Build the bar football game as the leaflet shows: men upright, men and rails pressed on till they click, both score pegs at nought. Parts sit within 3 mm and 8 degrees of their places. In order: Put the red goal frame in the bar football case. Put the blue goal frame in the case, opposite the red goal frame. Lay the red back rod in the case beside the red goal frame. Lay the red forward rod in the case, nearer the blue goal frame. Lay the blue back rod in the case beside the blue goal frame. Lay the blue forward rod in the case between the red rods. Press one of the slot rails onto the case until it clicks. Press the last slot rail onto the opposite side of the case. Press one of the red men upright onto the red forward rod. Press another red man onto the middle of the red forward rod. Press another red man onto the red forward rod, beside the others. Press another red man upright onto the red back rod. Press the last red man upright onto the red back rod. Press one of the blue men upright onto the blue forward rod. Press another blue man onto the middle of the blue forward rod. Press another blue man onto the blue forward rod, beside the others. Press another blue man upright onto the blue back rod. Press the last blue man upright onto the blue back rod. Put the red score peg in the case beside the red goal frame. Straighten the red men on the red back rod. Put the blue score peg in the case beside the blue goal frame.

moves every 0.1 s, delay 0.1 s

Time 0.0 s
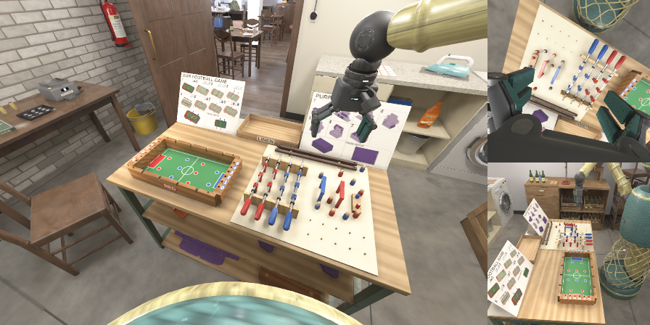C543 R563577358500600500402500520112e630482265 E511543

hold
B500500504
B499500515
R499500500 B499500531
R498500501 B498500545
R497500502 B498500556
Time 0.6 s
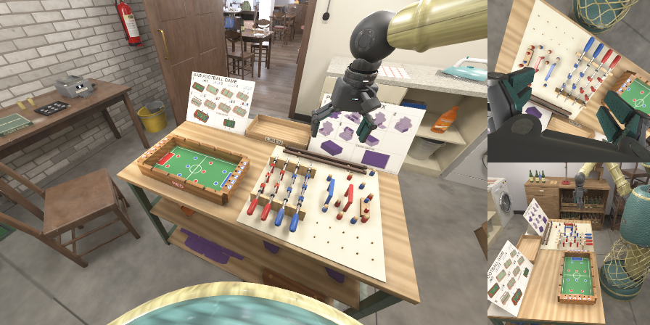C543 R563577358500600500402499520112e630482265 E511543

B498500565
B497500571
B497500573
B497500570
R499500500 B497500565
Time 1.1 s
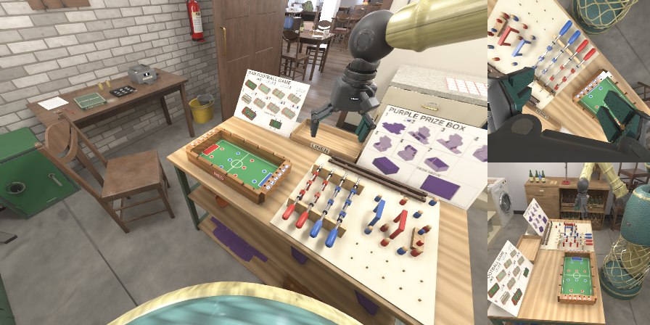C543 R563577358500600500402500520112e629481265 E511543

B498500556
B499500543
R501500499 B499500529
B499500514
R502499498
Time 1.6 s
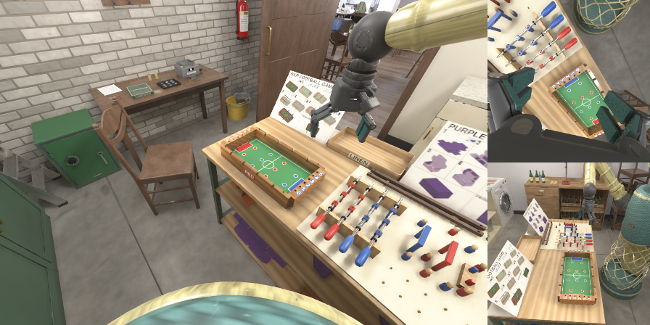C543 R563578358500600500402500520112e629481265 E511543

hold
hold
hold
hold
hold
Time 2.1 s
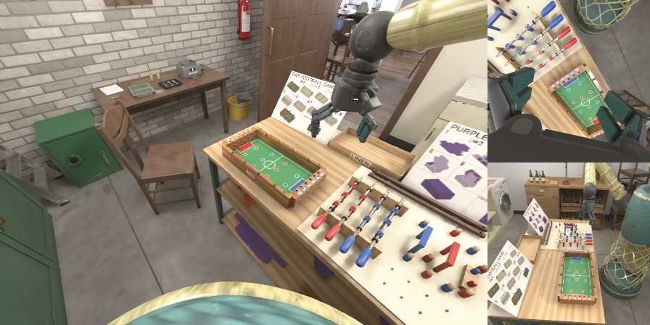C543 R563577358500600500402500520112e630481265 E511543

E494500
E473502
E443505
E417507
E407508
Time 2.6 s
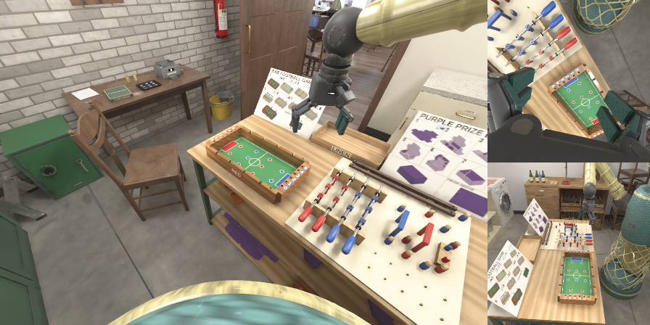C544 R538577368500600500400500501112e620481289 E500544

E421507
hold
hold
hold
hold
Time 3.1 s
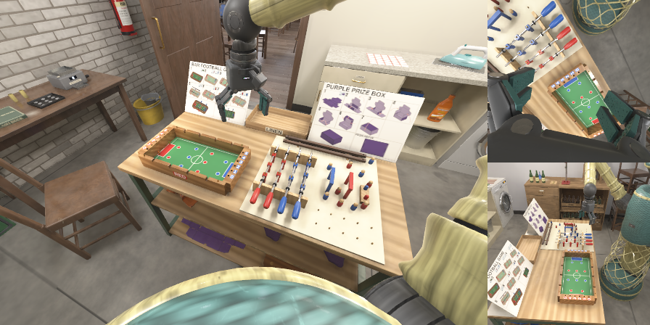C546 R498576373500600500403500474112e598481320 E485545

hold
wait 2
R512507499500502500460
R526514498500505500460
R539520498500507500460e530510491
R545524498500509500460e535513489
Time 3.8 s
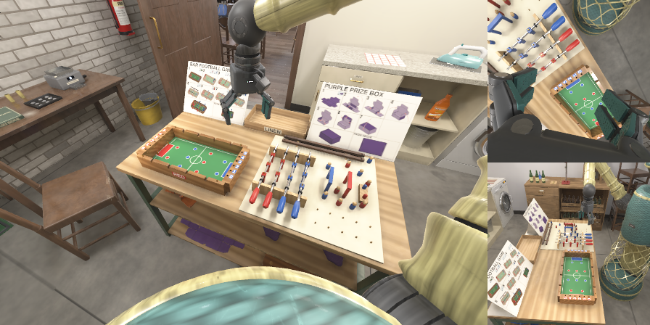C546 R505580373500600500402500479086e606483317 E485545

R548526498500509500462e536514487
R549526497500509499500e536514486
R549525496500509499500e535515486
R549526497500510499500e535517484
R550527497500510499500e535518483
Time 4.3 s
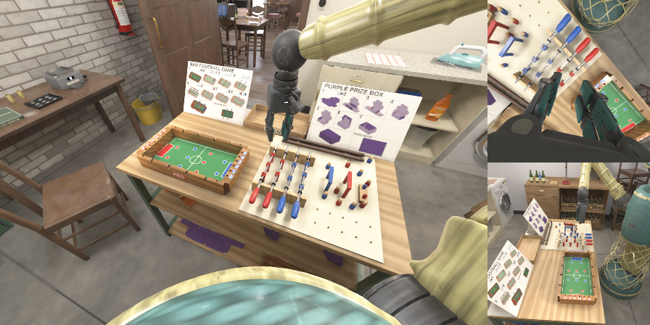C546 R531595372499600500400499496036e626492310 E485545

R550526497500509499500e534519482
R549525498500509499500e533519481
R549526497500510499500e532521480
R549526498500510499500e530521479
R546524498500509499500e530524480
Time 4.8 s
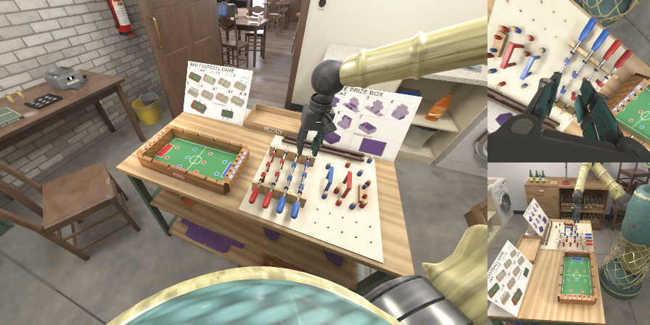C546 R558609370499600500401499514036e645504299 E485545

R533518498500506499500e535541487
R521511499500504499500e539559494
R515507500500503499500e537569497
R514507500500503498500e532570497
R513507500500503498500e524563497
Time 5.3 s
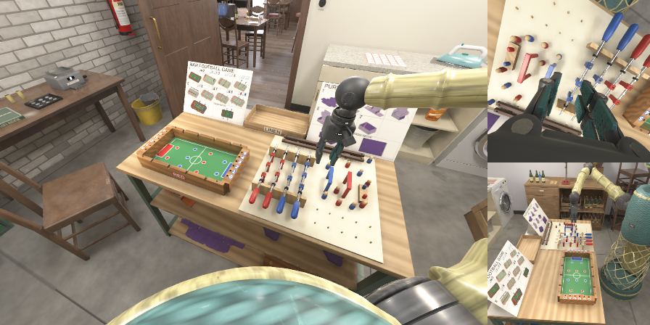C546 R573618369499600500403499523036e664536294 E485545

R513506500500503499500e518554495
R513506500500503499500e516552493
R516508499500503499500e514561492
R520511499500504499500e512570490
R523512499500504499500e508571486
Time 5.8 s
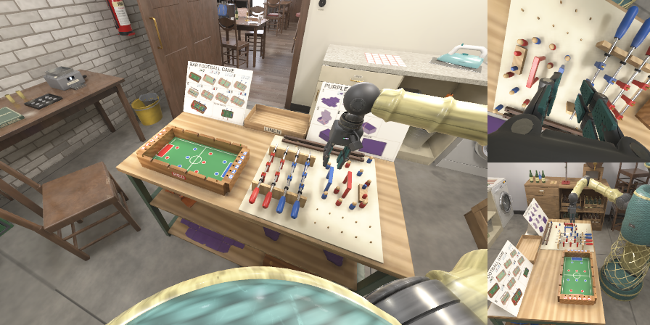C546 R581622369499600500404500528036e673570290 E485545

R524512499500504499500e505562485
R525513499500505499500e502553484
R531518498500506499500e501547478
R534519498500506499500e500545475
R529515498500504499500e501528478
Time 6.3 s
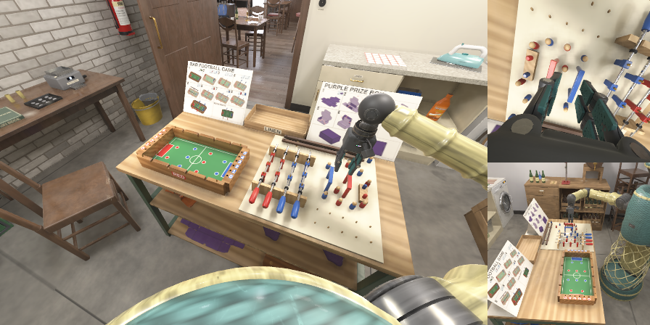C546 R596630368499600500407499537036e674601279 E485545

R519511499e502508486
R510506500e503496492
R503502500e502494497
R500500500e501496499
R499500499e501499498
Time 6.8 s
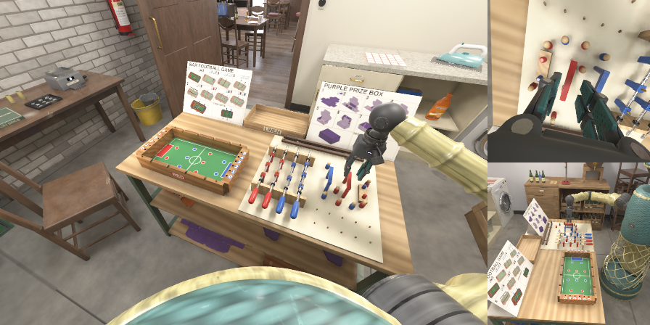C546 R602635368500600500408500539036e674602274 E485545

Re500500499
hold
R500503501
R500511500e502495497
R500517499500499500500e502493496
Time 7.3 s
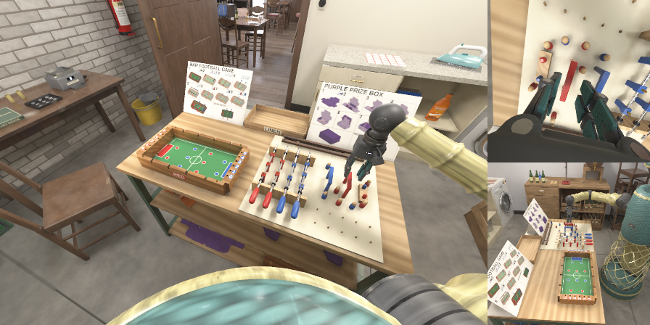C546 R603636368500600500408500539036e675601274 E485545

R499517499e502496496
R499513500
R499508500
R500504499
R500501499
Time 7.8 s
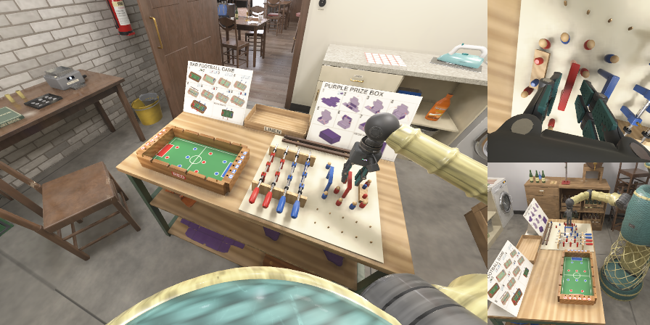C546 R603643368500600500408500538036e675600273 E485545

hold
R499500500500500500464
hold
hold
hold
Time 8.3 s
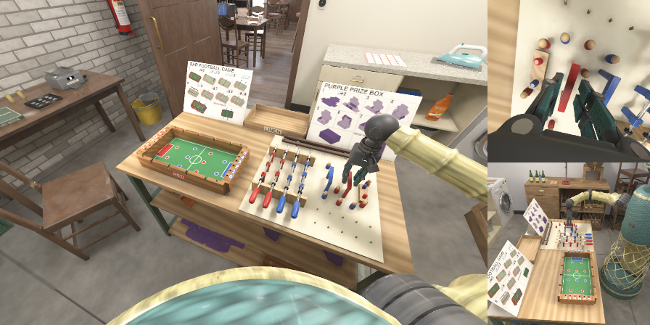C546 R603644368500600500408500538013e676600273 E485545

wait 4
R499499500
hold
R499499500
hold
hold
R499485499
R498470500
R492457502e500475514
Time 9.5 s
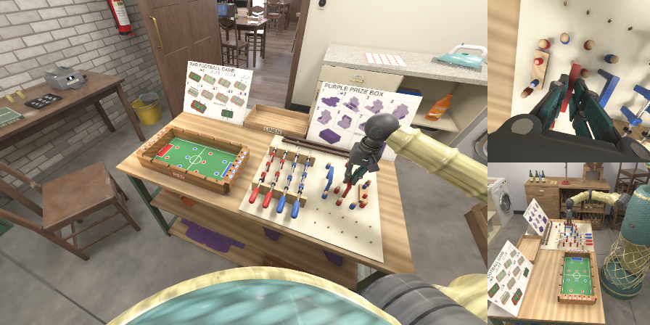C546 R603639368500600500408500538013e675599273 E485545

R482453505e500462522
R468461509
R455474512
R448486514
R445495515
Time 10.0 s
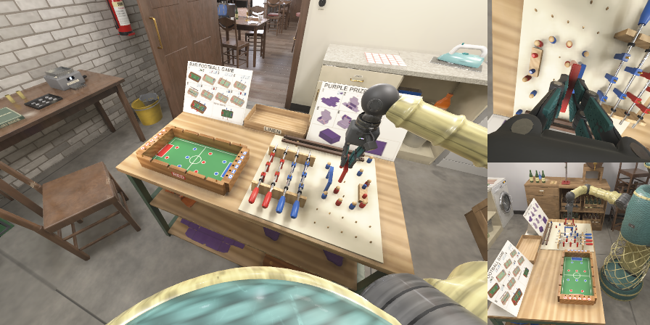C546 R587621372501600500408501538013e672571291 E485545

R445499515e473435544
R446500516e468440544
R446500516e464450544
R445501516
R444500516
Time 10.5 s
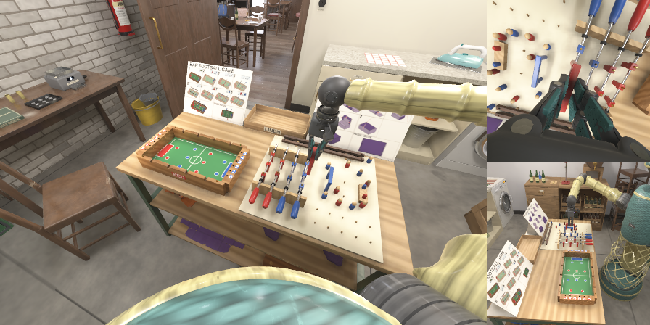C546 R559620381501600499408501538013e653540317 E485545

R444499516e454468541
R445499516e454476539
R446501516e453480537
R446501517e452483534
R446500516e451487532
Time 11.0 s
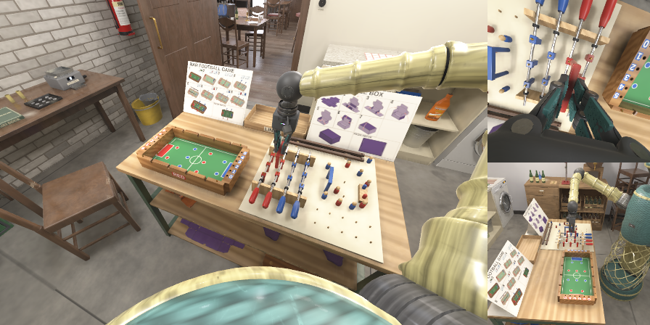C546 R529620390501600499408501539013e627526338 E485545

R446499516e451489530
R446499516e451490527
R446500516e450494526
R446501517e450497524
R446501517e450499522
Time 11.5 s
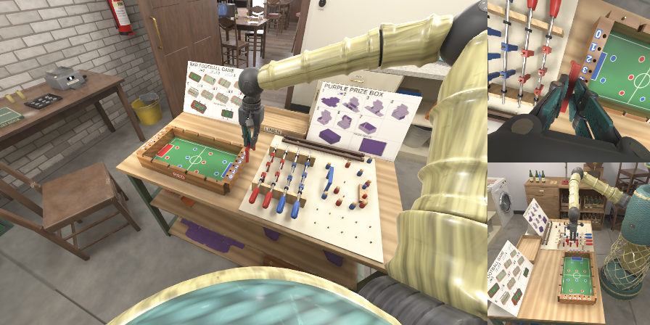C546 R500620398501600499408501538013e599521353 E485545

R446500517e450501519
R445499517e449503518
R445500517e448504516
R446500517e449505514
R446501517e449508512
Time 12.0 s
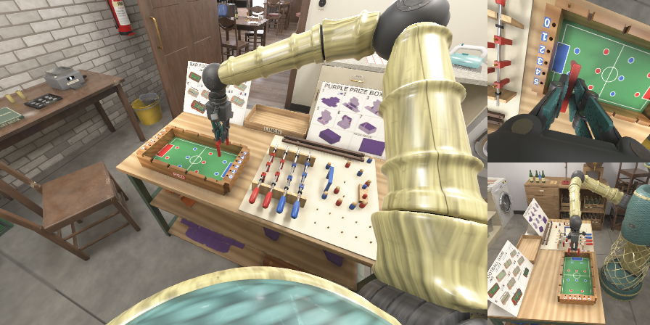C546 R471620407501600499408501538013e571523362 E485545

R446500517e448509510
R446500517e448511508
R446500518e447513507
R446500518e447514504
R446500517e446516502
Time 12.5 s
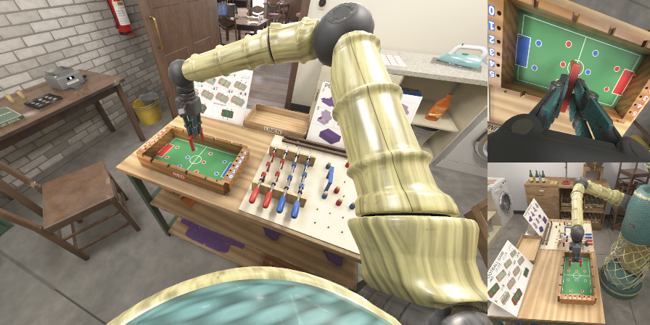C546 R441620415500600499408501538013e542529367 E485545

R447500517e445518500
R448500517e445519498
R452501516501501500500e448520495
R464502513e459518495
R477502509
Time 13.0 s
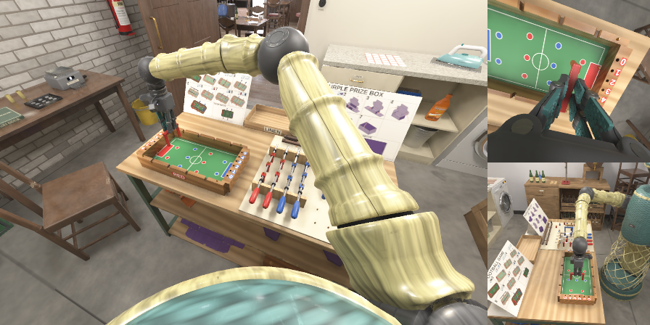C546 R414621423501600499408501539013e514540365 E485545

R489501506
R494501503
hold
hold
hold
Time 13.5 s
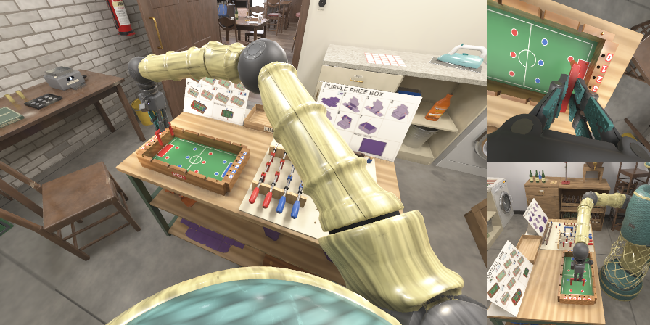C546 R409621425500600500408500539013e510542364 E485545

R501499500
hold
hold
R501500500
hold
hold
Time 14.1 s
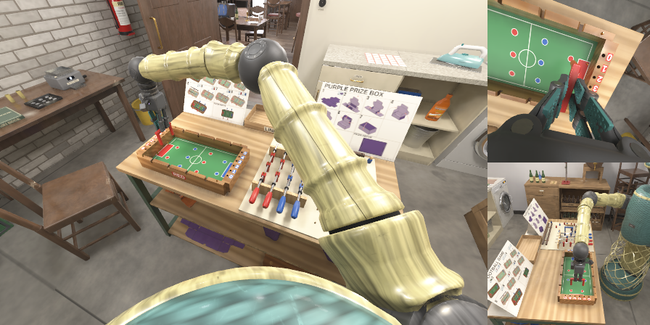C546 R409621425500600500408500539013e510541365 E485545

hold
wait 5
R489500503500500501500
R478502507501500502500
R472511509
R475520509
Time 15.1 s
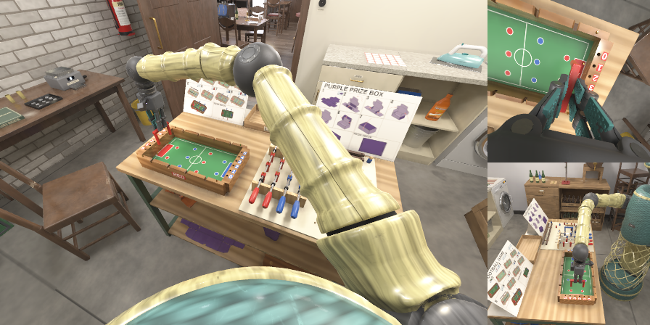C546 R403622428499600500408499539013e502546363 E485545

R485529505e483526497
R495532502501500501500
R500527501
R500519500
R499514499
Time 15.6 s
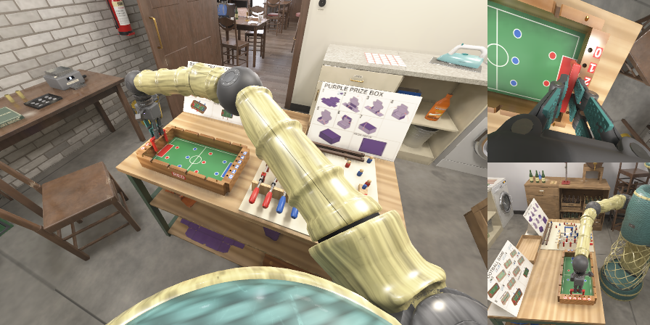C546 R398636430498600500408498539013e496556362 E485545

R499513499
R500509499
R500506499
hold
R501500500
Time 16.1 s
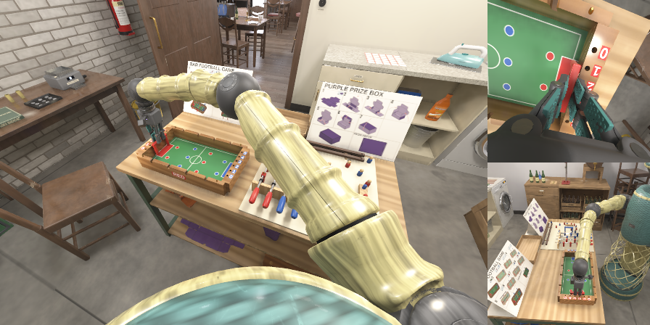C546 R398641429498600501408498539013e496558363 E485545

hold
hold
R500500500500500500517
hold
hold
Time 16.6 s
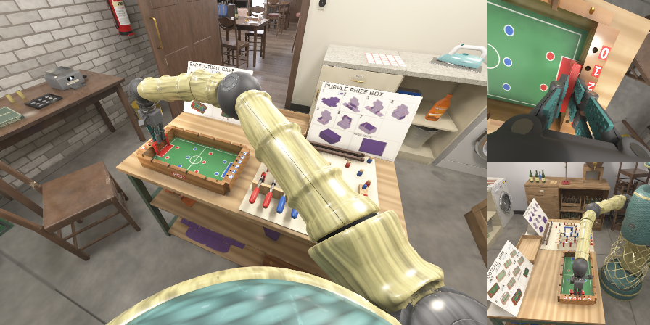C546 R398641429498600501408498539018e496558363 E485545

hold
R502493499
R507483498
R520478494500500500506e527478508
R537484489e547473513
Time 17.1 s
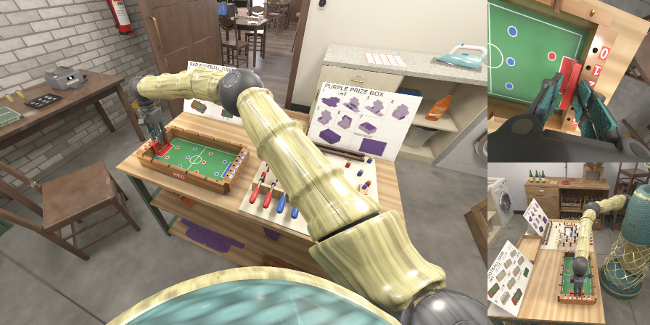C546 R400637429498600501408498539031e502552364 E485545

R550491486e557470514
R554496484e557472511
R554499484e555477508
R554500484499500499500e555479504
R555500485e554482502
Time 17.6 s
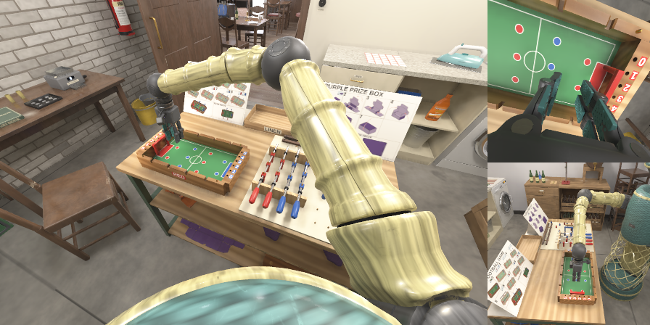C546 R426634421498600502408497539036e533538369 E485545

R555500485e553485500
R555500484e553485497
R555500484e551486495
R554500485e550489494
R554500485e550491492
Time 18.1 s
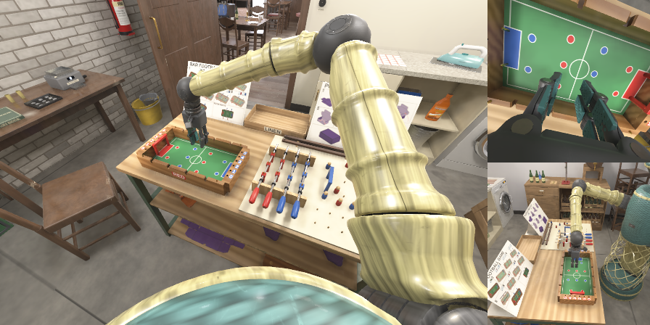C546 R455634413498600502408497539036e561530367 E485545

R554500484e549492490
R554500484e549493488
R554500484499500499500e549494486
R554500485e549497485
R554500485e549498483
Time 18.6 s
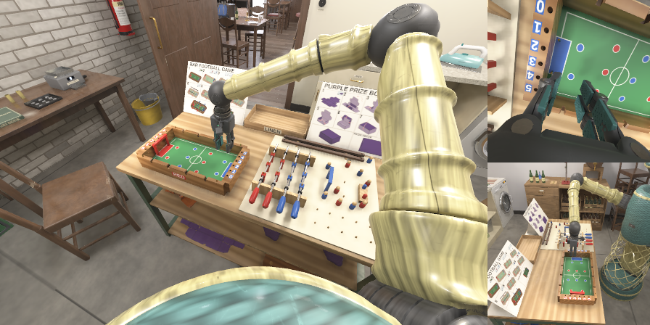C546 R484633404498600501408498539036e588526360 E485545

R554500485e548500481
R554500484e549501478
R554500484e549503476
R554500484e549505474
R554500485e549508472
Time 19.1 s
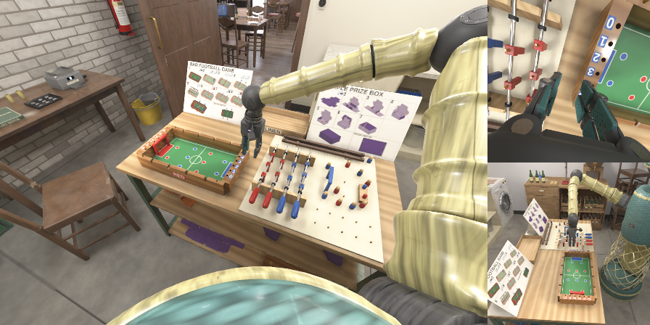C546 R513633396498600501408498539036e616527347 E485545

R554500485e548510470
R554501485e547513468
R554500484e547516465
R554500484499500498500e547520463
R554500484e546524461
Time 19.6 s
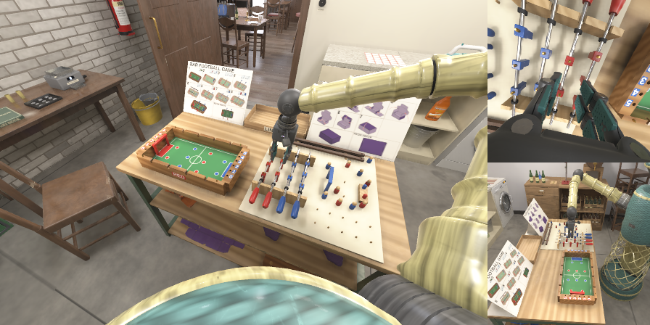C546 R542633388498600501408498539036e642535328 E485545

R554500485e545528458
R554500485e544534455
R554501484
R553501485
R549502487
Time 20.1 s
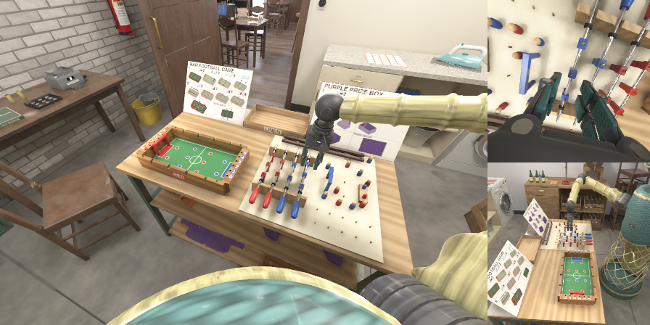C546 R570634379499600501408499539036e665556303 E485545

R541503488
R529503491
R518503495
R509502497
R504501498
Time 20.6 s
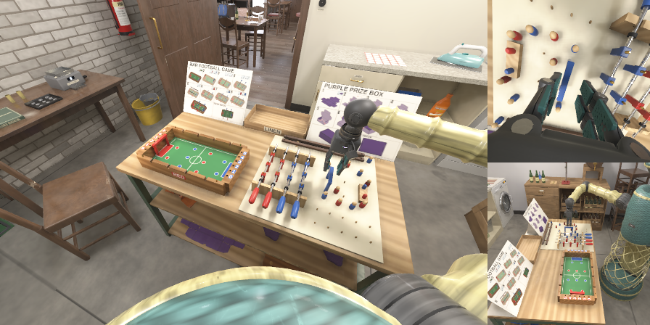C546 R587635375499600500408499539036e673575290 E485545

hold
hold
hold
R500510501
R499518501
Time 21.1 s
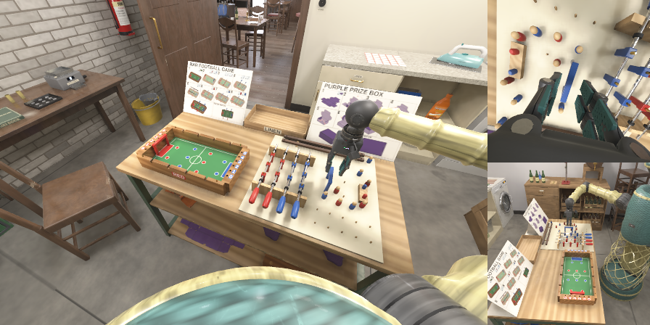C546 R588636374500600500408500539036e673575290 E485545

R499519501
R499513500
R499508500
R499505499
hold
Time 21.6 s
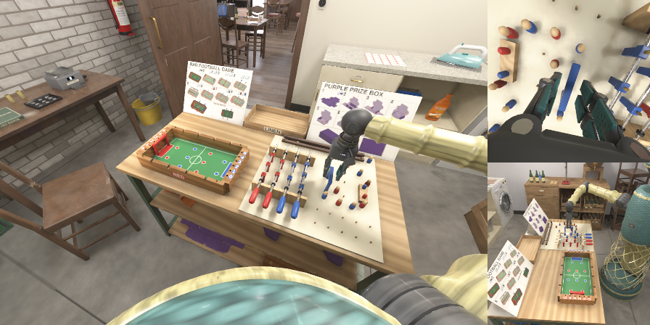C546 R587644375500600500408500539036e673574291 E485545

hold
R500499500500500500464
hold
hold
hold
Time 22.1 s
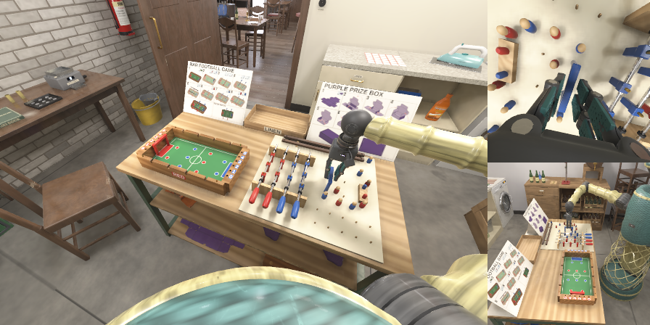C546 R587644375500600500408500539013e673574291 E485545

hold
hold
R500486500
R499470500
R492457500
R482453502
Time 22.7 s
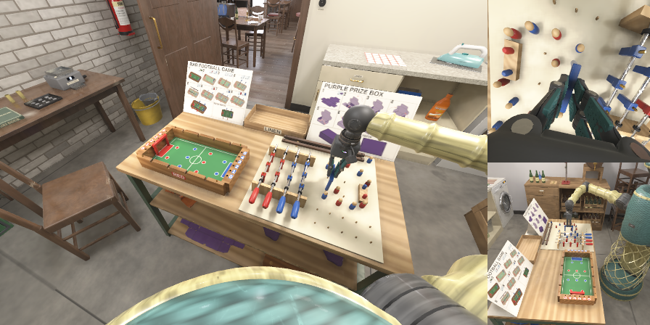C546 R587636375499600500408499539013e672573291 E485545

R467461505500500499500
R454472506
R446486507e471444540
R444495507e466451541
R443500507e462455541
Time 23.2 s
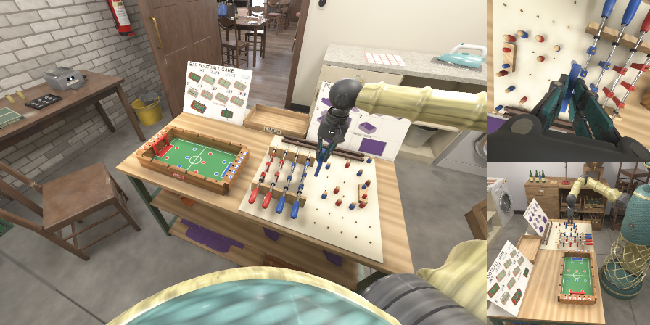C546 R566620378501600500408501539013e659544310 E485545

R444500508e459460540
R443500509e457466539
R443500509e454471538
R443500508e453475536
R443500507e452479534
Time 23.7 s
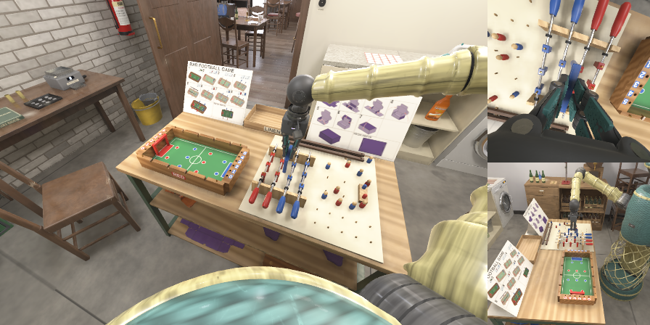C546 R536620382501600500408501539013e634525331 E485545

R443500508e451483532
R443500508e451486529
R446501508e453491527
R451502507
R462502506
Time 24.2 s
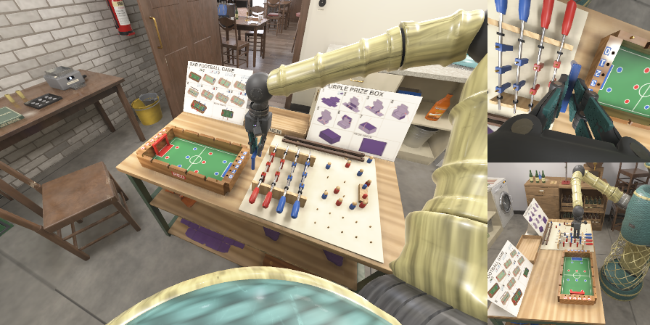C546 R506620387501600500408501539013e607517347 E485545

R475502504
R487501502
R494501501
R497501500
hold
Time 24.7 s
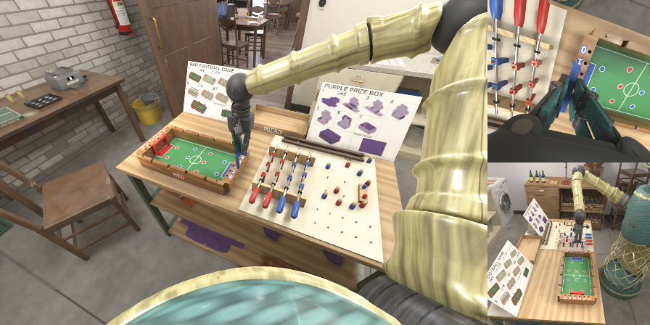C546 R496621388500600500408500539013e600516350 E485545

R499500500
R500500500
hold
hold
R489500504500500501500e492503505
R478502509e481503510
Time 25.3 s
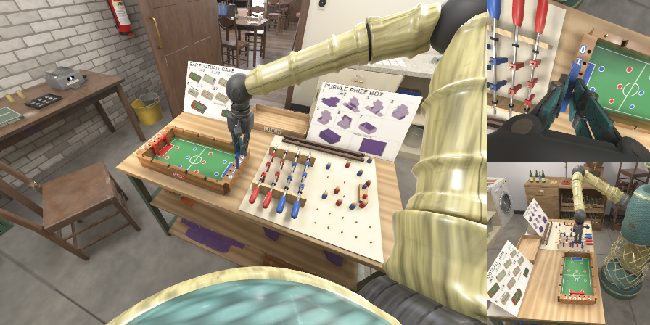C546 R495621389499600500408499539013e598517351 E485545

R472510511e474505514
R474520510e473510516
R485528506e481512513
R495531502e490513510
R500526500e496512507
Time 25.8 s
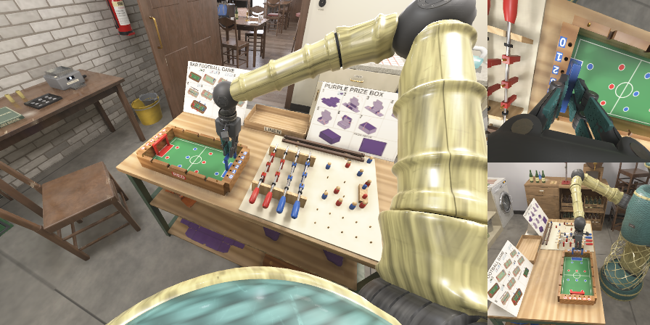C546 R485633393500600500408500539013e587522358 E485545

R500520500
R499515499
R499513499
R500509500
R500505500
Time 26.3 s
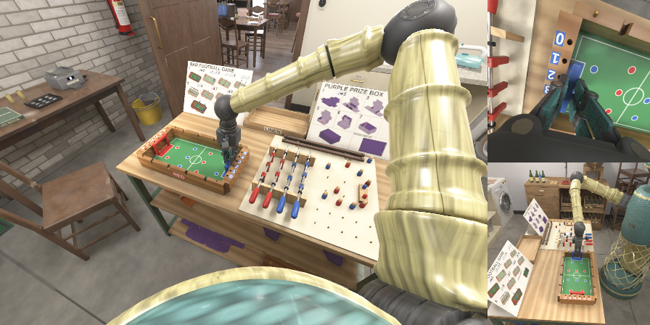C546 R485641393500600500408499539013e585525360 E485545

hold
hold
hold
R500500500500500500517
hold
hold
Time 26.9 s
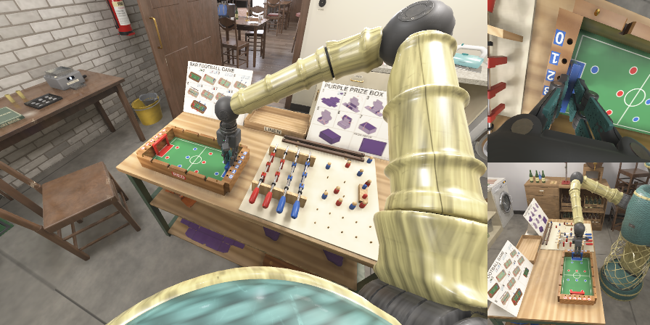C546 R485642393499600500408499539027e585525360 E485545

hold
R502493499
R505481498e511493494
R517476494500500500504e523491488
R534481489e538492482
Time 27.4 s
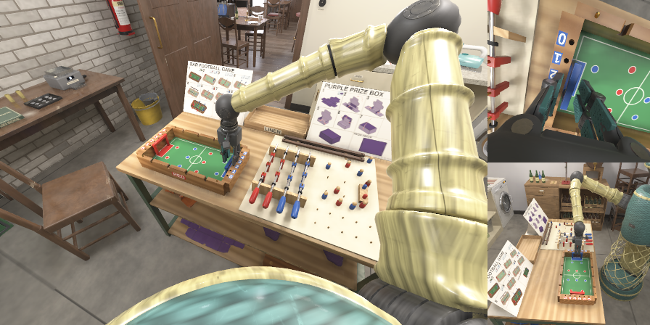C546 R487637392499600500408499539030e590523357 E485545

R547489486e546497479
R551495485e550500477
R552499484e550504475
R552500484e550507473
R551501485e549509472
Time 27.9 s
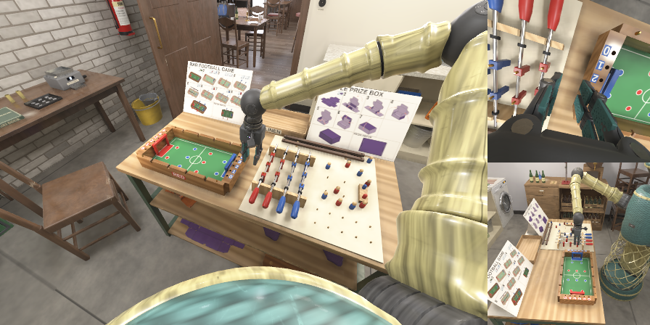C546 R512632385499600501408499539034e617523344 E485545

R550503485e546512472
R540505488e538512476
R527505492e524510484
R515505495e510507493
R506504498
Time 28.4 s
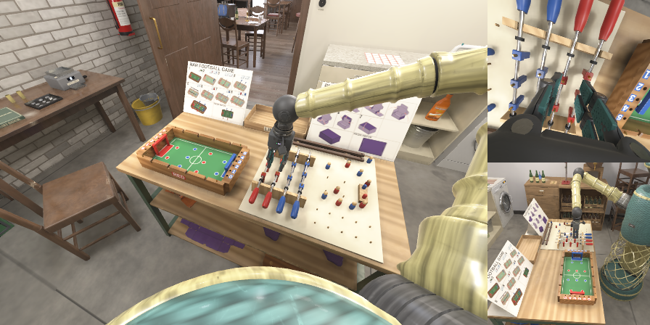C546 R533634379499600500408499539034e634529333 E485545

R502503499500500499500
hold
hold
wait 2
R499500500
R498500500
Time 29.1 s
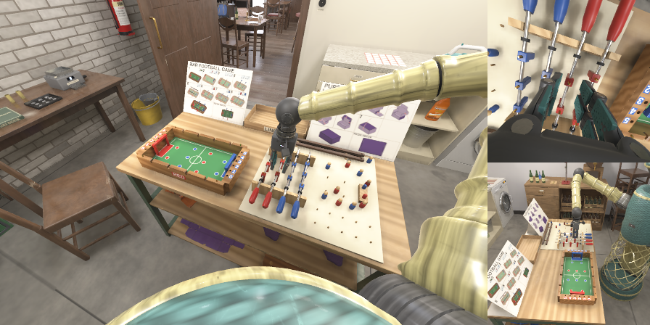C546 R534636378500600500408500539034e634529333 E485545

hold
hold
hold
R500509500
R500518500
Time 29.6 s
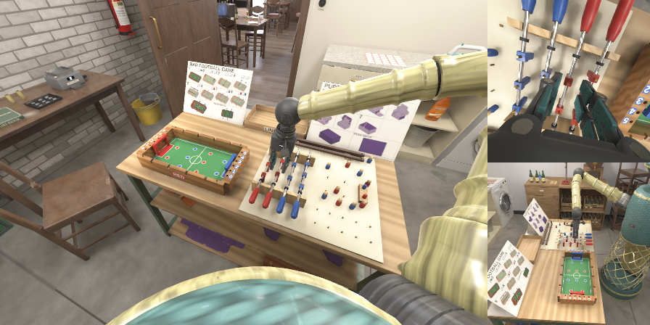C546 R534636379500600500408499539034e634529334 E485545

R500523500e496508508
R500522500e496509508
R500517500e497507506
R499511500e498505504
R499506500
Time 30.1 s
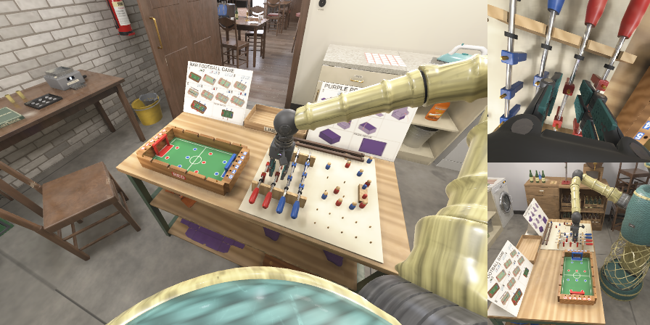C546 R534647379500600500408500539034e632533338 E485545

R500503499
hold
hold
R499500500500500500466
hold
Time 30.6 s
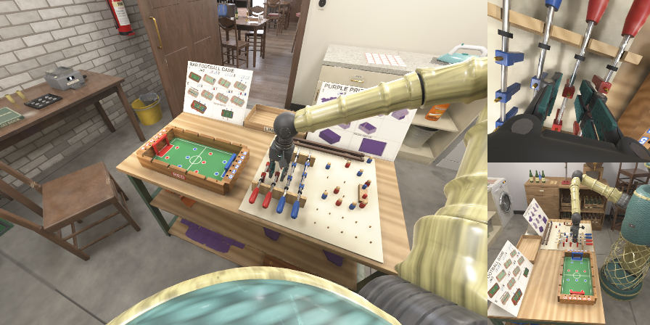C546 R534648379500600500408500539034e632533338 E485545

hold
hold
hold
hold
R500486500
R498471500
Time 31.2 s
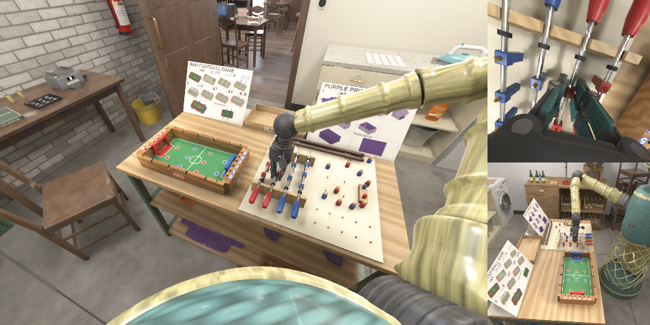C546 R534648379500600500408500539017e632532337 E485545

R491458501e500484492
R482454504e492481497
R468462510e475478509
R456475513e460481521
R449487514e452485527
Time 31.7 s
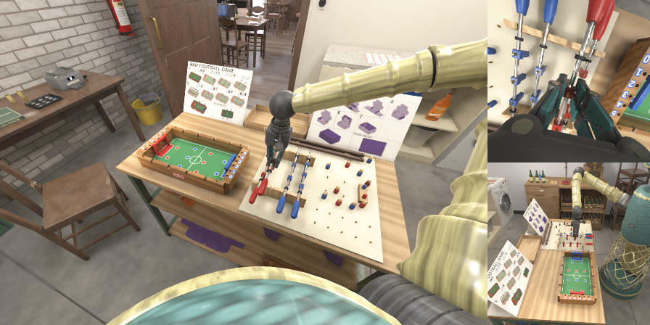C546 R524628382500600500408500539018e623522339 E485545

R447495515e450488527
R447499515e449492526
R447500515e451496524
R447500515e451498522
R445499515e449500521
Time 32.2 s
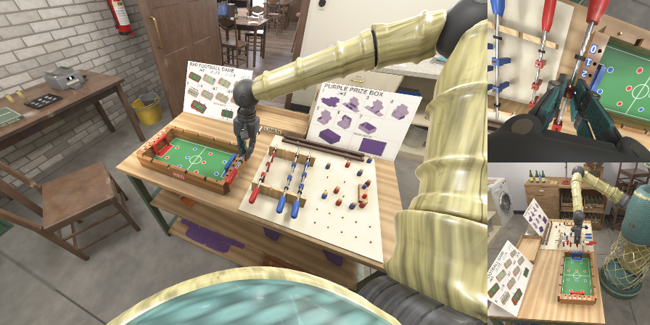C546 R496626390500600500408500539018e595518353 E485545

R445499515e449502519
R446500515e450504516
R447500515e451506514
R447500515e451507513
R448499516e452508511
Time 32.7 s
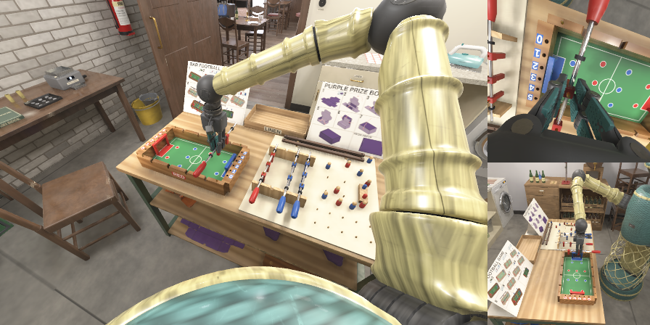C546 R467626398500600500408500539018e568520362 E485545

R448500516e452510509
R448499515e452511507
R448499515e450513506
R447499516e450515504
R447500516e449516502
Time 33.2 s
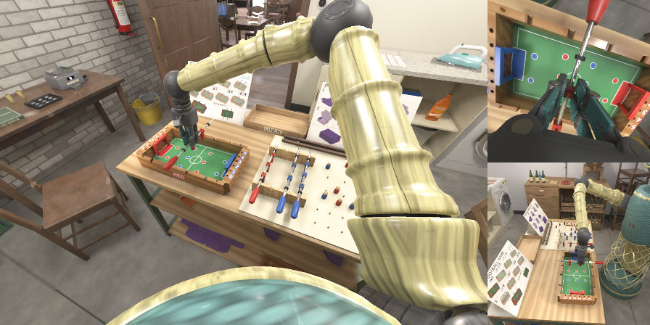C546 R438625406500600499408500539018e540527366 E485545

R448503516e449518500
R448505515e448522499
R453512514e451525498
R460519512e457527498
R475520509e472522499
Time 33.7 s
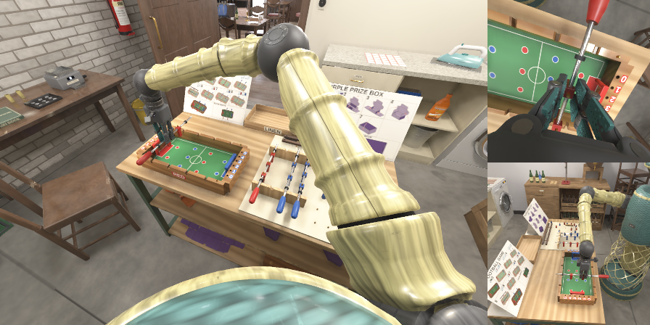C546 R412629414500600499408500539018e514539365 E485545

R489517505e488514500
R497510502e496507501
R499505500e499503500
R500503500e500501500
Re500502501
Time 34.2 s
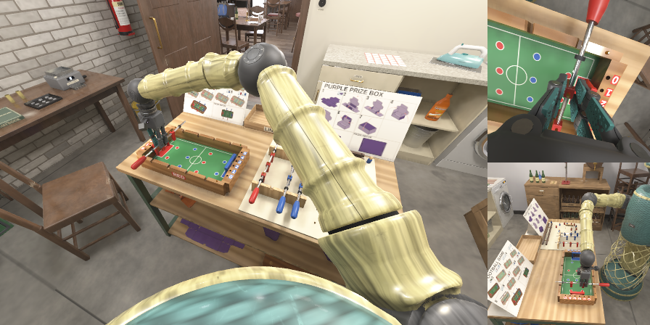C546 R406636415499600500408499539018e510544365 E485545

hold
R501499500
hold
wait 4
R501499499
hold
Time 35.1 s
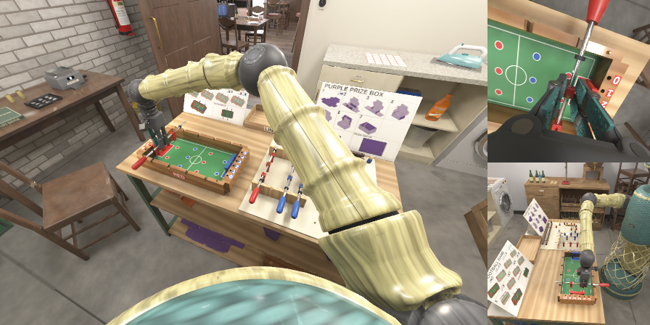C546 R406636416499600500408499539018e510544365 E485545

hold
hold
R500508500
R500517499
R499519499
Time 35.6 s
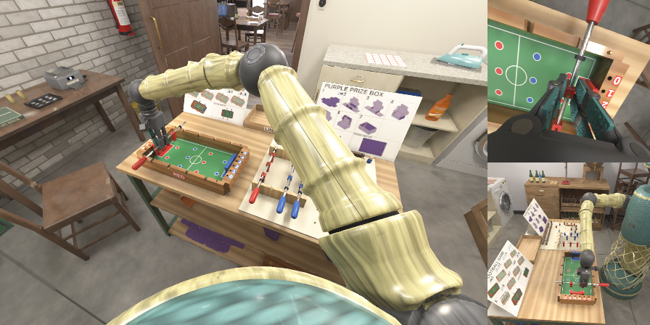C546 R407639416499600500408499539018e510545366 E485545

R499514499
R500510499
R500508499
R500506500e500507502
R500504500
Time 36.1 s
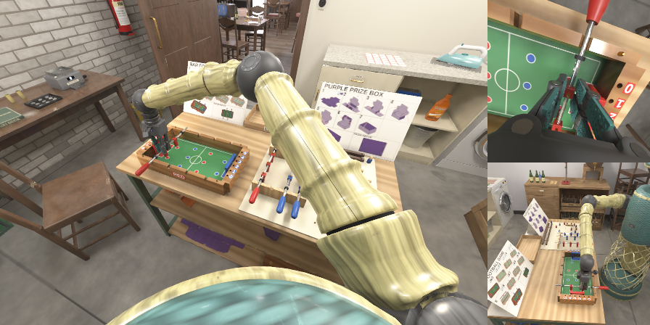C546 R406646415499600500408499539018e509549366 E485545

hold
hold
hold
R500500500500500499514
hold
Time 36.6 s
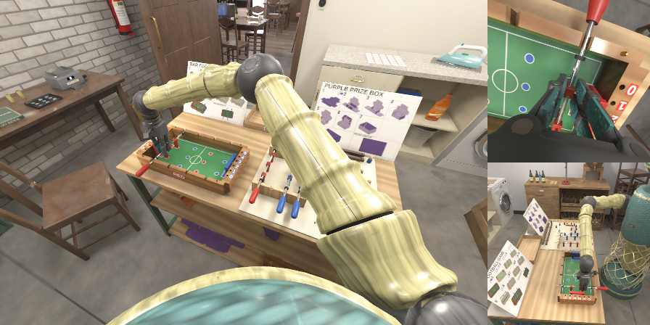C546 R406647415500600500408500539019e509549366 E485545

hold
hold
R500492500
R500479500
R508470497
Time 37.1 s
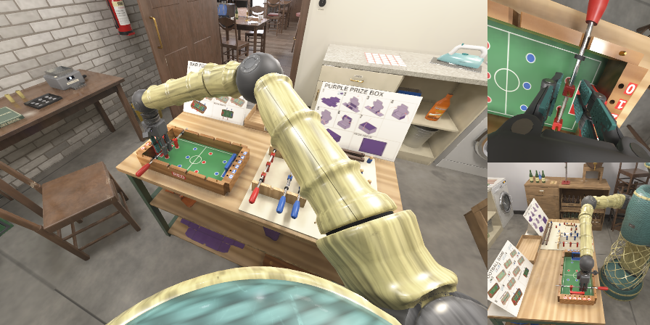C546 R407643415500600500408500539032e509547365 E485545

R522468492500500500503e528474502
R537474488e542472504
R547485485e550473504
R551495483e551477503
R552499482e551481501
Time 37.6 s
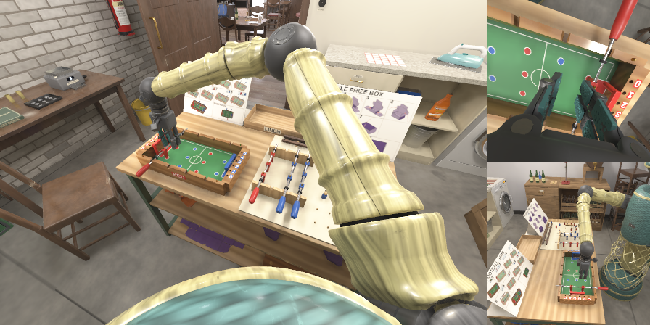C546 R426632409500600501408499539035e530533367 E485545

R554500482e552483499
R555500483e551484497
R555500483e551486496
R554500483e550488494
R554500483e550489492
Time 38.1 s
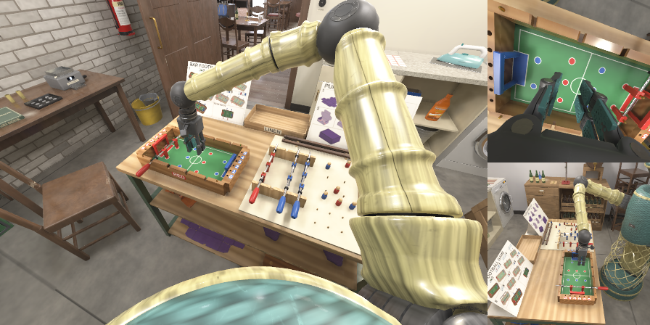C546 R454632400500600501408499539035e558524365 E485545

R554500482e550490490
R553500482499500500500e550492488
R553500482e550494486
R554500483e550495484
R553500483e549497483
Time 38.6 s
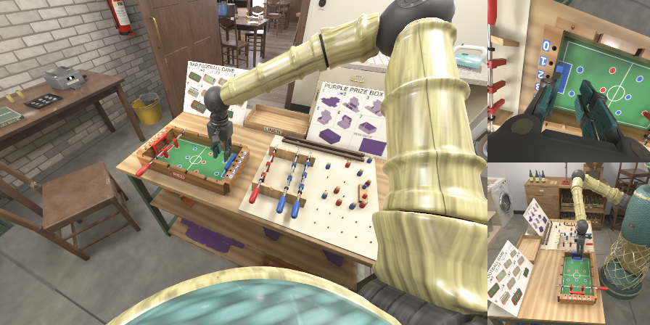C546 R483632390499600501408499539035e585519357 E485545

R553501483e549499481
R553500483e550501479
R552501483e550503478
R550503483e546507478
R541505486
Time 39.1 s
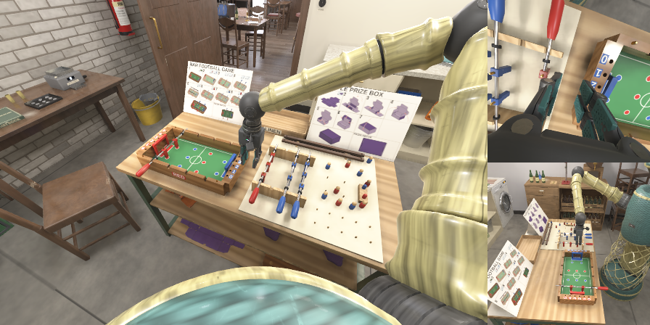C546 R511633381499600501408499539035e612521346 E485545

R528506491
R516506495
R507505497
R503503499
hold
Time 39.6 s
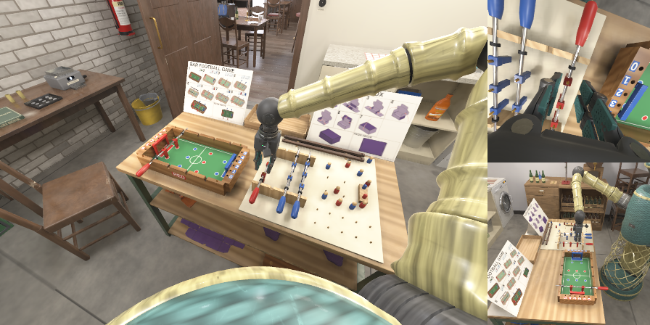C546 R519635378499600500408499539035e620522342 E485545

hold
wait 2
R499500500
hold
R499500500
R499500500
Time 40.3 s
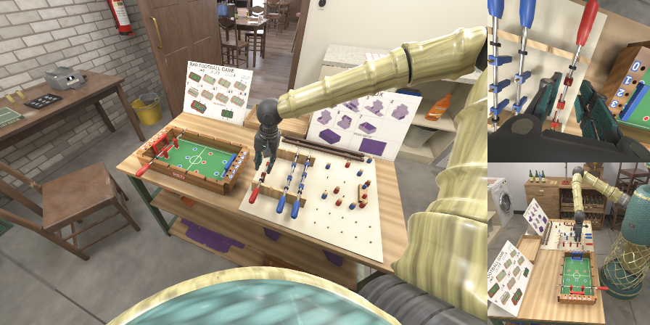C546 R519636378500600500408500539035e620522342 E485545

hold
hold
R501513499e499507504
R501525499e496512509
R500528500e494511510
R499521500e495508508
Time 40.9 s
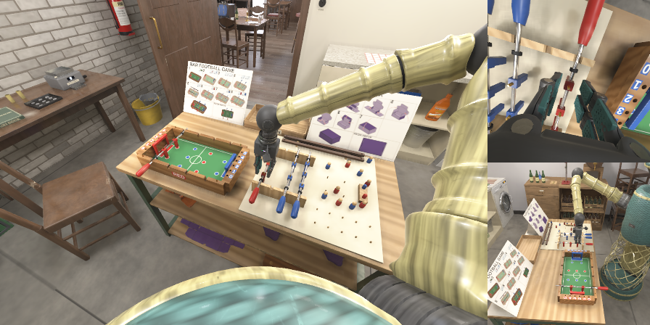C546 R519644378500600500408500539035e618526345 E485545

R500513499
R500506499
R499503500
hold
hold
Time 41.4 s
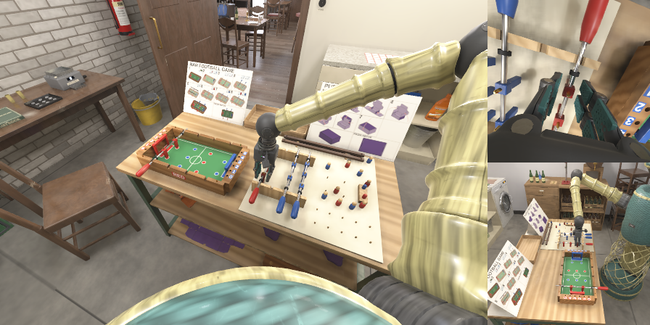C546 R519648378500600500408500539035e617528347 E485545

R500499499500500500465
hold
hold
hold
hold
hold
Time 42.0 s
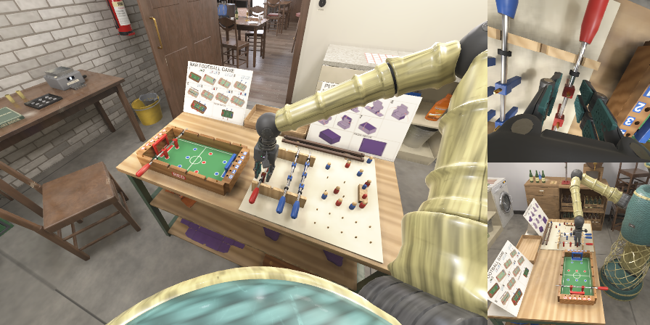C546 R519648378500600500408500539034e617528346 E485545

hold
hold
hold
hold
R500486500
R498471500e506489490
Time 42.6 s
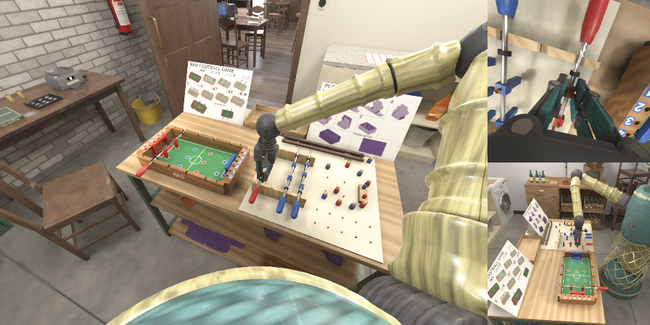C546 R520646378500600500408500539017e617527345 E485545

R490458501e501483490
R480453503e491480495
R465461507e474479505
R453475509e460483515
R447489510e451489521
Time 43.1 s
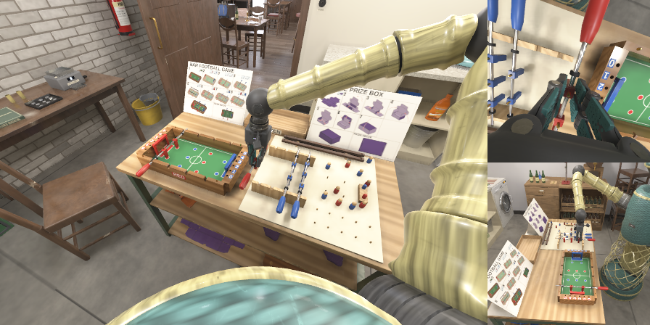C546 R506627381500600500408500539018e608517346 E485545

R446496510e450493521
R445499510e449497520
R445499510e450499518
R444499511e449501517
R443500511e448503515
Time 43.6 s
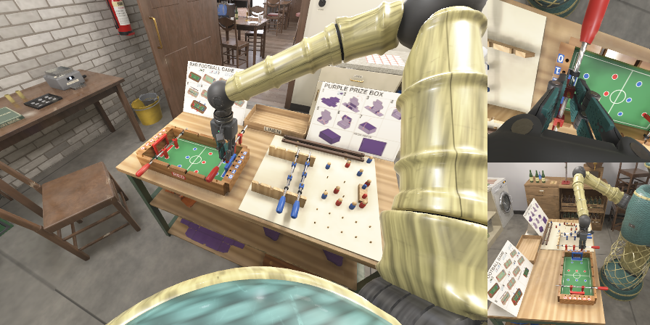C546 R476626386500600499408501539018e580515357 E485545

R444502510e448505513
R446505510e450508511
R450512509e452512511
R457519508e458516510
R473520505e472515508
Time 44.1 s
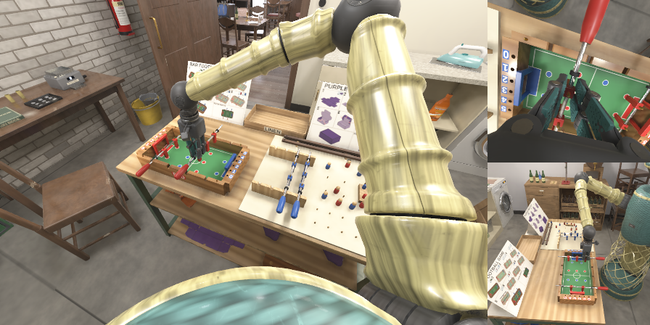C546 R449631391500600499408501539018e553521363 E485545

R488517503e486511505
R497510501e495504502
R499506500e499503501
R500502500501500500500e500502501
R500501500e500502501
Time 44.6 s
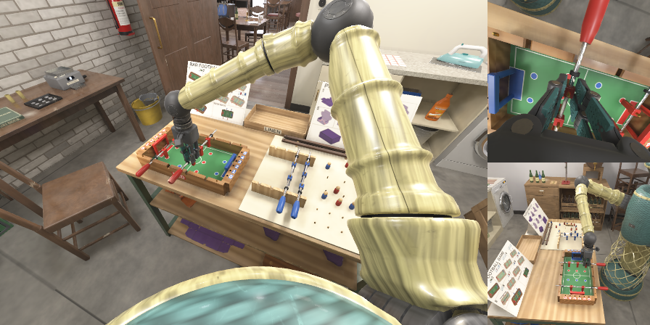C546 R445636392500600500408500539018e549524365 E485545

R501499501
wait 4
R500499499
hold
hold
hold
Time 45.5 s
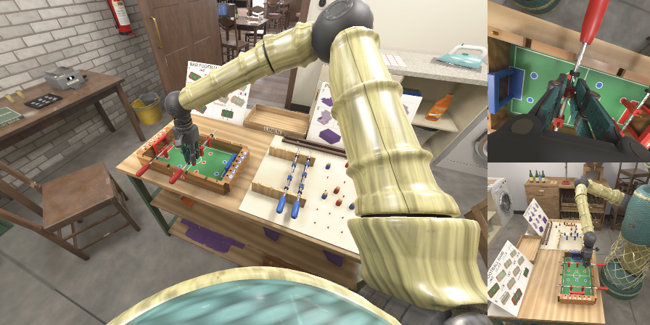C546 R445636392500600501408500539018e549524365 E485545

R500508500
R500517500
R500519500
R500514500
R500510499
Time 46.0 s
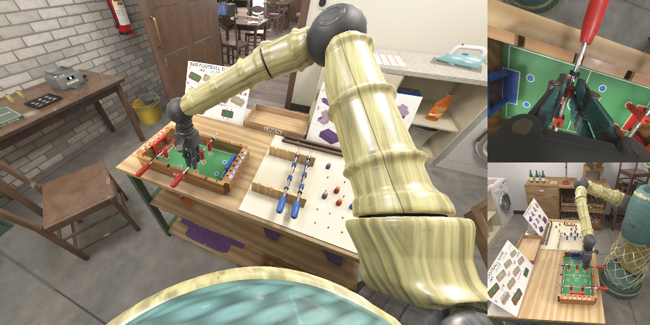C546 R446644392500600500408500539018e547527366 E485545

R500508499e500507503
R500506500e501507503
R500504500e500503501
hold
R500499499500500500500
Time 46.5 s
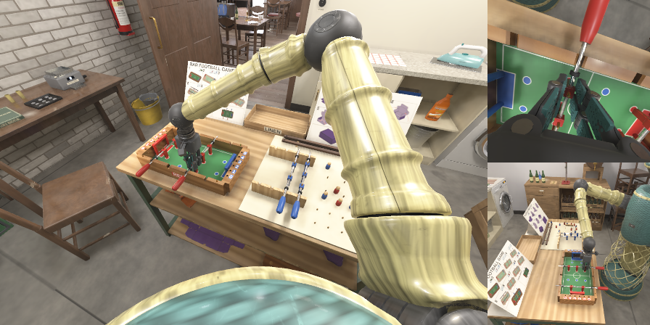C546 R446647392500600500408500539018e547529367 E485545

hold
hold
R500500500500500500514
hold
hold
hold
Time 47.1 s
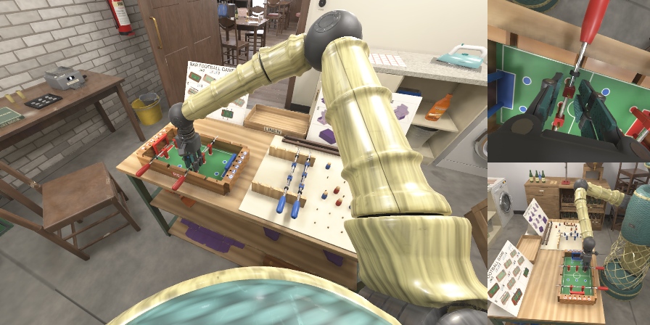C546 R446647392500600500408500539032e547530367 E485545

R500493499
R500480499
R507470498e513484494
R520468496500500500503e526482492
R535475494e537483491
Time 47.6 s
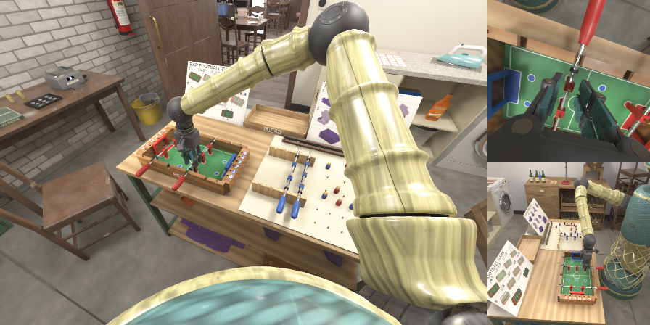C546 R448638391500600501408499539032e553523365 E485545

R545486492e543487491
R551494491e547491491
R553498490e548493489
R553500490e548496488
R554500490e549498486
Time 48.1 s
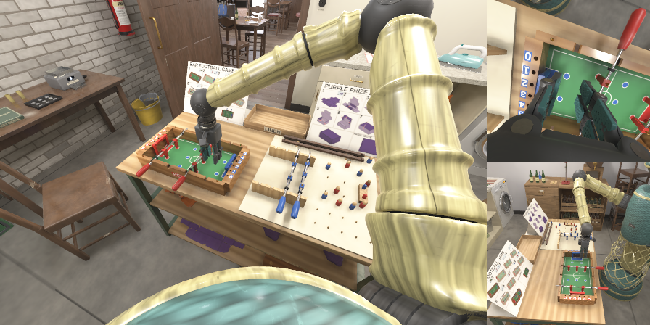C546 R473632387499600501408499539035e578518359 E485545

R554500490499500499500e550499484
R553500490e549500483
R553500490e549502481
R553500491e550504478
R553501490e550506476
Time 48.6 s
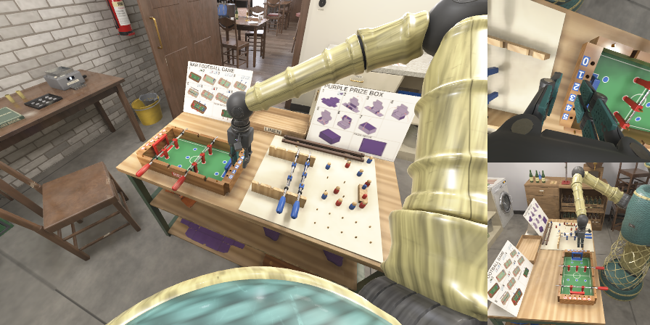C546 R502632382499600500408499539035e606519348 E485545

R553500490e550508474
R553500490e550510471
R553500490e550514469
R551501491e548517468
R548503492e544518469
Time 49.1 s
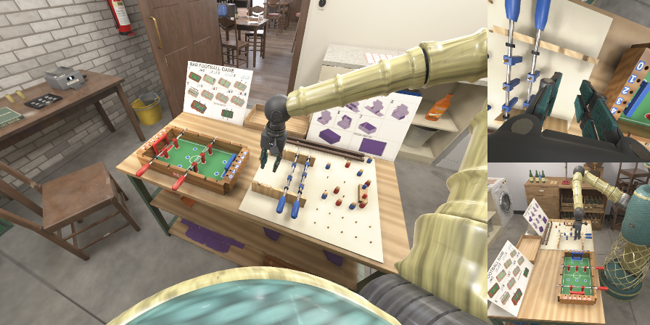C546 R530632376499600500408499539035e634526332 E485545

R539505493e534517474
R526505495e522513483
R514506497
R507504499
R503503500
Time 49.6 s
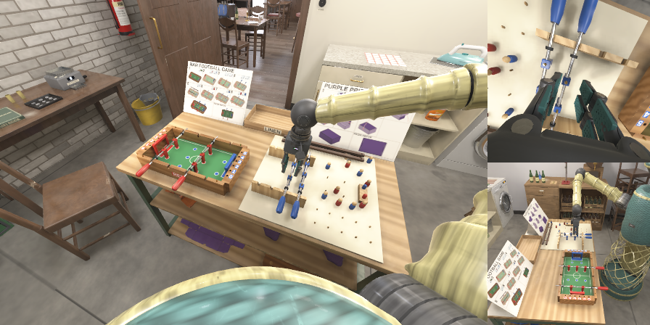C546 R545635373499600500408499539035e645532323 E485545

hold
hold
hold
hold
R498500500
hold
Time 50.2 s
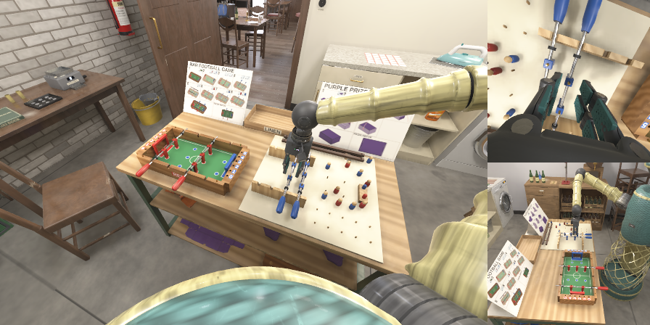C546 R546636373500600500408500539035e645532324 E485545

hold
R499499500
hold
hold
R501509500
R501518499
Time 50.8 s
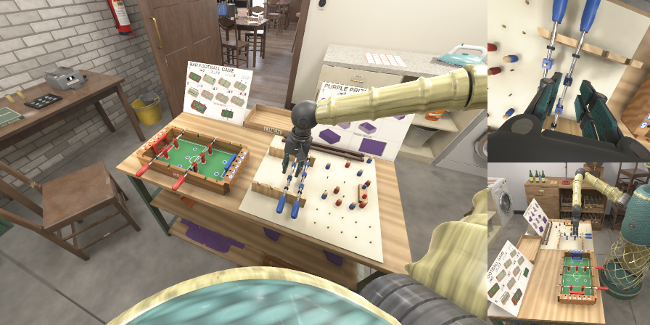C546 R545636374500600500408500539035e644532324 E485545

R501523499
R500522500e496508508
R500516500
R500511499
R499506499
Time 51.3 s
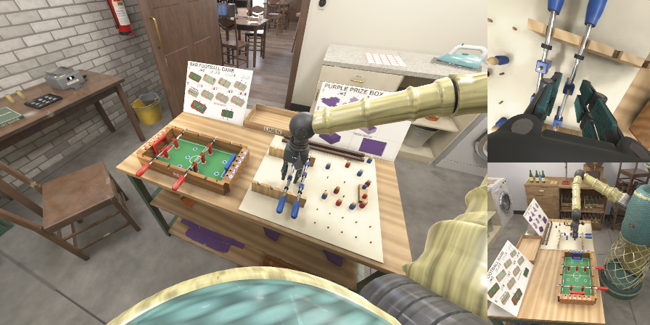C546 R546646374500600500408500539035e643535328 E485545

R499504499
hold
R500500500
R500499500500500500465
hold
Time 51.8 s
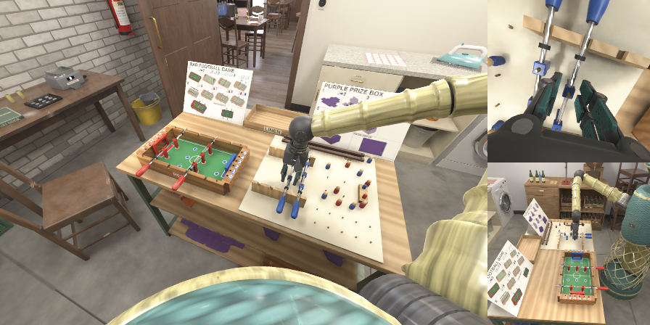C546 R546648374500600500408500539034e642535328 E485545

hold
hold
hold
hold
R499487500
R498472501e505493491
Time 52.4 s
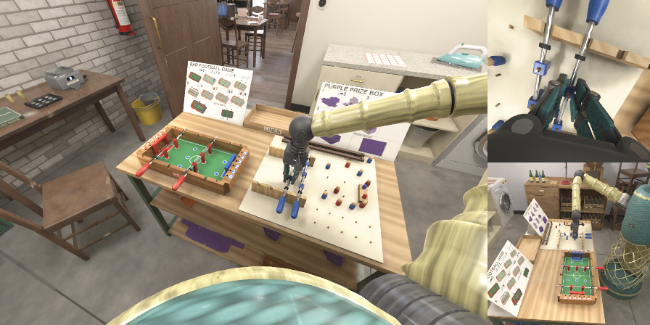C546 R546646373500600500408500539017e643534327 E485545

R492458503e501487492
R485455506500498500500e493482497
R482465509500488500500e488482503
R482479508500477499500e486489509
R482488508500472500500e485494512
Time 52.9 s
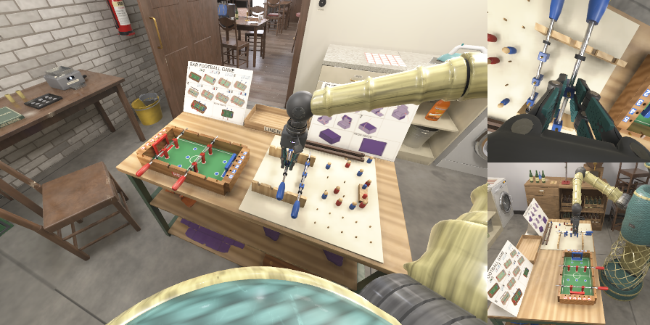C546 R539628377500600500402500522018e640527327 E485545

R482493509500472500500e485496513
R481495509500472500500e484497514
R479497509500471500500e484497515
R479498509500471501500e482498515
R480499509500472501500e484500514
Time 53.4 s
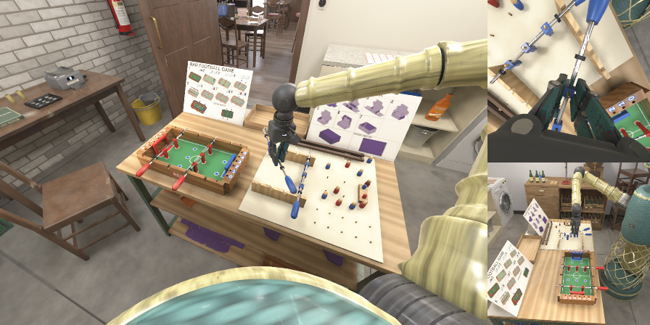C546 R529626382500600500405500468018e630525335 E485545

R481499510500472500500e484501514
R480499510500471500500e483501514
R480499509500471500500e484500513
R480499509500471500500e485502513
R480499509500472500500e483503514
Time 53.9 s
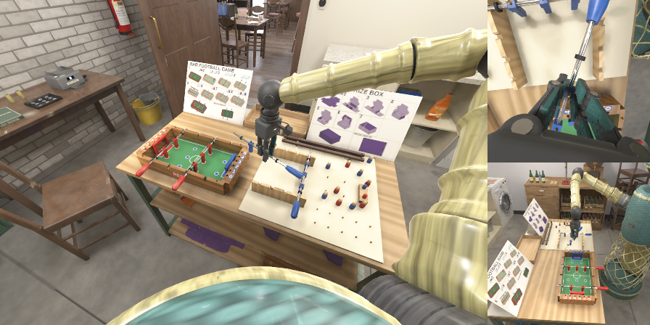C546 R518626387500600500436500423018e621526343 E485545

R479499509500472501500e484503513
R479499509501471501500e484503512
R480499509501471500500e484504512
R480499509500472500500
R480499509500472500500
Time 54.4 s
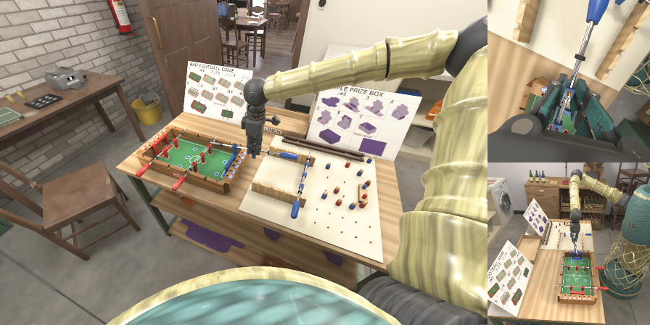C546 R507626393500600500485500401018e612528350 E485545

R480500509500471500500e484505511
R480499509501471500500e484506511
R480500509500472500500e484506511
R480499510500471500500e484506511
R480500509500472500500e484506510
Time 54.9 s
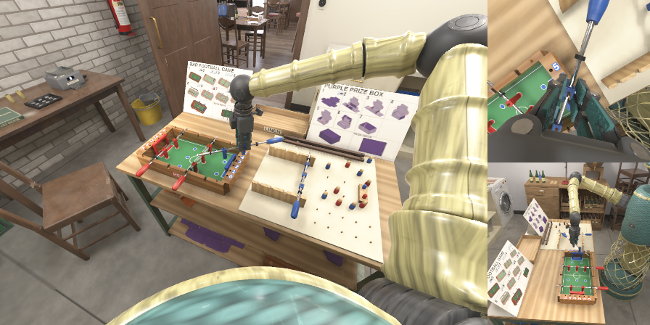C546 R497626398500600500538500408018e603531356 E485545

R480499509501472500500e483506510
R480501509501471500500
R480502509500471500500
R480504509500471500500
R480504509501473501500e484512510
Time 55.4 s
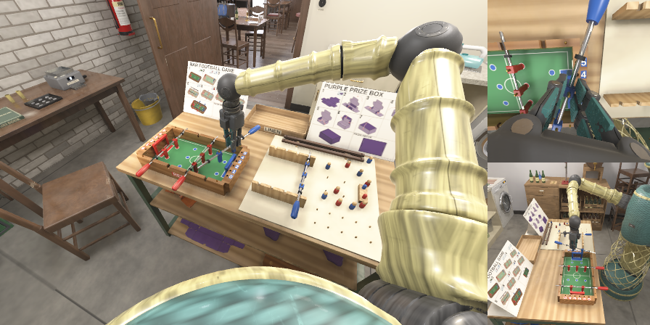C546 R486627403500600500581500441018e593534361 E485545

R478510510501479501500
R478516511500486500500
R483518508
R490516503501498500500
R497510500
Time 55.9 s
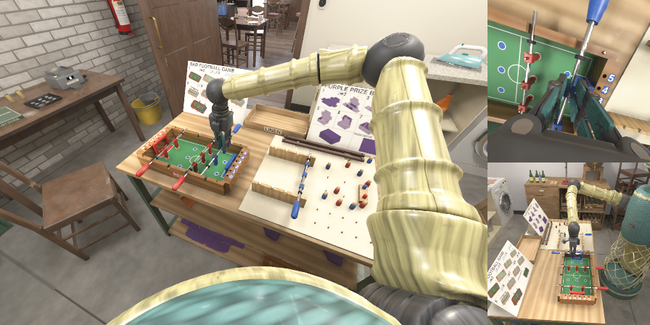C546 R477635407500600500592500461018e584540366 E485545

R500504500
R499501500
hold
R499500500
R501499500
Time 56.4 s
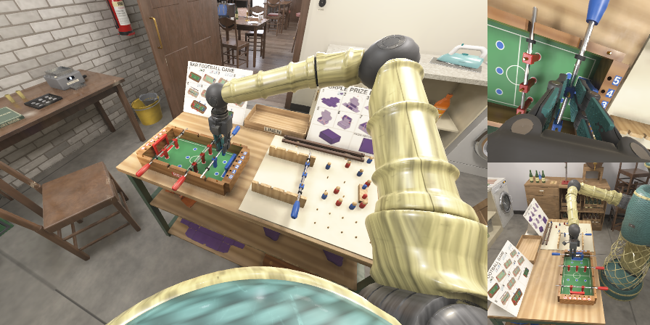C546 R476637408500600500592500461018e583540367 E485545

hold
hold
R499508500
R499517500e499510503
R499519500e500512503
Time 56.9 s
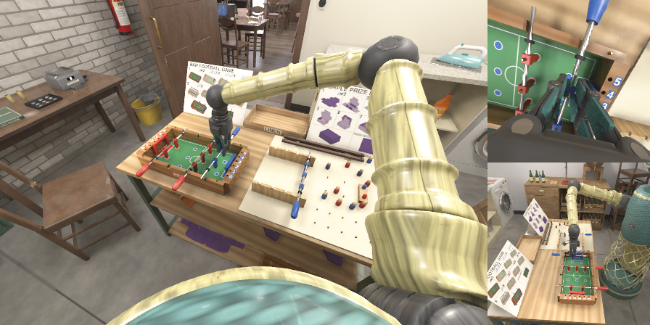C546 R477640408500600500592500462018e582542367 E485545

R500515500
R500510500
R499508499
R500506499501500500500
R500504500
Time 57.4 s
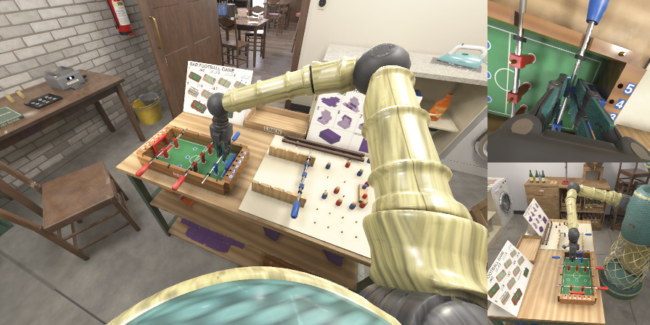C546 R476646408500600501592500461018e582545368 E485545

R500501500
hold
R500500499
hold
R500500500500500500514
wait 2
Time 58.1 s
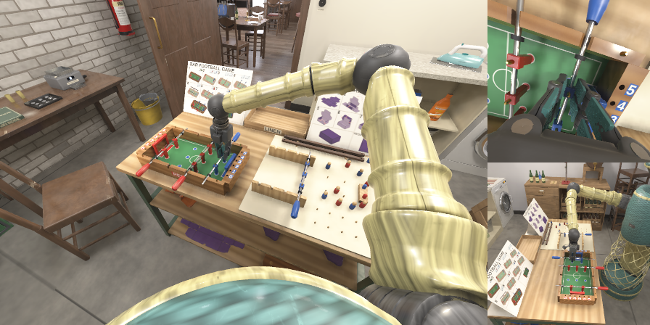C546 R477647408500600501592501461022e582545368 E485545

hold
R500498499
R500487499
R502475499e507490496
R511468493e518485491
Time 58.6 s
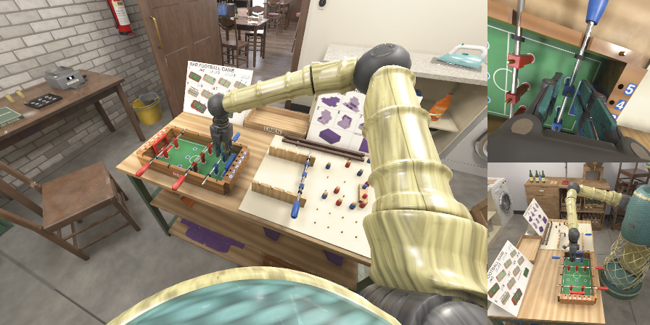C546 R477643407500600501592501461032e583543367 E485545

R524469486500500500503e529485487
R536479479e540489483
R543490475e545494481
R546497474e547498479
R547499474e547501478
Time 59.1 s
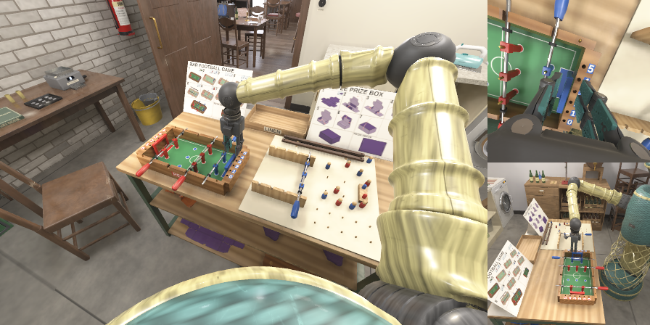C546 R493632398499600502592501461035e604538358 E485545

R547500473e547504476
R548500472499501499500e548506473
R549500472
R548500473
R547500473
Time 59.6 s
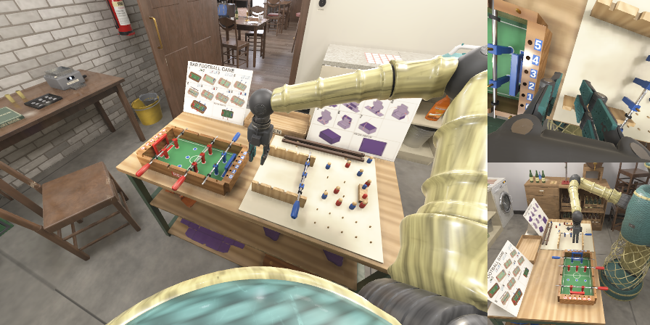C546 R519632384499600501592501461035e630541342 E485545

R546500473e546517464
R547501473e546522461
R547501473e544524458
R545502474499500499500
R539504477
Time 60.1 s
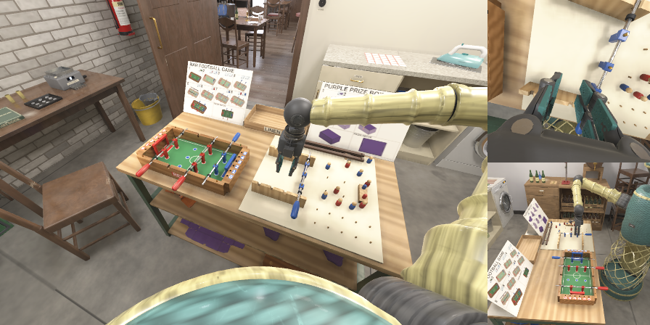C546 R544633369499600501592501461035e655553320 E485545

R528505484
R518505490
R509505494
R504504497
hold
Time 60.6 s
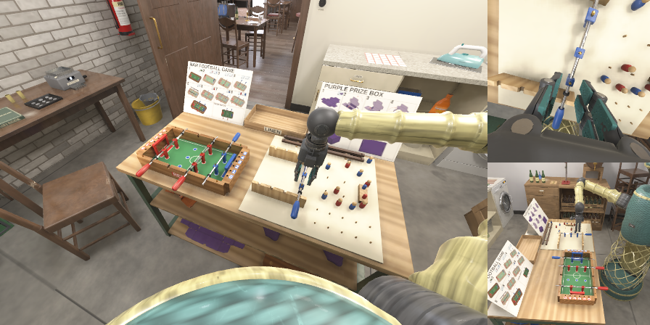C546 R555635363500600500592500461035e662559310 E485545

R500501500
hold
hold
R499509499
R499518499
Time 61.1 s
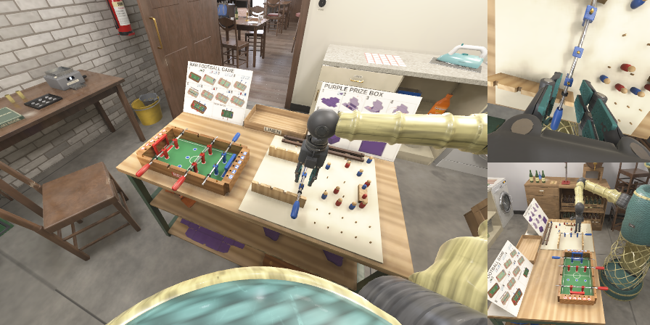C546 R555636363500600500592500461035e662560311 E485545

R499523500
R499522500
R499516499
R500510499
R500506500
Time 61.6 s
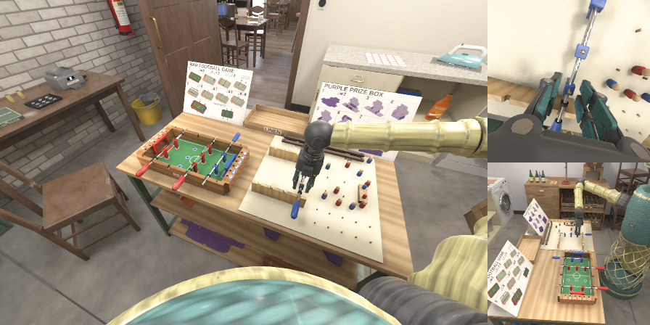C546 R555647363500600500592500461035e661561313 E485545

R500504500
hold
hold
R499499500500500500465
hold
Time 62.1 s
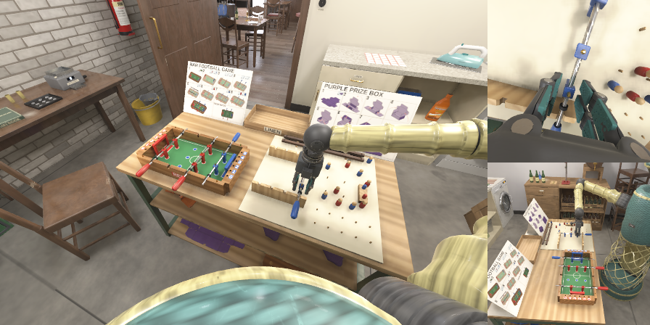C546 R555648363500600500592500461035e661561313 E485545

R500500500
hold
hold
hold
R499487500e502502497
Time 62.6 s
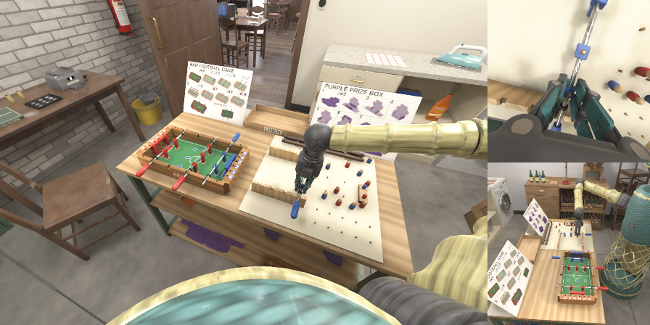C546 R555648363500600500592500461017e661561313 E485545

R498472501
R493459503
R485454508500502500500
R476462513500512500500
R470474517500523500500
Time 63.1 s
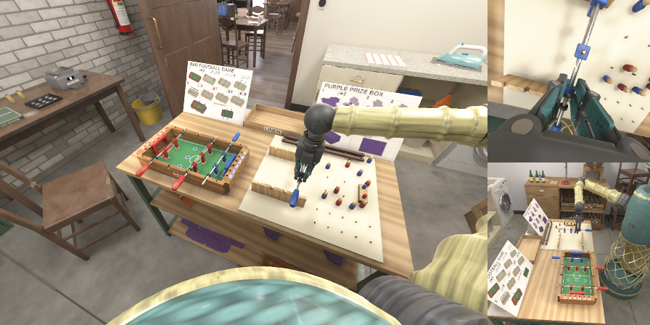C546 R550629366500600500589501454018e658553316 E485545

R466487519500528500500e469473533
R465494520500528500500e467478534
R464498520500528500500e467480532
R464499519500529500500e466481530
R463498520501529500500e464483529
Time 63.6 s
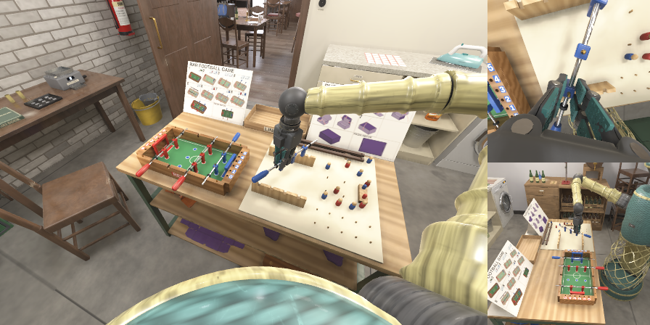C546 R531626377500600499552499415018e639541334 E485545

R463499520501528500500
R463500520501528501500
R464499521501529501500
R465499520500529500500e463489522
R464499520500529500500e463492521
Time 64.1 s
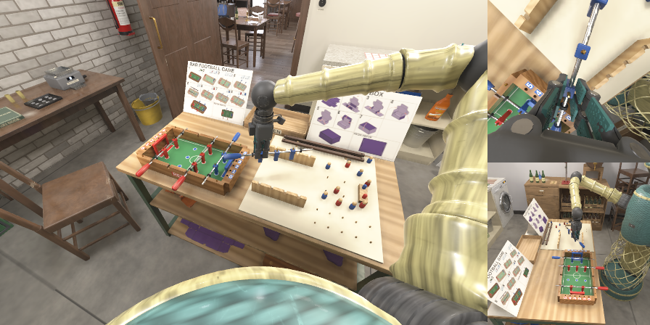C546 R512626388500600499500499400018e619533348 E485545

R465500520501528500500e463492519
R465499520501528500500e462490517
R464499520501529500500e462491516
R464499520501529500500e462493515
R464499521501529501500
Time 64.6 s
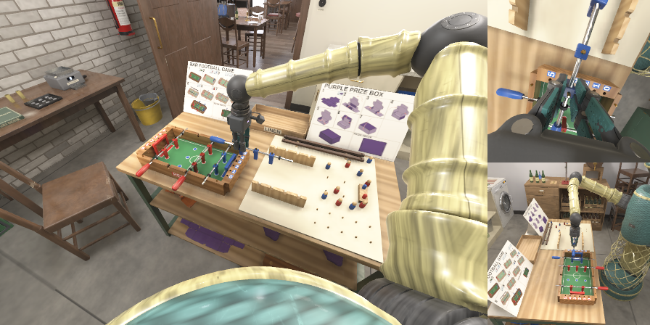C546 R493626399501600500448500414018e598529357 E485545

R465499520501528501500
R465499520500528500500e460496511
R464499520500529500500e459499511
R464500520501529500500e459498509
R465499520501528500500e459497507
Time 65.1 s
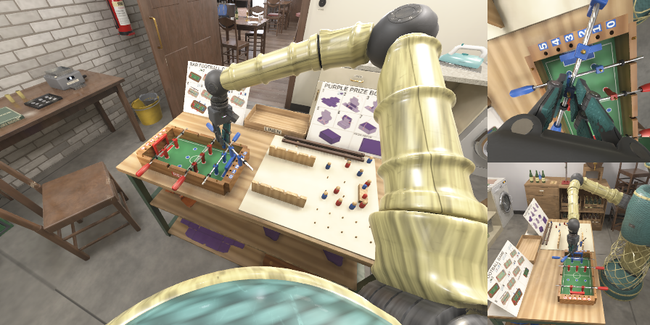C546 R473626410500600499411500454018e576526363 E485545

R465499520501528500500e459499506
R464499520501529500500e460500505
R464500521501529500500
R465500520501528500500
R465502520501528501500e459506503
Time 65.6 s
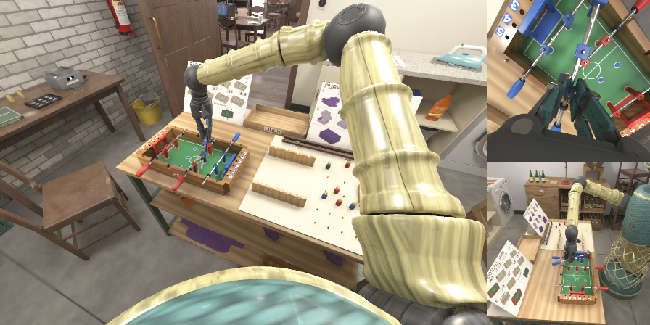C546 R454626421500600500400500506018e552527366 E485545

R465505520501527501500e459510503
R468513519501521500500e460515503
R471518517501514500500e464519503
R480519511501507500500e476518503
R491515505
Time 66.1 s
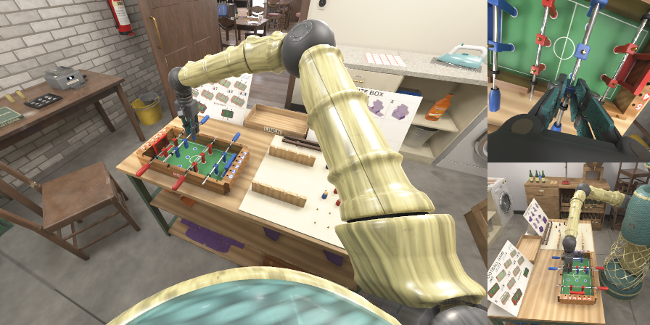C546 R438633430500600500408500539018e533535368 E485545

R498509501
R499504500
R499502499
hold
hold
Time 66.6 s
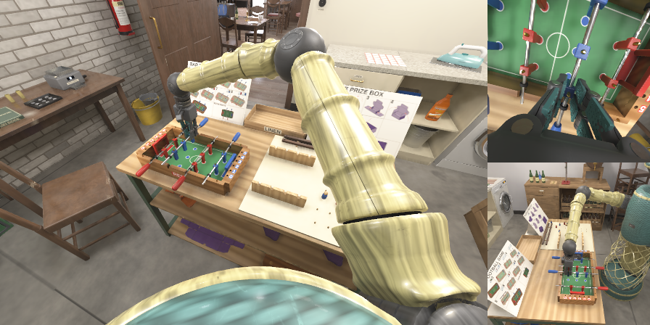C546 R437636431500600501408500539018e531537368 E485545

R502499500
hold
hold
R500508500499500501500
R500516499
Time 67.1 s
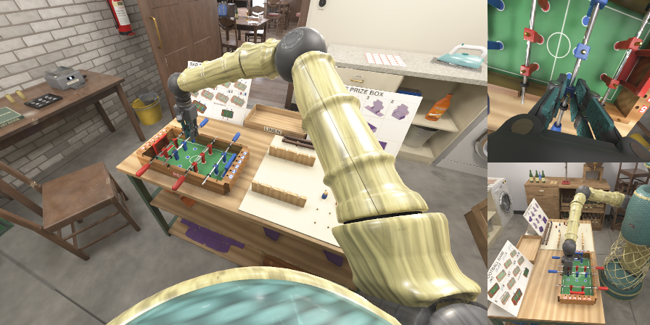C546 R437637431499600500408499539018e532538369 E485545

R500519499500500501500
R500514500
R500509500
R500507499e499507503
R500506499
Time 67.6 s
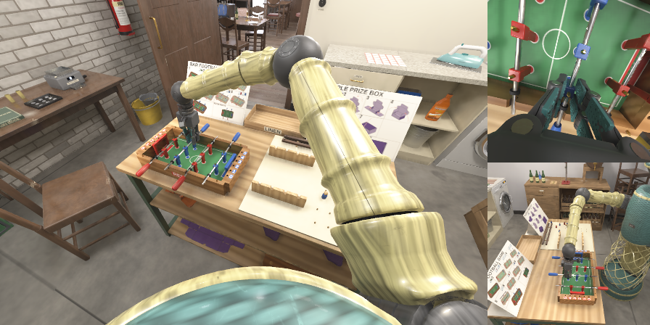C546 R437645431499600500408499539018e531542370 E485545

R500504500
hold
hold
R500500500500500500514
hold
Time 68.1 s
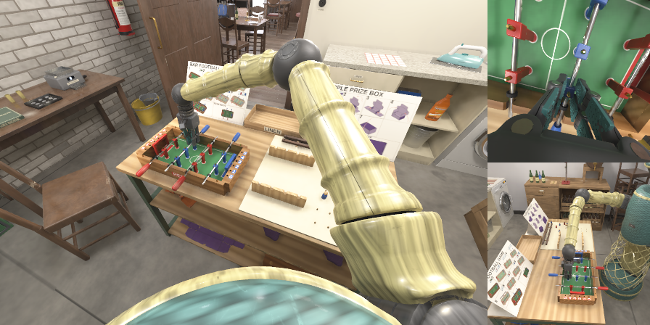C546 R437646431499600500408499539018e531543370 E485545

hold
hold
R500493499
R500480499
R508470500500499500493
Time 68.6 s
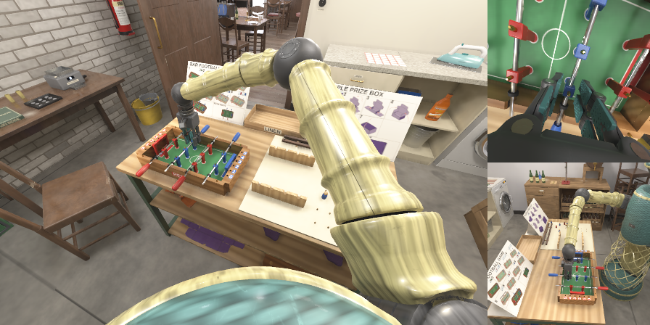C546 R437643431499600500408499539032e532540369 E485545

R523468499500497500500e525479497
R538475500500493500500e539482498
R548486499500488500500e546487499
R553495499500484499500e550493499
R553498499499483499500e550497498
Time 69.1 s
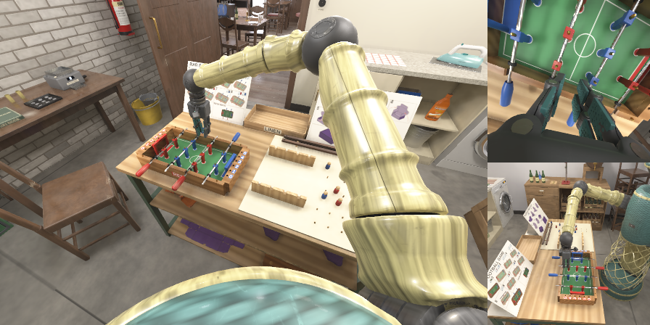C546 R458632430499600501403499523025e552532368 E485545

R555500499499483500500e550497496
R556500499500484500500e550498494
R556500498500484499500e550501493
R555499498500483499500e549502491
R554500499499483499500e547503489
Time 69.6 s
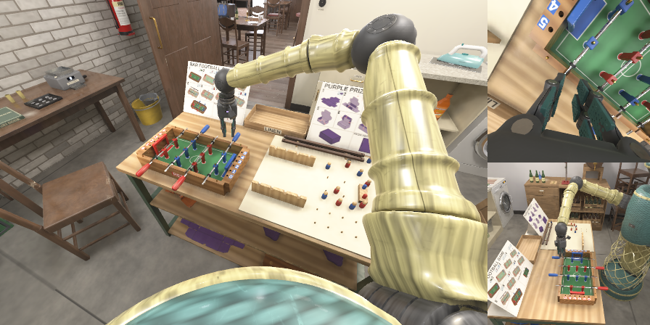C546 R488632430499600501400499492025e580531364 E485545

R554500499499483499500e546504488
R554499499500483500500e546504486
R555499499500484500500e546505484
R555500498499484499500e544507483
R555500499500484499500e542507482
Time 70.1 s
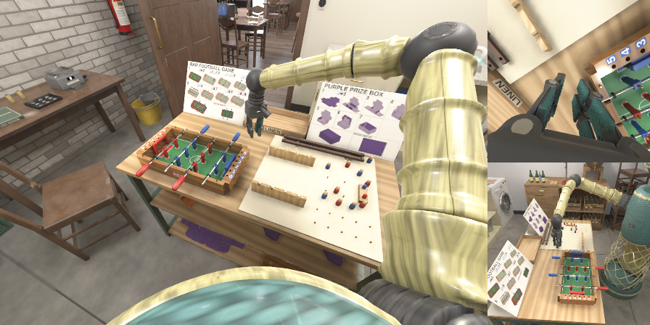C546 R517632429499600500408499461025e605534356 E485545

R554500499500483499500e540508481
R554499498500483499500e539509480
R554499498500484499500e538510479
R554499499500484499500e537510478
R553500499499484500500e534511478
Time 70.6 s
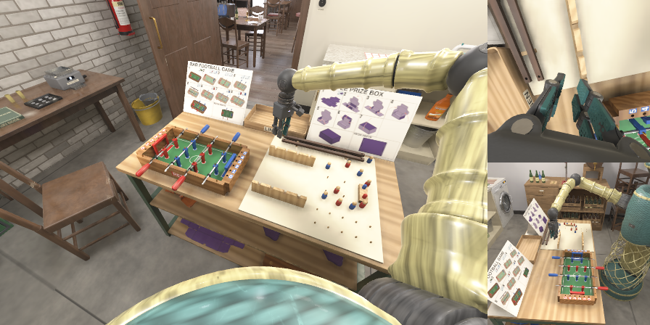C546 R547632428499600501424500435025e626539345 E485545

R554500499499483500500e533512477
R554500498500483499500e531512477
R554499499500484499500e530512476
R554502499500484499500e528515477
R553506499500484499500
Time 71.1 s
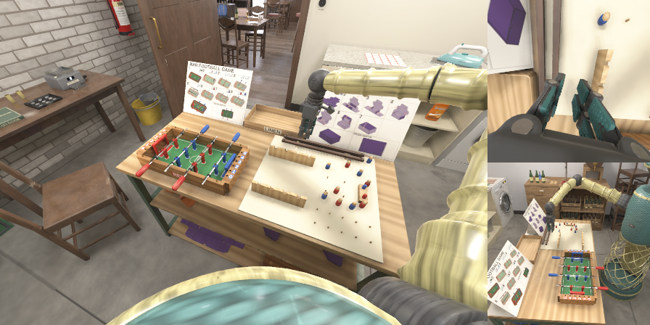C546 R577633428499600500448500415025e644546332 E485545

R548515498500486499500
R539524499500491499500
R527527499
R513523500
R504516499
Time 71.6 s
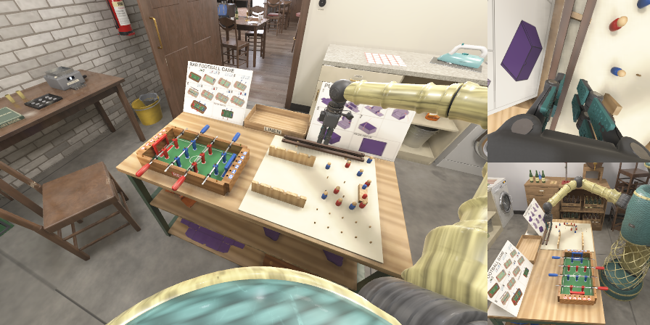C546 R595644427500600500460500408025e650553326 E485545

R500508499
R499503499
hold
hold
R498499500
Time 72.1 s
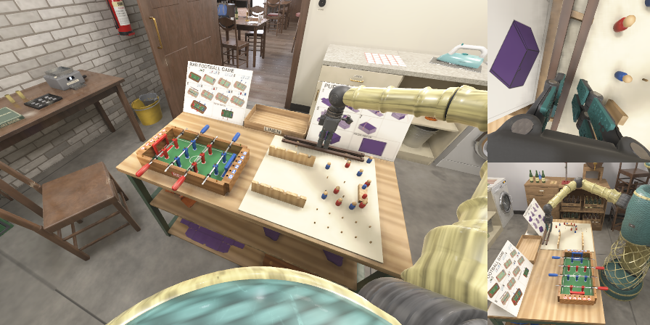C546 R595647427500600500460500408025e650553326 E485545

hold
R499505500e500504501
R499515501500499500500e499507503
R499520501
R500517500
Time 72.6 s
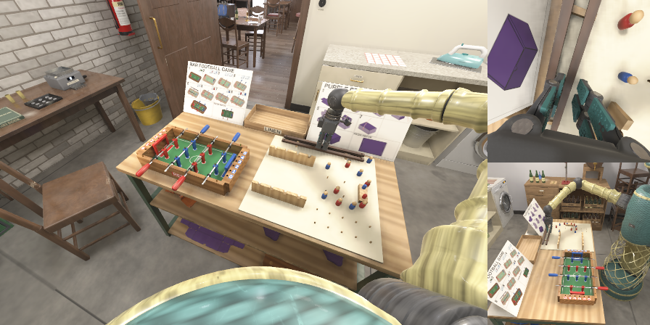C546 R595652427500600500461500408025e649555328 E485545

R500511499
R500506499
hold
hold
R499499499500500500475
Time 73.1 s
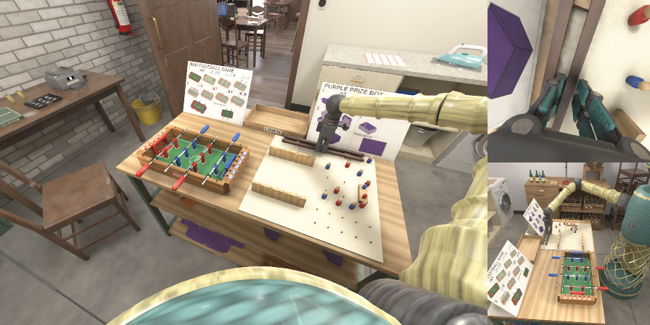C546 R595656427500600500461500408025e649556328 E485545

hold
hold
hold
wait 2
R499486500
R499472500
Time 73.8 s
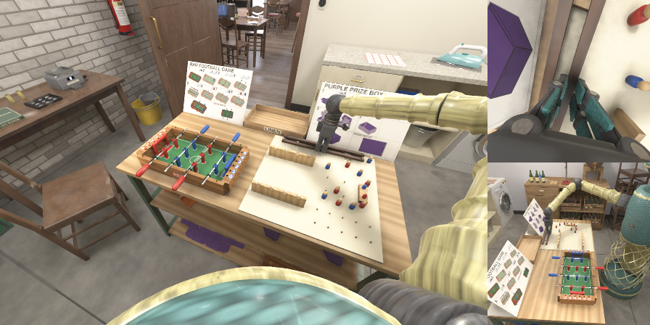C546 R595656427500600500461500408015e649555328 E485545

R495458499e505490491
R489453497e503490493
R476458493
R462468490
R452481488
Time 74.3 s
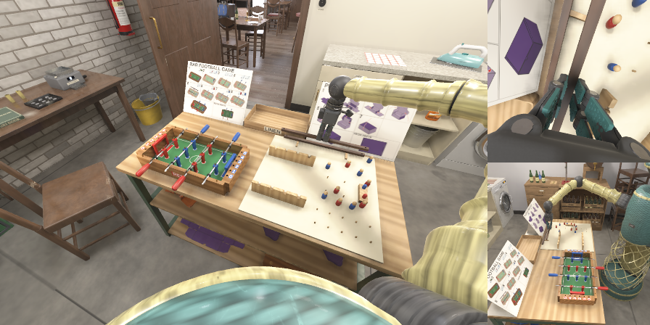C546 R588635425500600500461500408015e649548326 E485545

R447491486500500500500e485489514
R445497485e483491516
R446500485e481490517
R446500485e478488518
R445499485e476489519
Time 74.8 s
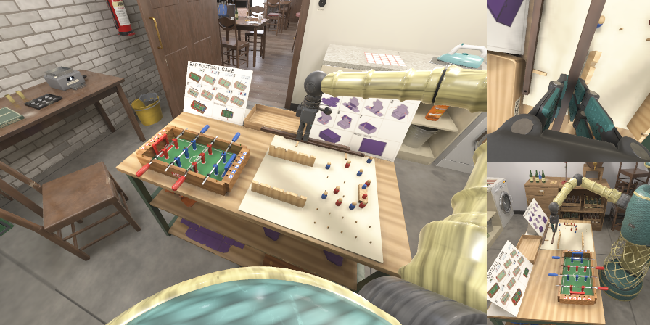C546 R560632418501600500461500408015e638542335 E485545

R445499486e474489520
R445500486e472489520
R446500486e470489520
R446499485e468489520
R446498485e467489519
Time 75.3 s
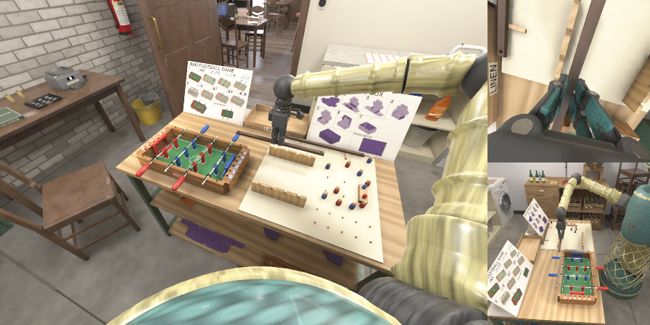C546 R531632411501600500461500408015e622536346 E485545

R447499485e465491519
R447500486e462492519
R447500486e461492518
R446499485e460493517
R446499485e459494516
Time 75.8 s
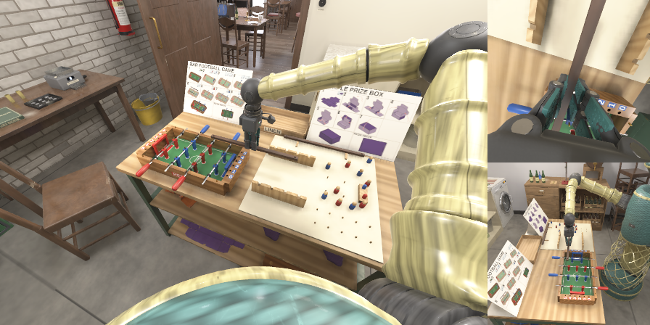C546 R502631403501600500461500408015e601531357 E485545

R447500486e458495515
R446500486e456495513
R446499486e455496512
R446499485e455496510
R446499485e454498509
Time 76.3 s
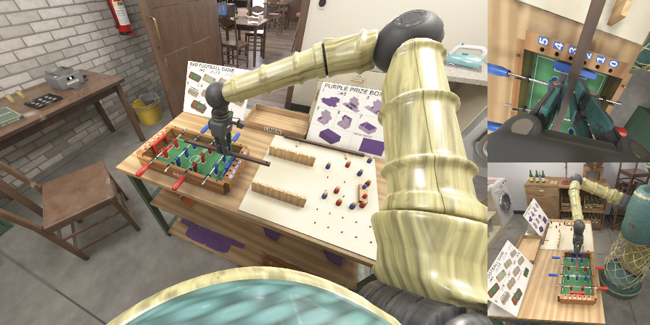C546 R473631396501600500461500408015e576528364 E485545

R447500486e454501508
R447500486e453500506
R447500486e453500504
R449500486e455502502
R453501487e459503501
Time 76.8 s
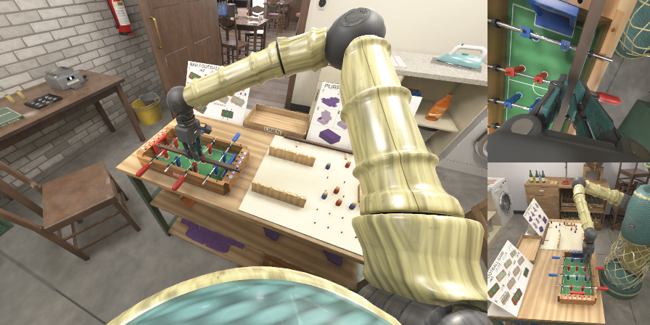C546 R444632388501600500461500408015e551529367 E485545

R465502491e469503500
R478502495e481503500
R488502497
R495501498
R498501499
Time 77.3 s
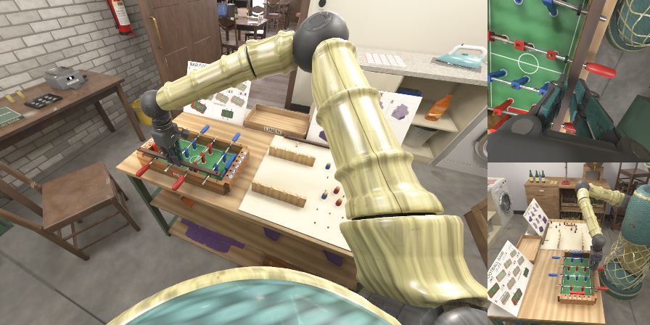C546 R430633384500600500461500408015e540530367 E485545

hold
R500500500
R501500500
hold
hold
hold
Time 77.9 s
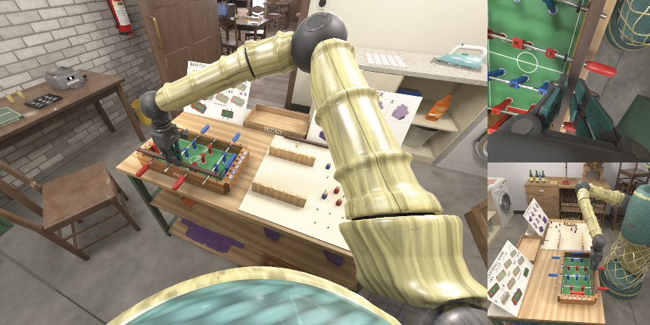C546 R430633384500600500461500408015e540530367 E485545

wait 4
R500508499
R500516499
R500517500
R500513500
R500511499e498509503
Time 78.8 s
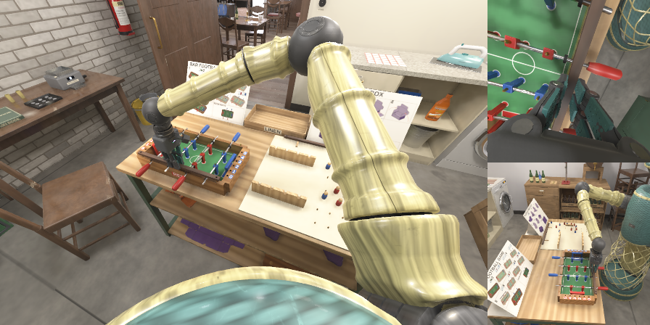C546 R430639384500600500461500408015e538533368 E485545

R500511499
R500510500
R500512500
hold
hold
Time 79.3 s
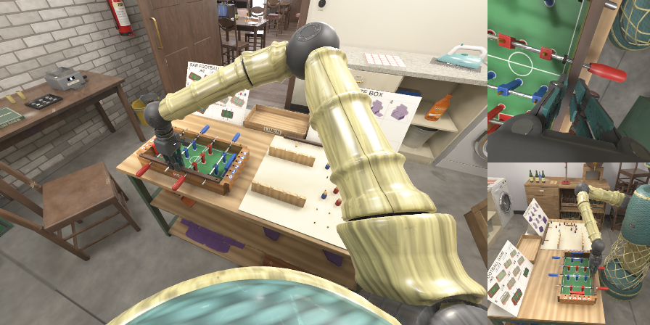C546 R429642385500600500461500408015e538535369 E485545

R500505499
R500500499
R500499499
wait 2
R500499499500500500512
hold
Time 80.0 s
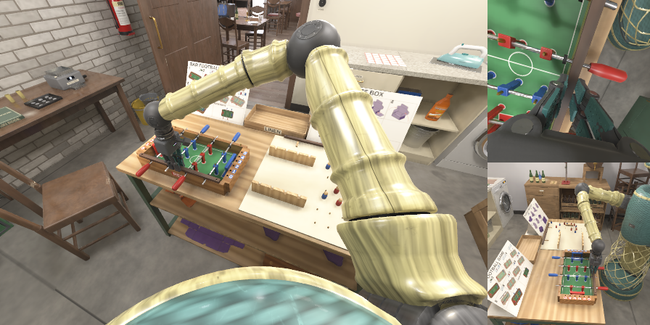C546 R430641384500600500461500408015e538534368 E485545

hold
hold
R501493501
R503481501e507492498
R515475504e519489498
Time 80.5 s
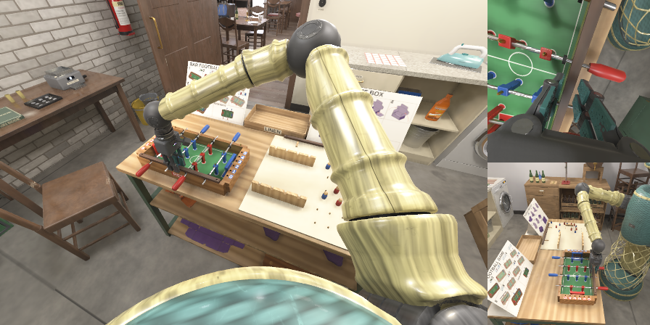C546 R430639384500600500461500408027e539532367 E485545

R535482510500500500497e535490498
R549490516e546495499
R552497516e548497498
R553499516e547498497
R552499516e547500495
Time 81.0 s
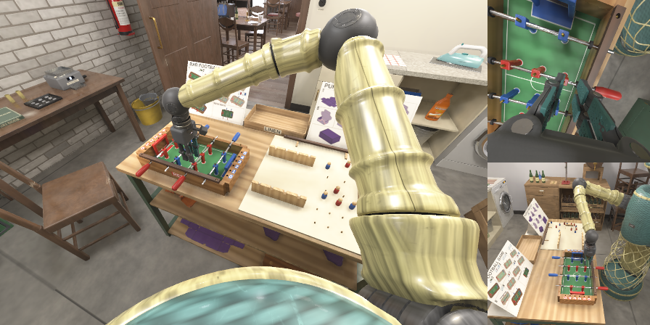C546 R451632391500600500461500408024e562529366 E485545

R553499516e547502494
R555501516e547503492
R554500516e545504491
R553500515e544504489
R552499516e542504488
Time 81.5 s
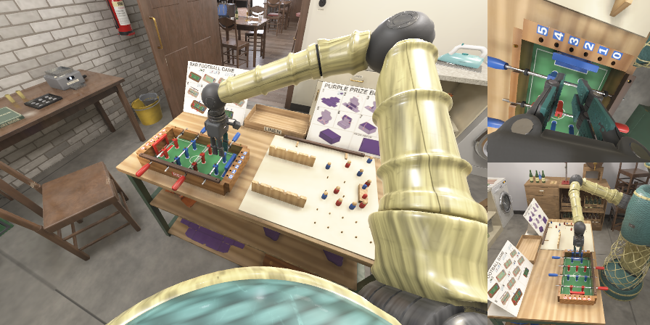C546 R480632399500600500461500408024e588530361 E485545

R553500516e541506487
R553500516e539506486
R553500516e539507484
R552499516e537508484
R552500516e536508483
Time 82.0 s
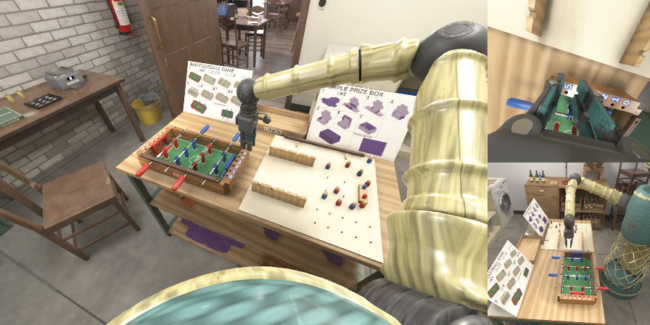C546 R509632408500600500461500408024e611534353 E485545

R552500516e534509483
R553500516e533510482
R553499516e531510482
R552499516e528509482
R552500516e526510483
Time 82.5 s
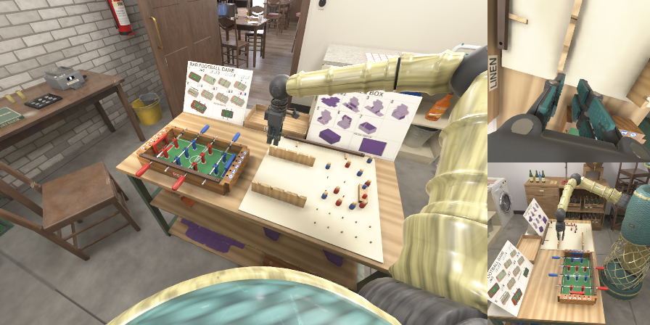C546 R538632417499600500461500408024e629539343 E485545

R552500516e525511483
R553499516e523510483
R553499516e521508483
R553499516e519510485
R552500516e516509487
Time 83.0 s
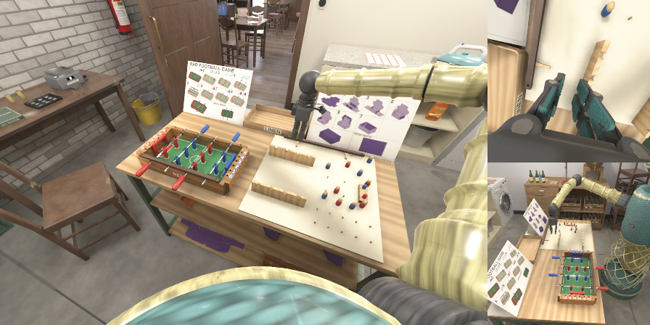C546 R567632425499600500461500408024e641545334 E485545

R552503516e514510489
R552506516e512511491
R546514514e509512494
R539524512e505514499
R527527508
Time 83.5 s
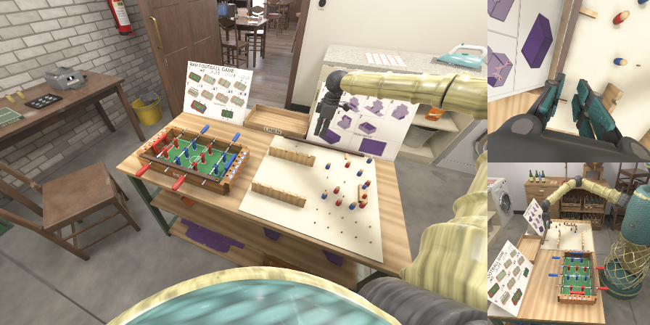C546 R594637434499600500461500408024e647551329 E485545

R514524504
R504515501
R499509500
R498504500
hold
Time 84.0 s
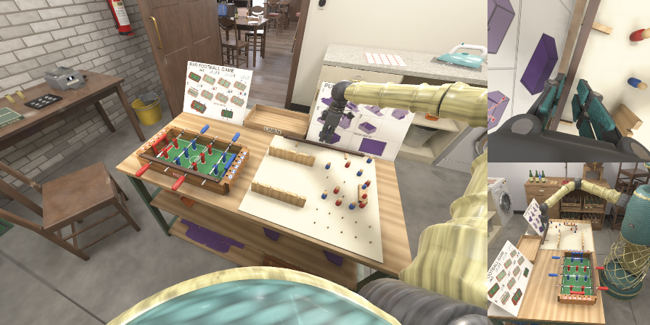C546 R600647435500600500461500408024e646554330 E485545

hold
R498509499
R497519499
R497520499
R499514500
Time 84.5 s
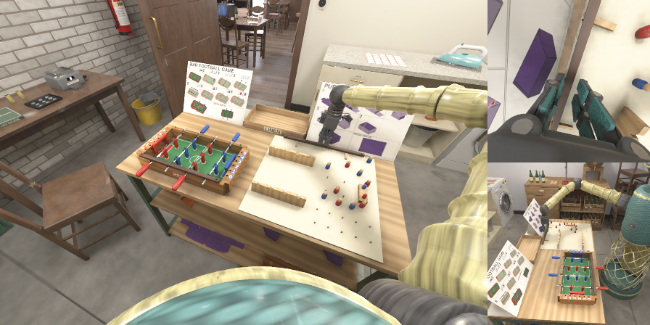C546 R599652435500600500461500408024e646555332 E485545

R500508499500500500500
R500505499
hold
hold
R500499499500500500475
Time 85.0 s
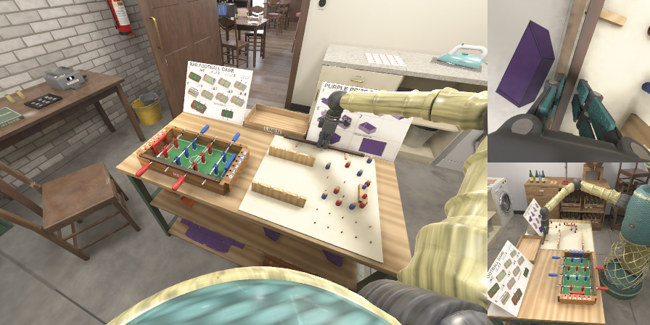C546 R599656435500600500461500408024e645556332 E485545

hold
hold
hold
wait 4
R498499500
hold
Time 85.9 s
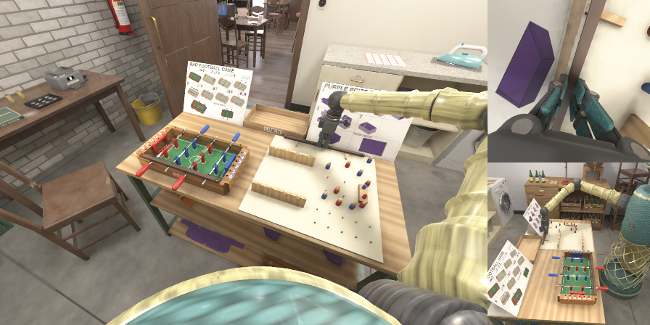C546 R599656435500600500461500408015e645556332 E485545

hold
hold
R500486499e503500497
R499471500
R495457500
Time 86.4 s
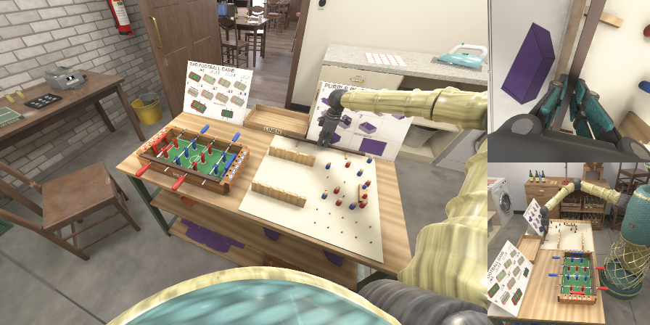C546 R599650435500600500461500408015e646555331 E485545

R488452500
R474458500e494485502
R460467501e487486510
R450482501e480487517
R445492501e476488520
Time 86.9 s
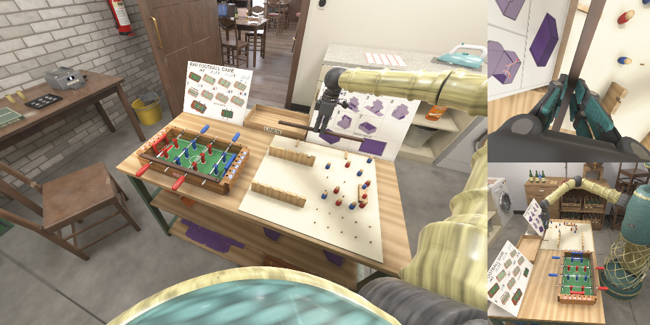C546 R584632436500600500461500408015e641547334 E485545

R445498500e474491522
R445499500e472489522
R444499500e471491522
R443499501e469492522
R443499501e467493522
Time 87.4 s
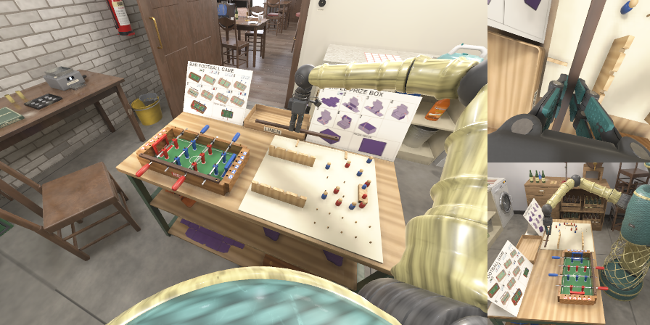C546 R554631436500600500461500408015e626541346 E485545

R443500501e466494521
R443499501e465494520
R445499500e464495519
R445499500e463496518
R445499500e462498518
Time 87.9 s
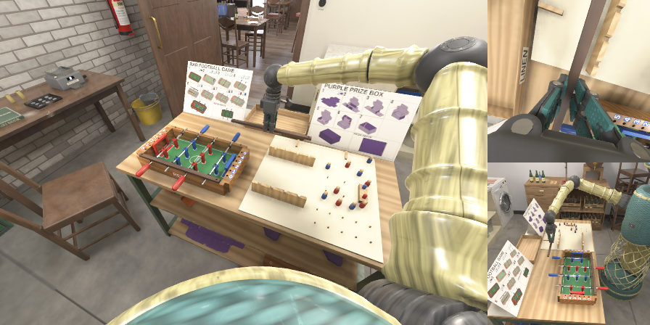C546 R524631437500600500461500408015e606538357 E485545

R446499501e461498517
R446500501e460498515
R444499500e458499514
R444499500e457500513
R444500501e456501512
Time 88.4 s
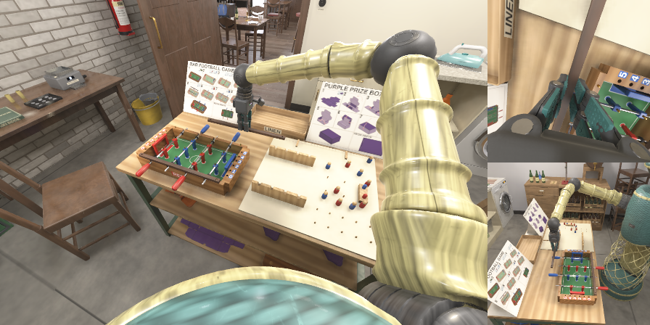C546 R494631438500600500461500408015e583538366 E485545

R445500501e455503511
R445500500e455504509
R446500500e456505507
R447500501e456505505
R452501501e458507504
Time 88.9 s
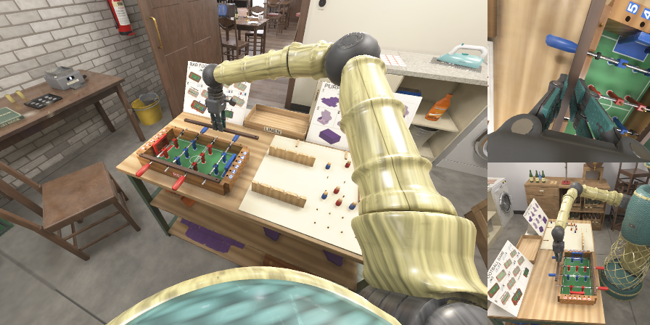C546 R465631438500600499461500408015e558540371 E485545

R464501501e468505502
R477502500e481504501
R488502499
R494502500
hold
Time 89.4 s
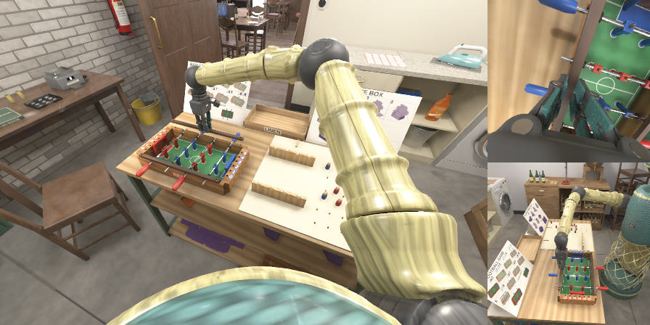C546 R453633439500600500461500408015e547543371 E485545

R499500500
hold
hold
R501499500
hold
R502499500
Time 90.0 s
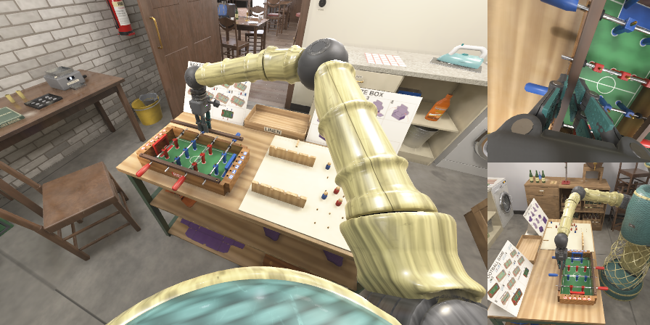C546 R453633439500600500461500408015e547543371 E485545

hold
hold
hold
R500508499501500500500
R500516499502500499500
R500518499
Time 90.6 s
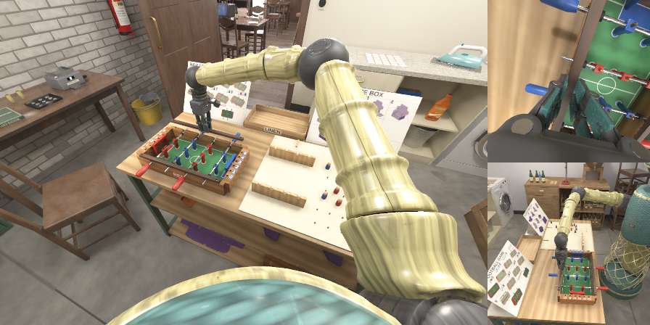C546 R453635439500600501461501408015e547544372 E485545

R499514500
R499511499
R500510499e501509502
R500511500
R500511500
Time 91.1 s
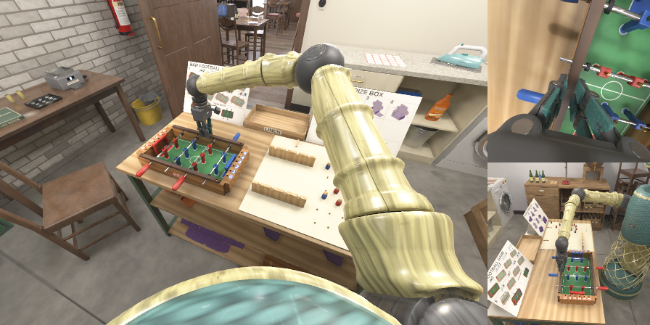C546 R453641439501600501461501408015e546547373 E485545

R500512500
R500511500
R500505500
R499501500
R500499500
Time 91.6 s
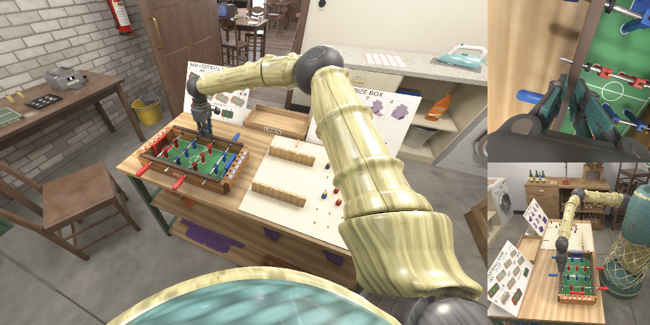C546 R453641439501600502461502408015e546546373 E485545

hold
hold
R500499500500500500512
hold
hold
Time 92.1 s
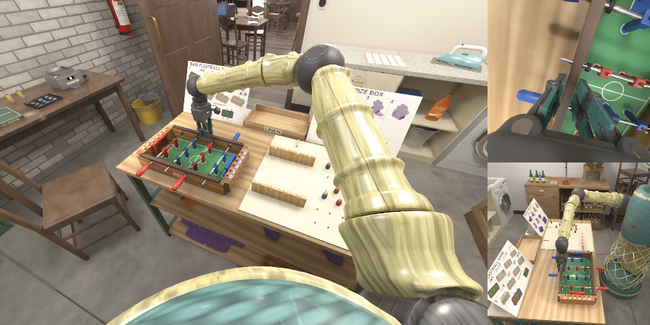C546 R453641439501600502461502408027e546546372 E485545

hold
R500493499
R501480499
R510470497e514484496
R526468494500500500503e530481495
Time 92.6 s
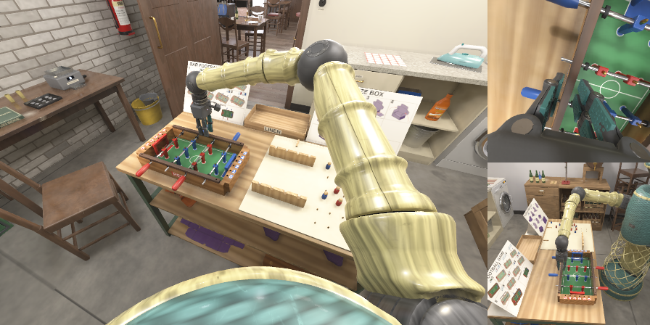C546 R455634438501600502461502408027e549542371 E485545

R542476492e542481494
R550487489e549484492
R552496488499500500500e551490491
R553498488e551493490
R554500488e550495488
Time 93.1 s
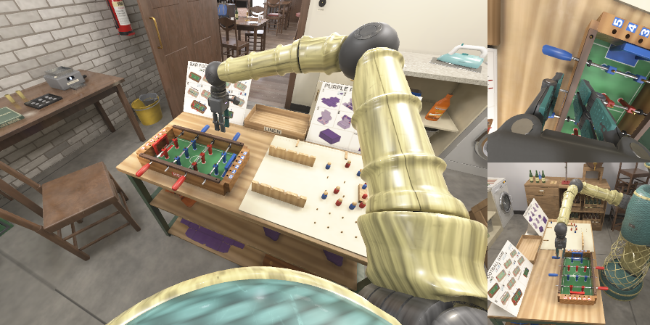C546 R480627432500600502461502408030e575534366 E485545

R556500488e550496486
R556500488e549497484
R554500488e548499483
R554500488e547500481
R554500488e547502479
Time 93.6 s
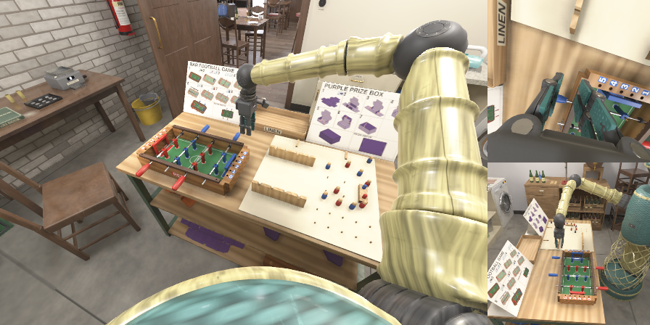C546 R509627426500600502461502408030e601533357 E485545

R554500487e546504478
R554500488499500500500e545505476
R554500488e543506475
R553500488e542507473
R553499488499500499500e541510472
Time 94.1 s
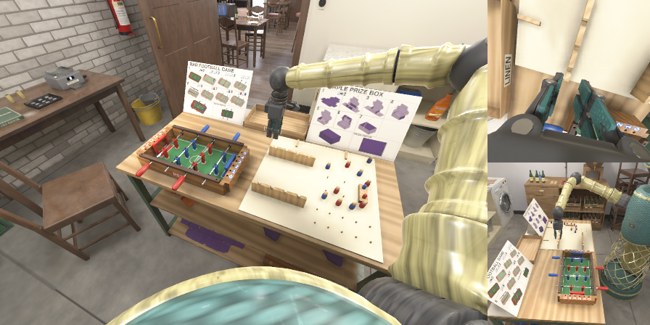C546 R538627419499600502461501408030e626536343 E485545

R553499488e540512471
R554499489e539512469
R554500488e537515469
R553500488e536517467
R553500488e534520467
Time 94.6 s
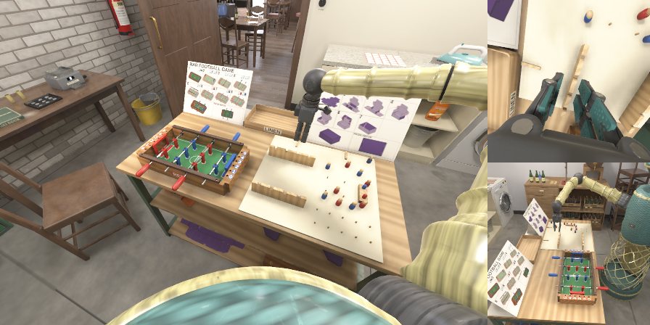C546 R567627413500600501461501408030e647544326 E485545

R553500488
R554499488
R554499488
R553500489
R553503489
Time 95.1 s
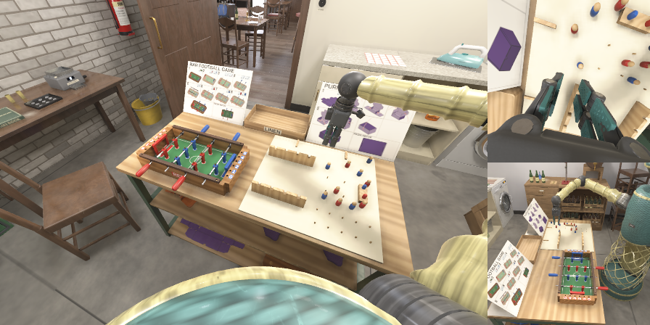C546 R596627406499600501461501408030e664557307 E485545

R552508489
R547517490
R538527492
R525530494
R512524497
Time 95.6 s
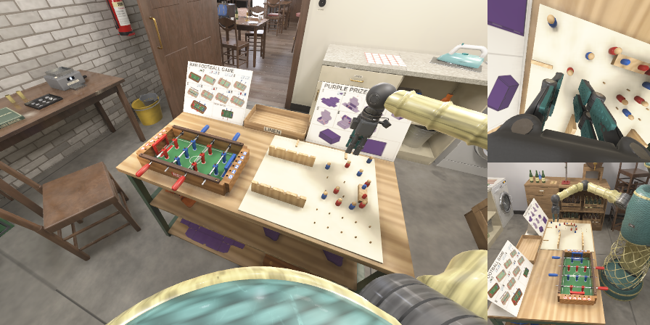C546 R618638401499600500461500408030e671571293 E485545

R503515499
R499508499
hold
R496499499
R496498499500500500500
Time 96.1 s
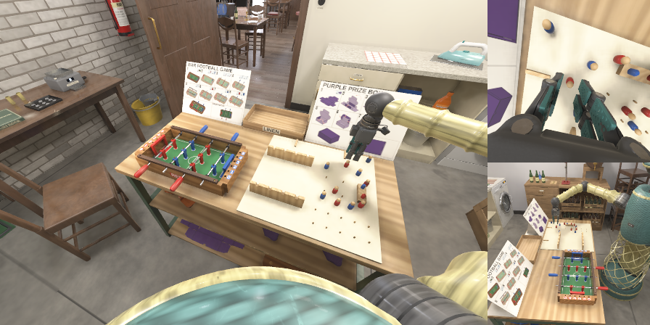C546 R617643401500600500461500408030e668572293 E485545

R496499499
hold
hold
hold
R499502500
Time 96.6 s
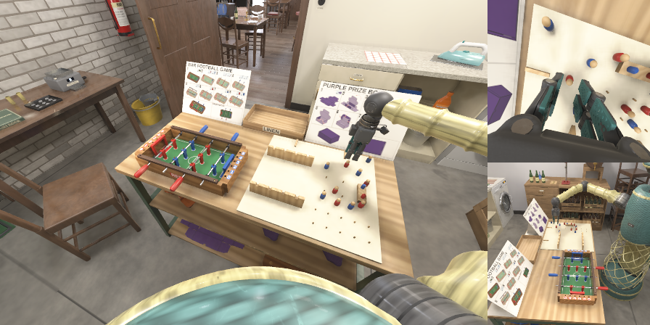C546 R616643401500600500461500408030e668572293 E485545

hold
R501502500
hold
hold
R502511499
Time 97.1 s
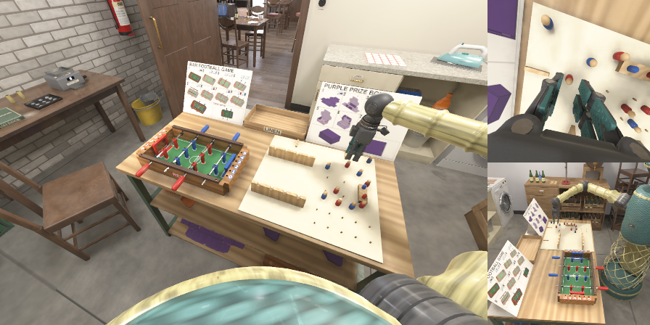C546 R619643401500600500461500408030e671572294 E485545

R503521499
R502526499
R500524500
R499518499
R498511499
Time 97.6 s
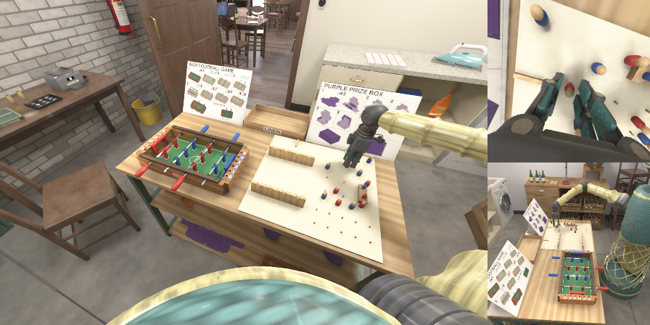C546 R619656401500600500461500408030e669572295 E485545

R497505499
R497502499
hold
hold
R498499499
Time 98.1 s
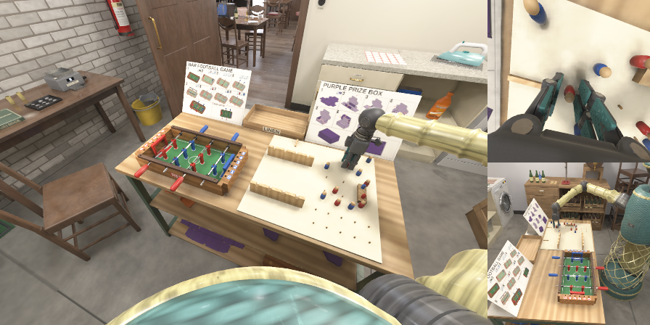C546 R617657400500600500461500408030e668571295 E485545

R499500499500500500469
hold
hold
hold
R500501500
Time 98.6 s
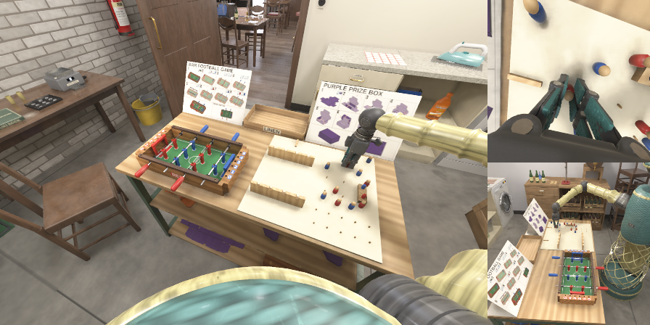C546 R618657401500600500461500408014e669571295 E485545

hold
hold
hold
hold
hold
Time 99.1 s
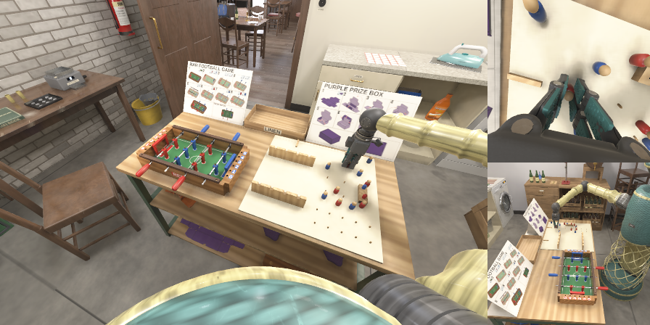C546 R620657401500600500461500408014e671571296 E485545

R501501501
hold
hold
hold
R500487500
R500472500
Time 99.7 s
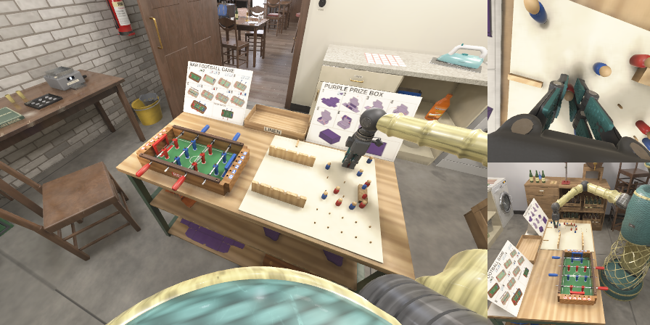C546 R620657401500600500461500408014e671572295 E485545

R498457500
R493449500
R483449501
R471454503e493484515
R457468504e488476523
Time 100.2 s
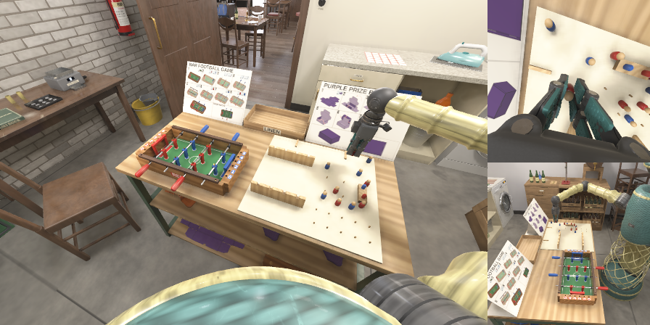C546 R614634401499600501461500408014e668569295 E485545

R448482505e485472527
R443490506
R442497506
R443500506
R444500506
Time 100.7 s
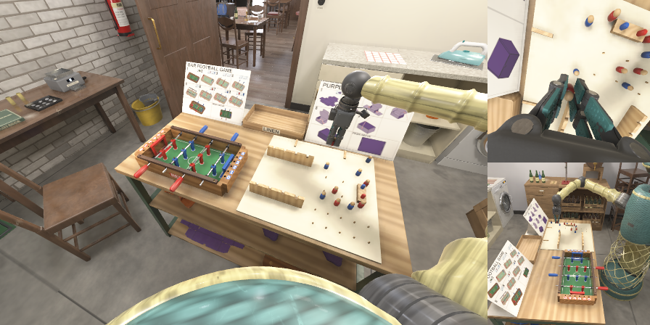C546 R586627404501600500461500408014e656551312 E485545

R444500507e474482531
R446501508
R449503508
R450503508
R449502507e466486530
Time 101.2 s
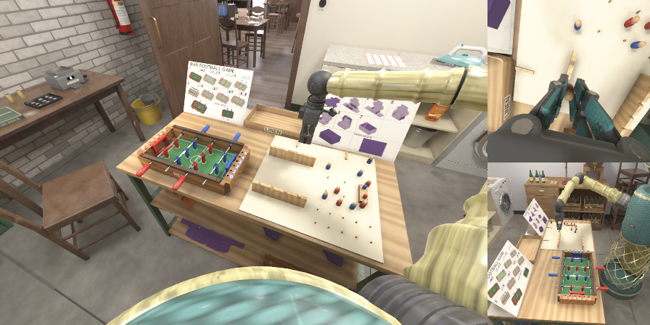C546 R559627409501600500461500408014e642539331 E485545

R446499507e464488530
R443499506e461489530
R443499507e458488529
R446501507e458490527
R447500507e458492525
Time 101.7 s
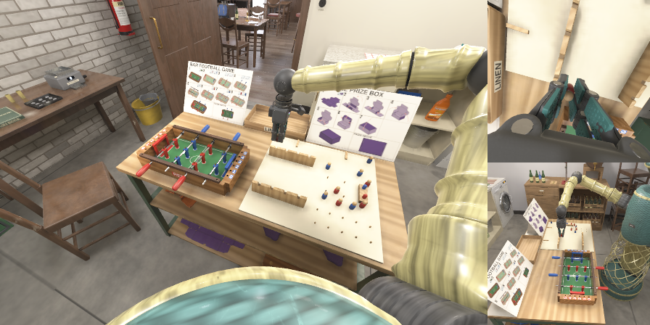C546 R530627413500600500461500408014e620533347 E485545

R446500507e457494524
R445499506e455495523
R446500507e455496521
R446500507e454497519
R446500507e453499518
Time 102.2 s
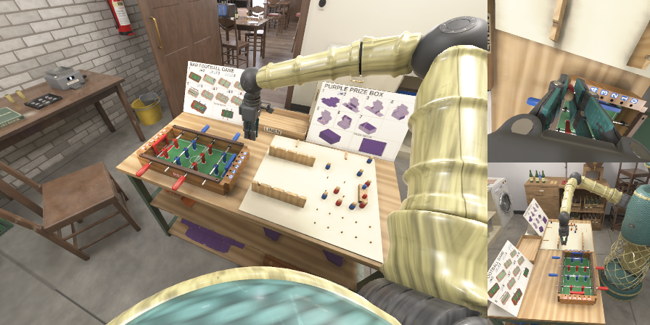C546 R501627417500600500461500408014e596530359 E485545

R446500507e453501516
R445500506e452503515
R446501506e452504513
R449503507e454505511
R454505506e458507509
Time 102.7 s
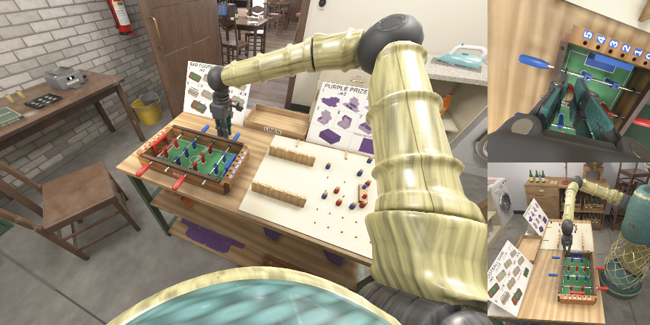C546 R472627420500600500461500408014e570532366 E485545

R466507504e469507506
R480507502e482506504
R491505501
R497503501
R499503500
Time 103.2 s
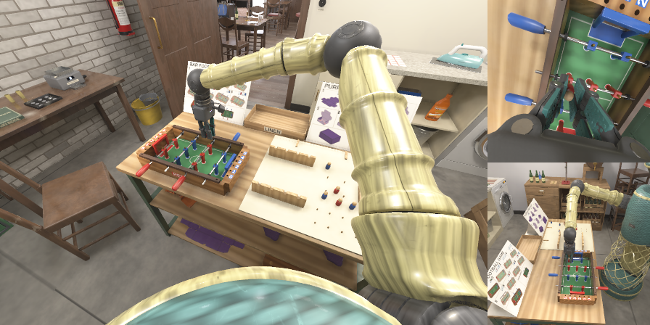C546 R459630422500600500461500408014e559535369 E485545

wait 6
R500499499
hold
hold
hold
R499509500
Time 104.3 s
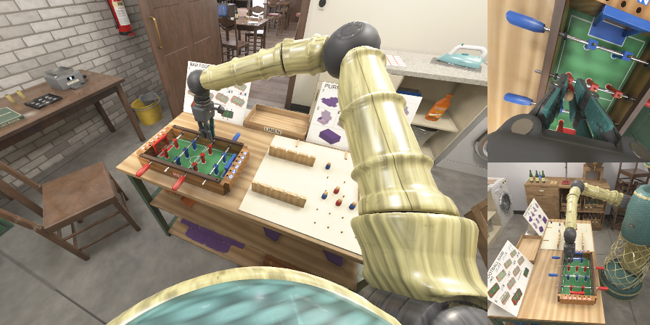C546 R459631422500600500461500408014e560534369 E485545

R498517499500500499500
R498520499
R499516500
R501512500e500509503
R501510500
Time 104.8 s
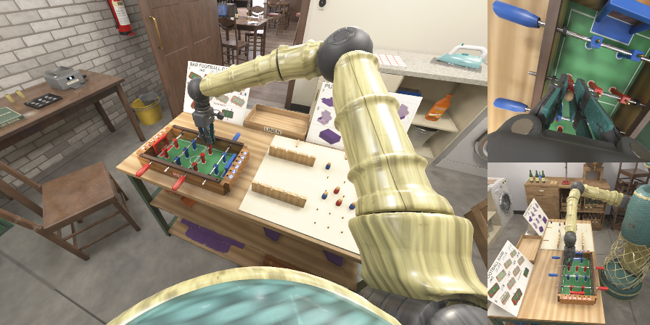C546 R458639422501600500461501408014e557538370 E485545

R500511500
R499510499
R500509499
R501507499
R501504499
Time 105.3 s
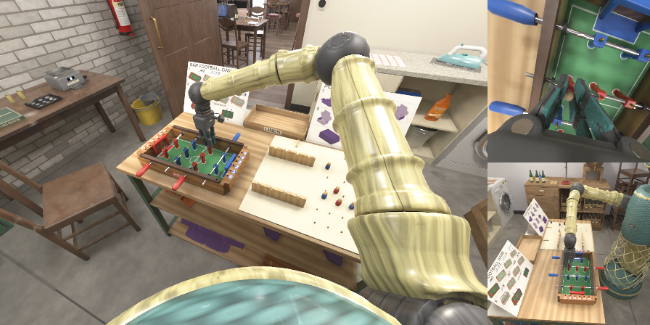C546 R458641422500600501461501408014e557540371 E485545

R500501500
R500500500
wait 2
R500500500500500500510
hold
R500499500500500500513
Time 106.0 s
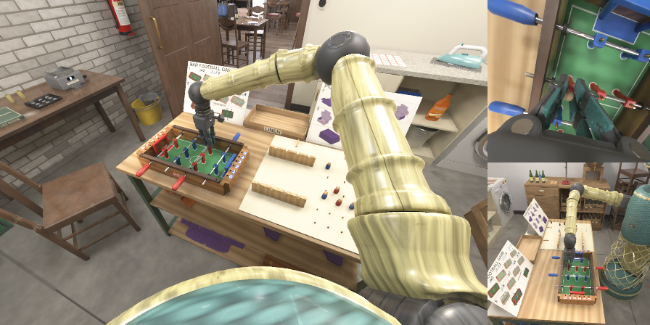C546 R458641422501600500461501408014e557539370 E485545

hold
hold
hold
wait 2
R500493499
R500480499e504492497
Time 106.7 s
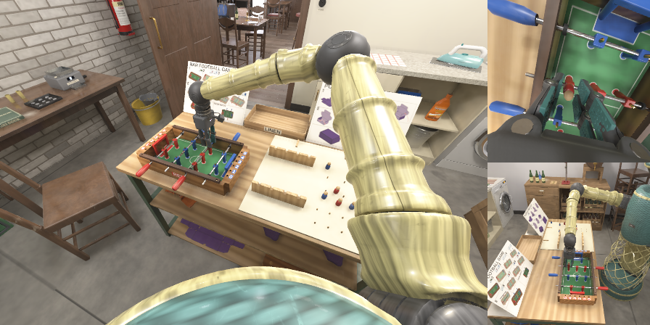C546 R458641422501600500461501408027e557538370 E485545

R508470496e514485494
R522470488e527480491
R535477481500500500503e539481489
R544488476e547485487
R549496474e551490486
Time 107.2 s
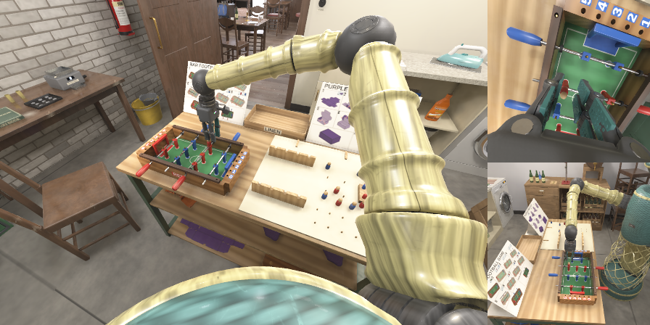C546 R469628416500600501461501408030e573529365 E485545

R550500473e551493485
R550500473e551495483
R551500473e551496480
R551500472e552499478
R551500472e551501476
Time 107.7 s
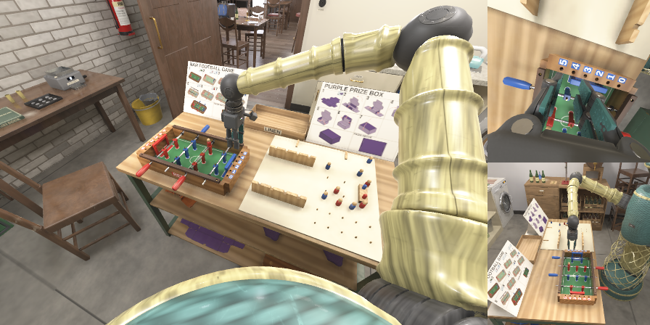C546 R496627402500600501461501408030e602527355 E485545

R551500473e551503474
R550500473e550505472
R550500473e550508470
R550500473e550513468
R550500473
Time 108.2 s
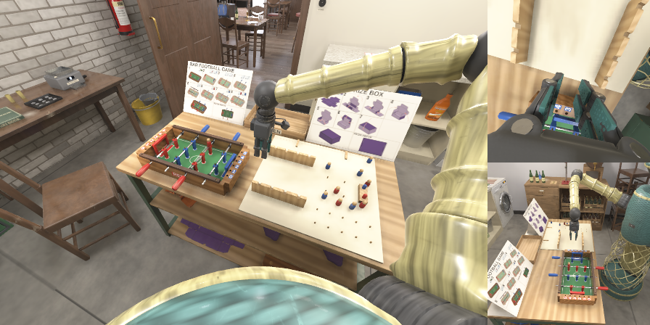C546 R523627387500600501461501408030e630531339 E485545

R550500473
R549500473
R550500473e550531455
R550500473
R549500474
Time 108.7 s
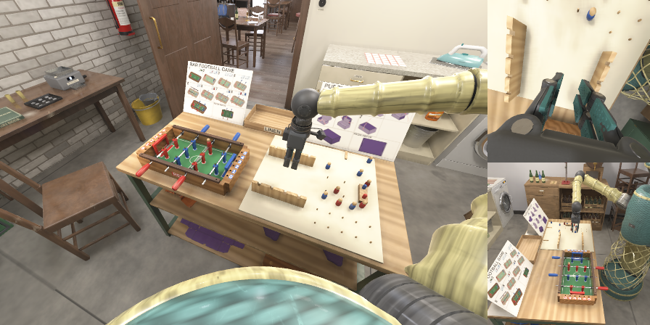C546 R550627373500600501461501408030e656545315 E485545

R547500475499500499500
R543501476
R542501477
R541505478
R540509478e516561453
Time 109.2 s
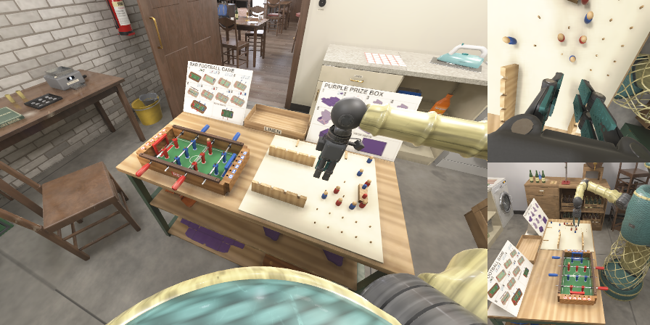C546 R574627360499600501461500408030e674578288 E485545

R537517480e511551454
R536528481e508546452
R525531486e504531465
R512525493e503511481
R504517498e501500494
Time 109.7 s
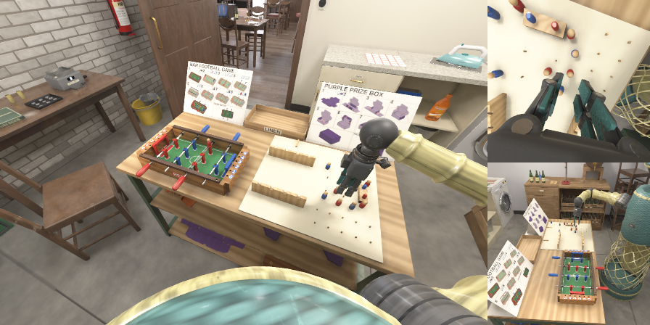C546 R590639351499600500461500408030e677598268 E485545

R500509499
R500504499
hold
hold
R499500500
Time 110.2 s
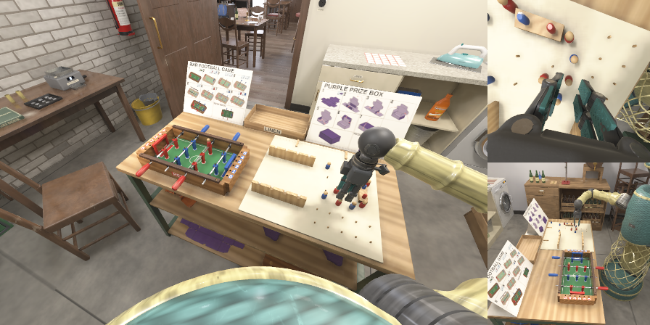C546 R591643350500600500461500408030e677597267 E485545

hold
R499506500
R499515500
R499522500
R500524500
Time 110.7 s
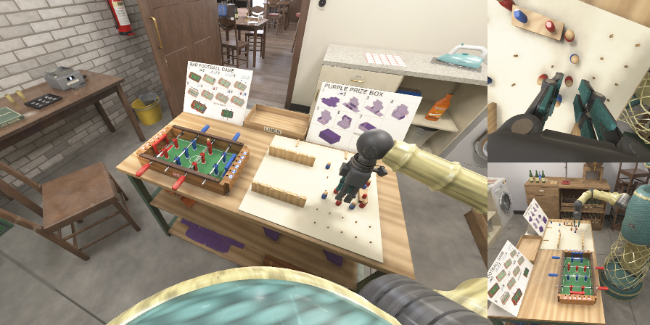C546 R591648351500600500461500408030e677597267 E485545

R500521500
R500515500
R500509499
R500504500
R500502500
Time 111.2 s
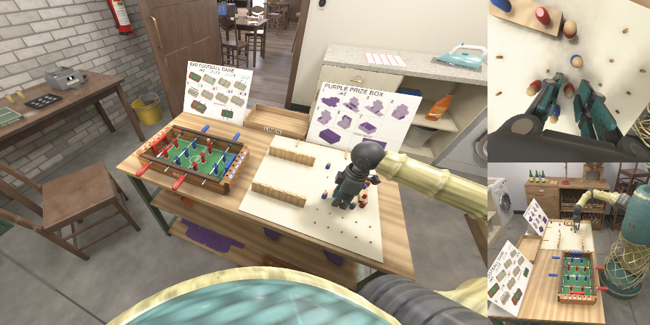C546 R591657350500600500461500408030e677596267 E485545

hold
hold
R499499500500500500469
hold
hold
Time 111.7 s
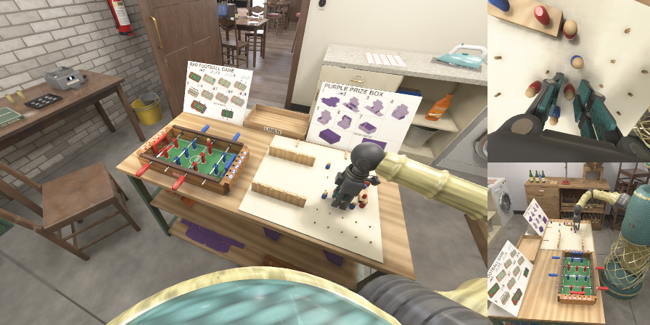C546 R591657351500600500461500408016e677596267 E485545

hold
hold
hold
R500486499
R499471500
R498458501
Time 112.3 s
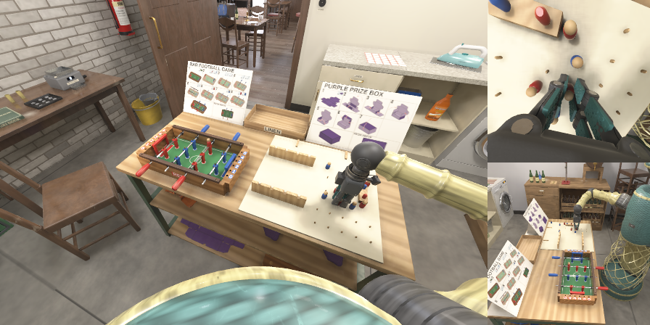C546 R591653350500600500461500408014e677597266 E485545

R495451502
R485451505
R475456509
R463469515
R454482518
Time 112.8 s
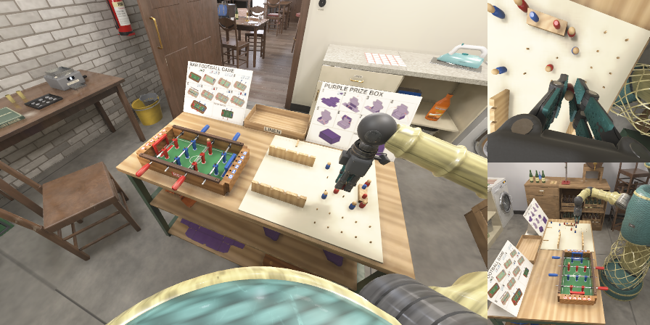C546 R584629354500600500461500408014e675583281 E485545

R449492520
R449498520
R449500519
R449500520
R447500521
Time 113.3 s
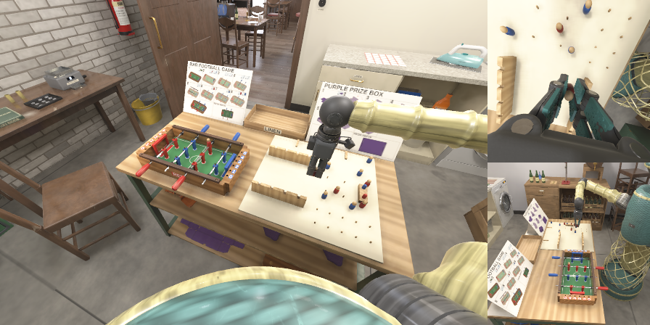C546 R557626364501600499461500408014e660553312 E485545

R446500521
R448500520
R449500520
R449500520e455480538
R448500520e454485536
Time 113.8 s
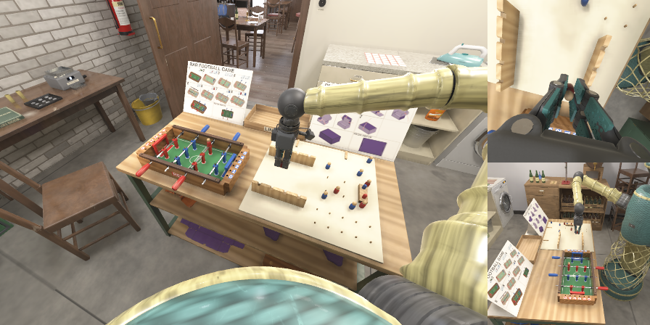C546 R529626376501600500461500408014e634535336 E485545

R448500520e452488534
R449500520
R449501520
R449500521e452495526
R449500521e453498524
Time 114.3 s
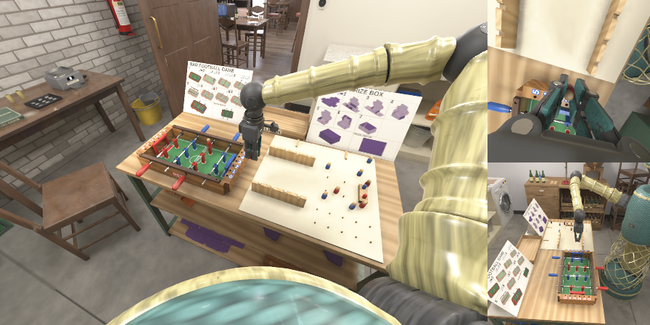C546 R502626386501600499461500408014e607530353 E485545

R449500521e452499522
R449501521501500501500e451500519
R449501520e451502517
R448501520e450504516
R449501521e451505514
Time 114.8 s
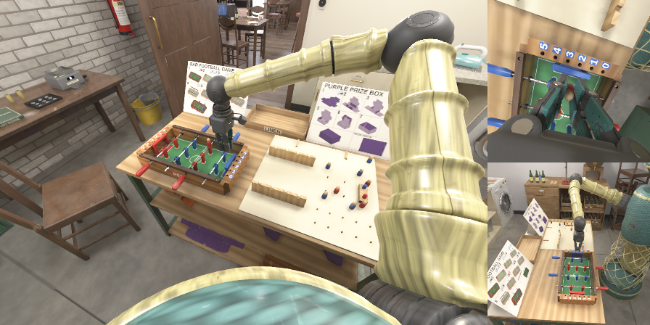C546 R475626398501600500461500408014e580530364 E485545

R451503520e453507512
R456506518e457509510
R468508513e469509507
R481508508
R490506504
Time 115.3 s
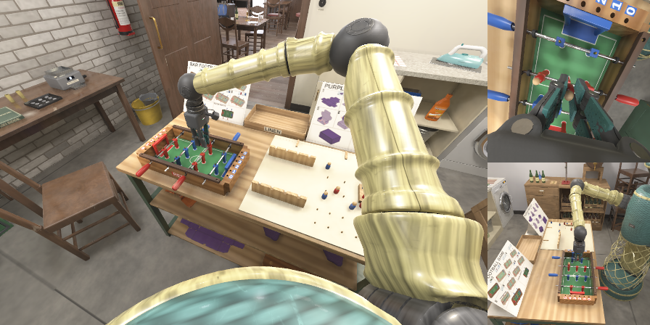C546 R453629406501600500461500408014e560534368 E485545

R496504502
R499503500
hold
hold
R501500500
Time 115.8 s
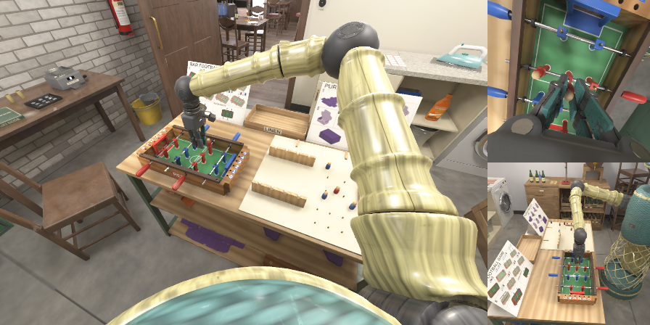C546 R452630407500600500461500408014e559535369 E485545

hold
R500500500
R500501500
R500509500
R501517500
R500519500
R500516500e499510503
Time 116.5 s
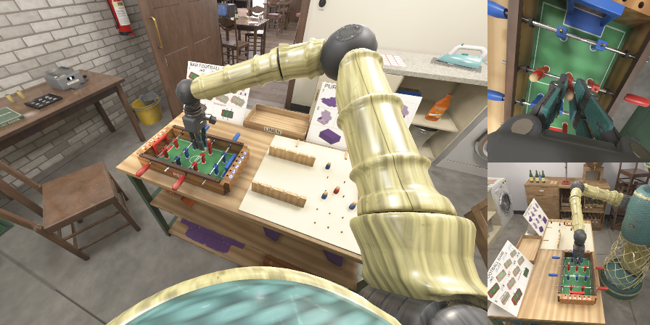C546 R452635407500600500461500408014e558537370 E485545

R500512499
R500511499
R500510500
R500509500
hold
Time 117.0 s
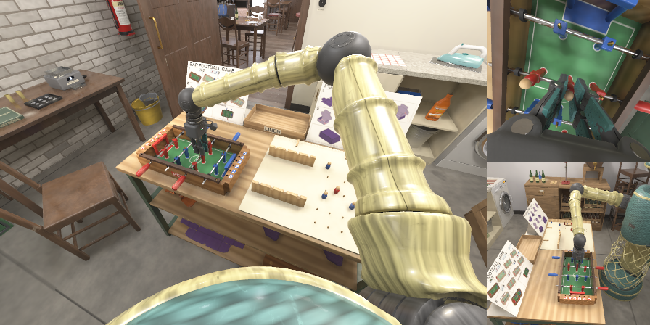C546 R452641407500600500461500408014e558540371 E485545

hold
R500504500
R500500499
R500499499
hold
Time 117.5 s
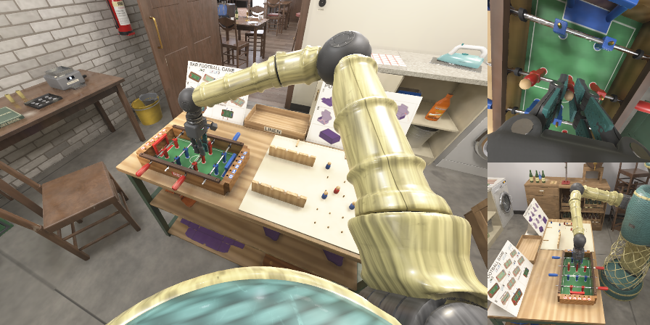C546 R452640407500600500461500408014e558539370 E485545

hold
R499499500500500499510
hold
R499500500500500500509
R500500499
R500492500e503500500
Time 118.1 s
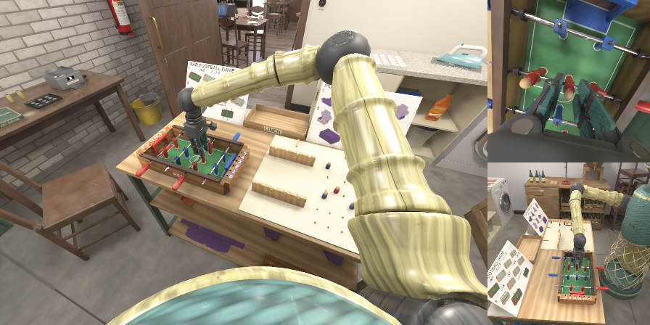C546 R452641407500600500461500408028e557539370 E485545

R500479500e505493498
R509471497e513486495
R523470492e527482492
R537477489500500500503e539484490
R548488486499500500503e548488488
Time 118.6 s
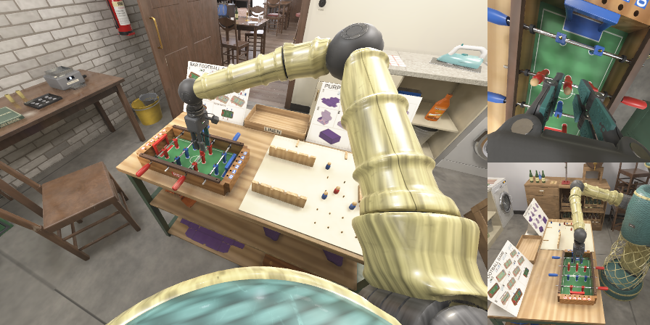C546 R458629405500600501461501408028e569532367 E485545

R552497485e551494487
R553499484e552497486
R554500484e552498484
R556500484e553500481
R555500484e553502479
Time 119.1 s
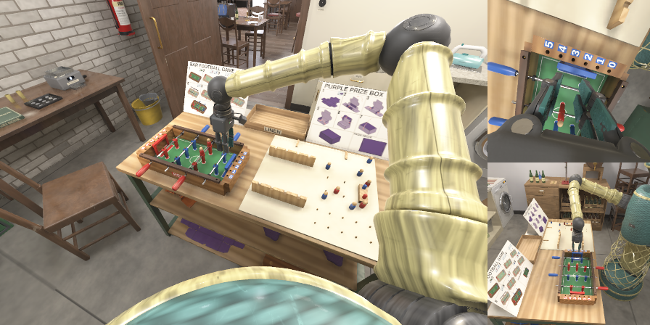C546 R486627397500600500461500408031e597531358 E485545

R554500484e551504477
R554500484e550505475
R554500484e551508472
R554500484e550510470
R554501483e551513467
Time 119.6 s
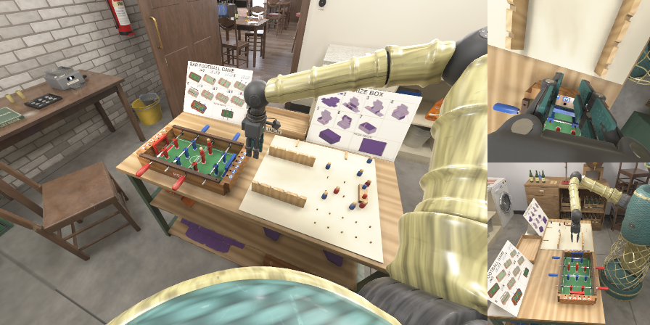C546 R515627388500600500461500408031e625534344 E485545

R554500483e549516465
R553500484e548519463
R554500484500500499500e547523460
R554500484e547526456
R554500484e543531455
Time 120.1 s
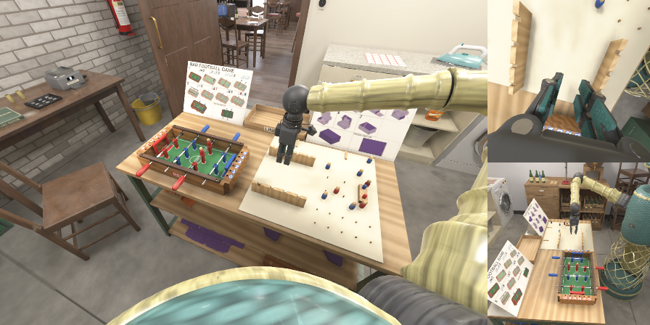C546 R544627379499600501461500408031e651546322 E485545

R554500484
R554500484
R554501484
R553504484
R553509485
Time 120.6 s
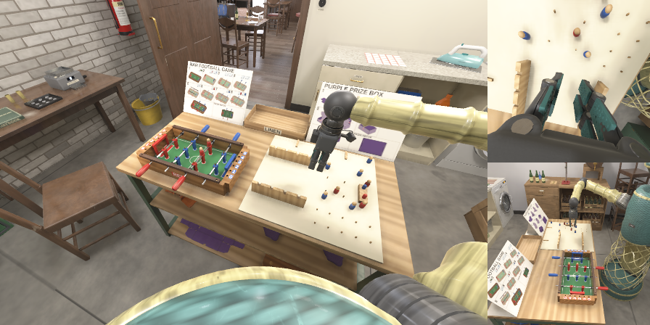C546 R573627371499600501461500408031e671569295 E485545

R547517486
R539528488
R526531492
R513526496
R505518498
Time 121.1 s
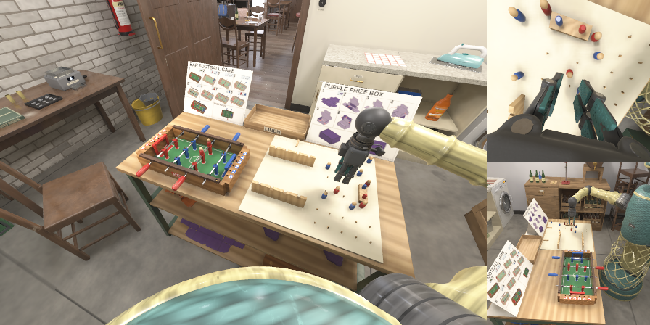C546 R593639365499600500461500408031e676589277 E485545

R501509499
R499504499
hold
R500500500
hold
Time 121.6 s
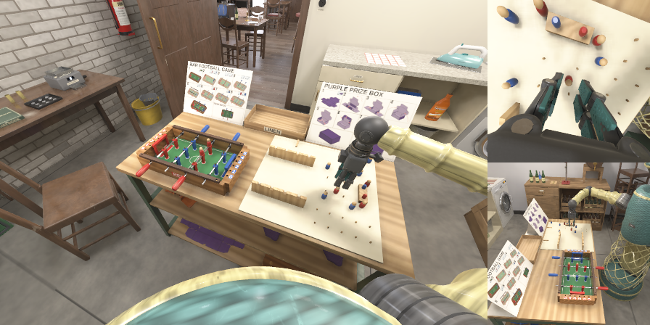C546 R594643365500600500461500408031e676589277 E485545

R499499500
R498500500
R499502500
R499509500
R499517499
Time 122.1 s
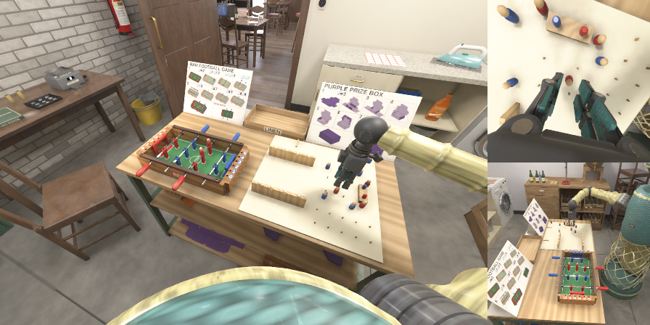C546 R594644365500600500461500408031e676589277 E485545

R499522499
R500522500
R500517500
R500511500
R500506499
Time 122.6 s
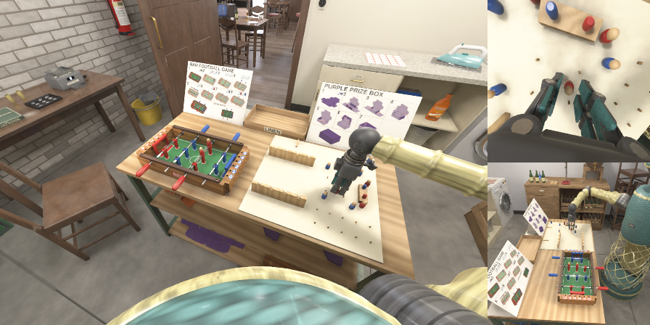C546 R594655365500600500461500408031e676588278 E485545

R500504499
hold
R499500500
R499499500500500500469
hold
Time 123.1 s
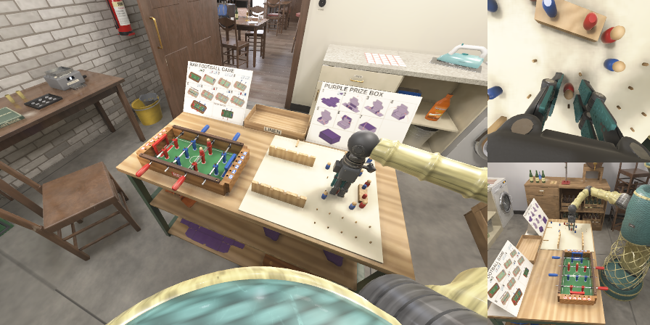C546 R594656365500600500461500408031e676588277 E485545

hold
hold
hold
hold
R499486500
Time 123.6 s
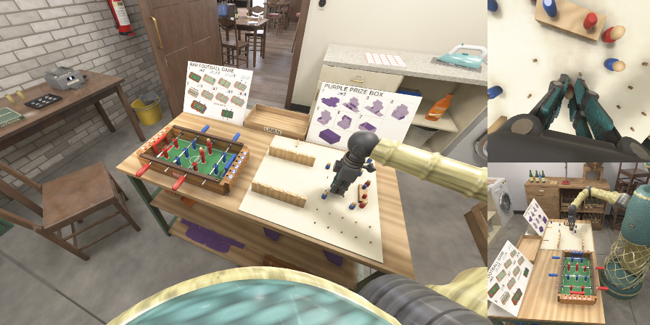C546 R594656365500600500461500408014e676588277 E485545

R499471500
R498457500
R494451501
R484450503
R473456505
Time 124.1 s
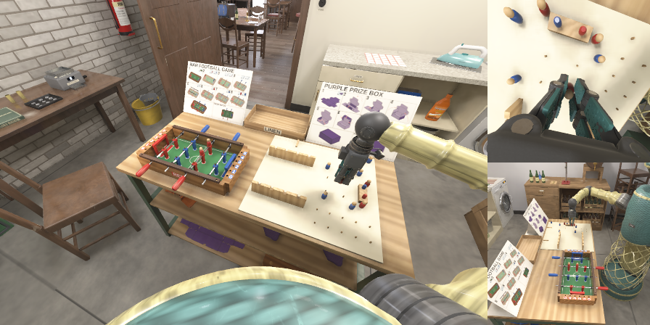C546 R591635365500600500461500408014e676586280 E485545

R460469507
R451483508
R447493509
R446498510
R446500510
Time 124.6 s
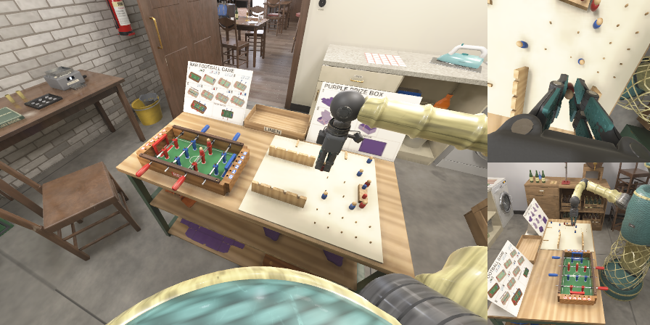C546 R566625370501600500461500408014e665559304 E485545

R445500509e465461546
R445500509e462466545
R445500510e460469543
R445500510e456471542
R445500510e455476539
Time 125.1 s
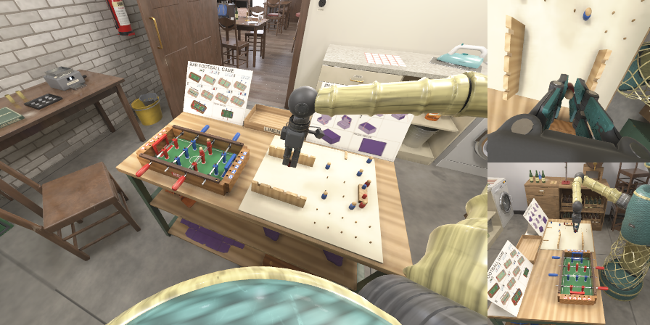C546 R537625375501600500461500408014e643539329 E485545

R445500509e453479537
R445501509e451482535
R446501510e453484531
R446500510e451489529
R446500510e450490527
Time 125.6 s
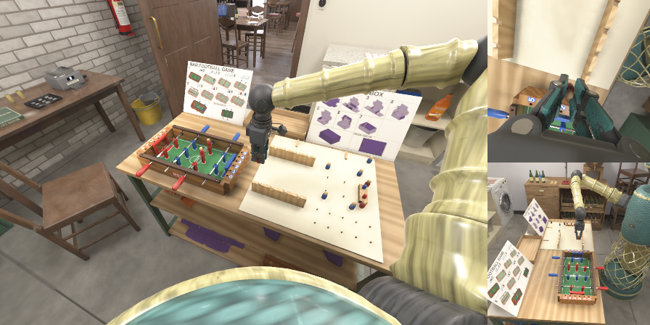C546 R508625380501600500461500408014e616529348 E485545

R445500510e450493525
R445500510e450495523
R446500510e450497521
R446501510e451497518
R445501510e449500516
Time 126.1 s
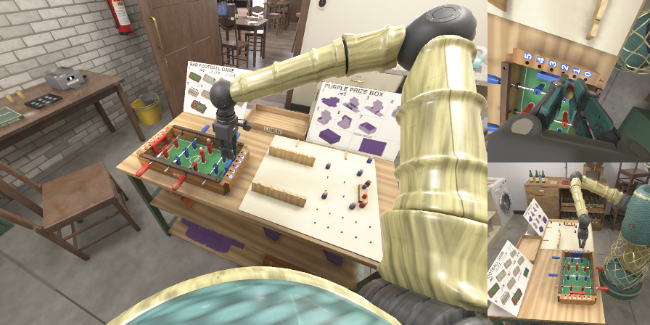C546 R479625386501600500461500408014e588526360 E485545

R445501510e449502514
R446501510e450505513
R449503510e453506511
R454506509e457507508
R466507507e468507506
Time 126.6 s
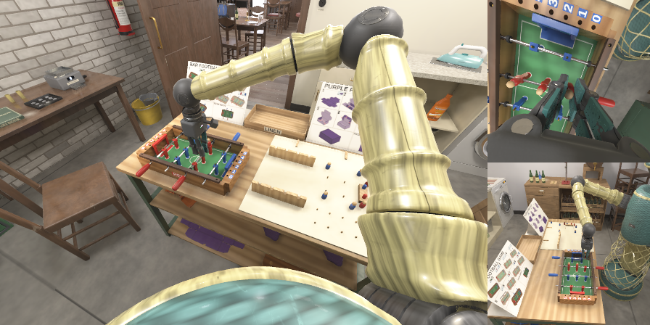C546 R451626391501600499461500408014e561529366 E485545

R480508504
R490506502
R496505501
hold
R500501500
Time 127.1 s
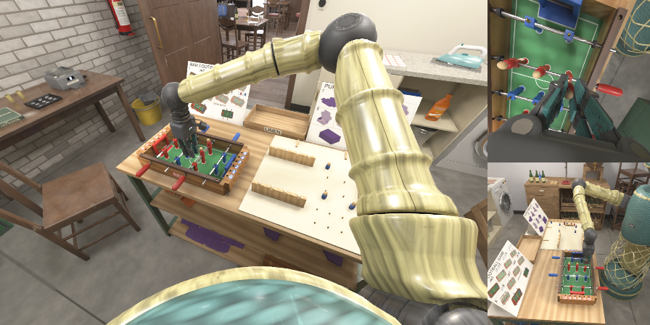C546 R445630392500600500461500408014e555531368 E485545

hold
R501501500
hold
R500500500
R500501500
R500508500
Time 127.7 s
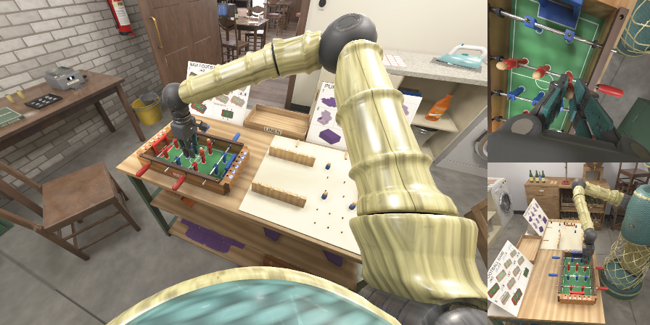C546 R445630392500600500461500408014e556531368 E485545

R501516500
R500519500e497510503
R500516500e497510503
R500513499e498506502
R500510499e498505502
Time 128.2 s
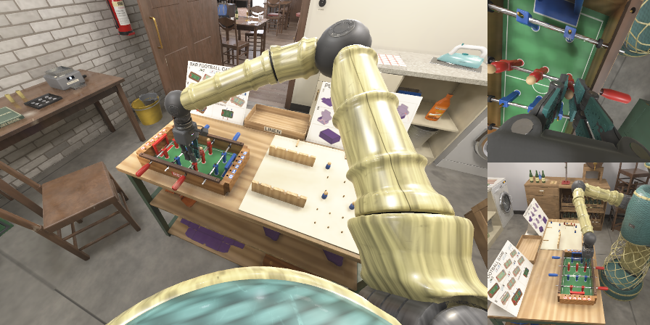C546 R446637392500600500461500408014e554534369 E485545

R500510499e498506502
R500509500e498505502
R500508500e498505502
R500507500
R500504500
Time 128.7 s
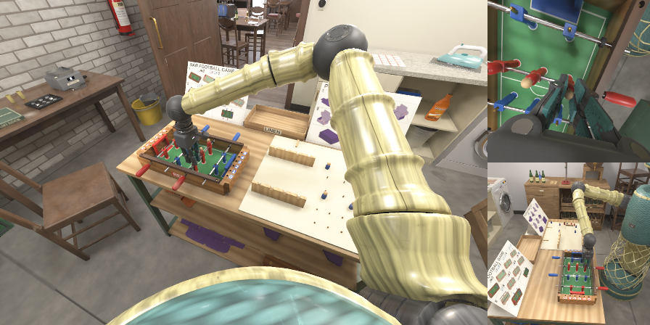C546 R445640393500600500461500408014e554536370 E485545

R499500500
hold
hold
R500499500
hold
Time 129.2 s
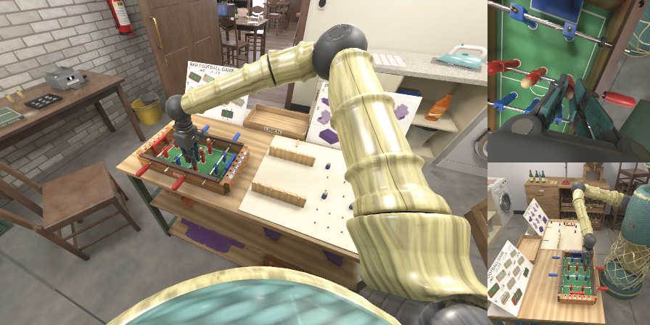C546 R445640392500600500461500408014e554536369 E485545

R500500500500500500510
hold
R500500500500500500510
hold
R500497500
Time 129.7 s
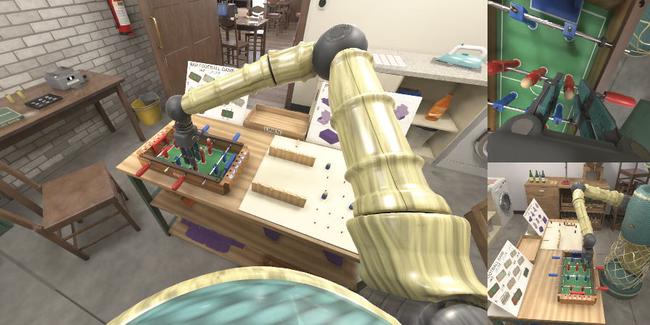C546 R445640392500600500461500408027e554536369 E485545

R500486500
R503474499e507487495
R517471498500502499500e521484493
R534476497500506500500e535485492
R546485496500510500500e545487490
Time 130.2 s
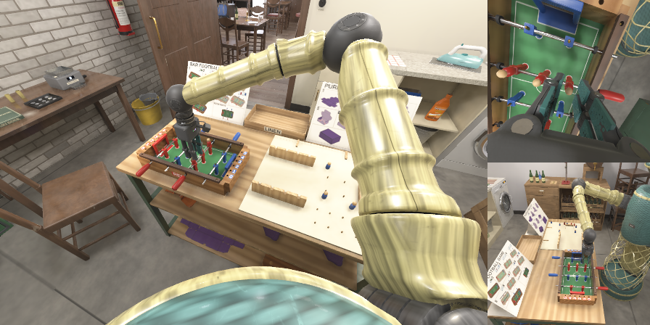C546 R453629392500600500457501410027e563529366 E485545

R553494495500514500500e549490489
R556499495500516499500e550493487
R556499495499516500500e551494485
R556500495499516500500e550496483
R557500495500516499500e551499482
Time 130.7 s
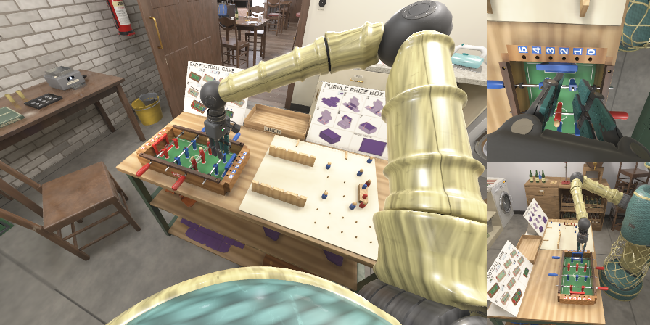C546 R482627389500600501434500425027e590525359 E485545

R557500495500516499500
R557501495499516499500
R556500495499516500500e549503475
R555500495500516500500e549508474
R556500495500516499500e549510472
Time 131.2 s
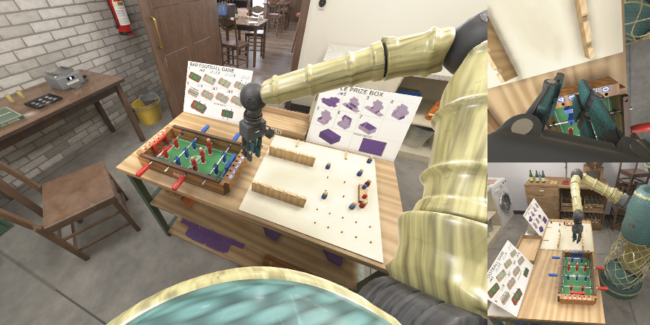C546 R512627386499600501415500448027e618527346 E485545

R556500495499516499500e547511470
R556500495499516499500e547513467
R556500495500516499500e546516465
R557500495500516499500e546520463
R556500495500516499500e544525462
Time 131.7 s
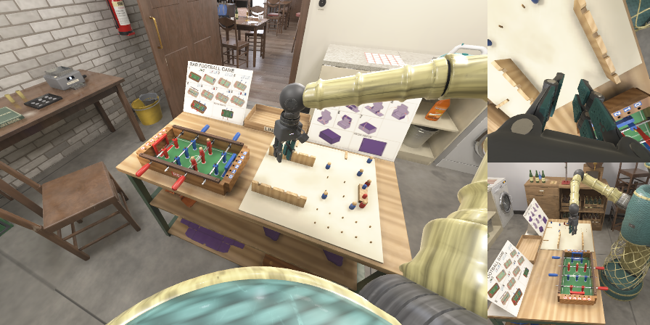C546 R543627384499600500403499475027e644535327 E485545

R556500496500516499500e541528461
R555500496499516499500e539532460
R556500495499516499500e536537459
R557500495500516499500e534543457
R556500496500516499500e530547458
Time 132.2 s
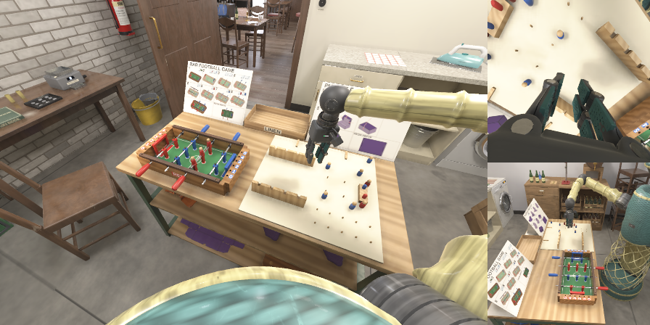C546 R573627381499600500400499504027e665555304 E485545

R556500495500516498500e525553460
R556500496499517498500
R556500496499517499500
R556500496500516499500
R556502495500516498500e506547468
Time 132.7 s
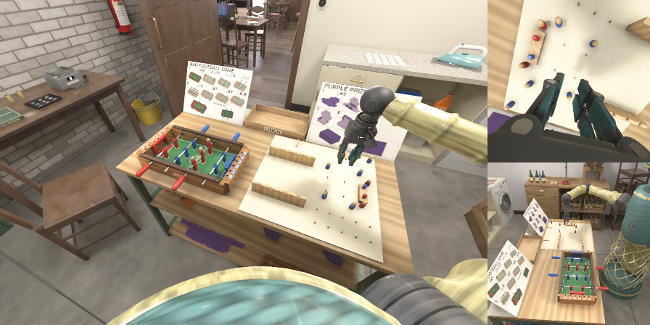C546 R603627378498600500406498534027e675586282 E485545

R555505495499516498500e504535471
R553510496499515498500e503530472
R545520496500511499500e501526475
R535528497500506499500e500522479
R522528498e499515487
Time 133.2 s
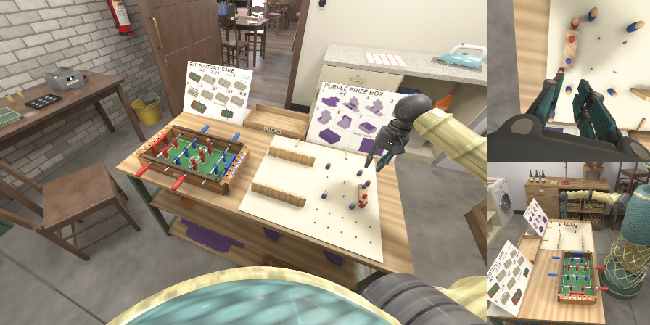C546 R628636376498600500416499554027e675603268 E485545

R509522499500501498500
R502513499
R499506499
R498501499
hold
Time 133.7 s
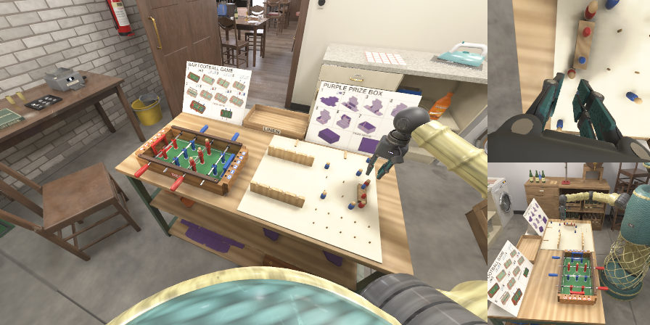C546 R629643375500600500416500555027e673605265 E485545

R496499500
hold
R498501500
R498509499
R498518499
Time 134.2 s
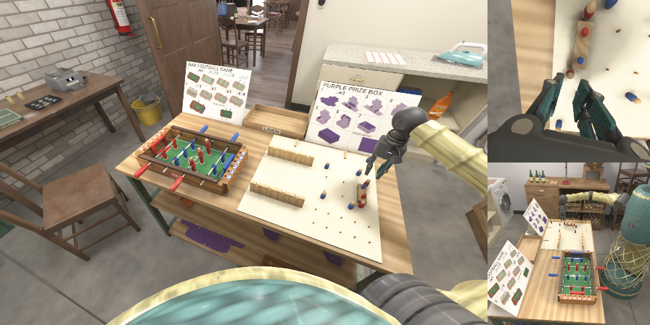C546 R628645376500600500416500555027e673604266 E485545

R499525499
R500526500
R502521500e499507496
R502514500
R501509500
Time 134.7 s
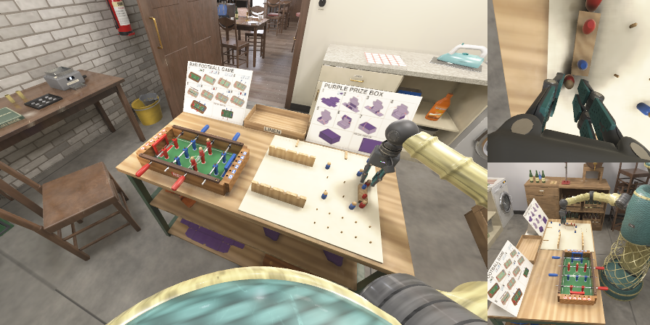C546 R630655376500600500416500555027e676606265 E485545

R501505500
hold
R499500499
R499499499500500500472
hold
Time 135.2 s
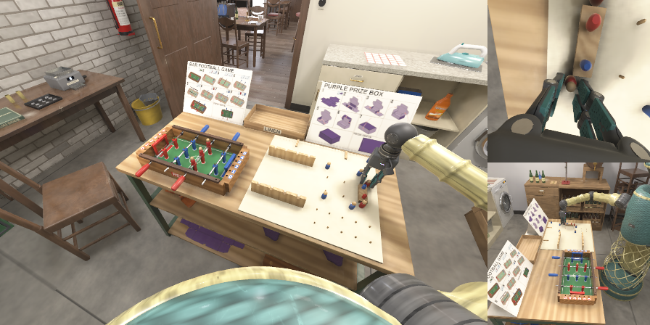C546 R630657376500600500416500555023e675606264 E485545

hold
hold
hold
hold
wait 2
R498500500
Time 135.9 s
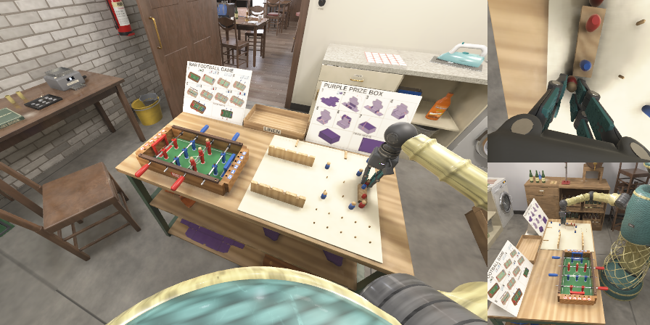C546 R629657376500600500416500555017e674606264 E485545

R498500500
hold
hold
R500486500
R499470500
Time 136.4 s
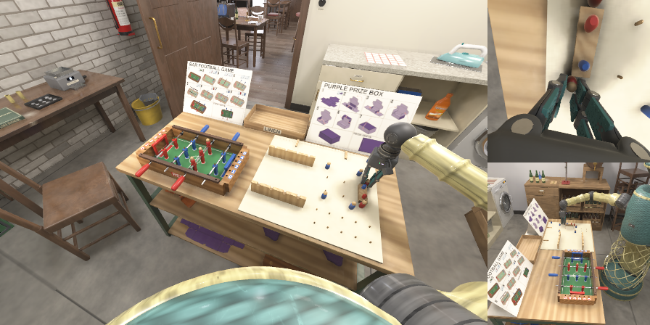C546 R630655376500600500416500555017e675606265 E485545

R497456500e500496506
R494450501e500492511
R483450504500498500500e500481519
R471456508500495500500e500470526
R458469511499491499500e499462532
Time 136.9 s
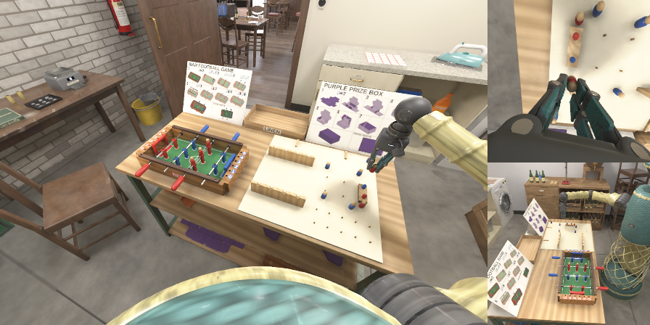C546 R622631378500600501414500552017e674598272 E485545

R449483513499489500500
R445493513500487500500
R444498513501487501500
R443499514501487501500
R444500514500487501500
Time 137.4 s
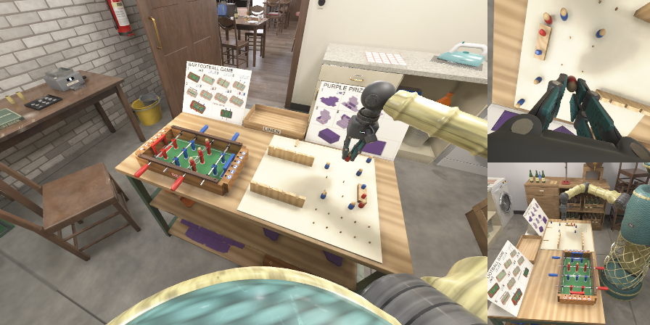C546 R594626385501600500405501531017e669570293 E485545

R444501514500487501500
R444501514501487502500
R446500514501487502500e469462540
R447501515500487502500e467467540
R448502516500487501500e464472541
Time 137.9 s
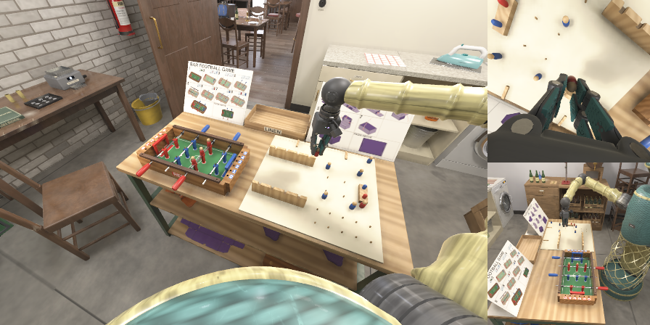C546 R566626393501600500400501508017e655545316 E485545

R448501515500487501500
R444499514501487501500
R443499514501487501500e457481537
R444500514501487501500e457486535
R447501514500487501500e457489532
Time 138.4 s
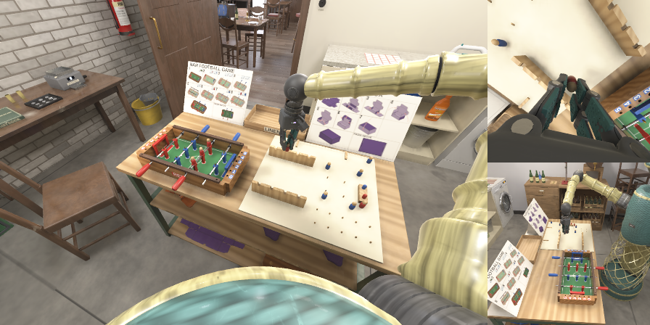C546 R537626401501600500401501484017e632533337 E485545

R447500514500487501500e456491531
R445499515501487501500e455494530
R444500515501487501500e453497529
R445501514500487501500e453498526
R446500514500487501500e453500524
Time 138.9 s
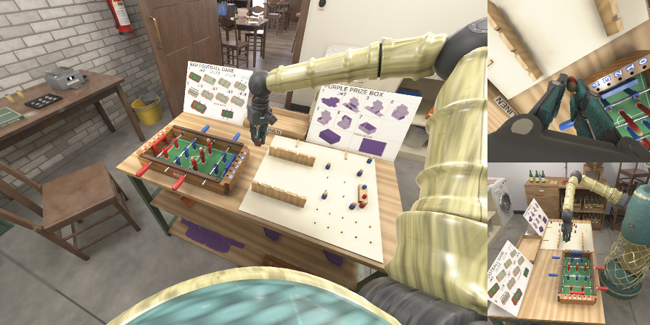C546 R508626409500600499408500461017e607529353 E485545

R445499515501487501500e452501522
R445500515501487500500e453503520
R445500515501487500500e451505519
R445501515501487501500e451507517
R445501514501487501500e451509515
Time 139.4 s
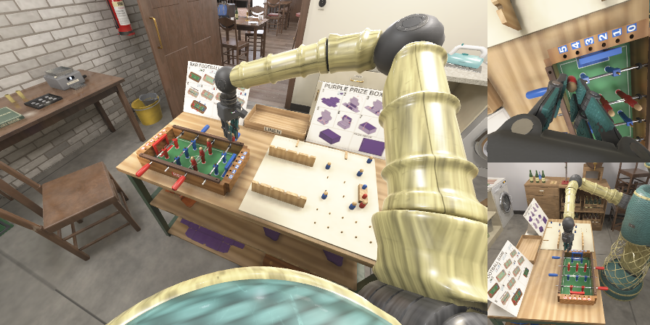C546 R479626417500600499420500440017e580531364 E485545

R446500515501488501500e451510513
R446500515501487501500e449511512
R446501515501487500500e449514510
R445500515501487500500
R445500515501487501500
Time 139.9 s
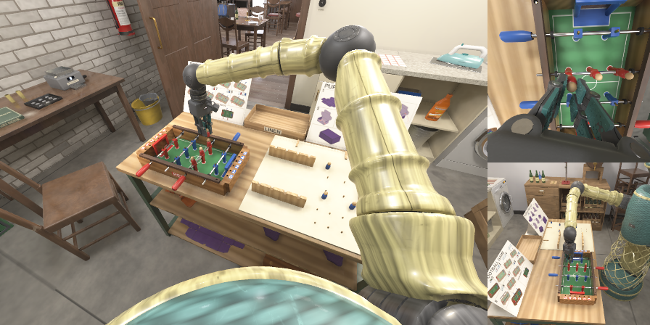C546 R450626424501600499437500422017e552538370 E485545

R445500515501487501500e446516502
R446501515501488501500e445520501
R446502515501488500500e443521497
R448503514501488500500e443522494
R452505512501490500500e445523491
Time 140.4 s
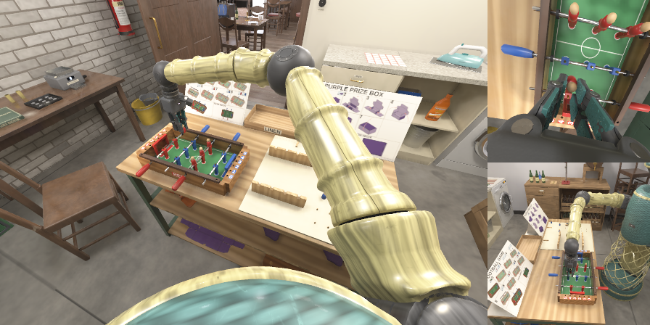C546 R421627432500600499457499410017e521549369 E485545

R465507510502494500500
R479508507502498501500
R491506504
R496503502
R498502500
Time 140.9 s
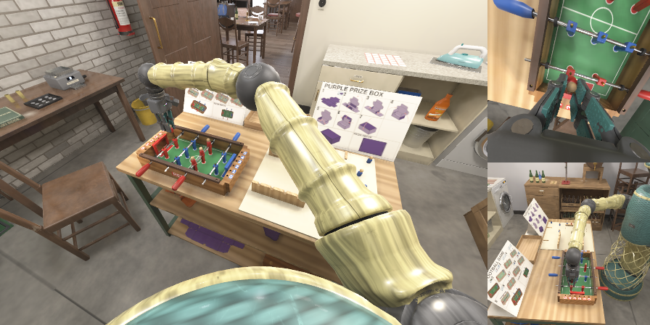C546 R410630435500600500461500408017e508555367 E485545

R499502500
hold
R502500501
hold
hold
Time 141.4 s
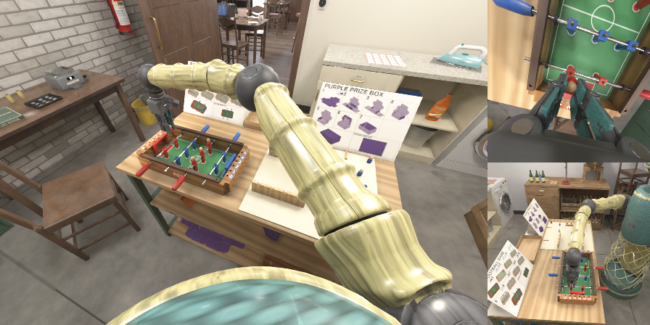C546 R410630435500600500461500408017e508555367 E485545

hold
hold
R500500499
R501500499
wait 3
R501509499499500500500
R502517499498500500500
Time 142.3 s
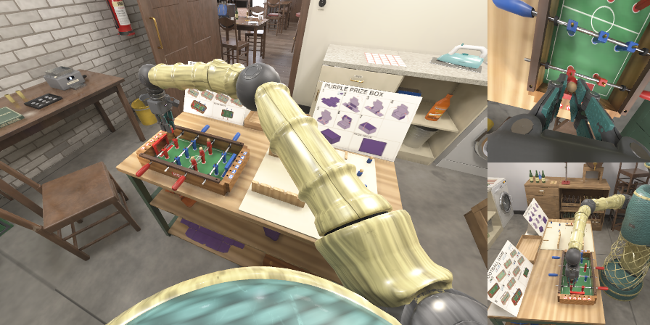C546 R410631435500600500461500408017e508555367 E485545

R501520500
R500516501
R500512500
R500510499e502509502
R500510500
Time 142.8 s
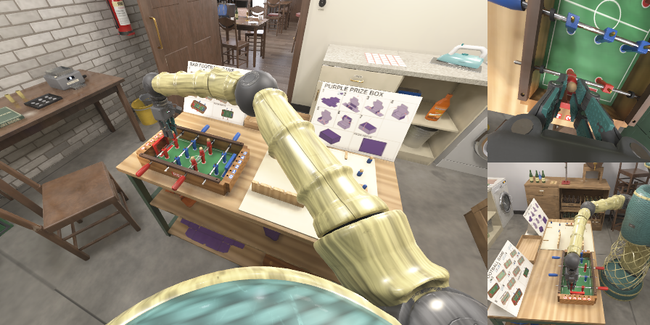C546 R411639435500600499461499408017e508560368 E485545

R500509500
R500507500
hold
R500504500
R500501500
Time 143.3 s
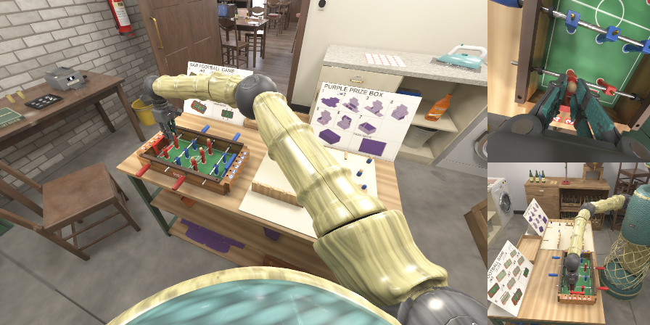C546 R411641435500600499461499408017e507561368 E485545

hold
hold
R500501500500500501510
R500500500
hold
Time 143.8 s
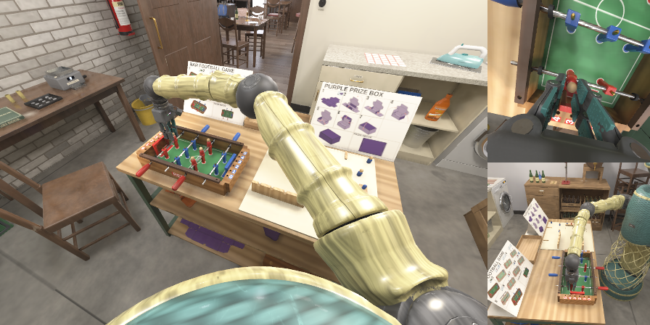C546 R411641435499600499461499408027e508561368 E485545

hold
R500492499
R500479500
R508470496500501500500
R522470489500502500500
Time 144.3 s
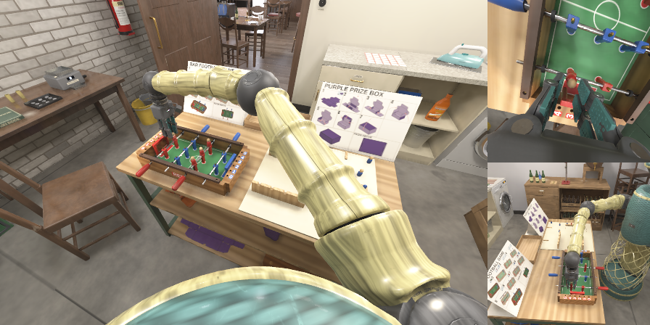C546 R412634434499600499461499408027e511556368 E485545

R538477484500505500500e549471509
R546488480499508500500e557475508
R550496478499510499500e559478505
R551499476499511499500e558479502
R551499476499511500500e557481499
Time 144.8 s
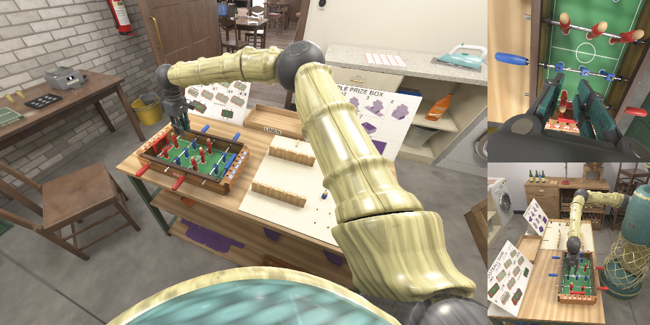C546 R435627424499600500448500415027e540541371 E485545

R553500477499511500500e556483497
R553500477499510499500e554486495
R552500477499510499500
R552500477499511500500
R552499477499511500500e552489488
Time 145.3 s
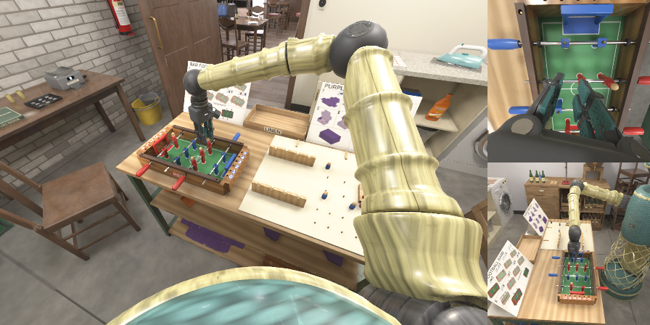C546 R463628411499600500432499427027e569532367 E485545

R552500476499511499500e550492487
R552500477499511499500e549493485
R552500477499511499500e549493482
R552499476499511500500e549495480
R551500476499510499500e549497479
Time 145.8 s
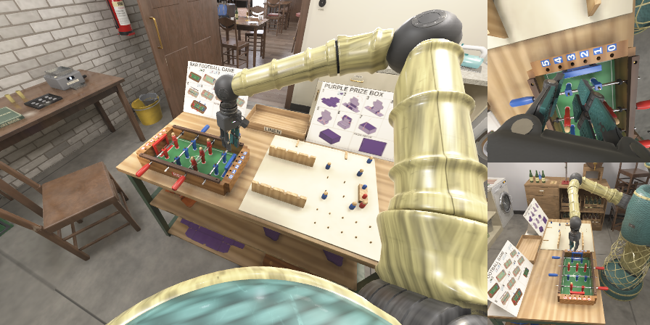C546 R491627399499600500419499442027e596528358 E485545

R552500477499510499500e549499477
R551500477499511499500e549501474
R552500477499511499500e549504472
R552500476499511499500e550507470
R551500477499511499500e549509468
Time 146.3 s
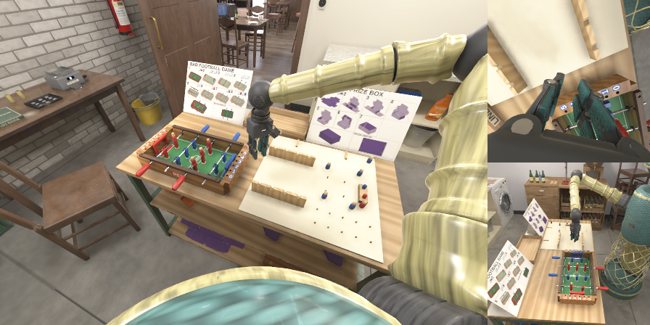C546 R518627387499600500409499459027e623530343 E485545

R551501477500511499500e549513465
R552500476500511499500e550517461
R551500476499510499500e550522459
R551500477499510499500
R551500477499511499500
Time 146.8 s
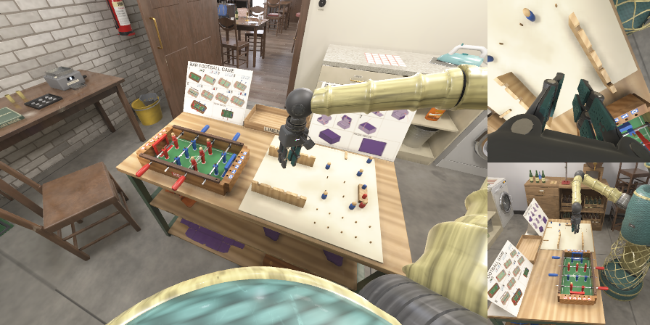C546 R546627374499600500403499477027e650540321 E485545

R551500477500511499500
R550500477500511499500
R547501479499510499500
R544501480499509499500
R543501480499509498500
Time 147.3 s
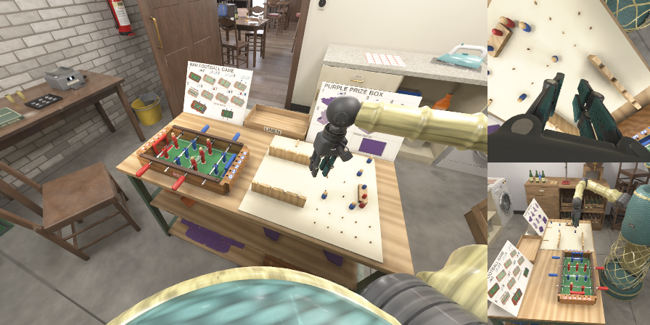C546 R571627362498600500400499496027e671568294 E485545

R543500480500509498500e517564454
R546500480500510499500e511557451
R550501477499511499500e507553447
R551504477499511498500
R550510477500511498500
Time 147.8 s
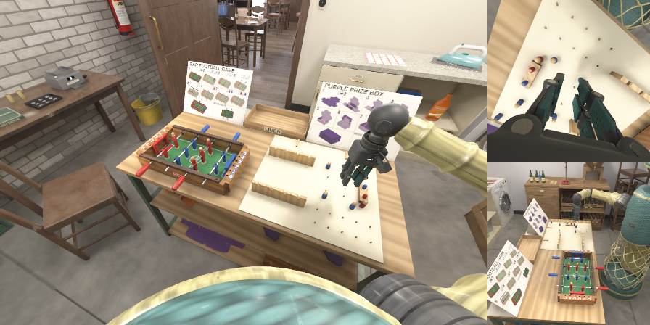C546 R596628351499600500401499514027e677600266 E485545

R543521481500508499500
R535530484499505499500
R522530490e498512470
R510523495e502494482
R503515498e504486491
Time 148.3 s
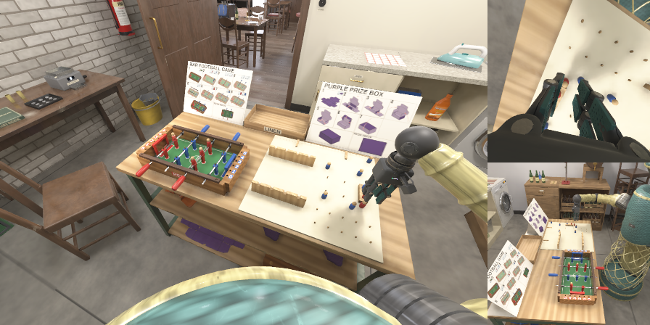C546 R612641344499600500403499523027e675613246 E485545

R500508499e504487496
hold
hold
R500500500
R499500500
hold
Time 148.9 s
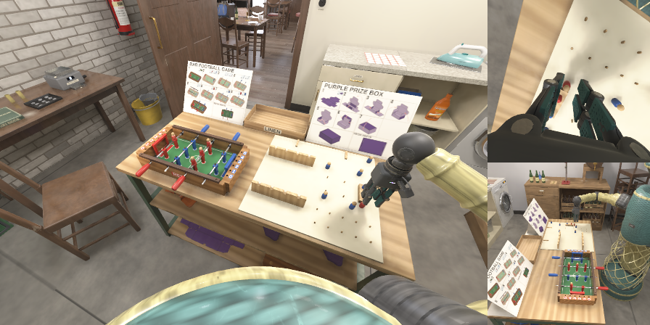C546 R612643344500600500403500523027e677609245 E485545

R499508500
R500517500
R500523500
R500524500
R500519499
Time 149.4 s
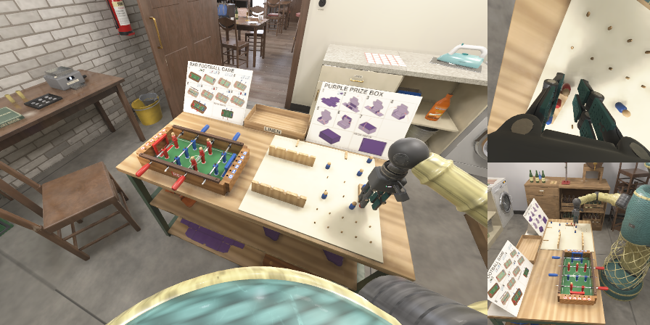C546 R612651344500600499403500522027e677609244 E485545

R500513499
R500508499
R500504500
hold
R499500500
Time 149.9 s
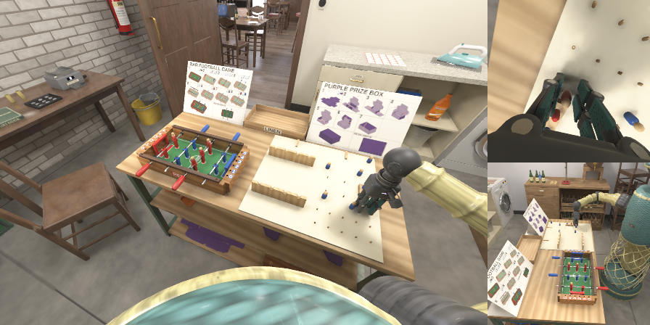C546 R612657344500600500403500523027e677609243 E485545

R499500500500500500473
hold
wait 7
R499499500
hold
hold
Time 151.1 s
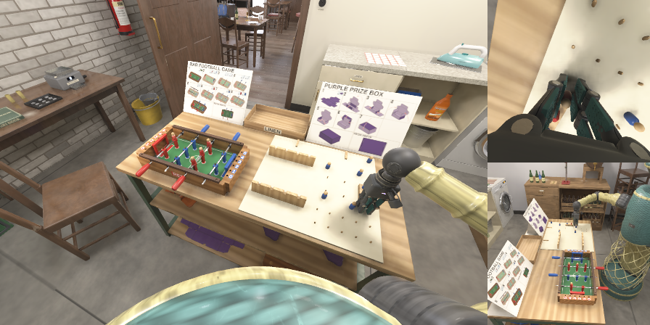C546 R612657344500600500403500523017e677609243 E485545

R500486500e499503501
R500471500e499502504
R498457501e501498509
R494450502e504484517
R484450505500498499500e506471527
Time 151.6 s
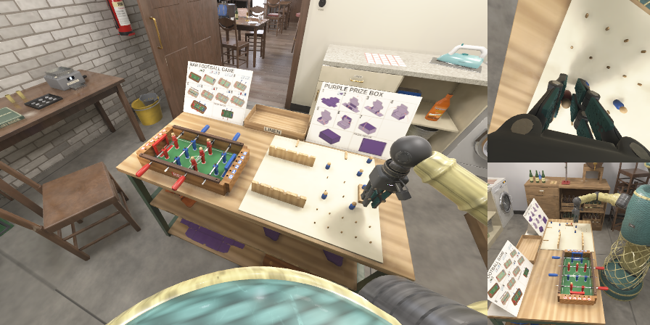C546 R611640345499600500403499523017e677607246 E485545

R473456508500496499500e505468537
R460470513499493500500
R452484517499490501500
R448493518500489501500
R446498517500489501500
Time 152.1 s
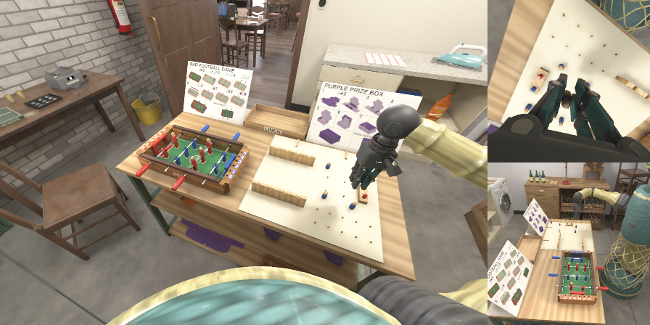C546 R591626352500600500400500509017e677588271 E485545

R445499517500489501500
R445500518500489501500
R446500518500489501500
R446500518500489501500
R446500518501489501500
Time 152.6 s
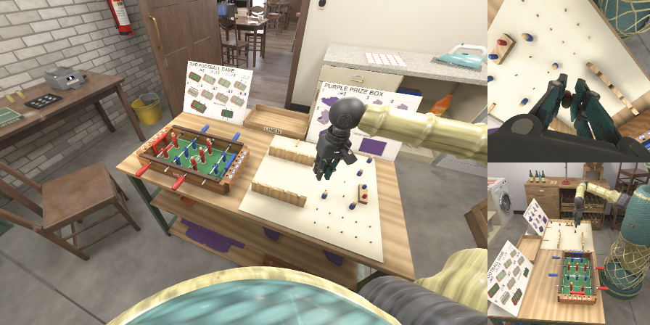C546 R562626362501600499401500489017e667565303 E485545

R446500517501488501500
R446500517500489501500
R446500518500489501500
R445500518500489501500
R447501517501489501500
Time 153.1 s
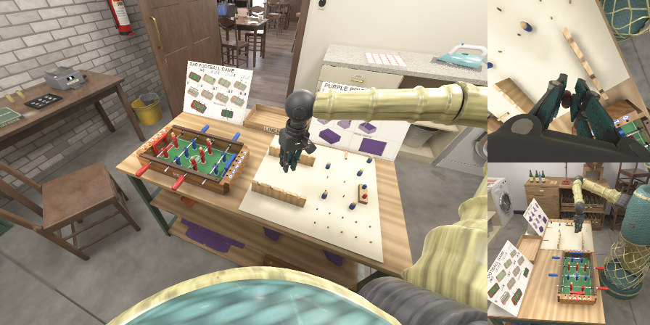C546 R533626371501600499405500469017e644547331 E485545

R447500517501489501500
R447500518500489501500e452486537
R446500519500489501500e452491535
R446501518500489501500e451492532
R446501518501489501500e448494530
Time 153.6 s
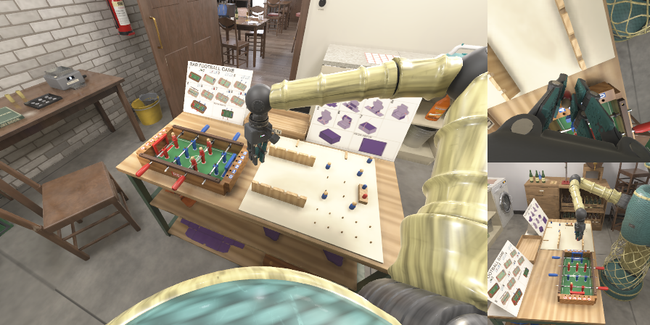C546 R505626381500600499413500450017e618539351 E485545

R446501518501489500500e449496527
R446500518501489501500e450498524
R446500518500489501500e450500522
R447500518501489501500e449502520
R446501518501489501500e450503517
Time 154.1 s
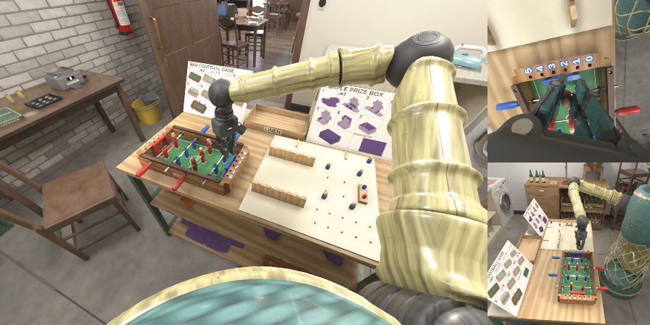C546 R477626391500600500425500434017e590538364 E485545

R446501518501489501500e448504515
R446501518501489500500e449506513
R447500518501489500500e448507511
R446501518500489501500e448509509
R446500518500489501500e448510507
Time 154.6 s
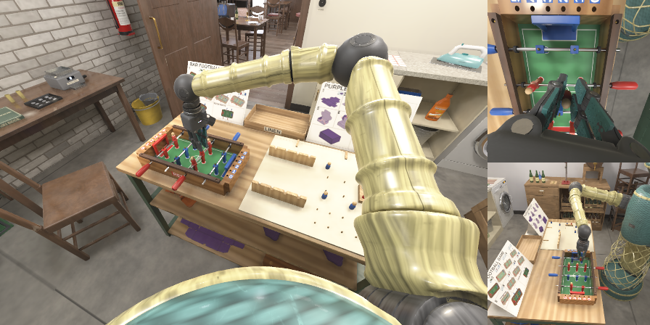C546 R448626401500600499440500420017e561541371 E485545

R447501518501489501500e448511505
R447501518502489501500e445512503
R447502518501489500500e445514500
R449504517501490500500e445516498
R453506516501492501500e450515496
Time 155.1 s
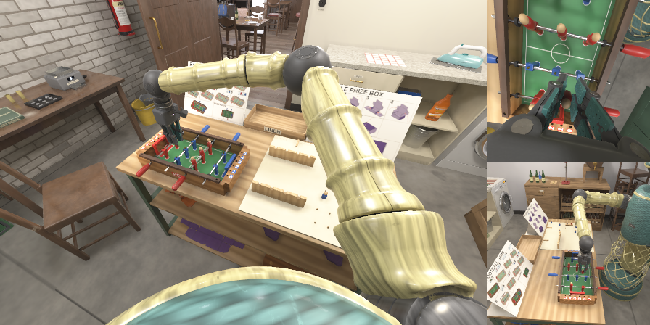C546 R421627410501600499457499410017e532548371 E485545

R466507512501495501500e463513496
R479507507
R489507503
R496505502
R498503500
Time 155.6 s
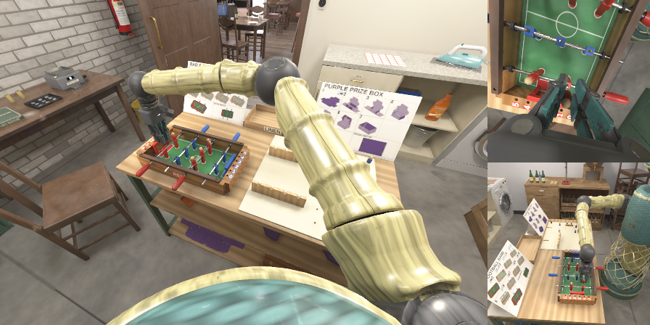C546 R410630414500600500461500408017e520553370 E485545

hold
hold
R501500500
hold
hold
hold
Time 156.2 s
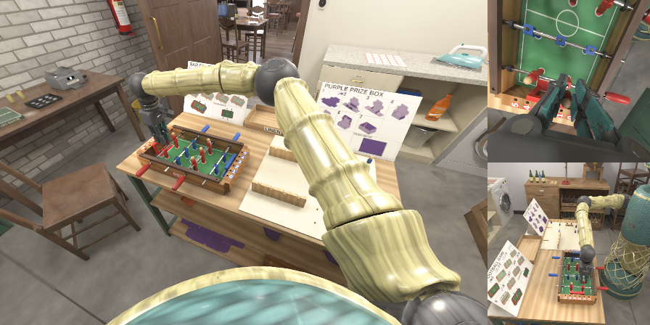C546 R410630414500600500461500408017e520553370 E485545

hold
hold
R500500499
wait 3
R501509500
R501517499501500499500
R501519499e499511502
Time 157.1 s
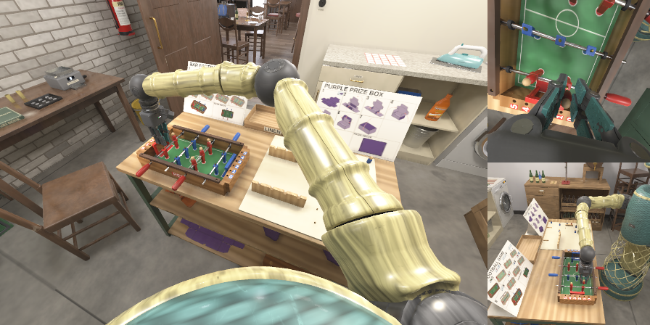C546 R410634414500600500461500408017e520554370 E485545

R500515499
R500513500
R500511500
R500510500
R500509500
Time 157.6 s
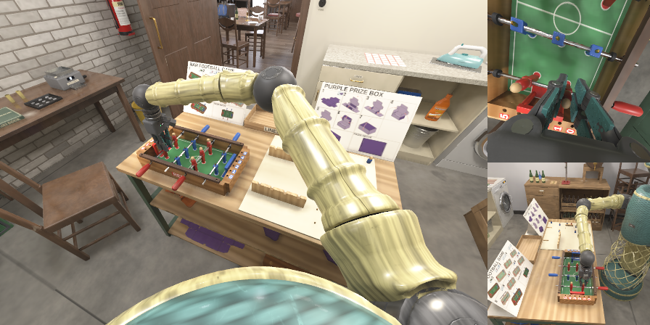C546 R410641414500600501461501408017e520558371 E485545

R501508499
R500507500
R499504500499500498500
R498501501498500497500
R498500500
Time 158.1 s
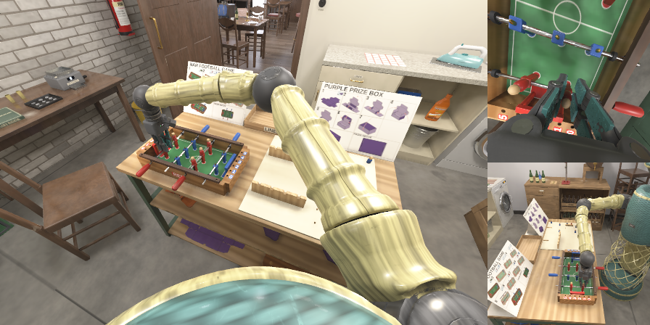C546 R410641414502600500461500408017e518558370 E485545

hold
hold
R499500500500500500510
hold
hold
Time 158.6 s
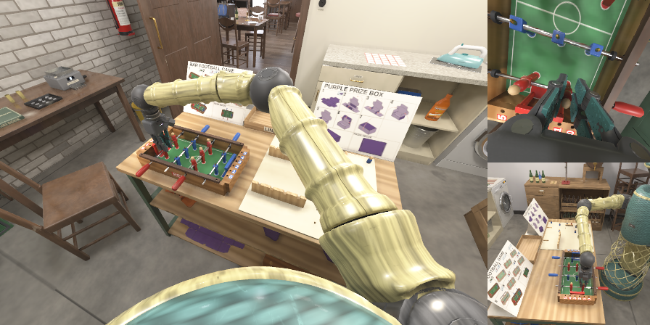C546 R409641414502600500461501408027e517558370 E485545

hold
R501497500
R501486500
R503473500e506489500
R517468499500500500503
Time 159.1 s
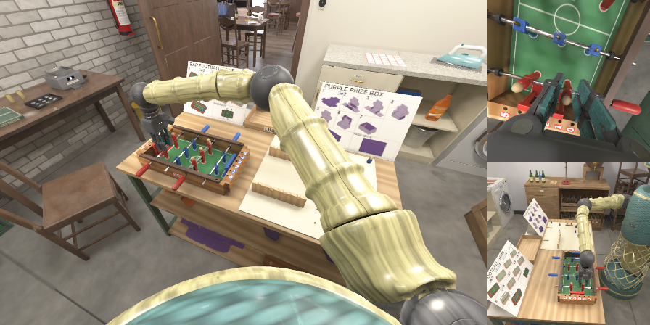C546 R410635414502600500461501408027e518555370 E485545

R535473499
R549483500e551484506
R554493499e554491506
R556499498e557492503
R557500499500500500500e556492501
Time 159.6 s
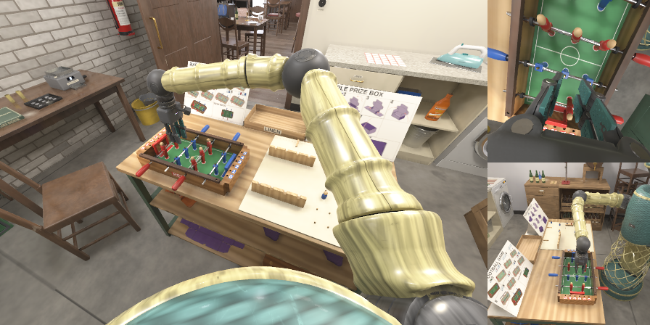C546 R434627413502600500461501408030e544547372 E485545

R558500499e555495499
R559500499499500500500e556496496
R558500499e555497494
R558500498e554498492
R558500498e551499490
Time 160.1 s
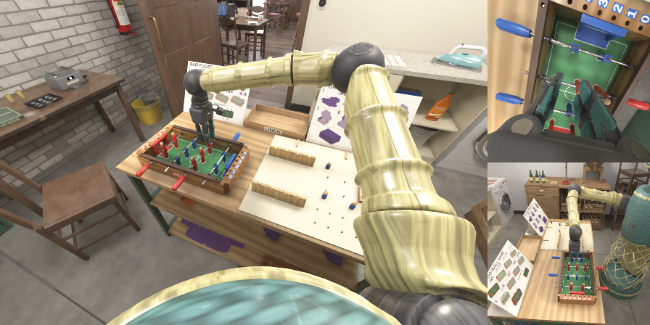C546 R465627413501600501461501408030e574545370 E485545

R557501499e551500487
R557500499e551501485
R557500499e551502483
R558500499e550502481
R557500498e548502479
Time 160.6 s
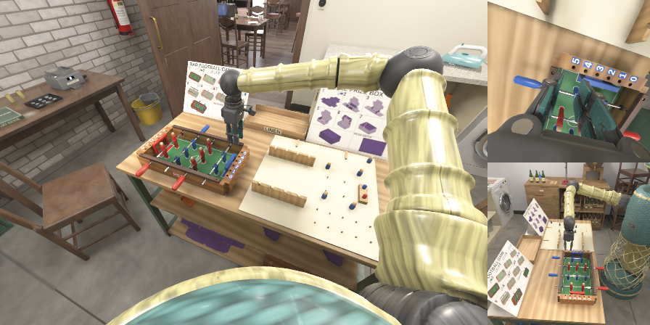C546 R496627412501600500461501408030e602545361 E485545

R557500498e547506478
R557500498e546507476
R557500499500500500500e544506474
R556500499e542507473
R556499499e541510472
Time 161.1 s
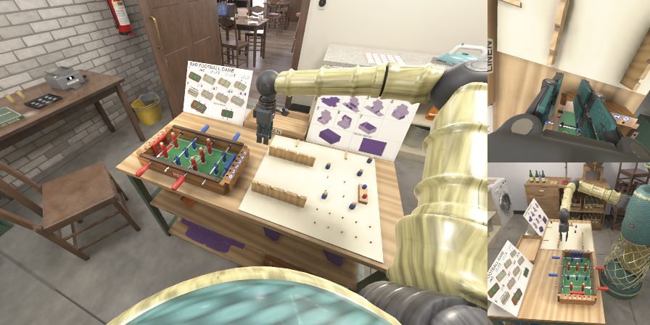C546 R527627411501600500461501408030e627549347 E485545

R556499499
R556500499
R556500498e535511469
R556500498e533514469
R556499499e531513468
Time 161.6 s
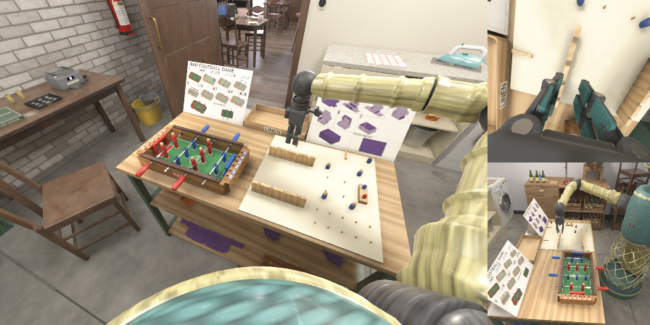C546 R558628410500600500461501408030e647555331 E485545

R556499499e528513469
R556499498e526514469
R556499498e524513469
R557500499e522515470
R556500499500500500500
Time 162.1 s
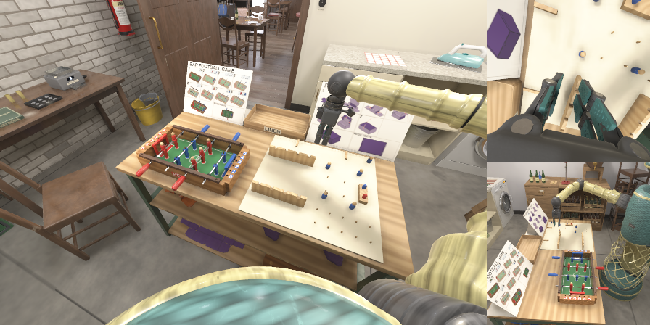C546 R589627410500600500461500408030e661563313 E485545

R556500498
R556499499
R556499499
R556500499
R556500498
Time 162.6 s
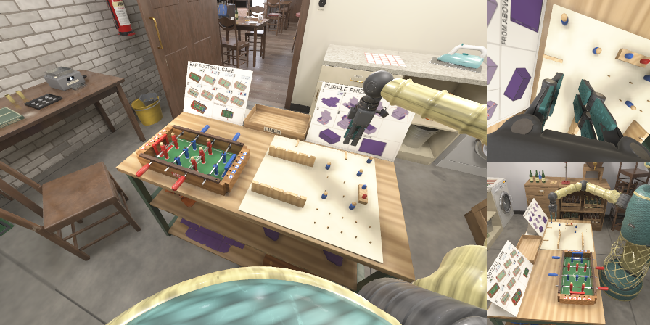C546 R620628409499600500461500408030e669570299 E485545

R555503498
R553509499
R545521499
R535529499
R520528499500500499500
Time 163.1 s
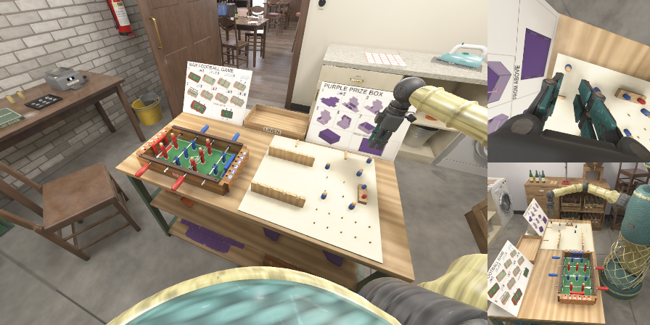C546 R645637408499600500461500408030e671576290 E485545

R506520499
R498510499
R495504499
hold
hold
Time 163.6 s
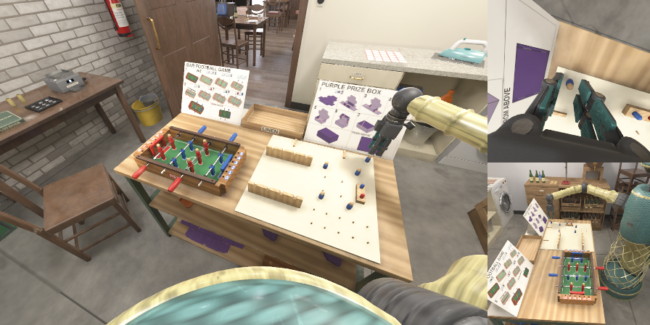C546 R642645406500600500461500408030e665576288 E485545

R493496499
hold
hold
hold
R497500499
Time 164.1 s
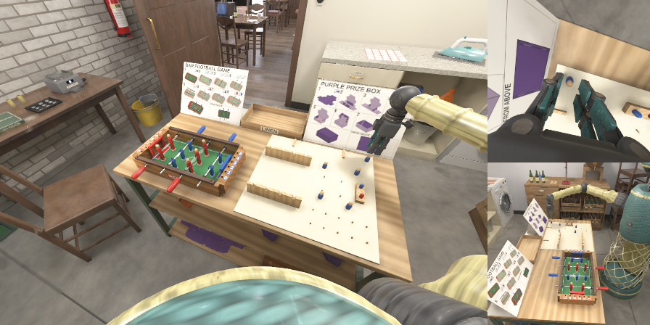C546 R640643406500600500461500408030e665576288 E485545

R497501499
hold
R500501499
hold
hold
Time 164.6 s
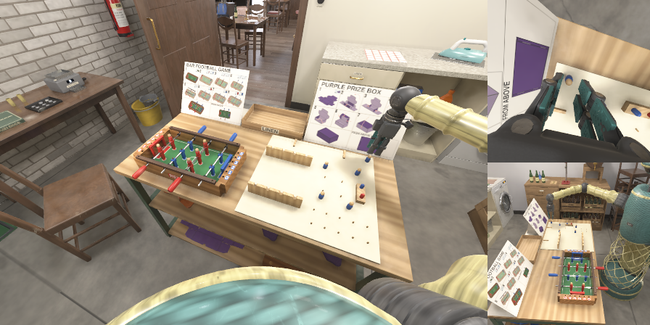C546 R641643406500600500461500408030e667576288 E485545

R500512500
R500522500
R500528499
R500527499
R500521499
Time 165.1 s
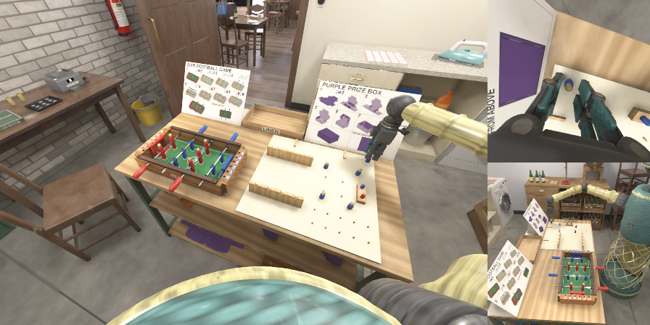C546 R643653407500600500461500408030e668577290 E485545

R500514499
R500509499
R499505499
hold
hold
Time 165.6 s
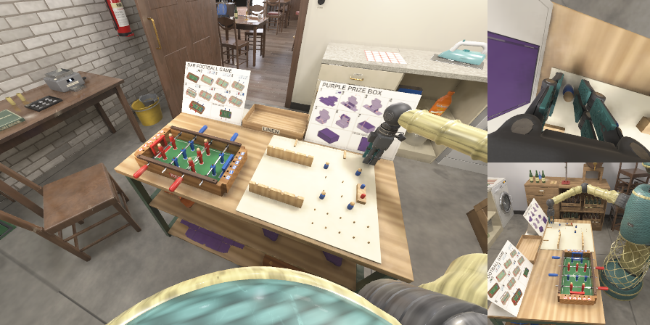C546 R643658407500600500461500408030e668577290 E485545

R499500500500500500470
hold
hold
R498499499
hold
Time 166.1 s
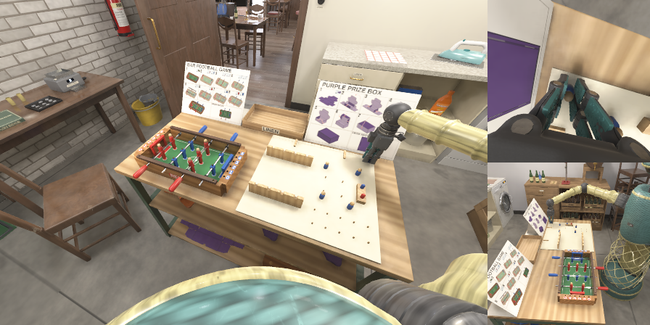C546 R643658407500600500461500408014e667577290 E485545

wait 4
R499501500
hold
hold
hold
R499486499
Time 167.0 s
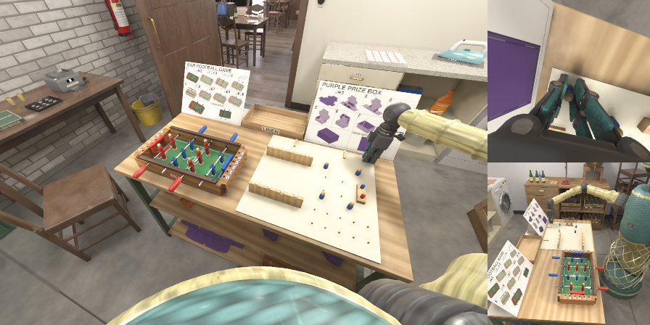C546 R643658407500600500461500408014e667577290 E485545

R499471499
R497458499
R493451500
R482450502
R471456503
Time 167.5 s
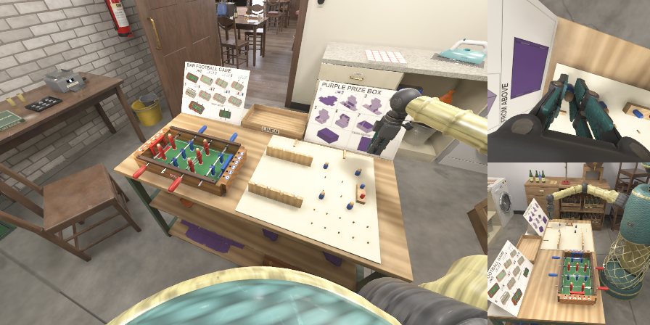C546 R641639407500600501461501408014e667576289 E485545

R458469504
R448482504
R443493505e491491521
R443498505
R444501505
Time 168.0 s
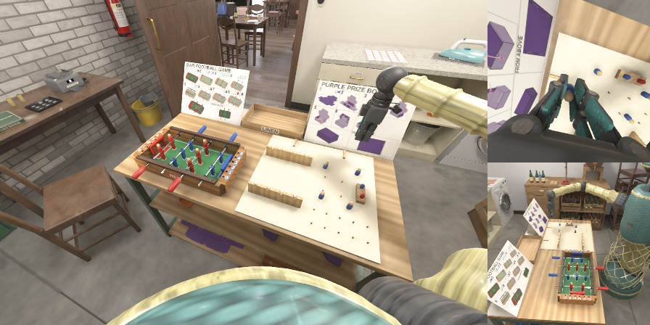C546 R616627409501600500461500408014e661568300 E485545

R445501506
R446502506
R445502506e485491524
R446502506e483494526
R448502506e482491525
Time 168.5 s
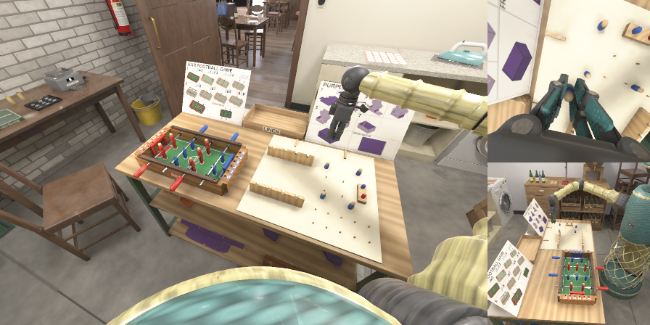C546 R589626413501600500461500408014e656561317 E485545

R451502506e480488525
R452502507e478488526
R451503507e475489528
R446501506e473491529
R443499505
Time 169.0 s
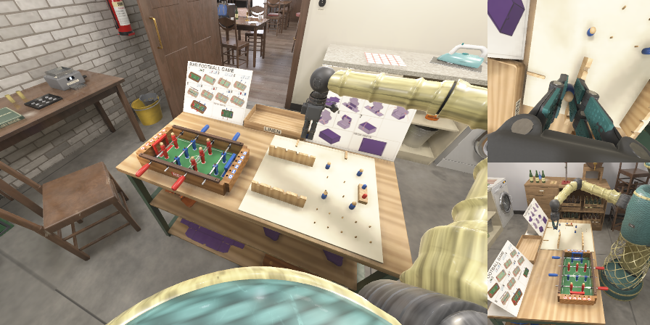C546 R563627417500600500461500408014e643554333 E485545

R442498505
R443498505
R445499505501500501500e465493527
R448500505e466496525
R446500505e463495525
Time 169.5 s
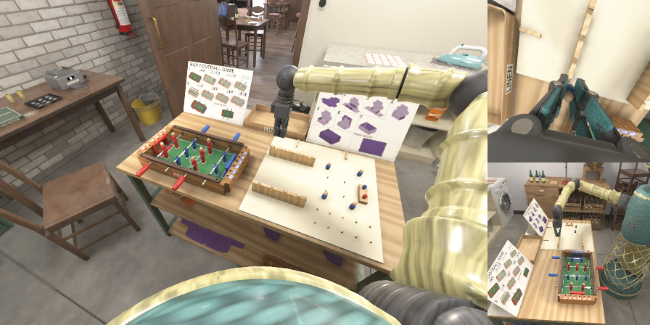C546 R533627420500600500461500408014e625549349 E485545

R445499505e459494525
R445499505e458494523
R445499505e457496522
R445500505e455497521
R445500505e455498519
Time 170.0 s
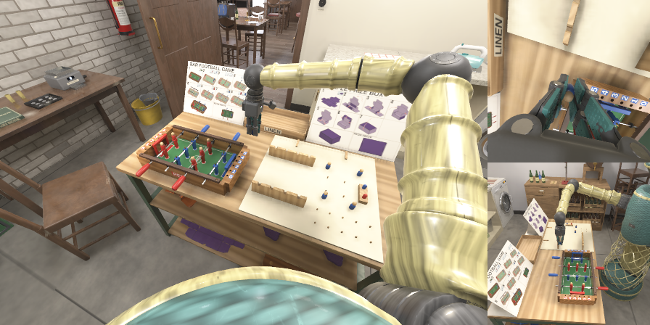C546 R504627423500600500461500408014e601546362 E485545

R445499506e454499517
R445499505e452500516
R445500505e451501514
R445499506e451502512
R445499506e450503510
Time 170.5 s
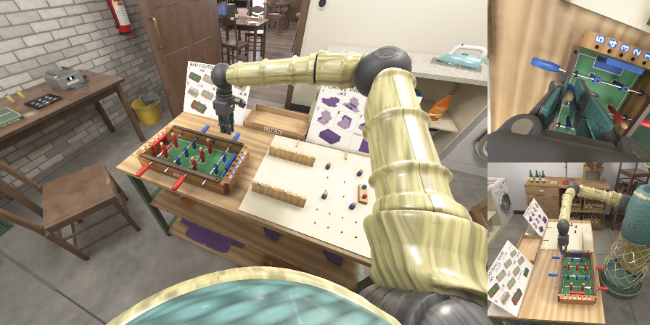C546 R474627427500600500461500408014e575546370 E485545

R446500505e450504508
R446501505e449505506
R448503505e450507504
R453505504e454508502
R466507503e466508501
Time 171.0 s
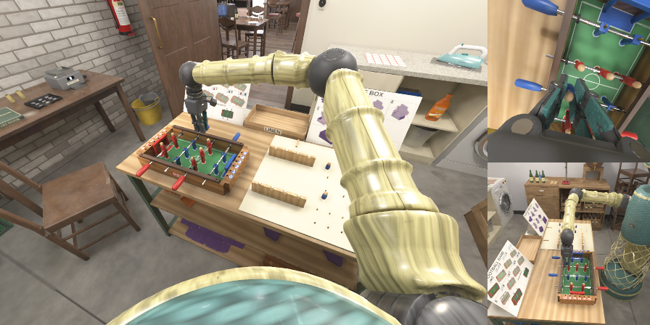C546 R446627430500600500461500408014e547550373 E485545

R479506503
R490505501
R497504500
hold
R500501500
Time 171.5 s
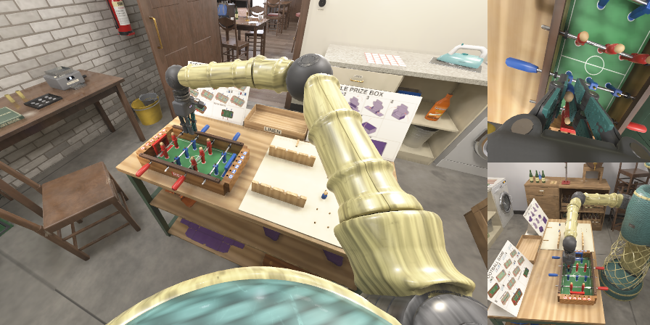C546 R437630430500600500461500408014e541551373 E485545

hold
R501500500
hold
hold
hold
hold
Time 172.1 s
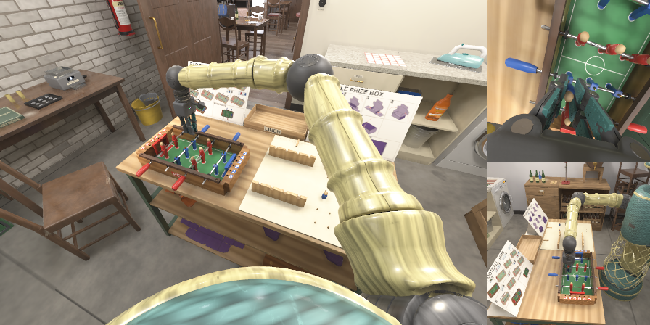C546 R438630431500600500461500408014e541551373 E485545

hold
R501500500
hold
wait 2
R499509499501500500500
R499518499502500500500
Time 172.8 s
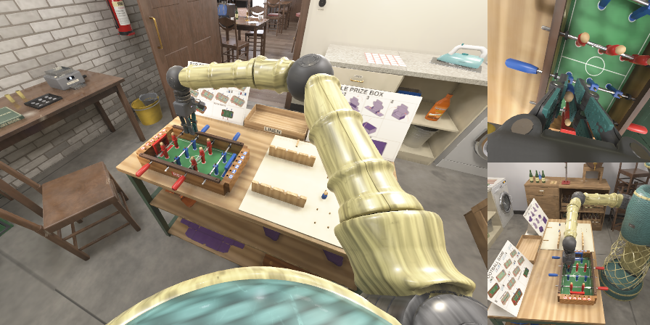C546 R438632431500600501461501408014e542552373 E485545

R499521500e499511502
R500517501e499510502
R500514500e499510502
R500512499
R500511499
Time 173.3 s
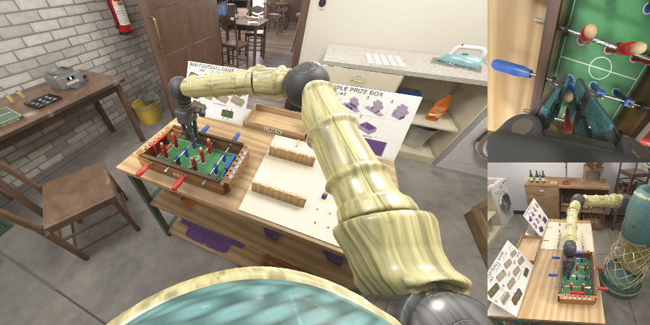C546 R438641431500600502461502408014e541557374 E485545

R500509500
hold
hold
R500504500
R500500500
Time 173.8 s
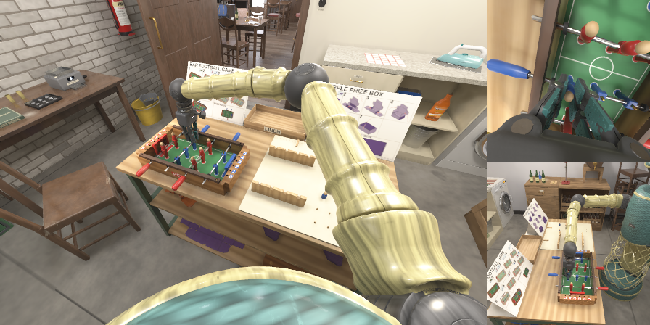C546 R437641431499600502461502408014e541557374 E485545

R500499500
hold
hold
R500499500500500500510
hold
R500500499500500500511
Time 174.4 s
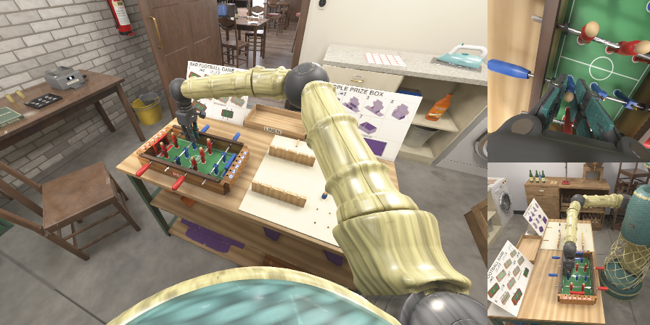C546 R437641431500600502461502408025e541557374 E485545

R500500499
R500492500
R500479500
R507470496e511484498
R521469489e527481498
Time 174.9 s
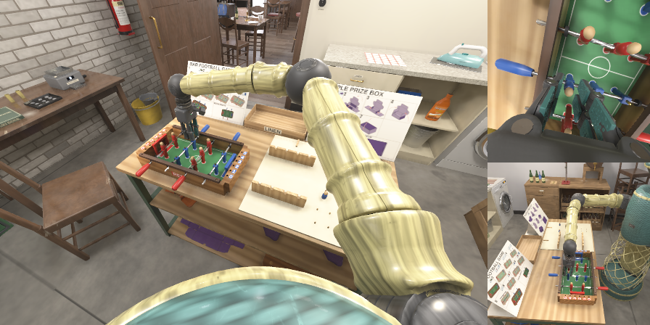C546 R439634430500600502461502408027e543552373 E485545

R536476483500500500503e543480497
R544487477e550485496
R548496474e554489494
R549500474e554491492
R551500474e554493490
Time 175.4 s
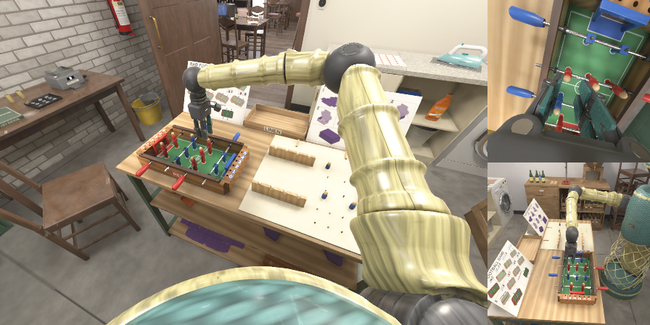C546 R461627418499600503461502408031e570544370 E485545

R552500474e554496488
R552500474e553498486
R552501474e554499483
R551500473498500499500e551499481
R551500473e551501479
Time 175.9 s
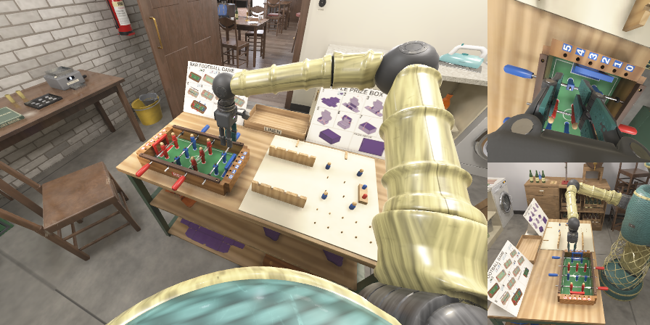C546 R488627404499600502461502408030e598542362 E485545

R550500474e550502477
R551501474e551503474
R551501474e550506472
R550500474e549509470
R550501474
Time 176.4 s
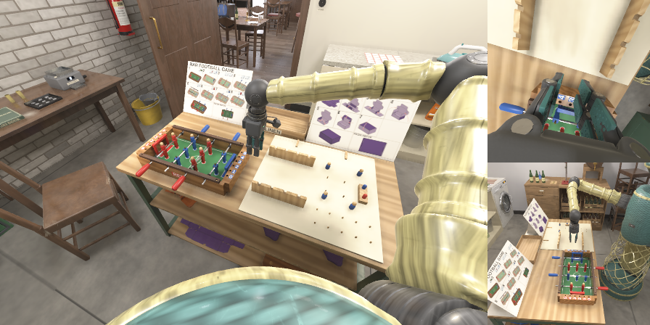C546 R515627391499600502461502408030e626545347 E485545

R551500473
R551500473
R550500474e546519459
R550500474
R551501474
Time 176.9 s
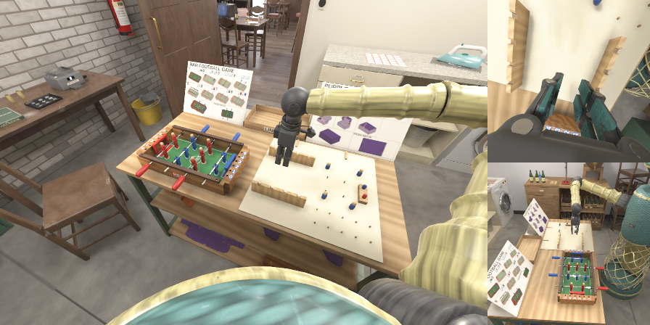C546 R543628377499600502461501408030e651554325 E485545

R550500474
R550500474
R550501474
R550501474
R551500474
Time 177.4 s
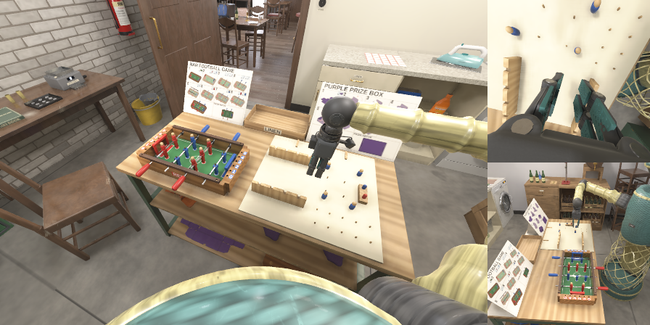C546 R569628363499600502461501408030e670571296 E485545

R551500474499500499500
R550503474
R549508475e510540442
R544517477e507534444
R536528480499500499500e503527452
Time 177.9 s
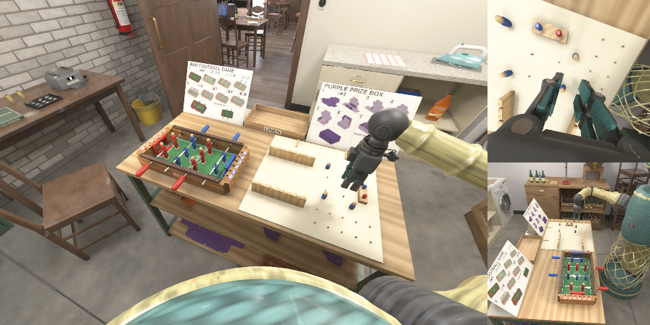C546 R595631350499600501461501408030e678593263 E485545

R525531487e501519465
R513526494
R504518497
R500510499
R500504499
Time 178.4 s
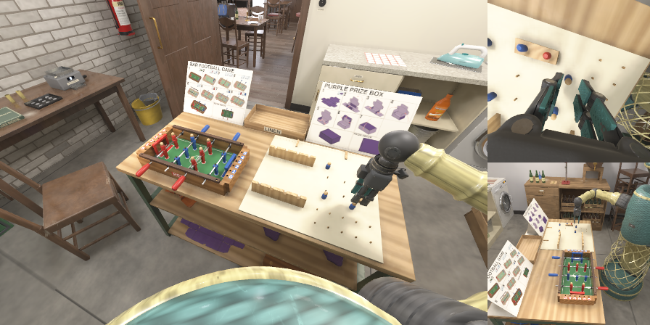C546 R603643346500600500461500408030e679598253 E485545

hold
hold
R498500501
hold
R499499500
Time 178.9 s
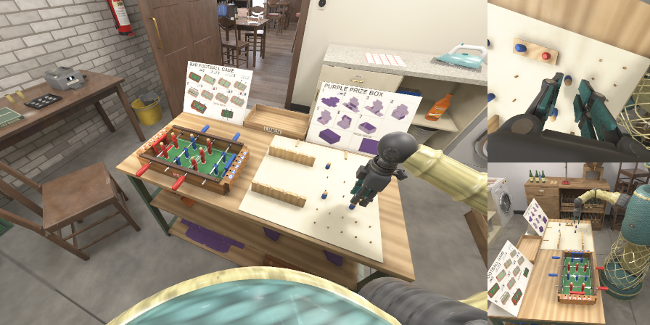C546 R602644346500600500461500408030e679598253 E485545

hold
hold
R500499500
hold
R501499499
hold
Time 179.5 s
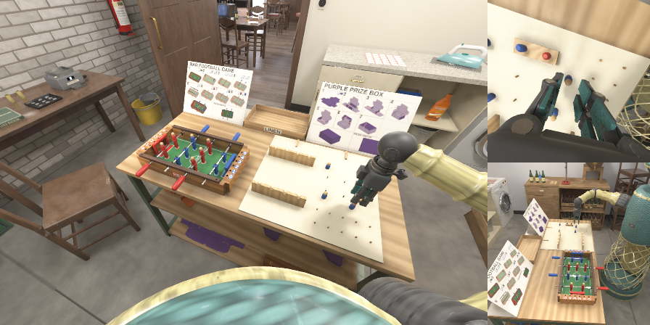C546 R603643346500600500461500408030e679598253 E485545

hold
R499510500
R499520500
R500524501
R500523500
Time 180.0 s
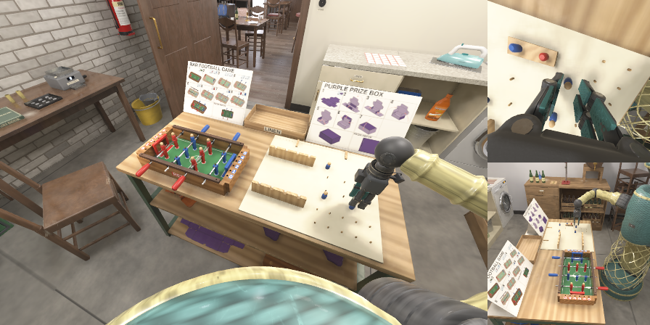C546 R603650346500600500461500408030e679598252 E485545

R499518500
R499512500
R500507500
R500504500
hold
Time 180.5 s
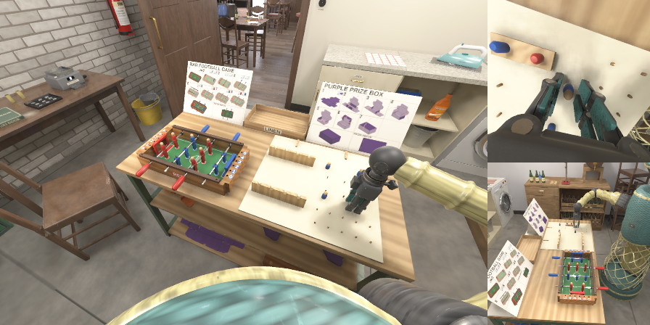C546 R603657346500600500461500408030e679598252 E485545

hold
R499499499500500500469
hold
hold
hold
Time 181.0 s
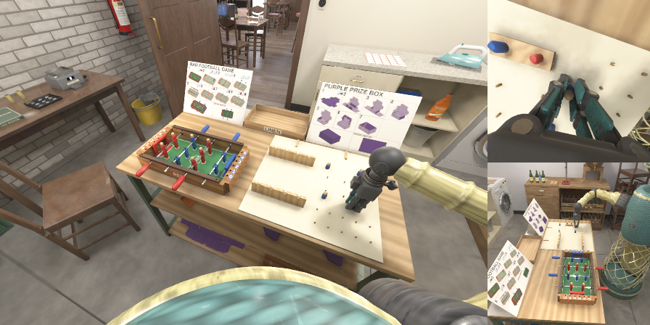C546 R603657346500600500461500408015e679598252 E485545

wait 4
R499500501
hold
hold
hold
R499487500
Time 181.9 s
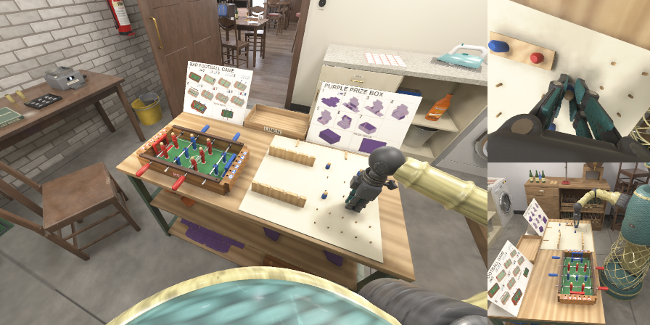C546 R603657346500600500461500408015e679597253 E485545

R499472500
R498458500
R495451502
R486450506
R475456510
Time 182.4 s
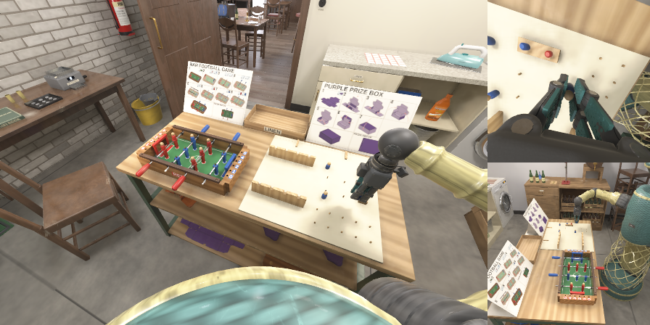C546 R600636347499600501461501408015e679596257 E485545

R463469515
R454482518
R450492520
R449497520
R448499520
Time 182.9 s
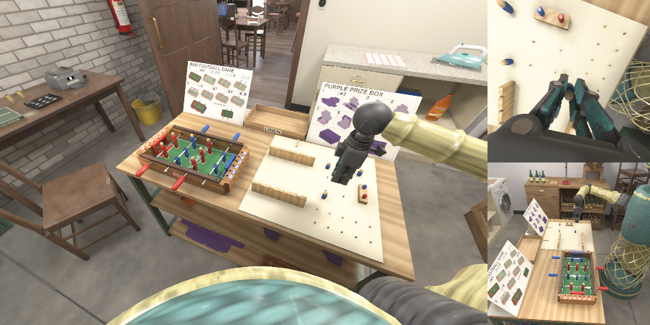C546 R577626357501600500461500408015e674577287 E485545

R448500520
R447500521
R447500520
R448499521
R448499520
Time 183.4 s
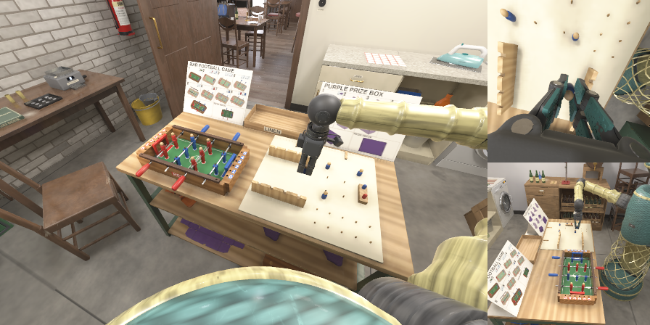C546 R549626368501600500461500408014e657557317 E485545

R449500520
R449500520
R448500520e457483541
R449500521e456488538
R449500521e453488536
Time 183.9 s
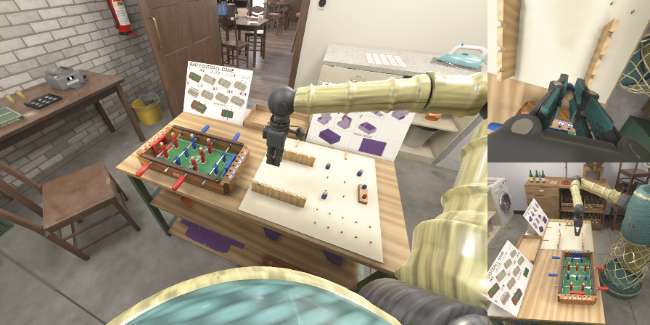C546 R522626379501600500461500408014e634545341 E485545

R449500520e453489533
R447500521e452491531
R448500521e451493528
R449500520e450495526
R449500520e451496523
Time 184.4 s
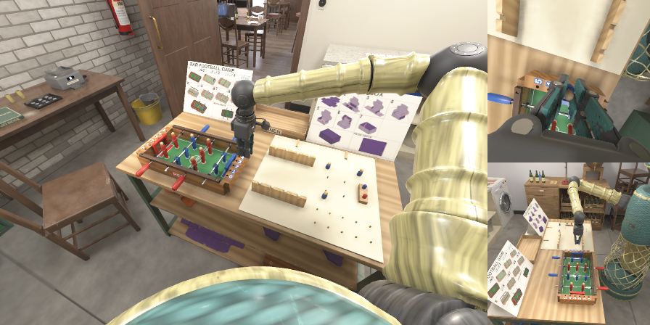C546 R495626390501600500461500408014e607540357 E485545

R448500521e451498521
R448500521e450500519
R448500521e450501517
R449500521e449503515
R449500521e450502512
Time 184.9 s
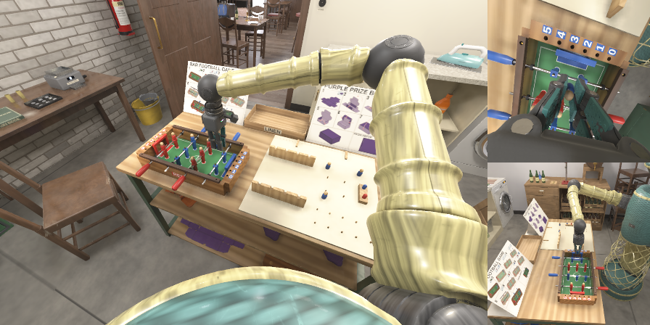C546 R468626401500600500461500408014e580541367 E485545

R448500521e449506511
R448500520e449508509
R449501520
R452504520
R457505518e455511503
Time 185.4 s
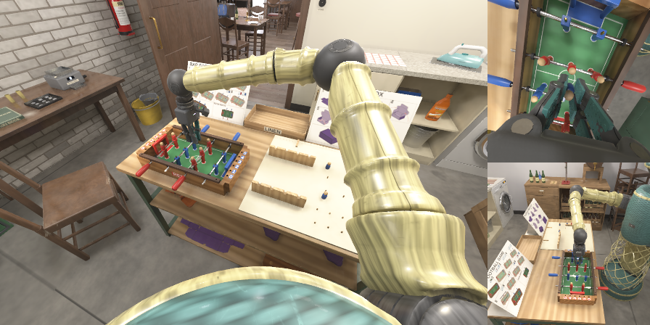C546 R441626412500600500461500408014e551544372 E485545

R469507513
R481508508
R490506504
R495504501
R498502500
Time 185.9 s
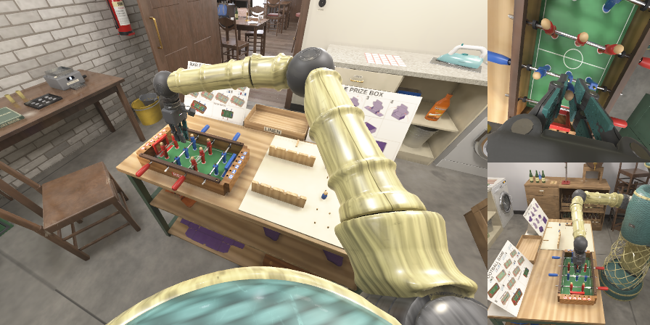C546 R431630416500600500461500408014e540548372 E485545

R500501500
hold
R501500501
hold
hold
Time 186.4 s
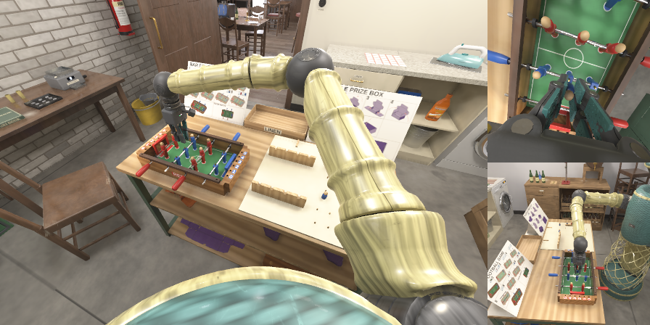C546 R431630416500600501461500408014e541548372 E485545

R500509499
R501518499501500501500
R501520499e502512503
R501516500
R500513500
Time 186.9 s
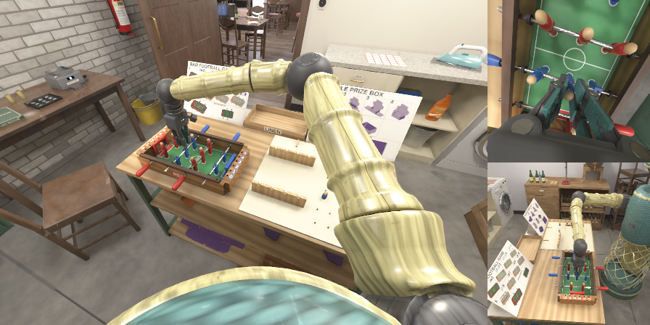C546 R431637416499600501461501408014e541552373 E485545

R499512499
R500510499
R500509500
R500508500
hold
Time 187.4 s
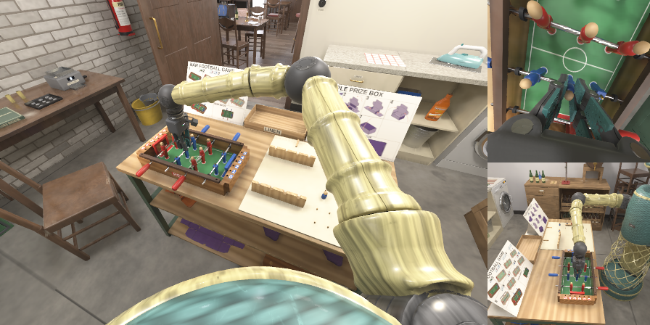C546 R431641416499600502461501408014e540553374 E485545

R500504500
R500500500
hold
hold
R500499500500500500510
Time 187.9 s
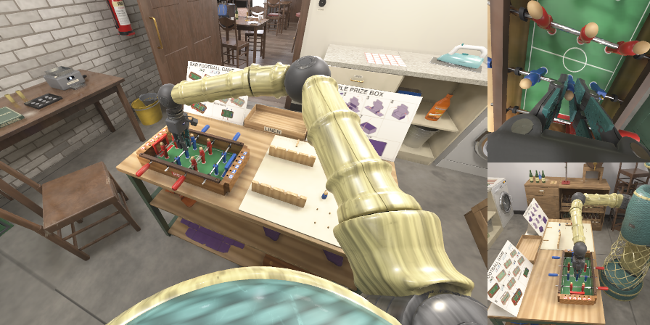C546 R431641416499600501461501408014e540553373 E485545

R500499500500500500513
hold
R500497499
R500485499e503494499
R502474499e506489498
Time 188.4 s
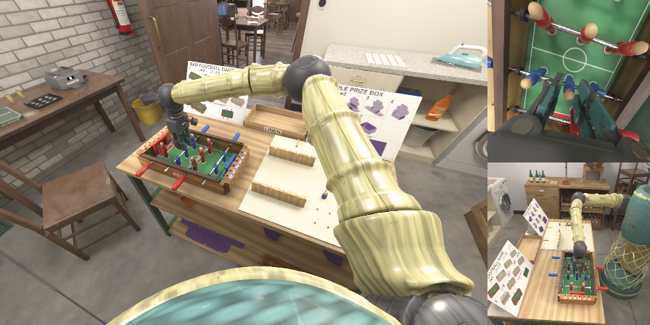C546 R431638416499600501461501408028e541551373 E485545

R516470498e519484498
R534475495500500500503e535483498
R547483494e547486497
R553494493e551492496
R556499493e555494494
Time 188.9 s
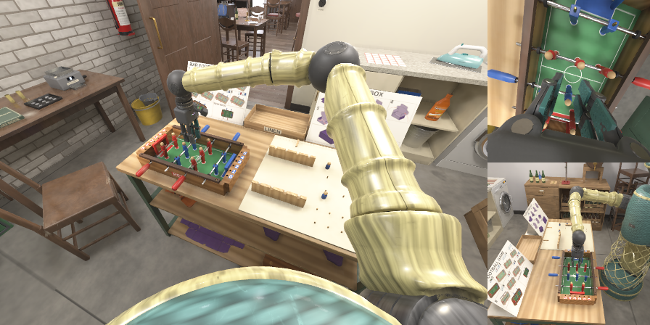C546 R449627413498600502461501408031e560544371 E485545

R557500492499500499500e554496492
R557499492e552497490
R557500492e553499488
R557501492e552500486
R557501492e552501483
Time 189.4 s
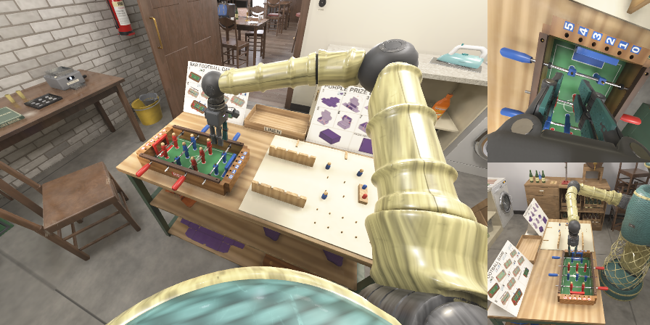C546 R480628409499600502461501408031e589543365 E485545

R556500492e551502481
R556500492e550504479
R557500492e549505477
R557501492e548506475
R557500492e547507473
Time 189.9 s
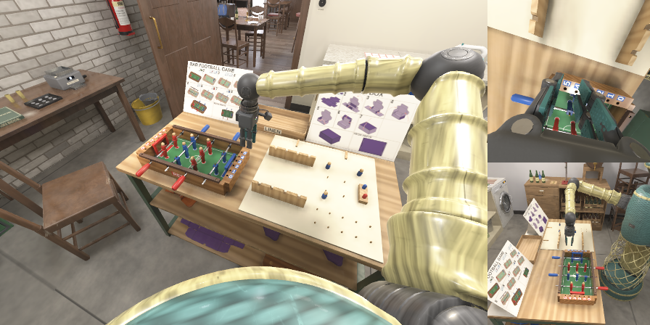C546 R510628404499600502461501408031e617544353 E485545

R556500492e546509471
R556500492499500499500e545510469
R556500492e542511468
R556500493e541512466
R556500492e539515465
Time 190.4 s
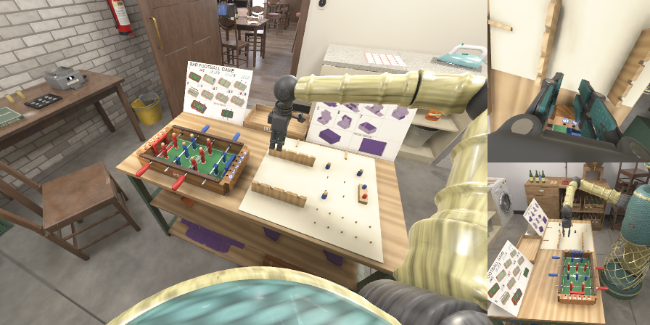C546 R540628400499600501461501408031e641550336 E485545

R556500492e538517463
R555500492
R555500492
R556500492
R557500492
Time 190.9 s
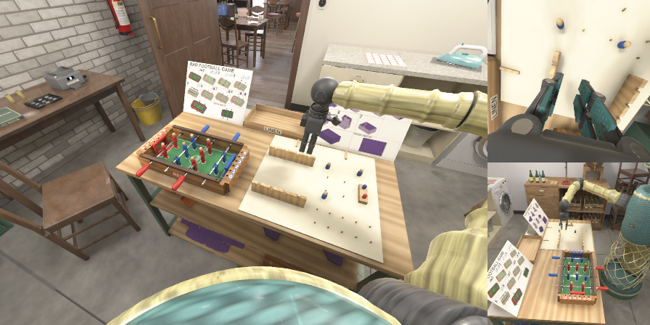C546 R570628396499600501461500408031e660560315 E485545

R556500493
R555500493
R556500493
R556500492
R556501492
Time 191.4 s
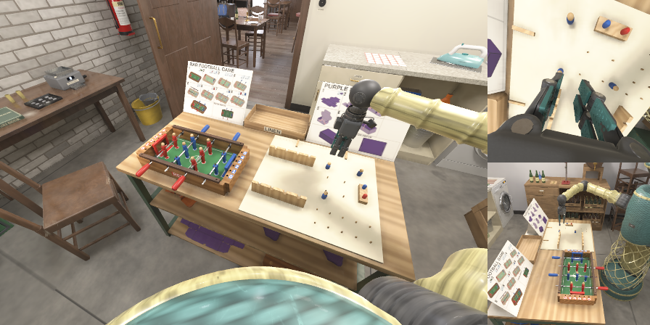C546 R600628391499600501461500408031e671573293 E485545

R556504492
R553510493499500499500
R545522494
R535530495
R521529497
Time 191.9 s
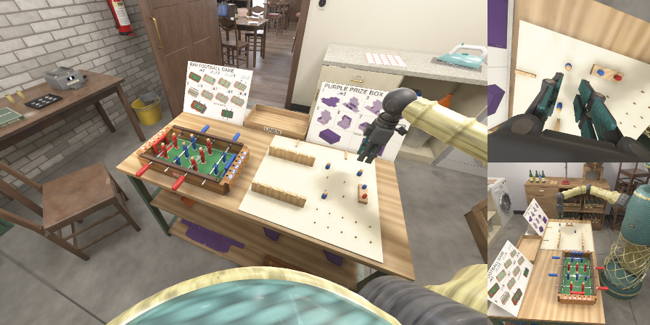C546 R625637388499600500461499408031e676584278 E485545

R508521499
R501512499
R498505499
R496501499
R496499499
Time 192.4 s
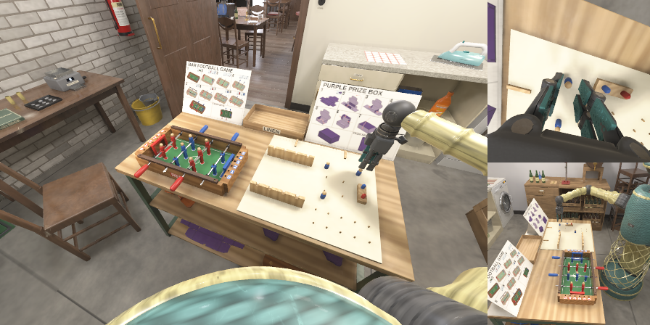C546 R625644387499600500461499408031e673585276 E485545

hold
R496498500
R496501500
R497509500
R497518500
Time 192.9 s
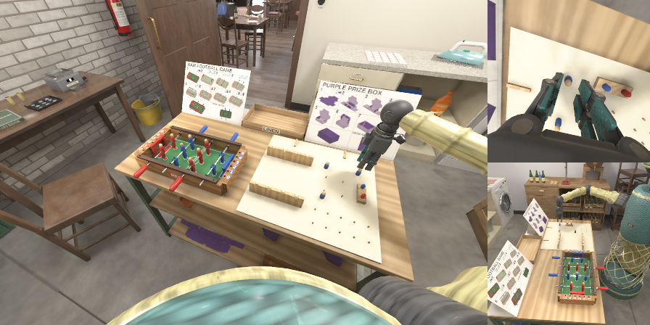C546 R624645387499600500461500408031e673584277 E485545

R498524500
R500525500
R501519500
R501514499
R500508500
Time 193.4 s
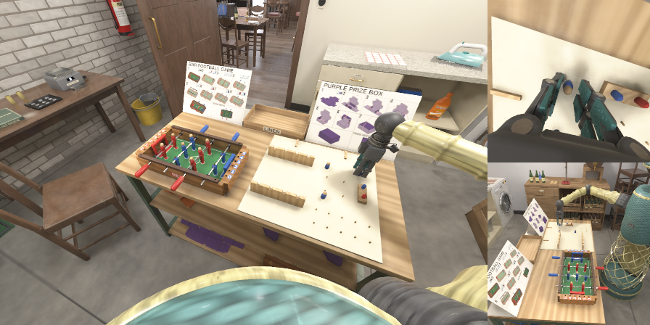C546 R625655387500600500461500408031e675584278 E485545

R501505500
hold
hold
R500500500
R500500500500500500469
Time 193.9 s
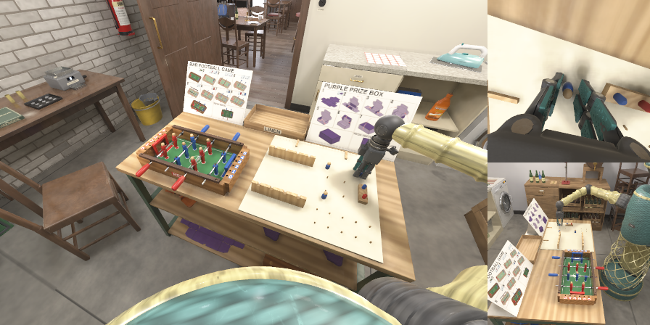C546 R627657388499600500461500408031e676584279 E485545

hold
hold
hold
hold
hold
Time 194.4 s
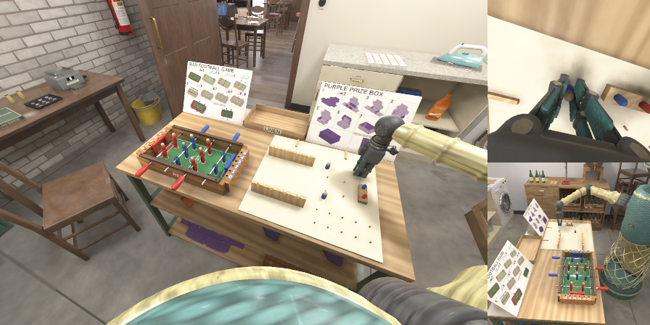C546 R627657388499600500461500408015e675584278 E485545

hold
hold
R497498499
hold
R497499499
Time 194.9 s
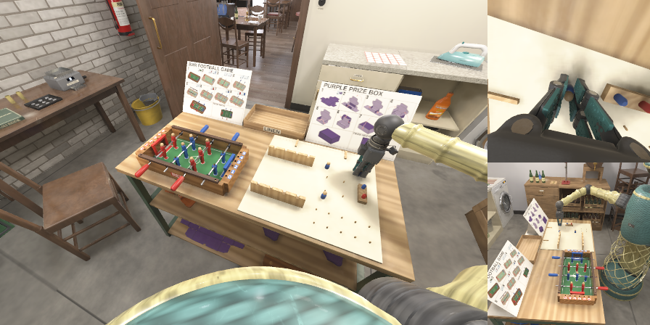C546 R625657387499600500461500408015e674584278 E485545

hold
hold
R499485500
R499470500
R497456499
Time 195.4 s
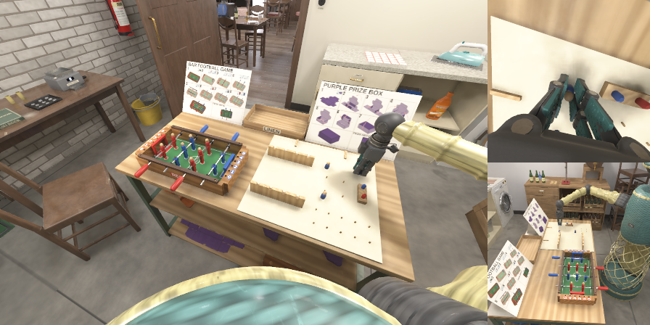C546 R624651387499600500461500408015e674584277 E485545

R493450499
R482450501
R470457502
R457471503
R448484503
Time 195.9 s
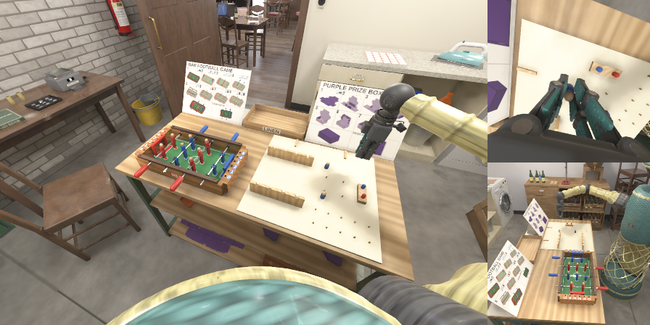C546 R612628388500600500461500408015e671579284 E485545

R444494503500500500500
R443498503
R443500503
R444501503e484482532
R445502503e482484533
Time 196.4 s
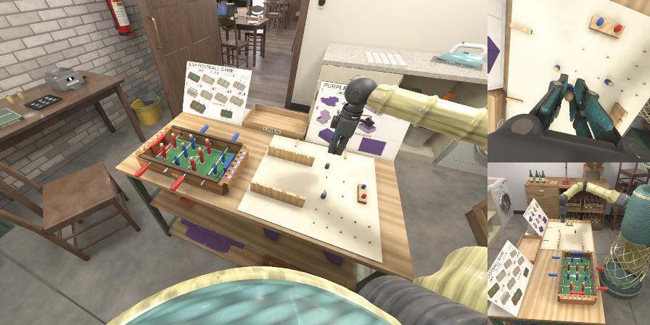C546 R584625390501600500461501408015e666566303 E485545

R445502504e479482535
R446502505e475479537
R447502504e472479537
R446500503e470483537
R443499503
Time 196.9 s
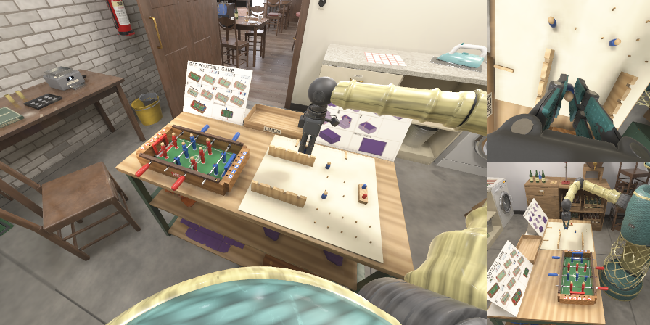C546 R555626392500600500461500408015e653555323 E485545

R442500503
R443500504
R444500504e462487534
R444500503e460490533
R444500503e456489532
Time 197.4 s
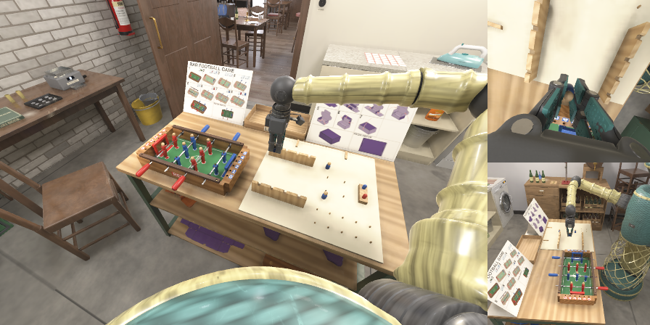C546 R525626394500600500461500408015e631546343 E485545

R444500504e455489530
R443500503e454491528
R444499503e453492526
R444499504e452494524
R443500504e450495522
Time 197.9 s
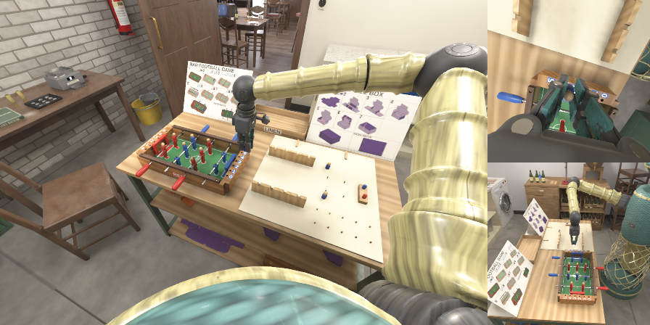C546 R495626396500600500461500408015e606541358 E485545

R444500504e450497520
R444500504e449498518
R444500503e449499516
R444500503e448501514
R444499504e448500511
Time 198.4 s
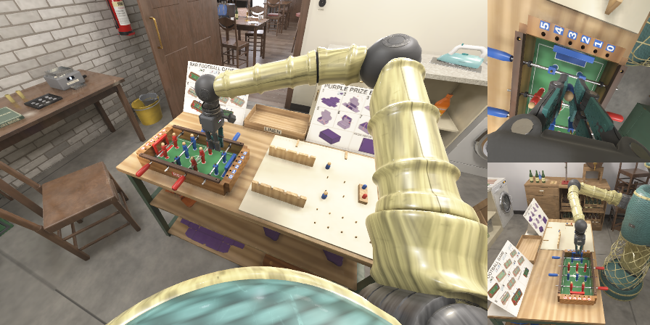C546 R465626398500600500461500408015e578540368 E485545

R444500504e448502509
R444500504e447503507
R444501503e447505505
R446503503e449507503
R451505504e453508501
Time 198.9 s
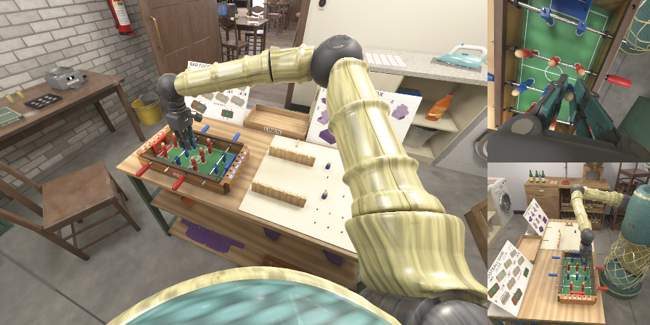C546 R435626400500600500461500408015e549542371 E485545

R465506503e466507500
R478507502e480507500
R490506501
R496504500
R499502500
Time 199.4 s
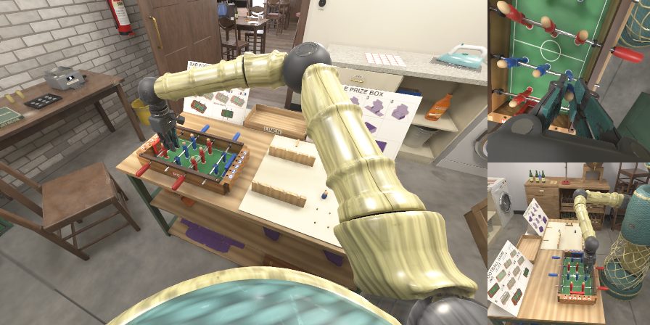C546 R424629401500600500461500408015e537545371 E485545

R500501500
hold
R501500500
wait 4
R501500500
hold
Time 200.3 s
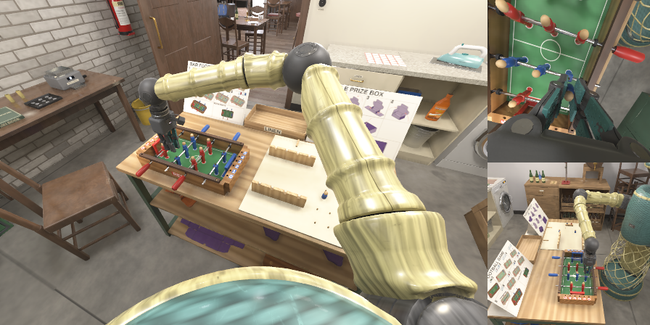C546 R424630401500600500461500408015e538545371 E485545

R501500500
hold
hold
R501509499
R502519499
R502521500e499511503
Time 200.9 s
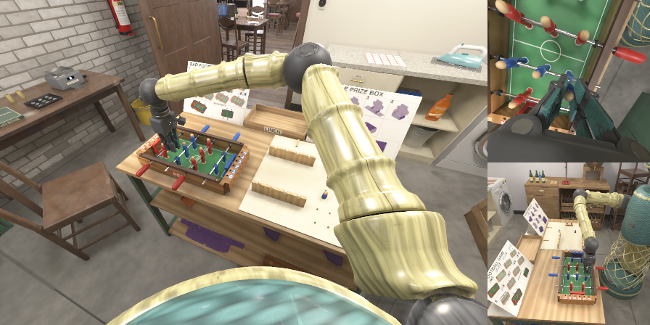C546 R425632401500600500461500408015e538546372 E485545

R501517501501500500500e499511503
R500514500
R500512499
R500510499
R500509500
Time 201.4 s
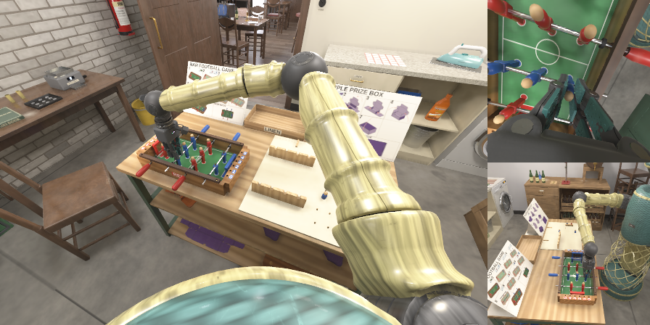C546 R425641401500600501461501408015e538550373 E485545

R500508500
hold
R500504500
R499500500
hold
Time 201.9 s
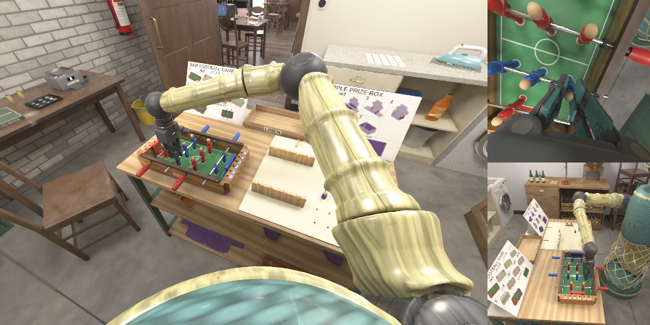C546 R425641401500600501461501408014e537550373 E485545

hold
hold
R500500500500500500510
R500499500
R500499500500500500513
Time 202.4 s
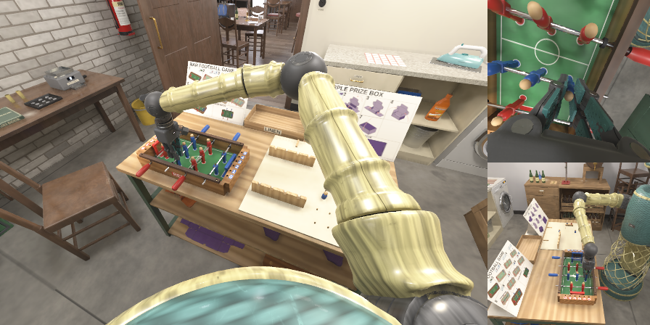C546 R425641401500600501461501408024e537550372 E485545

hold
R499493499e501499500
R499480499e503491498
R509471500e511486498
R525470500e526483498
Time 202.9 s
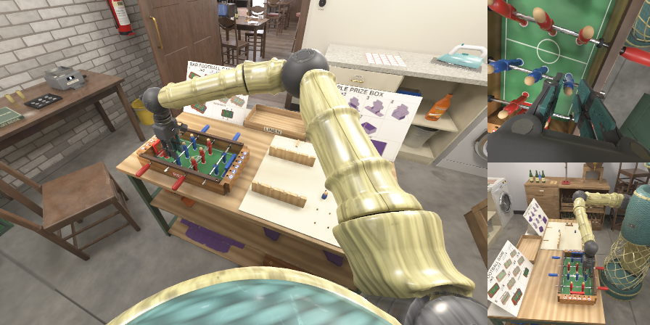C546 R426633401500600501461501408028e540546372 E485545

R540478500500500500503e541484498
R549488499e547489498
R553496499e551494497
R555500499e553496495
R556501499e553497493
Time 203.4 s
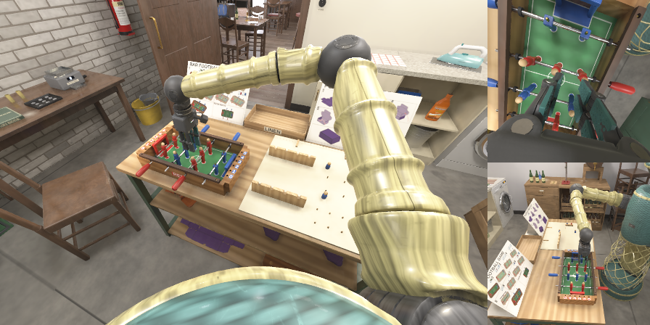C546 R452627400500600502461501408031e565541370 E485545

R556500500e552499491
R556500500e552501489
R556500499e551502487
R556501499e550502485
R556500500e549503483
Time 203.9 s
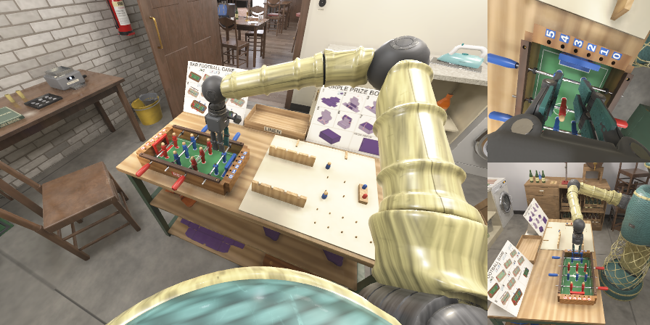C546 R482627400499600502461501408031e593541363 E485545

R555500500e549504481
R555500499e548505479
R555500499499500499500e545506478
R555500499e544507476
R555500500e544509474
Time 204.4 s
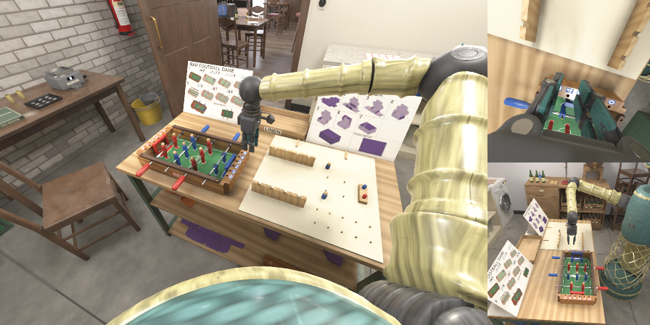C546 R512628400500600501461501408031e619544351 E485545

R555500499e543510472
R555499499e540510471
R554500499e540511469
R554500500e537513469
R555500500e535514468
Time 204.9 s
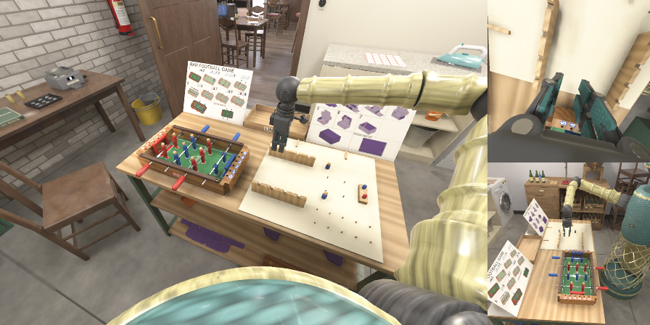C546 R541628399499600501461500408031e642551335 E485545

R555499500e534514466
R554499499e532517466
R554500499
R555500499
R555503500
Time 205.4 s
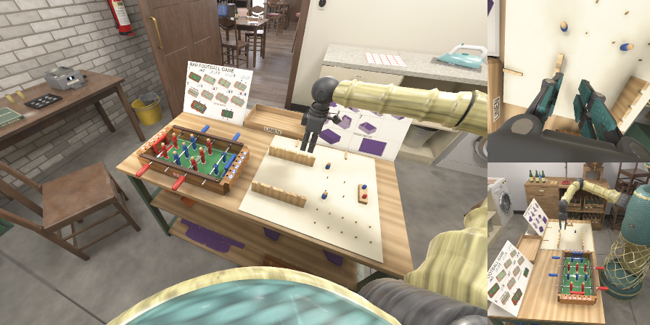C546 R571628399499600501461500408031e659560316 E485545

R554508500
R548517500
R538527500
R525530500
R512525499
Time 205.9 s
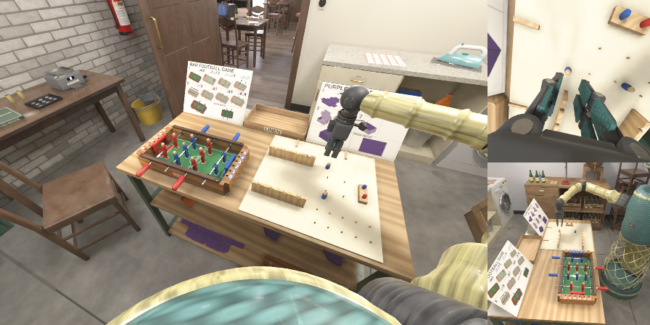C546 R594639399499600500461500408031e667568303 E485545

R504516499
R500508500
R499503500
hold
R499500499
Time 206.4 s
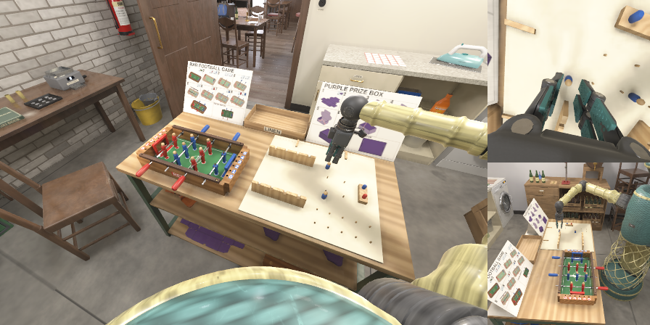C546 R596644399500600500461500408031e667569303 E485545

R498500500
hold
R499504500
R500514499
R500522500
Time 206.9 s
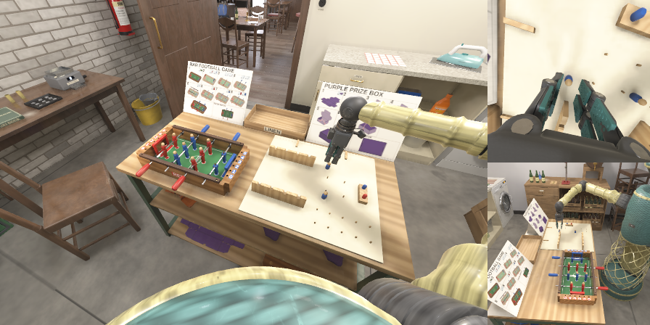C546 R595646399500600501461501408031e667569304 E485545

R499524500
R500520500
R500515499
R500509499
R499505500
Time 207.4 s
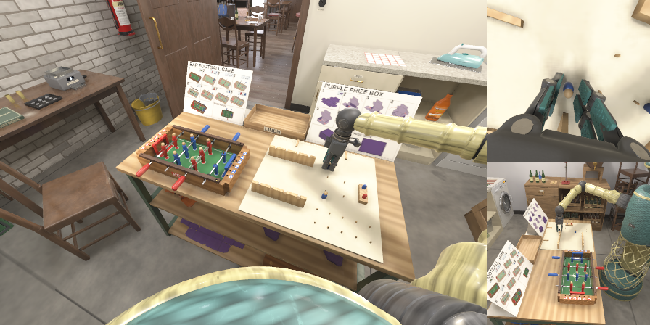C546 R595656399500600500461500408031e666570305 E485545

hold
hold
R500499499500500500469
hold
hold
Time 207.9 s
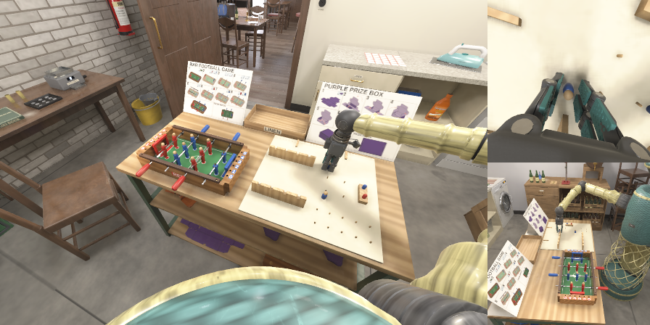C546 R596657399500600500461500408017e666570305 E485545

R499500500
Re501504499
hold
hold
hold
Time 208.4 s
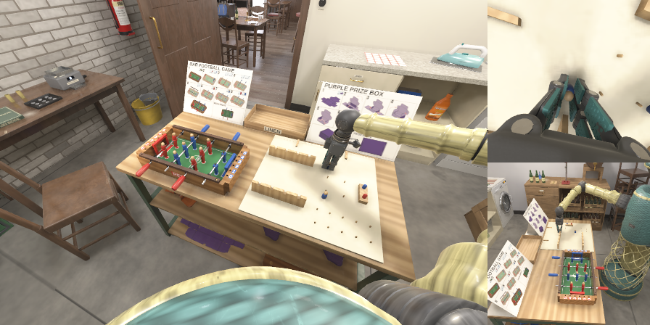C546 R596657399500600500461500408014e666570305 E485545

hold
hold
R499499500
hold
hold
R499499500
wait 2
R499485500
R499470500
R498456499
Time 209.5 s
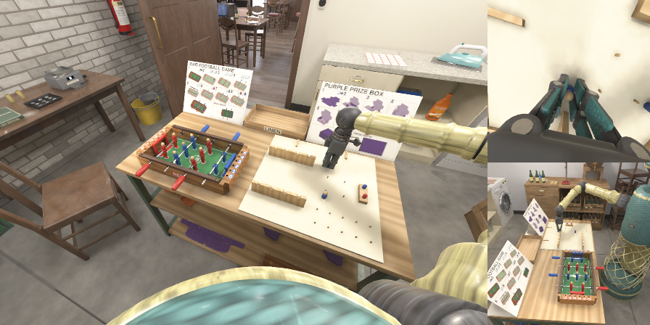C546 R595651399500600501461501408014e666570304 E485545

R494449499
R482450501
R470456502
R457471503
R448484503e479480532
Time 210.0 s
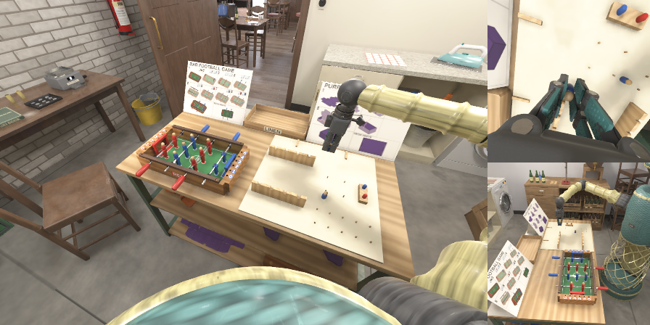C546 R583628400500600501461501408014e663562309 E485545

R444494503e475483536
R443498504
R444500504
R444500503
R442500503e467486534
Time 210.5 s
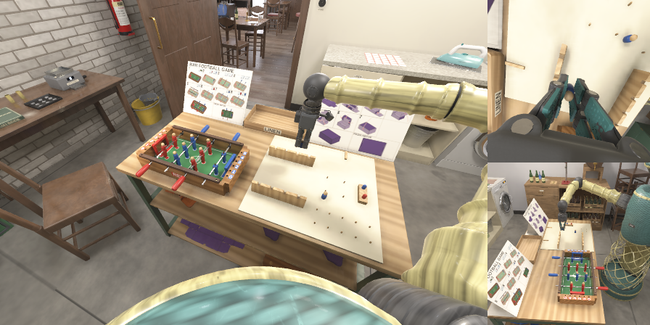C546 R554627402501600500461500408014e648552329 E485545

R442499504e464488534
R443500504e462488533
R444499504e461488531
R443499503e459489530
R444500503e457490528
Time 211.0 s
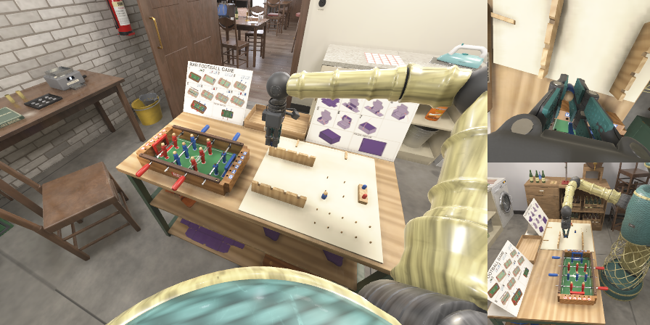C546 R523626404501600500461500408014e626545347 E485545

R445500504e457491526
R444500504e455493525
R444500504e455495523
R444501503e454497521
R447502503e455498519
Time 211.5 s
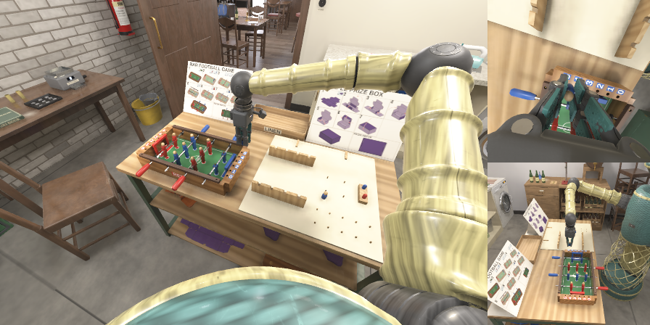C546 R493626406501600500461500408014e601542361 E485545

R452504503e458500516
R464507503
R478508502
R489506500
R496504500
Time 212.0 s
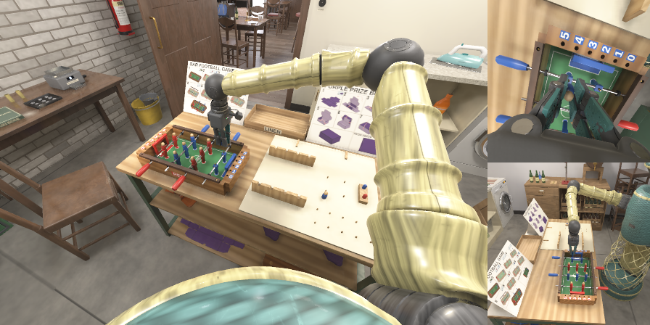C546 R476629407500600500461500408014e585542366 E485545

R499502500
R500501500
hold
R501500500
hold
hold
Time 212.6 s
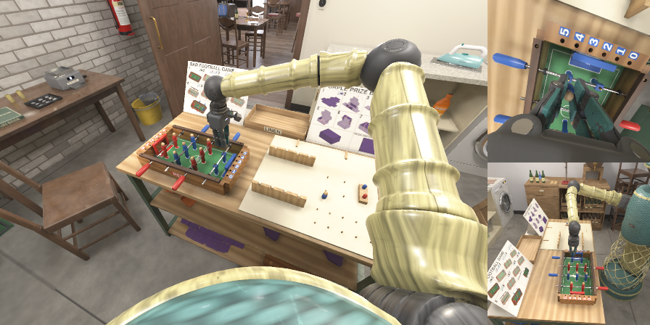C546 R476630408500600500461500408014e585542366 E485545

hold
hold
R500509500
R501518500e500510503
R501520500e501512503
R501516501
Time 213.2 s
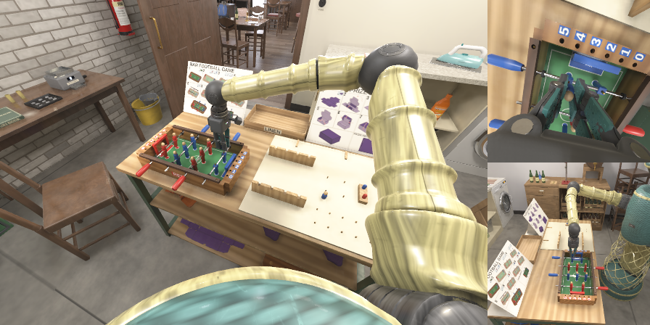C546 R476636408500600500461500408014e585546367 E485545

R500513500
R499511499
R499510499
R500509500
R500508500500500501500
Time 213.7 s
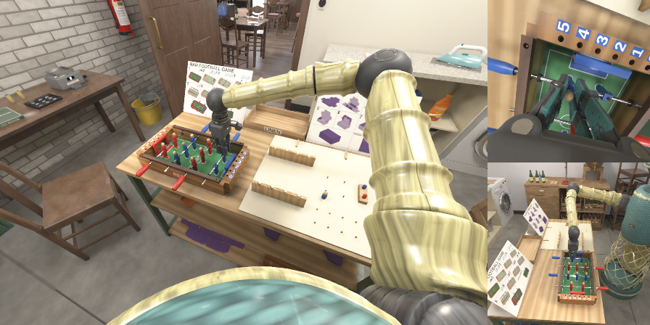C546 R476641408500600501461500408014e584547368 E485545

R500507500
R499503500500500500500
R498500499
R498499499
hold
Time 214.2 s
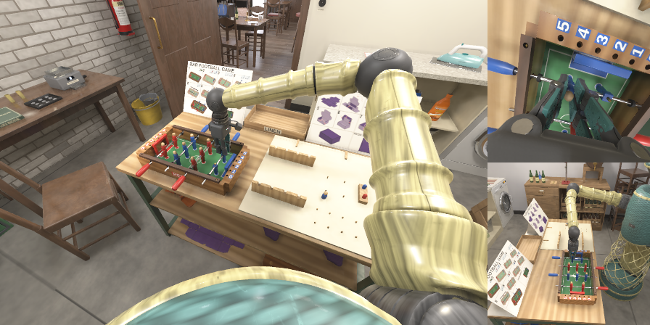C546 R476641407500600501461500408014e584547368 E485545

hold
R501499500500500500510e503503500
hold
R500500500500500500514
hold
R500498500
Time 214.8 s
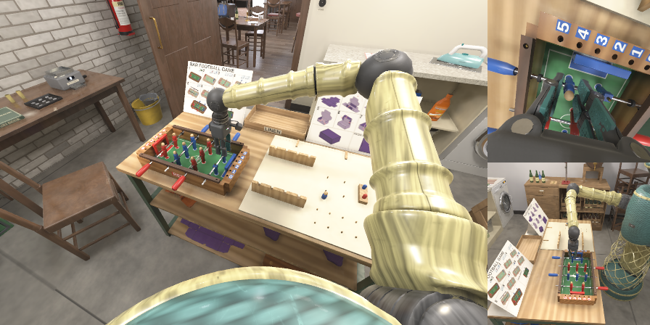C546 R476641408500600500461500408028e584548368 E485545

R500486500
R503473499
R514468492e518486491
R529472485e534489486
R542483480e544493482
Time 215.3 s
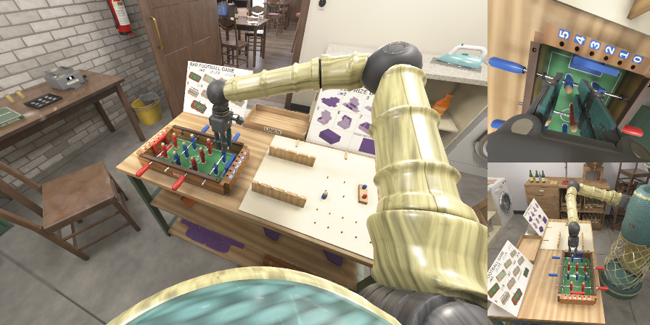C546 R481631405500600501461500408028e593542364 E485545

R548493477e549498479
R549499476e550502477
R550500475e550504475
R552500475e551506472
R553500475e551508469
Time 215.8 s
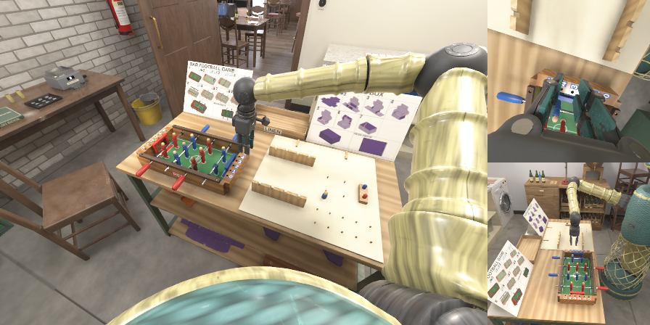C546 R506627393499600501461501408028e620543351 E485545

R553500475e550510466
R552501475e548513464
R551501475e548515461
R551500475e547518458
R551500475e544521456
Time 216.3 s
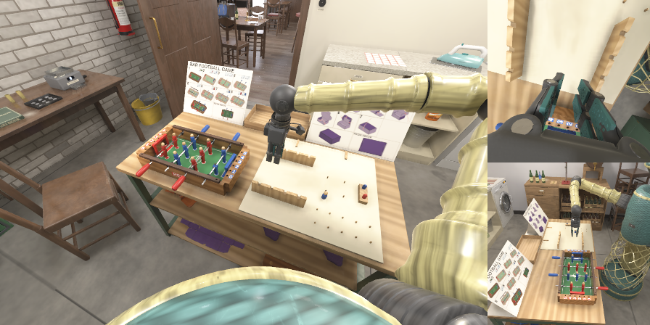C546 R534627380499600501461501408028e646550330 E485545

R552501474e543524452
R552500475e541528449
R551501475
R550505475
R548512476
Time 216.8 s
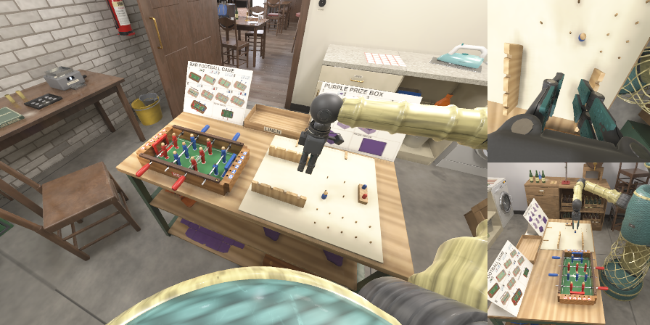C546 R562628367499600501461500408028e667567302 E485545

R542522480
R533531484
R519530490
R508523495
R501513499
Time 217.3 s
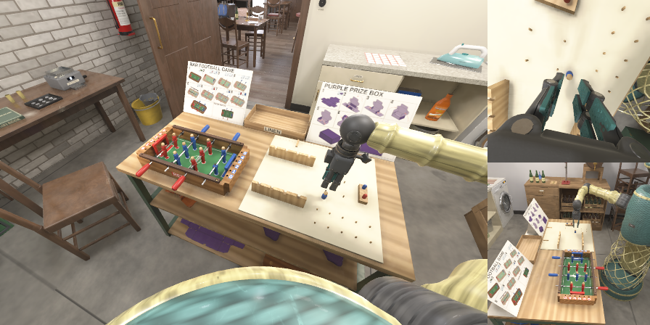C546 R579640358499600500461500408028e674580285 E485545

R500507499
hold
hold
hold
R499509501
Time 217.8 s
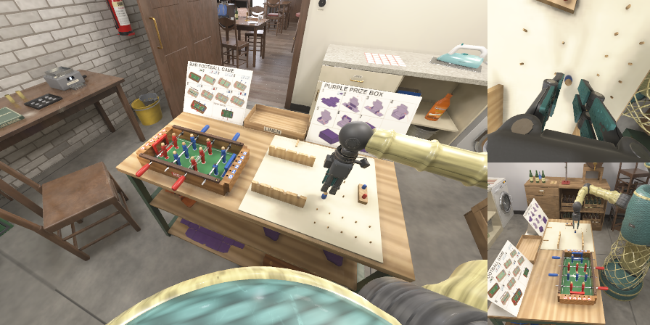C546 R579643358500600500461500408028e675580284 E485545

R499519500
R499523500
R500522500
R500517500
R500511499
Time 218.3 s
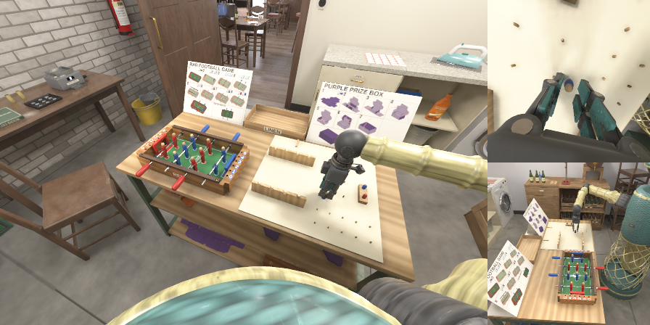C546 R579653358500600500461500408028e674580286 E485545

R500506499
R500504500
hold
hold
R500499499500500500472
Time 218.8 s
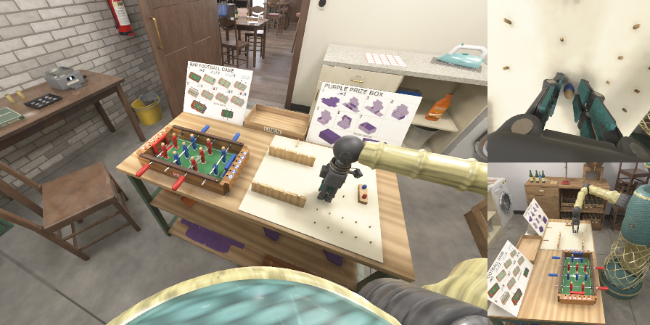C546 R579656358500600500461500408028e674580286 E485545

hold
hold
R499500500
hold
hold
R499486500
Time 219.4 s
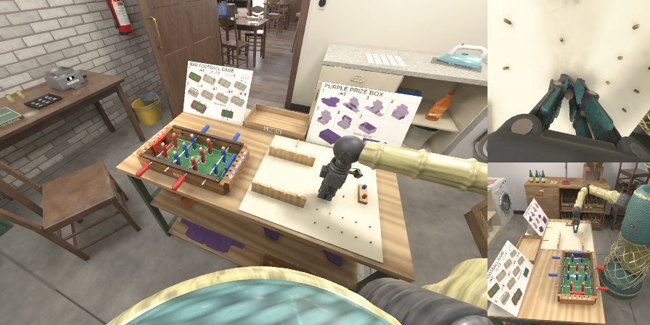C546 R580656358500600500461500408014e674580286 E485545

R499471500
R498457500
R495451501
R485450504
R473456507
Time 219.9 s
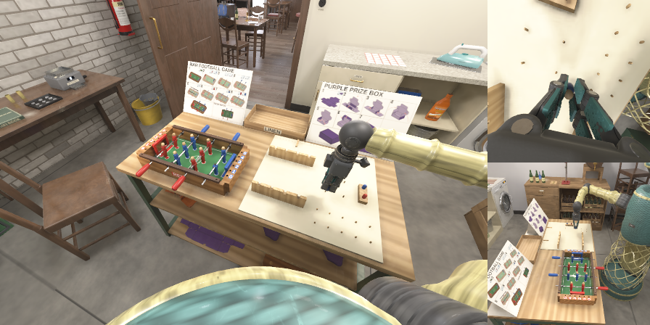C546 R578637359499600501461500408014e674578287 E485545

R461469511
R452482513
R448493514e469464554
R447498514
R446500514
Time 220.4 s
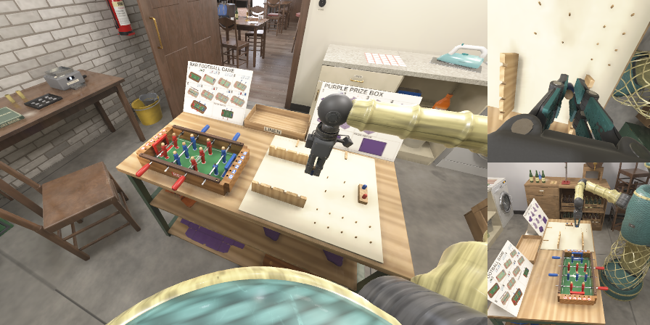C546 R555625365501600500461500408014e660558314 E485545

R446499515
R445500514e457476546
R445500514e455480544
R447500515e454482540
R447500515e453484537
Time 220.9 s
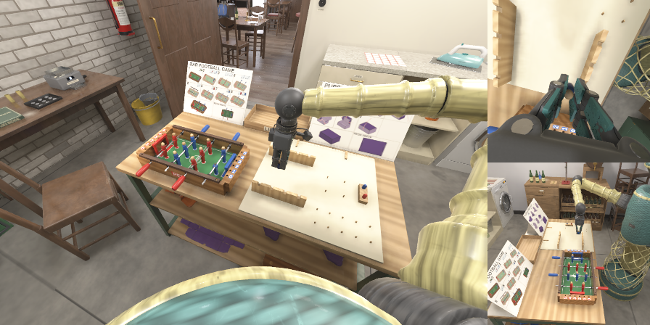C546 R527625373501600500461500408014e636544338 E485545

R446500514e451487535
R446500514e451489532
R446500514e449491530
R447500515e451494527
R447501515e450495524
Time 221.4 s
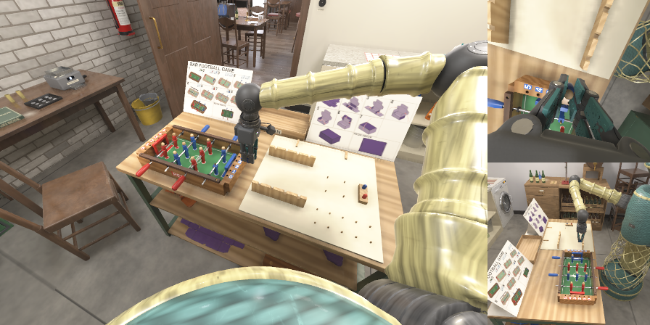C546 R498625381500600500461500408014e609539356 E485545

R448502514e450498522
R450503514e452499519
R455505513e456501516
R466507509e468503511
R479508506
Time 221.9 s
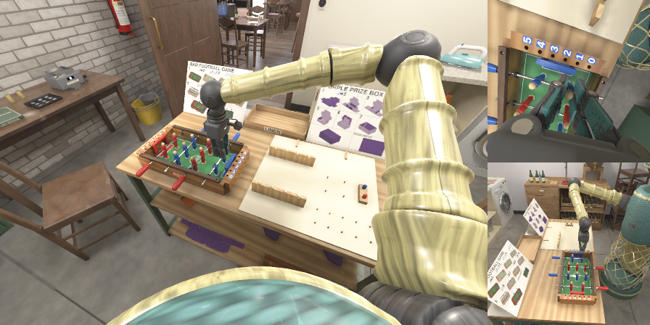C546 R472627388500600500461500408014e585538365 E485545

R490507503
R496504501
hold
hold
R500500500
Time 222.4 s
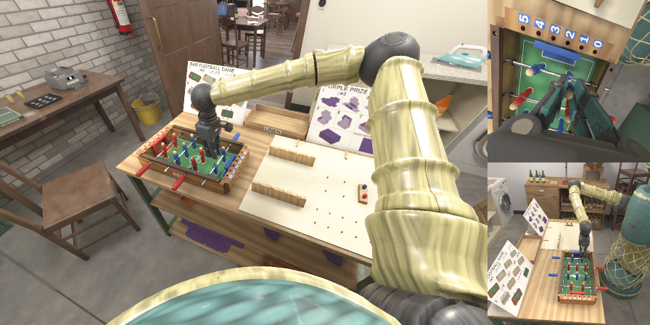C546 R468629389500600500461500408014e582539366 E485545

R501500500
hold
R500500500
hold
hold
hold
R500500499
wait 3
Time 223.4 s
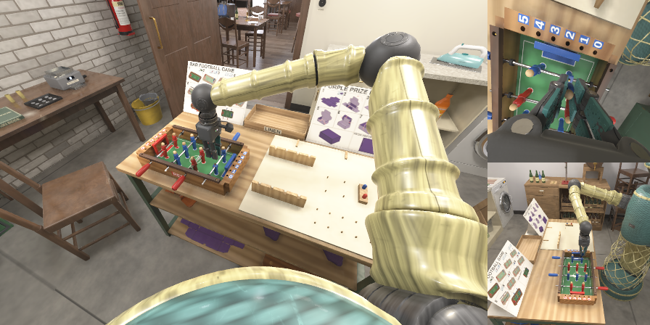C546 R469629389500600500461500408014e582539366 E485545

R500509499
R500518499
R500520499e498511504
R500517499e499509503
R500513499e499507502
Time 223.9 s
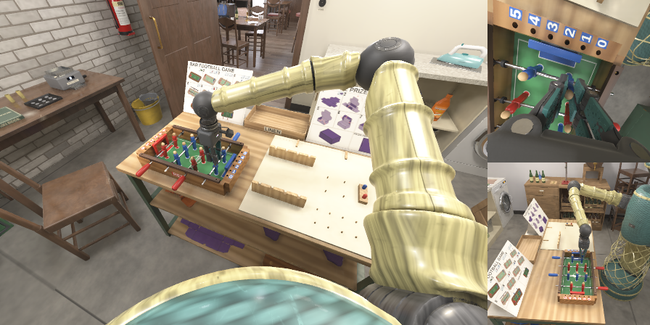C546 R469637389500600500461500408014e581543368 E485545

R500511500e499506502
R499509500e499505502
R499509500e498505502
R500509499
R501508499500500500500
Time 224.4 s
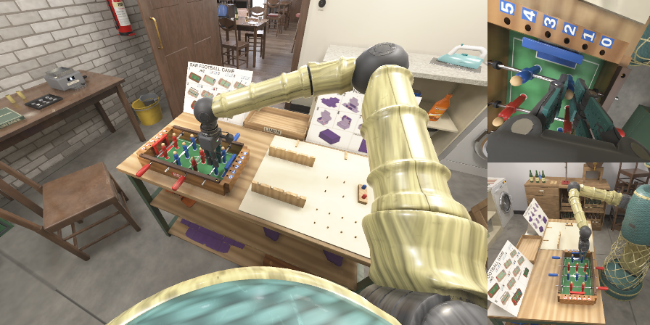C546 R468640389500600501461501408014e580544369 E485545

R500504499500500501500
R501501499500500501500
R501500499500500501500
hold
R501500500
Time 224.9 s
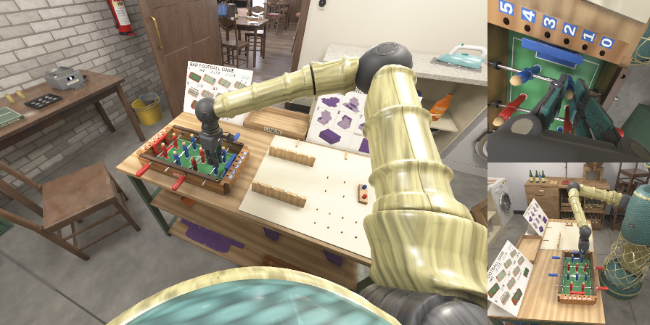C546 R469640389498600501461500408014e582544368 E485545

R501500500
R501500500500500500510
hold
R500500500500500499514
hold
hold
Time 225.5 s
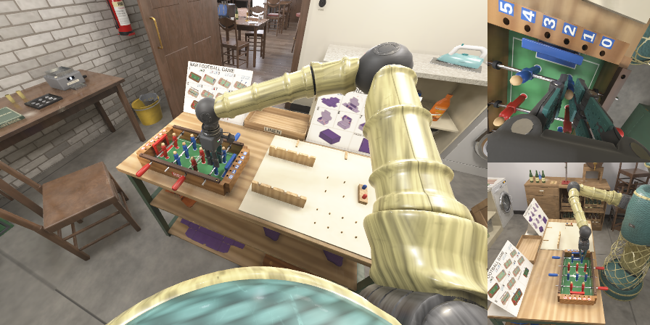C546 R469640389498600501461501408014e582544368 E485545

hold
hold
hold
R499497499
R499486499
R502474499500500500497e507490495
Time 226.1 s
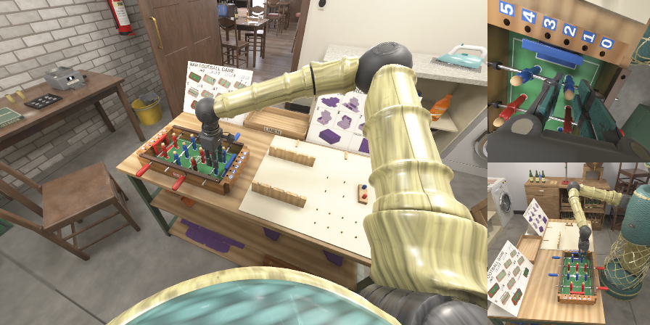C546 R469639389498600501461501408028e582543367 E485545

R517470496e524489490
R535475492e537492486
R548485490e547495482
R553495488e551500479
R554500487e553504477
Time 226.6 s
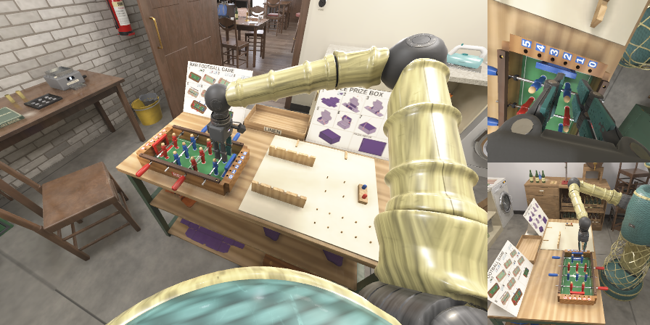C546 R484627385498600502461501408025e602539359 E485545

R556500487e553506474
R557500487e553508471
R557500487499500499500e551511469
R556500487e551513466
R556500488e550515463
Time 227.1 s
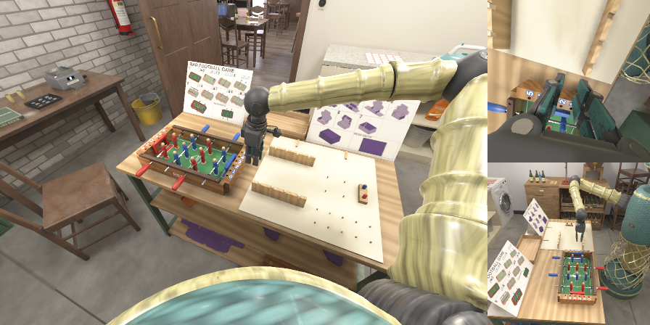C546 R514627378498600501461500408025e631544343 E485545

R556501487e547518461
R556501487e546520458
R555501487e543522456
R555500487e541524453
R556500487e539529450
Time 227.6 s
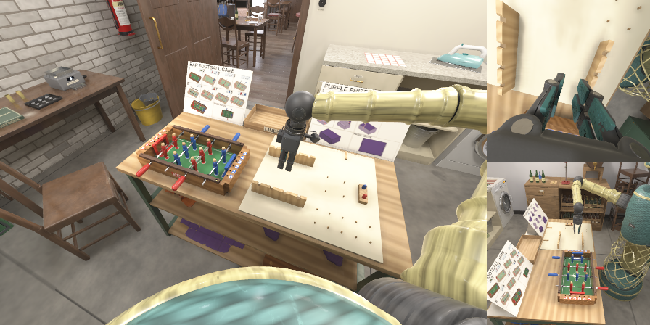C546 R544628372498600501461500408025e656556319 E485545

R556500487499500498500e536534450
R556501487
R555501488
R555500487
R556500487
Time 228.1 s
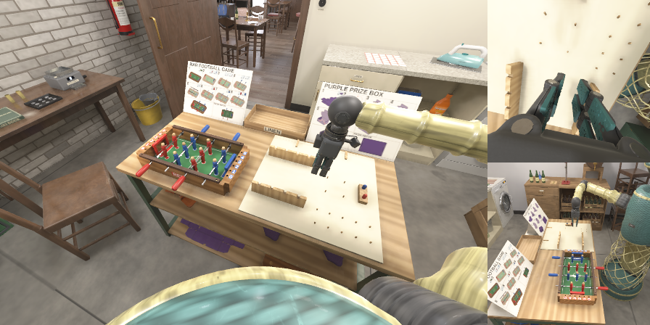C546 R574628365498600501461500408025e673575290 E485545

R556500488
R556501488
R555505487
R552511488
R545522490
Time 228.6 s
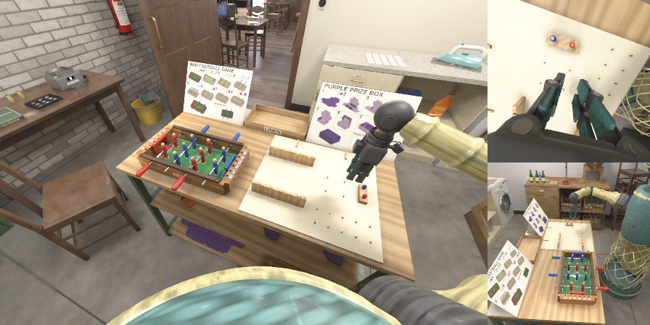C546 R604629358498600501461500408025e678595263 E485545

R536531492
R522529495
R509522498500500498500
R502514499
R500507499
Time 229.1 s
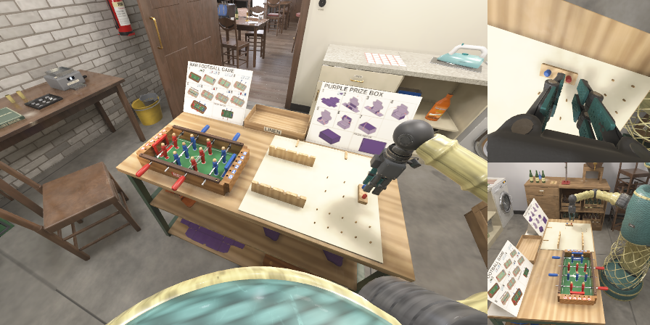C546 R617643355499600500461500408025e678600252 E485545

R499502499
hold
hold
R499500501
R499501501
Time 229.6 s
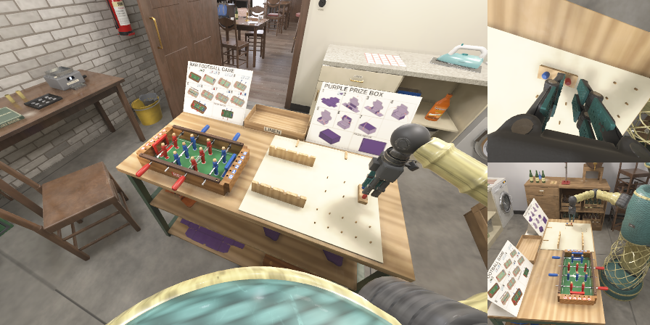C546 R617644355500600500461500408025e678600252 E485545

R499511500
R500520500
R500521500
R500517500e499504499
R500511499
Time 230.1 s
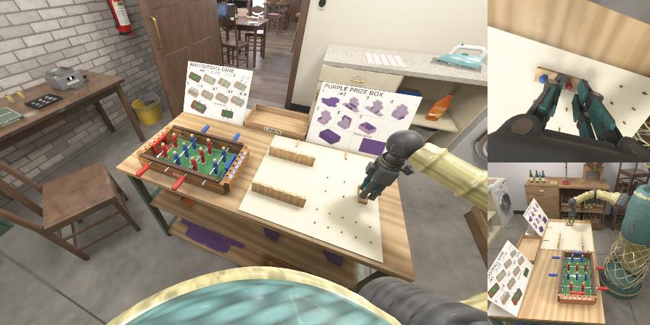C546 R617652355500600500461500408025e678600252 E485545

R500505499
R499501499
R499500500
R499500500500500500475
hold
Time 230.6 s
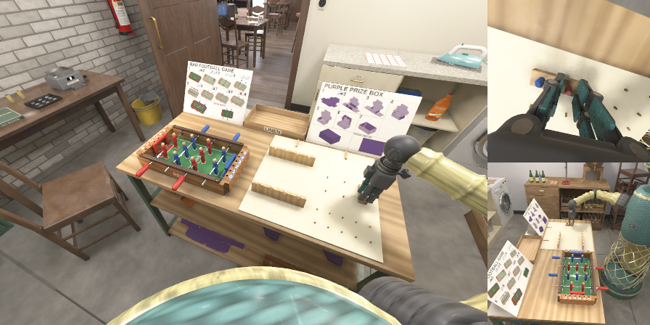C546 R617654355500600500461500408025e678601251 E485545

hold
hold
hold
hold
R500485500
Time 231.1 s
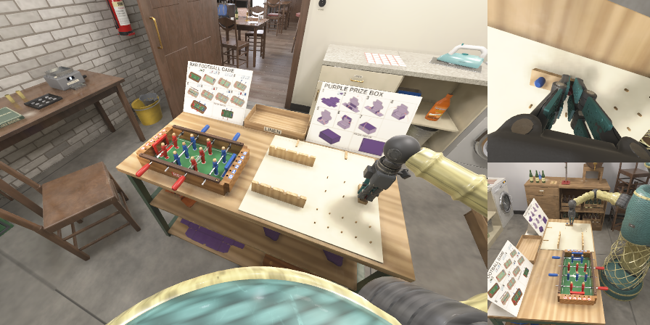C546 R617654355500600500461500408009e678601251 E485545

R500470500
R497457500
R492450502
R481451505
R470458508
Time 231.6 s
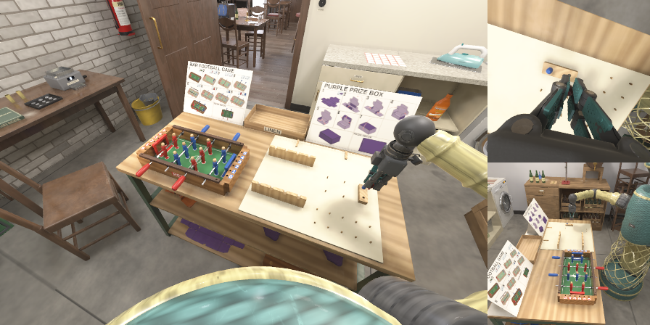C546 R614632356500600501461501408008e678598257 E485545

R458472511
R449486513499501500500
R445495513
R445499513
R445499513
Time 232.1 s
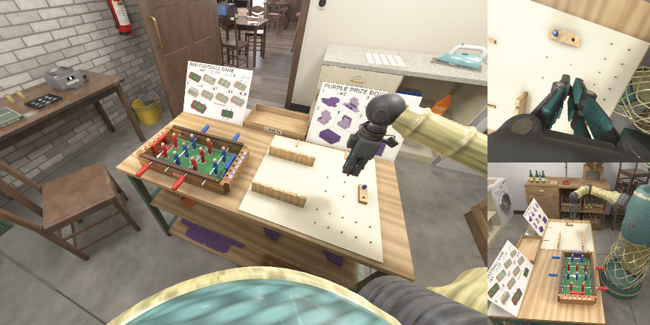C546 R588624363501600499460500408008e675580282 E485545

R445500513501501502500
R444500514
R444500514
R444500514
R446500513500501501500
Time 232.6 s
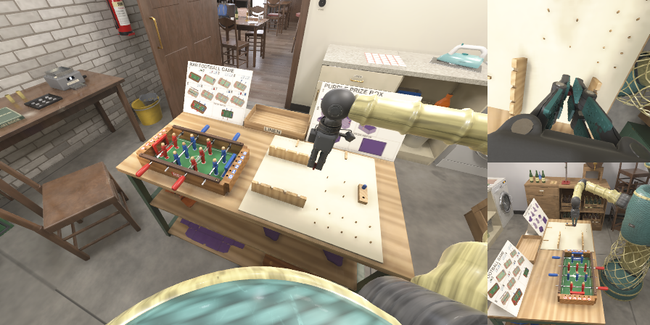C546 R558624370500600500460500409008e662560310 E485545

R446499513
R446499514
R444500514e456477545
R444501514501501501500e456482542
R445500514e454483539
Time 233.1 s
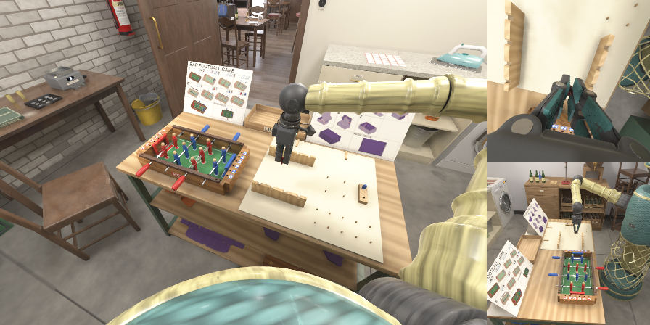C546 R529624378500600500458500409008e640545335 E485545

R446500514500501501500e451485537
R445500514e452487534
R444500514e450489532
R445500514501501501500e449491529
R445500514e448492526
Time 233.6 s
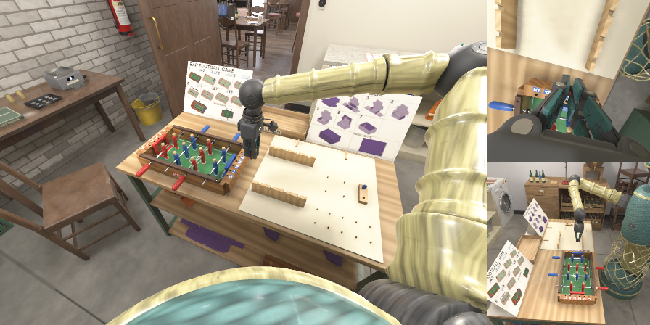C546 R500624385500600500457500410008e613538354 E485545

R445500514e448496524
R445500514e448498522
R445500514501501501500e448499519
R445500514e447500517
R445500514e447501515
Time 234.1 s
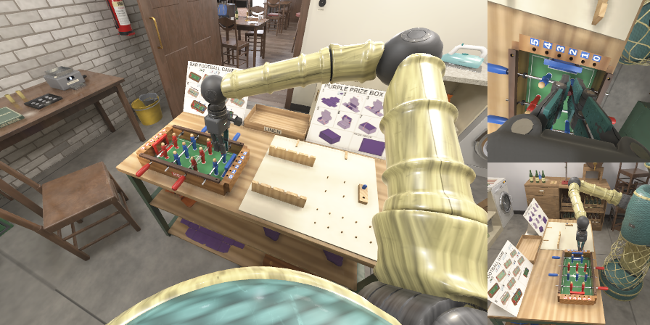C546 R471624393500600500456500410008e584537365 E485545

R445500515e446502513
R445501515501501500500e446504510
R445500515e446506508
R445500514501501501500e447507506
R445500514e446507504
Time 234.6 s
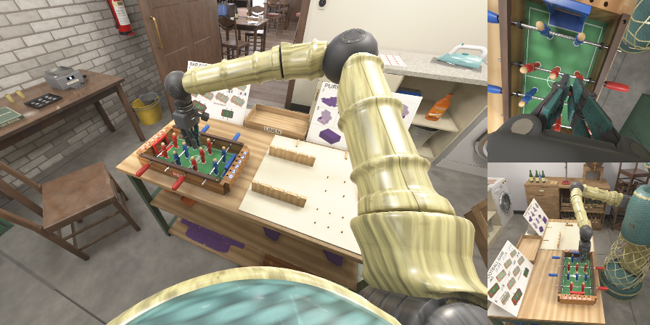C546 R442624400500600500455500411008e555539370 E485545

R445500514e447508501
R445500515e444510499
R445501515501501500500e444512496
R445500515e443515494
R445501514501501501500
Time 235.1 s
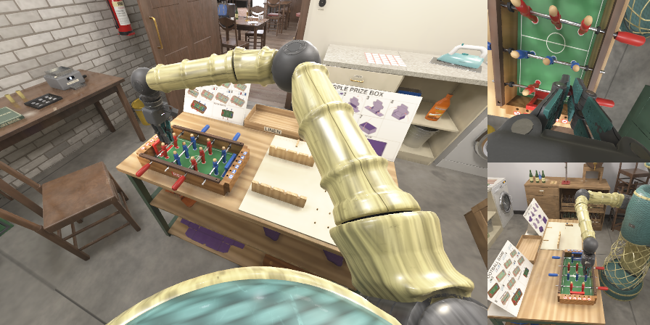C546 R412624407501600499454500411008e524545369 E485545

R446503514
R449507514e442519485
R454511513e446524484
R468514510e461520487
R482514506e479514492
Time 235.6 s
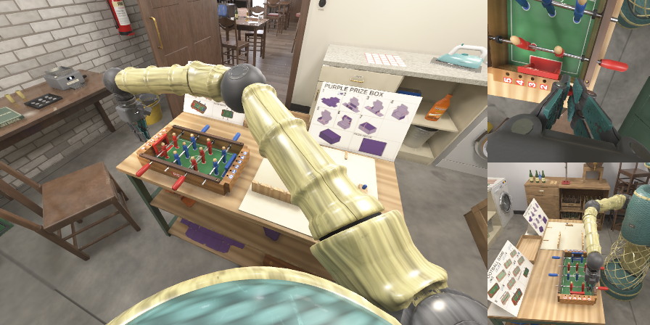C546 R388628414500600499454499411008e496556362 E485545

R494510503e493508498
R498506501
hold
hold
R500501500
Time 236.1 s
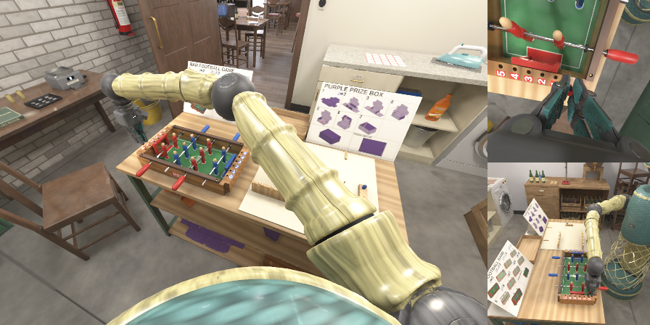C546 R386631414500600500454500411008e493558361 E485545

R502501501
hold
hold
hold
hold
R500509500
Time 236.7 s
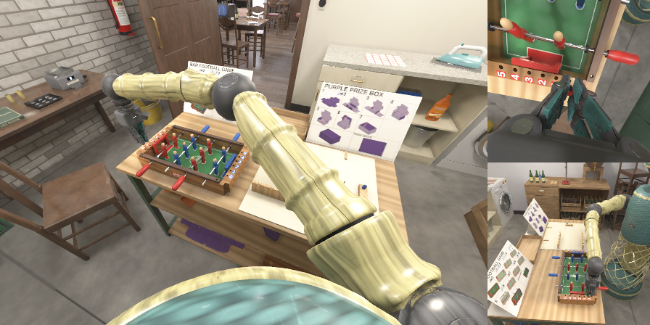C546 R386631415499600500454500411008e493558361 E485545

R500517499499501500500
R500518499
R500512500
R500509500
R500508500
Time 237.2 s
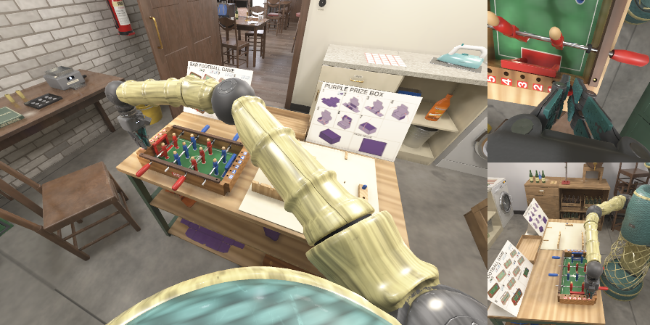C546 R386638414500600499453499412008e493562361 E485545

R500507500
R500505500
hold
hold
R500501500500500500511
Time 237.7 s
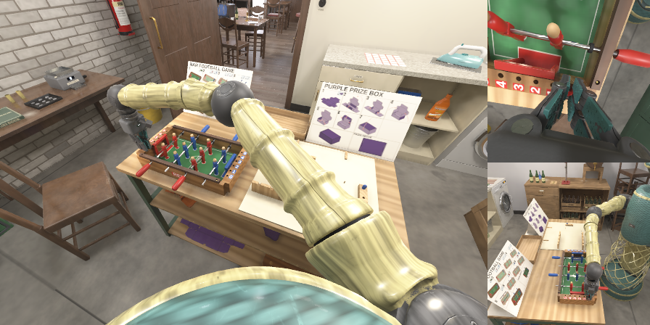C546 R386641415499600500453499412008e492563361 E485545

hold
hold
hold
R500497500e502503501
R500485500
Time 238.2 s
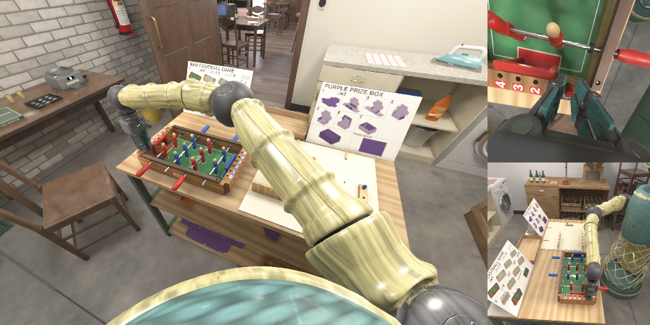C546 R386641414500600500453499412019e492564362 E485545

R502474500500500500520
R506469500501503500500
R510472500500508500500
R510482501500514500500
R508492501500517500500e509493503
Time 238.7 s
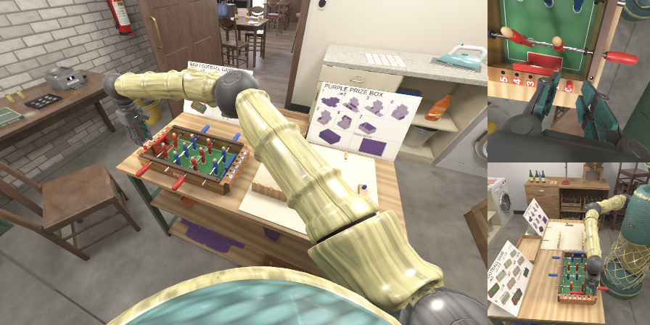C546 R389628415499600500446500416040e497554362 E485545

R506497499499519500500e507498503
R506497500499519500500e506496502
R507497501500519499500e506493500
R507497500500519500500e506494502
R507498500500519500500e507495502
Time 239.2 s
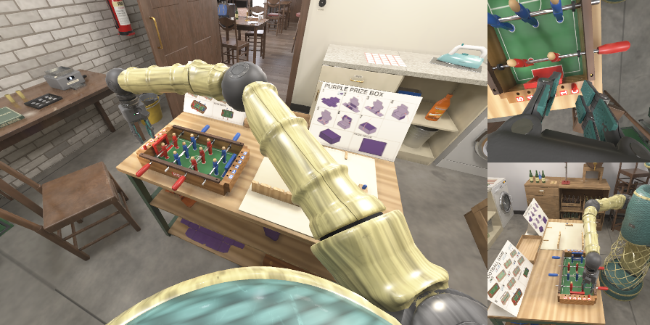C546 R393627415500600500420500440040e501552363 E485545

R508499500500518500500e508494502
R507499500500518500500e507495502
R507499501500519500500
R507500500500519500500
R507500500500519500500
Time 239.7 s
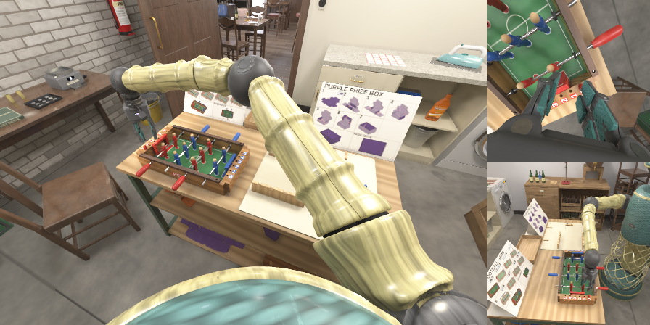C546 R397626415499600500404500471040e505548364 E485545

R507500500500519500500
R507500500499519500500e506496501
R507500500499518499500e505498501
R507500501500518499500e506498501
R507501500500519500500e506495501
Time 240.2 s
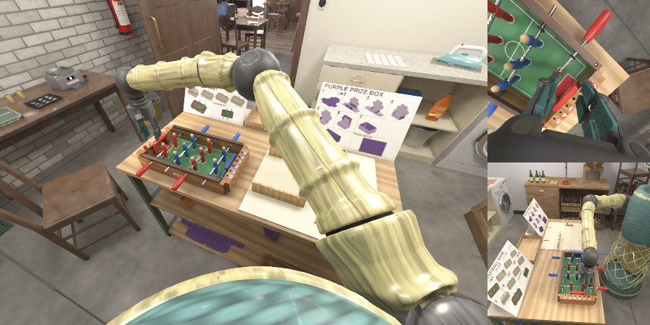C546 R400626415500600500400500506040e507546365 E485545

R507501500500519500500e507494500
R507501500500518500500
R506502500500516500500
R508506500500510500500
R509509500
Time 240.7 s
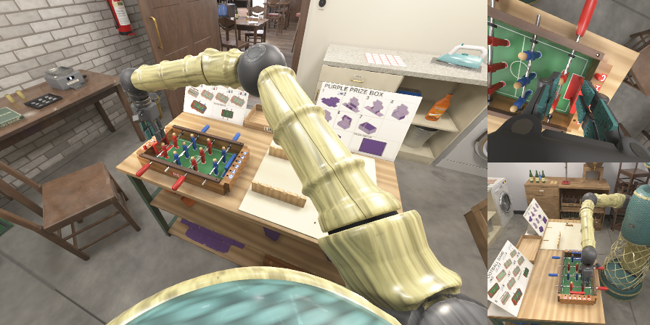C546 R404627415500600500407500538040e511543365 E485545

R507508500
R503505500
R501503500
R500501500
hold
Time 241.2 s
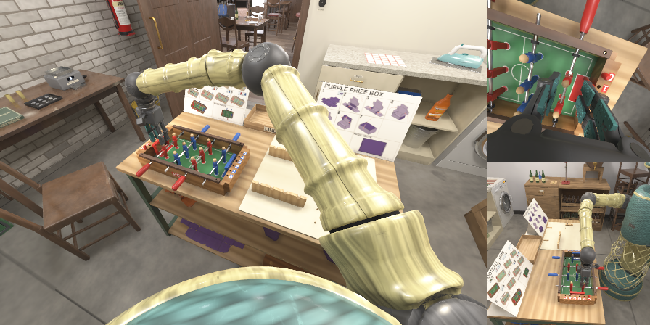C546 R406631416500600500408500539040e512544366 E485545

hold
hold
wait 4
R500509499
R500518499e500512503
R500521499
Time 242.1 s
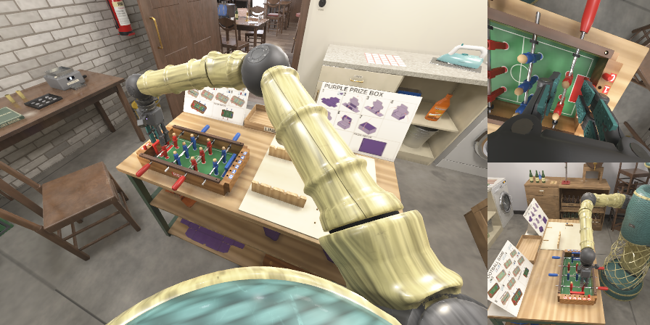C546 R406634415500600500408500539040e512546366 E485545

R500516500
R500509500
R500505499
R500502500
R500501500
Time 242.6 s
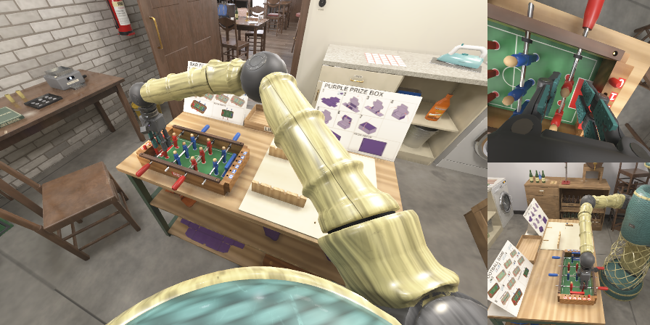C546 R406639415500600500408500539040e511548367 E485545

R500499500500500500460
hold
hold
R500500500
hold
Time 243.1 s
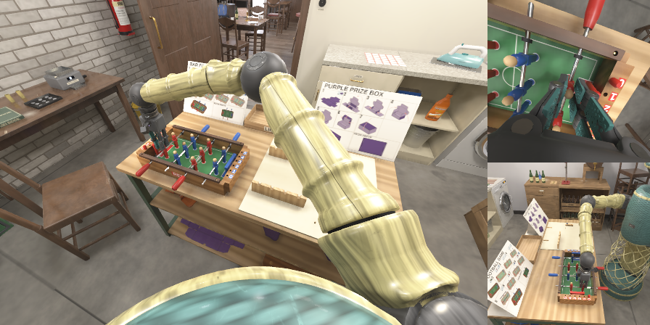C546 R406639415500600500408500539014e511548367 E485545

R499500500500500499500
R498500500
R498500500500500499500
hold
hold
R497500500
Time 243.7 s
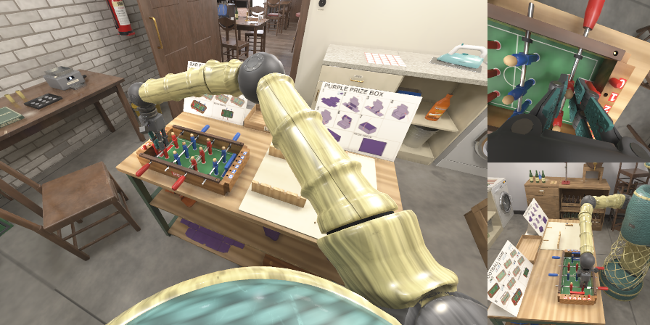C546 R406639415502600500408502539014e510549366 E485545

hold
hold
hold
R499500499500500501510
R499500499500500501513
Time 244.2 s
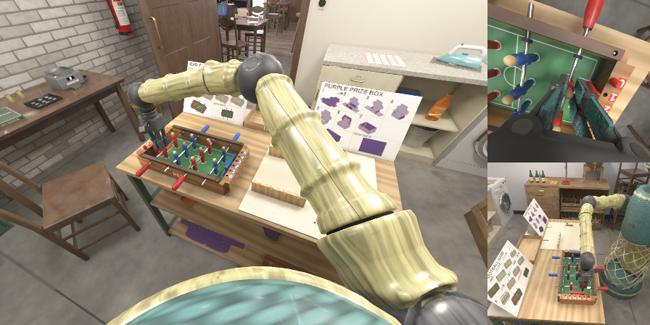C546 R406639415502600499408502539018e509549366 E485545

hold
R501497500
R501486501
R504475500500500500497e506486499
R517471496500499500500e522480502
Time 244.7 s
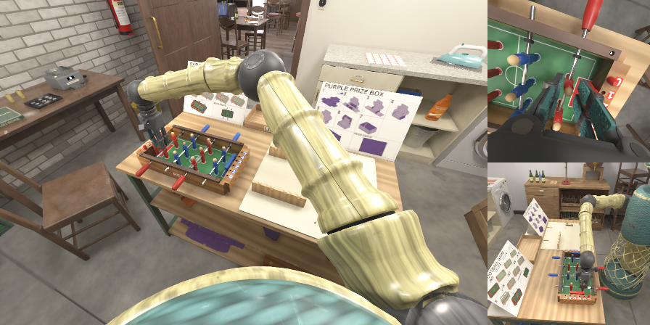C546 R407634415501600500408501538026e511546366 E485545

R534476492500496500500e539477505
R548486490500492500500e551477506
R552494488500489500500e554483506
R554499487499488500500e556487505
R555500488499488500500e556490503
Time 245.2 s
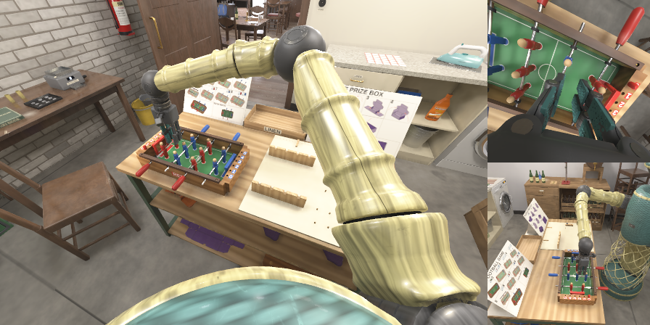C546 R430627410501600501403501524024e537535368 E485545

R556500488499488499500e555491500
R556500488499488499500e555494498
R556500487499488500500e556495496
R555500488499488500500e555496494
R556500487499488499500e554498492
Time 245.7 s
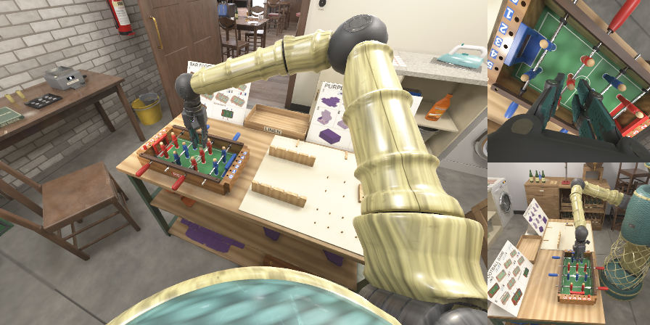C546 R460627403500600501400500502024e567531367 E485545

R555501488499488499500e553501490
R556501488499488499500e554501487
R556501488499488499500e553502485
R555500487499488500500e553503482
R555500487499488500500e553505480
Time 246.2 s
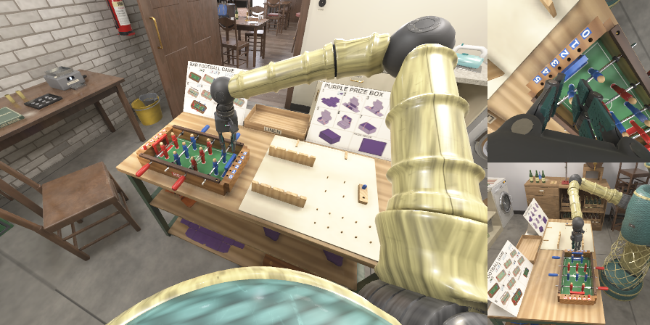C546 R489627397500600501402500480024e597531359 E485545

R555500487499488499500e553507478
R555500488499488499500e552508476
R555500488500488499500e551510473
R555501488500488499500e552512470
R555500487499488499500e550515468
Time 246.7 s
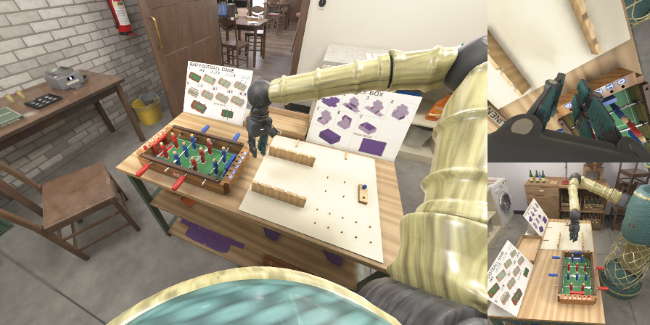C546 R519627390500600501409500459024e625537345 E485545

R554500487499488499500e548516466
R555500488499488499500e547520464
R555500488499488499500
R555500488500488500500
R555501487500488499500
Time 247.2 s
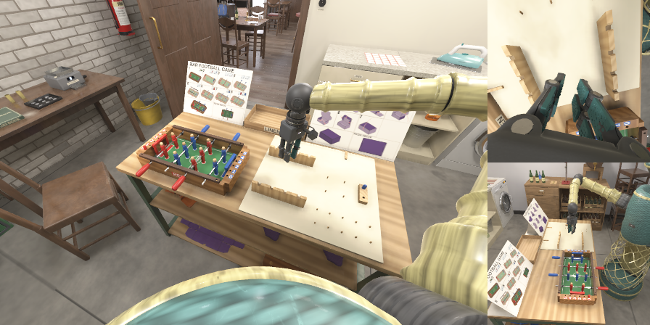C546 R548628383499600500420500440024e651548324 E485545

R554500488500489499500
R554500488499488499500
R555500488499488499500
R555501487500488499500
R555501487500488499500
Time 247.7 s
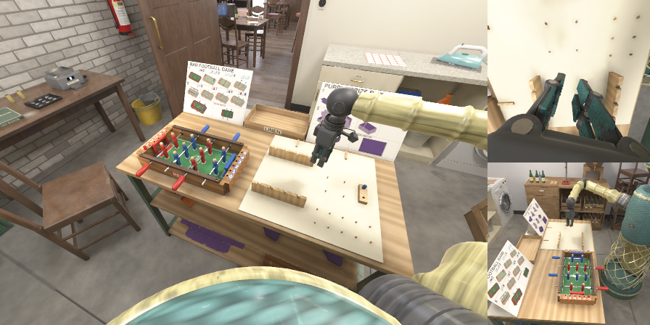C546 R577628377499600500435500424024e669567298 E485545

R555500488500488499500
R554500488500488499500
R554501488499488499500
R555506488499488498500e508537459
R553512489500489498500
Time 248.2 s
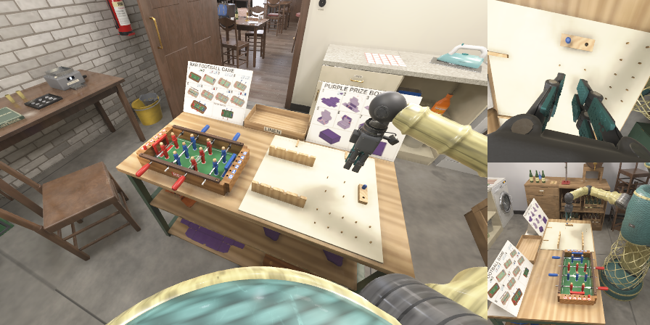C546 R606628370499600501454500411024e677590274 E485545

R544523490500492499500
R533530492
R520529495499499499500
R509522498
R502513499
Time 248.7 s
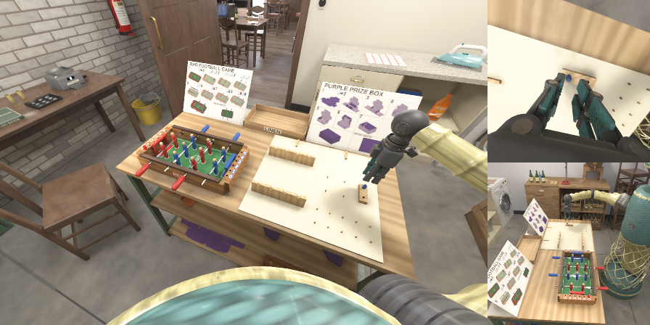C546 R622642367499600500461499408024e677600261 E485545

R499506499
hold
hold
R498499500
hold
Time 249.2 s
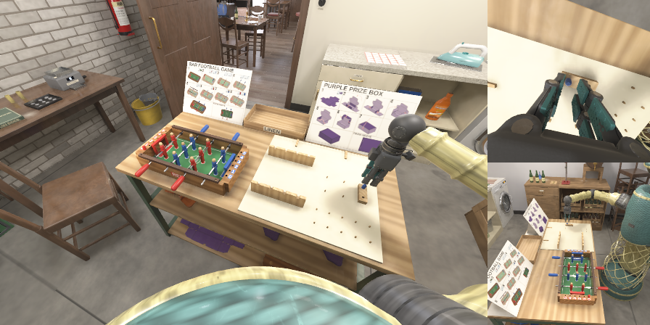C546 R621643367499600500461500408024e677600261 E485545

R499502500
R499511500
R500521500
R501522500
R501517500
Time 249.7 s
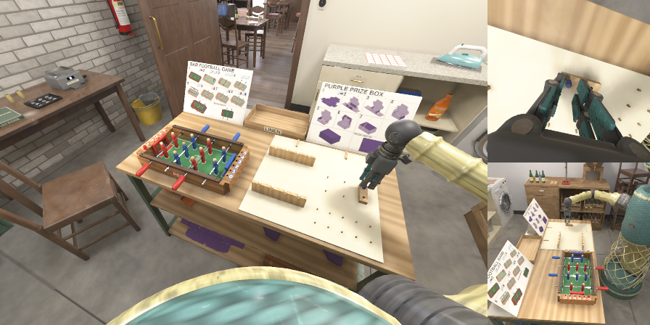C546 R622650367500600500461500408024e678600260 E485545

R500510499
R499505499
R499501499
hold
R499499500500500499475
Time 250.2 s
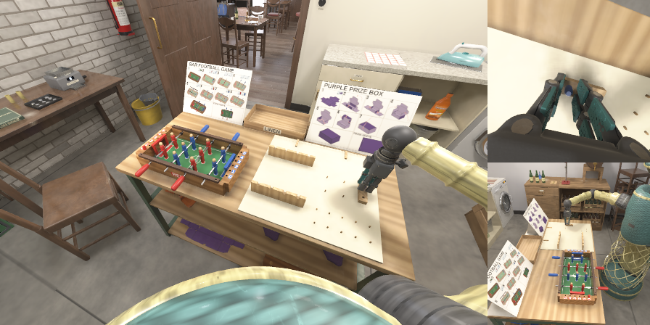C546 R621654367499600500461500408024e677600260 E485545

hold
hold
hold
hold
hold
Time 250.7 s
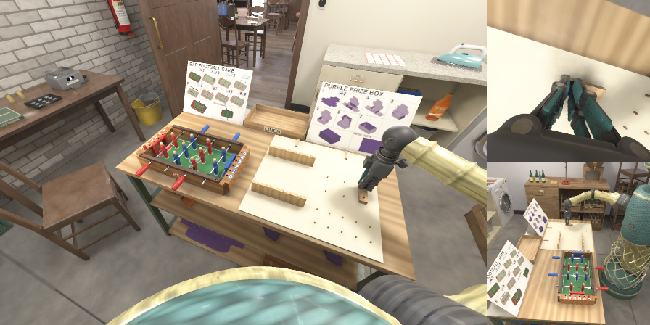C546 R622653367500600500461500408009e678600260 E485545

R500500500
R499497500
R499486500
R499472500e499503502
R496458499
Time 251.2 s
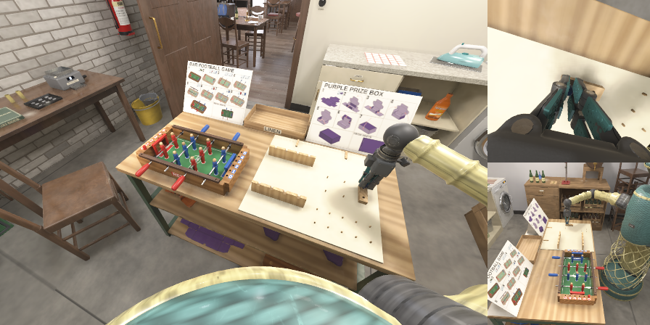C546 R622648367500600500461500408008e677601260 E485545

R492450500500500500500
R481451500
R469457501500499500500
R456471502
R447485502499499500500
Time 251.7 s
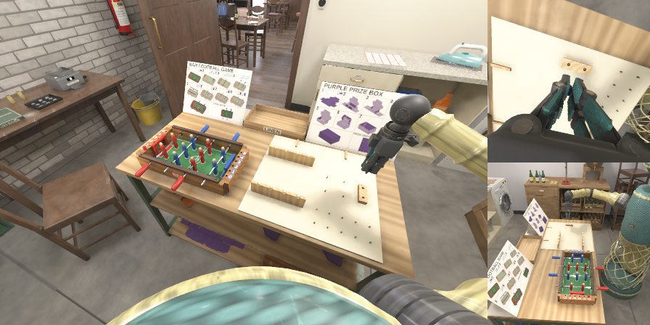C546 R609626367500600501461501408008e676593270 E485545

R444494502
R443498502500498501500
R443500502
R444501502
R445501502500499501500
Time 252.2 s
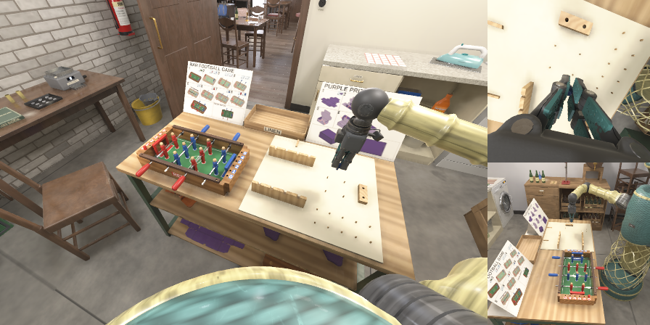C546 R580624369501600501463501407008e672573292 E485545

R445501502
R442500502500499501500
R442500502500498501500
R442500502
R443500502500499502500e461468544
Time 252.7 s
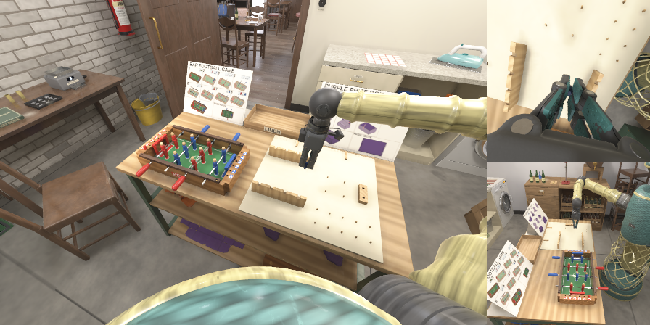C546 R551624370501600500465501406008e657550317 E485545

R443500502e458472543
R445500502500499501500e458476540
R444500502e455477539
R442500502500498501500e451479538
R443500502e450482535
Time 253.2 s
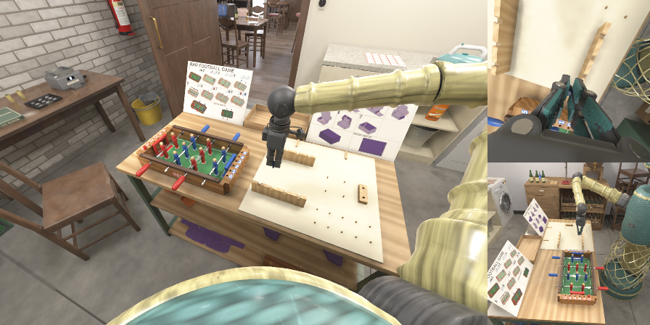C546 R521624372501600500467500406008e632536339 E485545

R444501502e450485532
R444501502500499501500e448487530
R444503502e448491528
R447508503e450496526
R453513502501499501500e455499522
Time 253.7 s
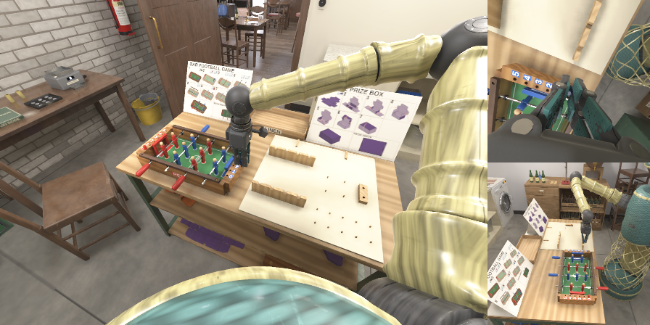C546 R492625373501600500468500405008e604530355 E485545

R468515501e468503515
R482514500
R492510500500500501500
R497506500
R499503500
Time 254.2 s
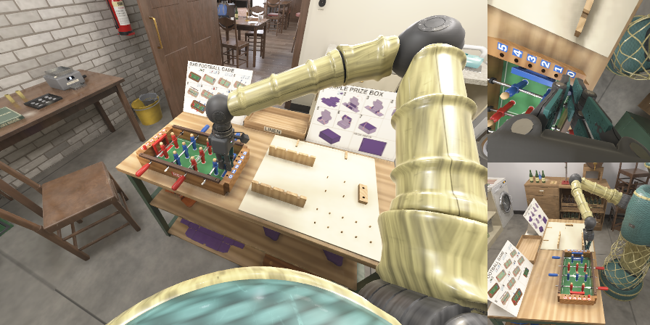C546 R482631374500600501469501405008e594531360 E485545

hold
R500501499
hold
R500500500
hold
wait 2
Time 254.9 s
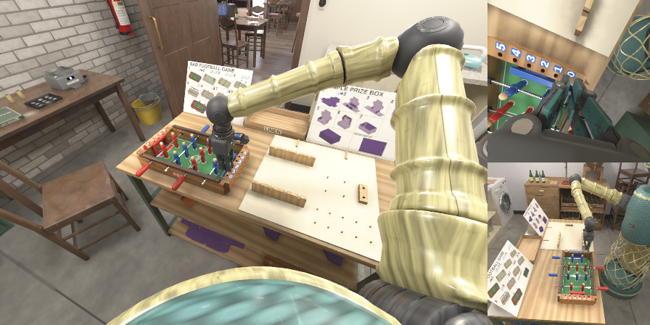C546 R482631374500600501469501405008e594531360 E485545

R500509500
R501517500
R501517501
R500512501500500501500e500509503
R500510499e501509503
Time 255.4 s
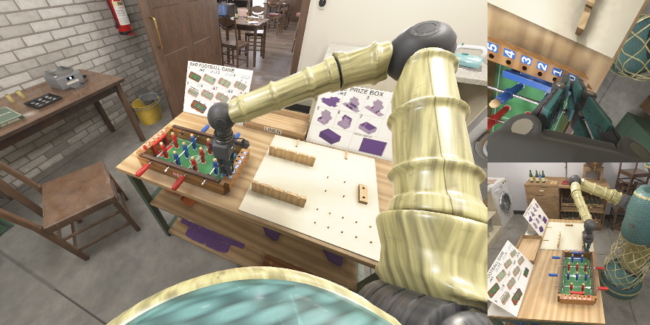C546 R482638374500600500469500405008e593534361 E485545

R500509499
R499507500
R499504500
hold
R500501500
hold
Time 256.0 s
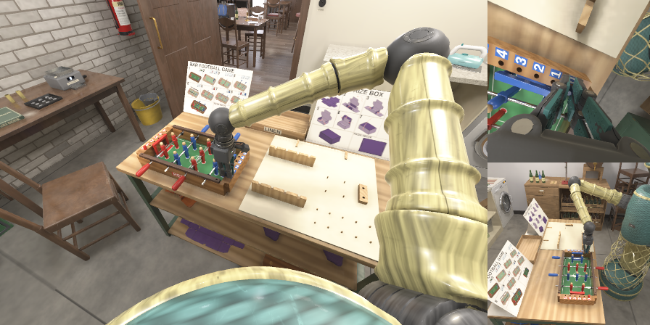C546 R482641374499600500469500405008e592536362 E485545

hold
R500501500500500500511
hold
hold
hold
R500492499
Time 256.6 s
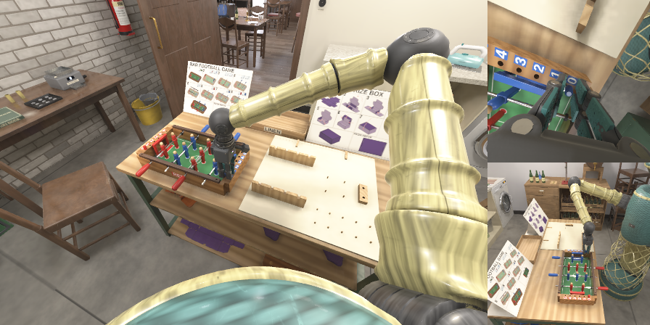C546 R482641374499600500469500405020e592536362 E485545

R500479500
R502465498e509485491
R506454494e515482487
R513450489500500499540e522480483
R520453483500500499540e527482480
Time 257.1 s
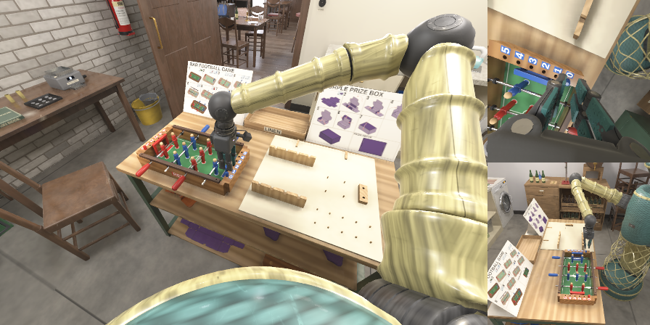C546 R485622372499600501469500405020e599528356 E485545

R526460478499500499540
R530466476499500499540
R527475479499500500540
R521484484499500500540
R513491490499500499534
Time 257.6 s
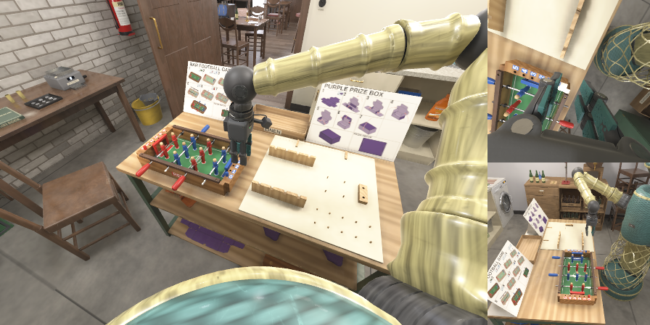C546 R499606361499600501469500405059e615522345 E485545

R507496494
R502498497
hold
hold
hold
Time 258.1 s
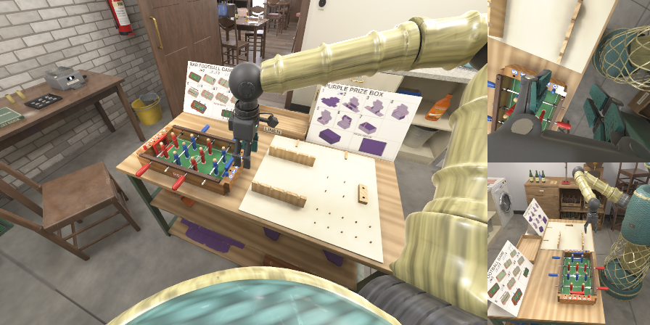C546 R501605359500600500469500405070e617522343 E485545

hold
hold
hold
hold
hold
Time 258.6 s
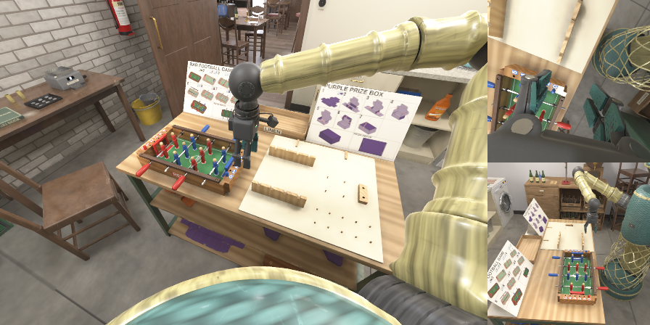C546 R501605359500600500469500405070e617522343 E485545

hold
hold
hold
hold
hold
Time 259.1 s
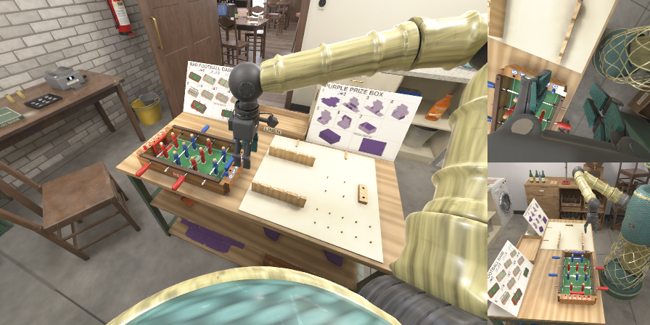C546 R501605359500600500469500405070e617522343 E485545

done
